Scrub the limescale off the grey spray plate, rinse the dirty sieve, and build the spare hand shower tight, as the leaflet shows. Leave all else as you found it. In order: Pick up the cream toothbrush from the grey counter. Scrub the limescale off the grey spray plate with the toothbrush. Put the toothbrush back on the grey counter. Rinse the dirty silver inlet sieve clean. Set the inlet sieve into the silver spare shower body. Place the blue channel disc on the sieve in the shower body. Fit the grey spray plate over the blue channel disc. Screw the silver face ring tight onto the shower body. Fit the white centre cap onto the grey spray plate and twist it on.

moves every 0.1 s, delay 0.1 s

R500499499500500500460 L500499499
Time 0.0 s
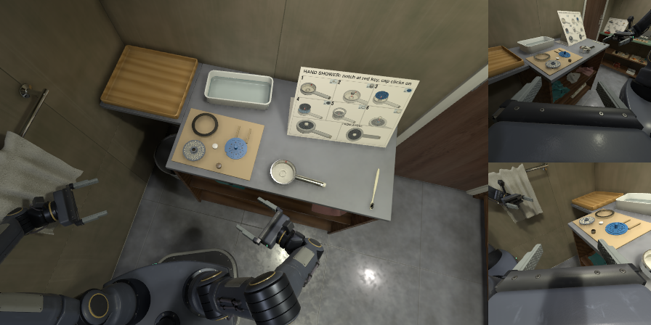C570 R505736289421525556560514579110e516655232 L382729302588527540541500409110e347657227

R505500500500501500460
R513502501499504499460
R527504503497508498500
R542506505496512497500
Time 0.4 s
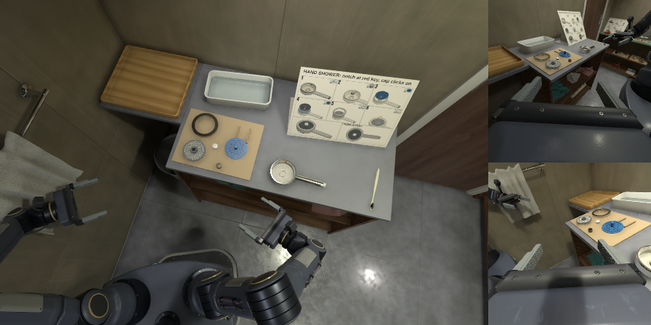C570 R513737290426529561567515573093e517656232 L382729302588527540541500409110e347657226

R552507506495514497460 L500500499
R558509507495516496460
R560509507495517496465
R561509507494518496500
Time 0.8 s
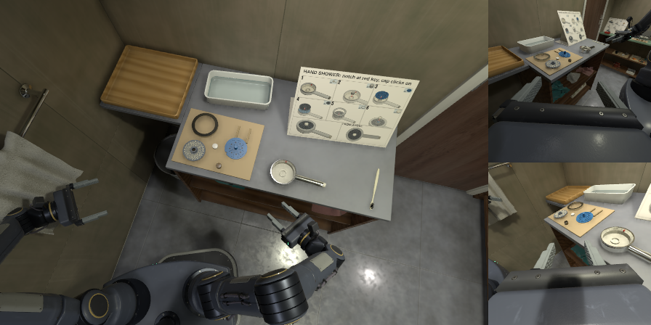C570 R535740293442536573581516557043e522659234 L382729302588527540541500409110e347657227

R561509507494518496500
R561509506495517496500
R560508506495517496500
R561508506494518496500
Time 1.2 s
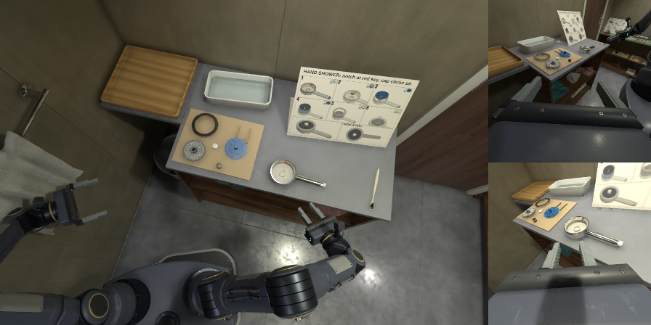C570 R561744296464545581593515533037e528663236 L382729302588527540541500409110e347657227

R561508506494518496500
R561509505494518495500e515512503
R562509505494518495500
R560508505495517496500
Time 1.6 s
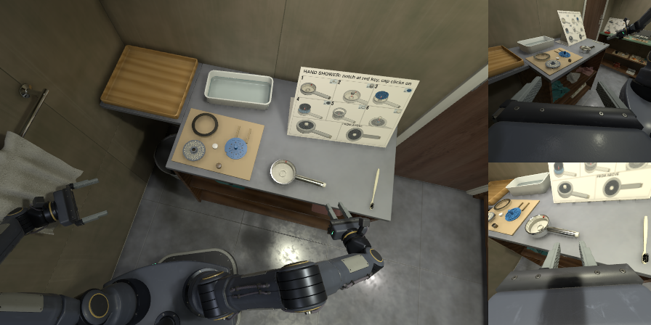C570 R588749299488555583599511507037e535668238 L382729302588527540541500409110e347657226

R561508505495517496500
R562508504494518495500
R559507504494517495500
R554506504495516496500
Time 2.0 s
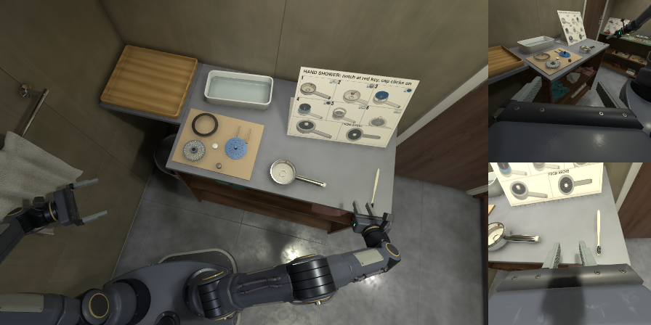C570 R614752301511562578598505482037e542675242 L382729302588527540541500409110e347657226

R545505503496514497500
R530503501498509497500
R516501500499505498500
R506499499
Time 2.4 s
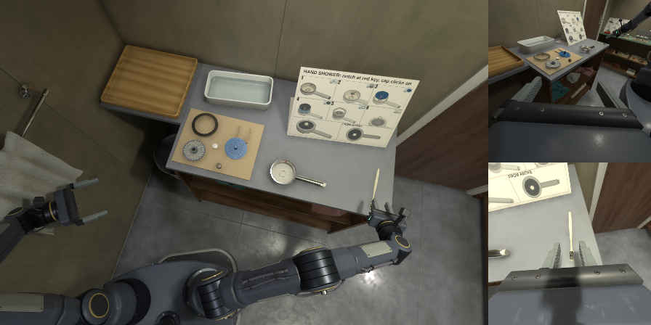C570 R628754302524564573595501468037e546681246 L382729302588527540541500409110e347657226

hold
hold
R499499500
hold
hold
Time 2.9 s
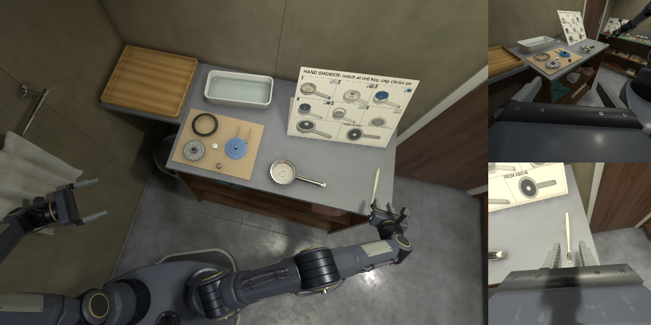C570 R629754302524564573595501468037e546681246 L382729302588527540541500409110e347657226

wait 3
R499498498
hold
R499498498
hold
hold
R500503502
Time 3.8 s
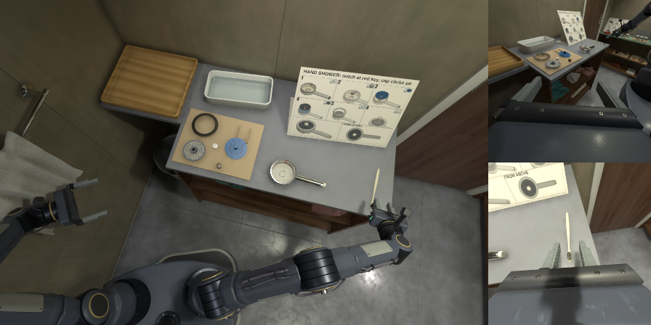C570 R629754302524564573595500468037e546681246 L382729302588527540541500409110e347657226

R501508507
R502516514
R503521519
R504524522
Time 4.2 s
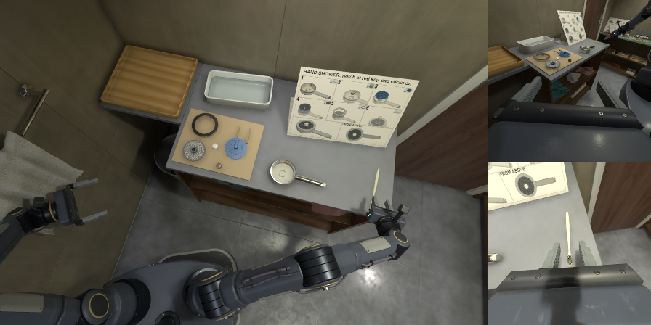C570 R630761307524564573595501468037e549686249 L382729302588527540541500409110e347657226

R505522521500501499500
R504518517
R503512513
R502507508
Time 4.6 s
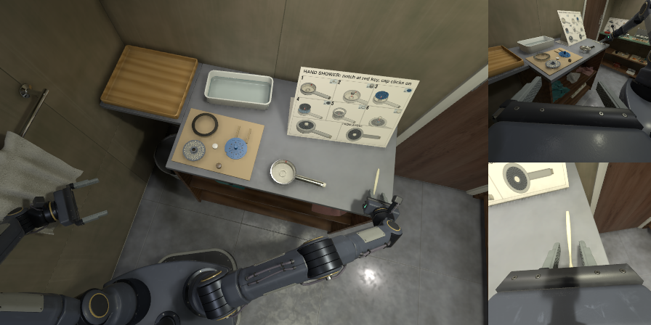C570 R632769315525564572594500467037e552693253 L382729302588527540541500409110e347657226

R501504505
hold
hold
R499498499500500500463
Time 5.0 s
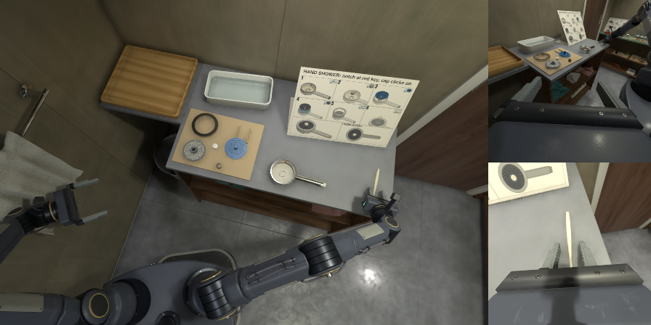C570 R632771317525564572594500467037e552695254 L382729302588527540541500409110e347657226

hold
hold
hold
hold
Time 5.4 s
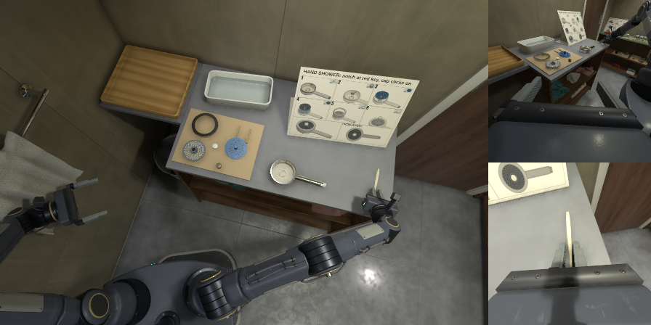C570 R632771317525564572594500467000e552695254 L382729302588527540541500409110e347657226

hold
hold
hold
R499499499500500500536
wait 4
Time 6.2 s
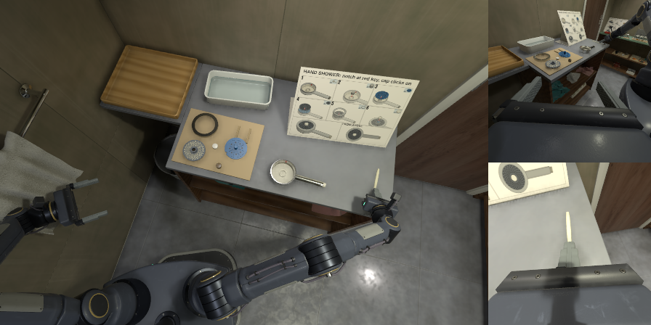C570 R632771317525564572594500467007e552695254 L382729302588527540541500409110e347657226

hold
hold
hold
R500495498
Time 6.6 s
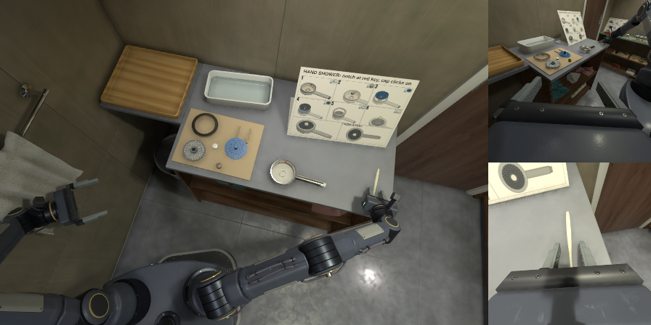C570 R632771317525564572594500467036e552695254 L382729302588527540541500409110e347657226

R499489497
R497481492
R494474485
R492471477
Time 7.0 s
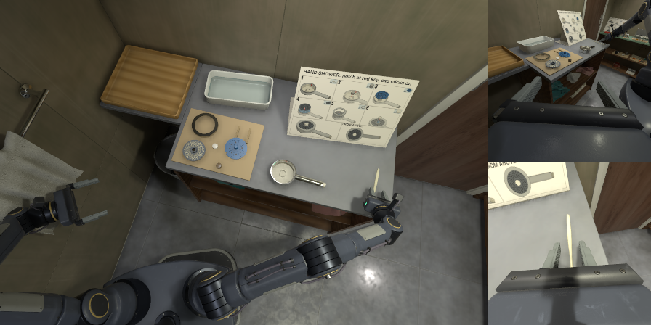C570 R631764314525564572594500467036e550689252 L382729302588527540541500409110e347657226

R490474472
R491479473
R493484479
R495492488
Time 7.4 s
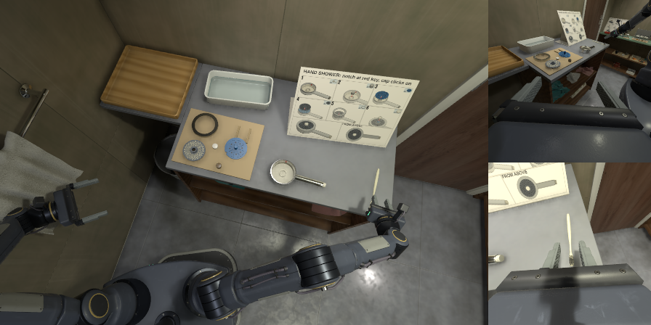C570 R628754303525564572594500467036e545680247 L382729302588527540541500409110e347657226

R498496494
hold
hold
hold
hold
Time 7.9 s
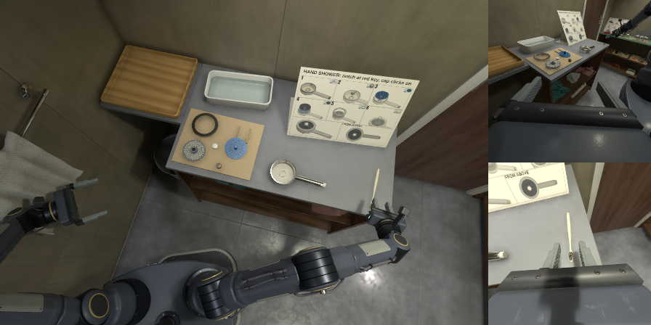C570 R627754302525564572594500467036e545680246 L382729302588527540541500409110e347657226

R500503503
R502509507
R504516514500499500500
R506522518
R507524520
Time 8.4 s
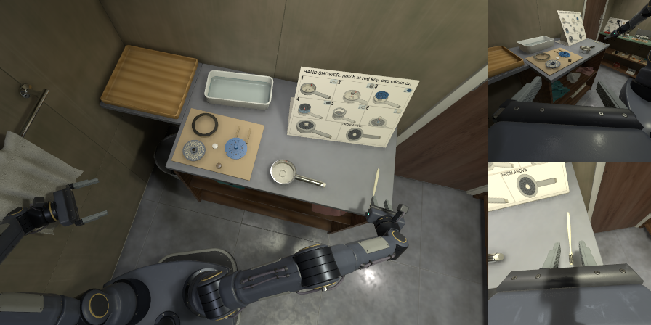C570 R629760307524565572595500468036e548686249 L382729302588527540541500409110e347657226

R506522519
R505518517
R504512513
R502507508
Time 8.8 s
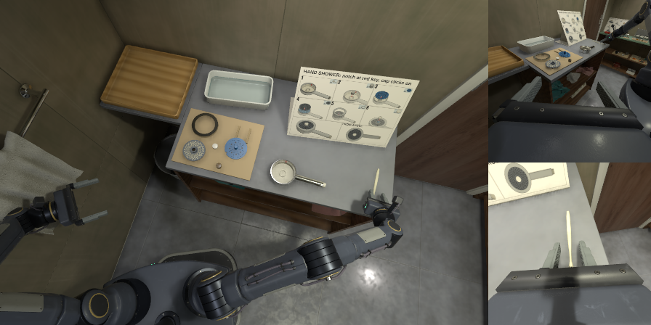C570 R632769315524565572595500468036e552694253 L382729302588527540541500409110e347657226

R501504504
hold
R500499500
R499498499501500500464
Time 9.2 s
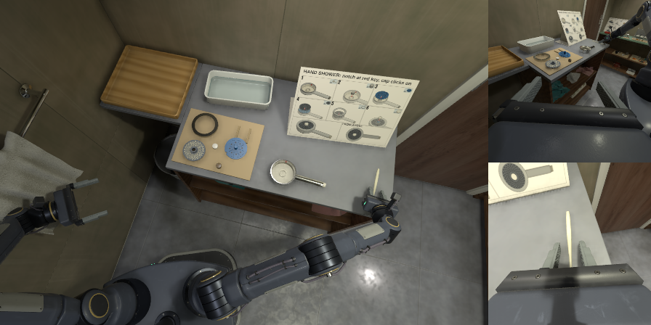C570 R632771317524565572595500468036e552695254 L382729302588527540541500409110e347657226

hold
hold
R500498499
hold
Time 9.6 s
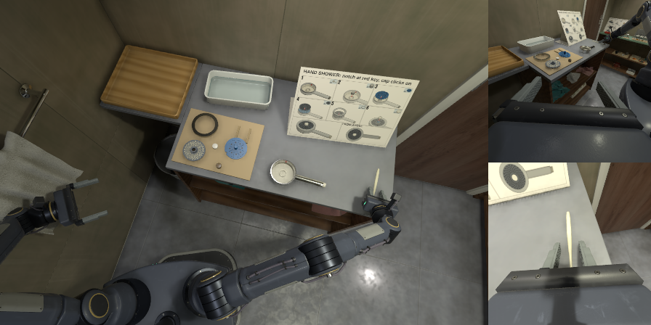C570 R632771317524564573595501468022e552695254 L382729302588527540541500409110e347657226

hold
hold
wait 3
R499500499500500500536
hold
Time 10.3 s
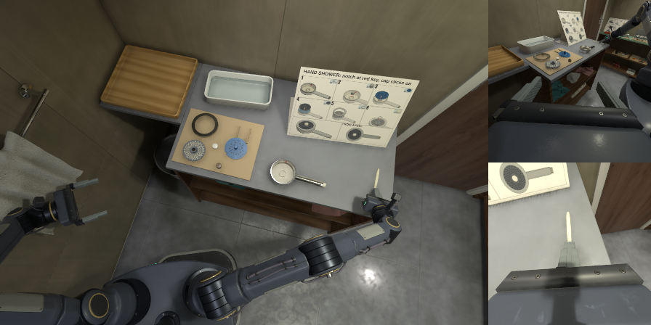C570 R632771317524564573595500468000e552695254 L382729302588527540541500409110e347657226

hold
hold
hold
hold
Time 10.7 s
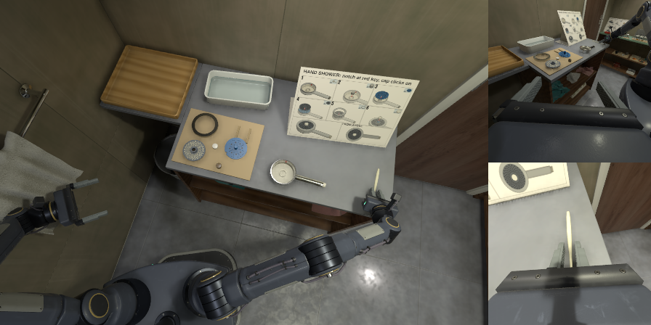C570 R632771317524564573595501468033e553696254 L382729302588527540541500409110e347657226

hold
hold
R499495499
R499489498
R497481492
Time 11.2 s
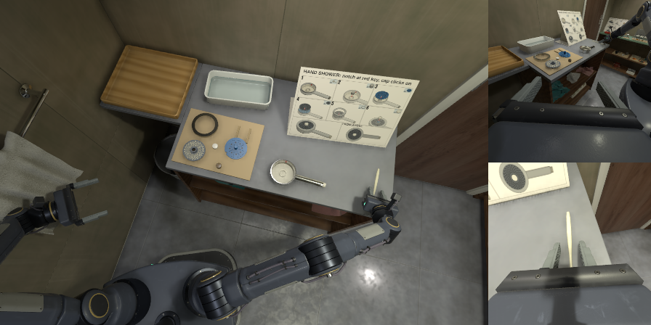C570 R632770317524564573595500468036e552694254 L382729302588527540541500409110e347657226

R494473485
R492470477
R491473471
R491479472
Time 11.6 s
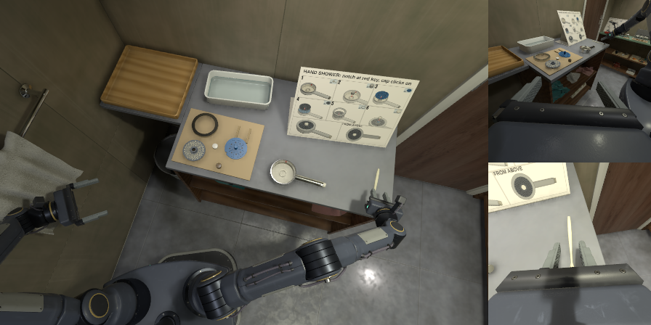C570 R630758308525564573595500468036e548684249 L382729302588527540541500409110e347657226

R492485479
R495492488
R498497495
hold
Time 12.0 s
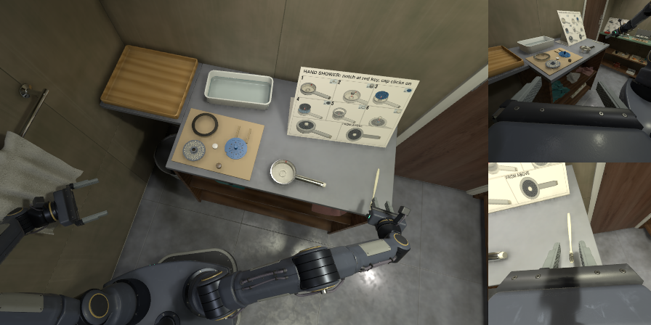C570 R627754302524564573595500468036e545680246 L382729302588527540541500409110e347657226

hold
hold
R499498499
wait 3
R501504503
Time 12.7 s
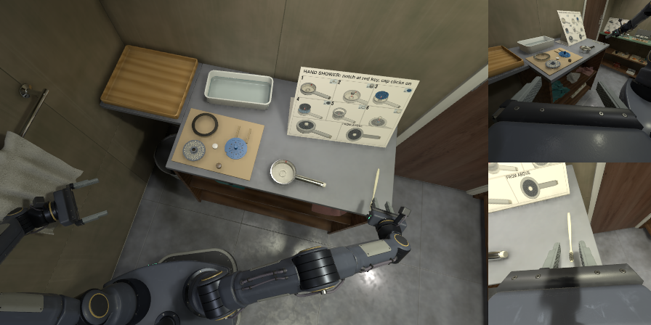C570 R628754302524564573595500468036e545680246 L382729302588527540541500409110e347657226

R502509507
R504518514
R505524518
R506526521
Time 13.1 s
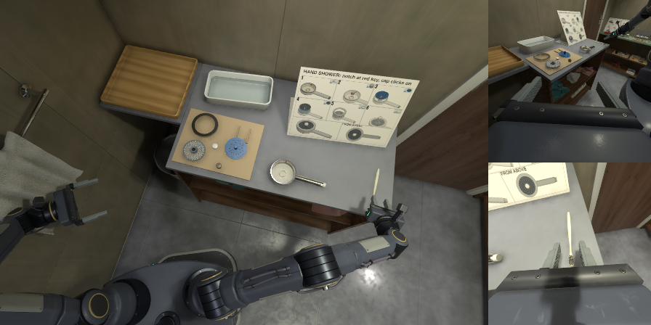C570 R629762308524564573595501468036e549686249 L382729302588527540541500409110e347657226

R506523520
R505520517
R504514513
R502507509
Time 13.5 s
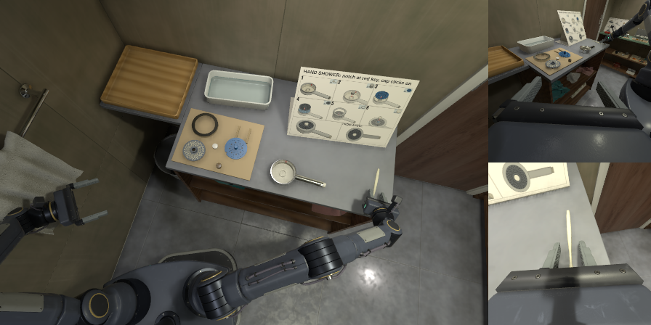C570 R632771316524564573595501468036e552695253 L382729302588527540541500409110e347657226

R501504505
hold
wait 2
R499499499500500500464
hold
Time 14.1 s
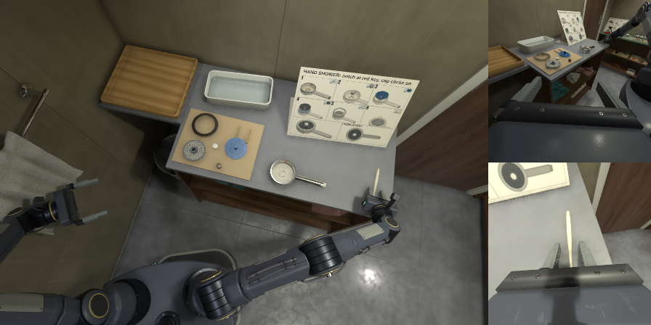C570 R632772317524564573595500468036e553696254 L382729302588527540541500409110e347657226

hold
hold
hold
R499499500
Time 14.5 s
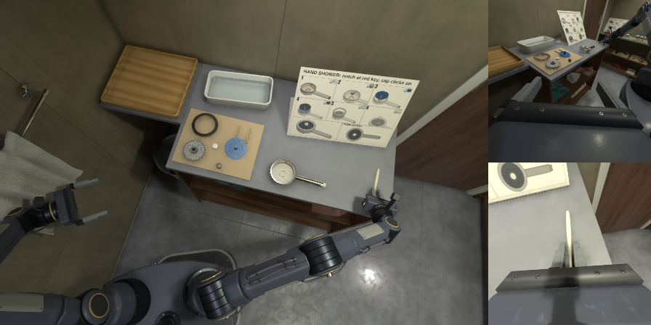C570 R633772317524564573595500468006e553696254 L382729302588527540541500409110e347657226

hold
hold
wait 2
R500491499 L505497497501499499460
R499480499 L512494495502498499460
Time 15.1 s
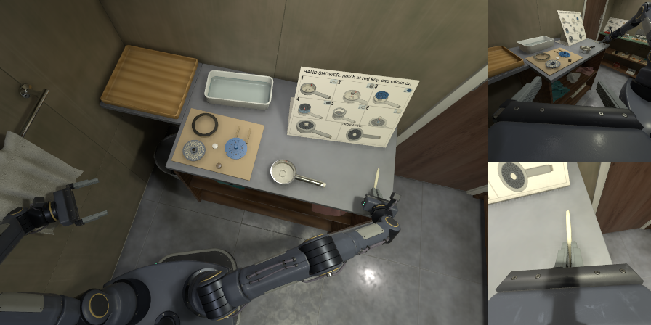C570 R632772318524564573595501468006e553696254 L383729302588527540542500409110e347657226

R495467499501499499500 L521489492504496498460
R487460499503498498500 L528485489506494497500
R473463500506494496500 L532483488507493497460
R459471501509490494500 L531484488506493497460
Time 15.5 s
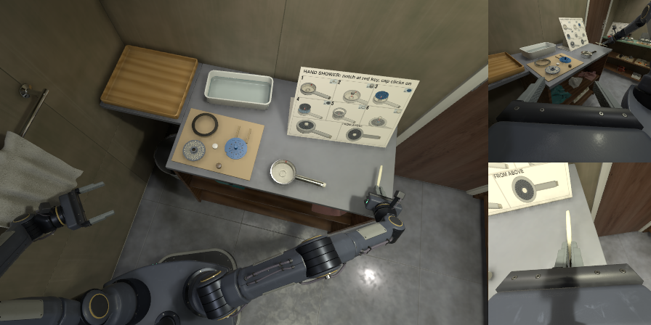C570 R629758318524561575595499470006e547685251 L393724298585521548548505412082e351654216

R448480501512487492500 L524488490504495497460
R441485501514485491500 L515492494503497498473
R437488501515485490500 L507496497
R436488501515485490500
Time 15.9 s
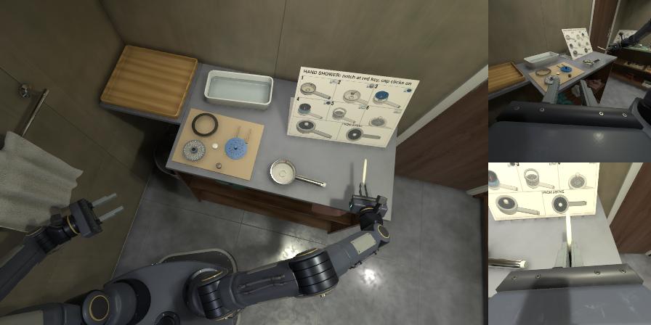C570 R606750318515544589599491488006e541674241 L403719295583515554554508416033e353653210

R437487500515485491500
R438488500515484491500
R438488499515484490500
R438488499515485490500
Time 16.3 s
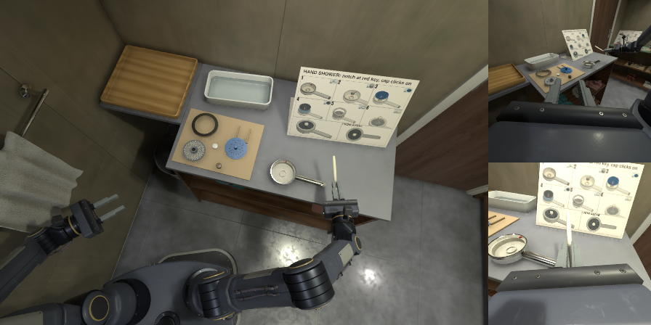C570 R576745319497520598597475508006e537670238 L403719295583515554554508416033e353653210

R435488499515484490500
R436488498515484491500
R436488498515485491500
R437489498515485490500
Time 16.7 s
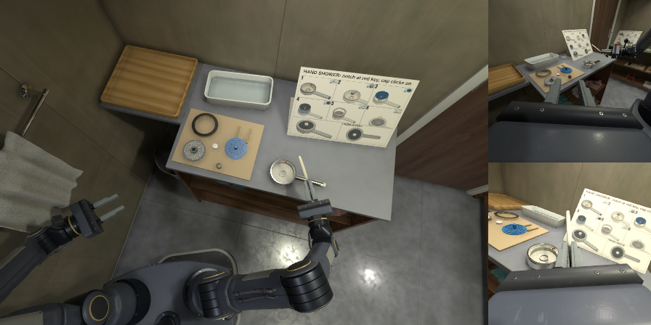C570 R552740318479503598590461520006e537669238 L403719295583515554554508416033e353653210

R435489497515484490500
R437489497514484491500
R437490496514485491500
R435490496515485490500
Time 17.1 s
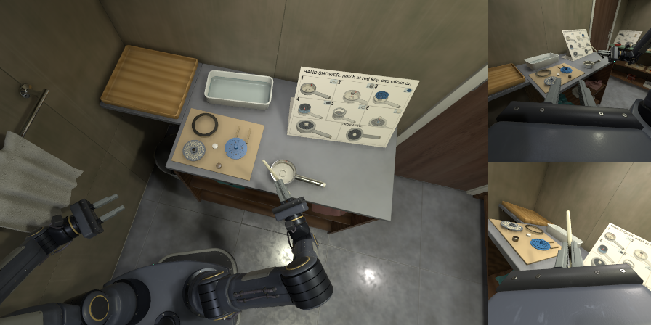C570 R525736317457487590577443528006e537670241 L403719295583515554554508416033e353653210

R435490495515484490500
R436490495515484490500e504506510
R437490495515485490500
R438491495514485490500
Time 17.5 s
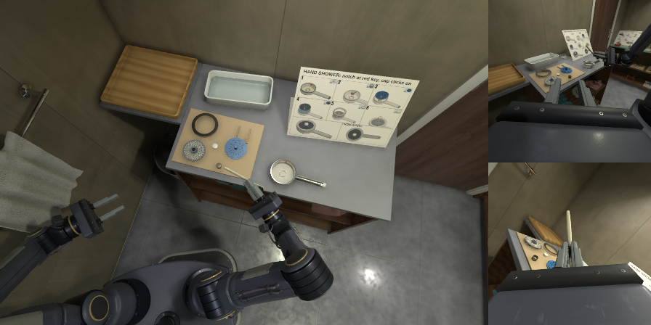C570 R497732316436476573561426529006e539673245 L403719295583515554554508416033e353653210

R436491495514485490500
R437492494514485490500
R438492494514485490500
R438492494514485490500
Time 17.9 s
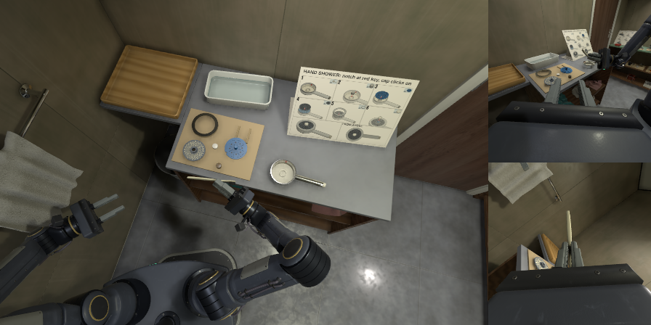C570 R469728314418473551543413523006e537675254 L403719295583515554554508416033e353653210

R439493494514485490500
R439493494514485490500
R443493495514486491500
R448494495512488491500
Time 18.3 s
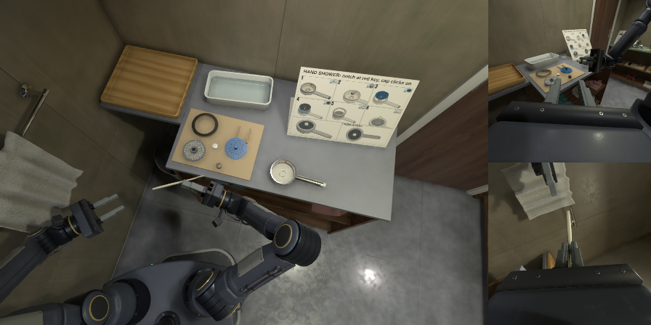C570 R443725312406477526526404511006e531676265 L403720295583515554554508416033e353653210

R461496496509491493500
R475497497506494496500
R488499499503497498500
hold
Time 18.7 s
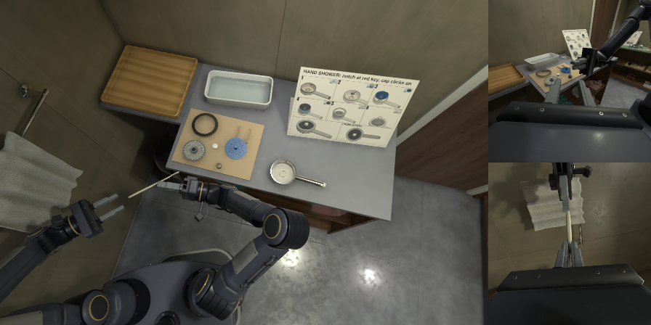C570 R428724310402483511518402502006e527676270 L402720295583515554554508416033e353653210

hold
hold
R500499499
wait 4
R501500499 L500499498
hold
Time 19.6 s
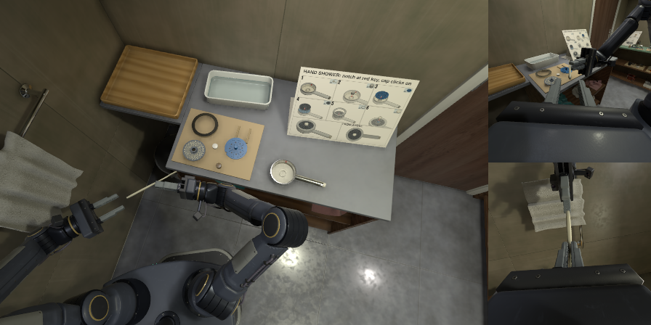C570 R428724310402483511517401501006e527676270 L402719295583515554554508416033e353653210

hold
L500499499
hold
L501499499
L504500502
L509501505
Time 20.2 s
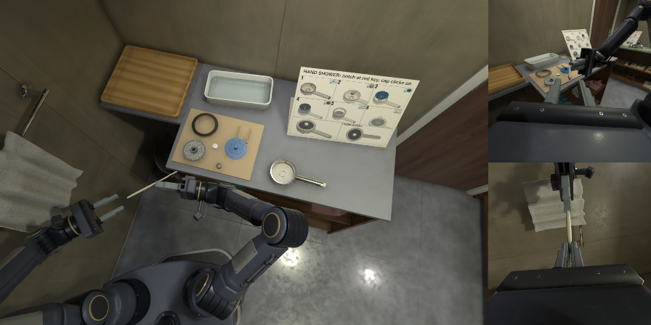C570 R428724310402483511517401501006e527676270 L403719295583515554554508416033e353653211

L517503510
L523504514
L526504517
L525504516
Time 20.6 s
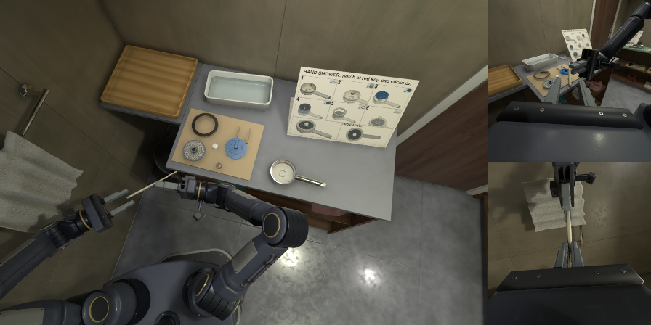C570 R428724310402483512517401502006e527676270 L412721302583515554554508416033e351654219

R500499499 L522503513
L518502510
L511502507
L506501504
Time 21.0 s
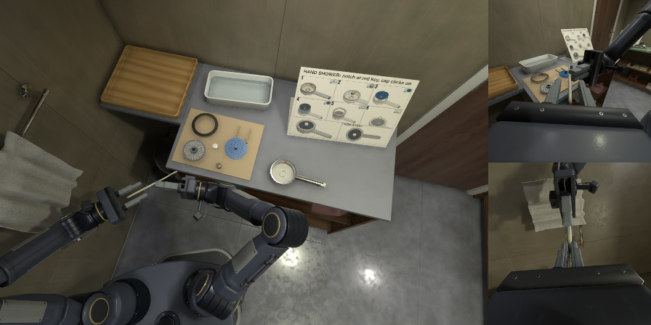C570 R428724310402483512517401501006e527676270 L420723307583515554554508416033e351655227

L503500501
hold
hold
L499499499500500500467
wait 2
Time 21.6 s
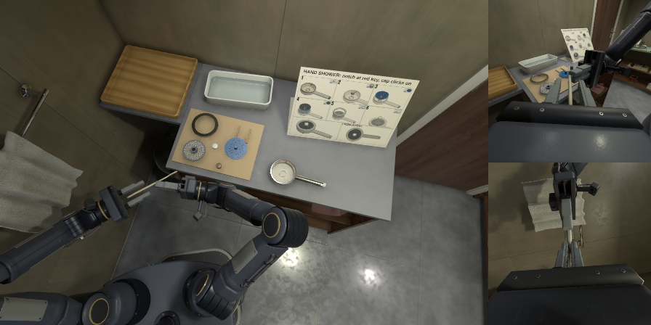C570 R428724310402483511517401501006e527676270 L421723307583515554554508416033e351655228

hold
hold
hold
hold
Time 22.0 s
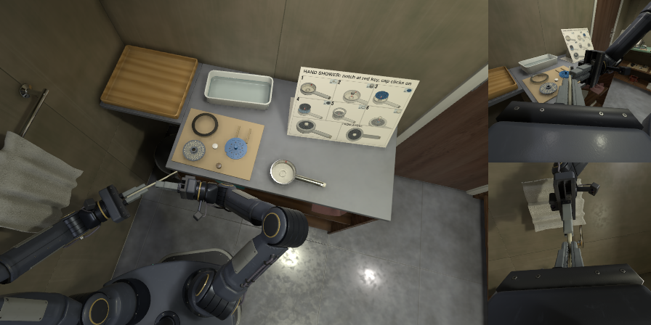C570 R428724310402483512517401501006e527676270 L421723307583515554554508416005e351655228

hold
hold
hold
R500499499500500500523
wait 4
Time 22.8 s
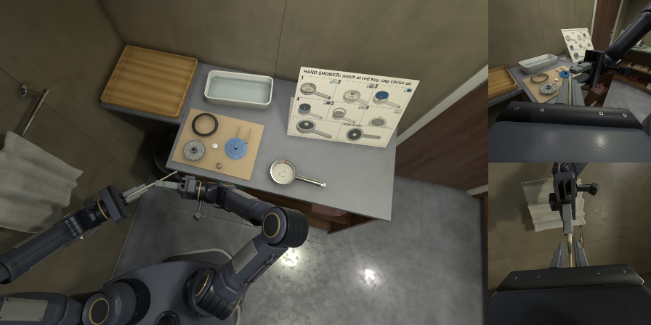C570 R428724310402483512517401502029e527676270 L421723307583515554554508416005e351655228

hold
R505500498
R513502497
R524504497499501499500
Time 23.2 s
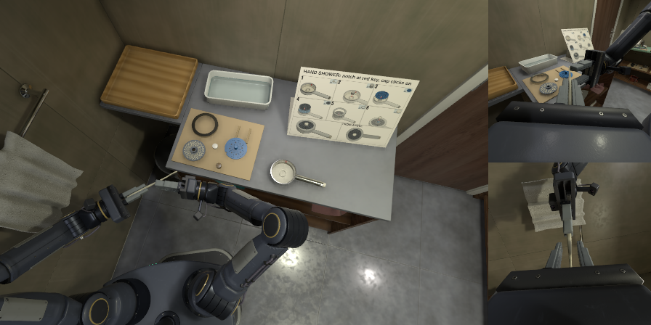C570 R429724310402483511517401501029e528676269 L421723307583515554554508416005e351655228

R534507499498501499500
R536509504494501497500 L500500501502501502500
R529511513487502494500 L501502505505503505500
R519512521482504491500 L501504510509505509500
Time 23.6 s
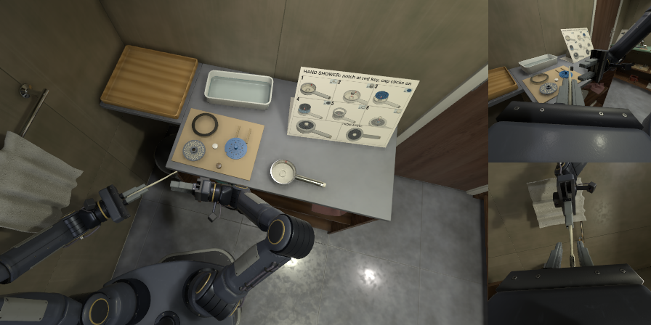C570 R443727311402488514513401508029e530673262 L421723308583516554553511416005e351655229

R512514528478505489500 L501506515514507513500
R508514530476505488500 L501507518516509516500
R507514530476505488500 L501508520517510518500
R508513529476506488540 L501507520517510518500
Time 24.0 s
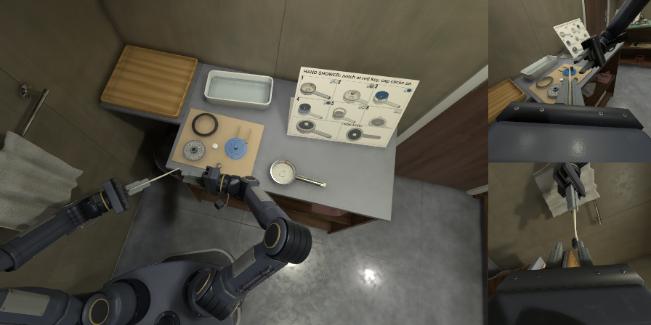C570 R448734324403510521499408540029e526670262 L422726315585523548537538415005e352657237

R508513529475506488540 L502507521517510518500
R508513529475506488540 L501508521518511518500
R508514528475506488540 L501509521518511518500
R508513527476506488540 L500508521517510518500
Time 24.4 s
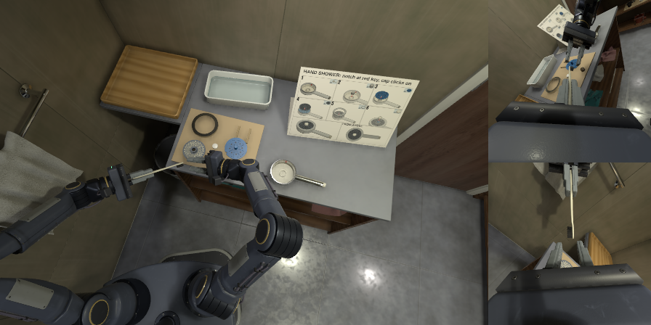C570 R452740337409535520489430571041e520669267 L422730325585534541510566425005e354659245

R509513527475506488540 L501507521518510519500
R509513526475506489540 L500507521518510518500
R509513527475506488528 L500508522518510518500
R508512525477506488500 L500508521517509517500
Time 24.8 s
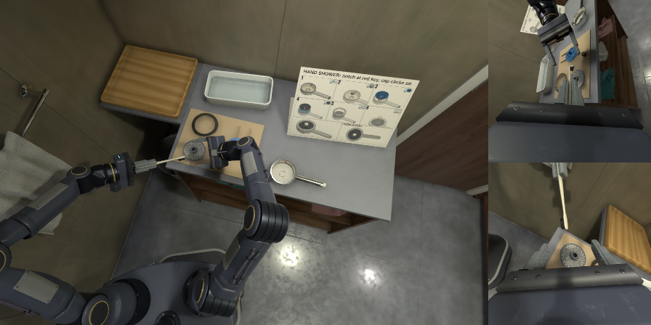C570 R456746349418556510486463592099e512673277 L423733335580546539479582446005e357661251

R508511524477505489500 L500507520516509517500
R507509519481504491500 L500505516513508513500
R505506513487503493500 L500503511509506509500
R502502507493502496500 L500501505506503506500
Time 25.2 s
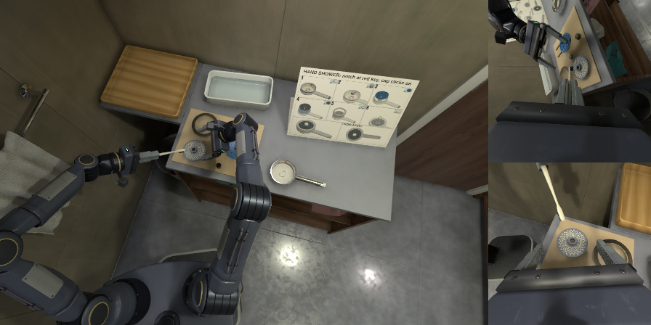C570 R460751359428569495489496599105e504681289 L423736343574555540455584469005e360663256

R500500502 L500499501
hold
hold
L499500499
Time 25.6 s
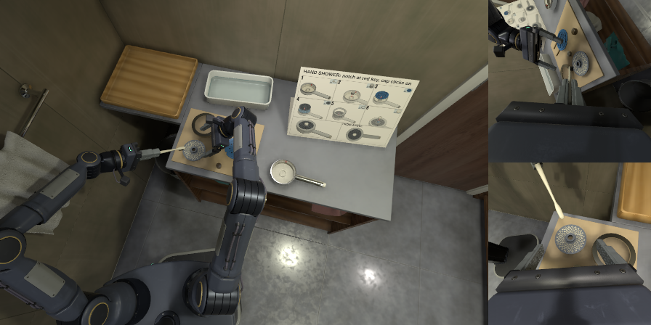C570 R460751360430571493490500600105e503682290 L423736344572556541451583473005e361663256

hold
hold
hold
R496503499 L501503499
R492507499 L501508500
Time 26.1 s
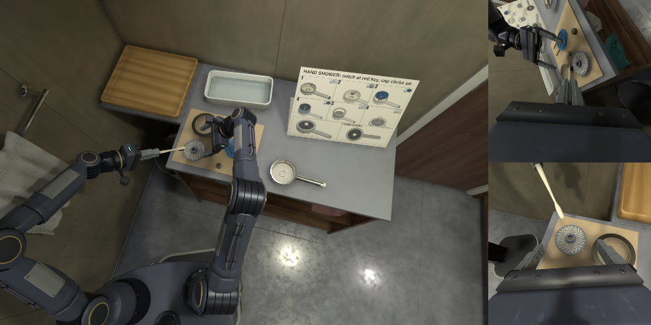C570 R459752360430571493491500600105e503682290 L423737344572556541451583473005e360663256

R486512498 L502515502
R481517497 L503520503
R478520498 L502522502500501500500
R480520498500501500500 L501520501
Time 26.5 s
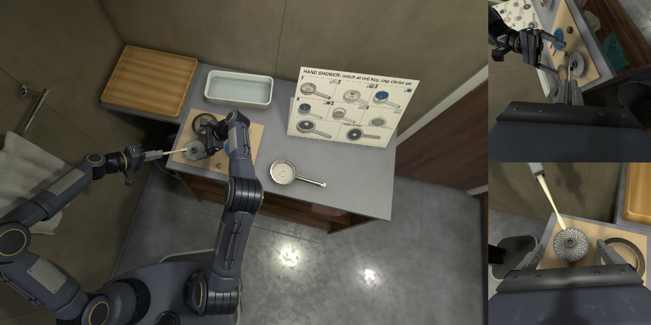C570 R452759360430571493490500600105e500684292 L424745346572556540451583473005e360667261

R485519498 L501514501
R492516498 L500507500
R496514498
R499511499 L500500498
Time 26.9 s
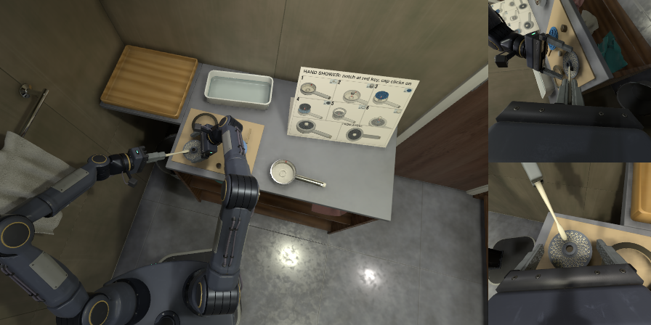C570 R447767359430571494491500600105e499687295 L424750346573556540451583473005e359669264

R500507499
R500505499 L500499499
hold
hold
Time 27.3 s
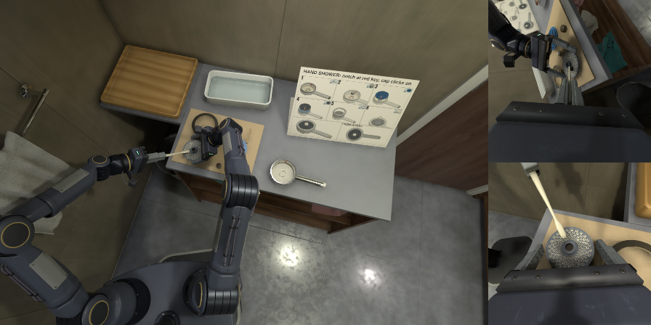C570 R447769359430571494491500600105e499688295 L424750346573556540451583473005e359669264

R500499499500500500460
R500499499500500500460
R500499499500500500460
R499499499500500500460
R499499499500500500490
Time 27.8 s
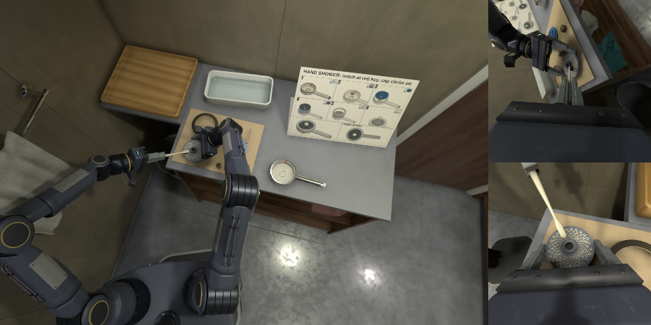C570 R448769359429571494491500600093e499688295 L424750346573556540451583473005e359669264

R500499499500500500490
R500499499501500500490 L500500499
R500500499 L500502499
R500501499500500500500 L500505499
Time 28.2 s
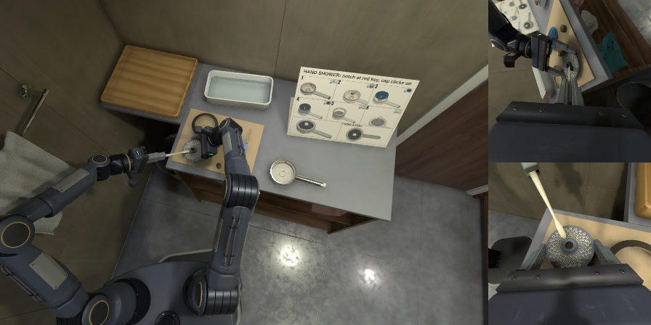C570 R447769359429570494491500600093e499688295 L424751346573556540451583473005e359670264

L500505499
L499504499
R500501499 L500504499499500500500
hold
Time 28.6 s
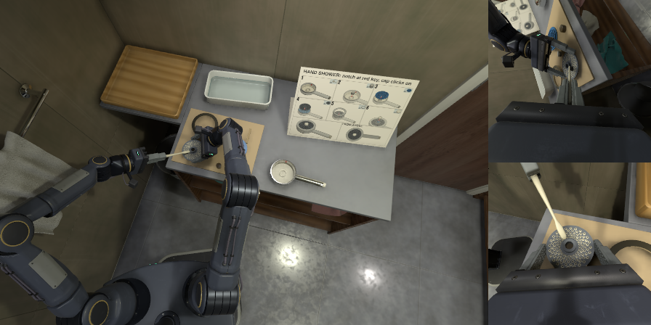C570 R447769359429570494491500600093e499688296 L424751346574555540452584474005e357671265

hold
L509502491
L517502485499499502500
L525502491
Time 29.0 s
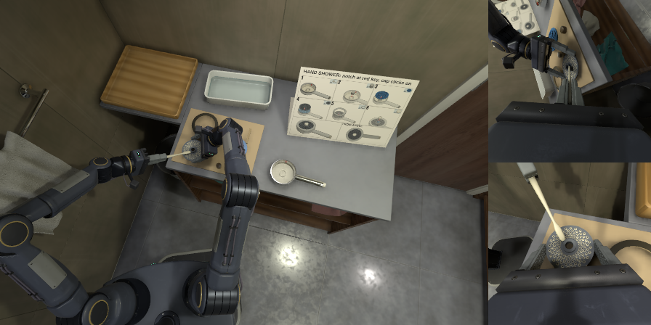C570 R447769359429570494491500600093e499688296 L429751343573555541452583473005e358670264

L528502503
L523502516
L514502524
L501502525
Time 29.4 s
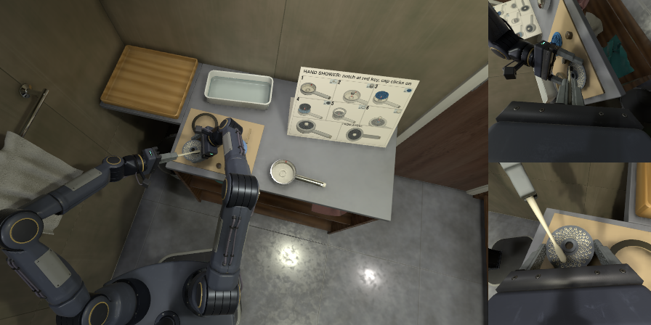C570 R448769359429570493491501600093e499688296 L437751349573555540452583473005e364672269

L489502523e510507510
L476502516e502504505
L470502506
L469502493
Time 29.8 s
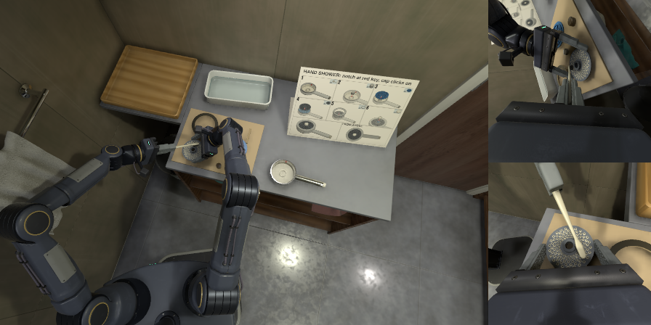C570 R448769359429570493491501600093e499688296 L429751356574555540452584473005e364674272

L475502481
L485501474
L496501471
L511501475
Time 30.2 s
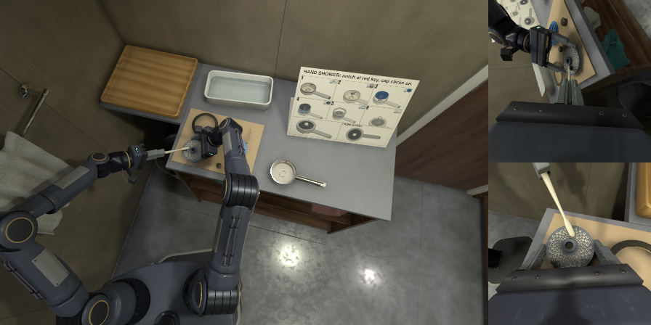C570 R447769359429570493491501600093e499688296 L423751347573555541452584473005e358670265

L521502482
L529502492
L529502504
L524502515
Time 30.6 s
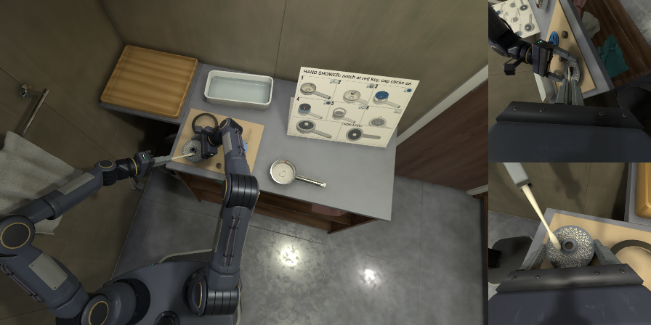C570 R448769359429570493491500600093e499688296 L433751344573555541452583473005e361670266

L514502523
L502502526
L490502524
L477502517
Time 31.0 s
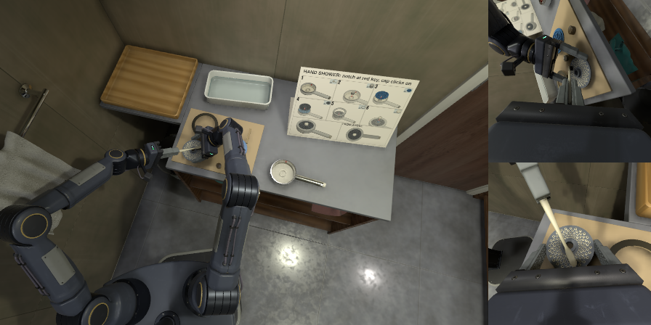C570 R448769359429570493491501600093e499688296 L435751354574555539453584473005e366674272

L470502507
L470501494
L474501482
L485501474
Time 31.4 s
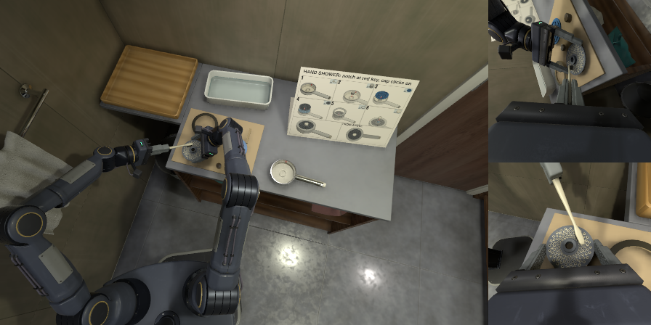C570 R447769359429570493491501600093e499688296 L424751353573555541452583473005e360673269

L497502472e495490486
L510501475e503491490
L521501481e509494497
L528501492e514499506
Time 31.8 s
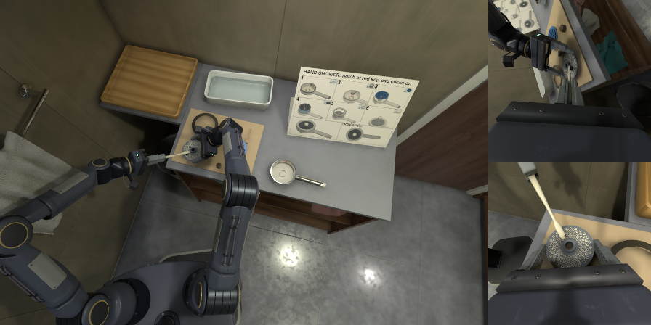C570 R447769359429570493491500600093e499688296 L427751343572555541452583473005e359669264

L530502503e517504512
L524502515e520508515
L516502523e521509517
L503502526e513511516
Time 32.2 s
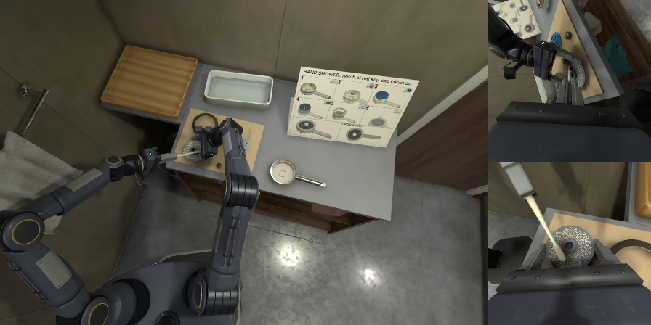C570 R448769359429570493491501600093e499688296 L437751350573555540452583473005e365672269

L489502524e509509511
L478502517
L470501508
L470501494
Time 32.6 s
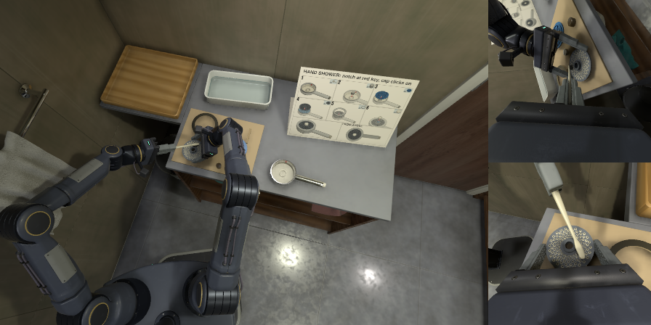C570 R448769359429570493491501600093e499688296 L429751356574554540453584473005e365674271

L475501483
L485501476
L497501474
L502501482
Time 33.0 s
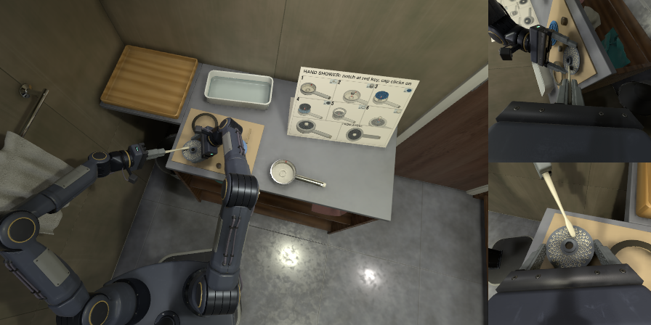C570 R447769359429570493491501600093e499688296 L423751348573555541452584473005e359671265

L501501492
hold
hold
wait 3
L504501488
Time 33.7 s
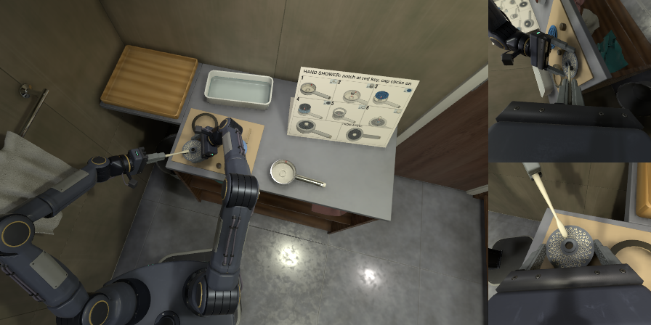C570 R447769359429570493491500600093e499688296 L423751346573555541452584473005e358670265

L509501479
L516501482
L524502491
L527502500
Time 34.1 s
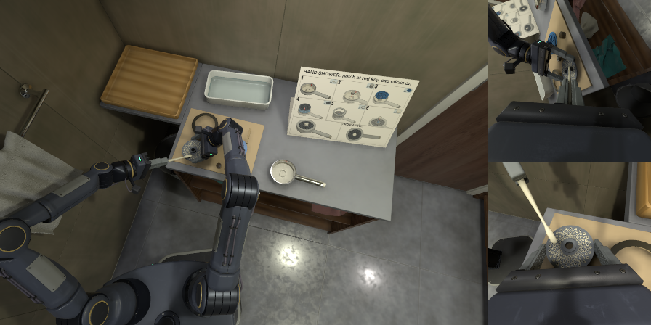C570 R448769359429570493491500600093e499688296 L429751340572555542452584473005e359669263

L526502507
L522502514
L516502520500500501500
L508501524
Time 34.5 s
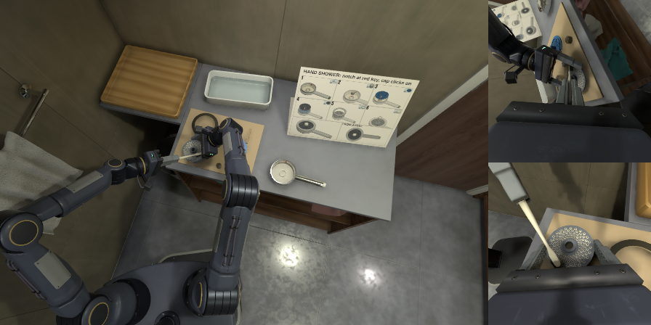C570 R448769359429570493491501600093e499688296 L438751346573555540452584473005e365671268

L501501526
L492502524
L484502521
L478502517
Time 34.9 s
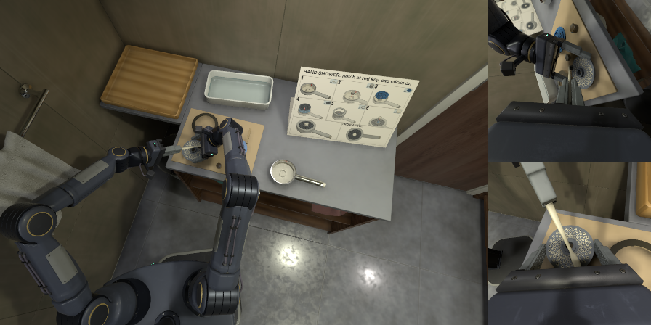C570 R448769359429570493491501600093e499688296 L436751357574555540452584473005e368675273

L475502510
L471502502
L471501495e492494493
L475501487
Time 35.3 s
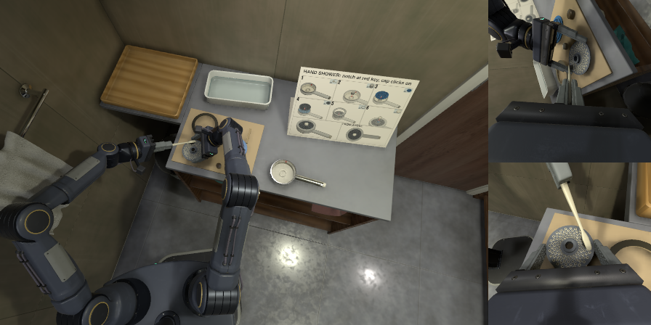C570 R447769359429570493491501600093e499688296 L426751357573555541452584473005e364675272

L481501481
L488501476
L495501474
L503501473
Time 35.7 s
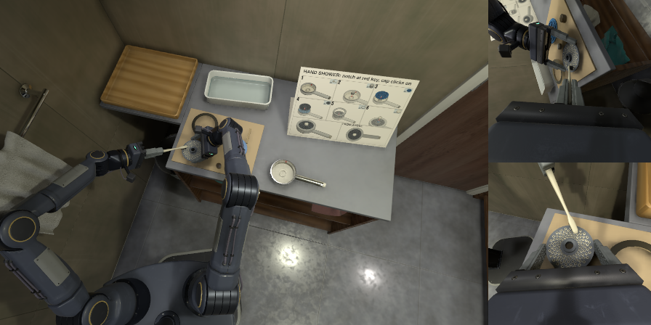C570 R447769359429570493491501600093e499688296 L421751349573554542453584473005e358671266

L510501475
L518501479
L523502485
L527502493
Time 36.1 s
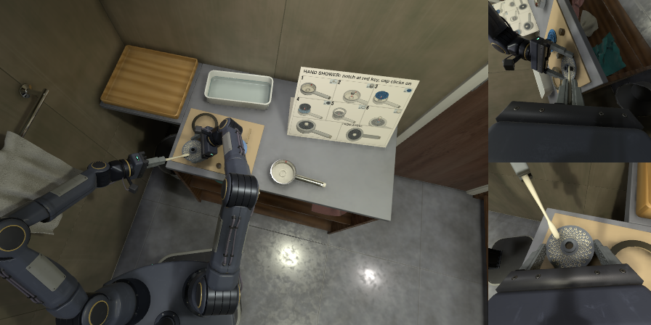C570 R447769359429570493491500600093e499688296 L427751341572555542452583473005e358668262

L527502500
L526502507
L522502514
L516502520
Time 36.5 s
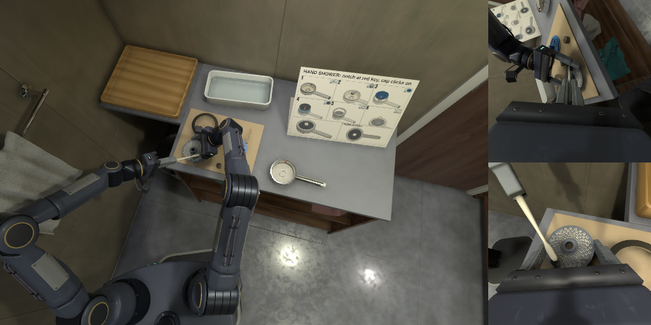C570 R448769359429570493491500600093e499688296 L437751344573555541452583473005e364670267

L509502523
L500502525
L493502525
L485502522
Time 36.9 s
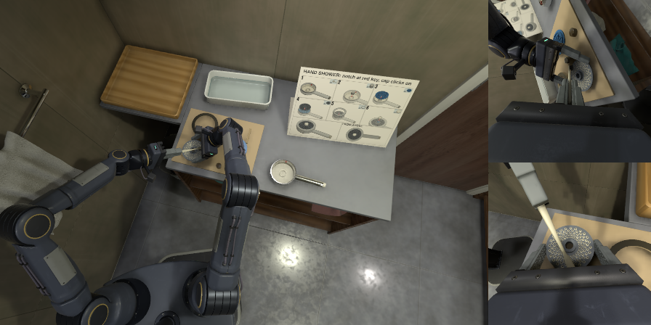C570 R448769359429570493491501600093e499688296 L438751353574555539452584473005e368674272

L478502518
L474501510
L472502503
L473501494e493495493
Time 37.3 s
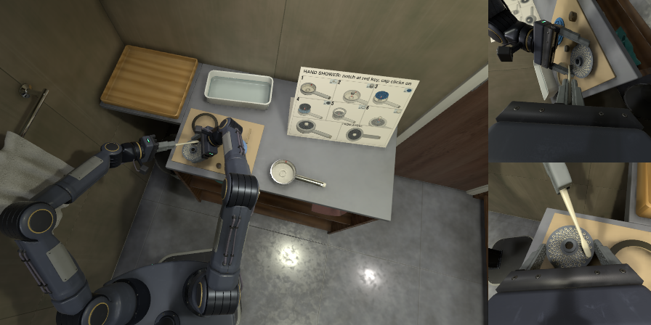C570 R448769359429570493491501600093e499688296 L429751358574554540453584473005e365675273

L475501487e493492490
L480501481e493490487
L488501477
L496501475
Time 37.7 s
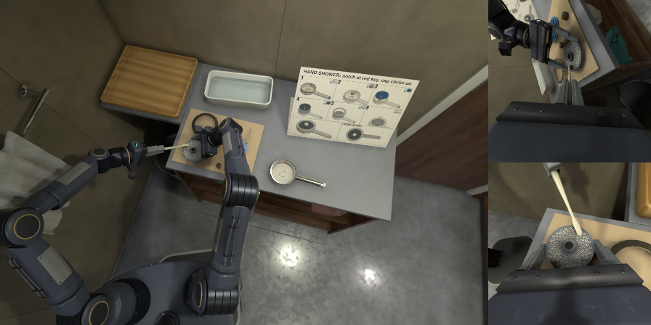C570 R447769359429570493491501600093e499688296 L421751351573554542453584473005e360672267

L503501475
L505501484
L502501493
hold
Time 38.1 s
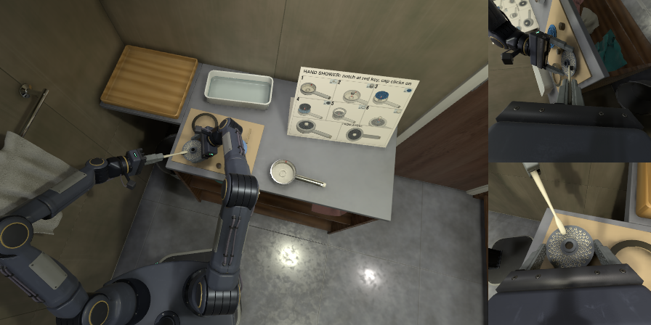C570 R447769359429570493491500600093e499688296 L422751345572555542452584473005e358669264

hold
hold
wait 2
L508501490
L515502483
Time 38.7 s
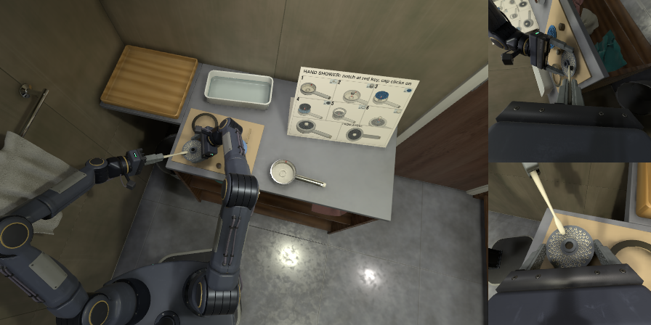C570 R447769359429571493491500600093e499688296 L423751344572555542452584473005e358669263

L521502486
L526502492
L527502501
L526502508
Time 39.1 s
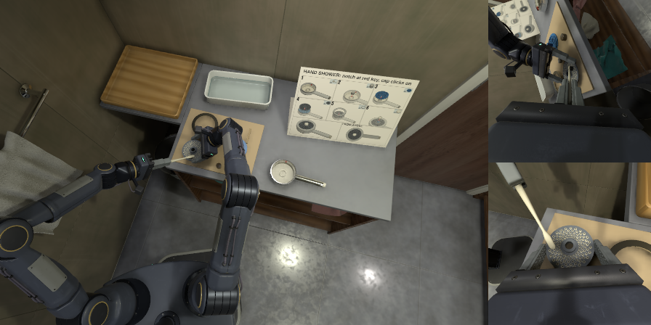C570 R448769359429570493491500600093e499688296 L434751341573555541452583473005e361668264

L522502515
L516502520500500501500
L507502523
L500502526
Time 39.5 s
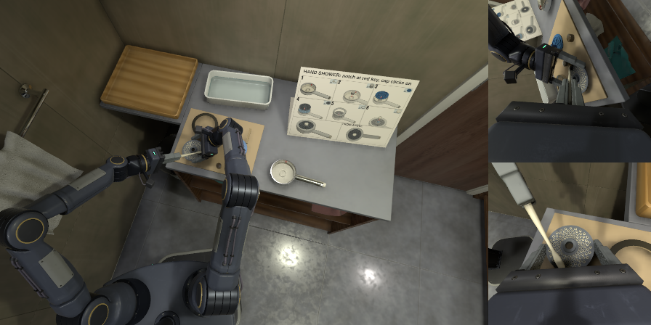C570 R448769359429570493491501600093e499688296 L439751349573555540452584473005e367672269

L492502525
L485502521
L478502516
L474501510
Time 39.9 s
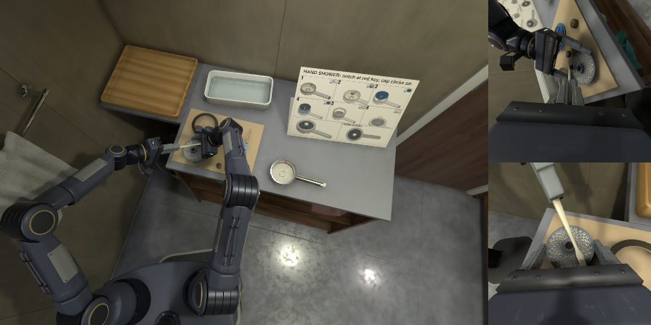C570 R448769359429570493491501600093e499688296 L434751357574554540453584474005e368675273

L472501502
L472501495
L476501487e493491490
L481501481
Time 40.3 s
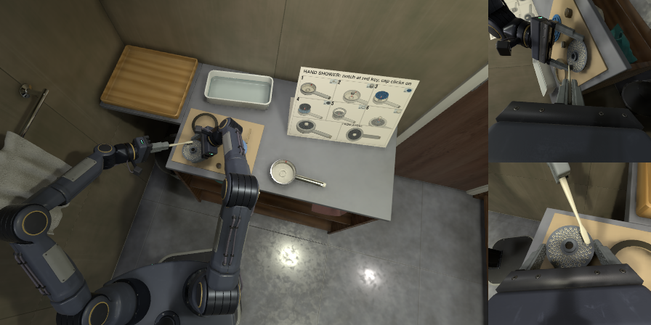C570 R447769359429570493491501600093e499688296 L424751356573554541452584474005e363673270

L488501476
L494501473
L504501474
L511501475
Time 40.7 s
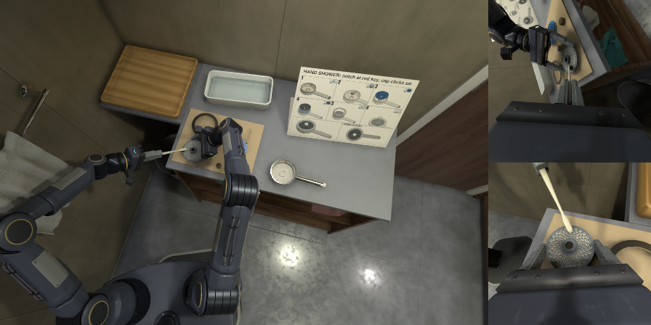C570 R447769359429571493491500600093e499688296 L421751346572554542452584474005e358669264

L518501480
L523501486
L526502493
L527502499
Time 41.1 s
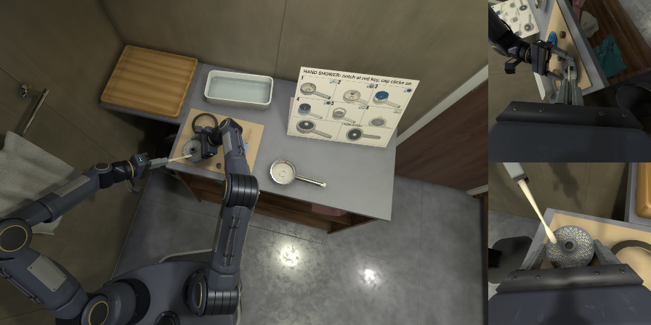C570 R448769359429570493491500600093e499688296 L429751341572555542452583473005e360668263

L525502507
L522502514
L516502520
L509502524
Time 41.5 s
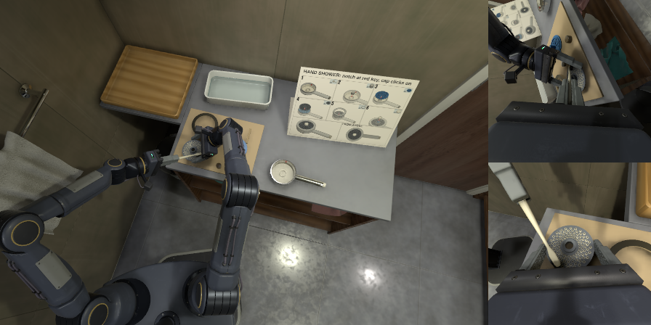C570 R448769359429570493491500600093e499688296 L438751346573555540452584473005e366670268

L500502525
L492502525
L484502522
L478502517
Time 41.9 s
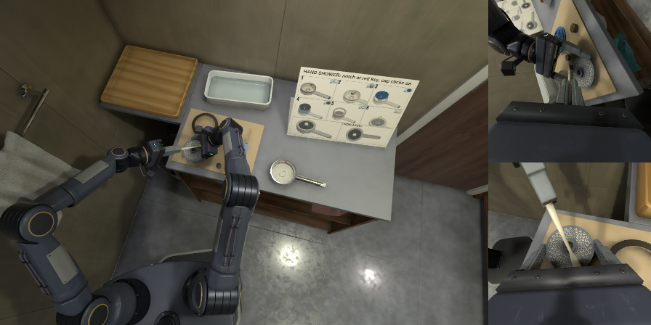C570 R448769359429570493491501600093e499688296 L437751356574554540452584474005e369674273

L474502509
L472501503
L473501495
L475501487
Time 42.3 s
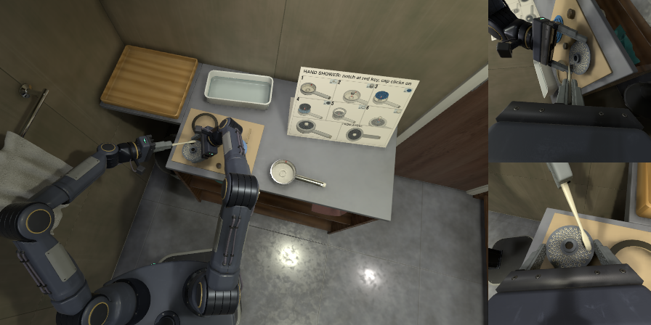C570 R447769359429571493491501600093e499688296 L425751357573554541453584474005e364674272

L481501481e493490487
L487501477
L496501474
L502501475
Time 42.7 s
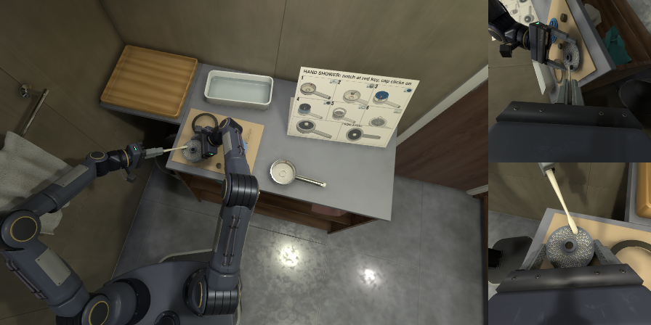C570 R447769359429571493491501600093e499688296 L421751349573554542453584474005e359670266

L505501484
hold
hold
hold
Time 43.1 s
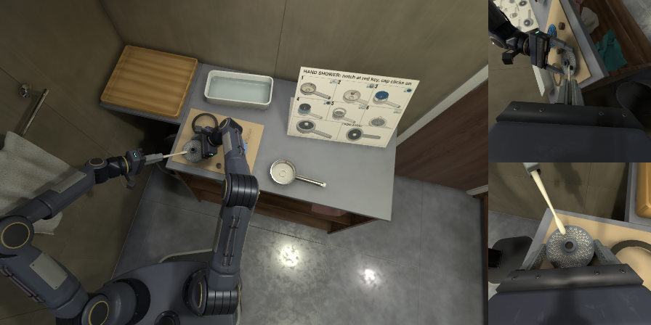C570 R447769359429571493491500600093e499688296 L422751345572555542452584473005e359669264

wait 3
L513501492
L526501488
L533501494
L530502505
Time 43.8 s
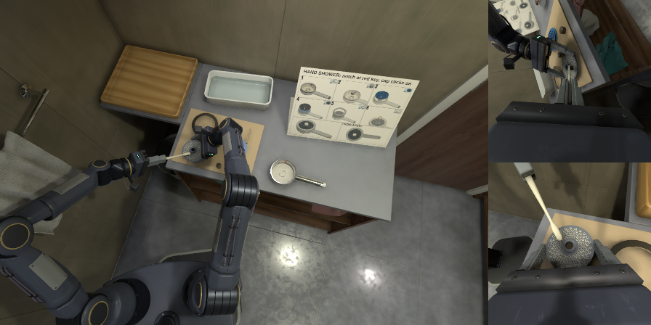C570 R448769359429570493491500600093e499688296 L430751343572555542452583473005e362668264

L523502515
L516502523
L503502527
L490502525
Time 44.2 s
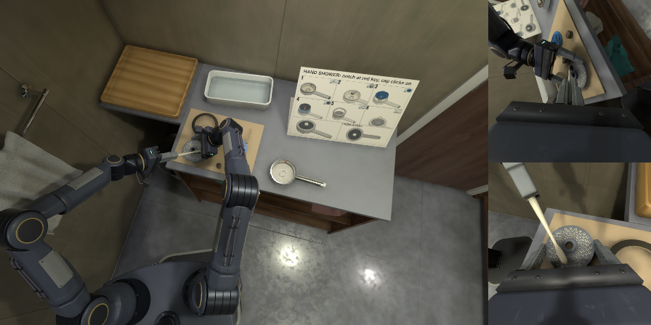C570 R448769359429570493491501600093e499688296 L437751350574555540452584474005e368672270

L478501517
L471501507
L469502495
L474501483
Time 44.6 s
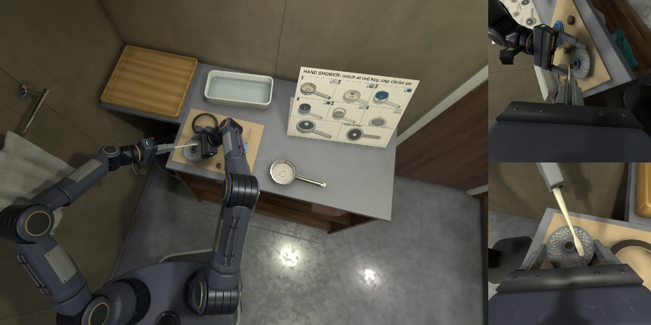C570 R447769359429570493491501600093e499688296 L428751356574554541453584473005e363673270

L485501475
L497501471
L510501474e502490489
L520501481e510494496
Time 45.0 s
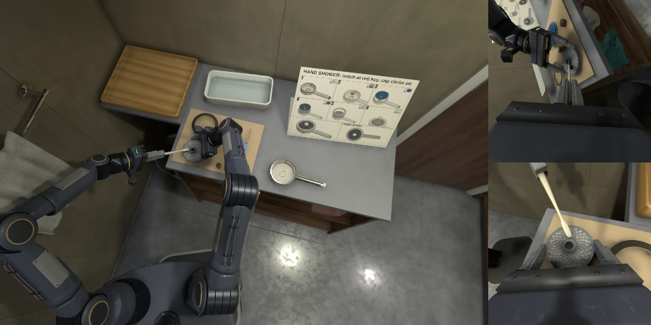C570 R447769359429570493491500600093e499688296 L423751346572555542452584473005e360669264

L528501492
L530501503
L526502515
L517502523
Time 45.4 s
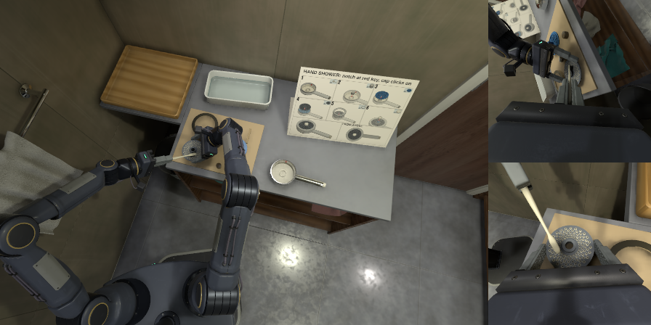C570 R447769359429570493491500600093e499688296 L434751345572555541452583473005e366670267

L502502526
L490501525
L479501517
L471502507
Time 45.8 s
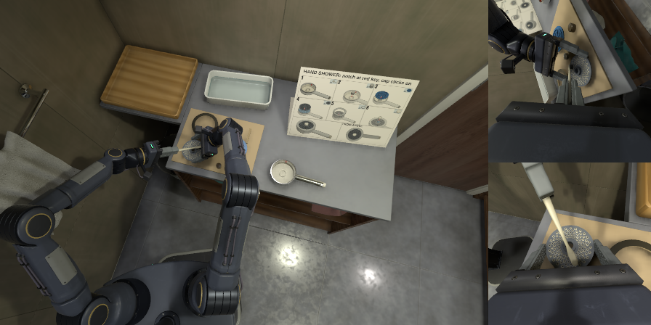C570 R448769359429570493491501600093e499688296 L434751355574555540452584473005e368673272

L470501495
L474501483
L484501475
L496501472
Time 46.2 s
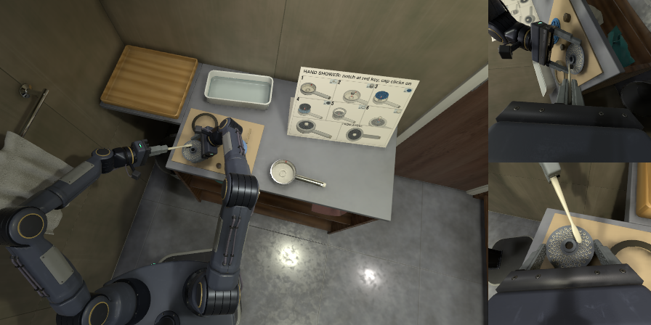C570 R447769359429570493491501600093e499688296 L423751351573554542453584474005e361671267

L510501474
L520501481
L528501492
L530501504
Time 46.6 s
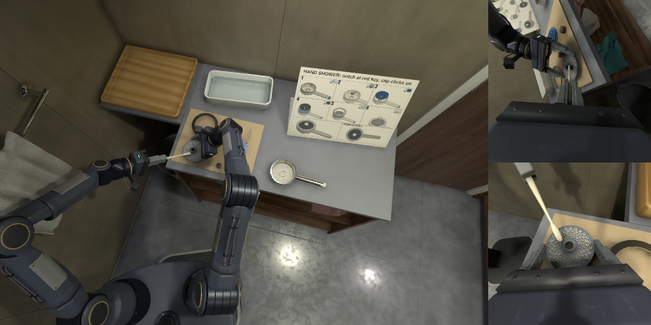C570 R447769359429570493491500600093e499688296 L428751343572555542452583473005e361668264

L525502515
L516502523
L502502526e519508515
L491501525e513507511
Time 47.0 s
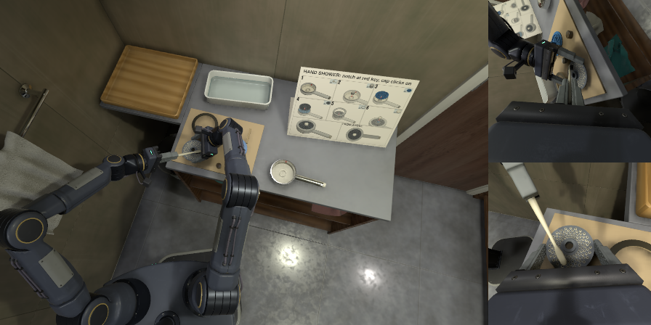C570 R448769359429570493491501600093e499688296 L437751350573555540452583473005e368672270

L478501518
L472501508
L470501495
L475501483
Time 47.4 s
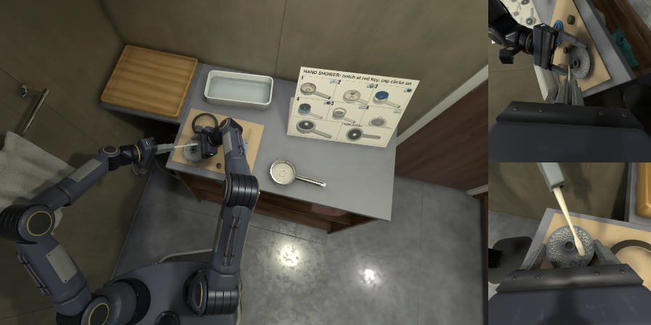C570 R447769359429570493491501600093e499688296 L428751356574554541453584474005e364673270

L486501475
L497501474
L502501482
hold
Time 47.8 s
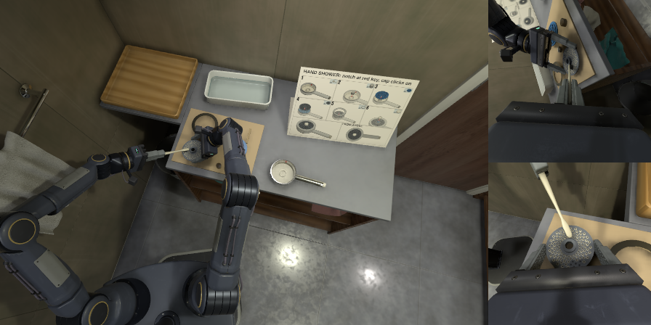C570 R447769359429570493491500600093e499688296 L423751347572555542452584474005e360669265

hold
hold
hold
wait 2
L505501487
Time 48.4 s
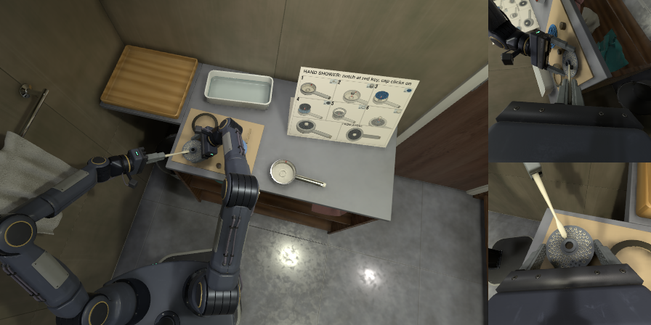C570 R447769359429570493491500600093e499688296 L423751346572555542452584473005e360669265

L510501479500501502500
L518501483
L525502493499501501500
L527502502
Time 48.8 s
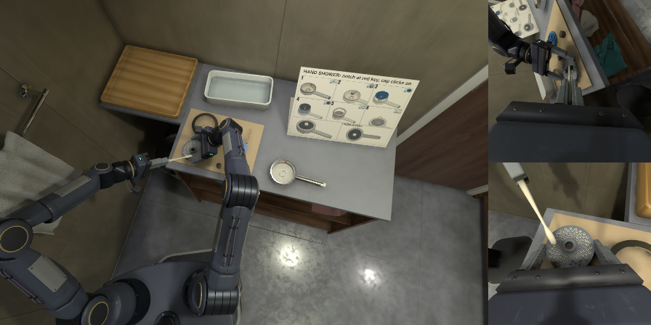C570 R448769359429570493491500600093e499688296 L430751341572555542451583474005e361667263

L526502508
L521502515
L515502520
L507501524
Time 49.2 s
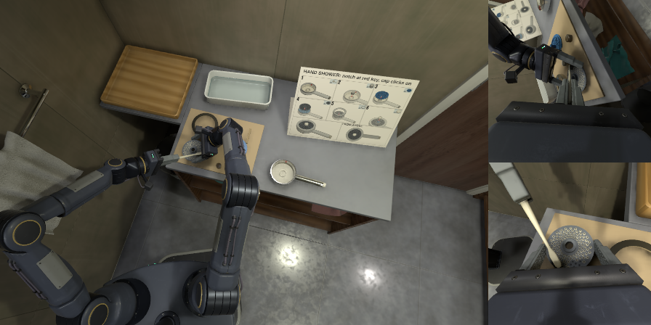C570 R448769359429570493491500600093e499688296 L438751347573555541452584474005e367670268

L499501526
L491501524
L484501521
L478502515
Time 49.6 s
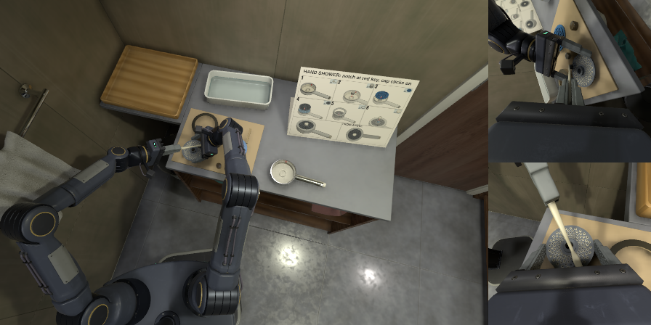C570 R448769359429570493491501600093e499688296 L436751356573555541452584474005e370674273

L474502509e498501501
L472501501
L472501494
L477501486
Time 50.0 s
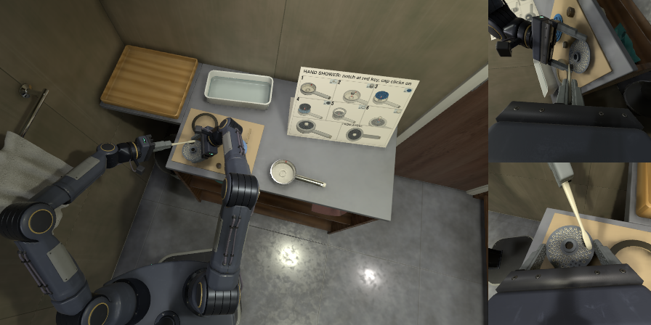C570 R447769359429570493491501600093e499688296 L426751358573554542452584474005e366674272

L481501480
L489501476
L495501474
L504501474
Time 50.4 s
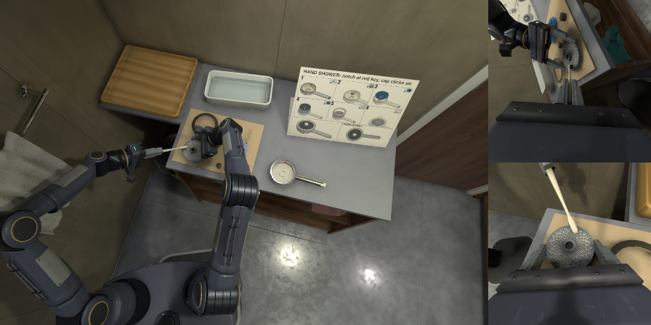C570 R447769359429570493491501600093e499688296 L420751349572554543452584474005e360670265

L511501475
L519501480
L523501485
L527502492
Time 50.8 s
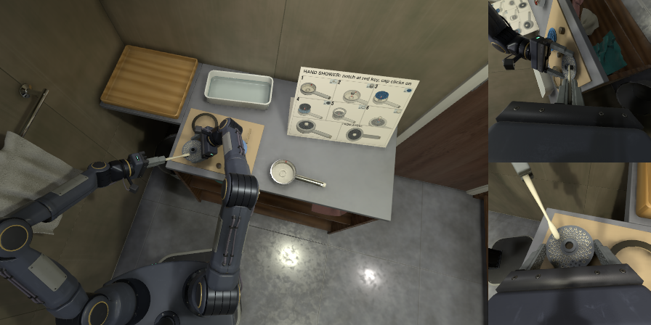C570 R447769359429570493491500600093e499688296 L427751341572555543452584474005e360667262

L527502500
L525502508
L521501515
L516502520
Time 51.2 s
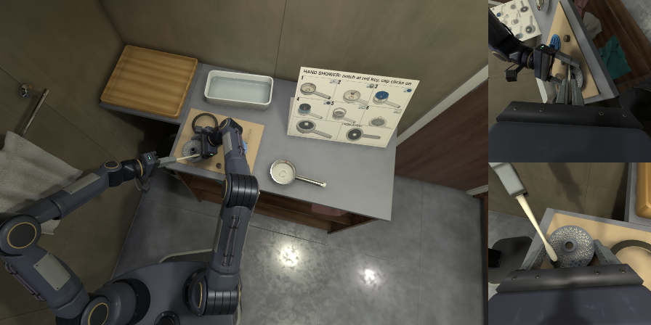C570 R448769359429570493491500600093e499688296 L437751344572555541451583474005e366669266

L509502524
L499501525
L493501524
L484502522
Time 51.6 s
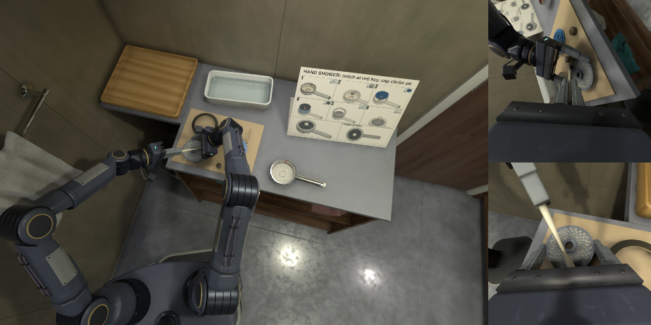C570 R448769359429570493491501600093e499688296 L438751354573555540452584474005e370673272

L479502517
L474501509e499501500
L472501502
L473501494
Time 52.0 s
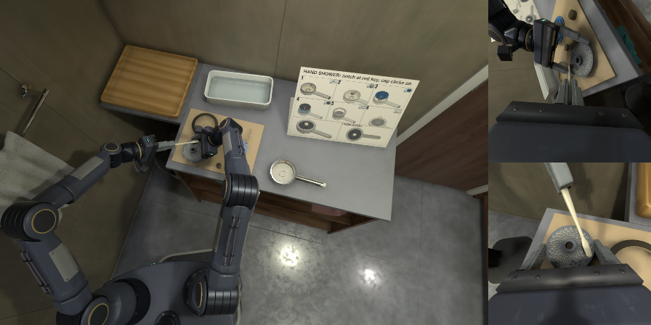C570 R447769359429570493491501600093e499688296 L429751359573554541452584474005e368674272

L476501487
L481501481
L487501477
L496501475
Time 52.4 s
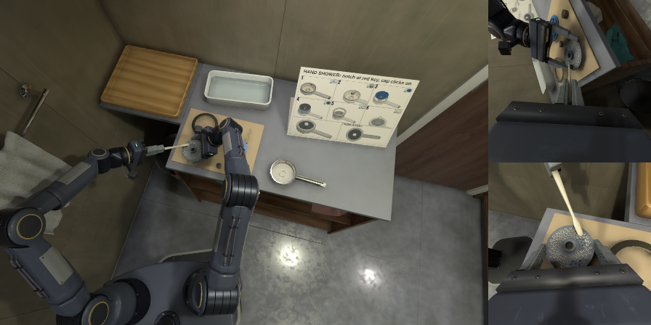C570 R447769359429570493491501600093e499688296 L421751352572555542452584474005e362671267

L503501475
L504501483
hold
hold
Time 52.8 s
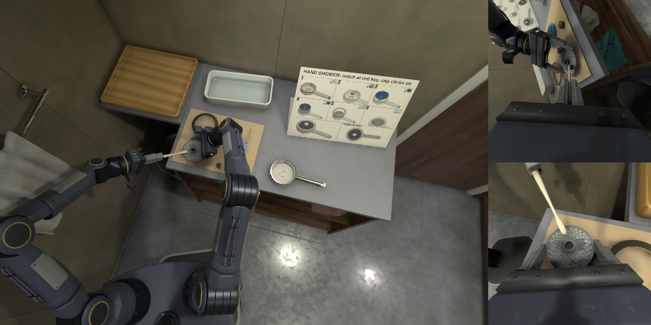C570 R447769359429570493491500600093e499688296 L421751346572555543452584474005e360669264

L501501498
hold
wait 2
L513501493
L525501488
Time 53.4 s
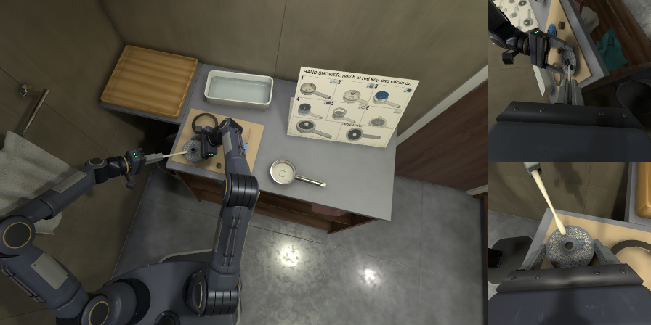C570 R447769359429570493491500600093e499688296 L423751345572555543452584474005e360668263

L532501493
L530502503
L525502514
L516502522
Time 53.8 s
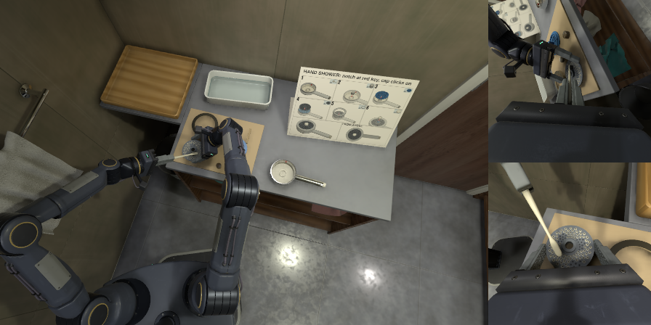C570 R448769359429570493491500600093e499688296 L435751346572555542452583474005e366669267

L503502526
L491502525
L479501517
L471501508e498500499
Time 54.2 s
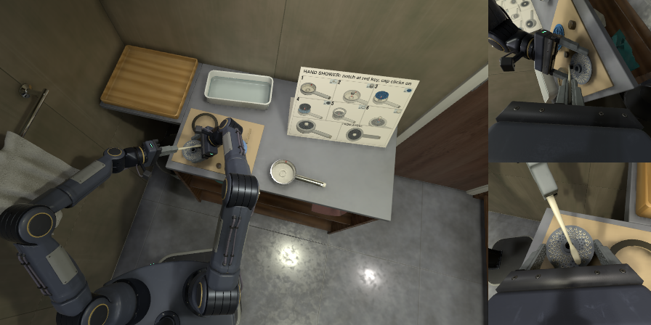C570 R448769359429570493491501600093e499688296 L433751355574554540452584474005e367673272

L470501495e494494492
L475501484
L485501475
L496501472
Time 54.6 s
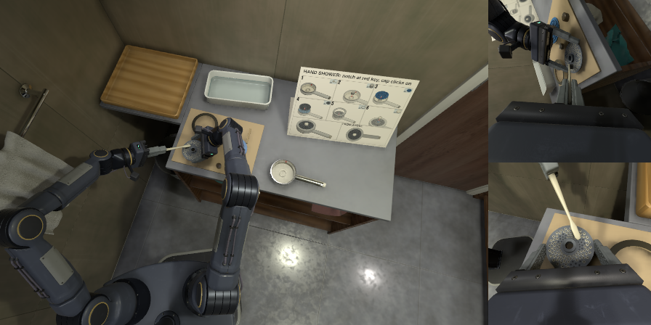C570 R447769359429570493491501600093e499688296 L423751350572554542452584474005e362670267

L509501474
L521501481
L528501491
L530502502
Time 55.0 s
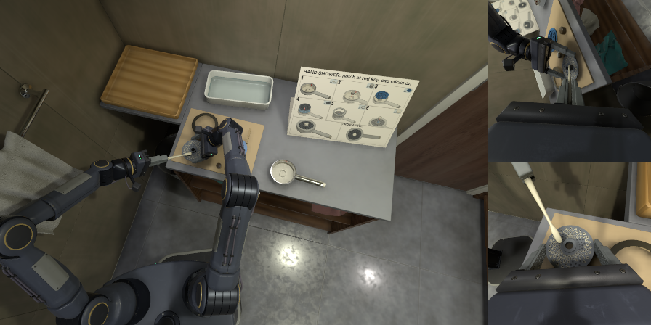C570 R448769359429570493491500600093e499688296 L429751343572555543452584474005e363668264

L526502515
L517502523
L504502526
L491502525
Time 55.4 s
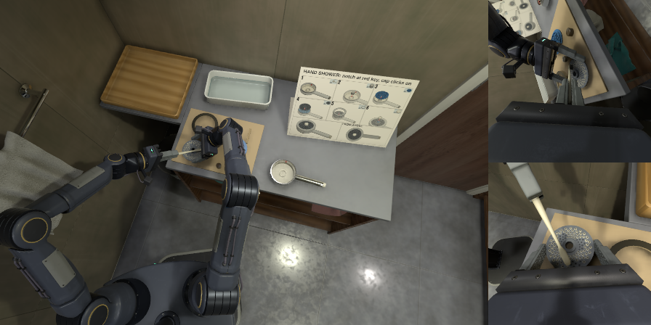C570 R448769359429570493491501600093e499688296 L436751352573555540452584474005e369671270

L479501518
L472501508
L470501495
L474501484
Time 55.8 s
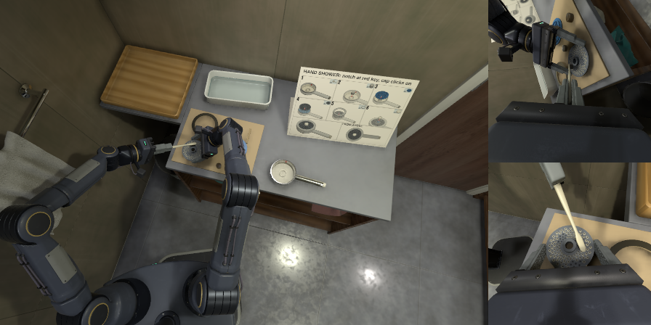C570 R447769359429570493491501600093e499688296 L426751355573555542452584474005e365672270

L486501477
L497501474
L502501482
hold
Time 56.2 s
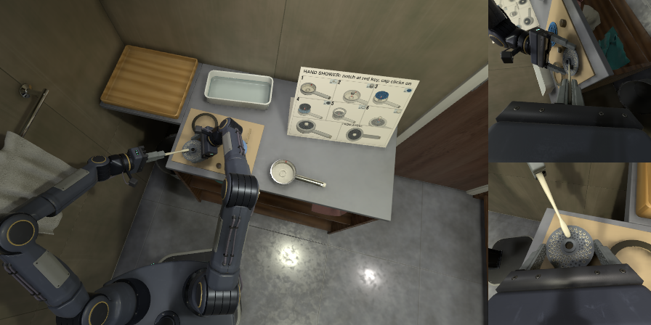C570 R447769359429570493491500600093e499688296 L423751347572555543452584474005e361669264

L501501497
hold
hold
hold
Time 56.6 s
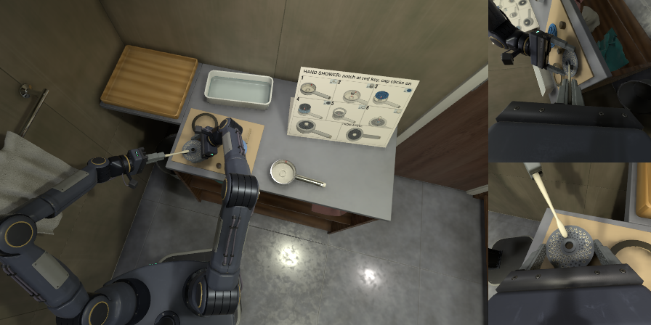C570 R447769359429570493491500600093e499688296 L423751346572555543452584474005e361669264

hold
L504501488e506495497
L508501479
L517501482
L524502491
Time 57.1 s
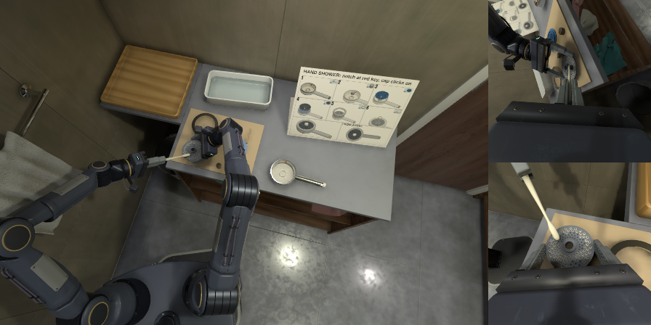C570 R447769359429570493491500600093e499688296 L426751341572555543452584474005e361667262

L527502500
L527502507
L522502514
L517502520
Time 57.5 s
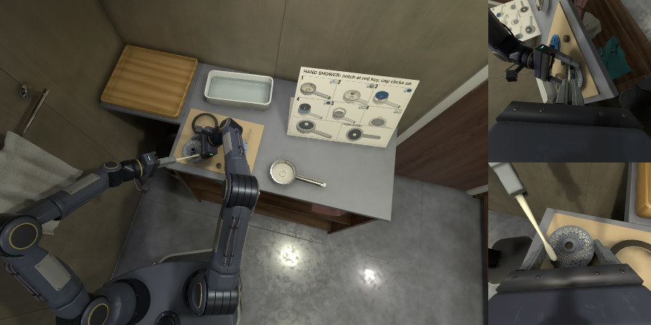C570 R448769359429570493491500600093e499688296 L436751344572555542452583474005e366668266

L509502524
L502501525
L493502524
L486501523
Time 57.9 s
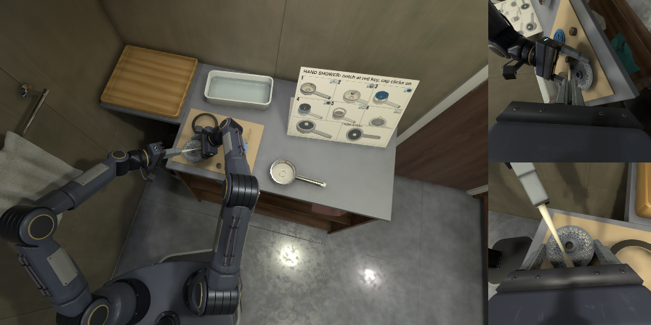C570 R448769359429570493491500600093e499688296 L438751354573555540452584474005e371672271

L478501517
L475501510
L473501502
L472501496
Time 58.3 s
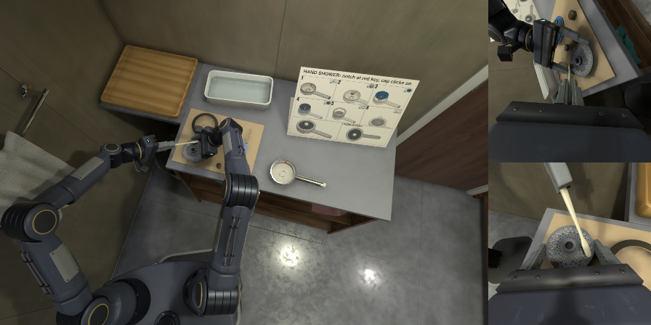C570 R448769359429570493491501600093e499688296 L429751358573554541452584474005e368674272

L475501488
L480501481
L487501476
L494501474
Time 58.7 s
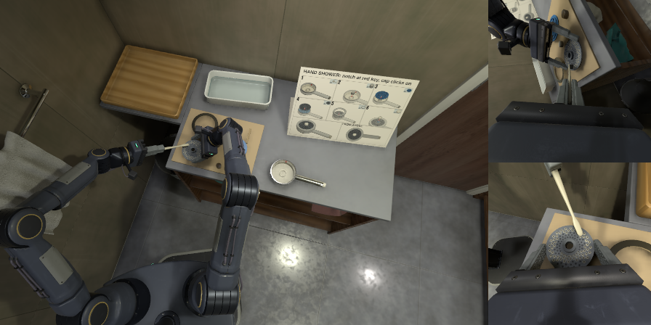C570 R447769359429570493491501600093e499688296 L421751352572555542452584474005e362671267

L503501474e500490488
L510501476
L518501479
L523501484
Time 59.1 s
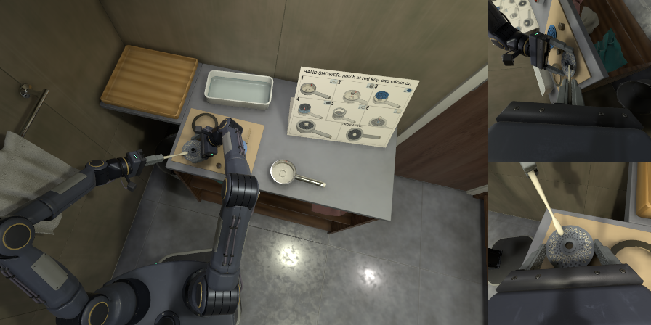C570 R447769359429570493491500600093e499688296 L424751342572555543452584474005e361667262

L526502492
L527502500
L526502507
L522502514
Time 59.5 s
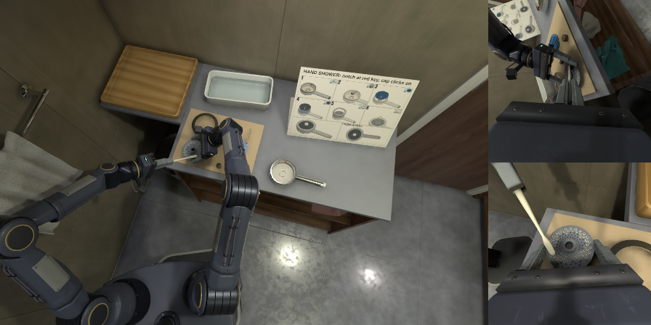C570 R448769359429570493491500600093e499688296 L434751342572555542452584474005e365668265

L516502519
L509501524
L501501525
L494502525
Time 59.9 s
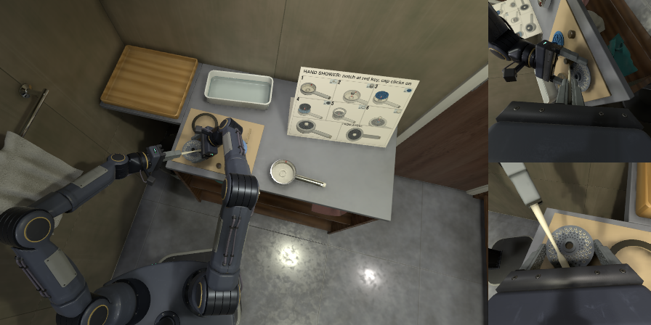C570 R448769359429570493491500600093e499688296 L439751352573555541452584474005e371671270

L485502521
L478501518
L475501510
L472501503
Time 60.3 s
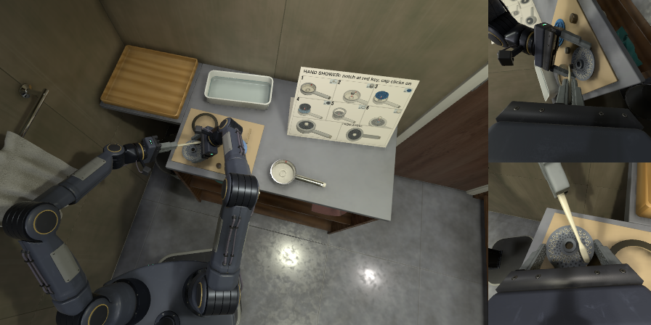C570 R448769359429571493491501600093e499688296 L432751358573554541452584474005e369674273

L473501495
L475501488
L481501481
L487501476e495489486
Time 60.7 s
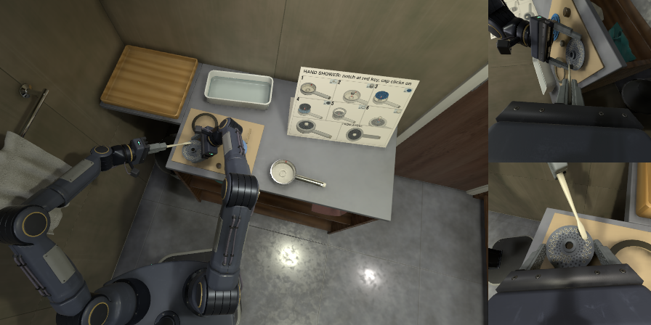C570 R447769359429571493491501600093e499688296 L422751354572555542452584474005e363672269

L496501474
L502501476
L504501484
hold
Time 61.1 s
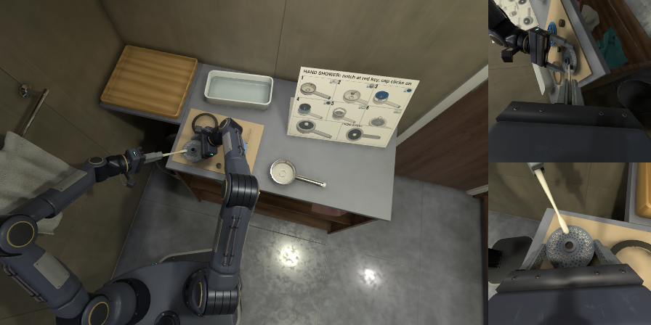C570 R447769359429570493491500600093e499688296 L421751346572555543452584474005e361668264

hold
hold
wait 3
L508501490
L515501483
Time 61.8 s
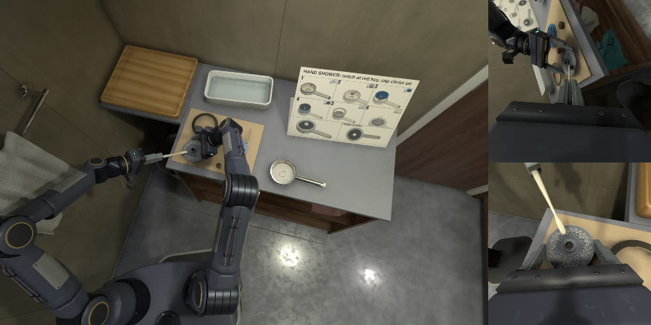C570 R447769359429570493491500600093e499688296 L421751345572555543452584474005e361668263

L522501484
L526501491
L527501500
L526501507
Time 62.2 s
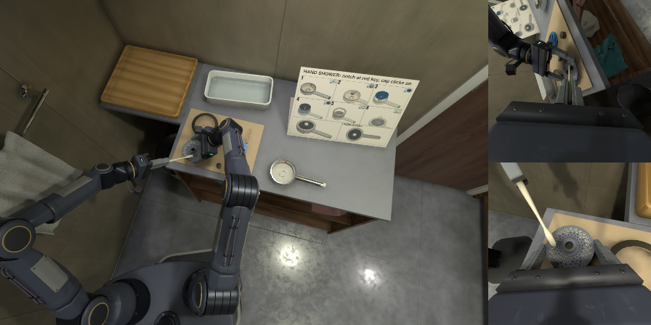C570 R448769359429570493491500600093e499688296 L430751341572555543452584474005e364667263

L522502514
L516502519
L509502523
L501501525
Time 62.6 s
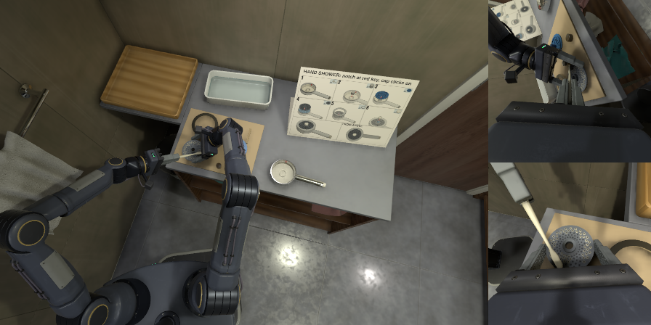C570 R448769359429570493491500600093e499688296 L439751347573555541452583474005e370670269

L492502524
L485501522
L478501517
L475501510
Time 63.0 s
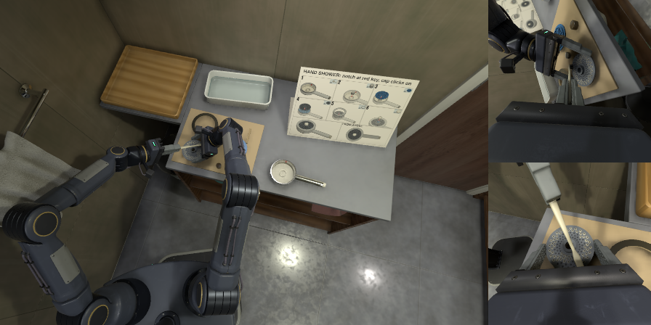C570 R448769359429570493491501600093e499688296 L435751357573554541452584474005e371674273

L472501502
L472501495
L477501487e494491490
L481501481
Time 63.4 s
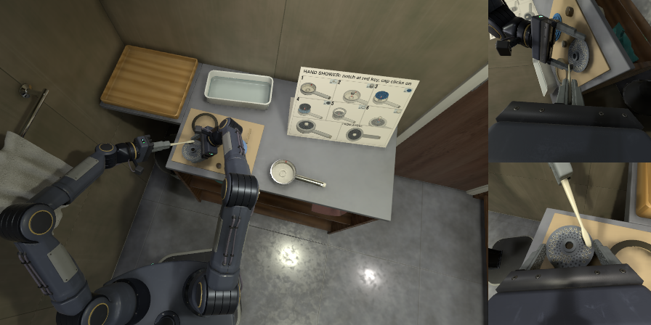C570 R447769359429570493491501600093e499688296 L425751357573554542452584474005e366673270

L487501476
L494501474
L502501473
L511501474
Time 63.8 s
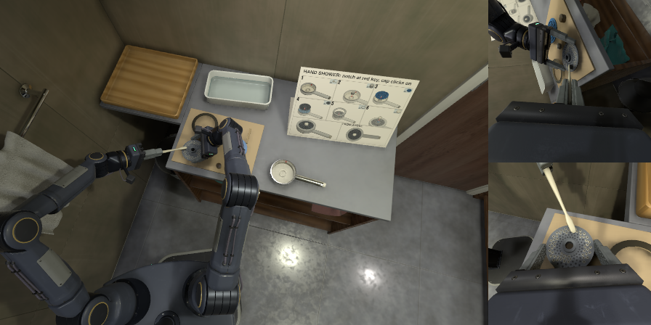C570 R447769359429570493491500600093e499688296 L420751348572555543452584474005e361668264

L518501479
L523501485
L526502492
L527502499
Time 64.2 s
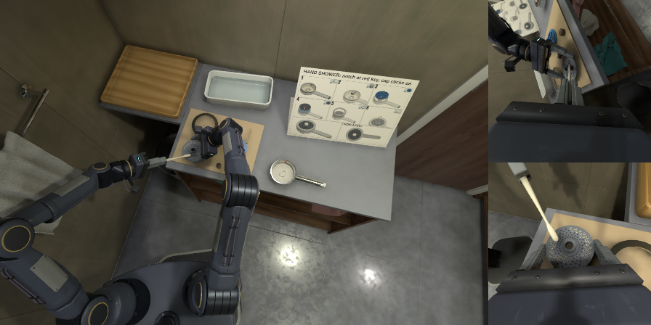C570 R447769359429570493491500600093e499688296 L429751341572555543452584474005e363667262

L526502507
L523502514
L516502520
L510501523
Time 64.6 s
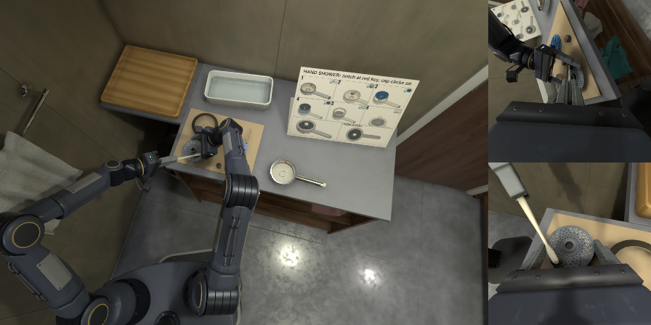C570 R448769359429570493491500600093e499688296 L437751345573555541452584474005e369669268

L501501524
L493502524
L485502522
L478501518
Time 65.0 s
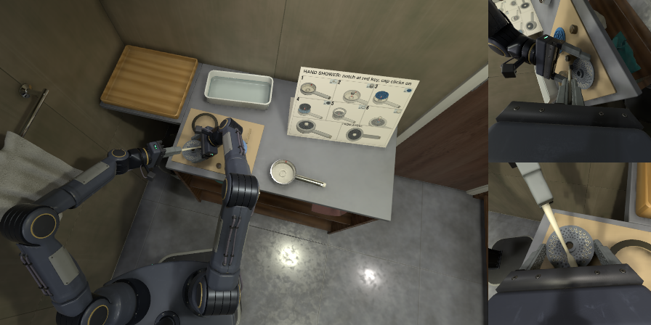C570 R448769359429570493491500600093e499688296 L437751355574554540452584474005e371673273

L475501510
L472501503e497498496
L472501494
L475501487
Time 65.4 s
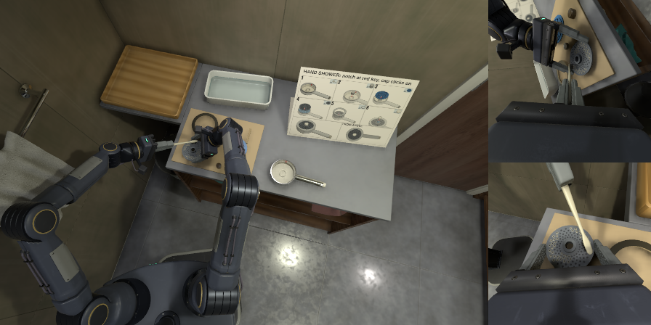C570 R448769359429570493491501600093e499688296 L427751359573554541452584474005e368674272

L480501481
L487501476
L496501474
L503501475
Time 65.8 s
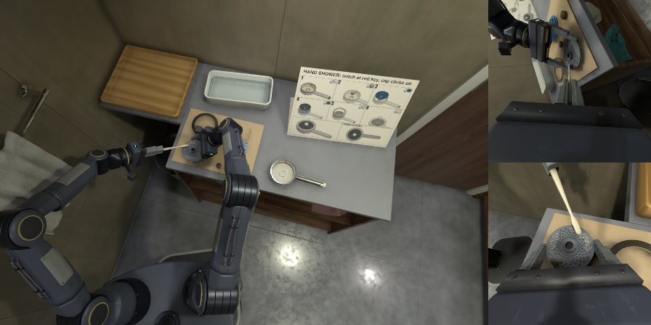C570 R447769359429570493491500600093e499688296 L420751351572555542452583474005e363669265

L504501483
L503501492
hold
hold
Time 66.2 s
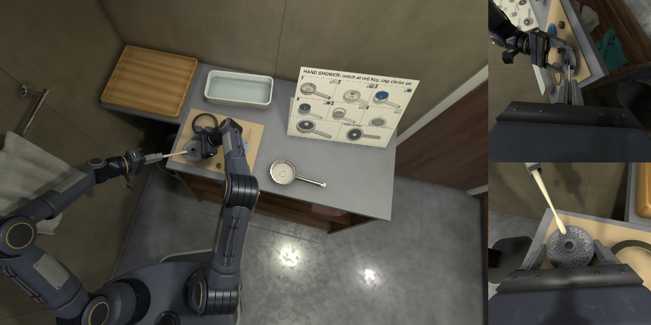C570 R447769359429570493491500600093e499688296 L421751346572555543452584474005e362668263

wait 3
L508501490
L515501482
L522501484
L526501491
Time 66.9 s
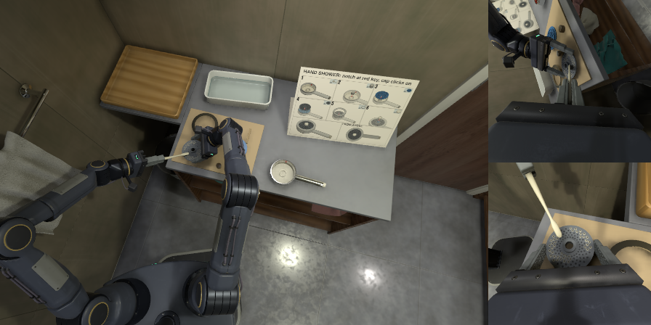C570 R447769359429570493491500600093e499688296 L426751341572555543452583474005e362666262

L528502499
L525502507
L522502514
L517502519
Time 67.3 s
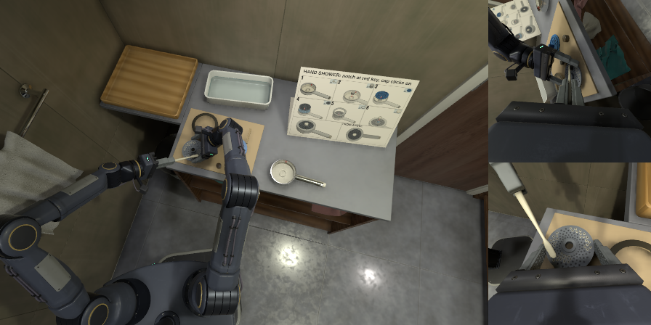C570 R448769359429570493491500600093e499688296 L435751343572555542452584474005e367668266

L509501523
L501501525
L492501524
L485502521
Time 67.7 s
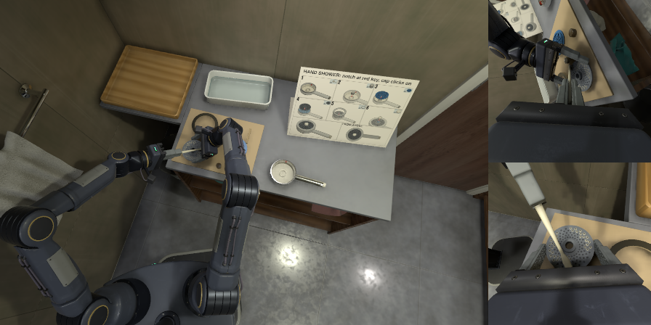C570 R448769359429570493491500600093e499688296 L439751353573555540452584474005e372672271

L478501517
L474501511e499502502
L472501503
L473501495
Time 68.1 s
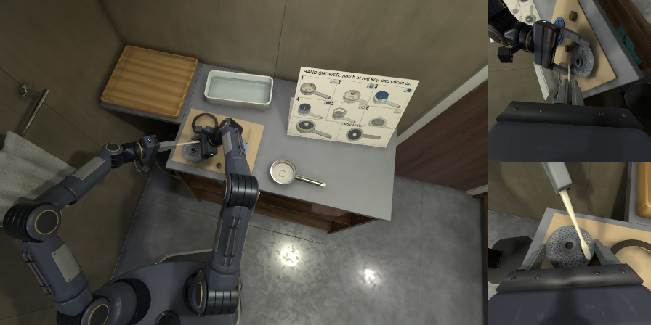C570 R448769359429570493491501600093e499688296 L430751359573554541452584474005e369674272

L476501487
L481501481
L487501476
L493501473
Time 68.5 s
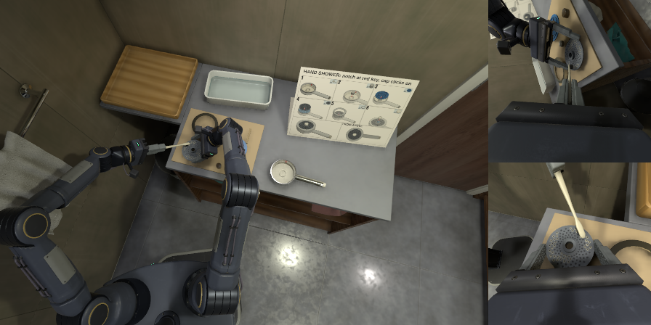C570 R447769359429570493491500600093e499688296 L421751353572554542452584474005e363670267

L503501474
L511501476
L518501479
L523501484
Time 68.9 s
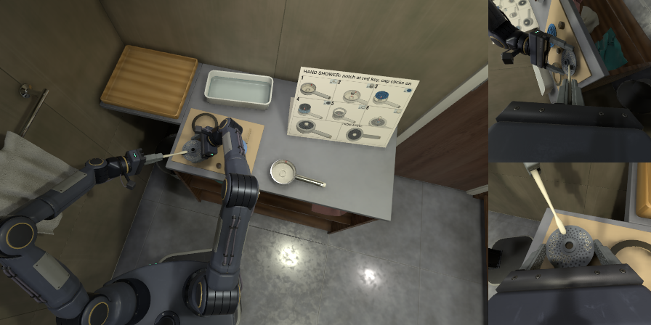C570 R447769359429571493491500600093e499688296 L424751343572555543452584474005e362667262

L526501491
L527502499
L526502507
L522502514
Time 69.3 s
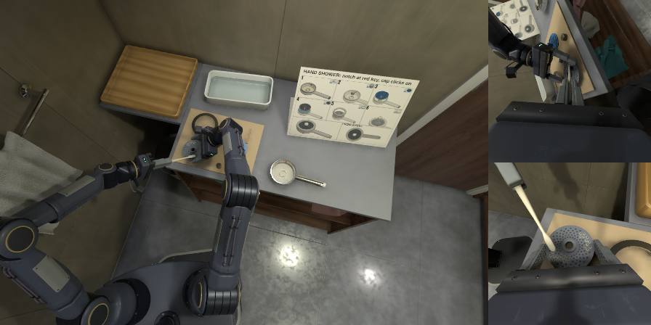C570 R448769359429570493491500600093e499688296 L433751341572555542452584474005e366667264

L516502520
L509501524
L501501524
L493501524
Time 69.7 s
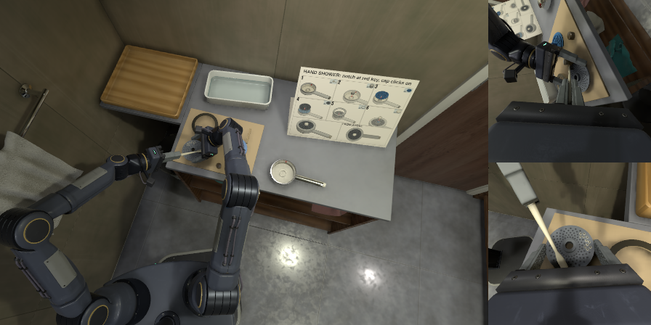C570 R448769359429570493491500600093e499688296 L439751350573555541452584474005e371671270

L485501522
L479501517
L475501510e499501502
L472501503
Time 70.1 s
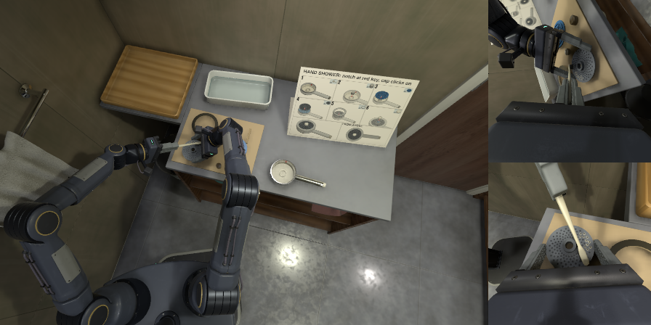C570 R448769359429570493491501600093e499688296 L433751358573555541452584474005e371674273

L473501494
L475501487
L481501481
L487501476
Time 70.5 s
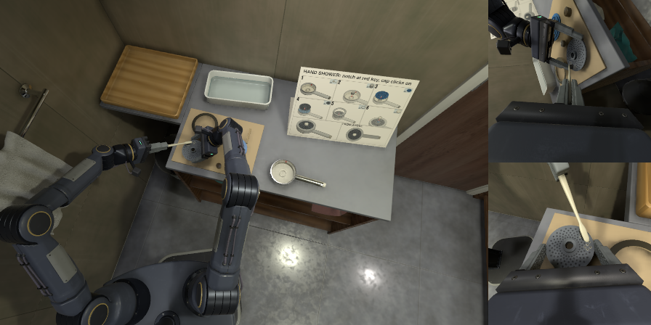C570 R448769359429570493491500600093e499688296 L422751355573554542452584474005e365671269

L496501475
L502501476
L505501483
hold
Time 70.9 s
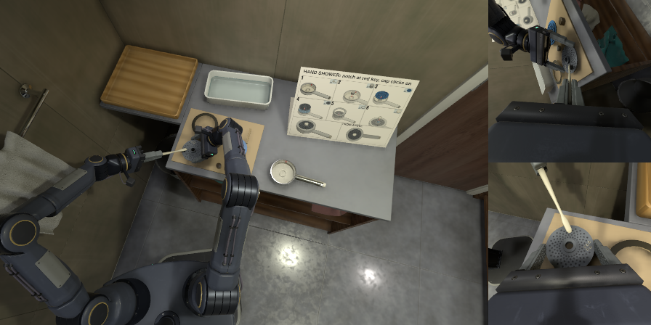C570 R447769359429570493491500600093e499688296 L421751346572554543452584474005e362668264

hold
hold
hold
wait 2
L499501508
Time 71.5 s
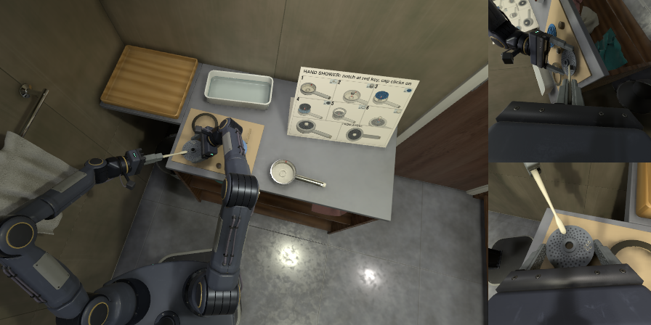C570 R447769359429570493491500600093e499688296 L421751345572555543452584474005e362668263

L497501519
L501501525
L507501524
L516501520
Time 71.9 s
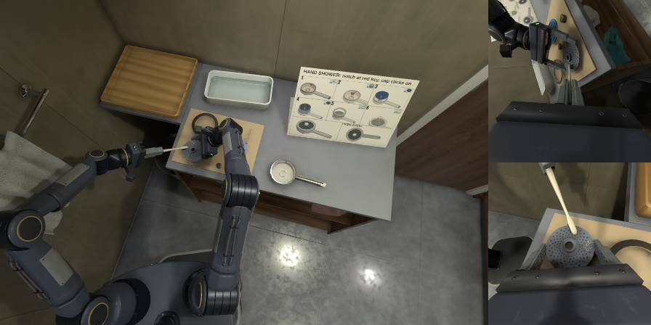C570 R447769359429570494491500600093e499688296 L422751354573555541452583474005e365671269

L522502516
L520502510
L514502504
L514502499
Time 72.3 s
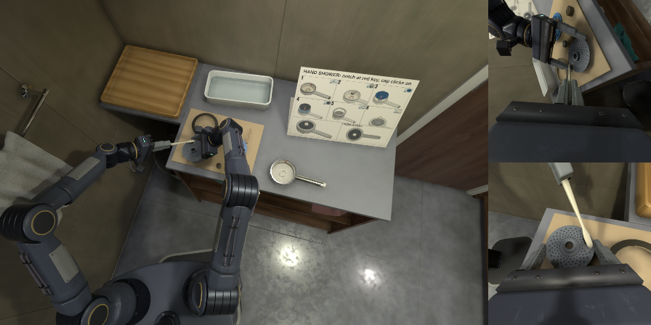C570 R448769359429570494492500600093e499688296 L429751359572555542452584474005e369673272

L515502497
L505501498
L493501499
L485501499e500500500
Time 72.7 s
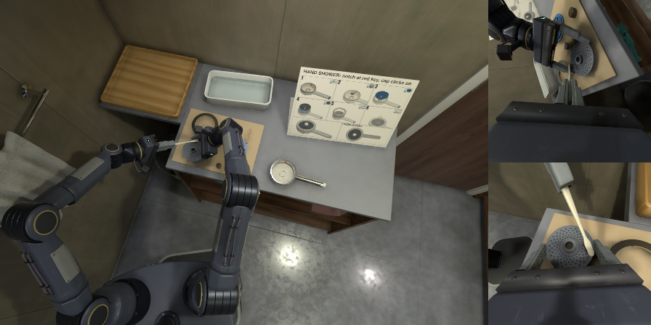C570 R448769359429570493491500600093e499688296 L431751359573555542452584474005e370674273

L484501498
L496501499
L508501500
L516501499
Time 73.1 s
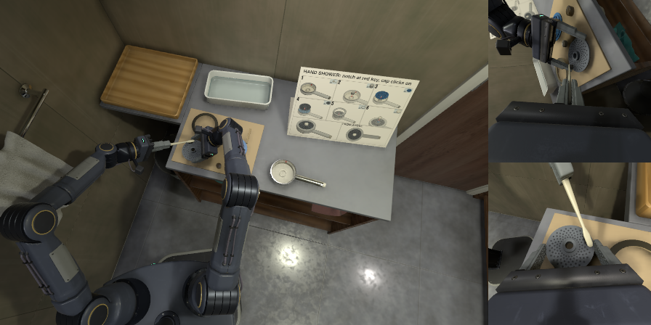C570 R448769359429570493491500600093e499688296 L429751359572555542452584474005e370673272

L517502497
L506502498
L493502500
L484501499
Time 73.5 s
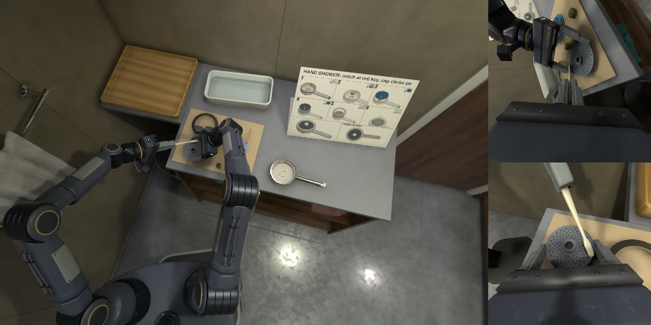C570 R448769359429570493491500600093e499688296 L431751359573554542452584474005e371674273

L484501498
L495501499
L508501500
L517501499
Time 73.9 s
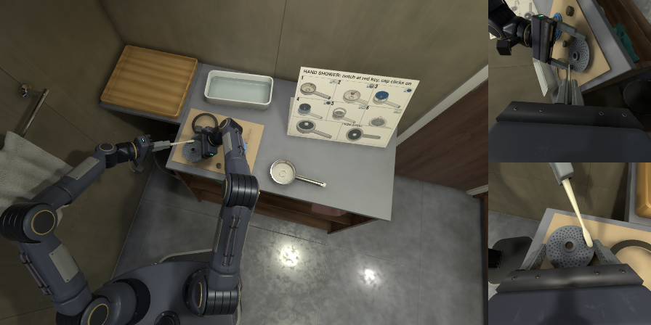C570 R447769359429570493491500600093e499688296 L429751359572555542452583474005e370673272

L518501498
L500502497
L481502497
L472501493
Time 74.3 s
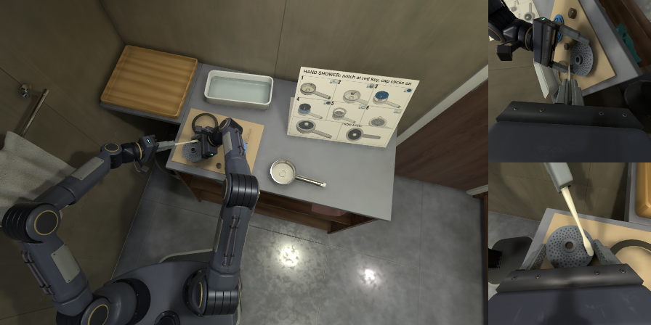C570 R447769359429570493491500600093e499688296 L429751358572555542451583474005e370673272

L475501488
L481501481
L487501477
L496501475e498489487
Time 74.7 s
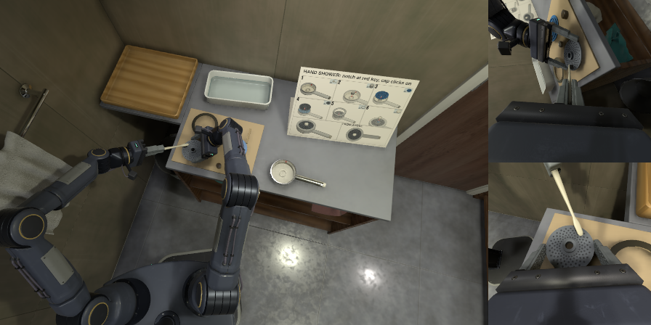C570 R447769359429570493491500600093e499688296 L420751351572554543452584474005e363670267

L504501476
L505501484
L503501492
hold
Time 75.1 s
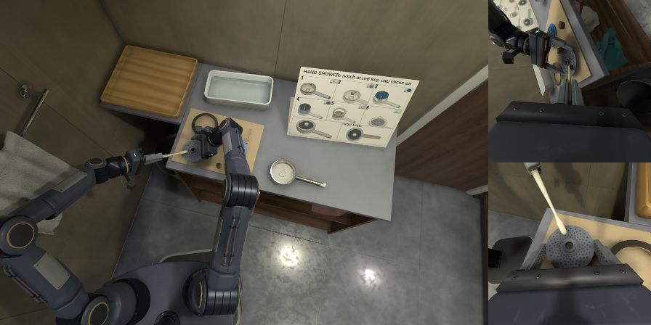C570 R447769359429570493491500600093e499688296 L421751345572555543452584474005e362667263

hold
hold
hold
hold
R500501500501500500513
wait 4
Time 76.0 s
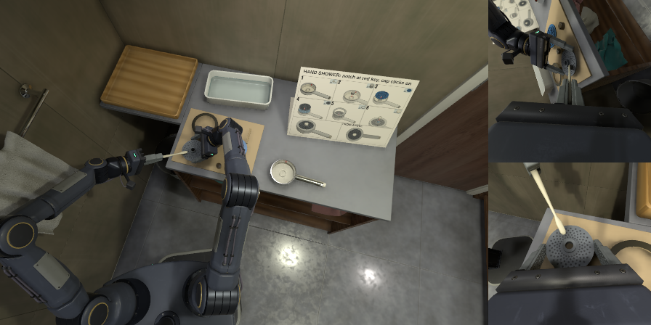C570 R447770359429571493491500600105e499688296 L421751345572555542452584474005e362667263

hold
R500496499 L501499498
R500493499 L501496498
R504486499 L501490499
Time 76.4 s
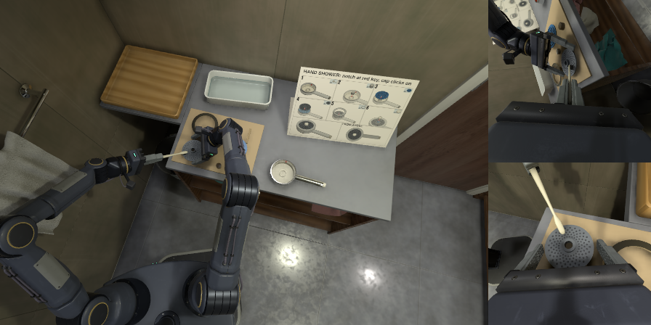C570 R448769359429570494491500600106e499688295 L421751345572556542451583473005e363667263

R510477500 L500481499
R516470500 L500475498
R522466501 L499472498500499500500
R522470501 L500475498
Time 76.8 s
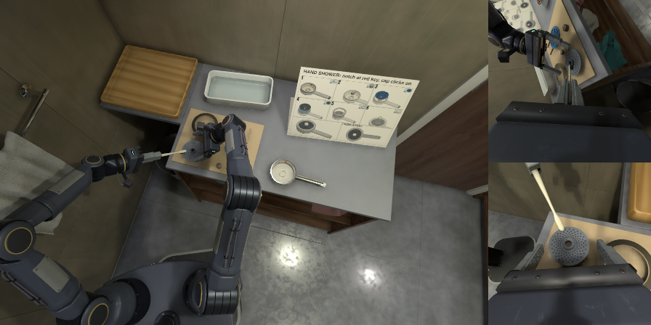C570 R453759359429571494491499600106e501683292 L421743345572556542451583473005e364663258

R517478500 L499480498
R509488500 L499488498
R503495500 L499495499
hold
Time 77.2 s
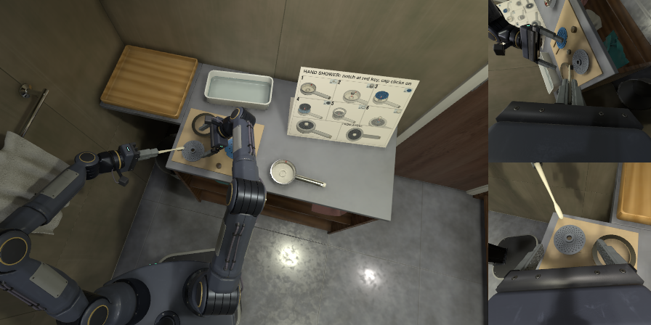C570 R459751360429570494491500600106e503682290 L421736344571556542451583473005e365661255

L500499499
hold
L500499499
hold
R500499499
hold
R501498498502500501460 L501499499499499499500
R502496496505500503460 L502499499496497497500
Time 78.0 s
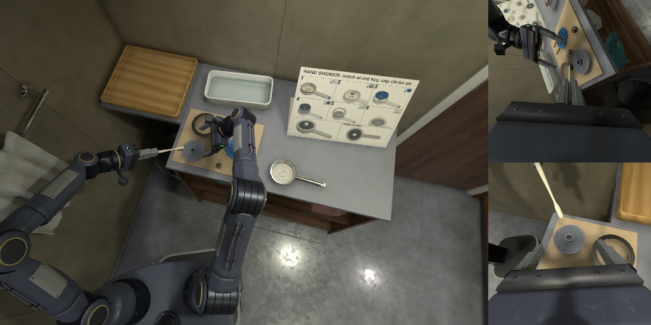C570 R459751360429570494491499600106e503681290 L421736344571556542451583473005e365661255

R503492493511500506460 L505498499491495495500
R505489489517499509460 L508497498485493492500
R508486486522499511460 L511497498481492490500
R509484485524499513466 L512497499480491488500
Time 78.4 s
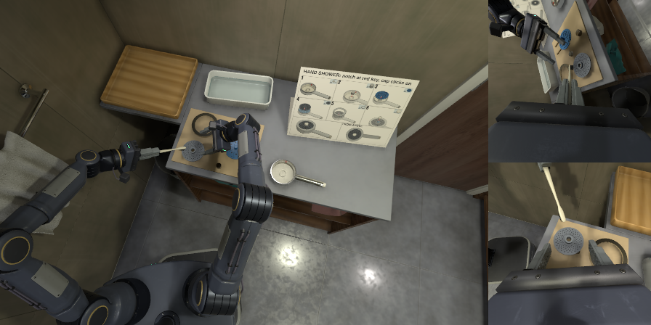C570 R461747357422562506491479597066e511675281 L424735344573556539462581455005e368661256

R509483485524499513500 L512496499479490488500
R509482485525499513500 L512496499478489488500
R509482484525499513500 L512496498479490488500
R509482483525499514500 L512496499479490488500
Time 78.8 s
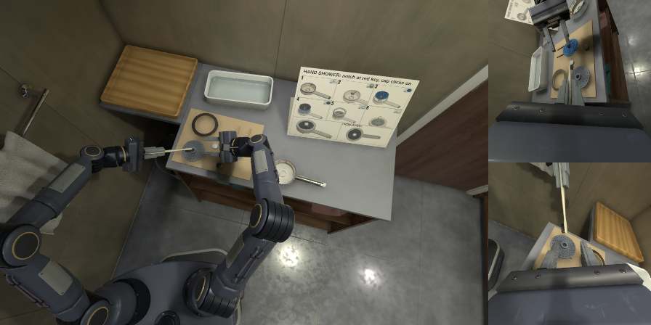C570 R465740351412540525498444583033e523673270 L430734344578554532484566427005e371662259

R509482483525498514500 L511496499479490488500
R509482483524498513500 L511495499479490488500
R508484484521499511500 L512495499478490488500e509504506
R506488487517499509500 L512496499479490488500
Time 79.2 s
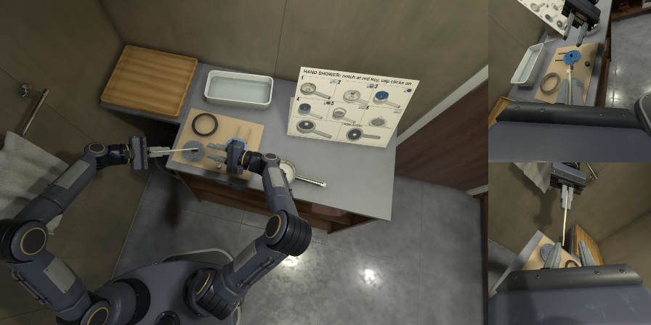C570 R469733344406512533510419558033e531675265 L435732344583549527506540409005e374664262

R504492491512499506500 L512495500479489488500
R501495495506499503500 L511495500478489488500
L512495499478490487500
L512495499479490487500
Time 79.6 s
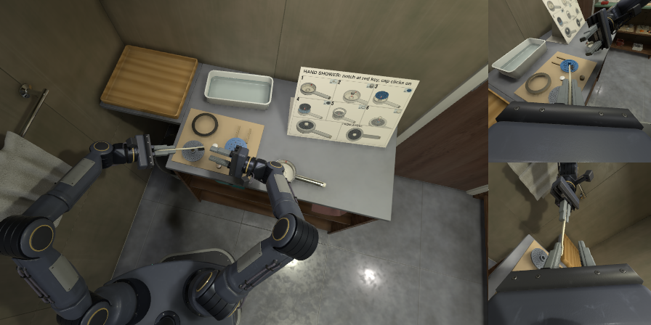C570 R471730341406500533516413546033e533677264 L440731344587543526526506404005e376665264

R496500500 L510495500479490488500
R490499502 L510495500480491489500
R481499505 L508496500484492491500
R473499508 L505497499489495494500
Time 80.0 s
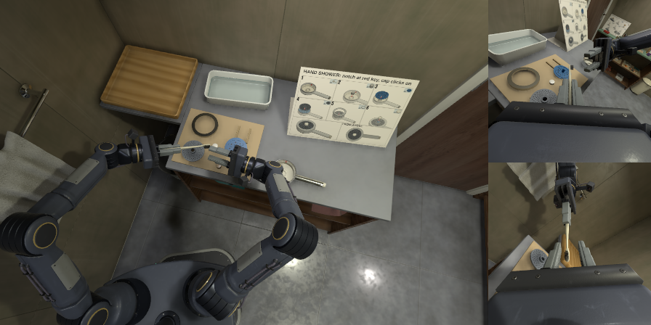C570 R468730342405500533516413546033e532677266 L445729345590535526537471412005e376666265

R470499508 L503498499494497496500
R474499507
R480499505
R488499503
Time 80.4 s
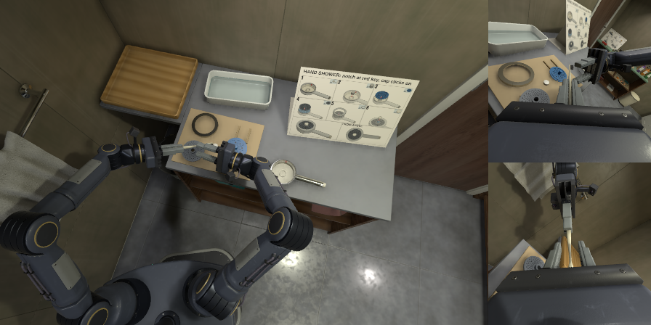C570 R457730346405499532516413546033e530679270 L447728345590533527539463416005e376666265

R493499501500500500467
hold
hold
R500499499
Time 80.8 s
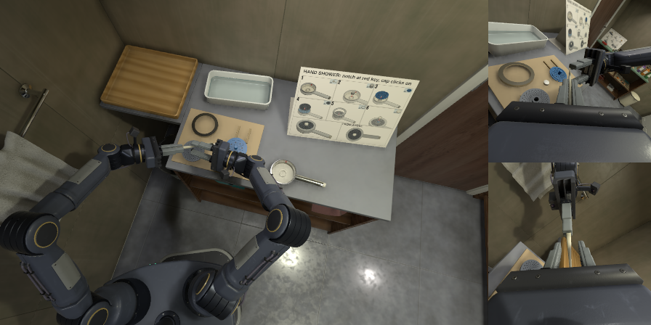C570 R454730347405499532516413546033e529679271 L447728345590533527539463416005e376666265

hold
hold
hold
hold
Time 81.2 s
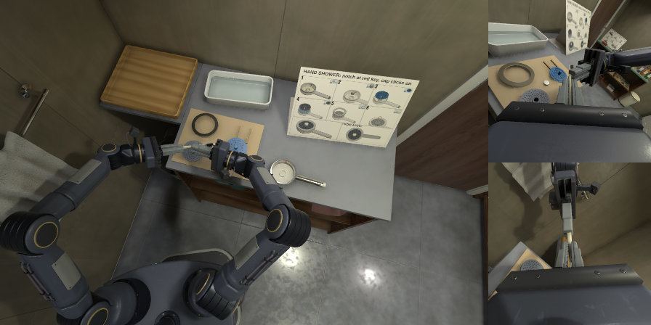C570 R454730347405500532516413546005e529679271 L447728345590533527539463416005e376666265

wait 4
R499498499
hold
hold
L499500498500500501524
hold
hold
hold
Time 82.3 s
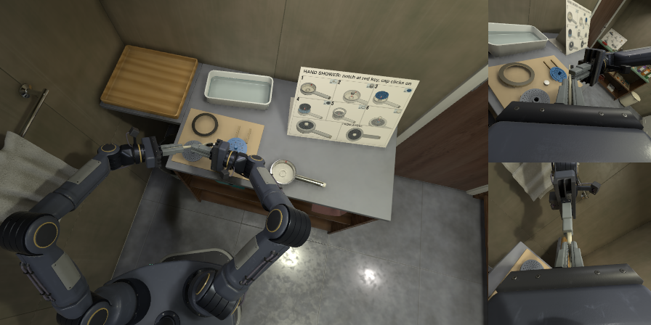C570 R454730347405499532516413546005e529679271 L447728345590533527539463416020e376666265

hold
hold
L495497498
L488494496
L477491492
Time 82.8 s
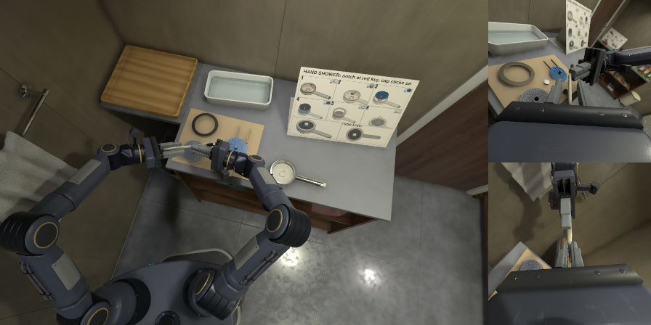C570 R454730347405499532516413546005e529679271 L445728345590534527539463416029e375665264

R500499499500501500500 L465487488
R506500498499502501500 L466490487501501502500
R516501497497505502500 L479498487502501505500
R531503496494509504500 L502511490504502509500e508495494
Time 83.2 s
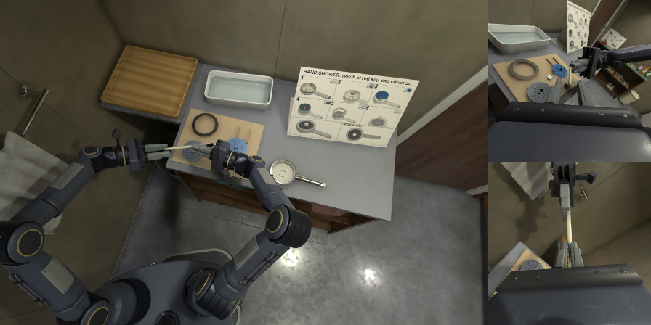C570 R456730346406499535518414547005e530679269 L433724340590535527540465415029e370662258

R546505493491513506500 L525524492506503513500
R555507492490515507500 L539533495506503516500
R559508492489516507500 L544536495507502517500
R559508492489517507500 L544535495508502517513
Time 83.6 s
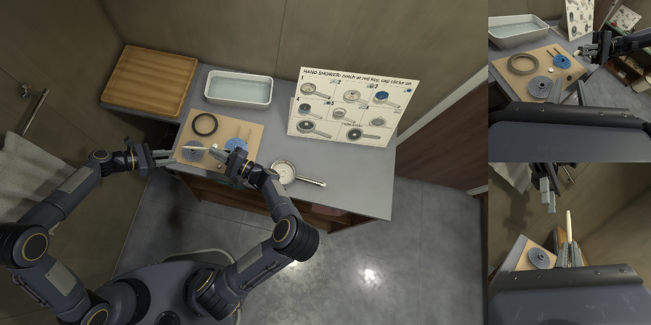C570 R477733344415497553536423553005e535676260 L444735338582550527542480411029e380662259

R559508492489517507500 L541533495507502516500
R560508492488517507500 L534527497506502513500
R559508491488516507500 L522518498504501509500
R559508491489516507500 L511510498502500505500
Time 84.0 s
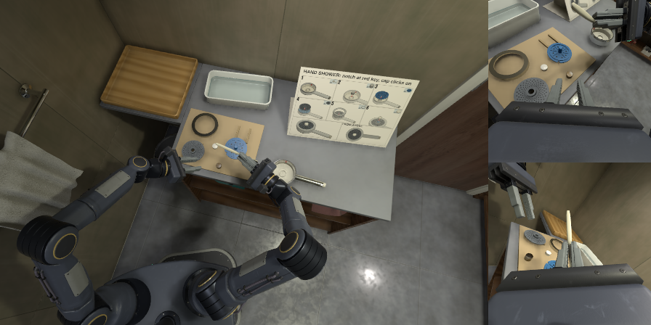C570 R507737340434501575559440553005e536673251 L462750336570565531541499409042e394664261

R559508491489517507500
R560509491489517507500 L500500499
R559509490489517507500
R561509490489517507500
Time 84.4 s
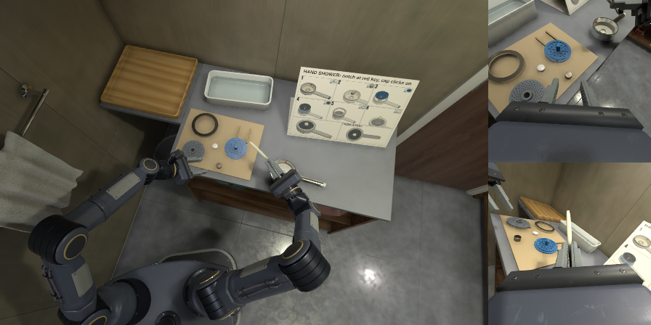C570 R530741337451508587575454546005e537672246 L463751336568566531541500409042e395665261

R561509489488517507500
R561509489488517507500
R560509489489517507500
R561510489489517507500
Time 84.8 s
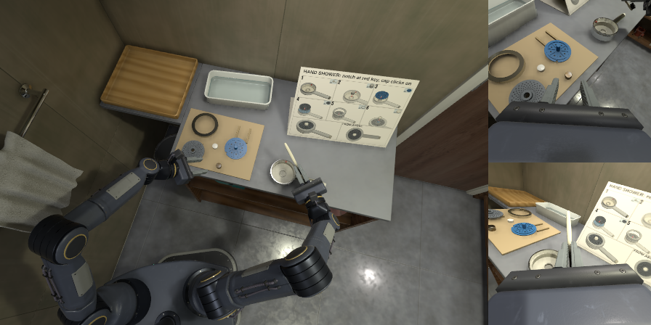C570 R557746332473520594590470532005e538672244 L463751336569566531541500409042e395665261

R561510488488517506500
R561510488488518506500e506505498
R560510488489518507500
R560510487489517507500
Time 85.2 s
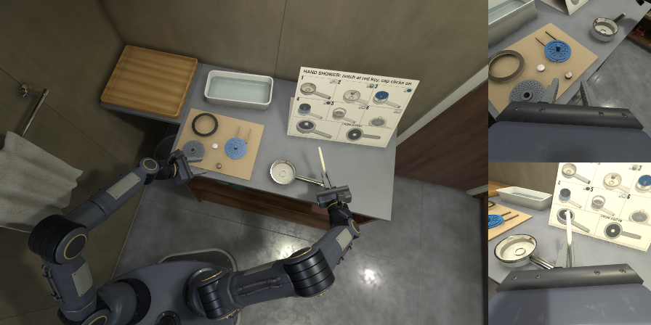C570 R584750328494534594598484512005e541674244 L463751336569566531541500409042e395665262

R561510486488517507500
R561510486488518507500
R561510486488518507500
R557511487489516506500
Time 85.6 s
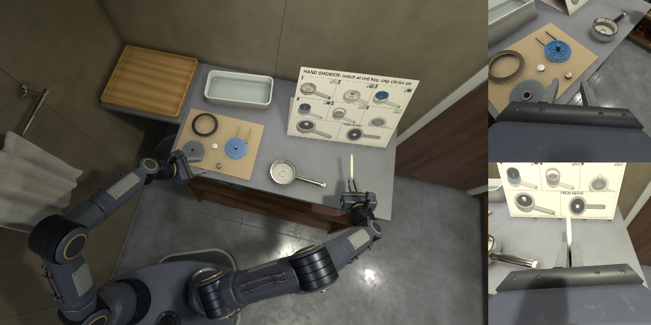C570 R611755322512551585599495488005e545681248 L463751336569566531541500409042e395665262

R551514488490515505500
R538518491492512504500
R523523495495507503500
R511524497498504501500
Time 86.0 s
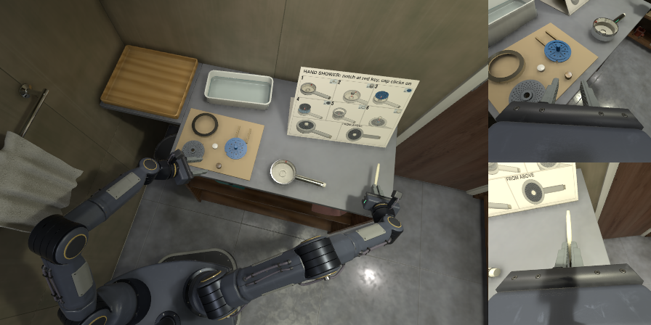C570 R631763318523563574595500470005e550691254 L463751336569566531541500409042e395665262

R503521498
R499514499
R499508499
R499503499
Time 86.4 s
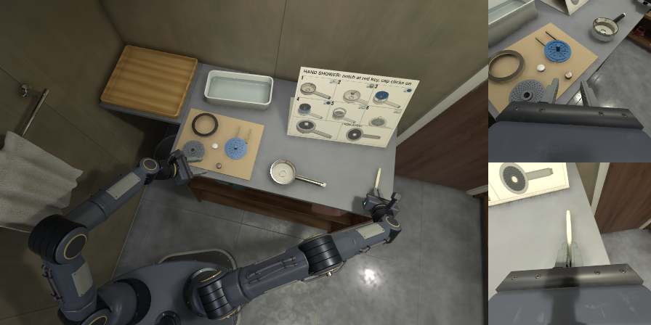C570 R633771317525564573595500467005e552695254 L463751336569566531541500409042e395665261

R499500499
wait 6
R499499499500500500519
hold
hold
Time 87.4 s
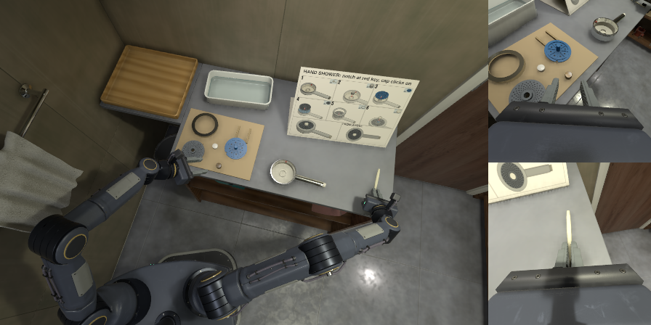C570 R633772317525564573595500468005e552696254 L463751336569566531541500409042e395665262

hold
hold
hold
R499494499 L500501500
R499487499 L503506501
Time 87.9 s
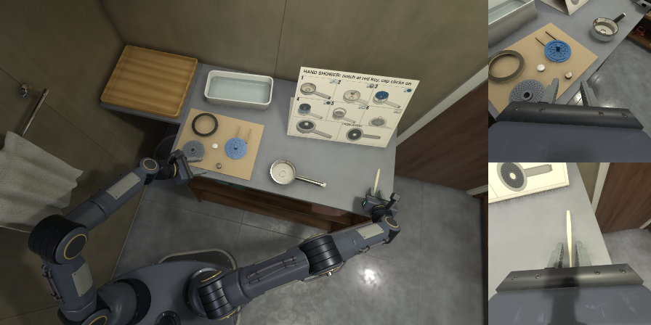C570 R633772317525564573595500468024e552695254 L463751336569566531541500409042e395665262

R499476499 L509513504
R499466499 L515520507
R499465500 L518524509
R499473499 L518524509
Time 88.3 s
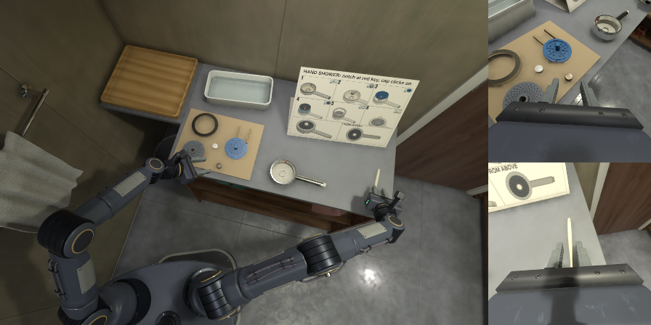C570 R632761317525564573595500468024e549689254 L468758339568566531541500409042e399671268

R499482499 L517521508e517519514
L514515506
L510510504
L506506502
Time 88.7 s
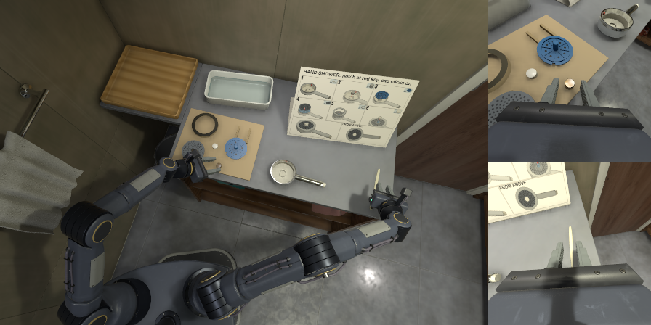C570 R632755317525564573595500468024e548688254 L475766342568566531541500409042e405677273

L503503500500501500500
hold
hold
L499499499
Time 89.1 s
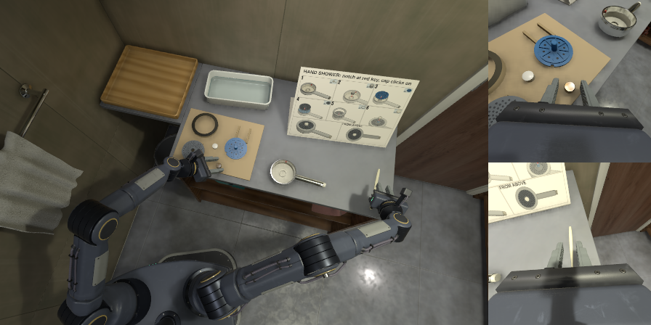C570 R632755317525564573595500468024e548688254 L476768343569566530541500409042e406678273

L499499499501500500460
L499499499501500500460
L499499499500500500460
hold
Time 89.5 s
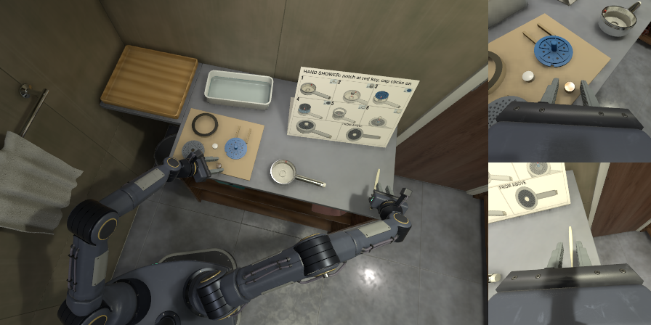C570 R632755317525564573595500468024e548688254 L476768343569566531541500409038e406678273

L499499499500500500462
hold
hold
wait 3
L500493499
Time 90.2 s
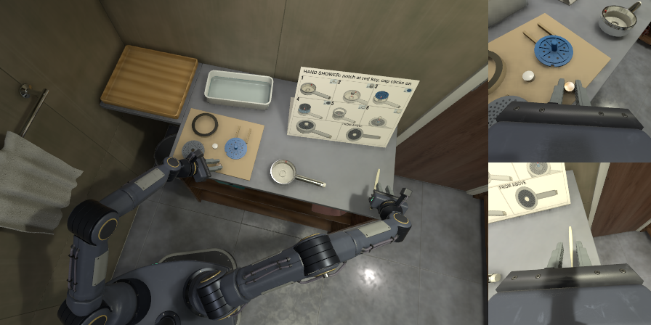C570 R632755317525564573595500468024e548688254 L476768343569566531541500409021e406678273

L500485499
L499477499
L499474499
L499476499
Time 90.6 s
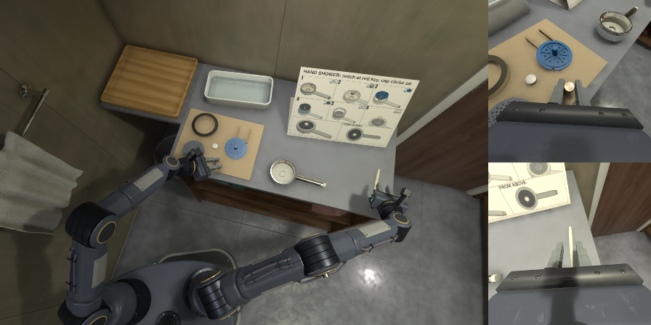C570 R632755317525564573595500468024e548688254 L476761343569566531541500409021e406674269

L499483499
L499490499
hold
hold
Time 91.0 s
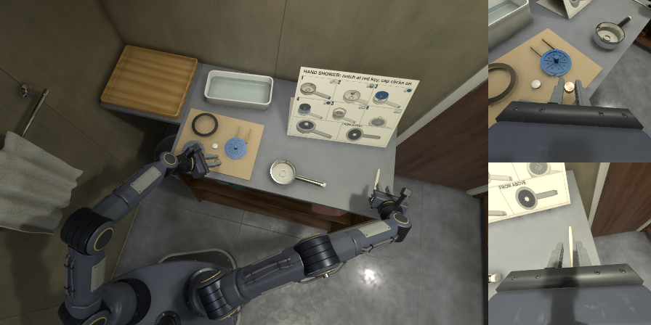C570 R632755317525564573595500468024e548688254 L476755343569566531541500409021e407672267

hold
B502498498
B509493492
R500499499 B518485483
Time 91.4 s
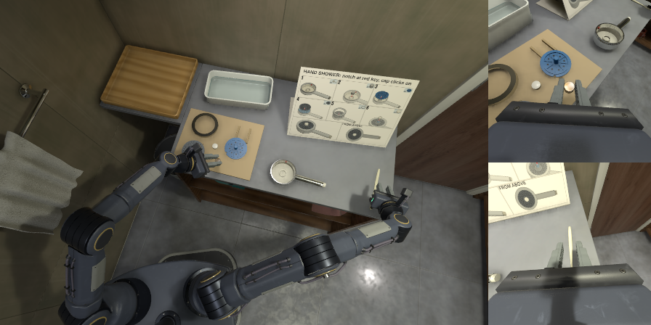C570 R634755317526564572594500467024e550688254 L479754344569566530540500408021e408672269

B526478475
B534471468
B540465461
B544461457
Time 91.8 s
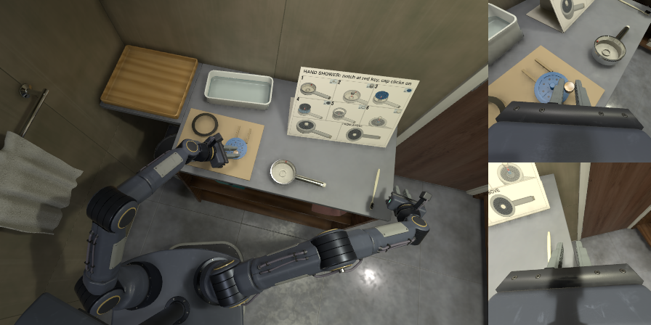C570 R655755313532564570591500458024e564688258 L503755355571566523531500405021e425672286

B547459454
B549457452
L499499499 B548457453
B544461457
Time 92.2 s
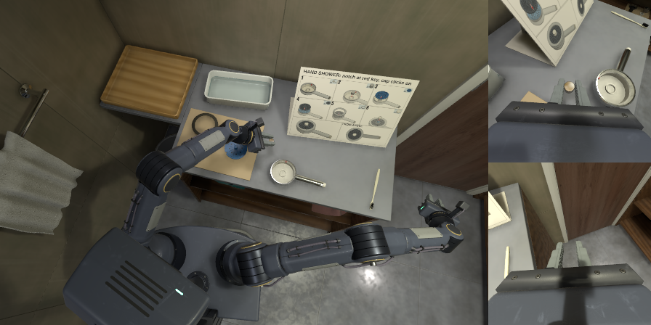C570 R684756304541564564584500446024e587688262 L539755366574566513517500401021e453672309

B542464460
B535470467
B527476474
B520483480
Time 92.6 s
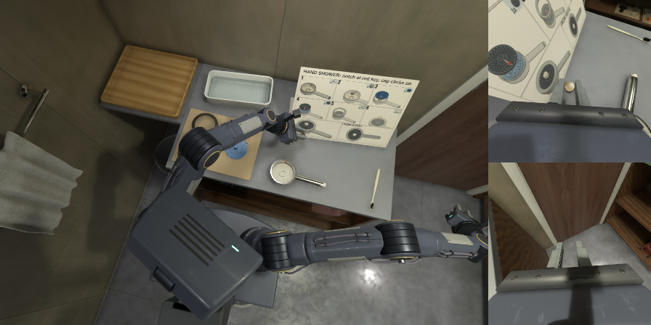C570 R705755294548564560578500437024e603687262 L567755371575566505507500400021e475672323

B510492490
hold
hold
hold
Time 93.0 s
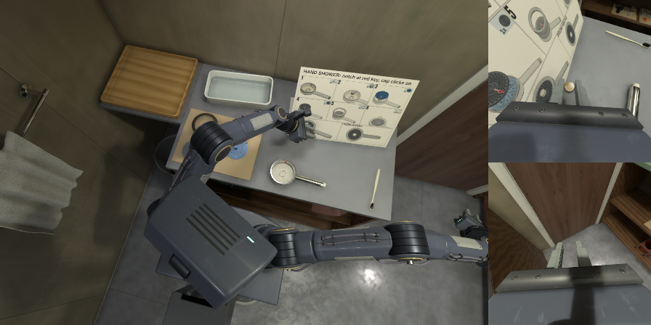C570 R707754291549564559577500436024e606687262 L571754371575566504505500400021e479672325

hold
hold
hold
L498498500
L493496504500497500500
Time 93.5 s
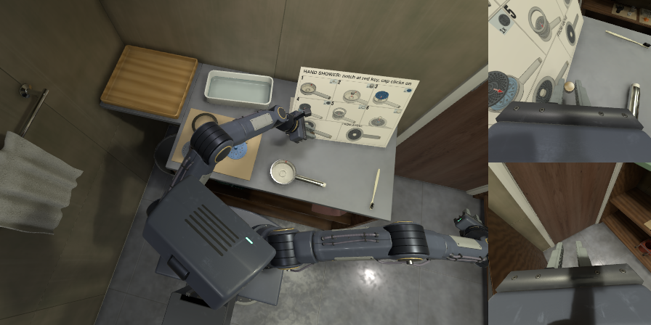C570 R708755291549564559577500436024e606688262 L571755372575566504505500400021e479672325

L485493510499494501500
L474488518498490503500
L465483525498487504500
L457480530497484504500
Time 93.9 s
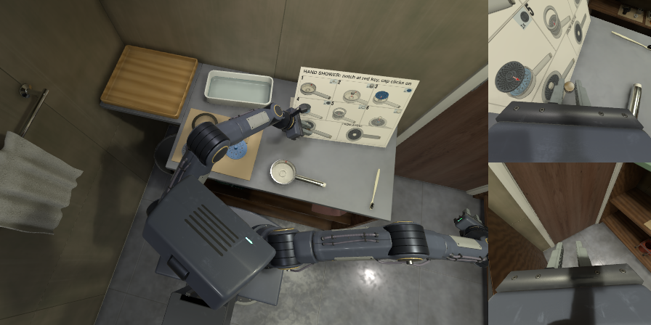C570 R708755292549564559577500436024e606688262 L564751378572568511516499401021e475668322

L454480533497482504500
L453484533497482505500
L453488533497482505500
L451491535497481505500
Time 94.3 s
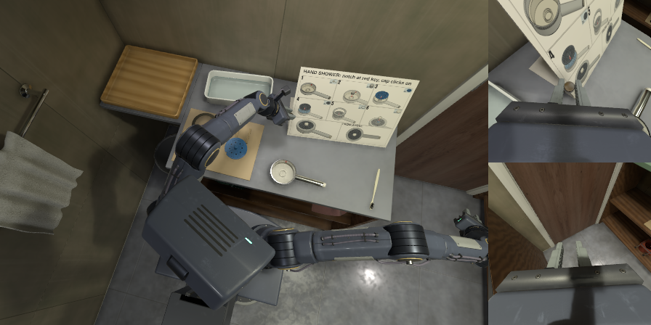C570 R708755291549564559577500436024e606688262 L544744392563574525541496409021e471663318

L450495535497481505500
L450497535497481505500
L449498535496480505500e509506503
L450501534497481505500e511509506
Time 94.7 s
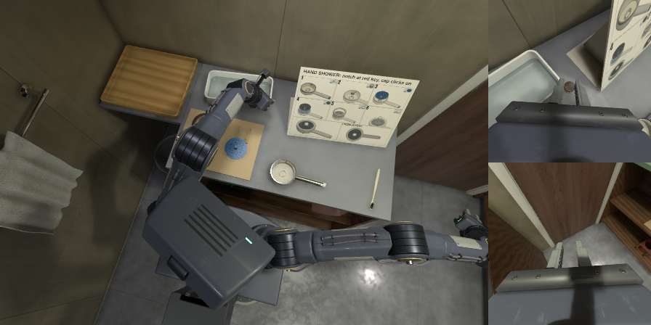C570 R708755291549564559577500436024e606688262 L523742407548579537566495425021e472664318

L449505534497481505500
L449510534497481505500
L451514533497481504500
L457518528498483504500
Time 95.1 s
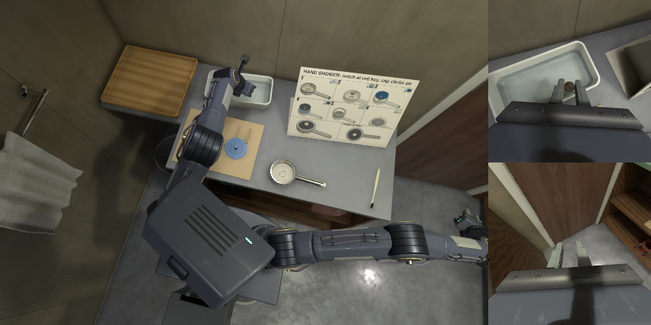C570 R708755292549564559577500436024e606688262 L501745422531584544584497447021e475669324

L464523523498486503500
L475530515499491502500
L486534508500496501500
L494533502500498501500
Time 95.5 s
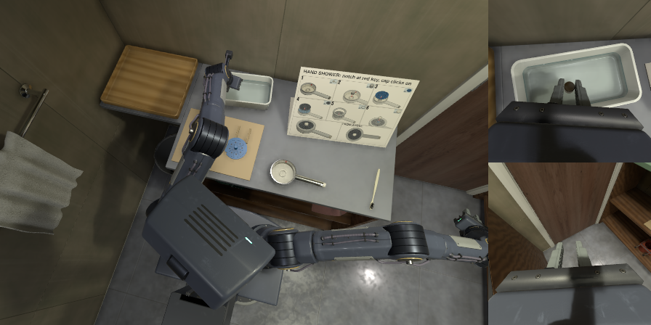C570 R708755292549564559577500436024e606688262 L488757431519586546593499462021e477676332

L498528500
L499520499
L499511499
L499504499
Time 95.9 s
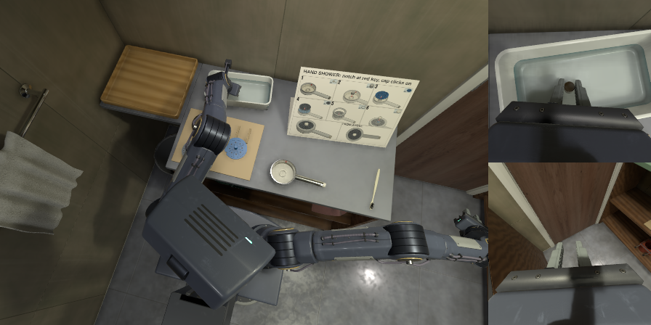C570 R708755292549564559577500436024e606688262 L488767432518587546593500463021e478680335

hold
hold
hold
L503499499
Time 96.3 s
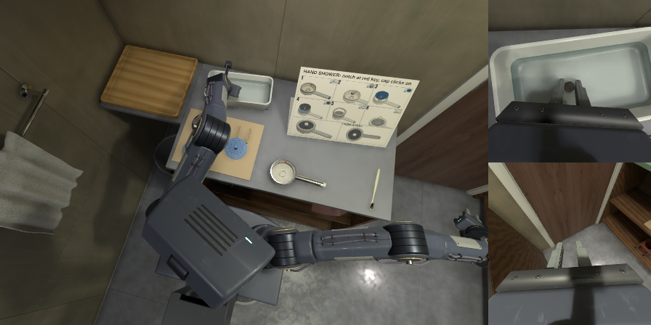C570 R708755291549564559577500436024e606688262 L488768432518587546593500463021e478680335

L507499498
L514499497
L519499496
L521499496
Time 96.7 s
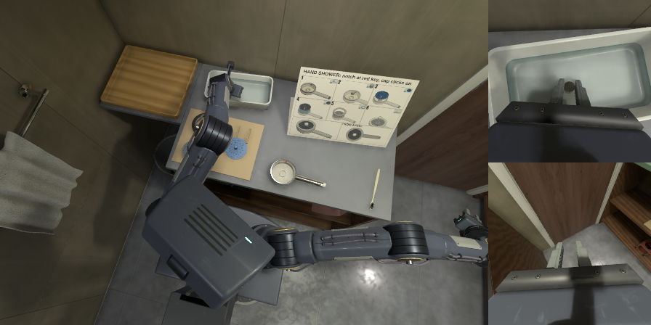C570 R708755291549564559577500436024e606688262 L492768431518587546593500463021e481681334

L520499497
L513499497
L501499499
L488500501
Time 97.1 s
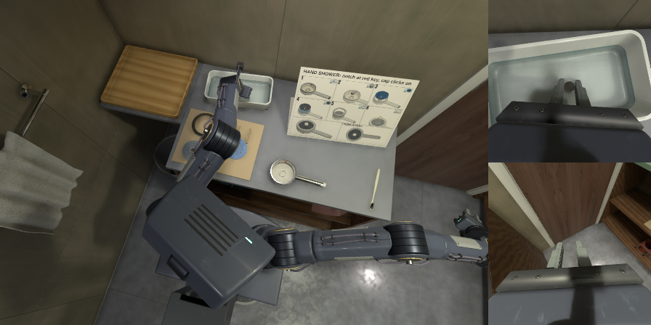C570 R708755291549564559577500436024e606688262 L499768430518587547593500463021e484682332

L479500502
L477499502
L482499502
L493499500
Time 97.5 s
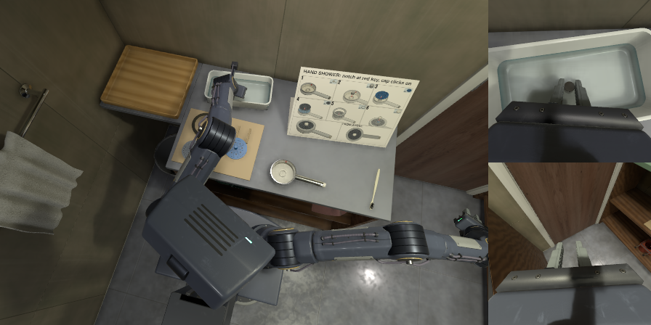C570 R708755292549564559577500436024e606688262 L492768431518587546593500463021e479680335

L505499498
L516499497
L521499497e516509494
L517499497e514508495
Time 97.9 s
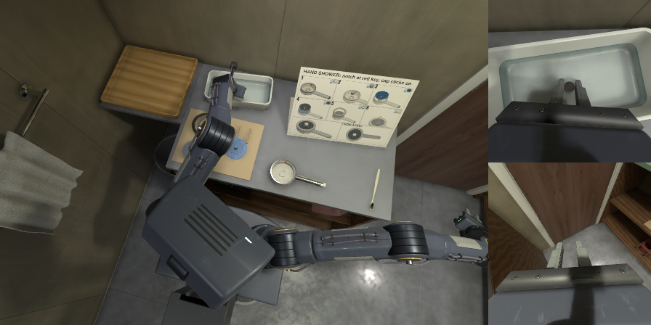C570 R708755291549564559577500436024e606688262 L496768431518587546593500463021e483682333

L510500497
L497499500
L486499502
L478499502
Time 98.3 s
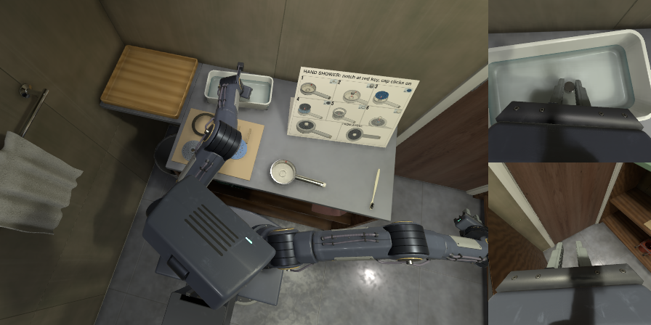C570 R708755292549564559577500436024e606688262 L498768430518587547593500463021e484682333

L477500502
L485499501
L496499500
L509499498
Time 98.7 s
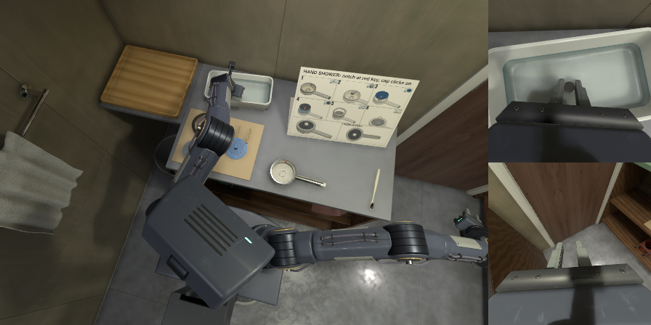C570 R708755292549564559577500436024e606688262 L491768431518587547593500463021e480681334

L518500496
L520499496
L517499497
L505499499
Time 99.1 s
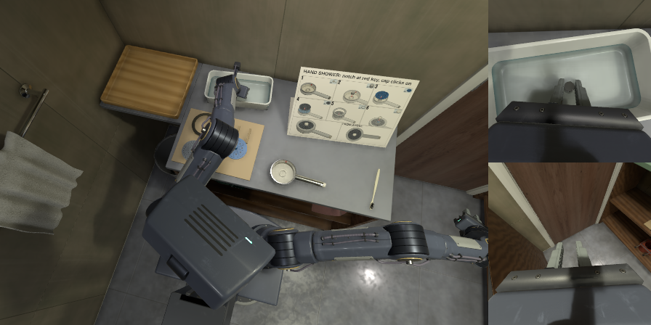C570 R708755291549564559577500436024e606688262 L498768430518587546593500463021e485683332

L494500500
L483499501
L477499502
L479499502
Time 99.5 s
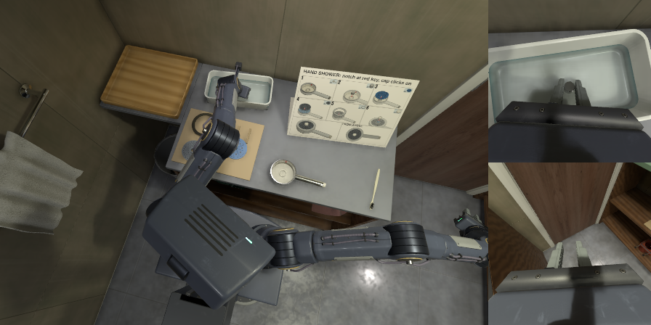C570 R708755292549564559577500436024e606688262 L495768431518587547593500463021e481681334

L487499501
L500499499
L512500498
L520500497
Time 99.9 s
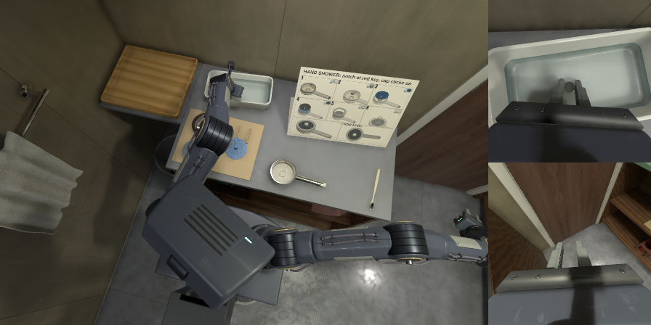C570 R708755291549564559577500436024e606688262 L492768431518587546593500463021e481681334

L521499496
L513499497
L502499499
L490499501
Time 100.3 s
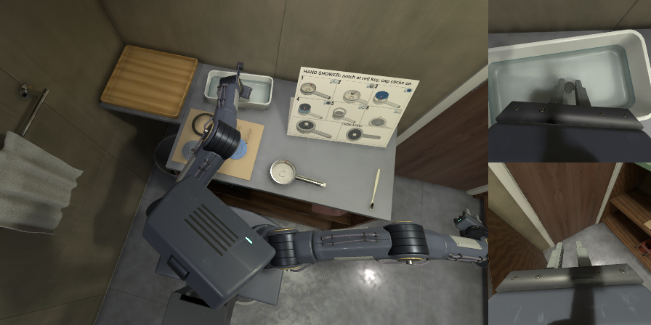C570 R708755291549564559577500436024e606688262 L499768430518587547593500463021e484683332

L481499502
L476499502
L477500502
L482500502
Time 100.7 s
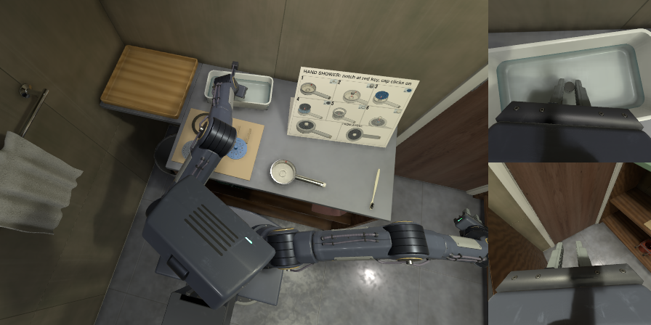C570 R708755292549564559577500436024e606688262 L492768431518587546593500463021e479680335

L488499501
L494499500
L497499499
hold
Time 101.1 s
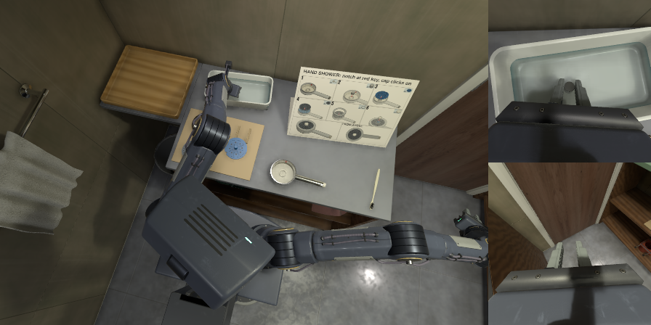C570 R708755291549564559577500436024e606688262 L488768432518587546593500463021e478680335

hold
L503499499
L508499499
L514499498
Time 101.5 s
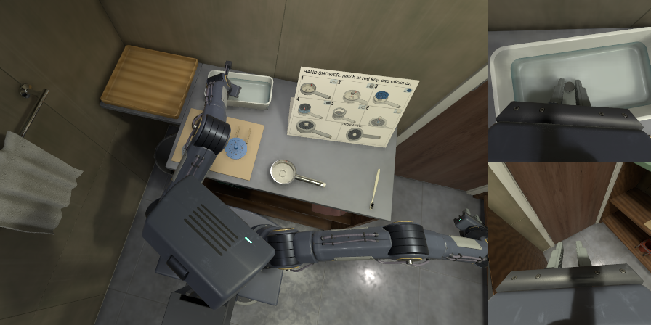C570 R708755291549564559577500436024e606688262 L489768431518587546593500463021e479680335

L519500496
L522500495
L521499496
hold
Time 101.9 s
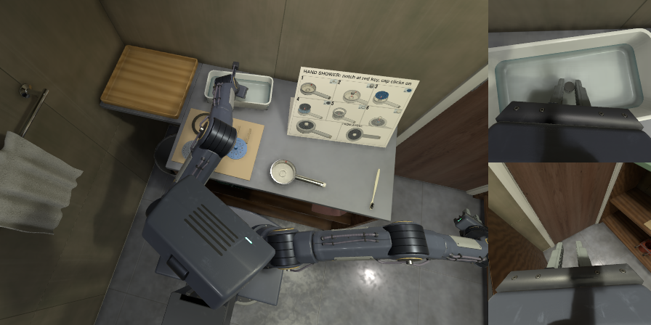C570 R708755291549564559577500436024e606688262 L497768430518587547593500463021e484682333

L499499500
L486499501
L478500502
L478500502e491497505
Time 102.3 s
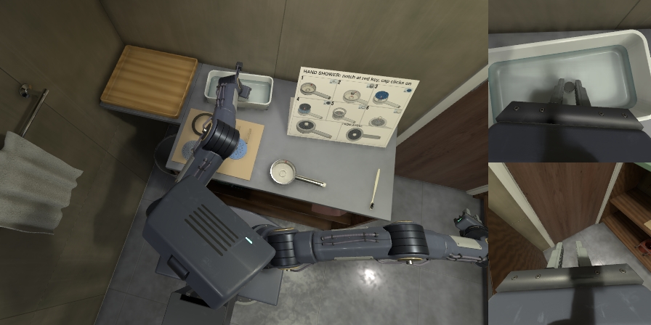C570 R708755292549564559577500436024e606688262 L496768430518587547593500463021e481681334

L484499502
L496499500
L509499498
L519499496
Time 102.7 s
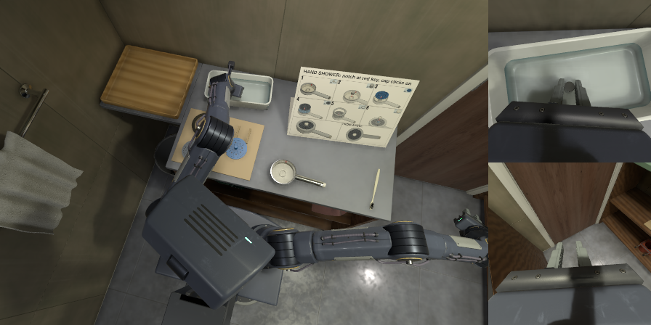C570 R708755291549564559577500436024e606688262 L493768431518587546593500463021e481681334

L521499496
L515499497
hold
L492500500
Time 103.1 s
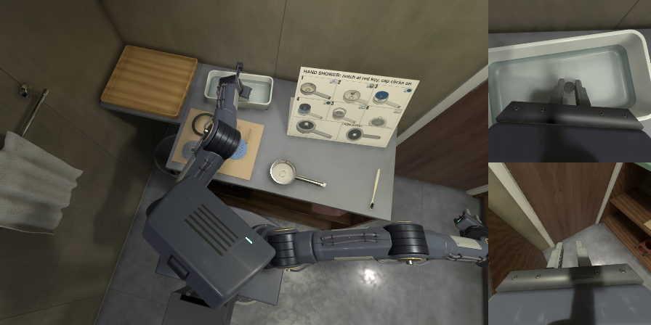C570 R708755291549564559577500436024e606688262 L499768430518587546593500463021e485683332

L481500502
L476499503
L476499502
L482499501
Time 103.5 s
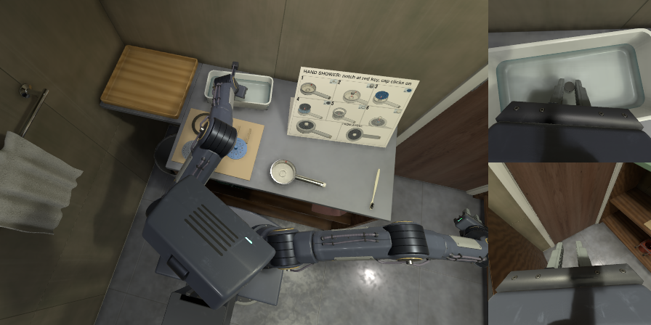C570 R708755292549564559577500436024e606688262 L492768431518587547593500463021e480681334

L487499501
hold
L497500500
hold
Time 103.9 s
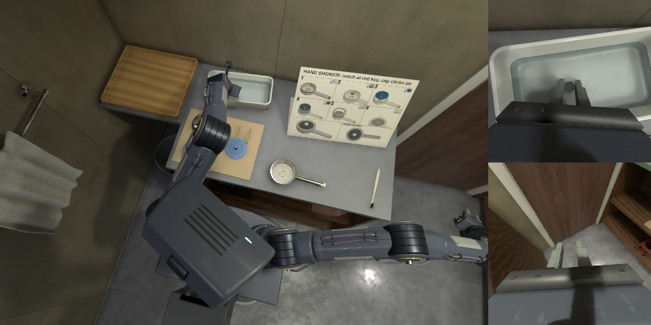C570 R708755291549564559577500436024e606688262 L488768431518587546593500463021e478680335

hold
hold
L499492499
L499485499
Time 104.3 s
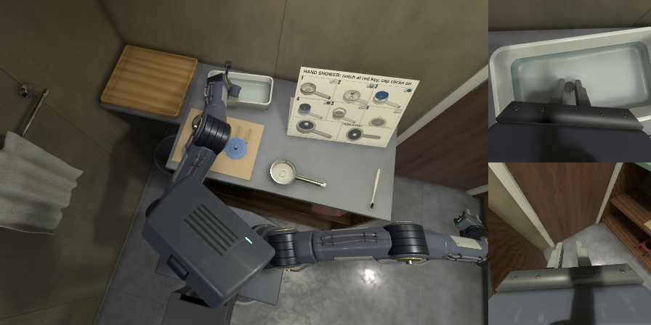C570 R708755292549564559577500436024e606688262 L488768432518587546593500463021e478679335

L499474499
L500466498
L503465491500502499500
L506472482501504499500
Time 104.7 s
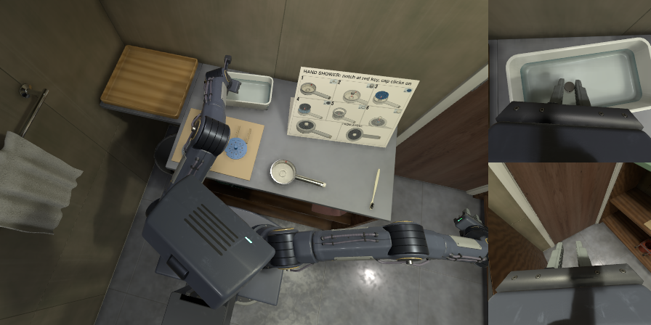C570 R708755291549564559577500436024e606688262 L488756431519587547593500463021e477674330

L512484469502506498500
L518494457503509497500
L522500449504511497500
L523502446504511496500
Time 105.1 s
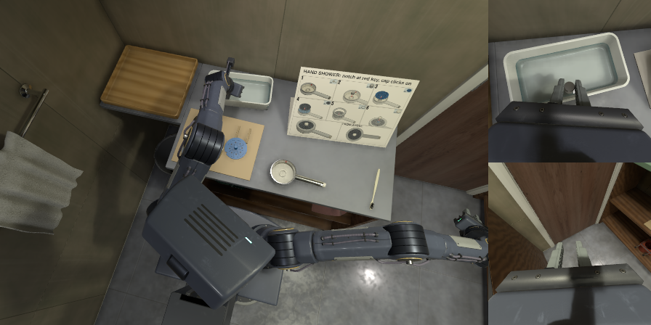C570 R708755291549564559577500436024e606688262 L494750416527584548588499453021e472663317

R499499500 L524503444503511496500
L523503445503511497500
L524504444503512497500
L523504445503512496500
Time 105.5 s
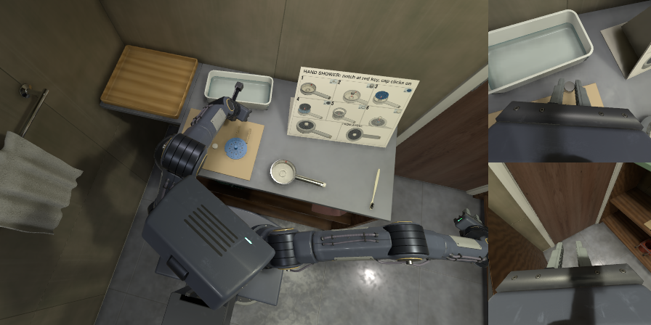C570 R708755292549564559577500436024e606688262 L507752389540579546578497437021e460655307

L523503444503512496500
L523503444504511496500
L520504450503510497500
L518503453503510497500
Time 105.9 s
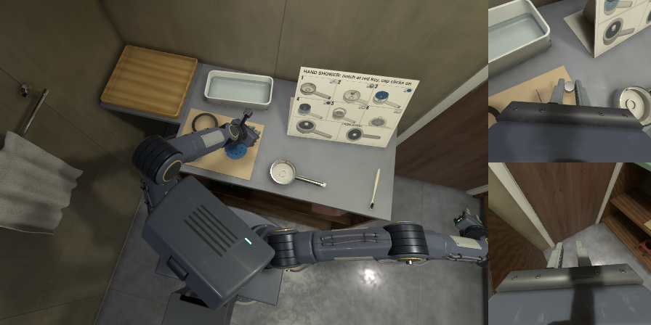C570 R708755292549564559577500436024e606688263 L516754368550575544567498426021e445652308

L520502452503510497500
L522501448503511496500
L524502445503512496500
L522503447503511496500
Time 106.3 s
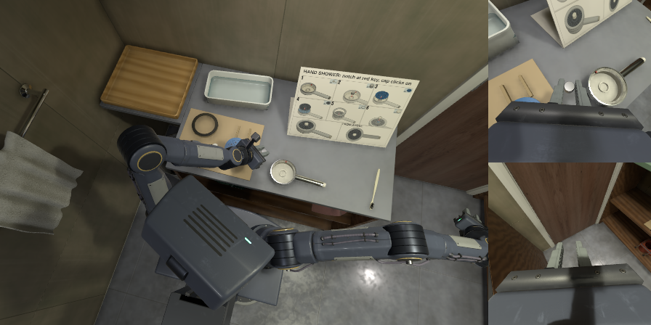C570 R708755292549564559577500436024e606688263 L525755347560570539555499417021e441654315

L518502456503509497500
L512501469502507498500
L507501481501504498500
hold
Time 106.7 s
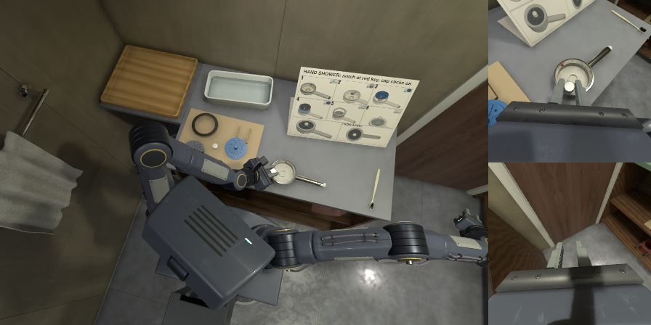C570 R708755292549564559577500436024e606688263 L532756331567566534545500411021e445655317

hold
L499499500
hold
hold
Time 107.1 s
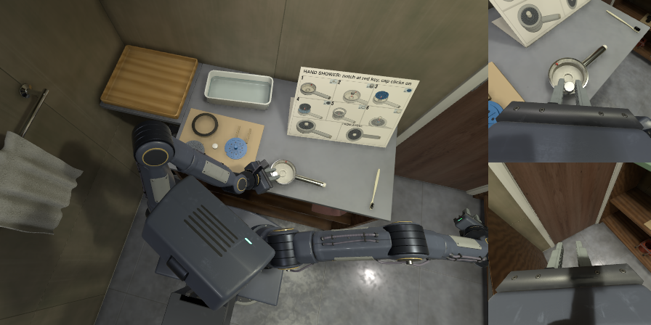C570 R708755292549564559577500436024e606688263 L533756330567566533544500410021e446655317

hold
L502501502
L506504504
L513508507
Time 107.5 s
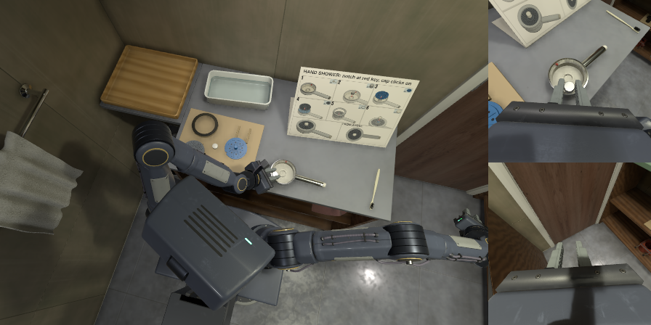C570 R708755292549564559577500436024e606688263 L533757331567566534545500410021e447656318

L517509510
L517511510500501500500e521509511
L513511508e518509510
L508511504e514509510
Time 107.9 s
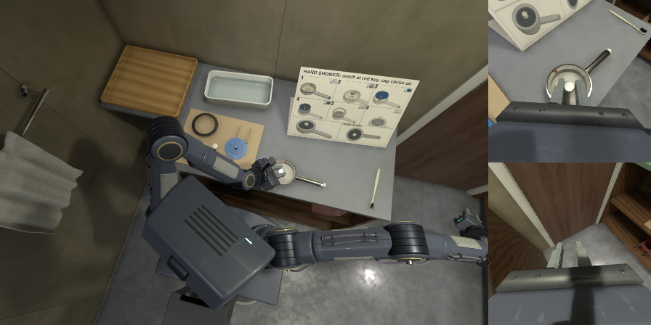C570 R708755292549564559577500436024e606688263 L541761335567566533544500410021e455660324

L503510501e510509510
L500509499
L499508500
L499507499
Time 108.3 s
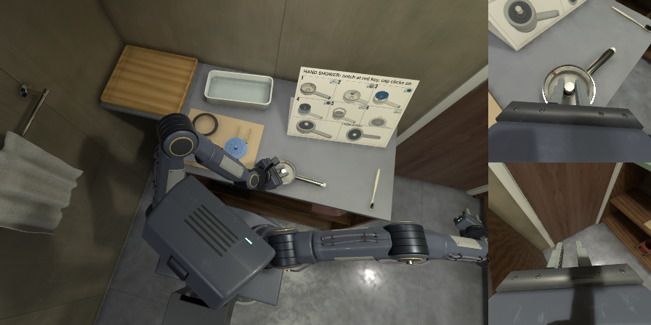C570 R708755292549564559577500436024e606688262 L542766336567566533544500410021e459664328

L499504499
L498503499
hold
hold
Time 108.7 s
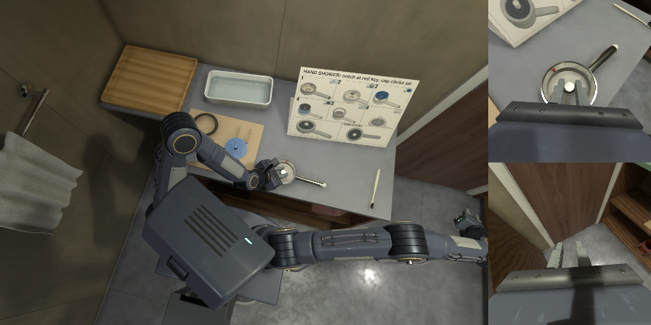C570 R708755292549564559577500436024e606688262 L542768336568566533544500410021e460665329

L499500500500500500510
L499500500500500500509
hold
hold
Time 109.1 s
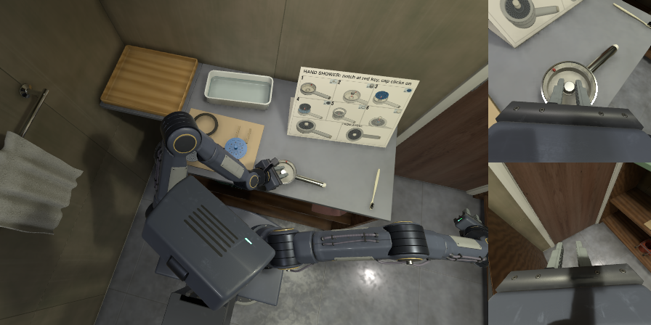C570 R708755292549564559577500436024e606688262 L542768336568566533544500410031e460665329

L499497499
L499491499
L498483499
L496472500500498500500
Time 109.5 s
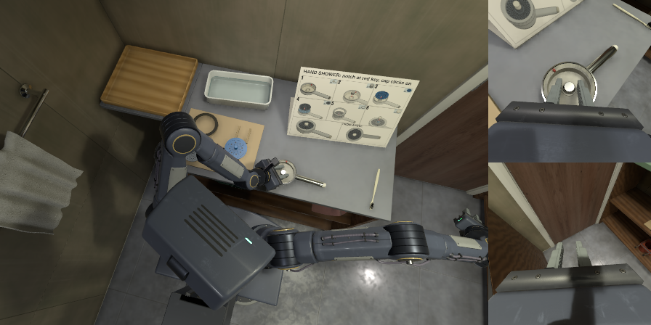C570 R708755292549564559577500436024e606688262 L542765336567566533544500410030e457662326

L493465501500495500500
L486468504500490500500
L478477506500484500500
L470487509500479500500
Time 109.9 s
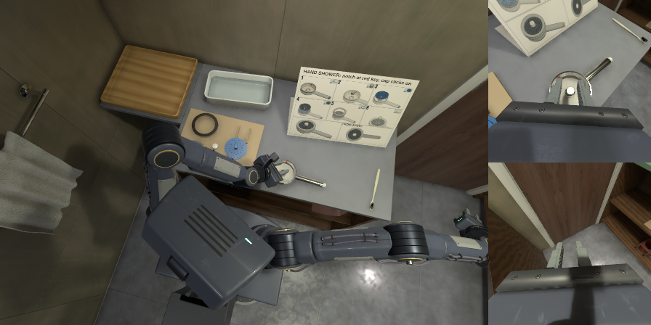C570 R708755292549564559577500436024e606688262 L538753337563566540554500416030e449653311

L465496511500476500500
L462499511500473501500
L462499510500473501507
L462499510500473500500
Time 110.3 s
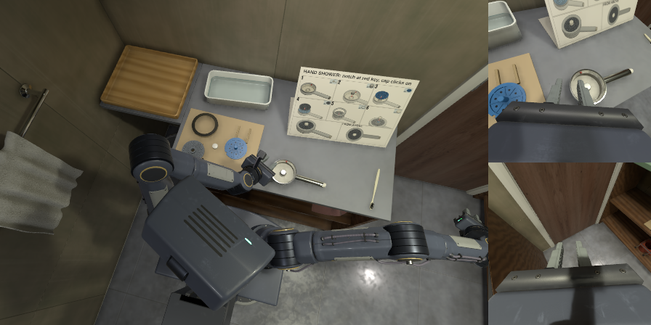C570 R708755292549564559577500436024e606688263 L523750342545567560580500440030e446651305

L461499510500473500500
L461499509500474501500
L460499509500473501500
L463499508501474500500
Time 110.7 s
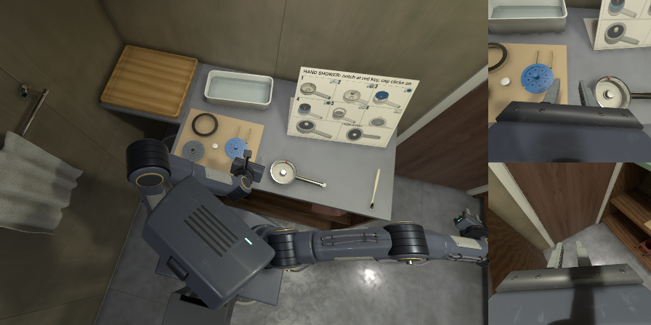C570 R708755292549564559577500436024e606688263 L507750346518567572597500476037e446650303

L467498507501477500500
L474499505500483500500
L483499503500489500500
L491499501500494501500
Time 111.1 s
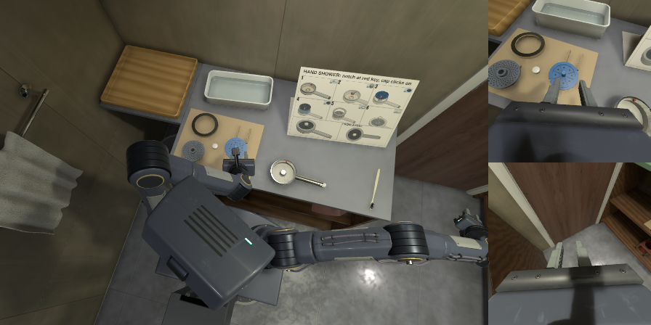C570 R708755292549564559577500436024e606688263 L495750348497567574600499505037e446650303

hold
hold
hold
hold
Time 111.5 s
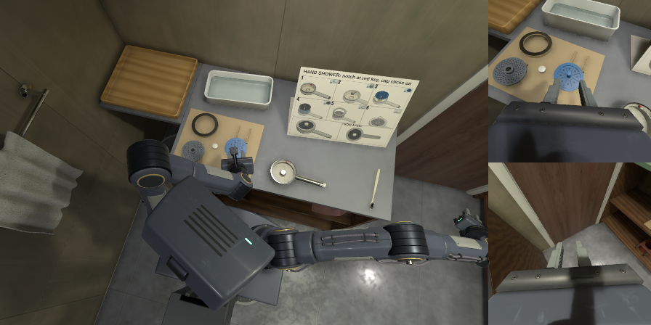C570 R708755292549564559577500436024e606688263 L494750349494567574600500508037e446651303

L498504503
L498510508
L497517514e516504506
L497523518
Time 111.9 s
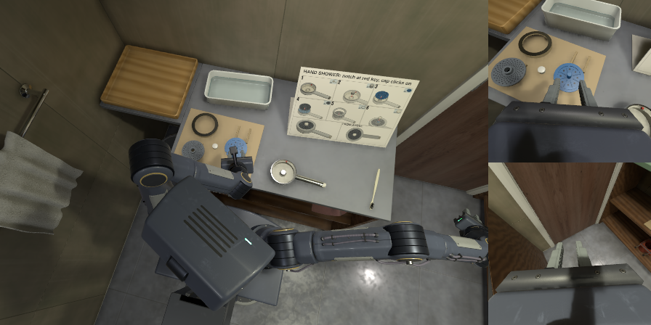C570 R708755292549564559577500436024e606688263 L493753351494567574600500508037e450652304

L496525520
L496523520500500499500
L497518516
L498514513
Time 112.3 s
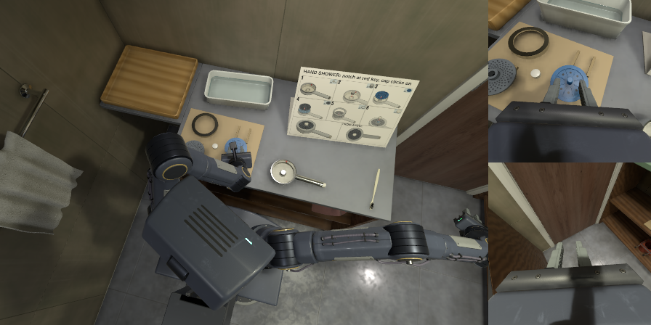C570 R708755292549564559577500436024e606688263 L492763360494567574600500509037e459656311

L498508508
L498504505
L498502502
hold
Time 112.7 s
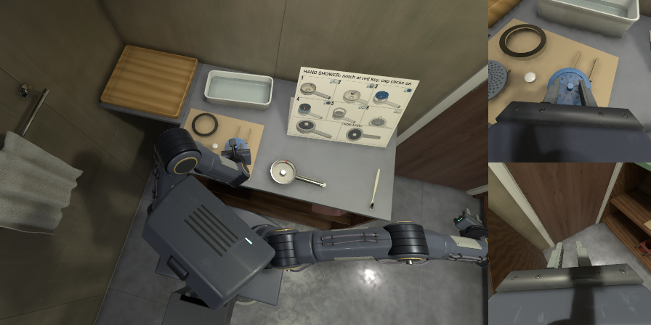C570 R708755292549564559577500436024e606688262 L492766364494567574600500508037e461657313

hold
L499499499500500500464
hold
hold
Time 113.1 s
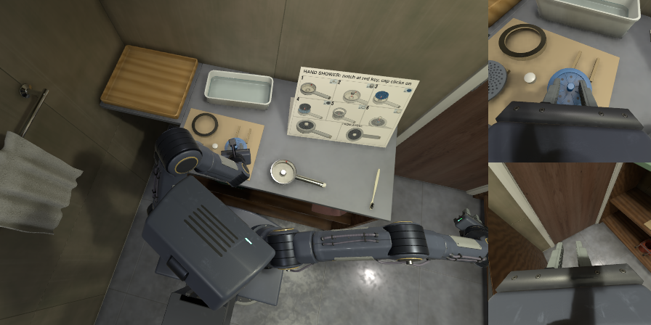C570 R708755292549564559577500436024e606688262 L492767364494567574600500508037e461657313

hold
hold
hold
hold
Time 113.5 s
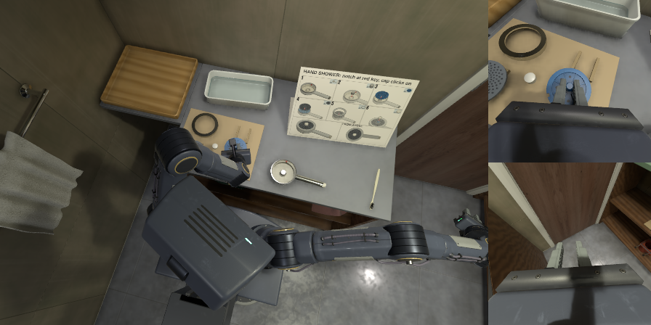C570 R708755292549564559577500436024e606688263 L492766364494567574600500508013e461657313

hold
L499492500
L500483499500501500500
L502476498500505500500
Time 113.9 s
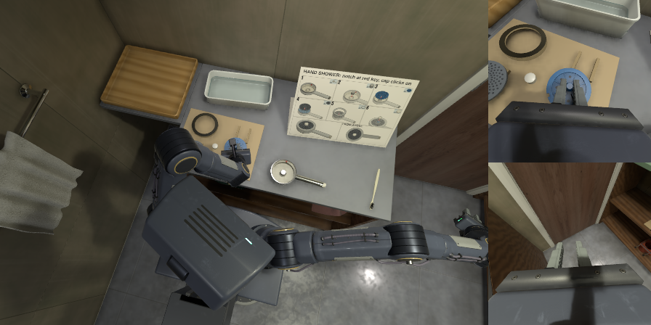C570 R708755292549564559577500436024e606688263 L492763364494567574600500508013e458655312

L505474498500509500500
L510481497500516501500
L514489496500522501500
L516495495500525501500
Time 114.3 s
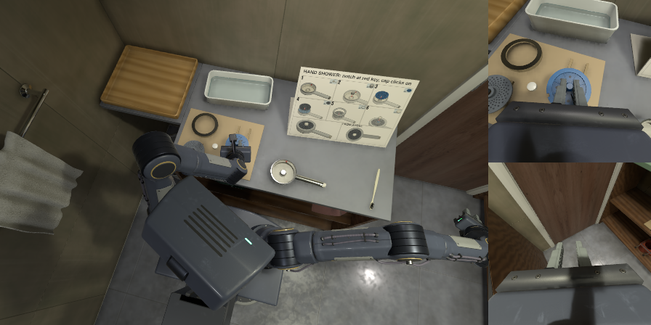C570 R708755292549564559577500436024e606688263 L496755363507567574599501489012e446652308

L516498494500526500500
L517499493500526500500
L517499492499527501500
L517499492500527501500
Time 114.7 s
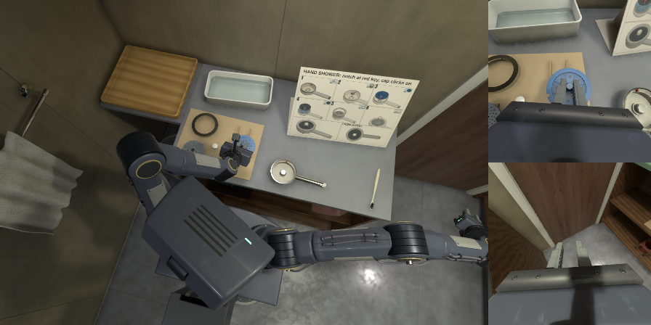C570 R708755292549564559577500436024e606688263 L503755360534568566588502453013e438652309

L516499492500528501500
L515499492499527501500
L515499491499527501500
L515499491500527500500
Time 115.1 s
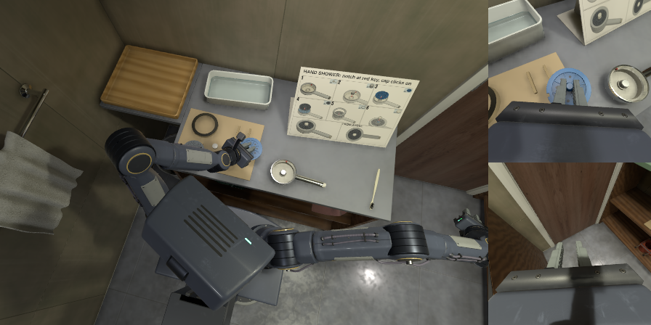C570 R708755292549564559577500436024e606688263 L511755357555569547562503422013e431653313

L515499491500527500500
L514499491500527501500
L514498490500528501500
L514498490499527500500
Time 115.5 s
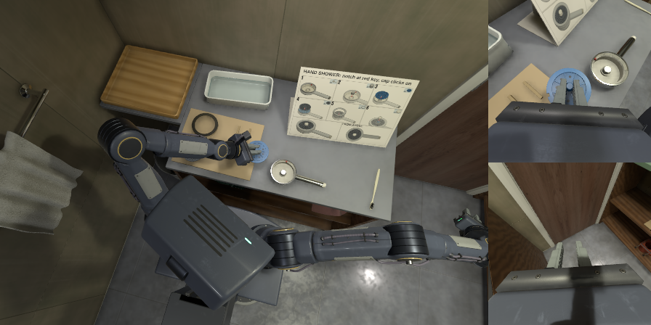C570 R708755292549564559577500436024e606688262 L517755353568570521526504404012e423660325

L513498491499527500500
L512499490500527500500
L511499490500527500500e500522528
L511499490500527501500e506522528
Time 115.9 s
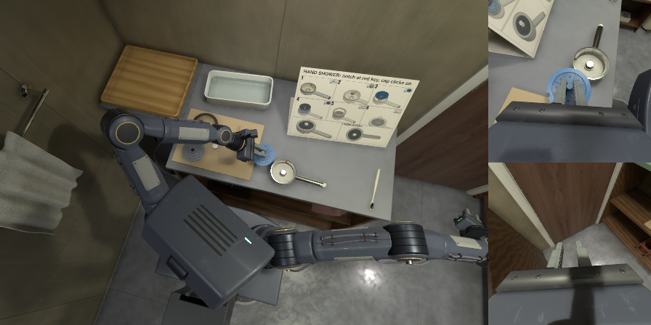C570 R708755292549564559577500436024e606688262 L523755349570571492485503401012e420669337

L511499491500526501500
L510499491499524501500
L508499491499523501500
L505499493500517500500
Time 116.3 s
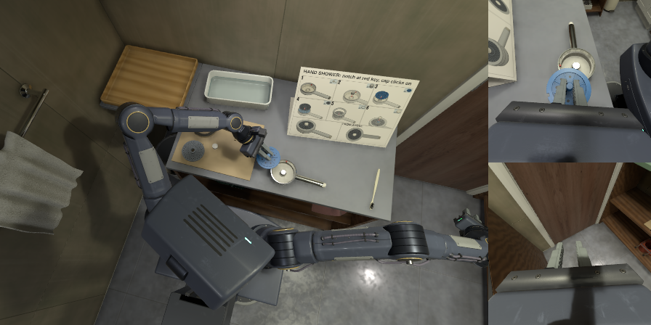C570 R708755292549564559577500436024e606688262 L528754345559572463445502416012e426677347

L503499496500511500500
L501499498500505500500
hold
L499499499500500500500
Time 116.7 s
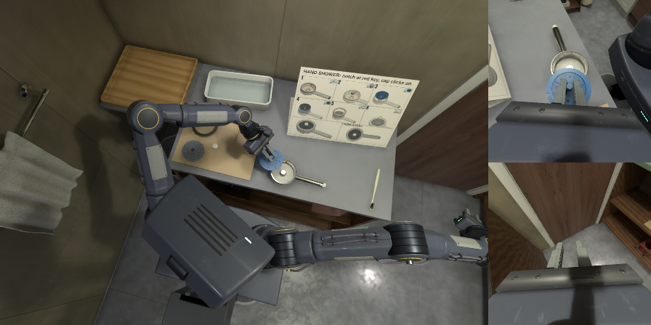C570 R708755292549564559577500436024e606688262 L530754344555572457437502422012e429679349

hold
hold
hold
L502500497
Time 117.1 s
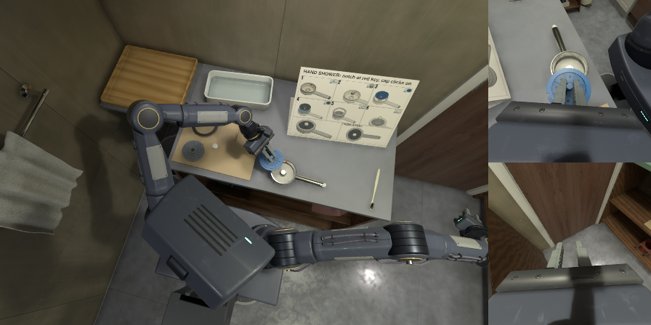C570 R708755292549564559577500436024e606688262 L530754344554572457437502422012e429679349

L506501494
L511502490
L515502486
L518503483
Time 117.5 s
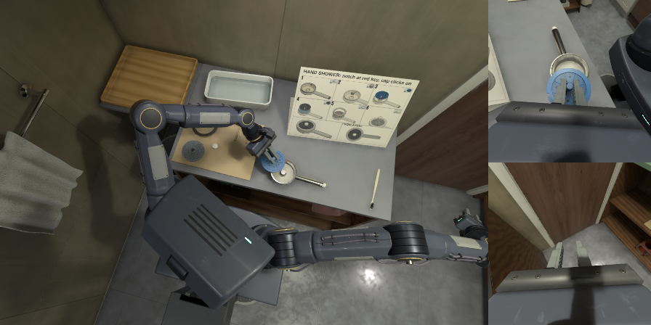C570 R708755292549564559577500436024e606688262 L533755341554572457437501422012e433679350

L519504483
L516505486500499500500
L512507489500498500500
L506509493500497500500
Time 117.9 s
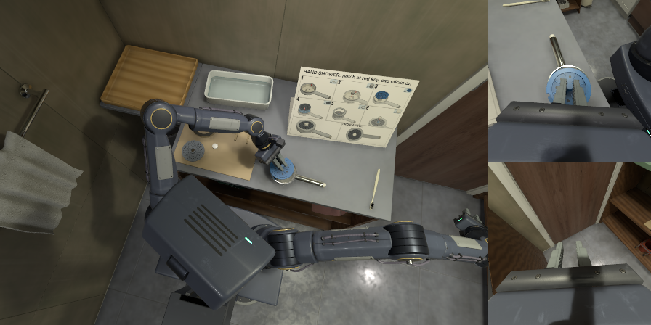C570 R708755292549564559577500436024e606688262 L541758335554572458438501422012e440680350

L502509497501496499500
L500509499500497499500e500505503
L499507499500498500500e501506504
L498504499500502500500
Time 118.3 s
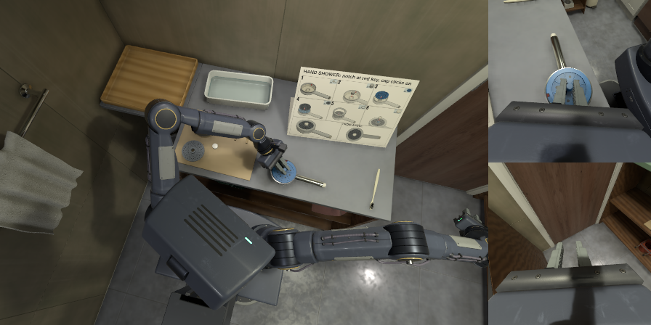C570 R708755292549564559577500436024e606688262 L543762334557572460441502419012e441681351

L498501499500506500500
L498501499500508500500
L499501499500508500500
L499499500500503500500
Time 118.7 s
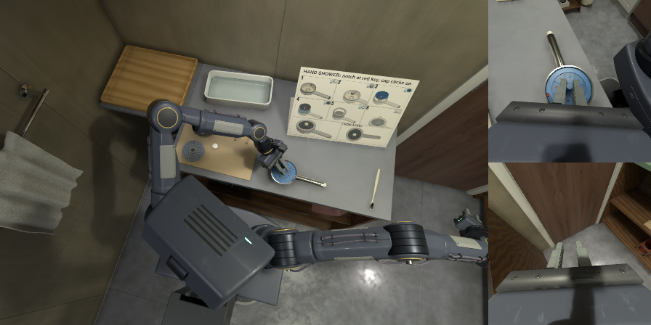C570 R708755292549564559577500436024e606688262 L542763333553572456435502424012e442684353

L499499499500499500500
L499500499500496500500
L500501500500496500500
L499502500
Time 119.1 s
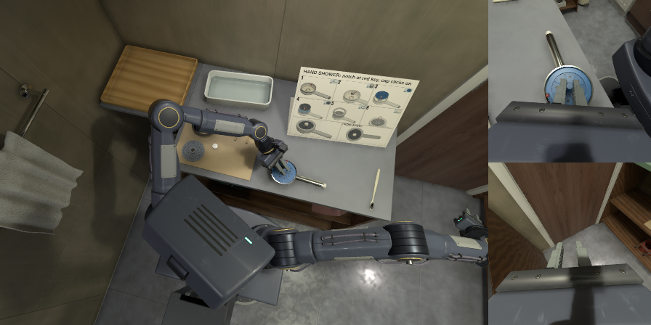C570 R708755292549564559577500436024e606688262 L543763333554572457436501423012e442683352

L499503499
hold
hold
hold
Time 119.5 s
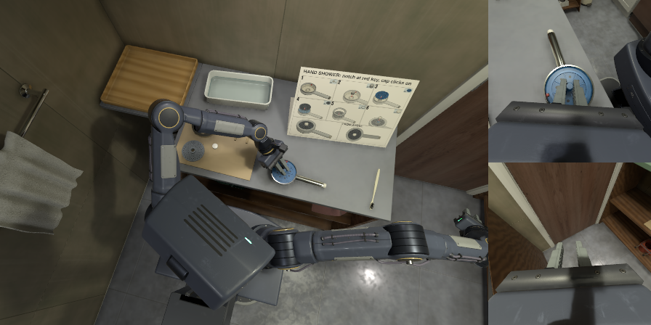C570 R708755292549564559577500436024e606688262 L543763334554573457437501423012e442683352

hold
L499502499500500499512
hold
hold
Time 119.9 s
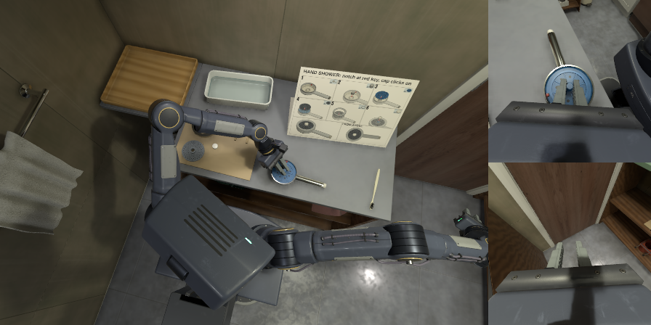C570 R708755292549564559577500436024e606688262 L543763334554573457437501423012e442683352

hold
hold
hold
L498495499
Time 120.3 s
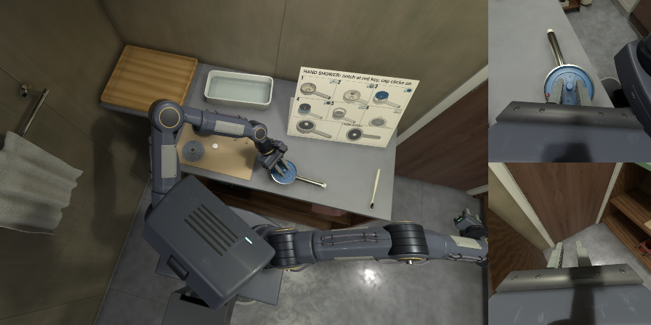C570 R708755292549564559577500436024e606688262 L543764333554572457437501423024e442684353

L498487499
L495478500500498500500
L488471502500496500500
L475473504500493500500
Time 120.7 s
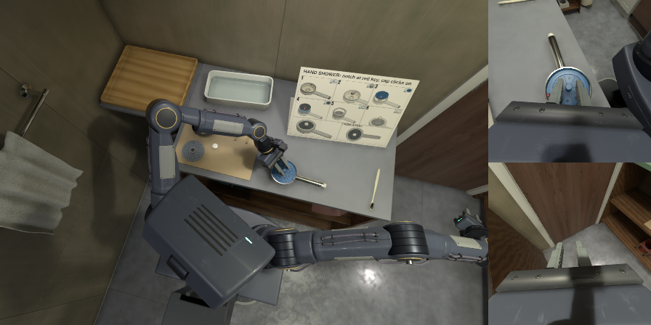C570 R708755292549564559577500436024e606688262 L541757334555572458438501421024e438678349

L461482507500490501500
L451490509500486501500e453481475
L446494509500485500500
L443497510500484501522
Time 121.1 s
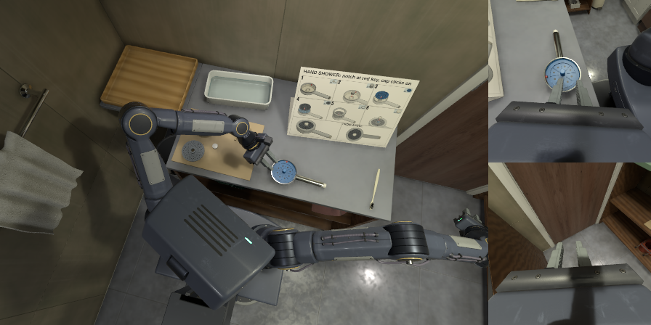C570 R708755292549564559577500436024e606688262 L524750337561573469453501412024e418669337

L442498510499484501500
R499499499 L442498511499484501500
L442498511500484501500
L442498511500484501500
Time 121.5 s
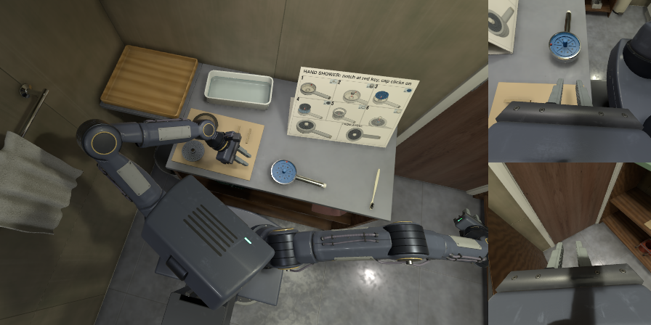C570 R708755292549564559577500436024e606688262 L499749342566573484476500403030e403661315

L441498510500484501500
L441498511500484501500
L442497511500484501500
L440497511499483501500
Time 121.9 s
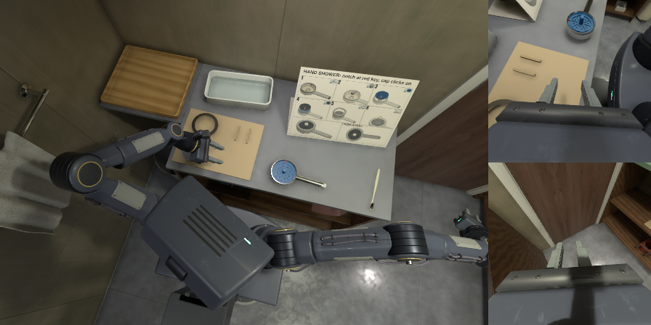C570 R708755291549564559577500436024e606688262 L474749347567574501501500400046e407653292

L440497511500484501500
L442498511500485501500
L444498511500485501500
L454498509500487501500
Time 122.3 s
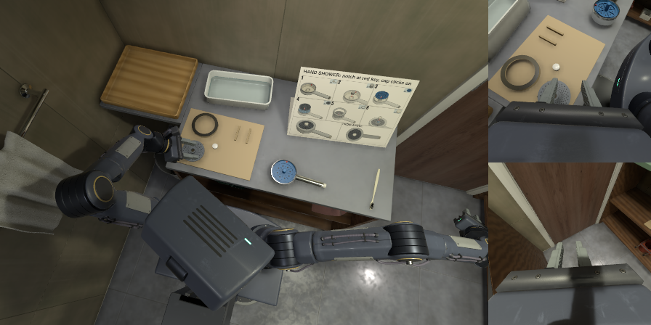C570 R708755291549564559577500436024e606688262 L449748351564575516525500403046e415651284

L467498507500491500500
L480499504500495500500
L491500502
hold
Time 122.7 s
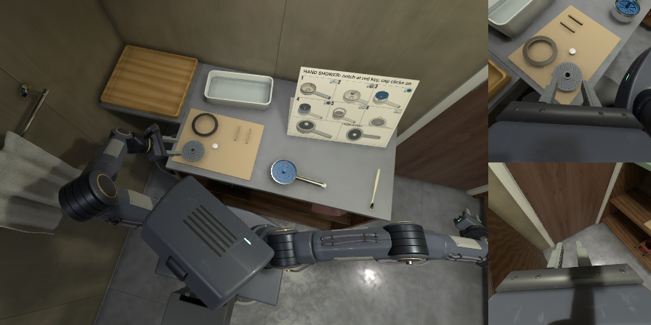C570 R708755292549564559577500436024e606688263 L437747354561575524536500407046e416650284

hold
hold
hold
hold
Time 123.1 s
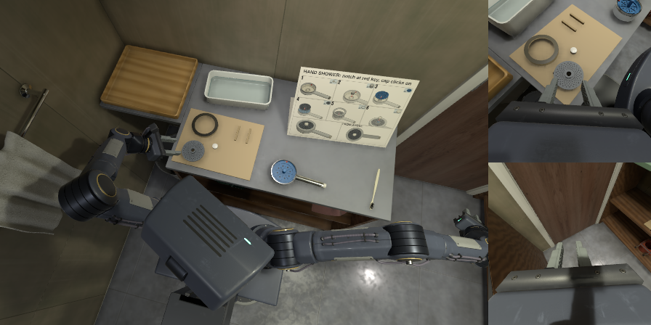C570 R708755292549564559577500436024e606688263 L437747354561576524536500407046e416650284

L502505500
L506511502
L511519505
L515525507
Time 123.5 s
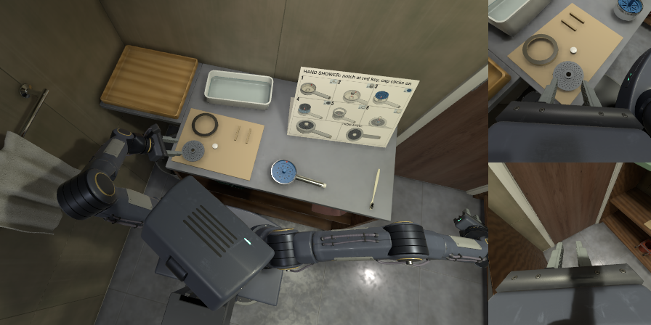C570 R708755291549564559577500436024e606688262 L440752355561576524536500407046e412652288

L517528508
L515525507
L514520505e478513520
L511515504
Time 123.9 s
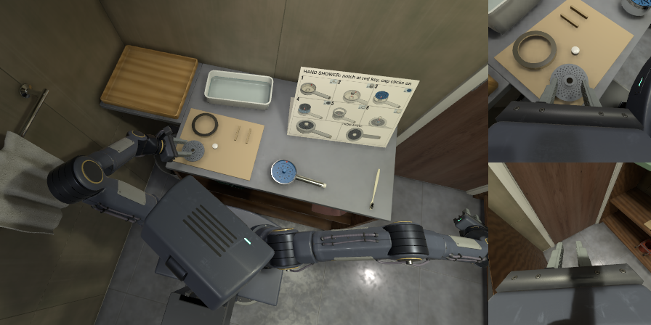C570 R708755292549564559577500436024e606688263 L446762358561576523536500407046e401657298

L506510503
L504506501
L501502500
hold
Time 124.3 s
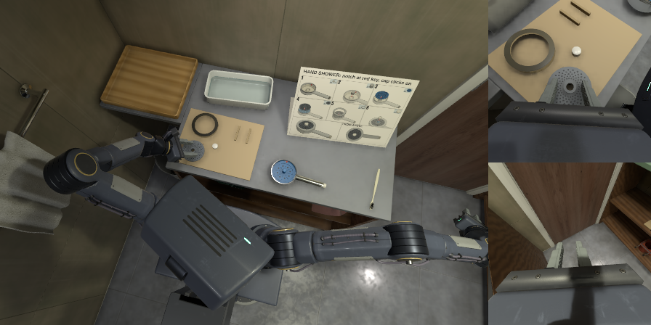C570 R708755292549564559577500436024e606688263 L449766359561576524536500407046e398659301

hold
L499500499500500500460
L499500499500500500460
L499500500500500500460
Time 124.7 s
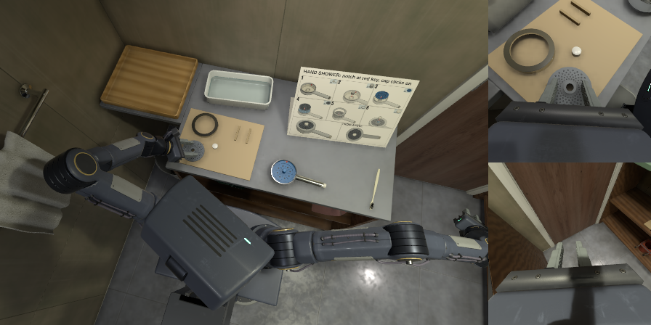C570 R708755292549564559577500436024e606688262 L449766359561576524536500407046e398659301

L499499500
hold
L499500499500500500463
L499500499
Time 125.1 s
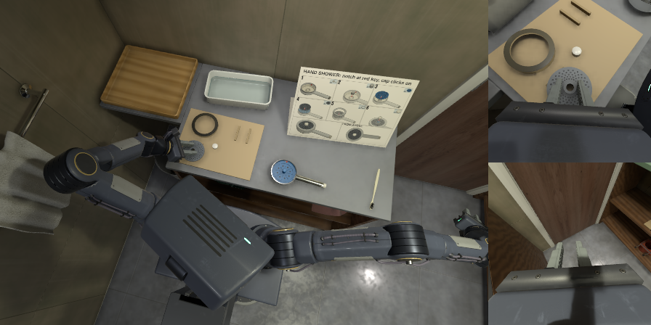C570 R708755292549564559577500436024e606688263 L449766360561576524536500407025e398659301

hold
hold
hold
hold
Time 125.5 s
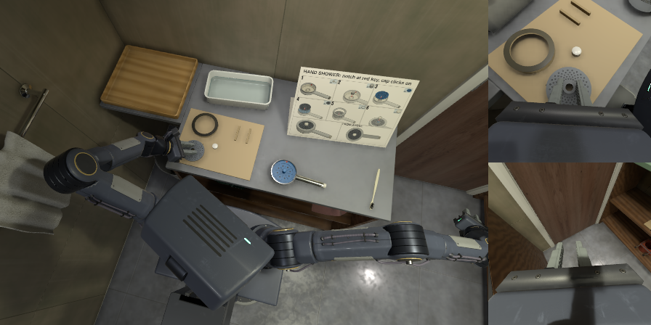C570 R708755292549564559577500436024e606688263 L449766360561576524536500407025e398659301

hold
L499492499
L501484499500501500500
L508477497500503500500
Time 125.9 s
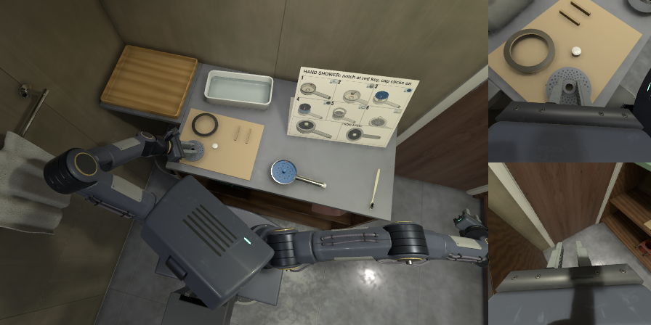C570 R708755292549564559577500436024e606688263 L449764359561576524536500407025e400657299

L518474495500505500500
L532479492500508500500
L544487488500511499500
L551493486500513499500
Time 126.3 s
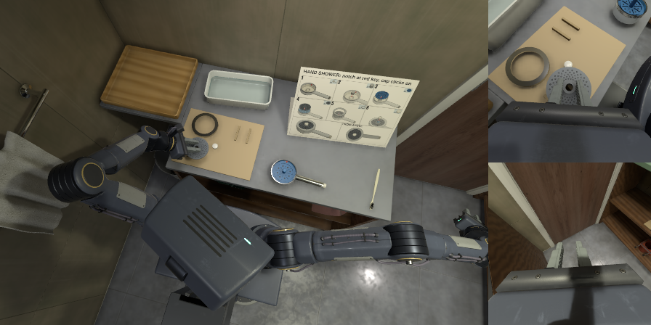C570 R708755291549564559577500436024e606688262 L460755357562576517527500404025e405655295

L554496486500514499500
L555497486500514499500
L555497485500514499500
L555496485501514500500
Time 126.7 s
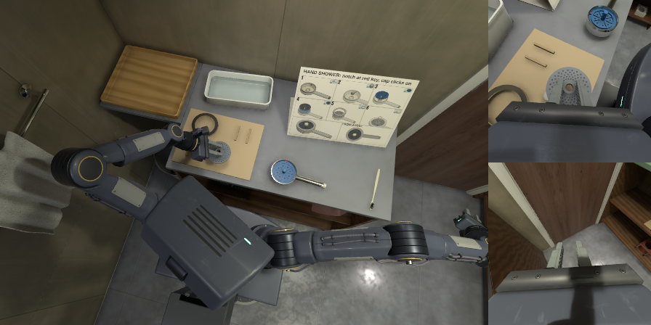C570 R708755292549564559577500436024e606688263 L484753351565576504507499400025e403659309

L555496485501515500500
L554497485500515499500e523512543
L553497486500514499500e529512540
L551497486500513499500e534510534
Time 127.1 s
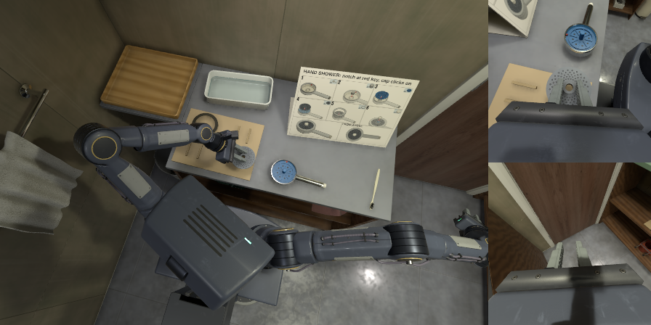C570 R708755292549564559577500436024e606688262 L508752344564576490484500401025e413663327

L546497487500512500500e535509528
L534497490500509500500
L521498494500505499500
L509499497500503499500
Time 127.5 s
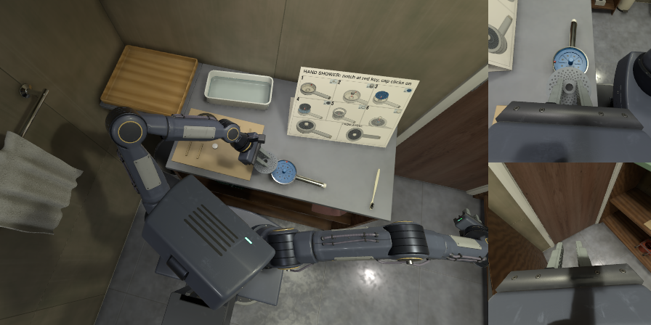C570 R708755292549564559577500436024e606688262 L527751340562576479469500405025e425666335

L502499499
hold
hold
hold
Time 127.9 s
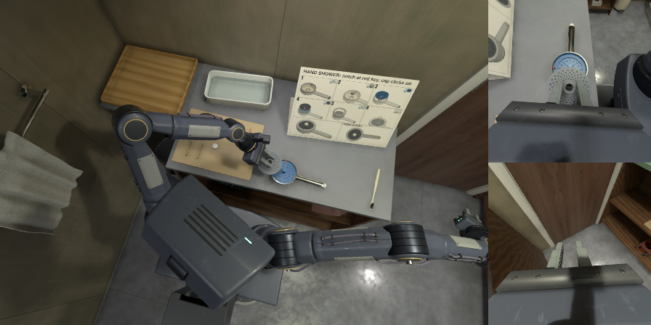C570 R708755292549564559577500436024e606688262 L528751339562576479468500405025e426667336

L503500498
L508500496
L515501493
L521502492
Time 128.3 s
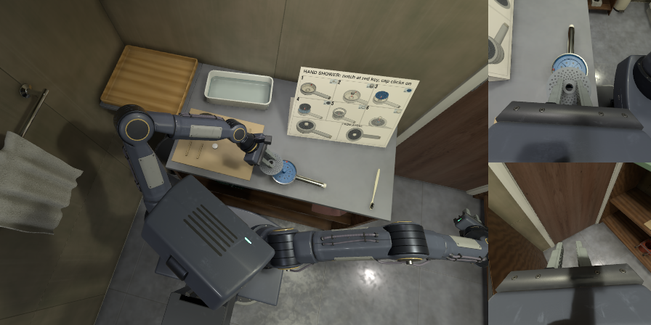C570 R708755292549564559577500436024e606688262 L531752338562576478467500405025e430667337

L524503491
L523503490
L518504493
L511507495
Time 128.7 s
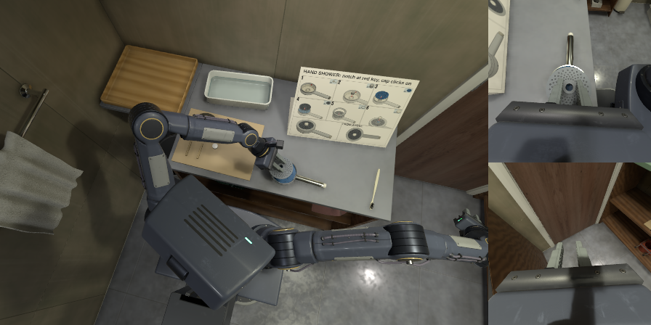C570 R708755292549564559577500436024e606688262 L542754334562576478468499405025e439668338

L504509498
L501509499
L499510499
L499510499
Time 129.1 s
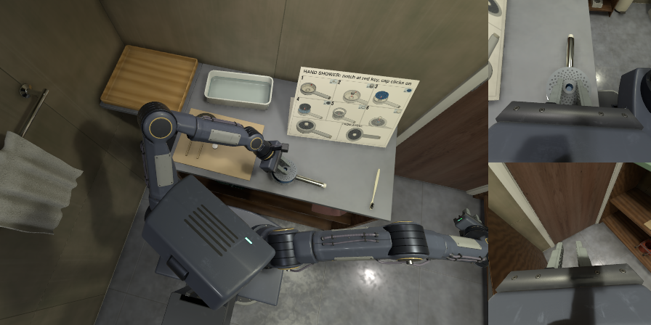C570 R708755292549564559577500436024e606688262 L543758334562576479468500405025e442670340

L499509500
L498509499
L498507499500499500500
L499504499
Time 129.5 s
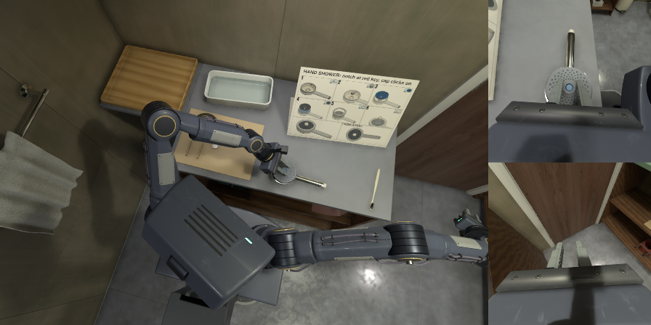C570 R708755292549564559577500436024e606688262 L543762334562576479468500405025e443671342

hold
hold
hold
hold
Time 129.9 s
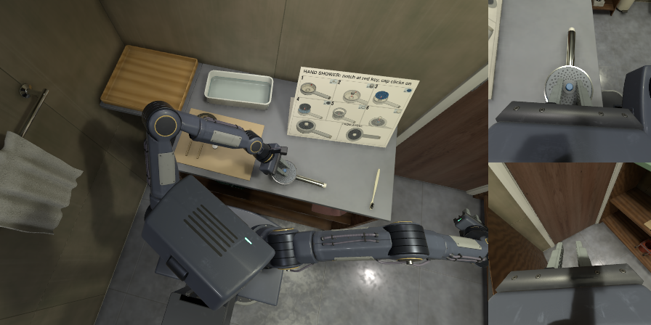C570 R708755292549564559577500436024e606688262 L543762334562576479468500405025e444671342

hold
L499501499500500500511
hold
hold
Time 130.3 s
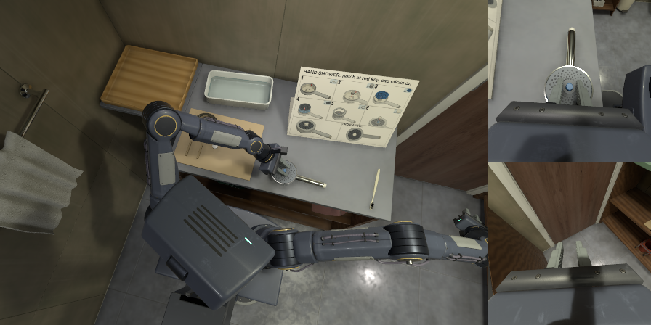C570 R708755292549564559577500436024e606688262 L543762334562576479468500405025e444671342

hold
hold
hold
R494498501500498500525 L499494500
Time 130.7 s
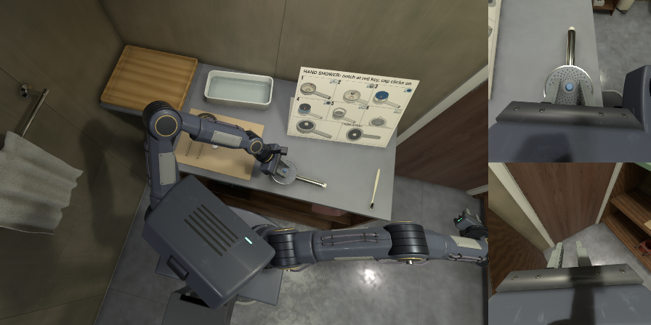C570 R708755292549564559577500436024e606688262 L543763334562576479468500405036e444672342

R485498504500494500500 L498486500
R471498508499488499500 L493478503500499501500
R456498512498481499500 L483474508500497504500e483486485
R446497515497476499500 L470480516500495507500e478485482
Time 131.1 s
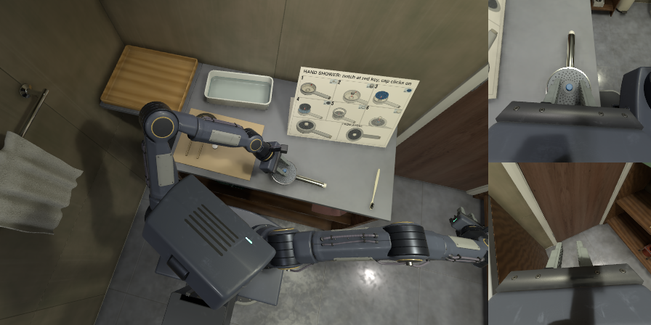C570 R699755294542564564584499446041e603682261 L542756335561577480470499405036e439667337

R439497517497473500500 L457489524500492509500
R437498517498472500500 L449497529500490511500
R435498518498472500500 L445501531500490512500
R436498517497472500500 L445502531500490513540
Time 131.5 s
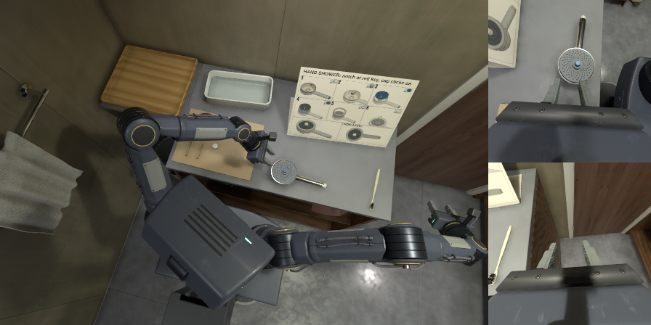C570 R673754302515567573598496483049e596674260 L523752346552585487482496402036e429661328

R435497516497471499500 L443502532500489513540
R436498515497472499500 L444501532500489513540
R435498515497472500500 L443502532500489513540e488497492
R436497514497472500500 L443502531500490513540e489499495
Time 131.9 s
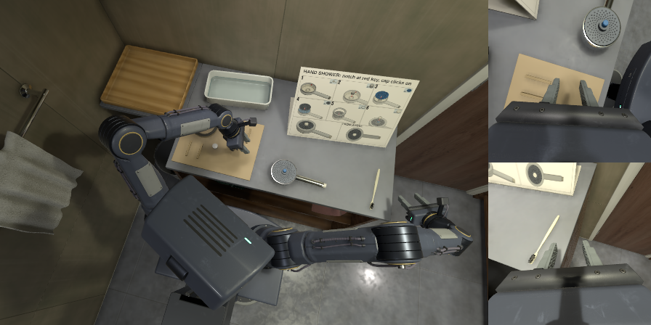C570 R646754309487570570597495524049e589668261 L499753360536593494499494400054e423658322

R436497514497471500500 L442502532501490513540
R437498513497471500500 L443501531501489513535
R437498512497472500500 L443501531500489513500
R437497512497472500500 L444501531500490513500
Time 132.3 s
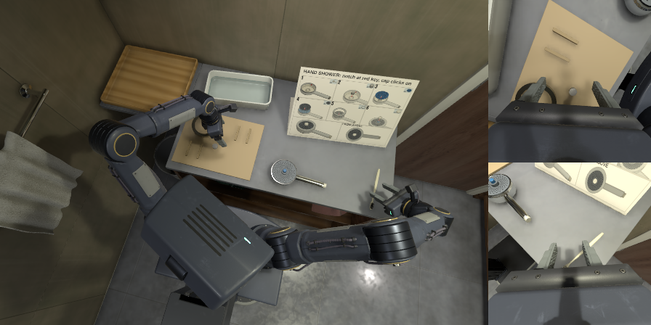C570 R619753315460573556578496562049e582663262 L474753373519598498516495401107e420658321

R437497512497472499500 L446501529500490513500
R439498512497472499500 L455501524500492511500
R444498510498474499500 L468501517501494508500
R455498508498479500500 L482500510501497504500
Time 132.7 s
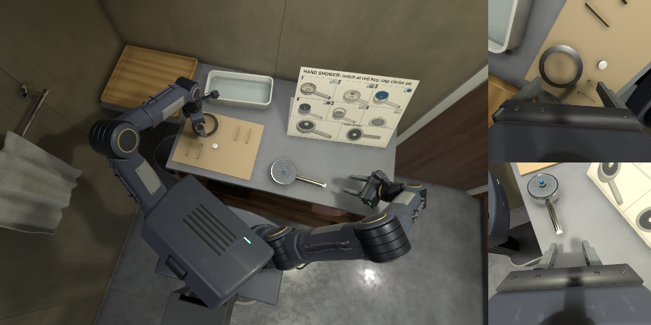C570 R593752321443575532547498588049e577660263 L454754385503600499530498405110e420659323

R466498506498484500500
R481499503499491500500 L498500500500500501500
R492499500
hold
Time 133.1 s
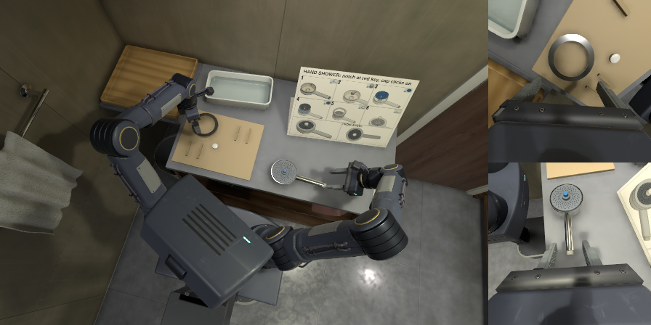C570 R580752323438576519529500596049e576659265 L450754387500600500532500405110e420660324

hold
hold
hold
hold
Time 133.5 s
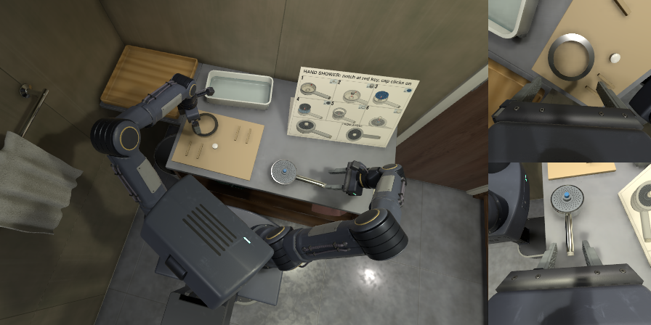C570 R580752323438576519529500596049e576659265 L451754387500600500531500405110e420660324

hold
R500500500 L500499499
hold
hold
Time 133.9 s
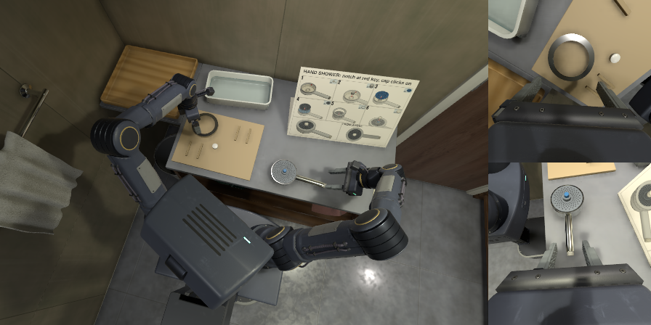C570 R581752323438576519529500596049e577659265 L451754387500600500531500405110e420660324

hold
R497504500
R493510501
R488519503 L500500500
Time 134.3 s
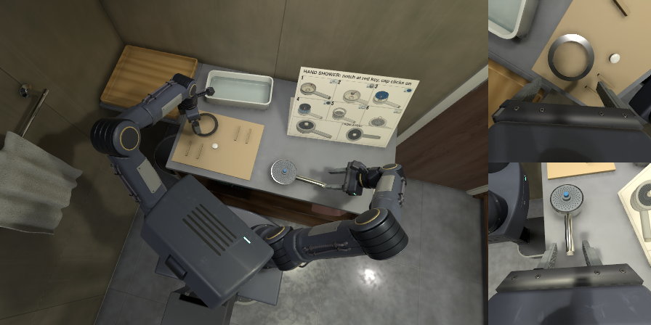C570 R580753323438576519529500596049e577660266 L451754387500600500531500405110e420660324

R483525504
R482527504
R483526504
R485521503
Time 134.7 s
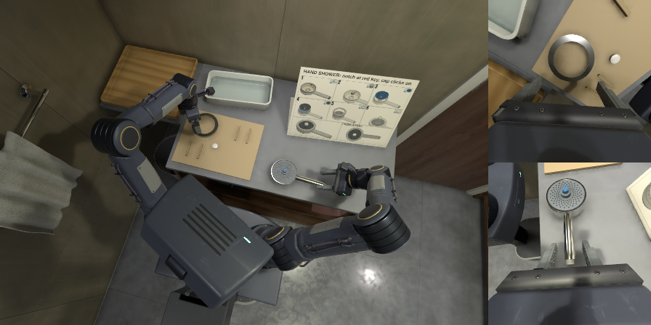C570 R572766325438576519529500596049e581663270 L451754387500600500531500405110e421660324

R487516503
R491509502
R495505501
hold
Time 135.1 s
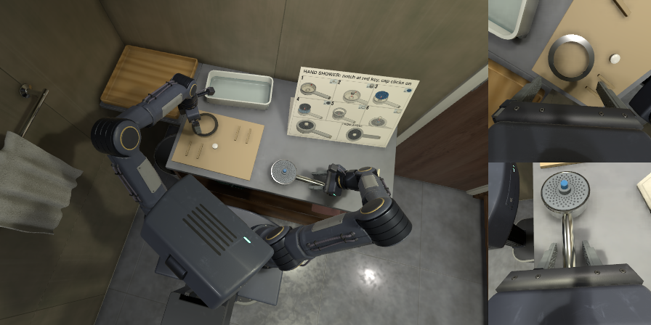C570 R568771327438576519529500596049e583664273 L451754387500600500531500405110e421660324

R499500499
R499499499500500500460
R500499499500500500460
R500499499500500500460
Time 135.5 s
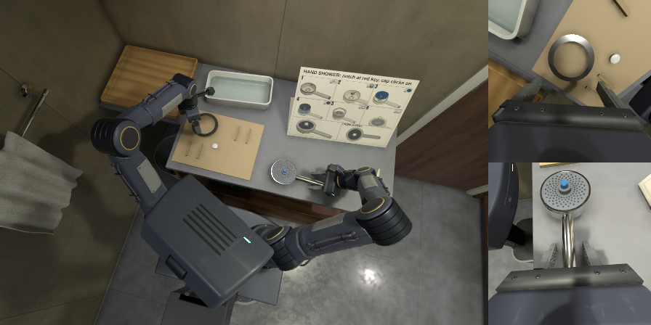C570 R568771327438576519529500596049e583664273 L451754387500600500531500405110e421660324

hold
hold
R499500499500500500466
hold
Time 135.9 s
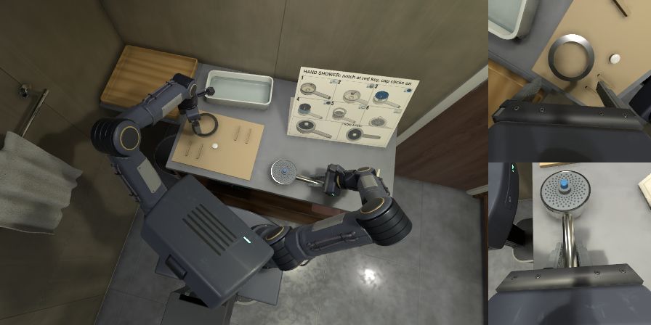C570 R568771327438576519529500596025e583664273 L451754387500600500531500405110e421660324

hold
hold
hold
hold
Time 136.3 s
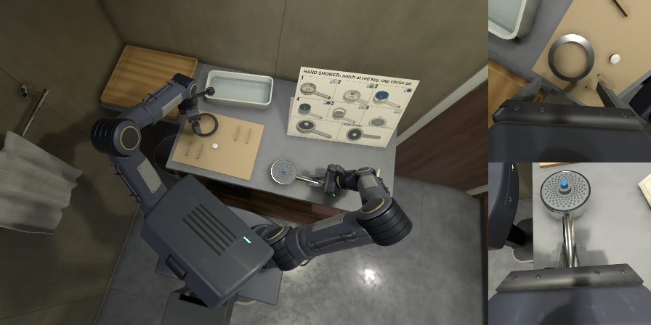C570 R568771327438576519529500596025e583664273 L451754387500600500531500405110e421660324

hold
L499504499
L499511499
L499520499
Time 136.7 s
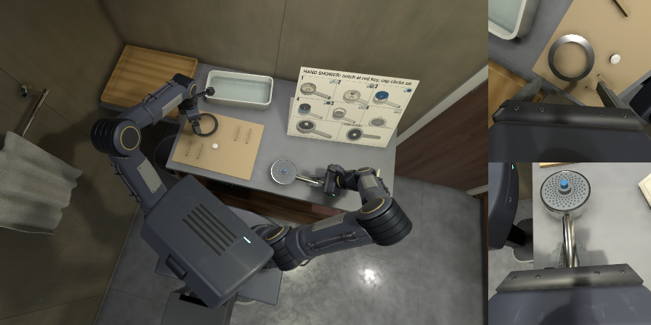C570 R568771327438576519529500596025e583664273 L451756387500600500531500405110e421660325

L500526499
L500527499e500508513
L500525499
L502518500
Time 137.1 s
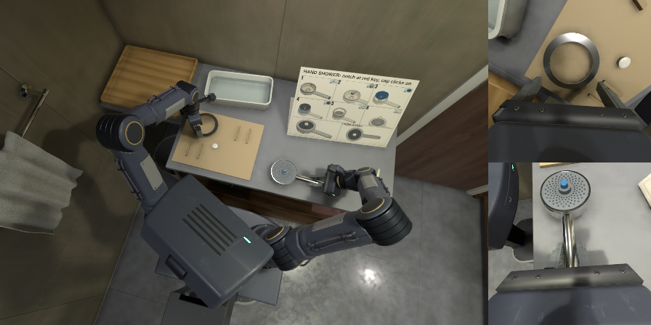C570 R568771327438576519529500596025e583664273 L451767387500600500532500405110e422663330

L503510500
L503505500
L503502500
hold
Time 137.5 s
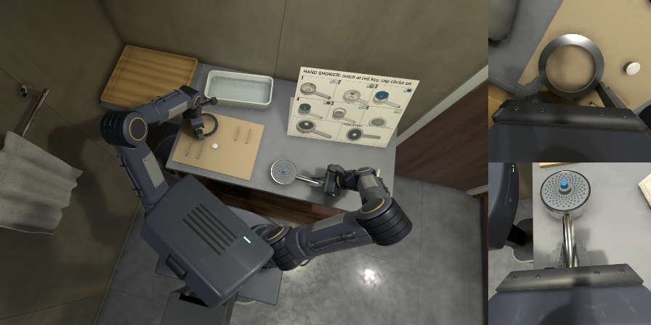C570 R568771327438576519529500596025e583664273 L452771387500600500531500405110e423665332

L500499500
L499499500500499500493
hold
hold
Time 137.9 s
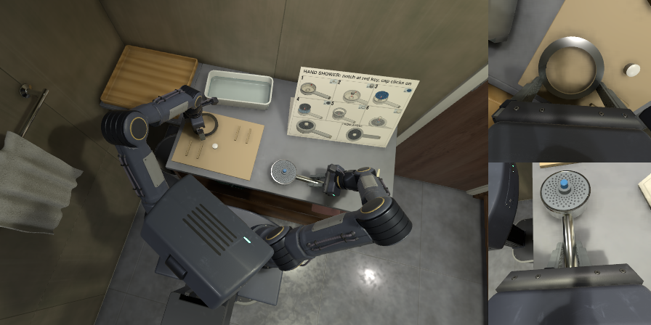C570 R568771327438576519529500596025e583664273 L452771387500600500532500405110e423665333

L500499499
hold
hold
hold
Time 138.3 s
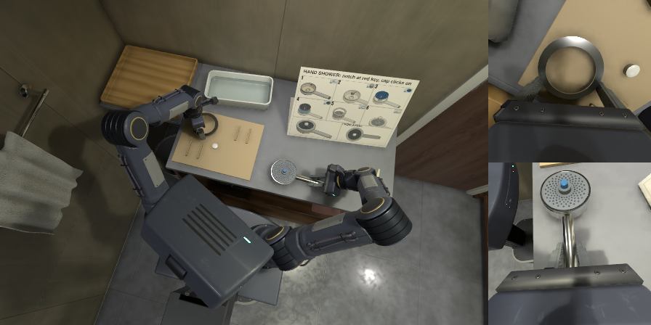C570 R568771327438576519529500596025e583664273 L453771387500600500532500405108e423665333

L499500499500500500494
hold
hold
L500490499
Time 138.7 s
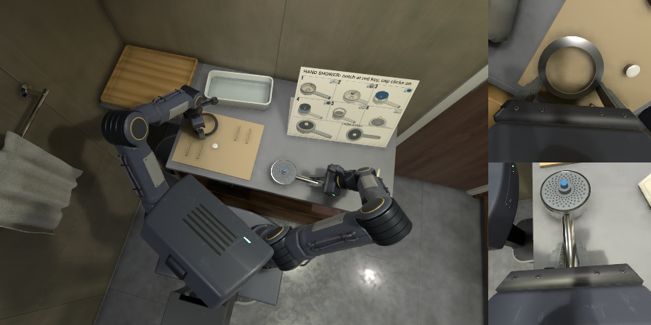C570 R568771327438576519529500596025e583664273 L452771387500600500532500405108e423665333

L501480499
L505469496501502499500
L511465492500503500500
L524471484500505500500
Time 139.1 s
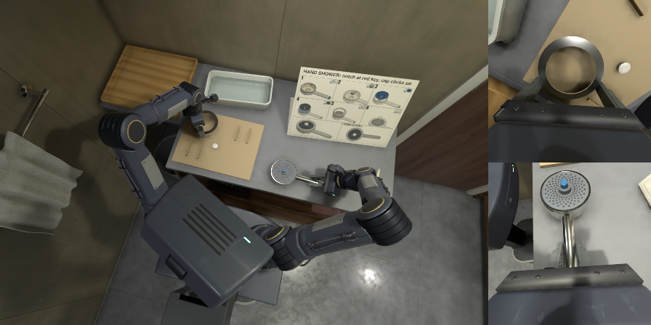C570 R568771327438576519529500596025e583664273 L454761386500600500531500405108e422661326

L536485477500508500500
L545494472500511500500
L550498468500512500500
L551501467499511500500e517500504
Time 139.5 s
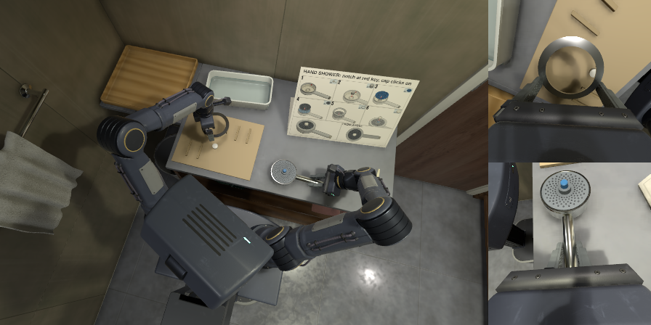C570 R568771327438576519529500596025e583664273 L471755376500600500518500402108e428658324

L552501467499511500500
L552501468500512499500
L553501467500512499500
L551501467500512500500
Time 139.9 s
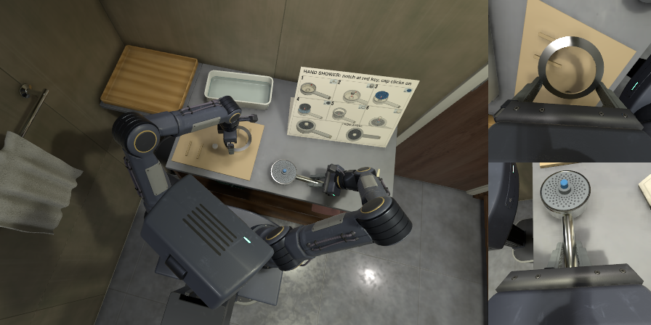C570 R568771327438576519529500596025e583664273 L494756362500600500500500400108e438659326

L552501467500512500500
L552500467500512499500e533507505
L551501467500511499500
L548501469500511499500
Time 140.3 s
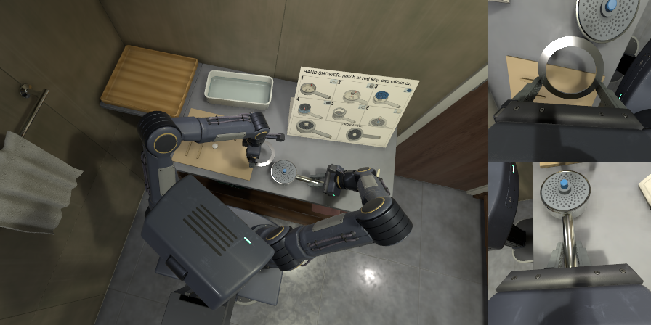C570 R568771327437576519529500596025e583664273 L516757348499600500483500402108e453662327

L545500471500511500500
L533500479500508500500
L522500486500505499500
L509500493
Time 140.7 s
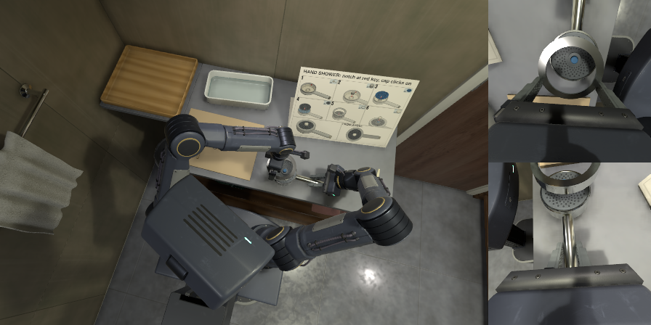C570 R568771327437576519529500596025e583664273 L534757338499600500469500405108e465665326

L502499497
hold
hold
hold
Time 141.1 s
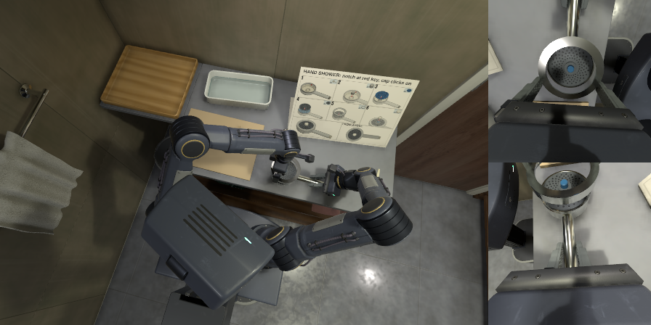C570 R568771326437576519529500596025e583664273 L536757336500600500468500405108e466665326

hold
hold
L498499500
hold
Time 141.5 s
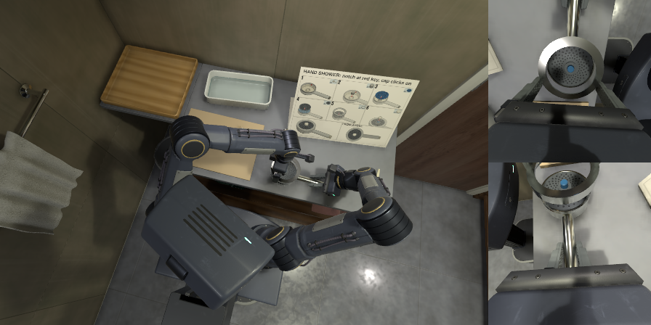C570 R568771326437576519529500596025e583664273 L536757337500600500469500405108e465665326

hold
hold
L499502500
L499505500
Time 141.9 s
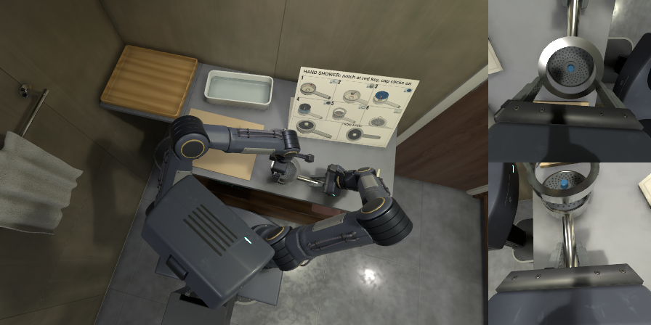C570 R568771326437576519529500596025e583664273 L535757337500600500469500405108e466665326

L498509500500500501500
L498510499
L499510499
L499509499
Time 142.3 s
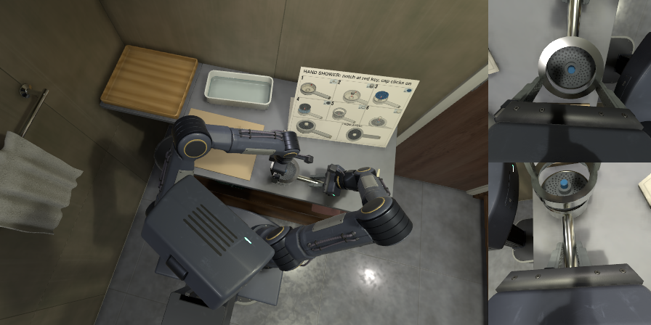C570 R568771326437576519529500596025e583664273 L535761337499600500469499405108e467666327

L499509500e503505506
L499508500
L499505500
L499503499
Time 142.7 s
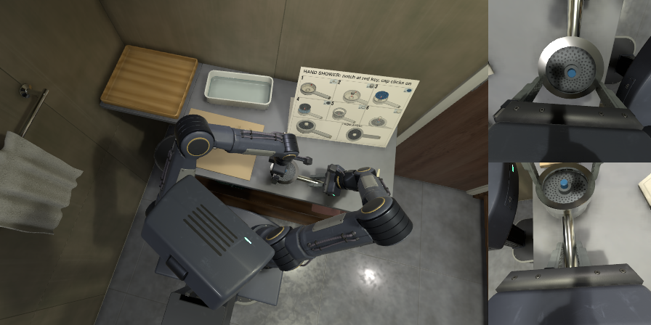C570 R568771327438576519529500596025e583664273 L535765337499600500468499405108e468668328

hold
hold
hold
L502500503500521500507
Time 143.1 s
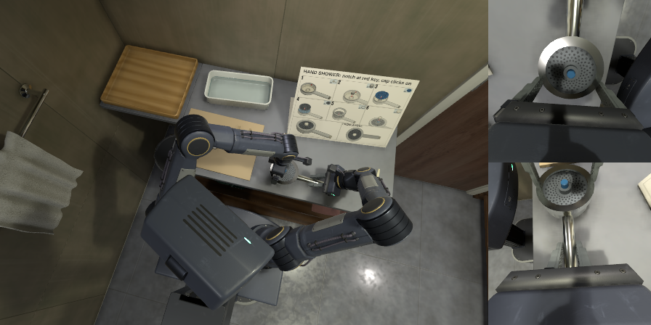C570 R568771327438576519529500596025e583664273 L535765337499600500468500405108e468668328

L506500507500542499500
L508500507500549499500
L508500506500550499500e499515518
L509500504500549499500e500516518
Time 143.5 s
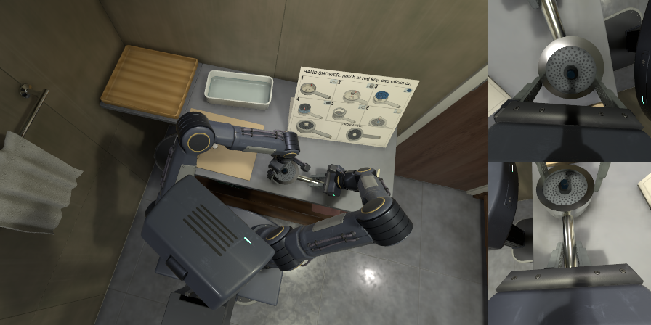C570 R569771326438576519529500596025e583664272 L537765340499600500422499438108e468672334

L510500502499551499500
L510500500499550499500
L510500498500551499500
L510500496500551499500
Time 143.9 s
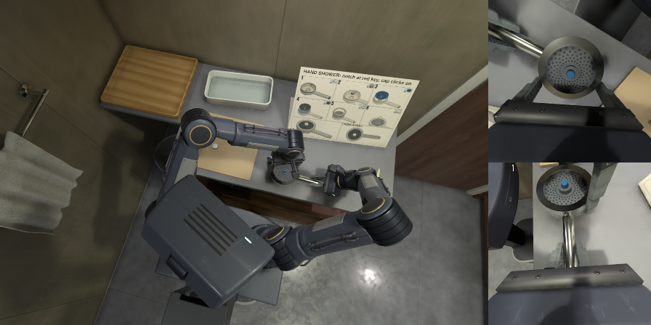C570 R568771326438576519529500596025e583664272 L542765341500600500400500507108e469678340

L509500495500550499500e505516511
L508499493500549500500e504516511
L506500492499549500500
L505500491499549500500
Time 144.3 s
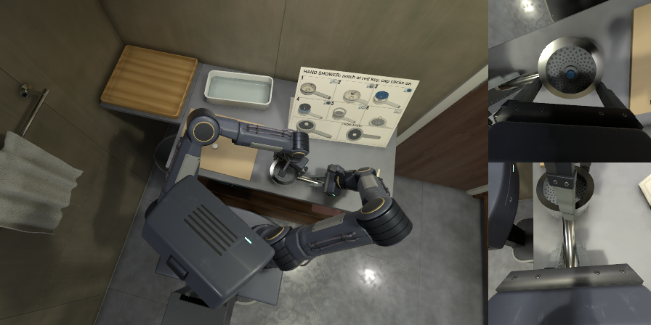C570 R568771326437576519528500596025e583664273 L546766339500600500432500573108e472685344

L503499490500549499500
L501499489500550499500e501511508
L499500489500549500500e501512508
L497500490500549500500e501511507
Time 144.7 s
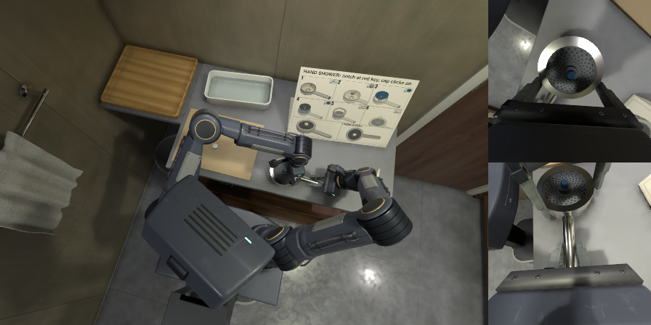C570 R568771327437576519529500596025e583664273 L548766334500600500508500600108e472689347

L495500490500550500500e499510507
L493500491500550500500e498509507
L492500492500548500500e497508507
L491500493501550500500e496509508
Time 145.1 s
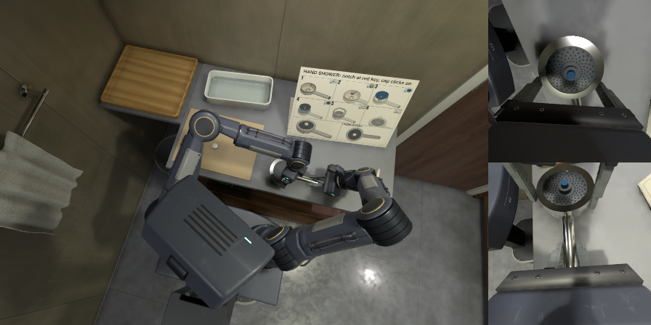C570 R568771327438576519529500596025e583664272 L546766331501600499566500575108e471692350

L490500495501550500500e495509508
L489499497500549500500e493509508
L490499499500545500500e493509508
L493499499500529500500
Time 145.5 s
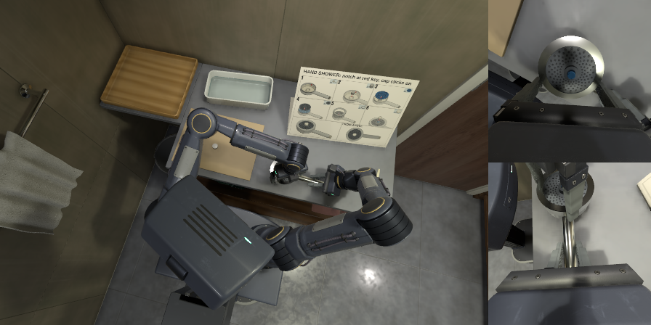C570 R568771327438576519530500595025e583664272 L542766329500600500600500503108e468696353

L497499500500511500500
hold
hold
L499500499501500500510
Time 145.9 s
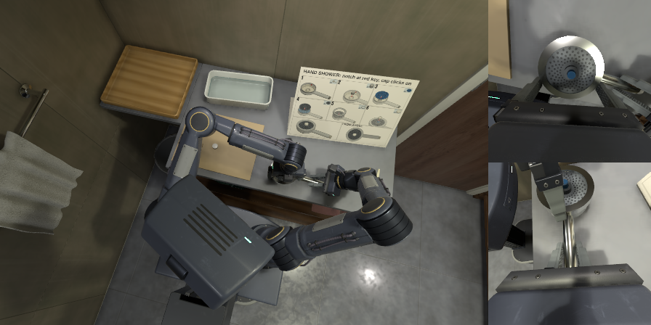C570 R568771327438576519530500595025e583664272 L541766329500600499600500493108e468697354

hold
L500500499500498500500
L502499494500490500500
L505499489500480500500
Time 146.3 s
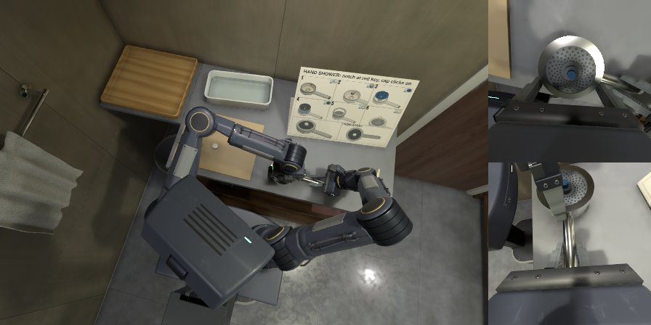C570 R568771327438576519530500596025e583664273 L541766329500600500600500496110e468696353

L510499492500465500500
L514500501500451500500e512495491
L514500507500446500500e510496492
L512500510500446500500e508494492
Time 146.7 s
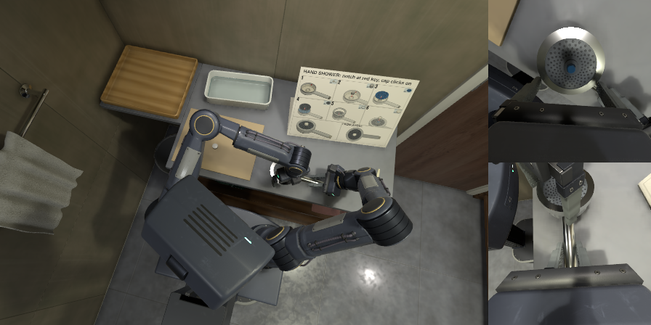C570 R568771326438576519529500596025e583664273 L547766328499600500579501561110e473693349

L509499513501446499500e506493492
L507499514501446500500e504494493
L504499516500445500500e502494494
L501498517500445499500e499492495
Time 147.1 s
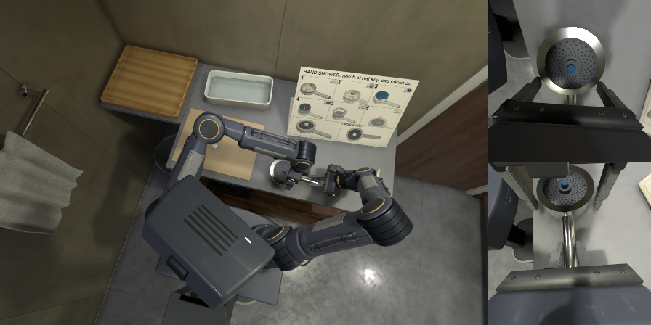C570 R568771326438576519529500596025e583664272 L551766334500600500510500600110e475690346

L496499517500445499500e496491496
L492499516500444500500e495490496
L489499514500445500500e493489496
L487499511500446500500e492488496
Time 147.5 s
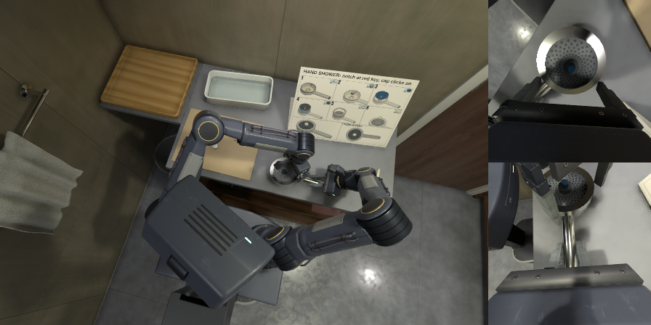C570 R568771326438576519529500596025e583664272 L549766340500600500441500581110e473686344

L485499509500445500500e491486494
L483499506500445500500e490484493
L481500502500444500500e490483491
L481499499500445500500e491482488
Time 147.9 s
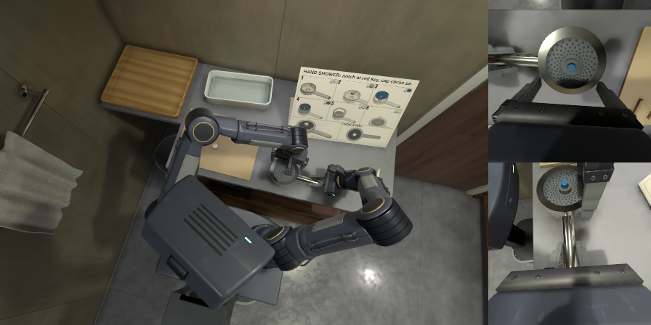C570 R568771327438576519529500596025e583664273 L543766344500600500401500511110e468679341

L482499495500446500500e492482486
L483499492500444500500e494482484
L485499489500444500500e497483482
L489499488500448500500e499485482
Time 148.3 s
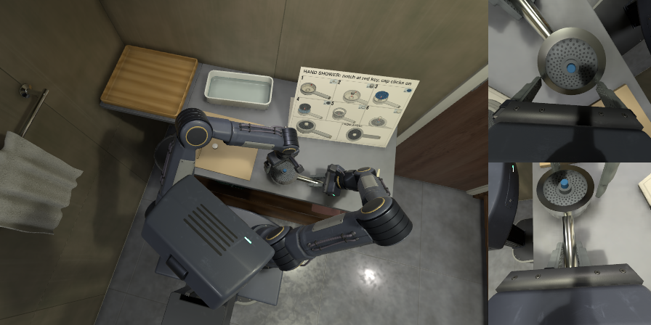C570 R568771326438576519529500596025e583664273 L535766342500600500424500435110e465671334

L495499488500460500500e503490485
L501499490500475500500
L505499493500488500500
L505499496500497500495
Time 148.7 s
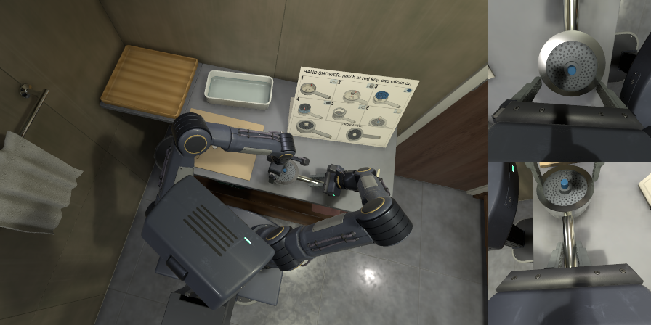C570 R568771326438576519529500596025e583664273 L534766337500600500467500406110e467668329

hold
hold
hold
hold
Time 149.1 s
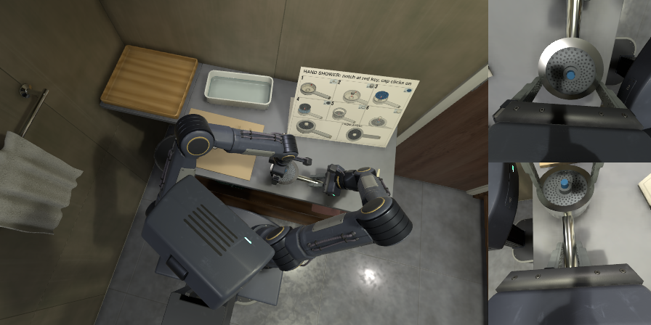C570 R568771327438576519529500596025e583664273 L536766337500600500468500405109e468668329

hold
L501500503500521500500
L504500507500541500500
L506500508500548500500e499514518
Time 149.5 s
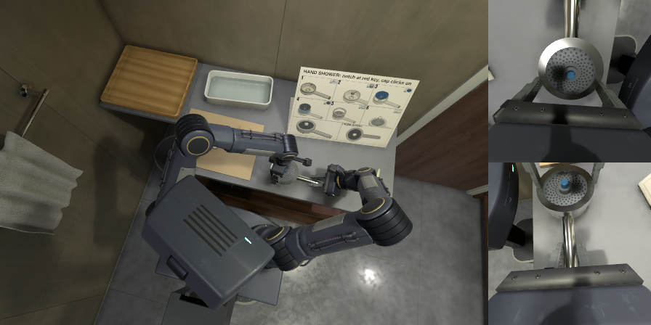C570 R568771326438576519529500596025e583664273 L536766338500600500449500414109e468670331

L507500507500550500500e500515519
L508500505500550499500e502515517
L509500503500549499500e503515514
L510499501500549499500e504515512
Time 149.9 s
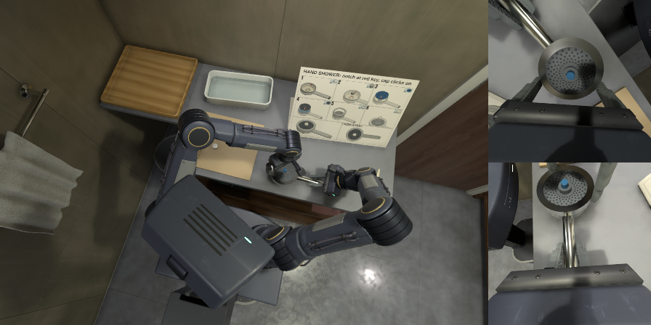C570 R568771327438576519529500596025e583664273 L540766341500600499402500480108e468676339

L510499499500550499500e505515512
L509499497500548499500e505514510
L509499495500550499500e505514509
L508499493500549499500e505513508
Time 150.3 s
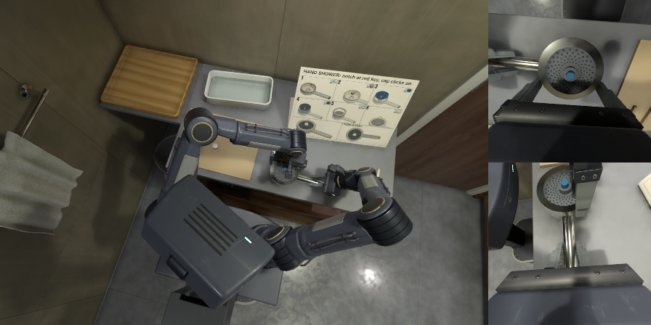C570 R568771327438576519529500596025e583664272 L544766340499600500410500543108e470682343

L507499492500549499500e504513508
L505499491500550499500e504512507
L503499490500549500500e503511507
L501499489500548500500
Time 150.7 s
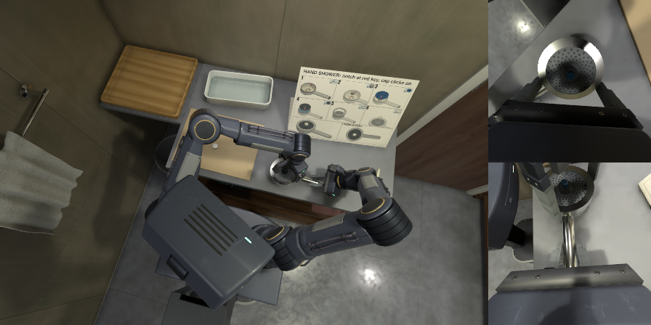C570 R568771327438576519529500596025e583664272 L547766337500600500463500593108e472687346

L500499489500550500500
L498499489500550500500
L496499490500550500500e498510507
L494499490500550500500e497511508
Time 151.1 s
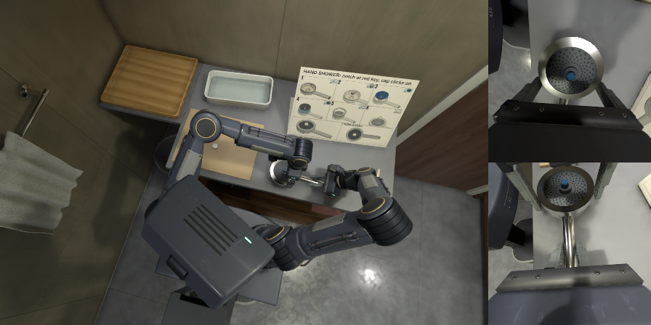C570 R568771327438576519529500596025e583664273 L547766333500600500535500594108e472691348

L492499492500549500500e496510508
L491499493500550500500e495509508
L490499494500550500500e494509508
L489499496500548500500e493509508
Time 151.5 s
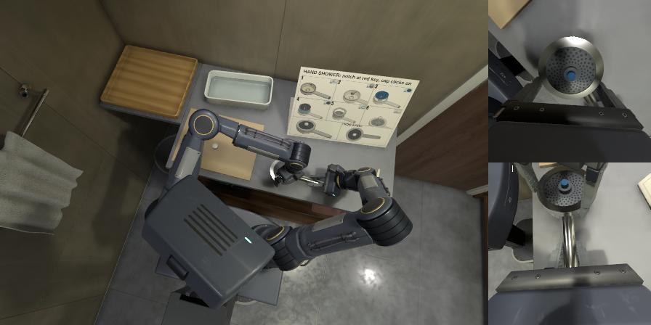C570 R568771327438576519529500596025e583664272 L544766329500600500589500545108e470695352

L489499498500546500500e492508508
L493499499500529500500e495505505
hold
L499499499500502500500
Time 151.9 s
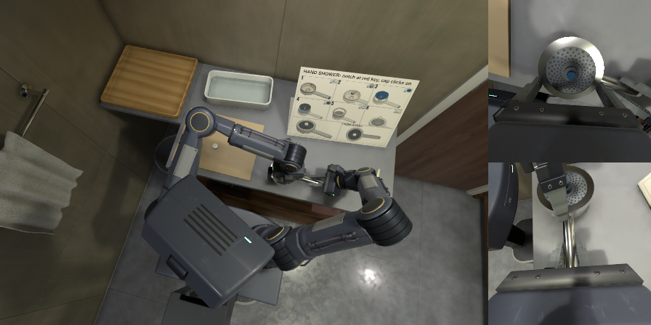C570 R568771327438576519529500596025e583664272 L541766329500600500600500494108e468697354

hold
hold
L499499499500500499510
hold
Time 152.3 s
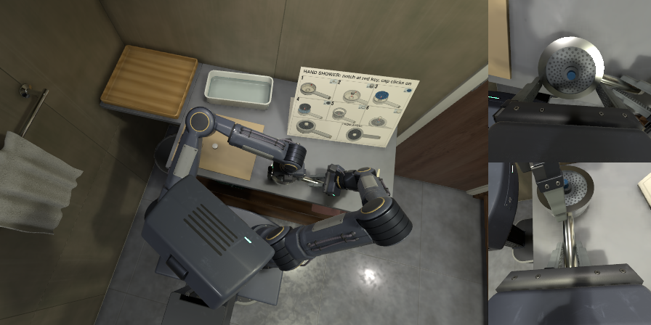C570 R568771327438576519529500596025e583664272 L541766329500600500600500493108e468697354

L500499499500499500500
L502499494500491500500
L505500489500479500500
L510499492500464500500e511493491
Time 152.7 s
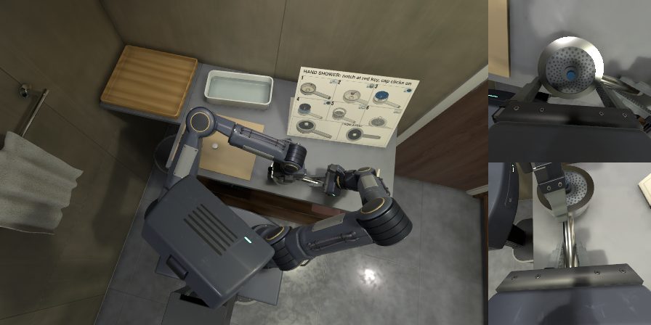C570 R568771326438576519529500596025e583664272 L542766327500600499600500503110e469696352

L513499501501452500500e512494491
L514499507500447500500e510494491
L512500511500445500500e509494491
L510499513500445500500e506494492
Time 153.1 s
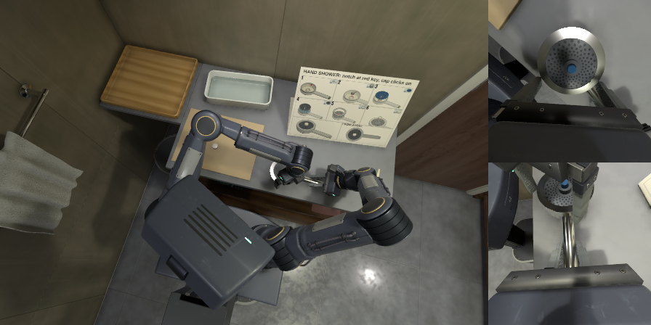C570 R568771326438576519529500596025e583664272 L548766328500600499574501568110e474693348

L507499515501444499500e504493493
L503499517501444500500e502493495
L500499517500445500500
L497499516500446499500
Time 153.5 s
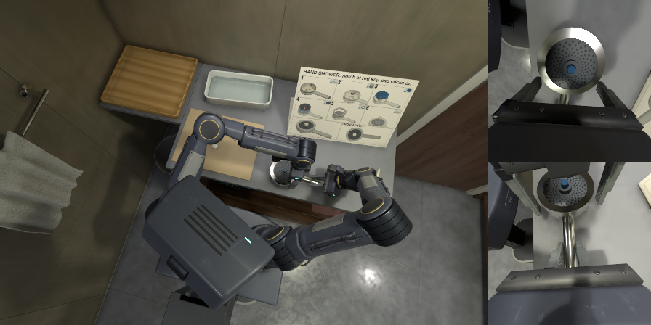C570 R568771326438576519529500596025e583664273 L551766335499600500499500600110e475690346

L493499516500445500500
L489499514500446500500e493491497
L487500512500445500500e491490497
L485500509500446500500e490487495
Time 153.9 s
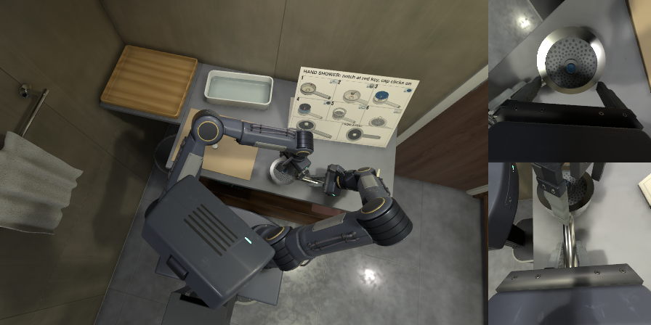C570 R568771326438576519529500596025e583664272 L547766342500600500419500559110e472685344

L483499506500446500500e490484493
L481499502500444500500e490483491
L482499498500446500500e491482489
L482499495500445500500e492482486
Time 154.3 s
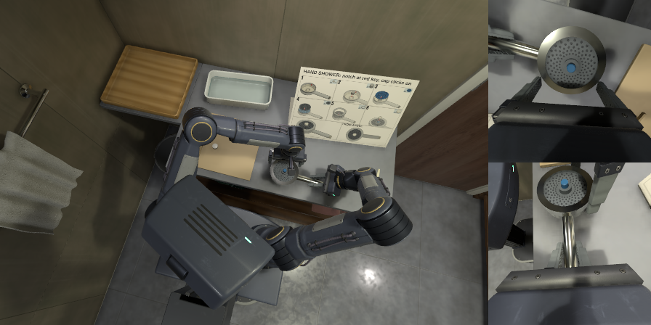C570 R568771326438576519529500596025e583664273 L541766344500600500400500491110e467677340

L483499492500445500500e494482484
L485499489500446500500e497483483
L489499487500448500500e499485482
L496499488500461500500e503490485
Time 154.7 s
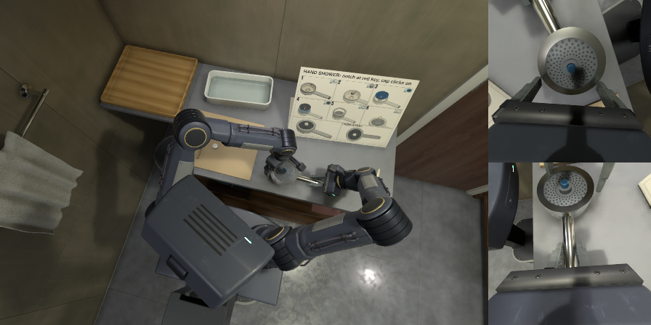C570 R568771326438576519529500596025e583664273 L534766340500600500439500421110e465669332

L502499490500475501500e507496490
L505499494500489500500
L504500496500496500495
L502499498
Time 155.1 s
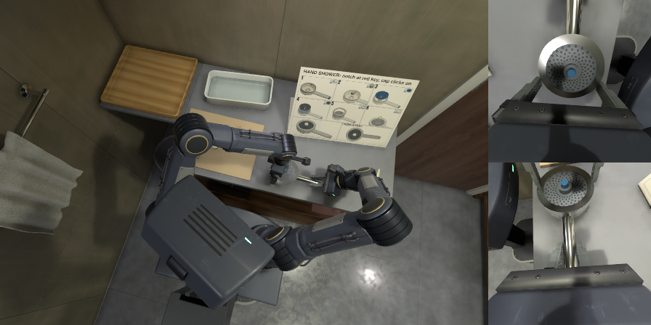C570 R568771326438576519529500596025e583664273 L535766337500600500468500405110e468668329

hold
hold
hold
hold
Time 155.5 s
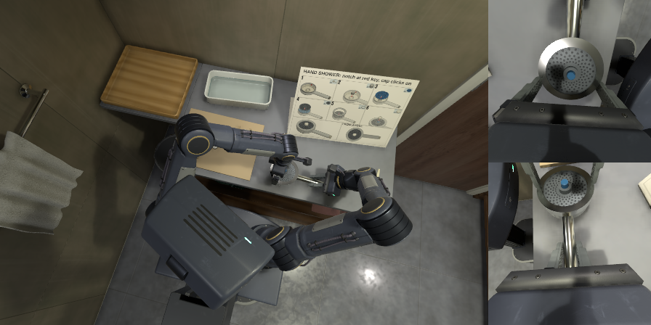C570 R568771326438576519529500596025e583664273 L536766337500600500468499405109e468669329

L501499504500523500500
L504499507500545500500
R499499500 L506499508500554499500
L508499506500553499500e500516519
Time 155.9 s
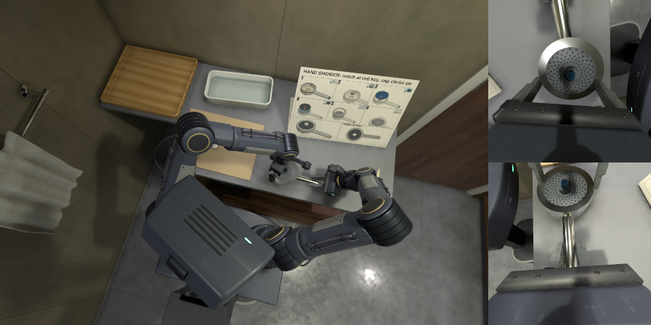C570 R568771326438576519529500596025e583664273 L537766339499600500432499427109e468672334

L509499504500553499500e501517518
L509499502500552499500e503516515
L510499500500553499500e504516513
L510499498500553499500e505516512
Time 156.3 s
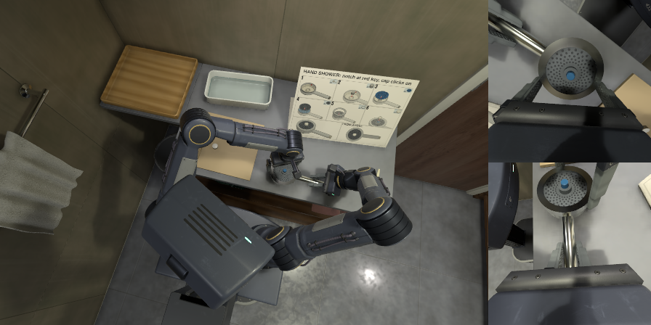C570 R568771327438576518528500596025e583664272 L541766341500600500400500498109e469679341

L510499496500554500500e506515510
L509499494500554500500e506514509
L507499492500553500500e505513508
L505499491500552499500e504513507
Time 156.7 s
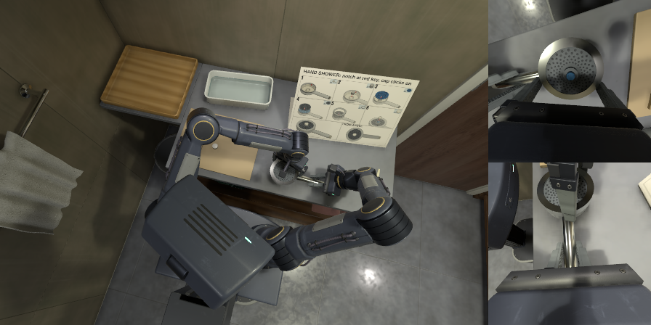C570 R568771327438576519529500596025e583664273 L546766339500600500429500571109e471685345

L503499489500553500500e503512507
L501499489500553500490e502511507
L498499489500553500500e500510507
L494499490500553500500e497509507
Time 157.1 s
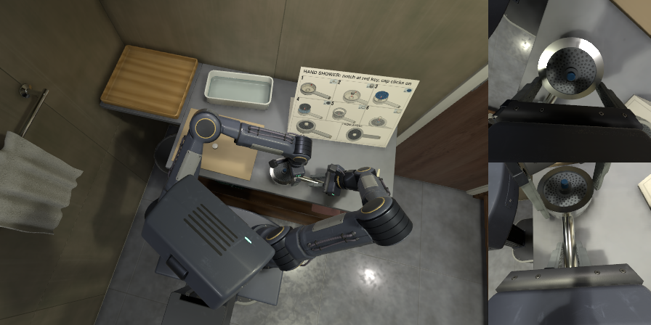C570 R568771327438576519529500596025e583664273 L547766335500600500501500600109e472690348

L492499491500553500500e496508507
L492499492500552501500e497509507
L492499494501543501500e497508506
L493499496501533500500
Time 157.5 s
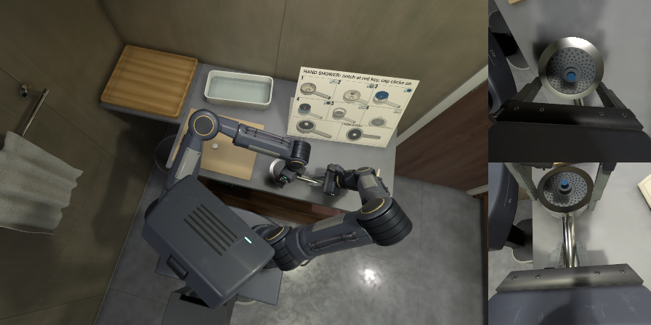C570 R568771327438576519529500596025e583664273 L545766331500600499570500571108e470694351

L493499498500528500500
L494499498500526500500
L495499499501517500500
hold
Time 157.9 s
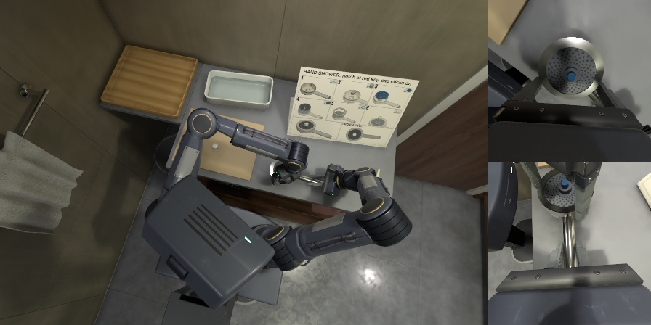C570 R568771327438576520530500595025e583664272 L544766330500600499592500539108e469695352

hold
hold
L496499499500511500500
L494499498500521500500e498506504
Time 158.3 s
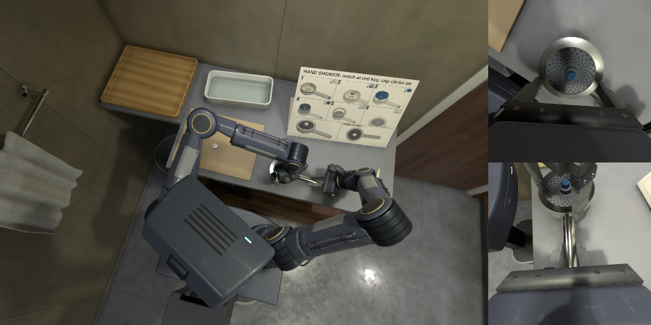C570 R568771327438576520531500595025e583664272 L544766330500600500593500536108e469695352

L493499497500526501500e497507505
L493499498500525501500e498506504
L495499500500515500488
hold
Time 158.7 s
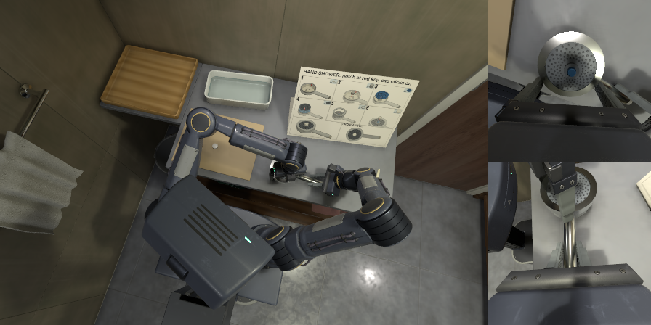C570 R568771327438576520531500595025e583664272 L542766329500600499600500504103e468698354

hold
L497499501501500501500
L497499502501500501492
hold
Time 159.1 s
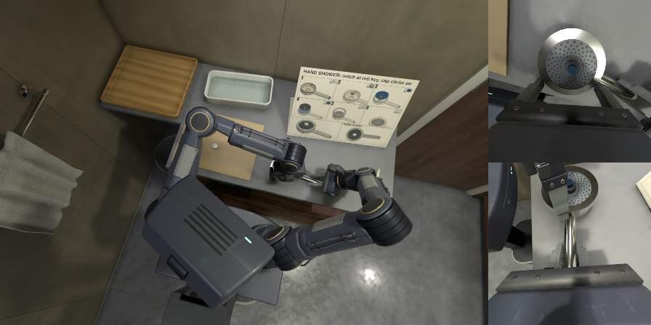C570 R568771327438576520531500595025e583664272 L542766329501600499600499501100e468698354

L497500502501499501504
hold
hold
L497499502501498501510
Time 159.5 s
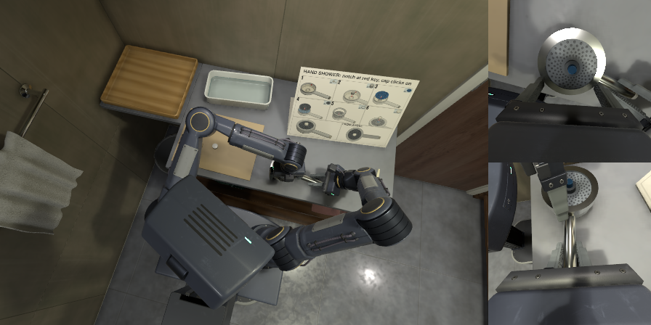C570 R568771327438576520531500595025e583664272 L542766329501600499600499501100e468698354

hold
hold
L499500499500500500500
L500500495500495500500
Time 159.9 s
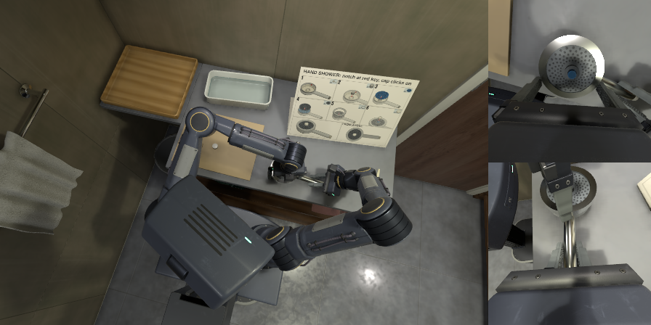C570 R568771327438576519529500596025e583664272 L541766330500600500600500502110e468697354

L504500488500485500500
L508499488500472500500
L512499496500459500500e512494491
L513499505500452500500e511496492
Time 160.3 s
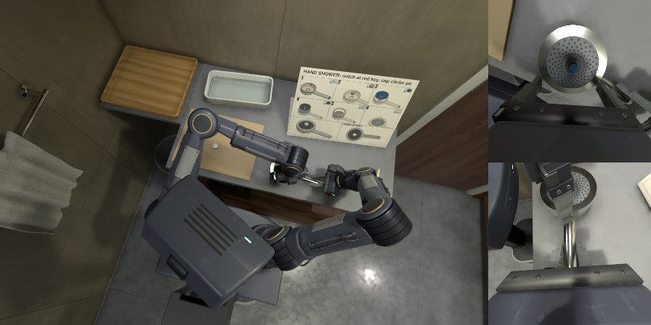C570 R568771327438576519529500596025e583664272 L545766326500600500592500540110e472695351

L512500509500450500500e509496493
L510499511500449500500e507494493
L507499512500449500500e505493493
L504499514500449500500e502493494
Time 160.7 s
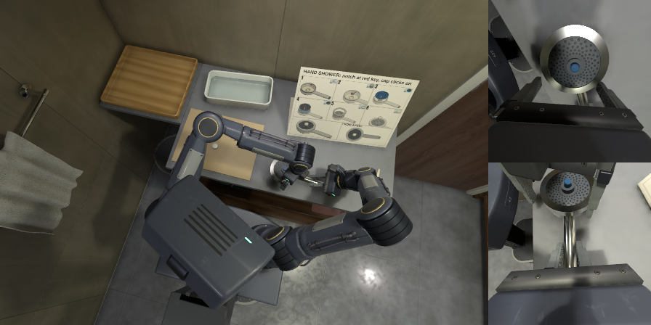C570 R568771327438576519529500596025e583664273 L550766331500600500547501588110e475692347

L501499515501450500500e500494496
L499499516501449499500
L496499515500448499500
L495499511500461500500
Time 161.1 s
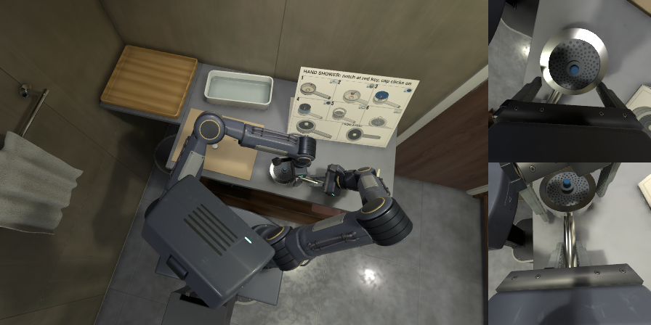C570 R568771327438576519529500596025e583664273 L550766337500600500473500596110e474688346

L497499505500481500500
hold
hold
hold
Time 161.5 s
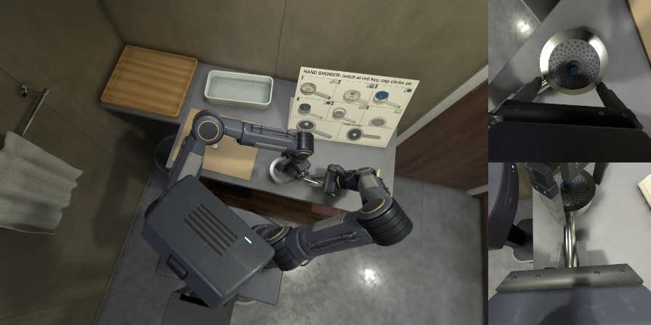C570 R568771327438576519529500596025e583664273 L549766340500600500448500586110e474687345

hold
L495499498
L492499496
L491499495
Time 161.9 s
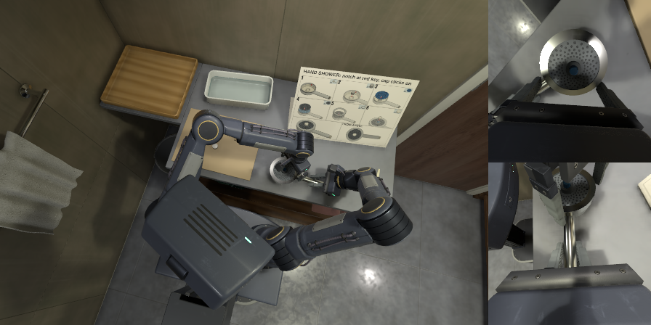C570 R568771327438576519529500596025e583664273 L548766339500600500449500586110e472687345

L493499495
L495499496
hold
hold
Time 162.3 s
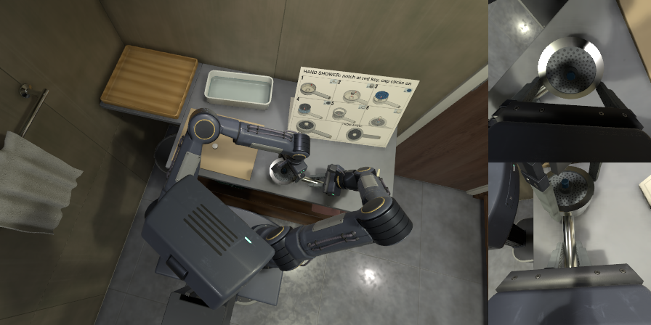C570 R568771326438576518528500596025e583664273 L546766338500600500449500586110e471686345

L499499499500499500490
L499499499500499500492
hold
hold
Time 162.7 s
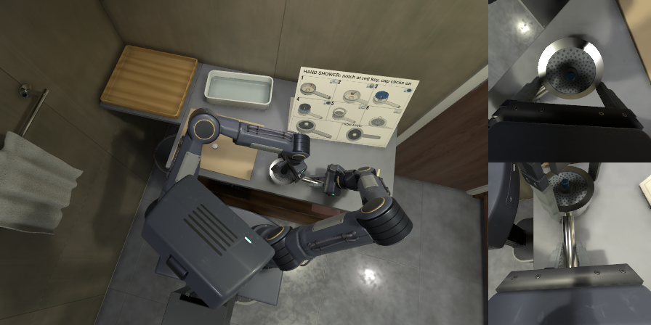C570 R568771326437576518528500596025e583664273 L546766338500600500448500586110e471685345

hold
L499499499500500500500
hold
hold
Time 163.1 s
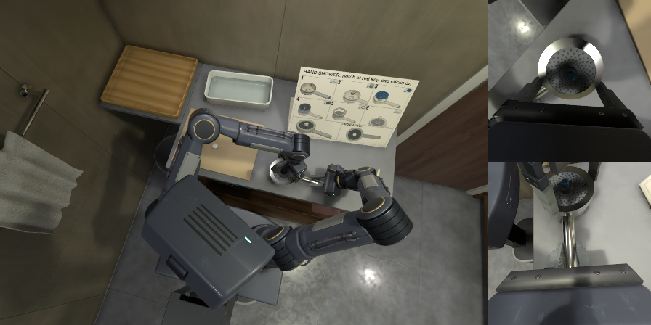C570 R568771326437576518528500596025e583664273 L546766338500600500448500586109e471686345

L499499496500512500490e500506504
L499499494500521500500
L499500493499519500500
L497500496499510501490
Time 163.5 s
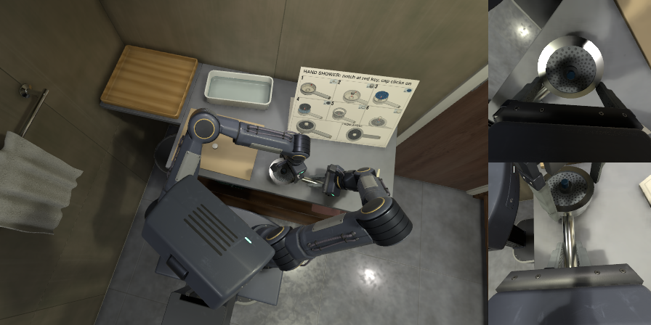C570 R568771326437575518528501596025e583664273 L547766337501600500462500593106e471687346

L496500497500505501490
L495500497500503501490
hold
hold
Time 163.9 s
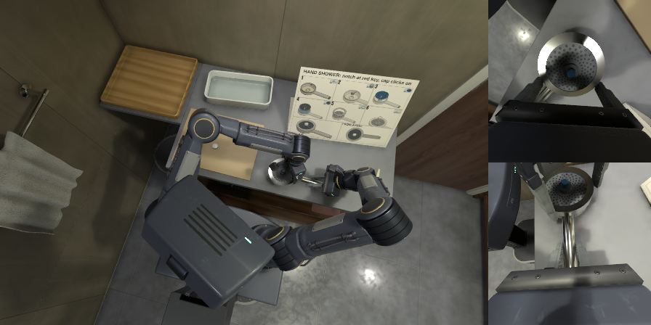C570 R567771326437575518528501596024e583664273 L547766337502600501464500593104e471687346

L496500497499504502510
hold
hold
hold
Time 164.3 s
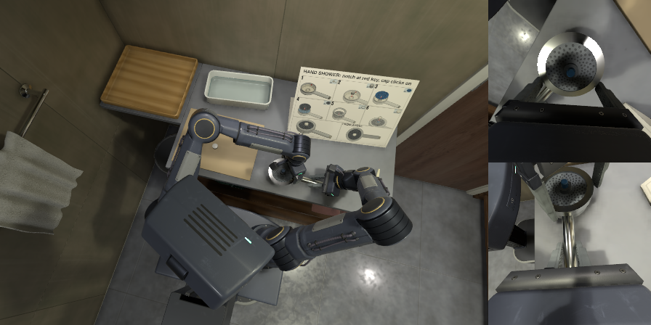C570 R568771326437575517527501596025e583665273 L547766337501600500465500594110e471687346

L499499500500501500500
L501499501
L503498502500499500500
L506496503
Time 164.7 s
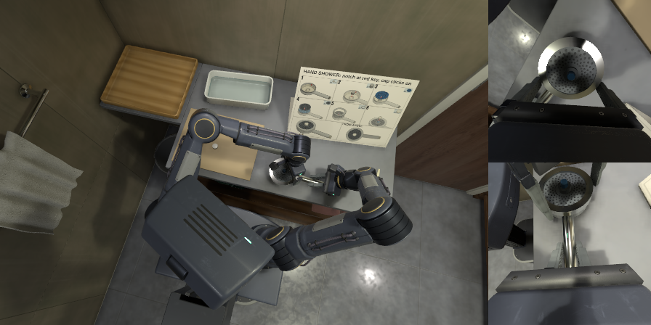C570 R568771327437576518529501596024e583665273 L547766337500600500467500594110e472688346

L506488503500498500500
L504476502
L497469502501502502500
L486469503502508504500
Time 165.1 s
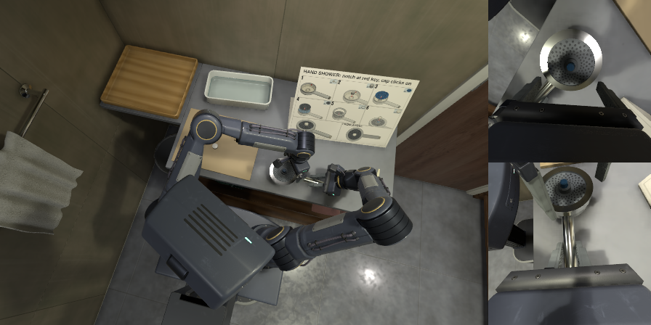C570 R568771327437576518529501596024e583665273 L549759338500600500465500594110e472685344

L474477505503513507500
L462488506504518510500e485492502
L456496508505522512500
L453499509505524513500
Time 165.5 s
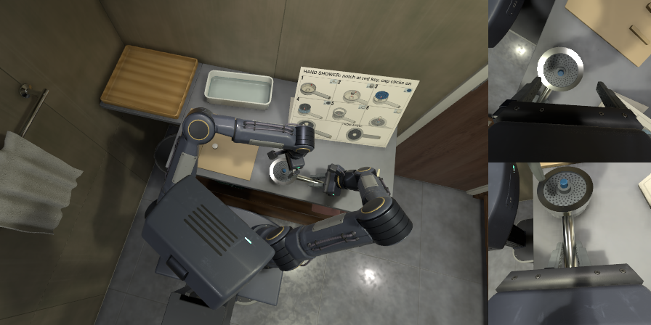C570 R568771327437576518529501596024e583665273 L537751341489599506487492599110e465680344

L453499509505524514460
L454499509505524513460
L455499509505523513460e478493501
L453499509505523513500
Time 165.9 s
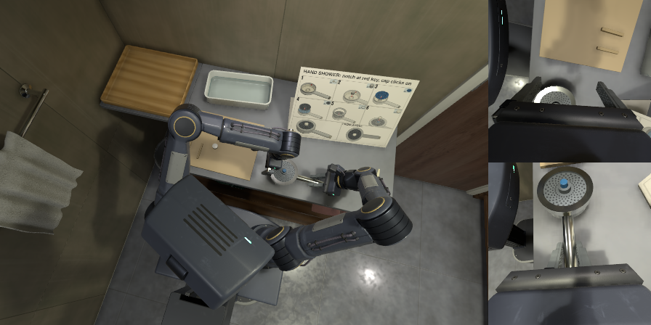C570 R568771327437576518529501596024e583665273 L518751345475595520525486596110e456676344

L454499509505524513460
L454499509505524514460
L456499509505523513464
L456499510505523513500e471491495
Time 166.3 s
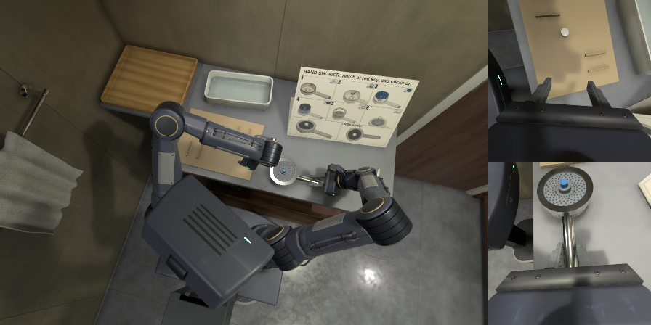C570 R568771327437576518529501596024e583665273 L498751349467587538560488579056e444671341

L457499509504523513500
L460499509504522512500
L466498507504518510500
L476498504503512507500
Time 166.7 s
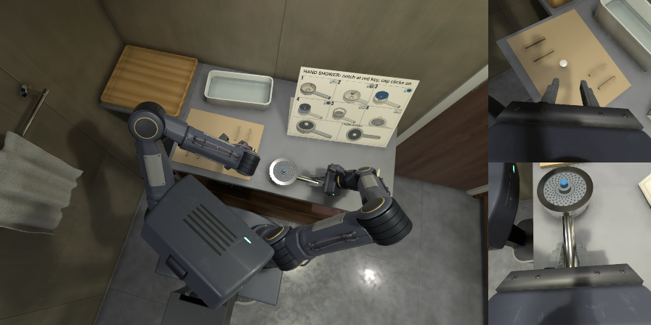C570 R568771327437576518529501596024e583665273 L480751354468577555584497554041e431667337

L487499502502507504500
hold
L498500500500500500500
hold
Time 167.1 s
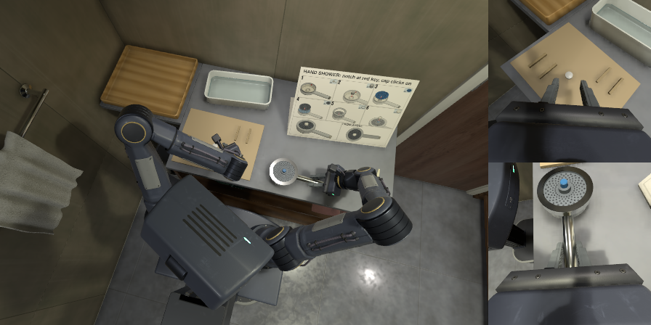C570 R568771327437576518529501596024e583665273 L476751355469574559589500546041e429666335

hold
hold
L498504501
L496510504
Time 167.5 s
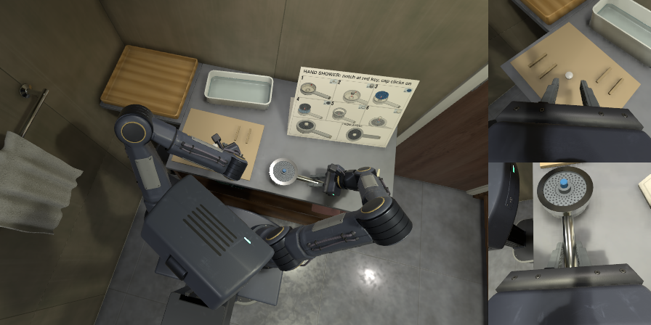C570 R568771327437576518529501596024e583665273 L475751355469575559589500546041e429666336

L493519509
L491525513e500515517
L490527515
L490525514
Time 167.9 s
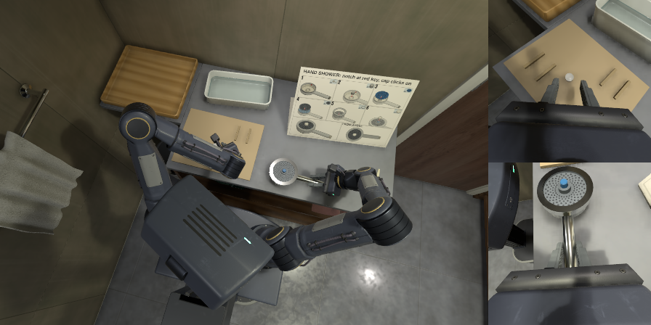C570 R568771327437576518529501596024e583665273 L473760359469575559589500546041e429671342

L491521512
L494515510
L496510507
L497506504
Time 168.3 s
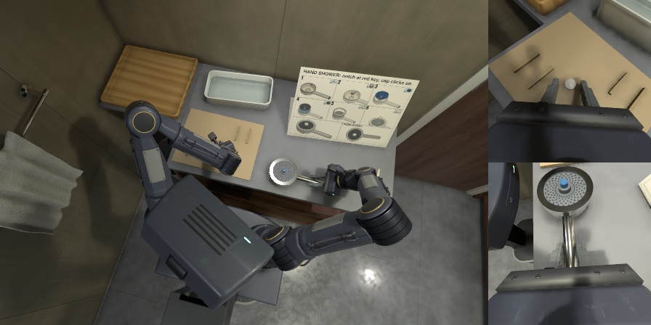C570 R568771327437576518529501596024e583665273 L470768365469575559589500547041e429676346

hold
hold
L499499499500500500460
hold
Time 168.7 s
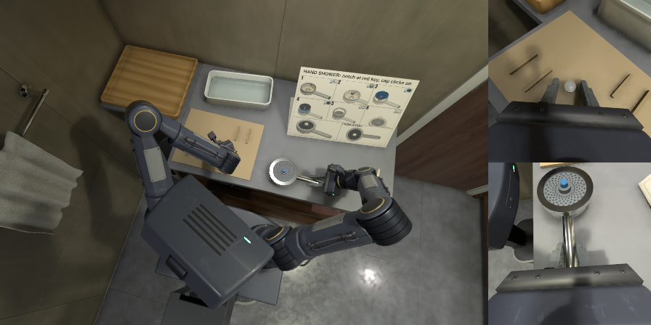C570 R568771327437576518529501596024e583665273 L469769366469575559589500546041e429676346

hold
hold
hold
hold
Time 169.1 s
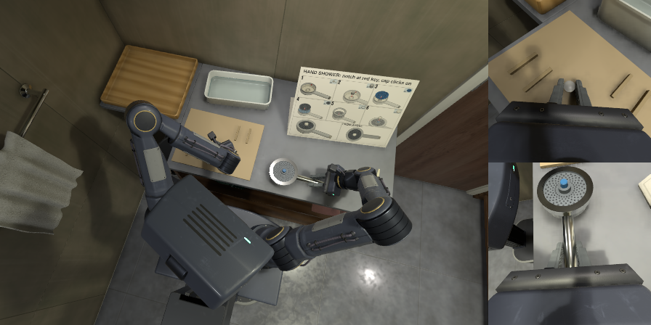C570 R568771327437576518529501596024e583665273 L469769366469575559589500546022e429676346

hold
hold
L499491499
L500480499
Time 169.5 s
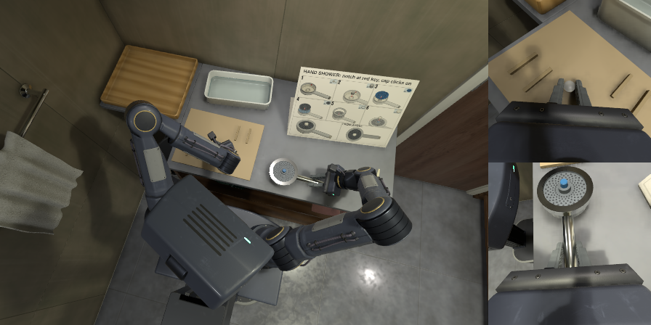C570 R568771327437576518529501596024e583665273 L469769365469575559589500546022e428675345

L507470496500503500500
L516467492500508500500e494485483
L530474485500514500500e504491492
L543486479500520500500e518498500
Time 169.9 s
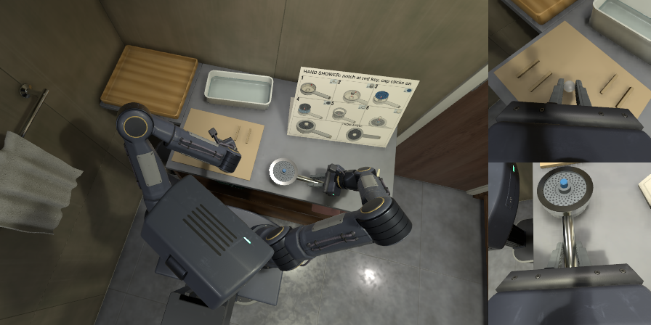C570 R568771327437576518529500596024e583664273 L474757363474575561592500539022e427669339

L553494474500524500500e529503506
L557497472500525499500e533505507
L558498471500526499500e534506507
Re502501497 L558499470500526499500e534508505
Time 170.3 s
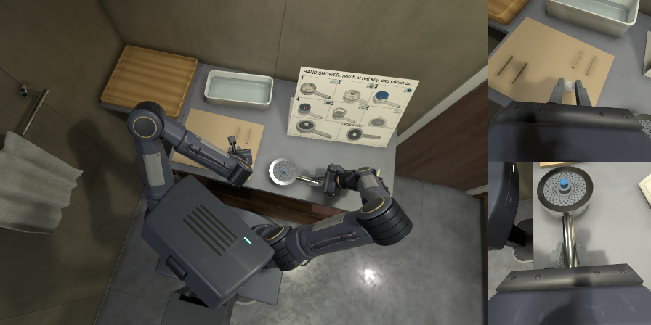C570 R568771327437576518529501596024e583664273 L498754352497575566600500505022e441670341

L558499469500526500500e534509504
L557498469500526500500e531509502
L555498470500526499500e529509502
L551498472500524499500e526510502
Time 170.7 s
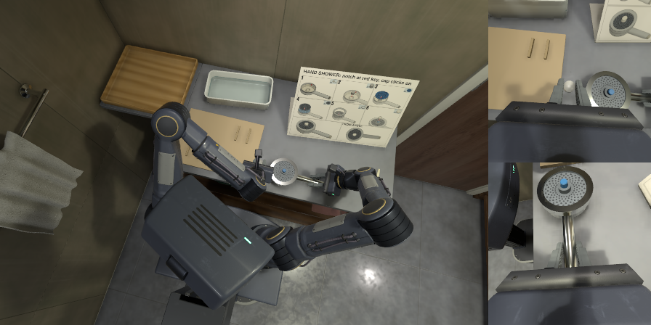C570 R568771327437576518529501596024e584665272 L523754339522575563594501466022e455674342

L537499479500517499500
L524499486500511499500
L511499493500506499500
hold
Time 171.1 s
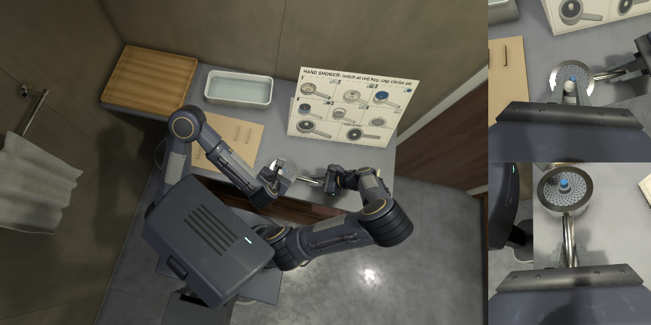C570 R568771327437576518529501596024e584665272 L538753331536575556584500445022e462677342

hold
hold
hold
L501500503
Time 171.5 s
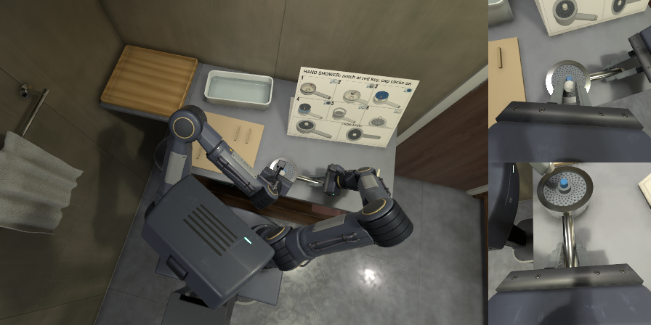C570 R568771327437576518529501596024e584665272 L538753331537574556583500445022e461677342

L503501506
L505504509
L506505511
L504507509
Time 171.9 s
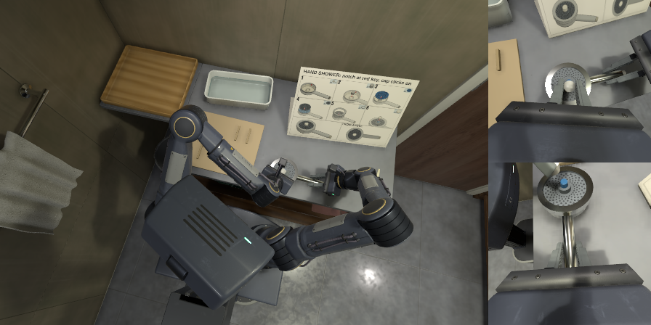C570 R568771327437576518529501596024e584665272 L541755334537575556583500445022e462678343

L502508505500500500500
L500508502
L500507500
L499505499
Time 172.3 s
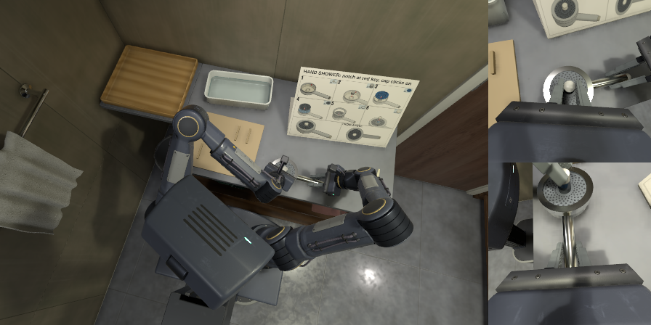C570 R568771327437576518529501596024e584665272 L542758336537575555583500445022e463680344

L498504499e502505504
hold
L499500500
hold
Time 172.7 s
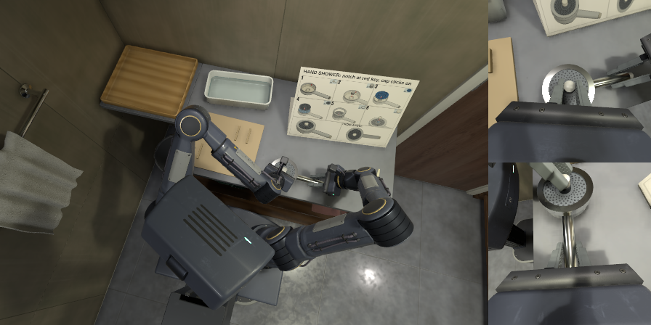C570 R568771327437576518529501596024e584665272 L542760336537575555583500445022e464681345

hold
L499501499
L499502499
L499504499
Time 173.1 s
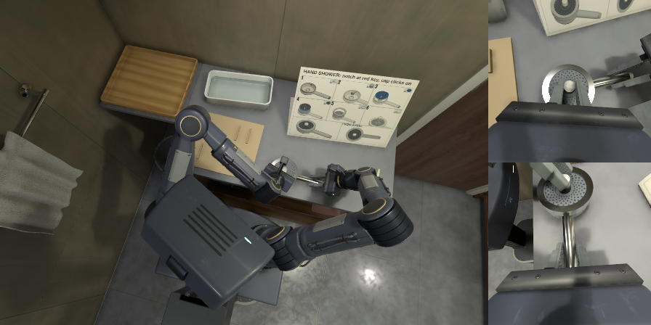C570 R568771327437576518529501596024e584665272 L542760336537574556583500445022e464681345

L499505499
hold
L499503500
L499501500
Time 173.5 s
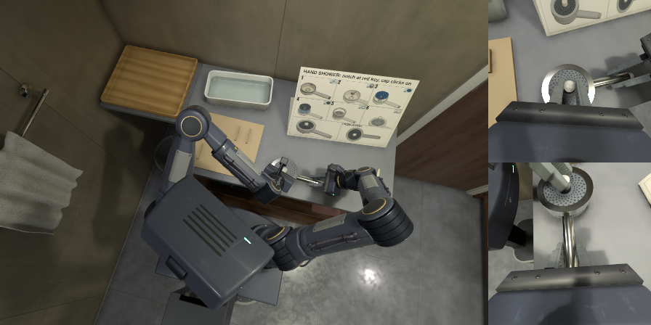C570 R568771327437576518529501596024e584665272 L542760336537574556583500445022e464681345

L499498500
L499496500
L499495500
hold
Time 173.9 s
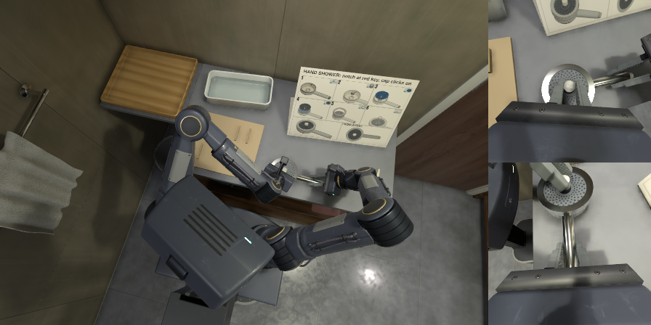C570 R568771327437575519529500596025e584665272 L542760336537575555583500445022e464681345

hold
L498497499
hold
hold
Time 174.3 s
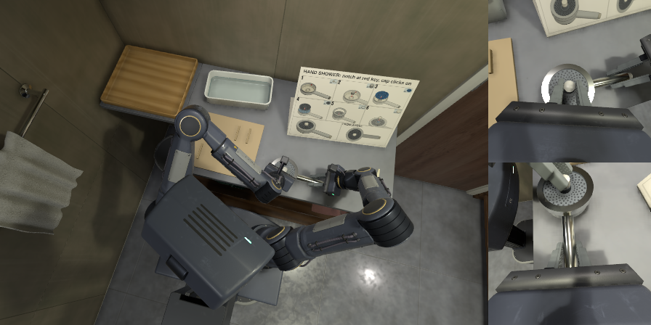C570 R568771327437575519529500596024e584665272 L542759336537575555583500445022e464681345

hold
L499500500
L499502500
hold
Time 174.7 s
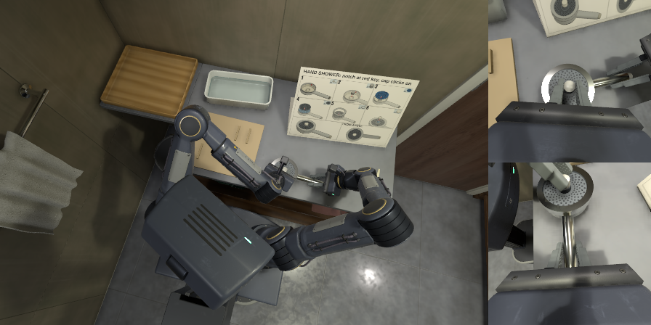C570 R568771327437576519529500596024e584665272 L542760336537575555583500445022e464681345

L498500499
hold
hold
R499499499500499500522 L498499499500500500511
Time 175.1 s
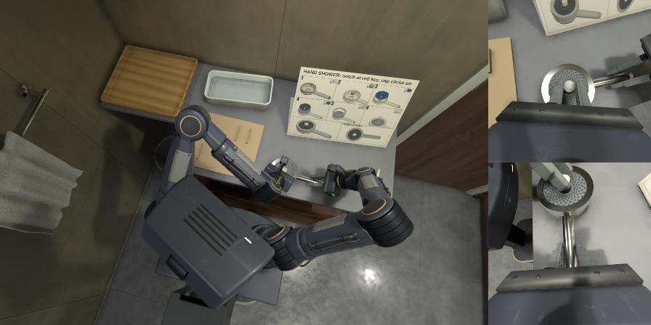C570 R568771327438576519529500596024e584665272 L542760336537575555583500445022e464681345

hold
hold
hold
hold
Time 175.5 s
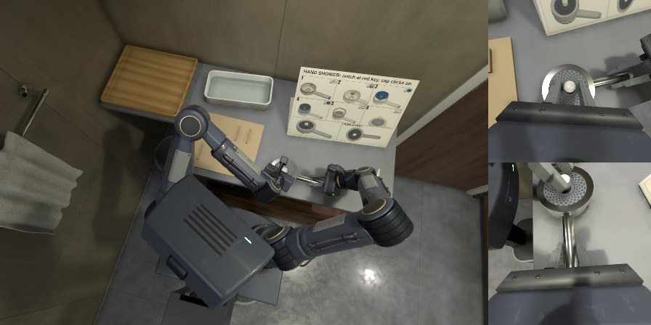C570 R568771327438576518528500596030e584665272 L542760336537575555583500445033e464681345

hold
R499498500 L499499499
R499493500 L499493499
R499486499 L499484499
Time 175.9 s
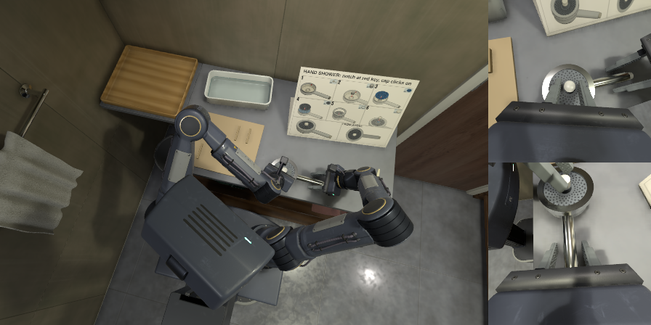C570 R568771327438576518528500596046e583664272 L542760336537575555583500445033e463681345

R499474499 L496473496
R500464499 L494464492e484485492
R504456498 L491460488e483484490
R508454496 L490462486500500500540e484483488
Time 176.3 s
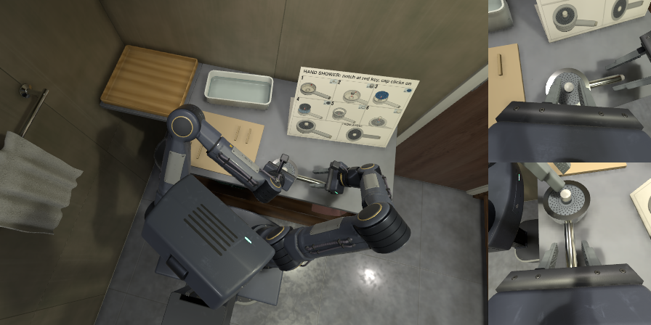C570 R569758326438576518528500596046e576659265 L540747334537575555583500445033e457674341

R512458495 L492472488500500500540e489487490
R514464495500500500540 L494482491500500500540
R512474496500500500540 L496491495500500500540
R507483497500500501540 L498497498500500500540
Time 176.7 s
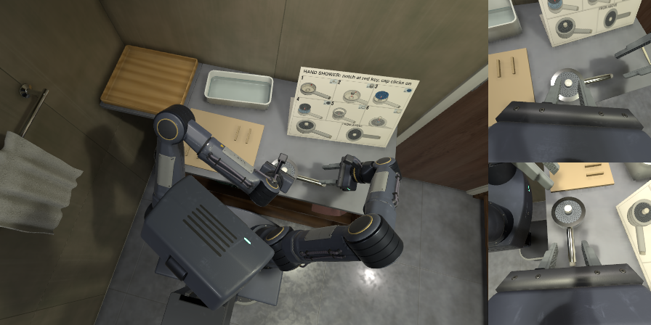C570 R575742325438576518528500596046e570656260 L537737329537575555583500444045e453670338

R503491498500500501540 L499499499500500500540
R500497499500500500540 L499500499500500500532
R499499499500500500527
hold
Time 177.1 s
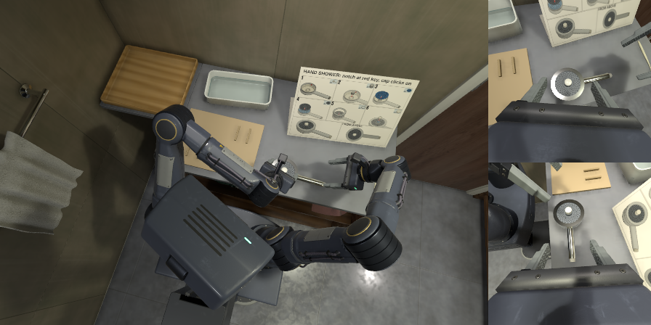C570 R576739324438576518528500596086e570656260 L537737329537575555583500444099e453670338

hold
hold
L498499500
hold
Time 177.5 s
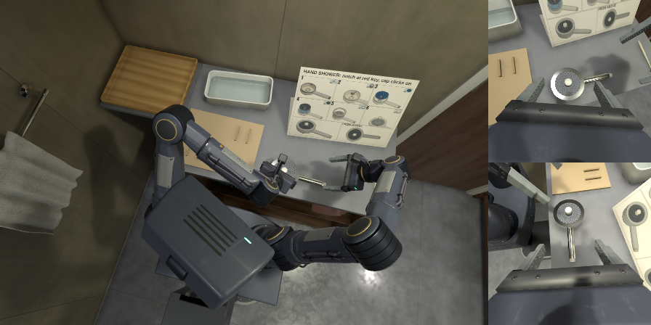C570 R576739324437576518528500596099e570656260 L537737329537575555583500444099e453670338

hold
hold
hold
hold
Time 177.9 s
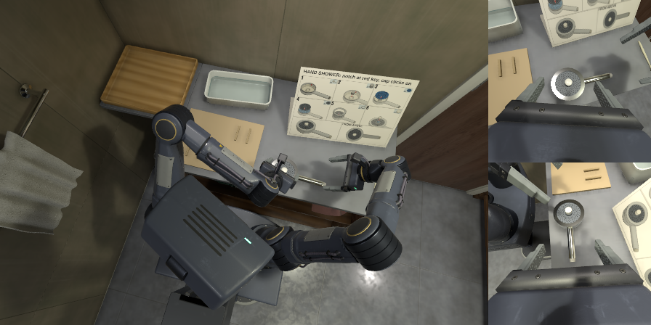C570 R576739324437576518528500596099e570656260 L537737329537575555583500444099e453670338

R498499500
hold
hold
hold
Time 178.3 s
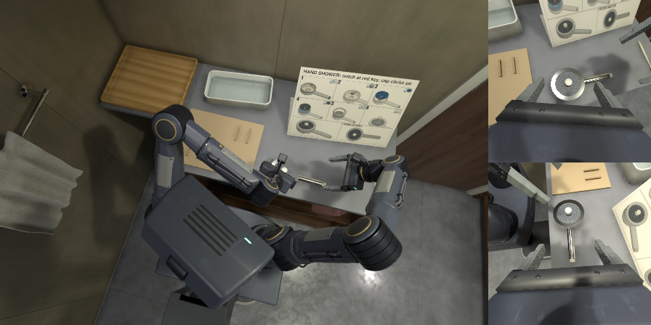C570 R576739324437576518528500596099e570656260 L537736329537575555583500444099e453670338

hold
hold
hold
hold
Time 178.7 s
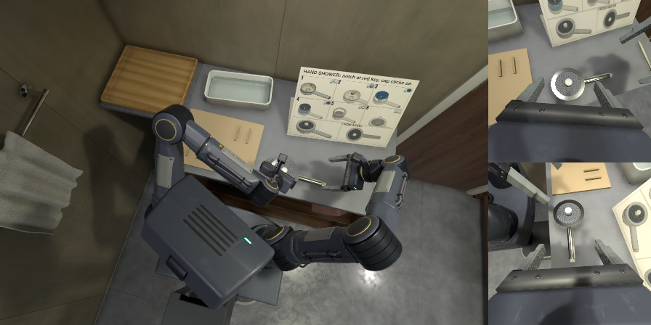C570 R576739324437576518528500596099e570656260 L537737329537575555583500444099e453670338

hold
hold
hold
hold
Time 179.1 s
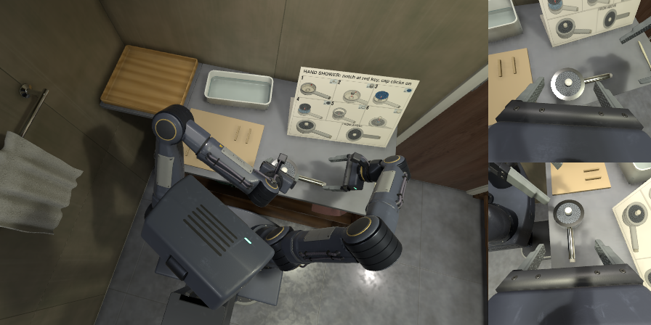C570 R576739324437576518528500596099e570656260 L537736329537575555583500444099e453670338

hold
hold
hold
hold
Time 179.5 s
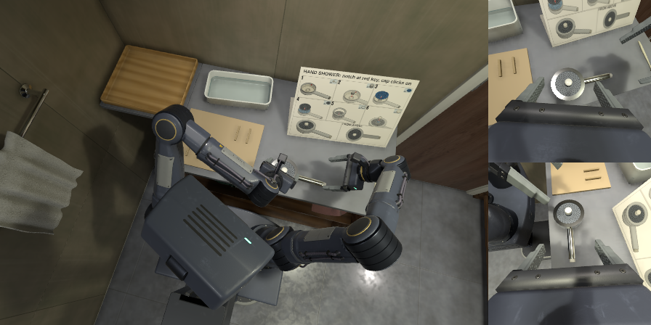C570 R576739324437576518528500596099e570656260 L537736329537575555583500444099e453670338

done
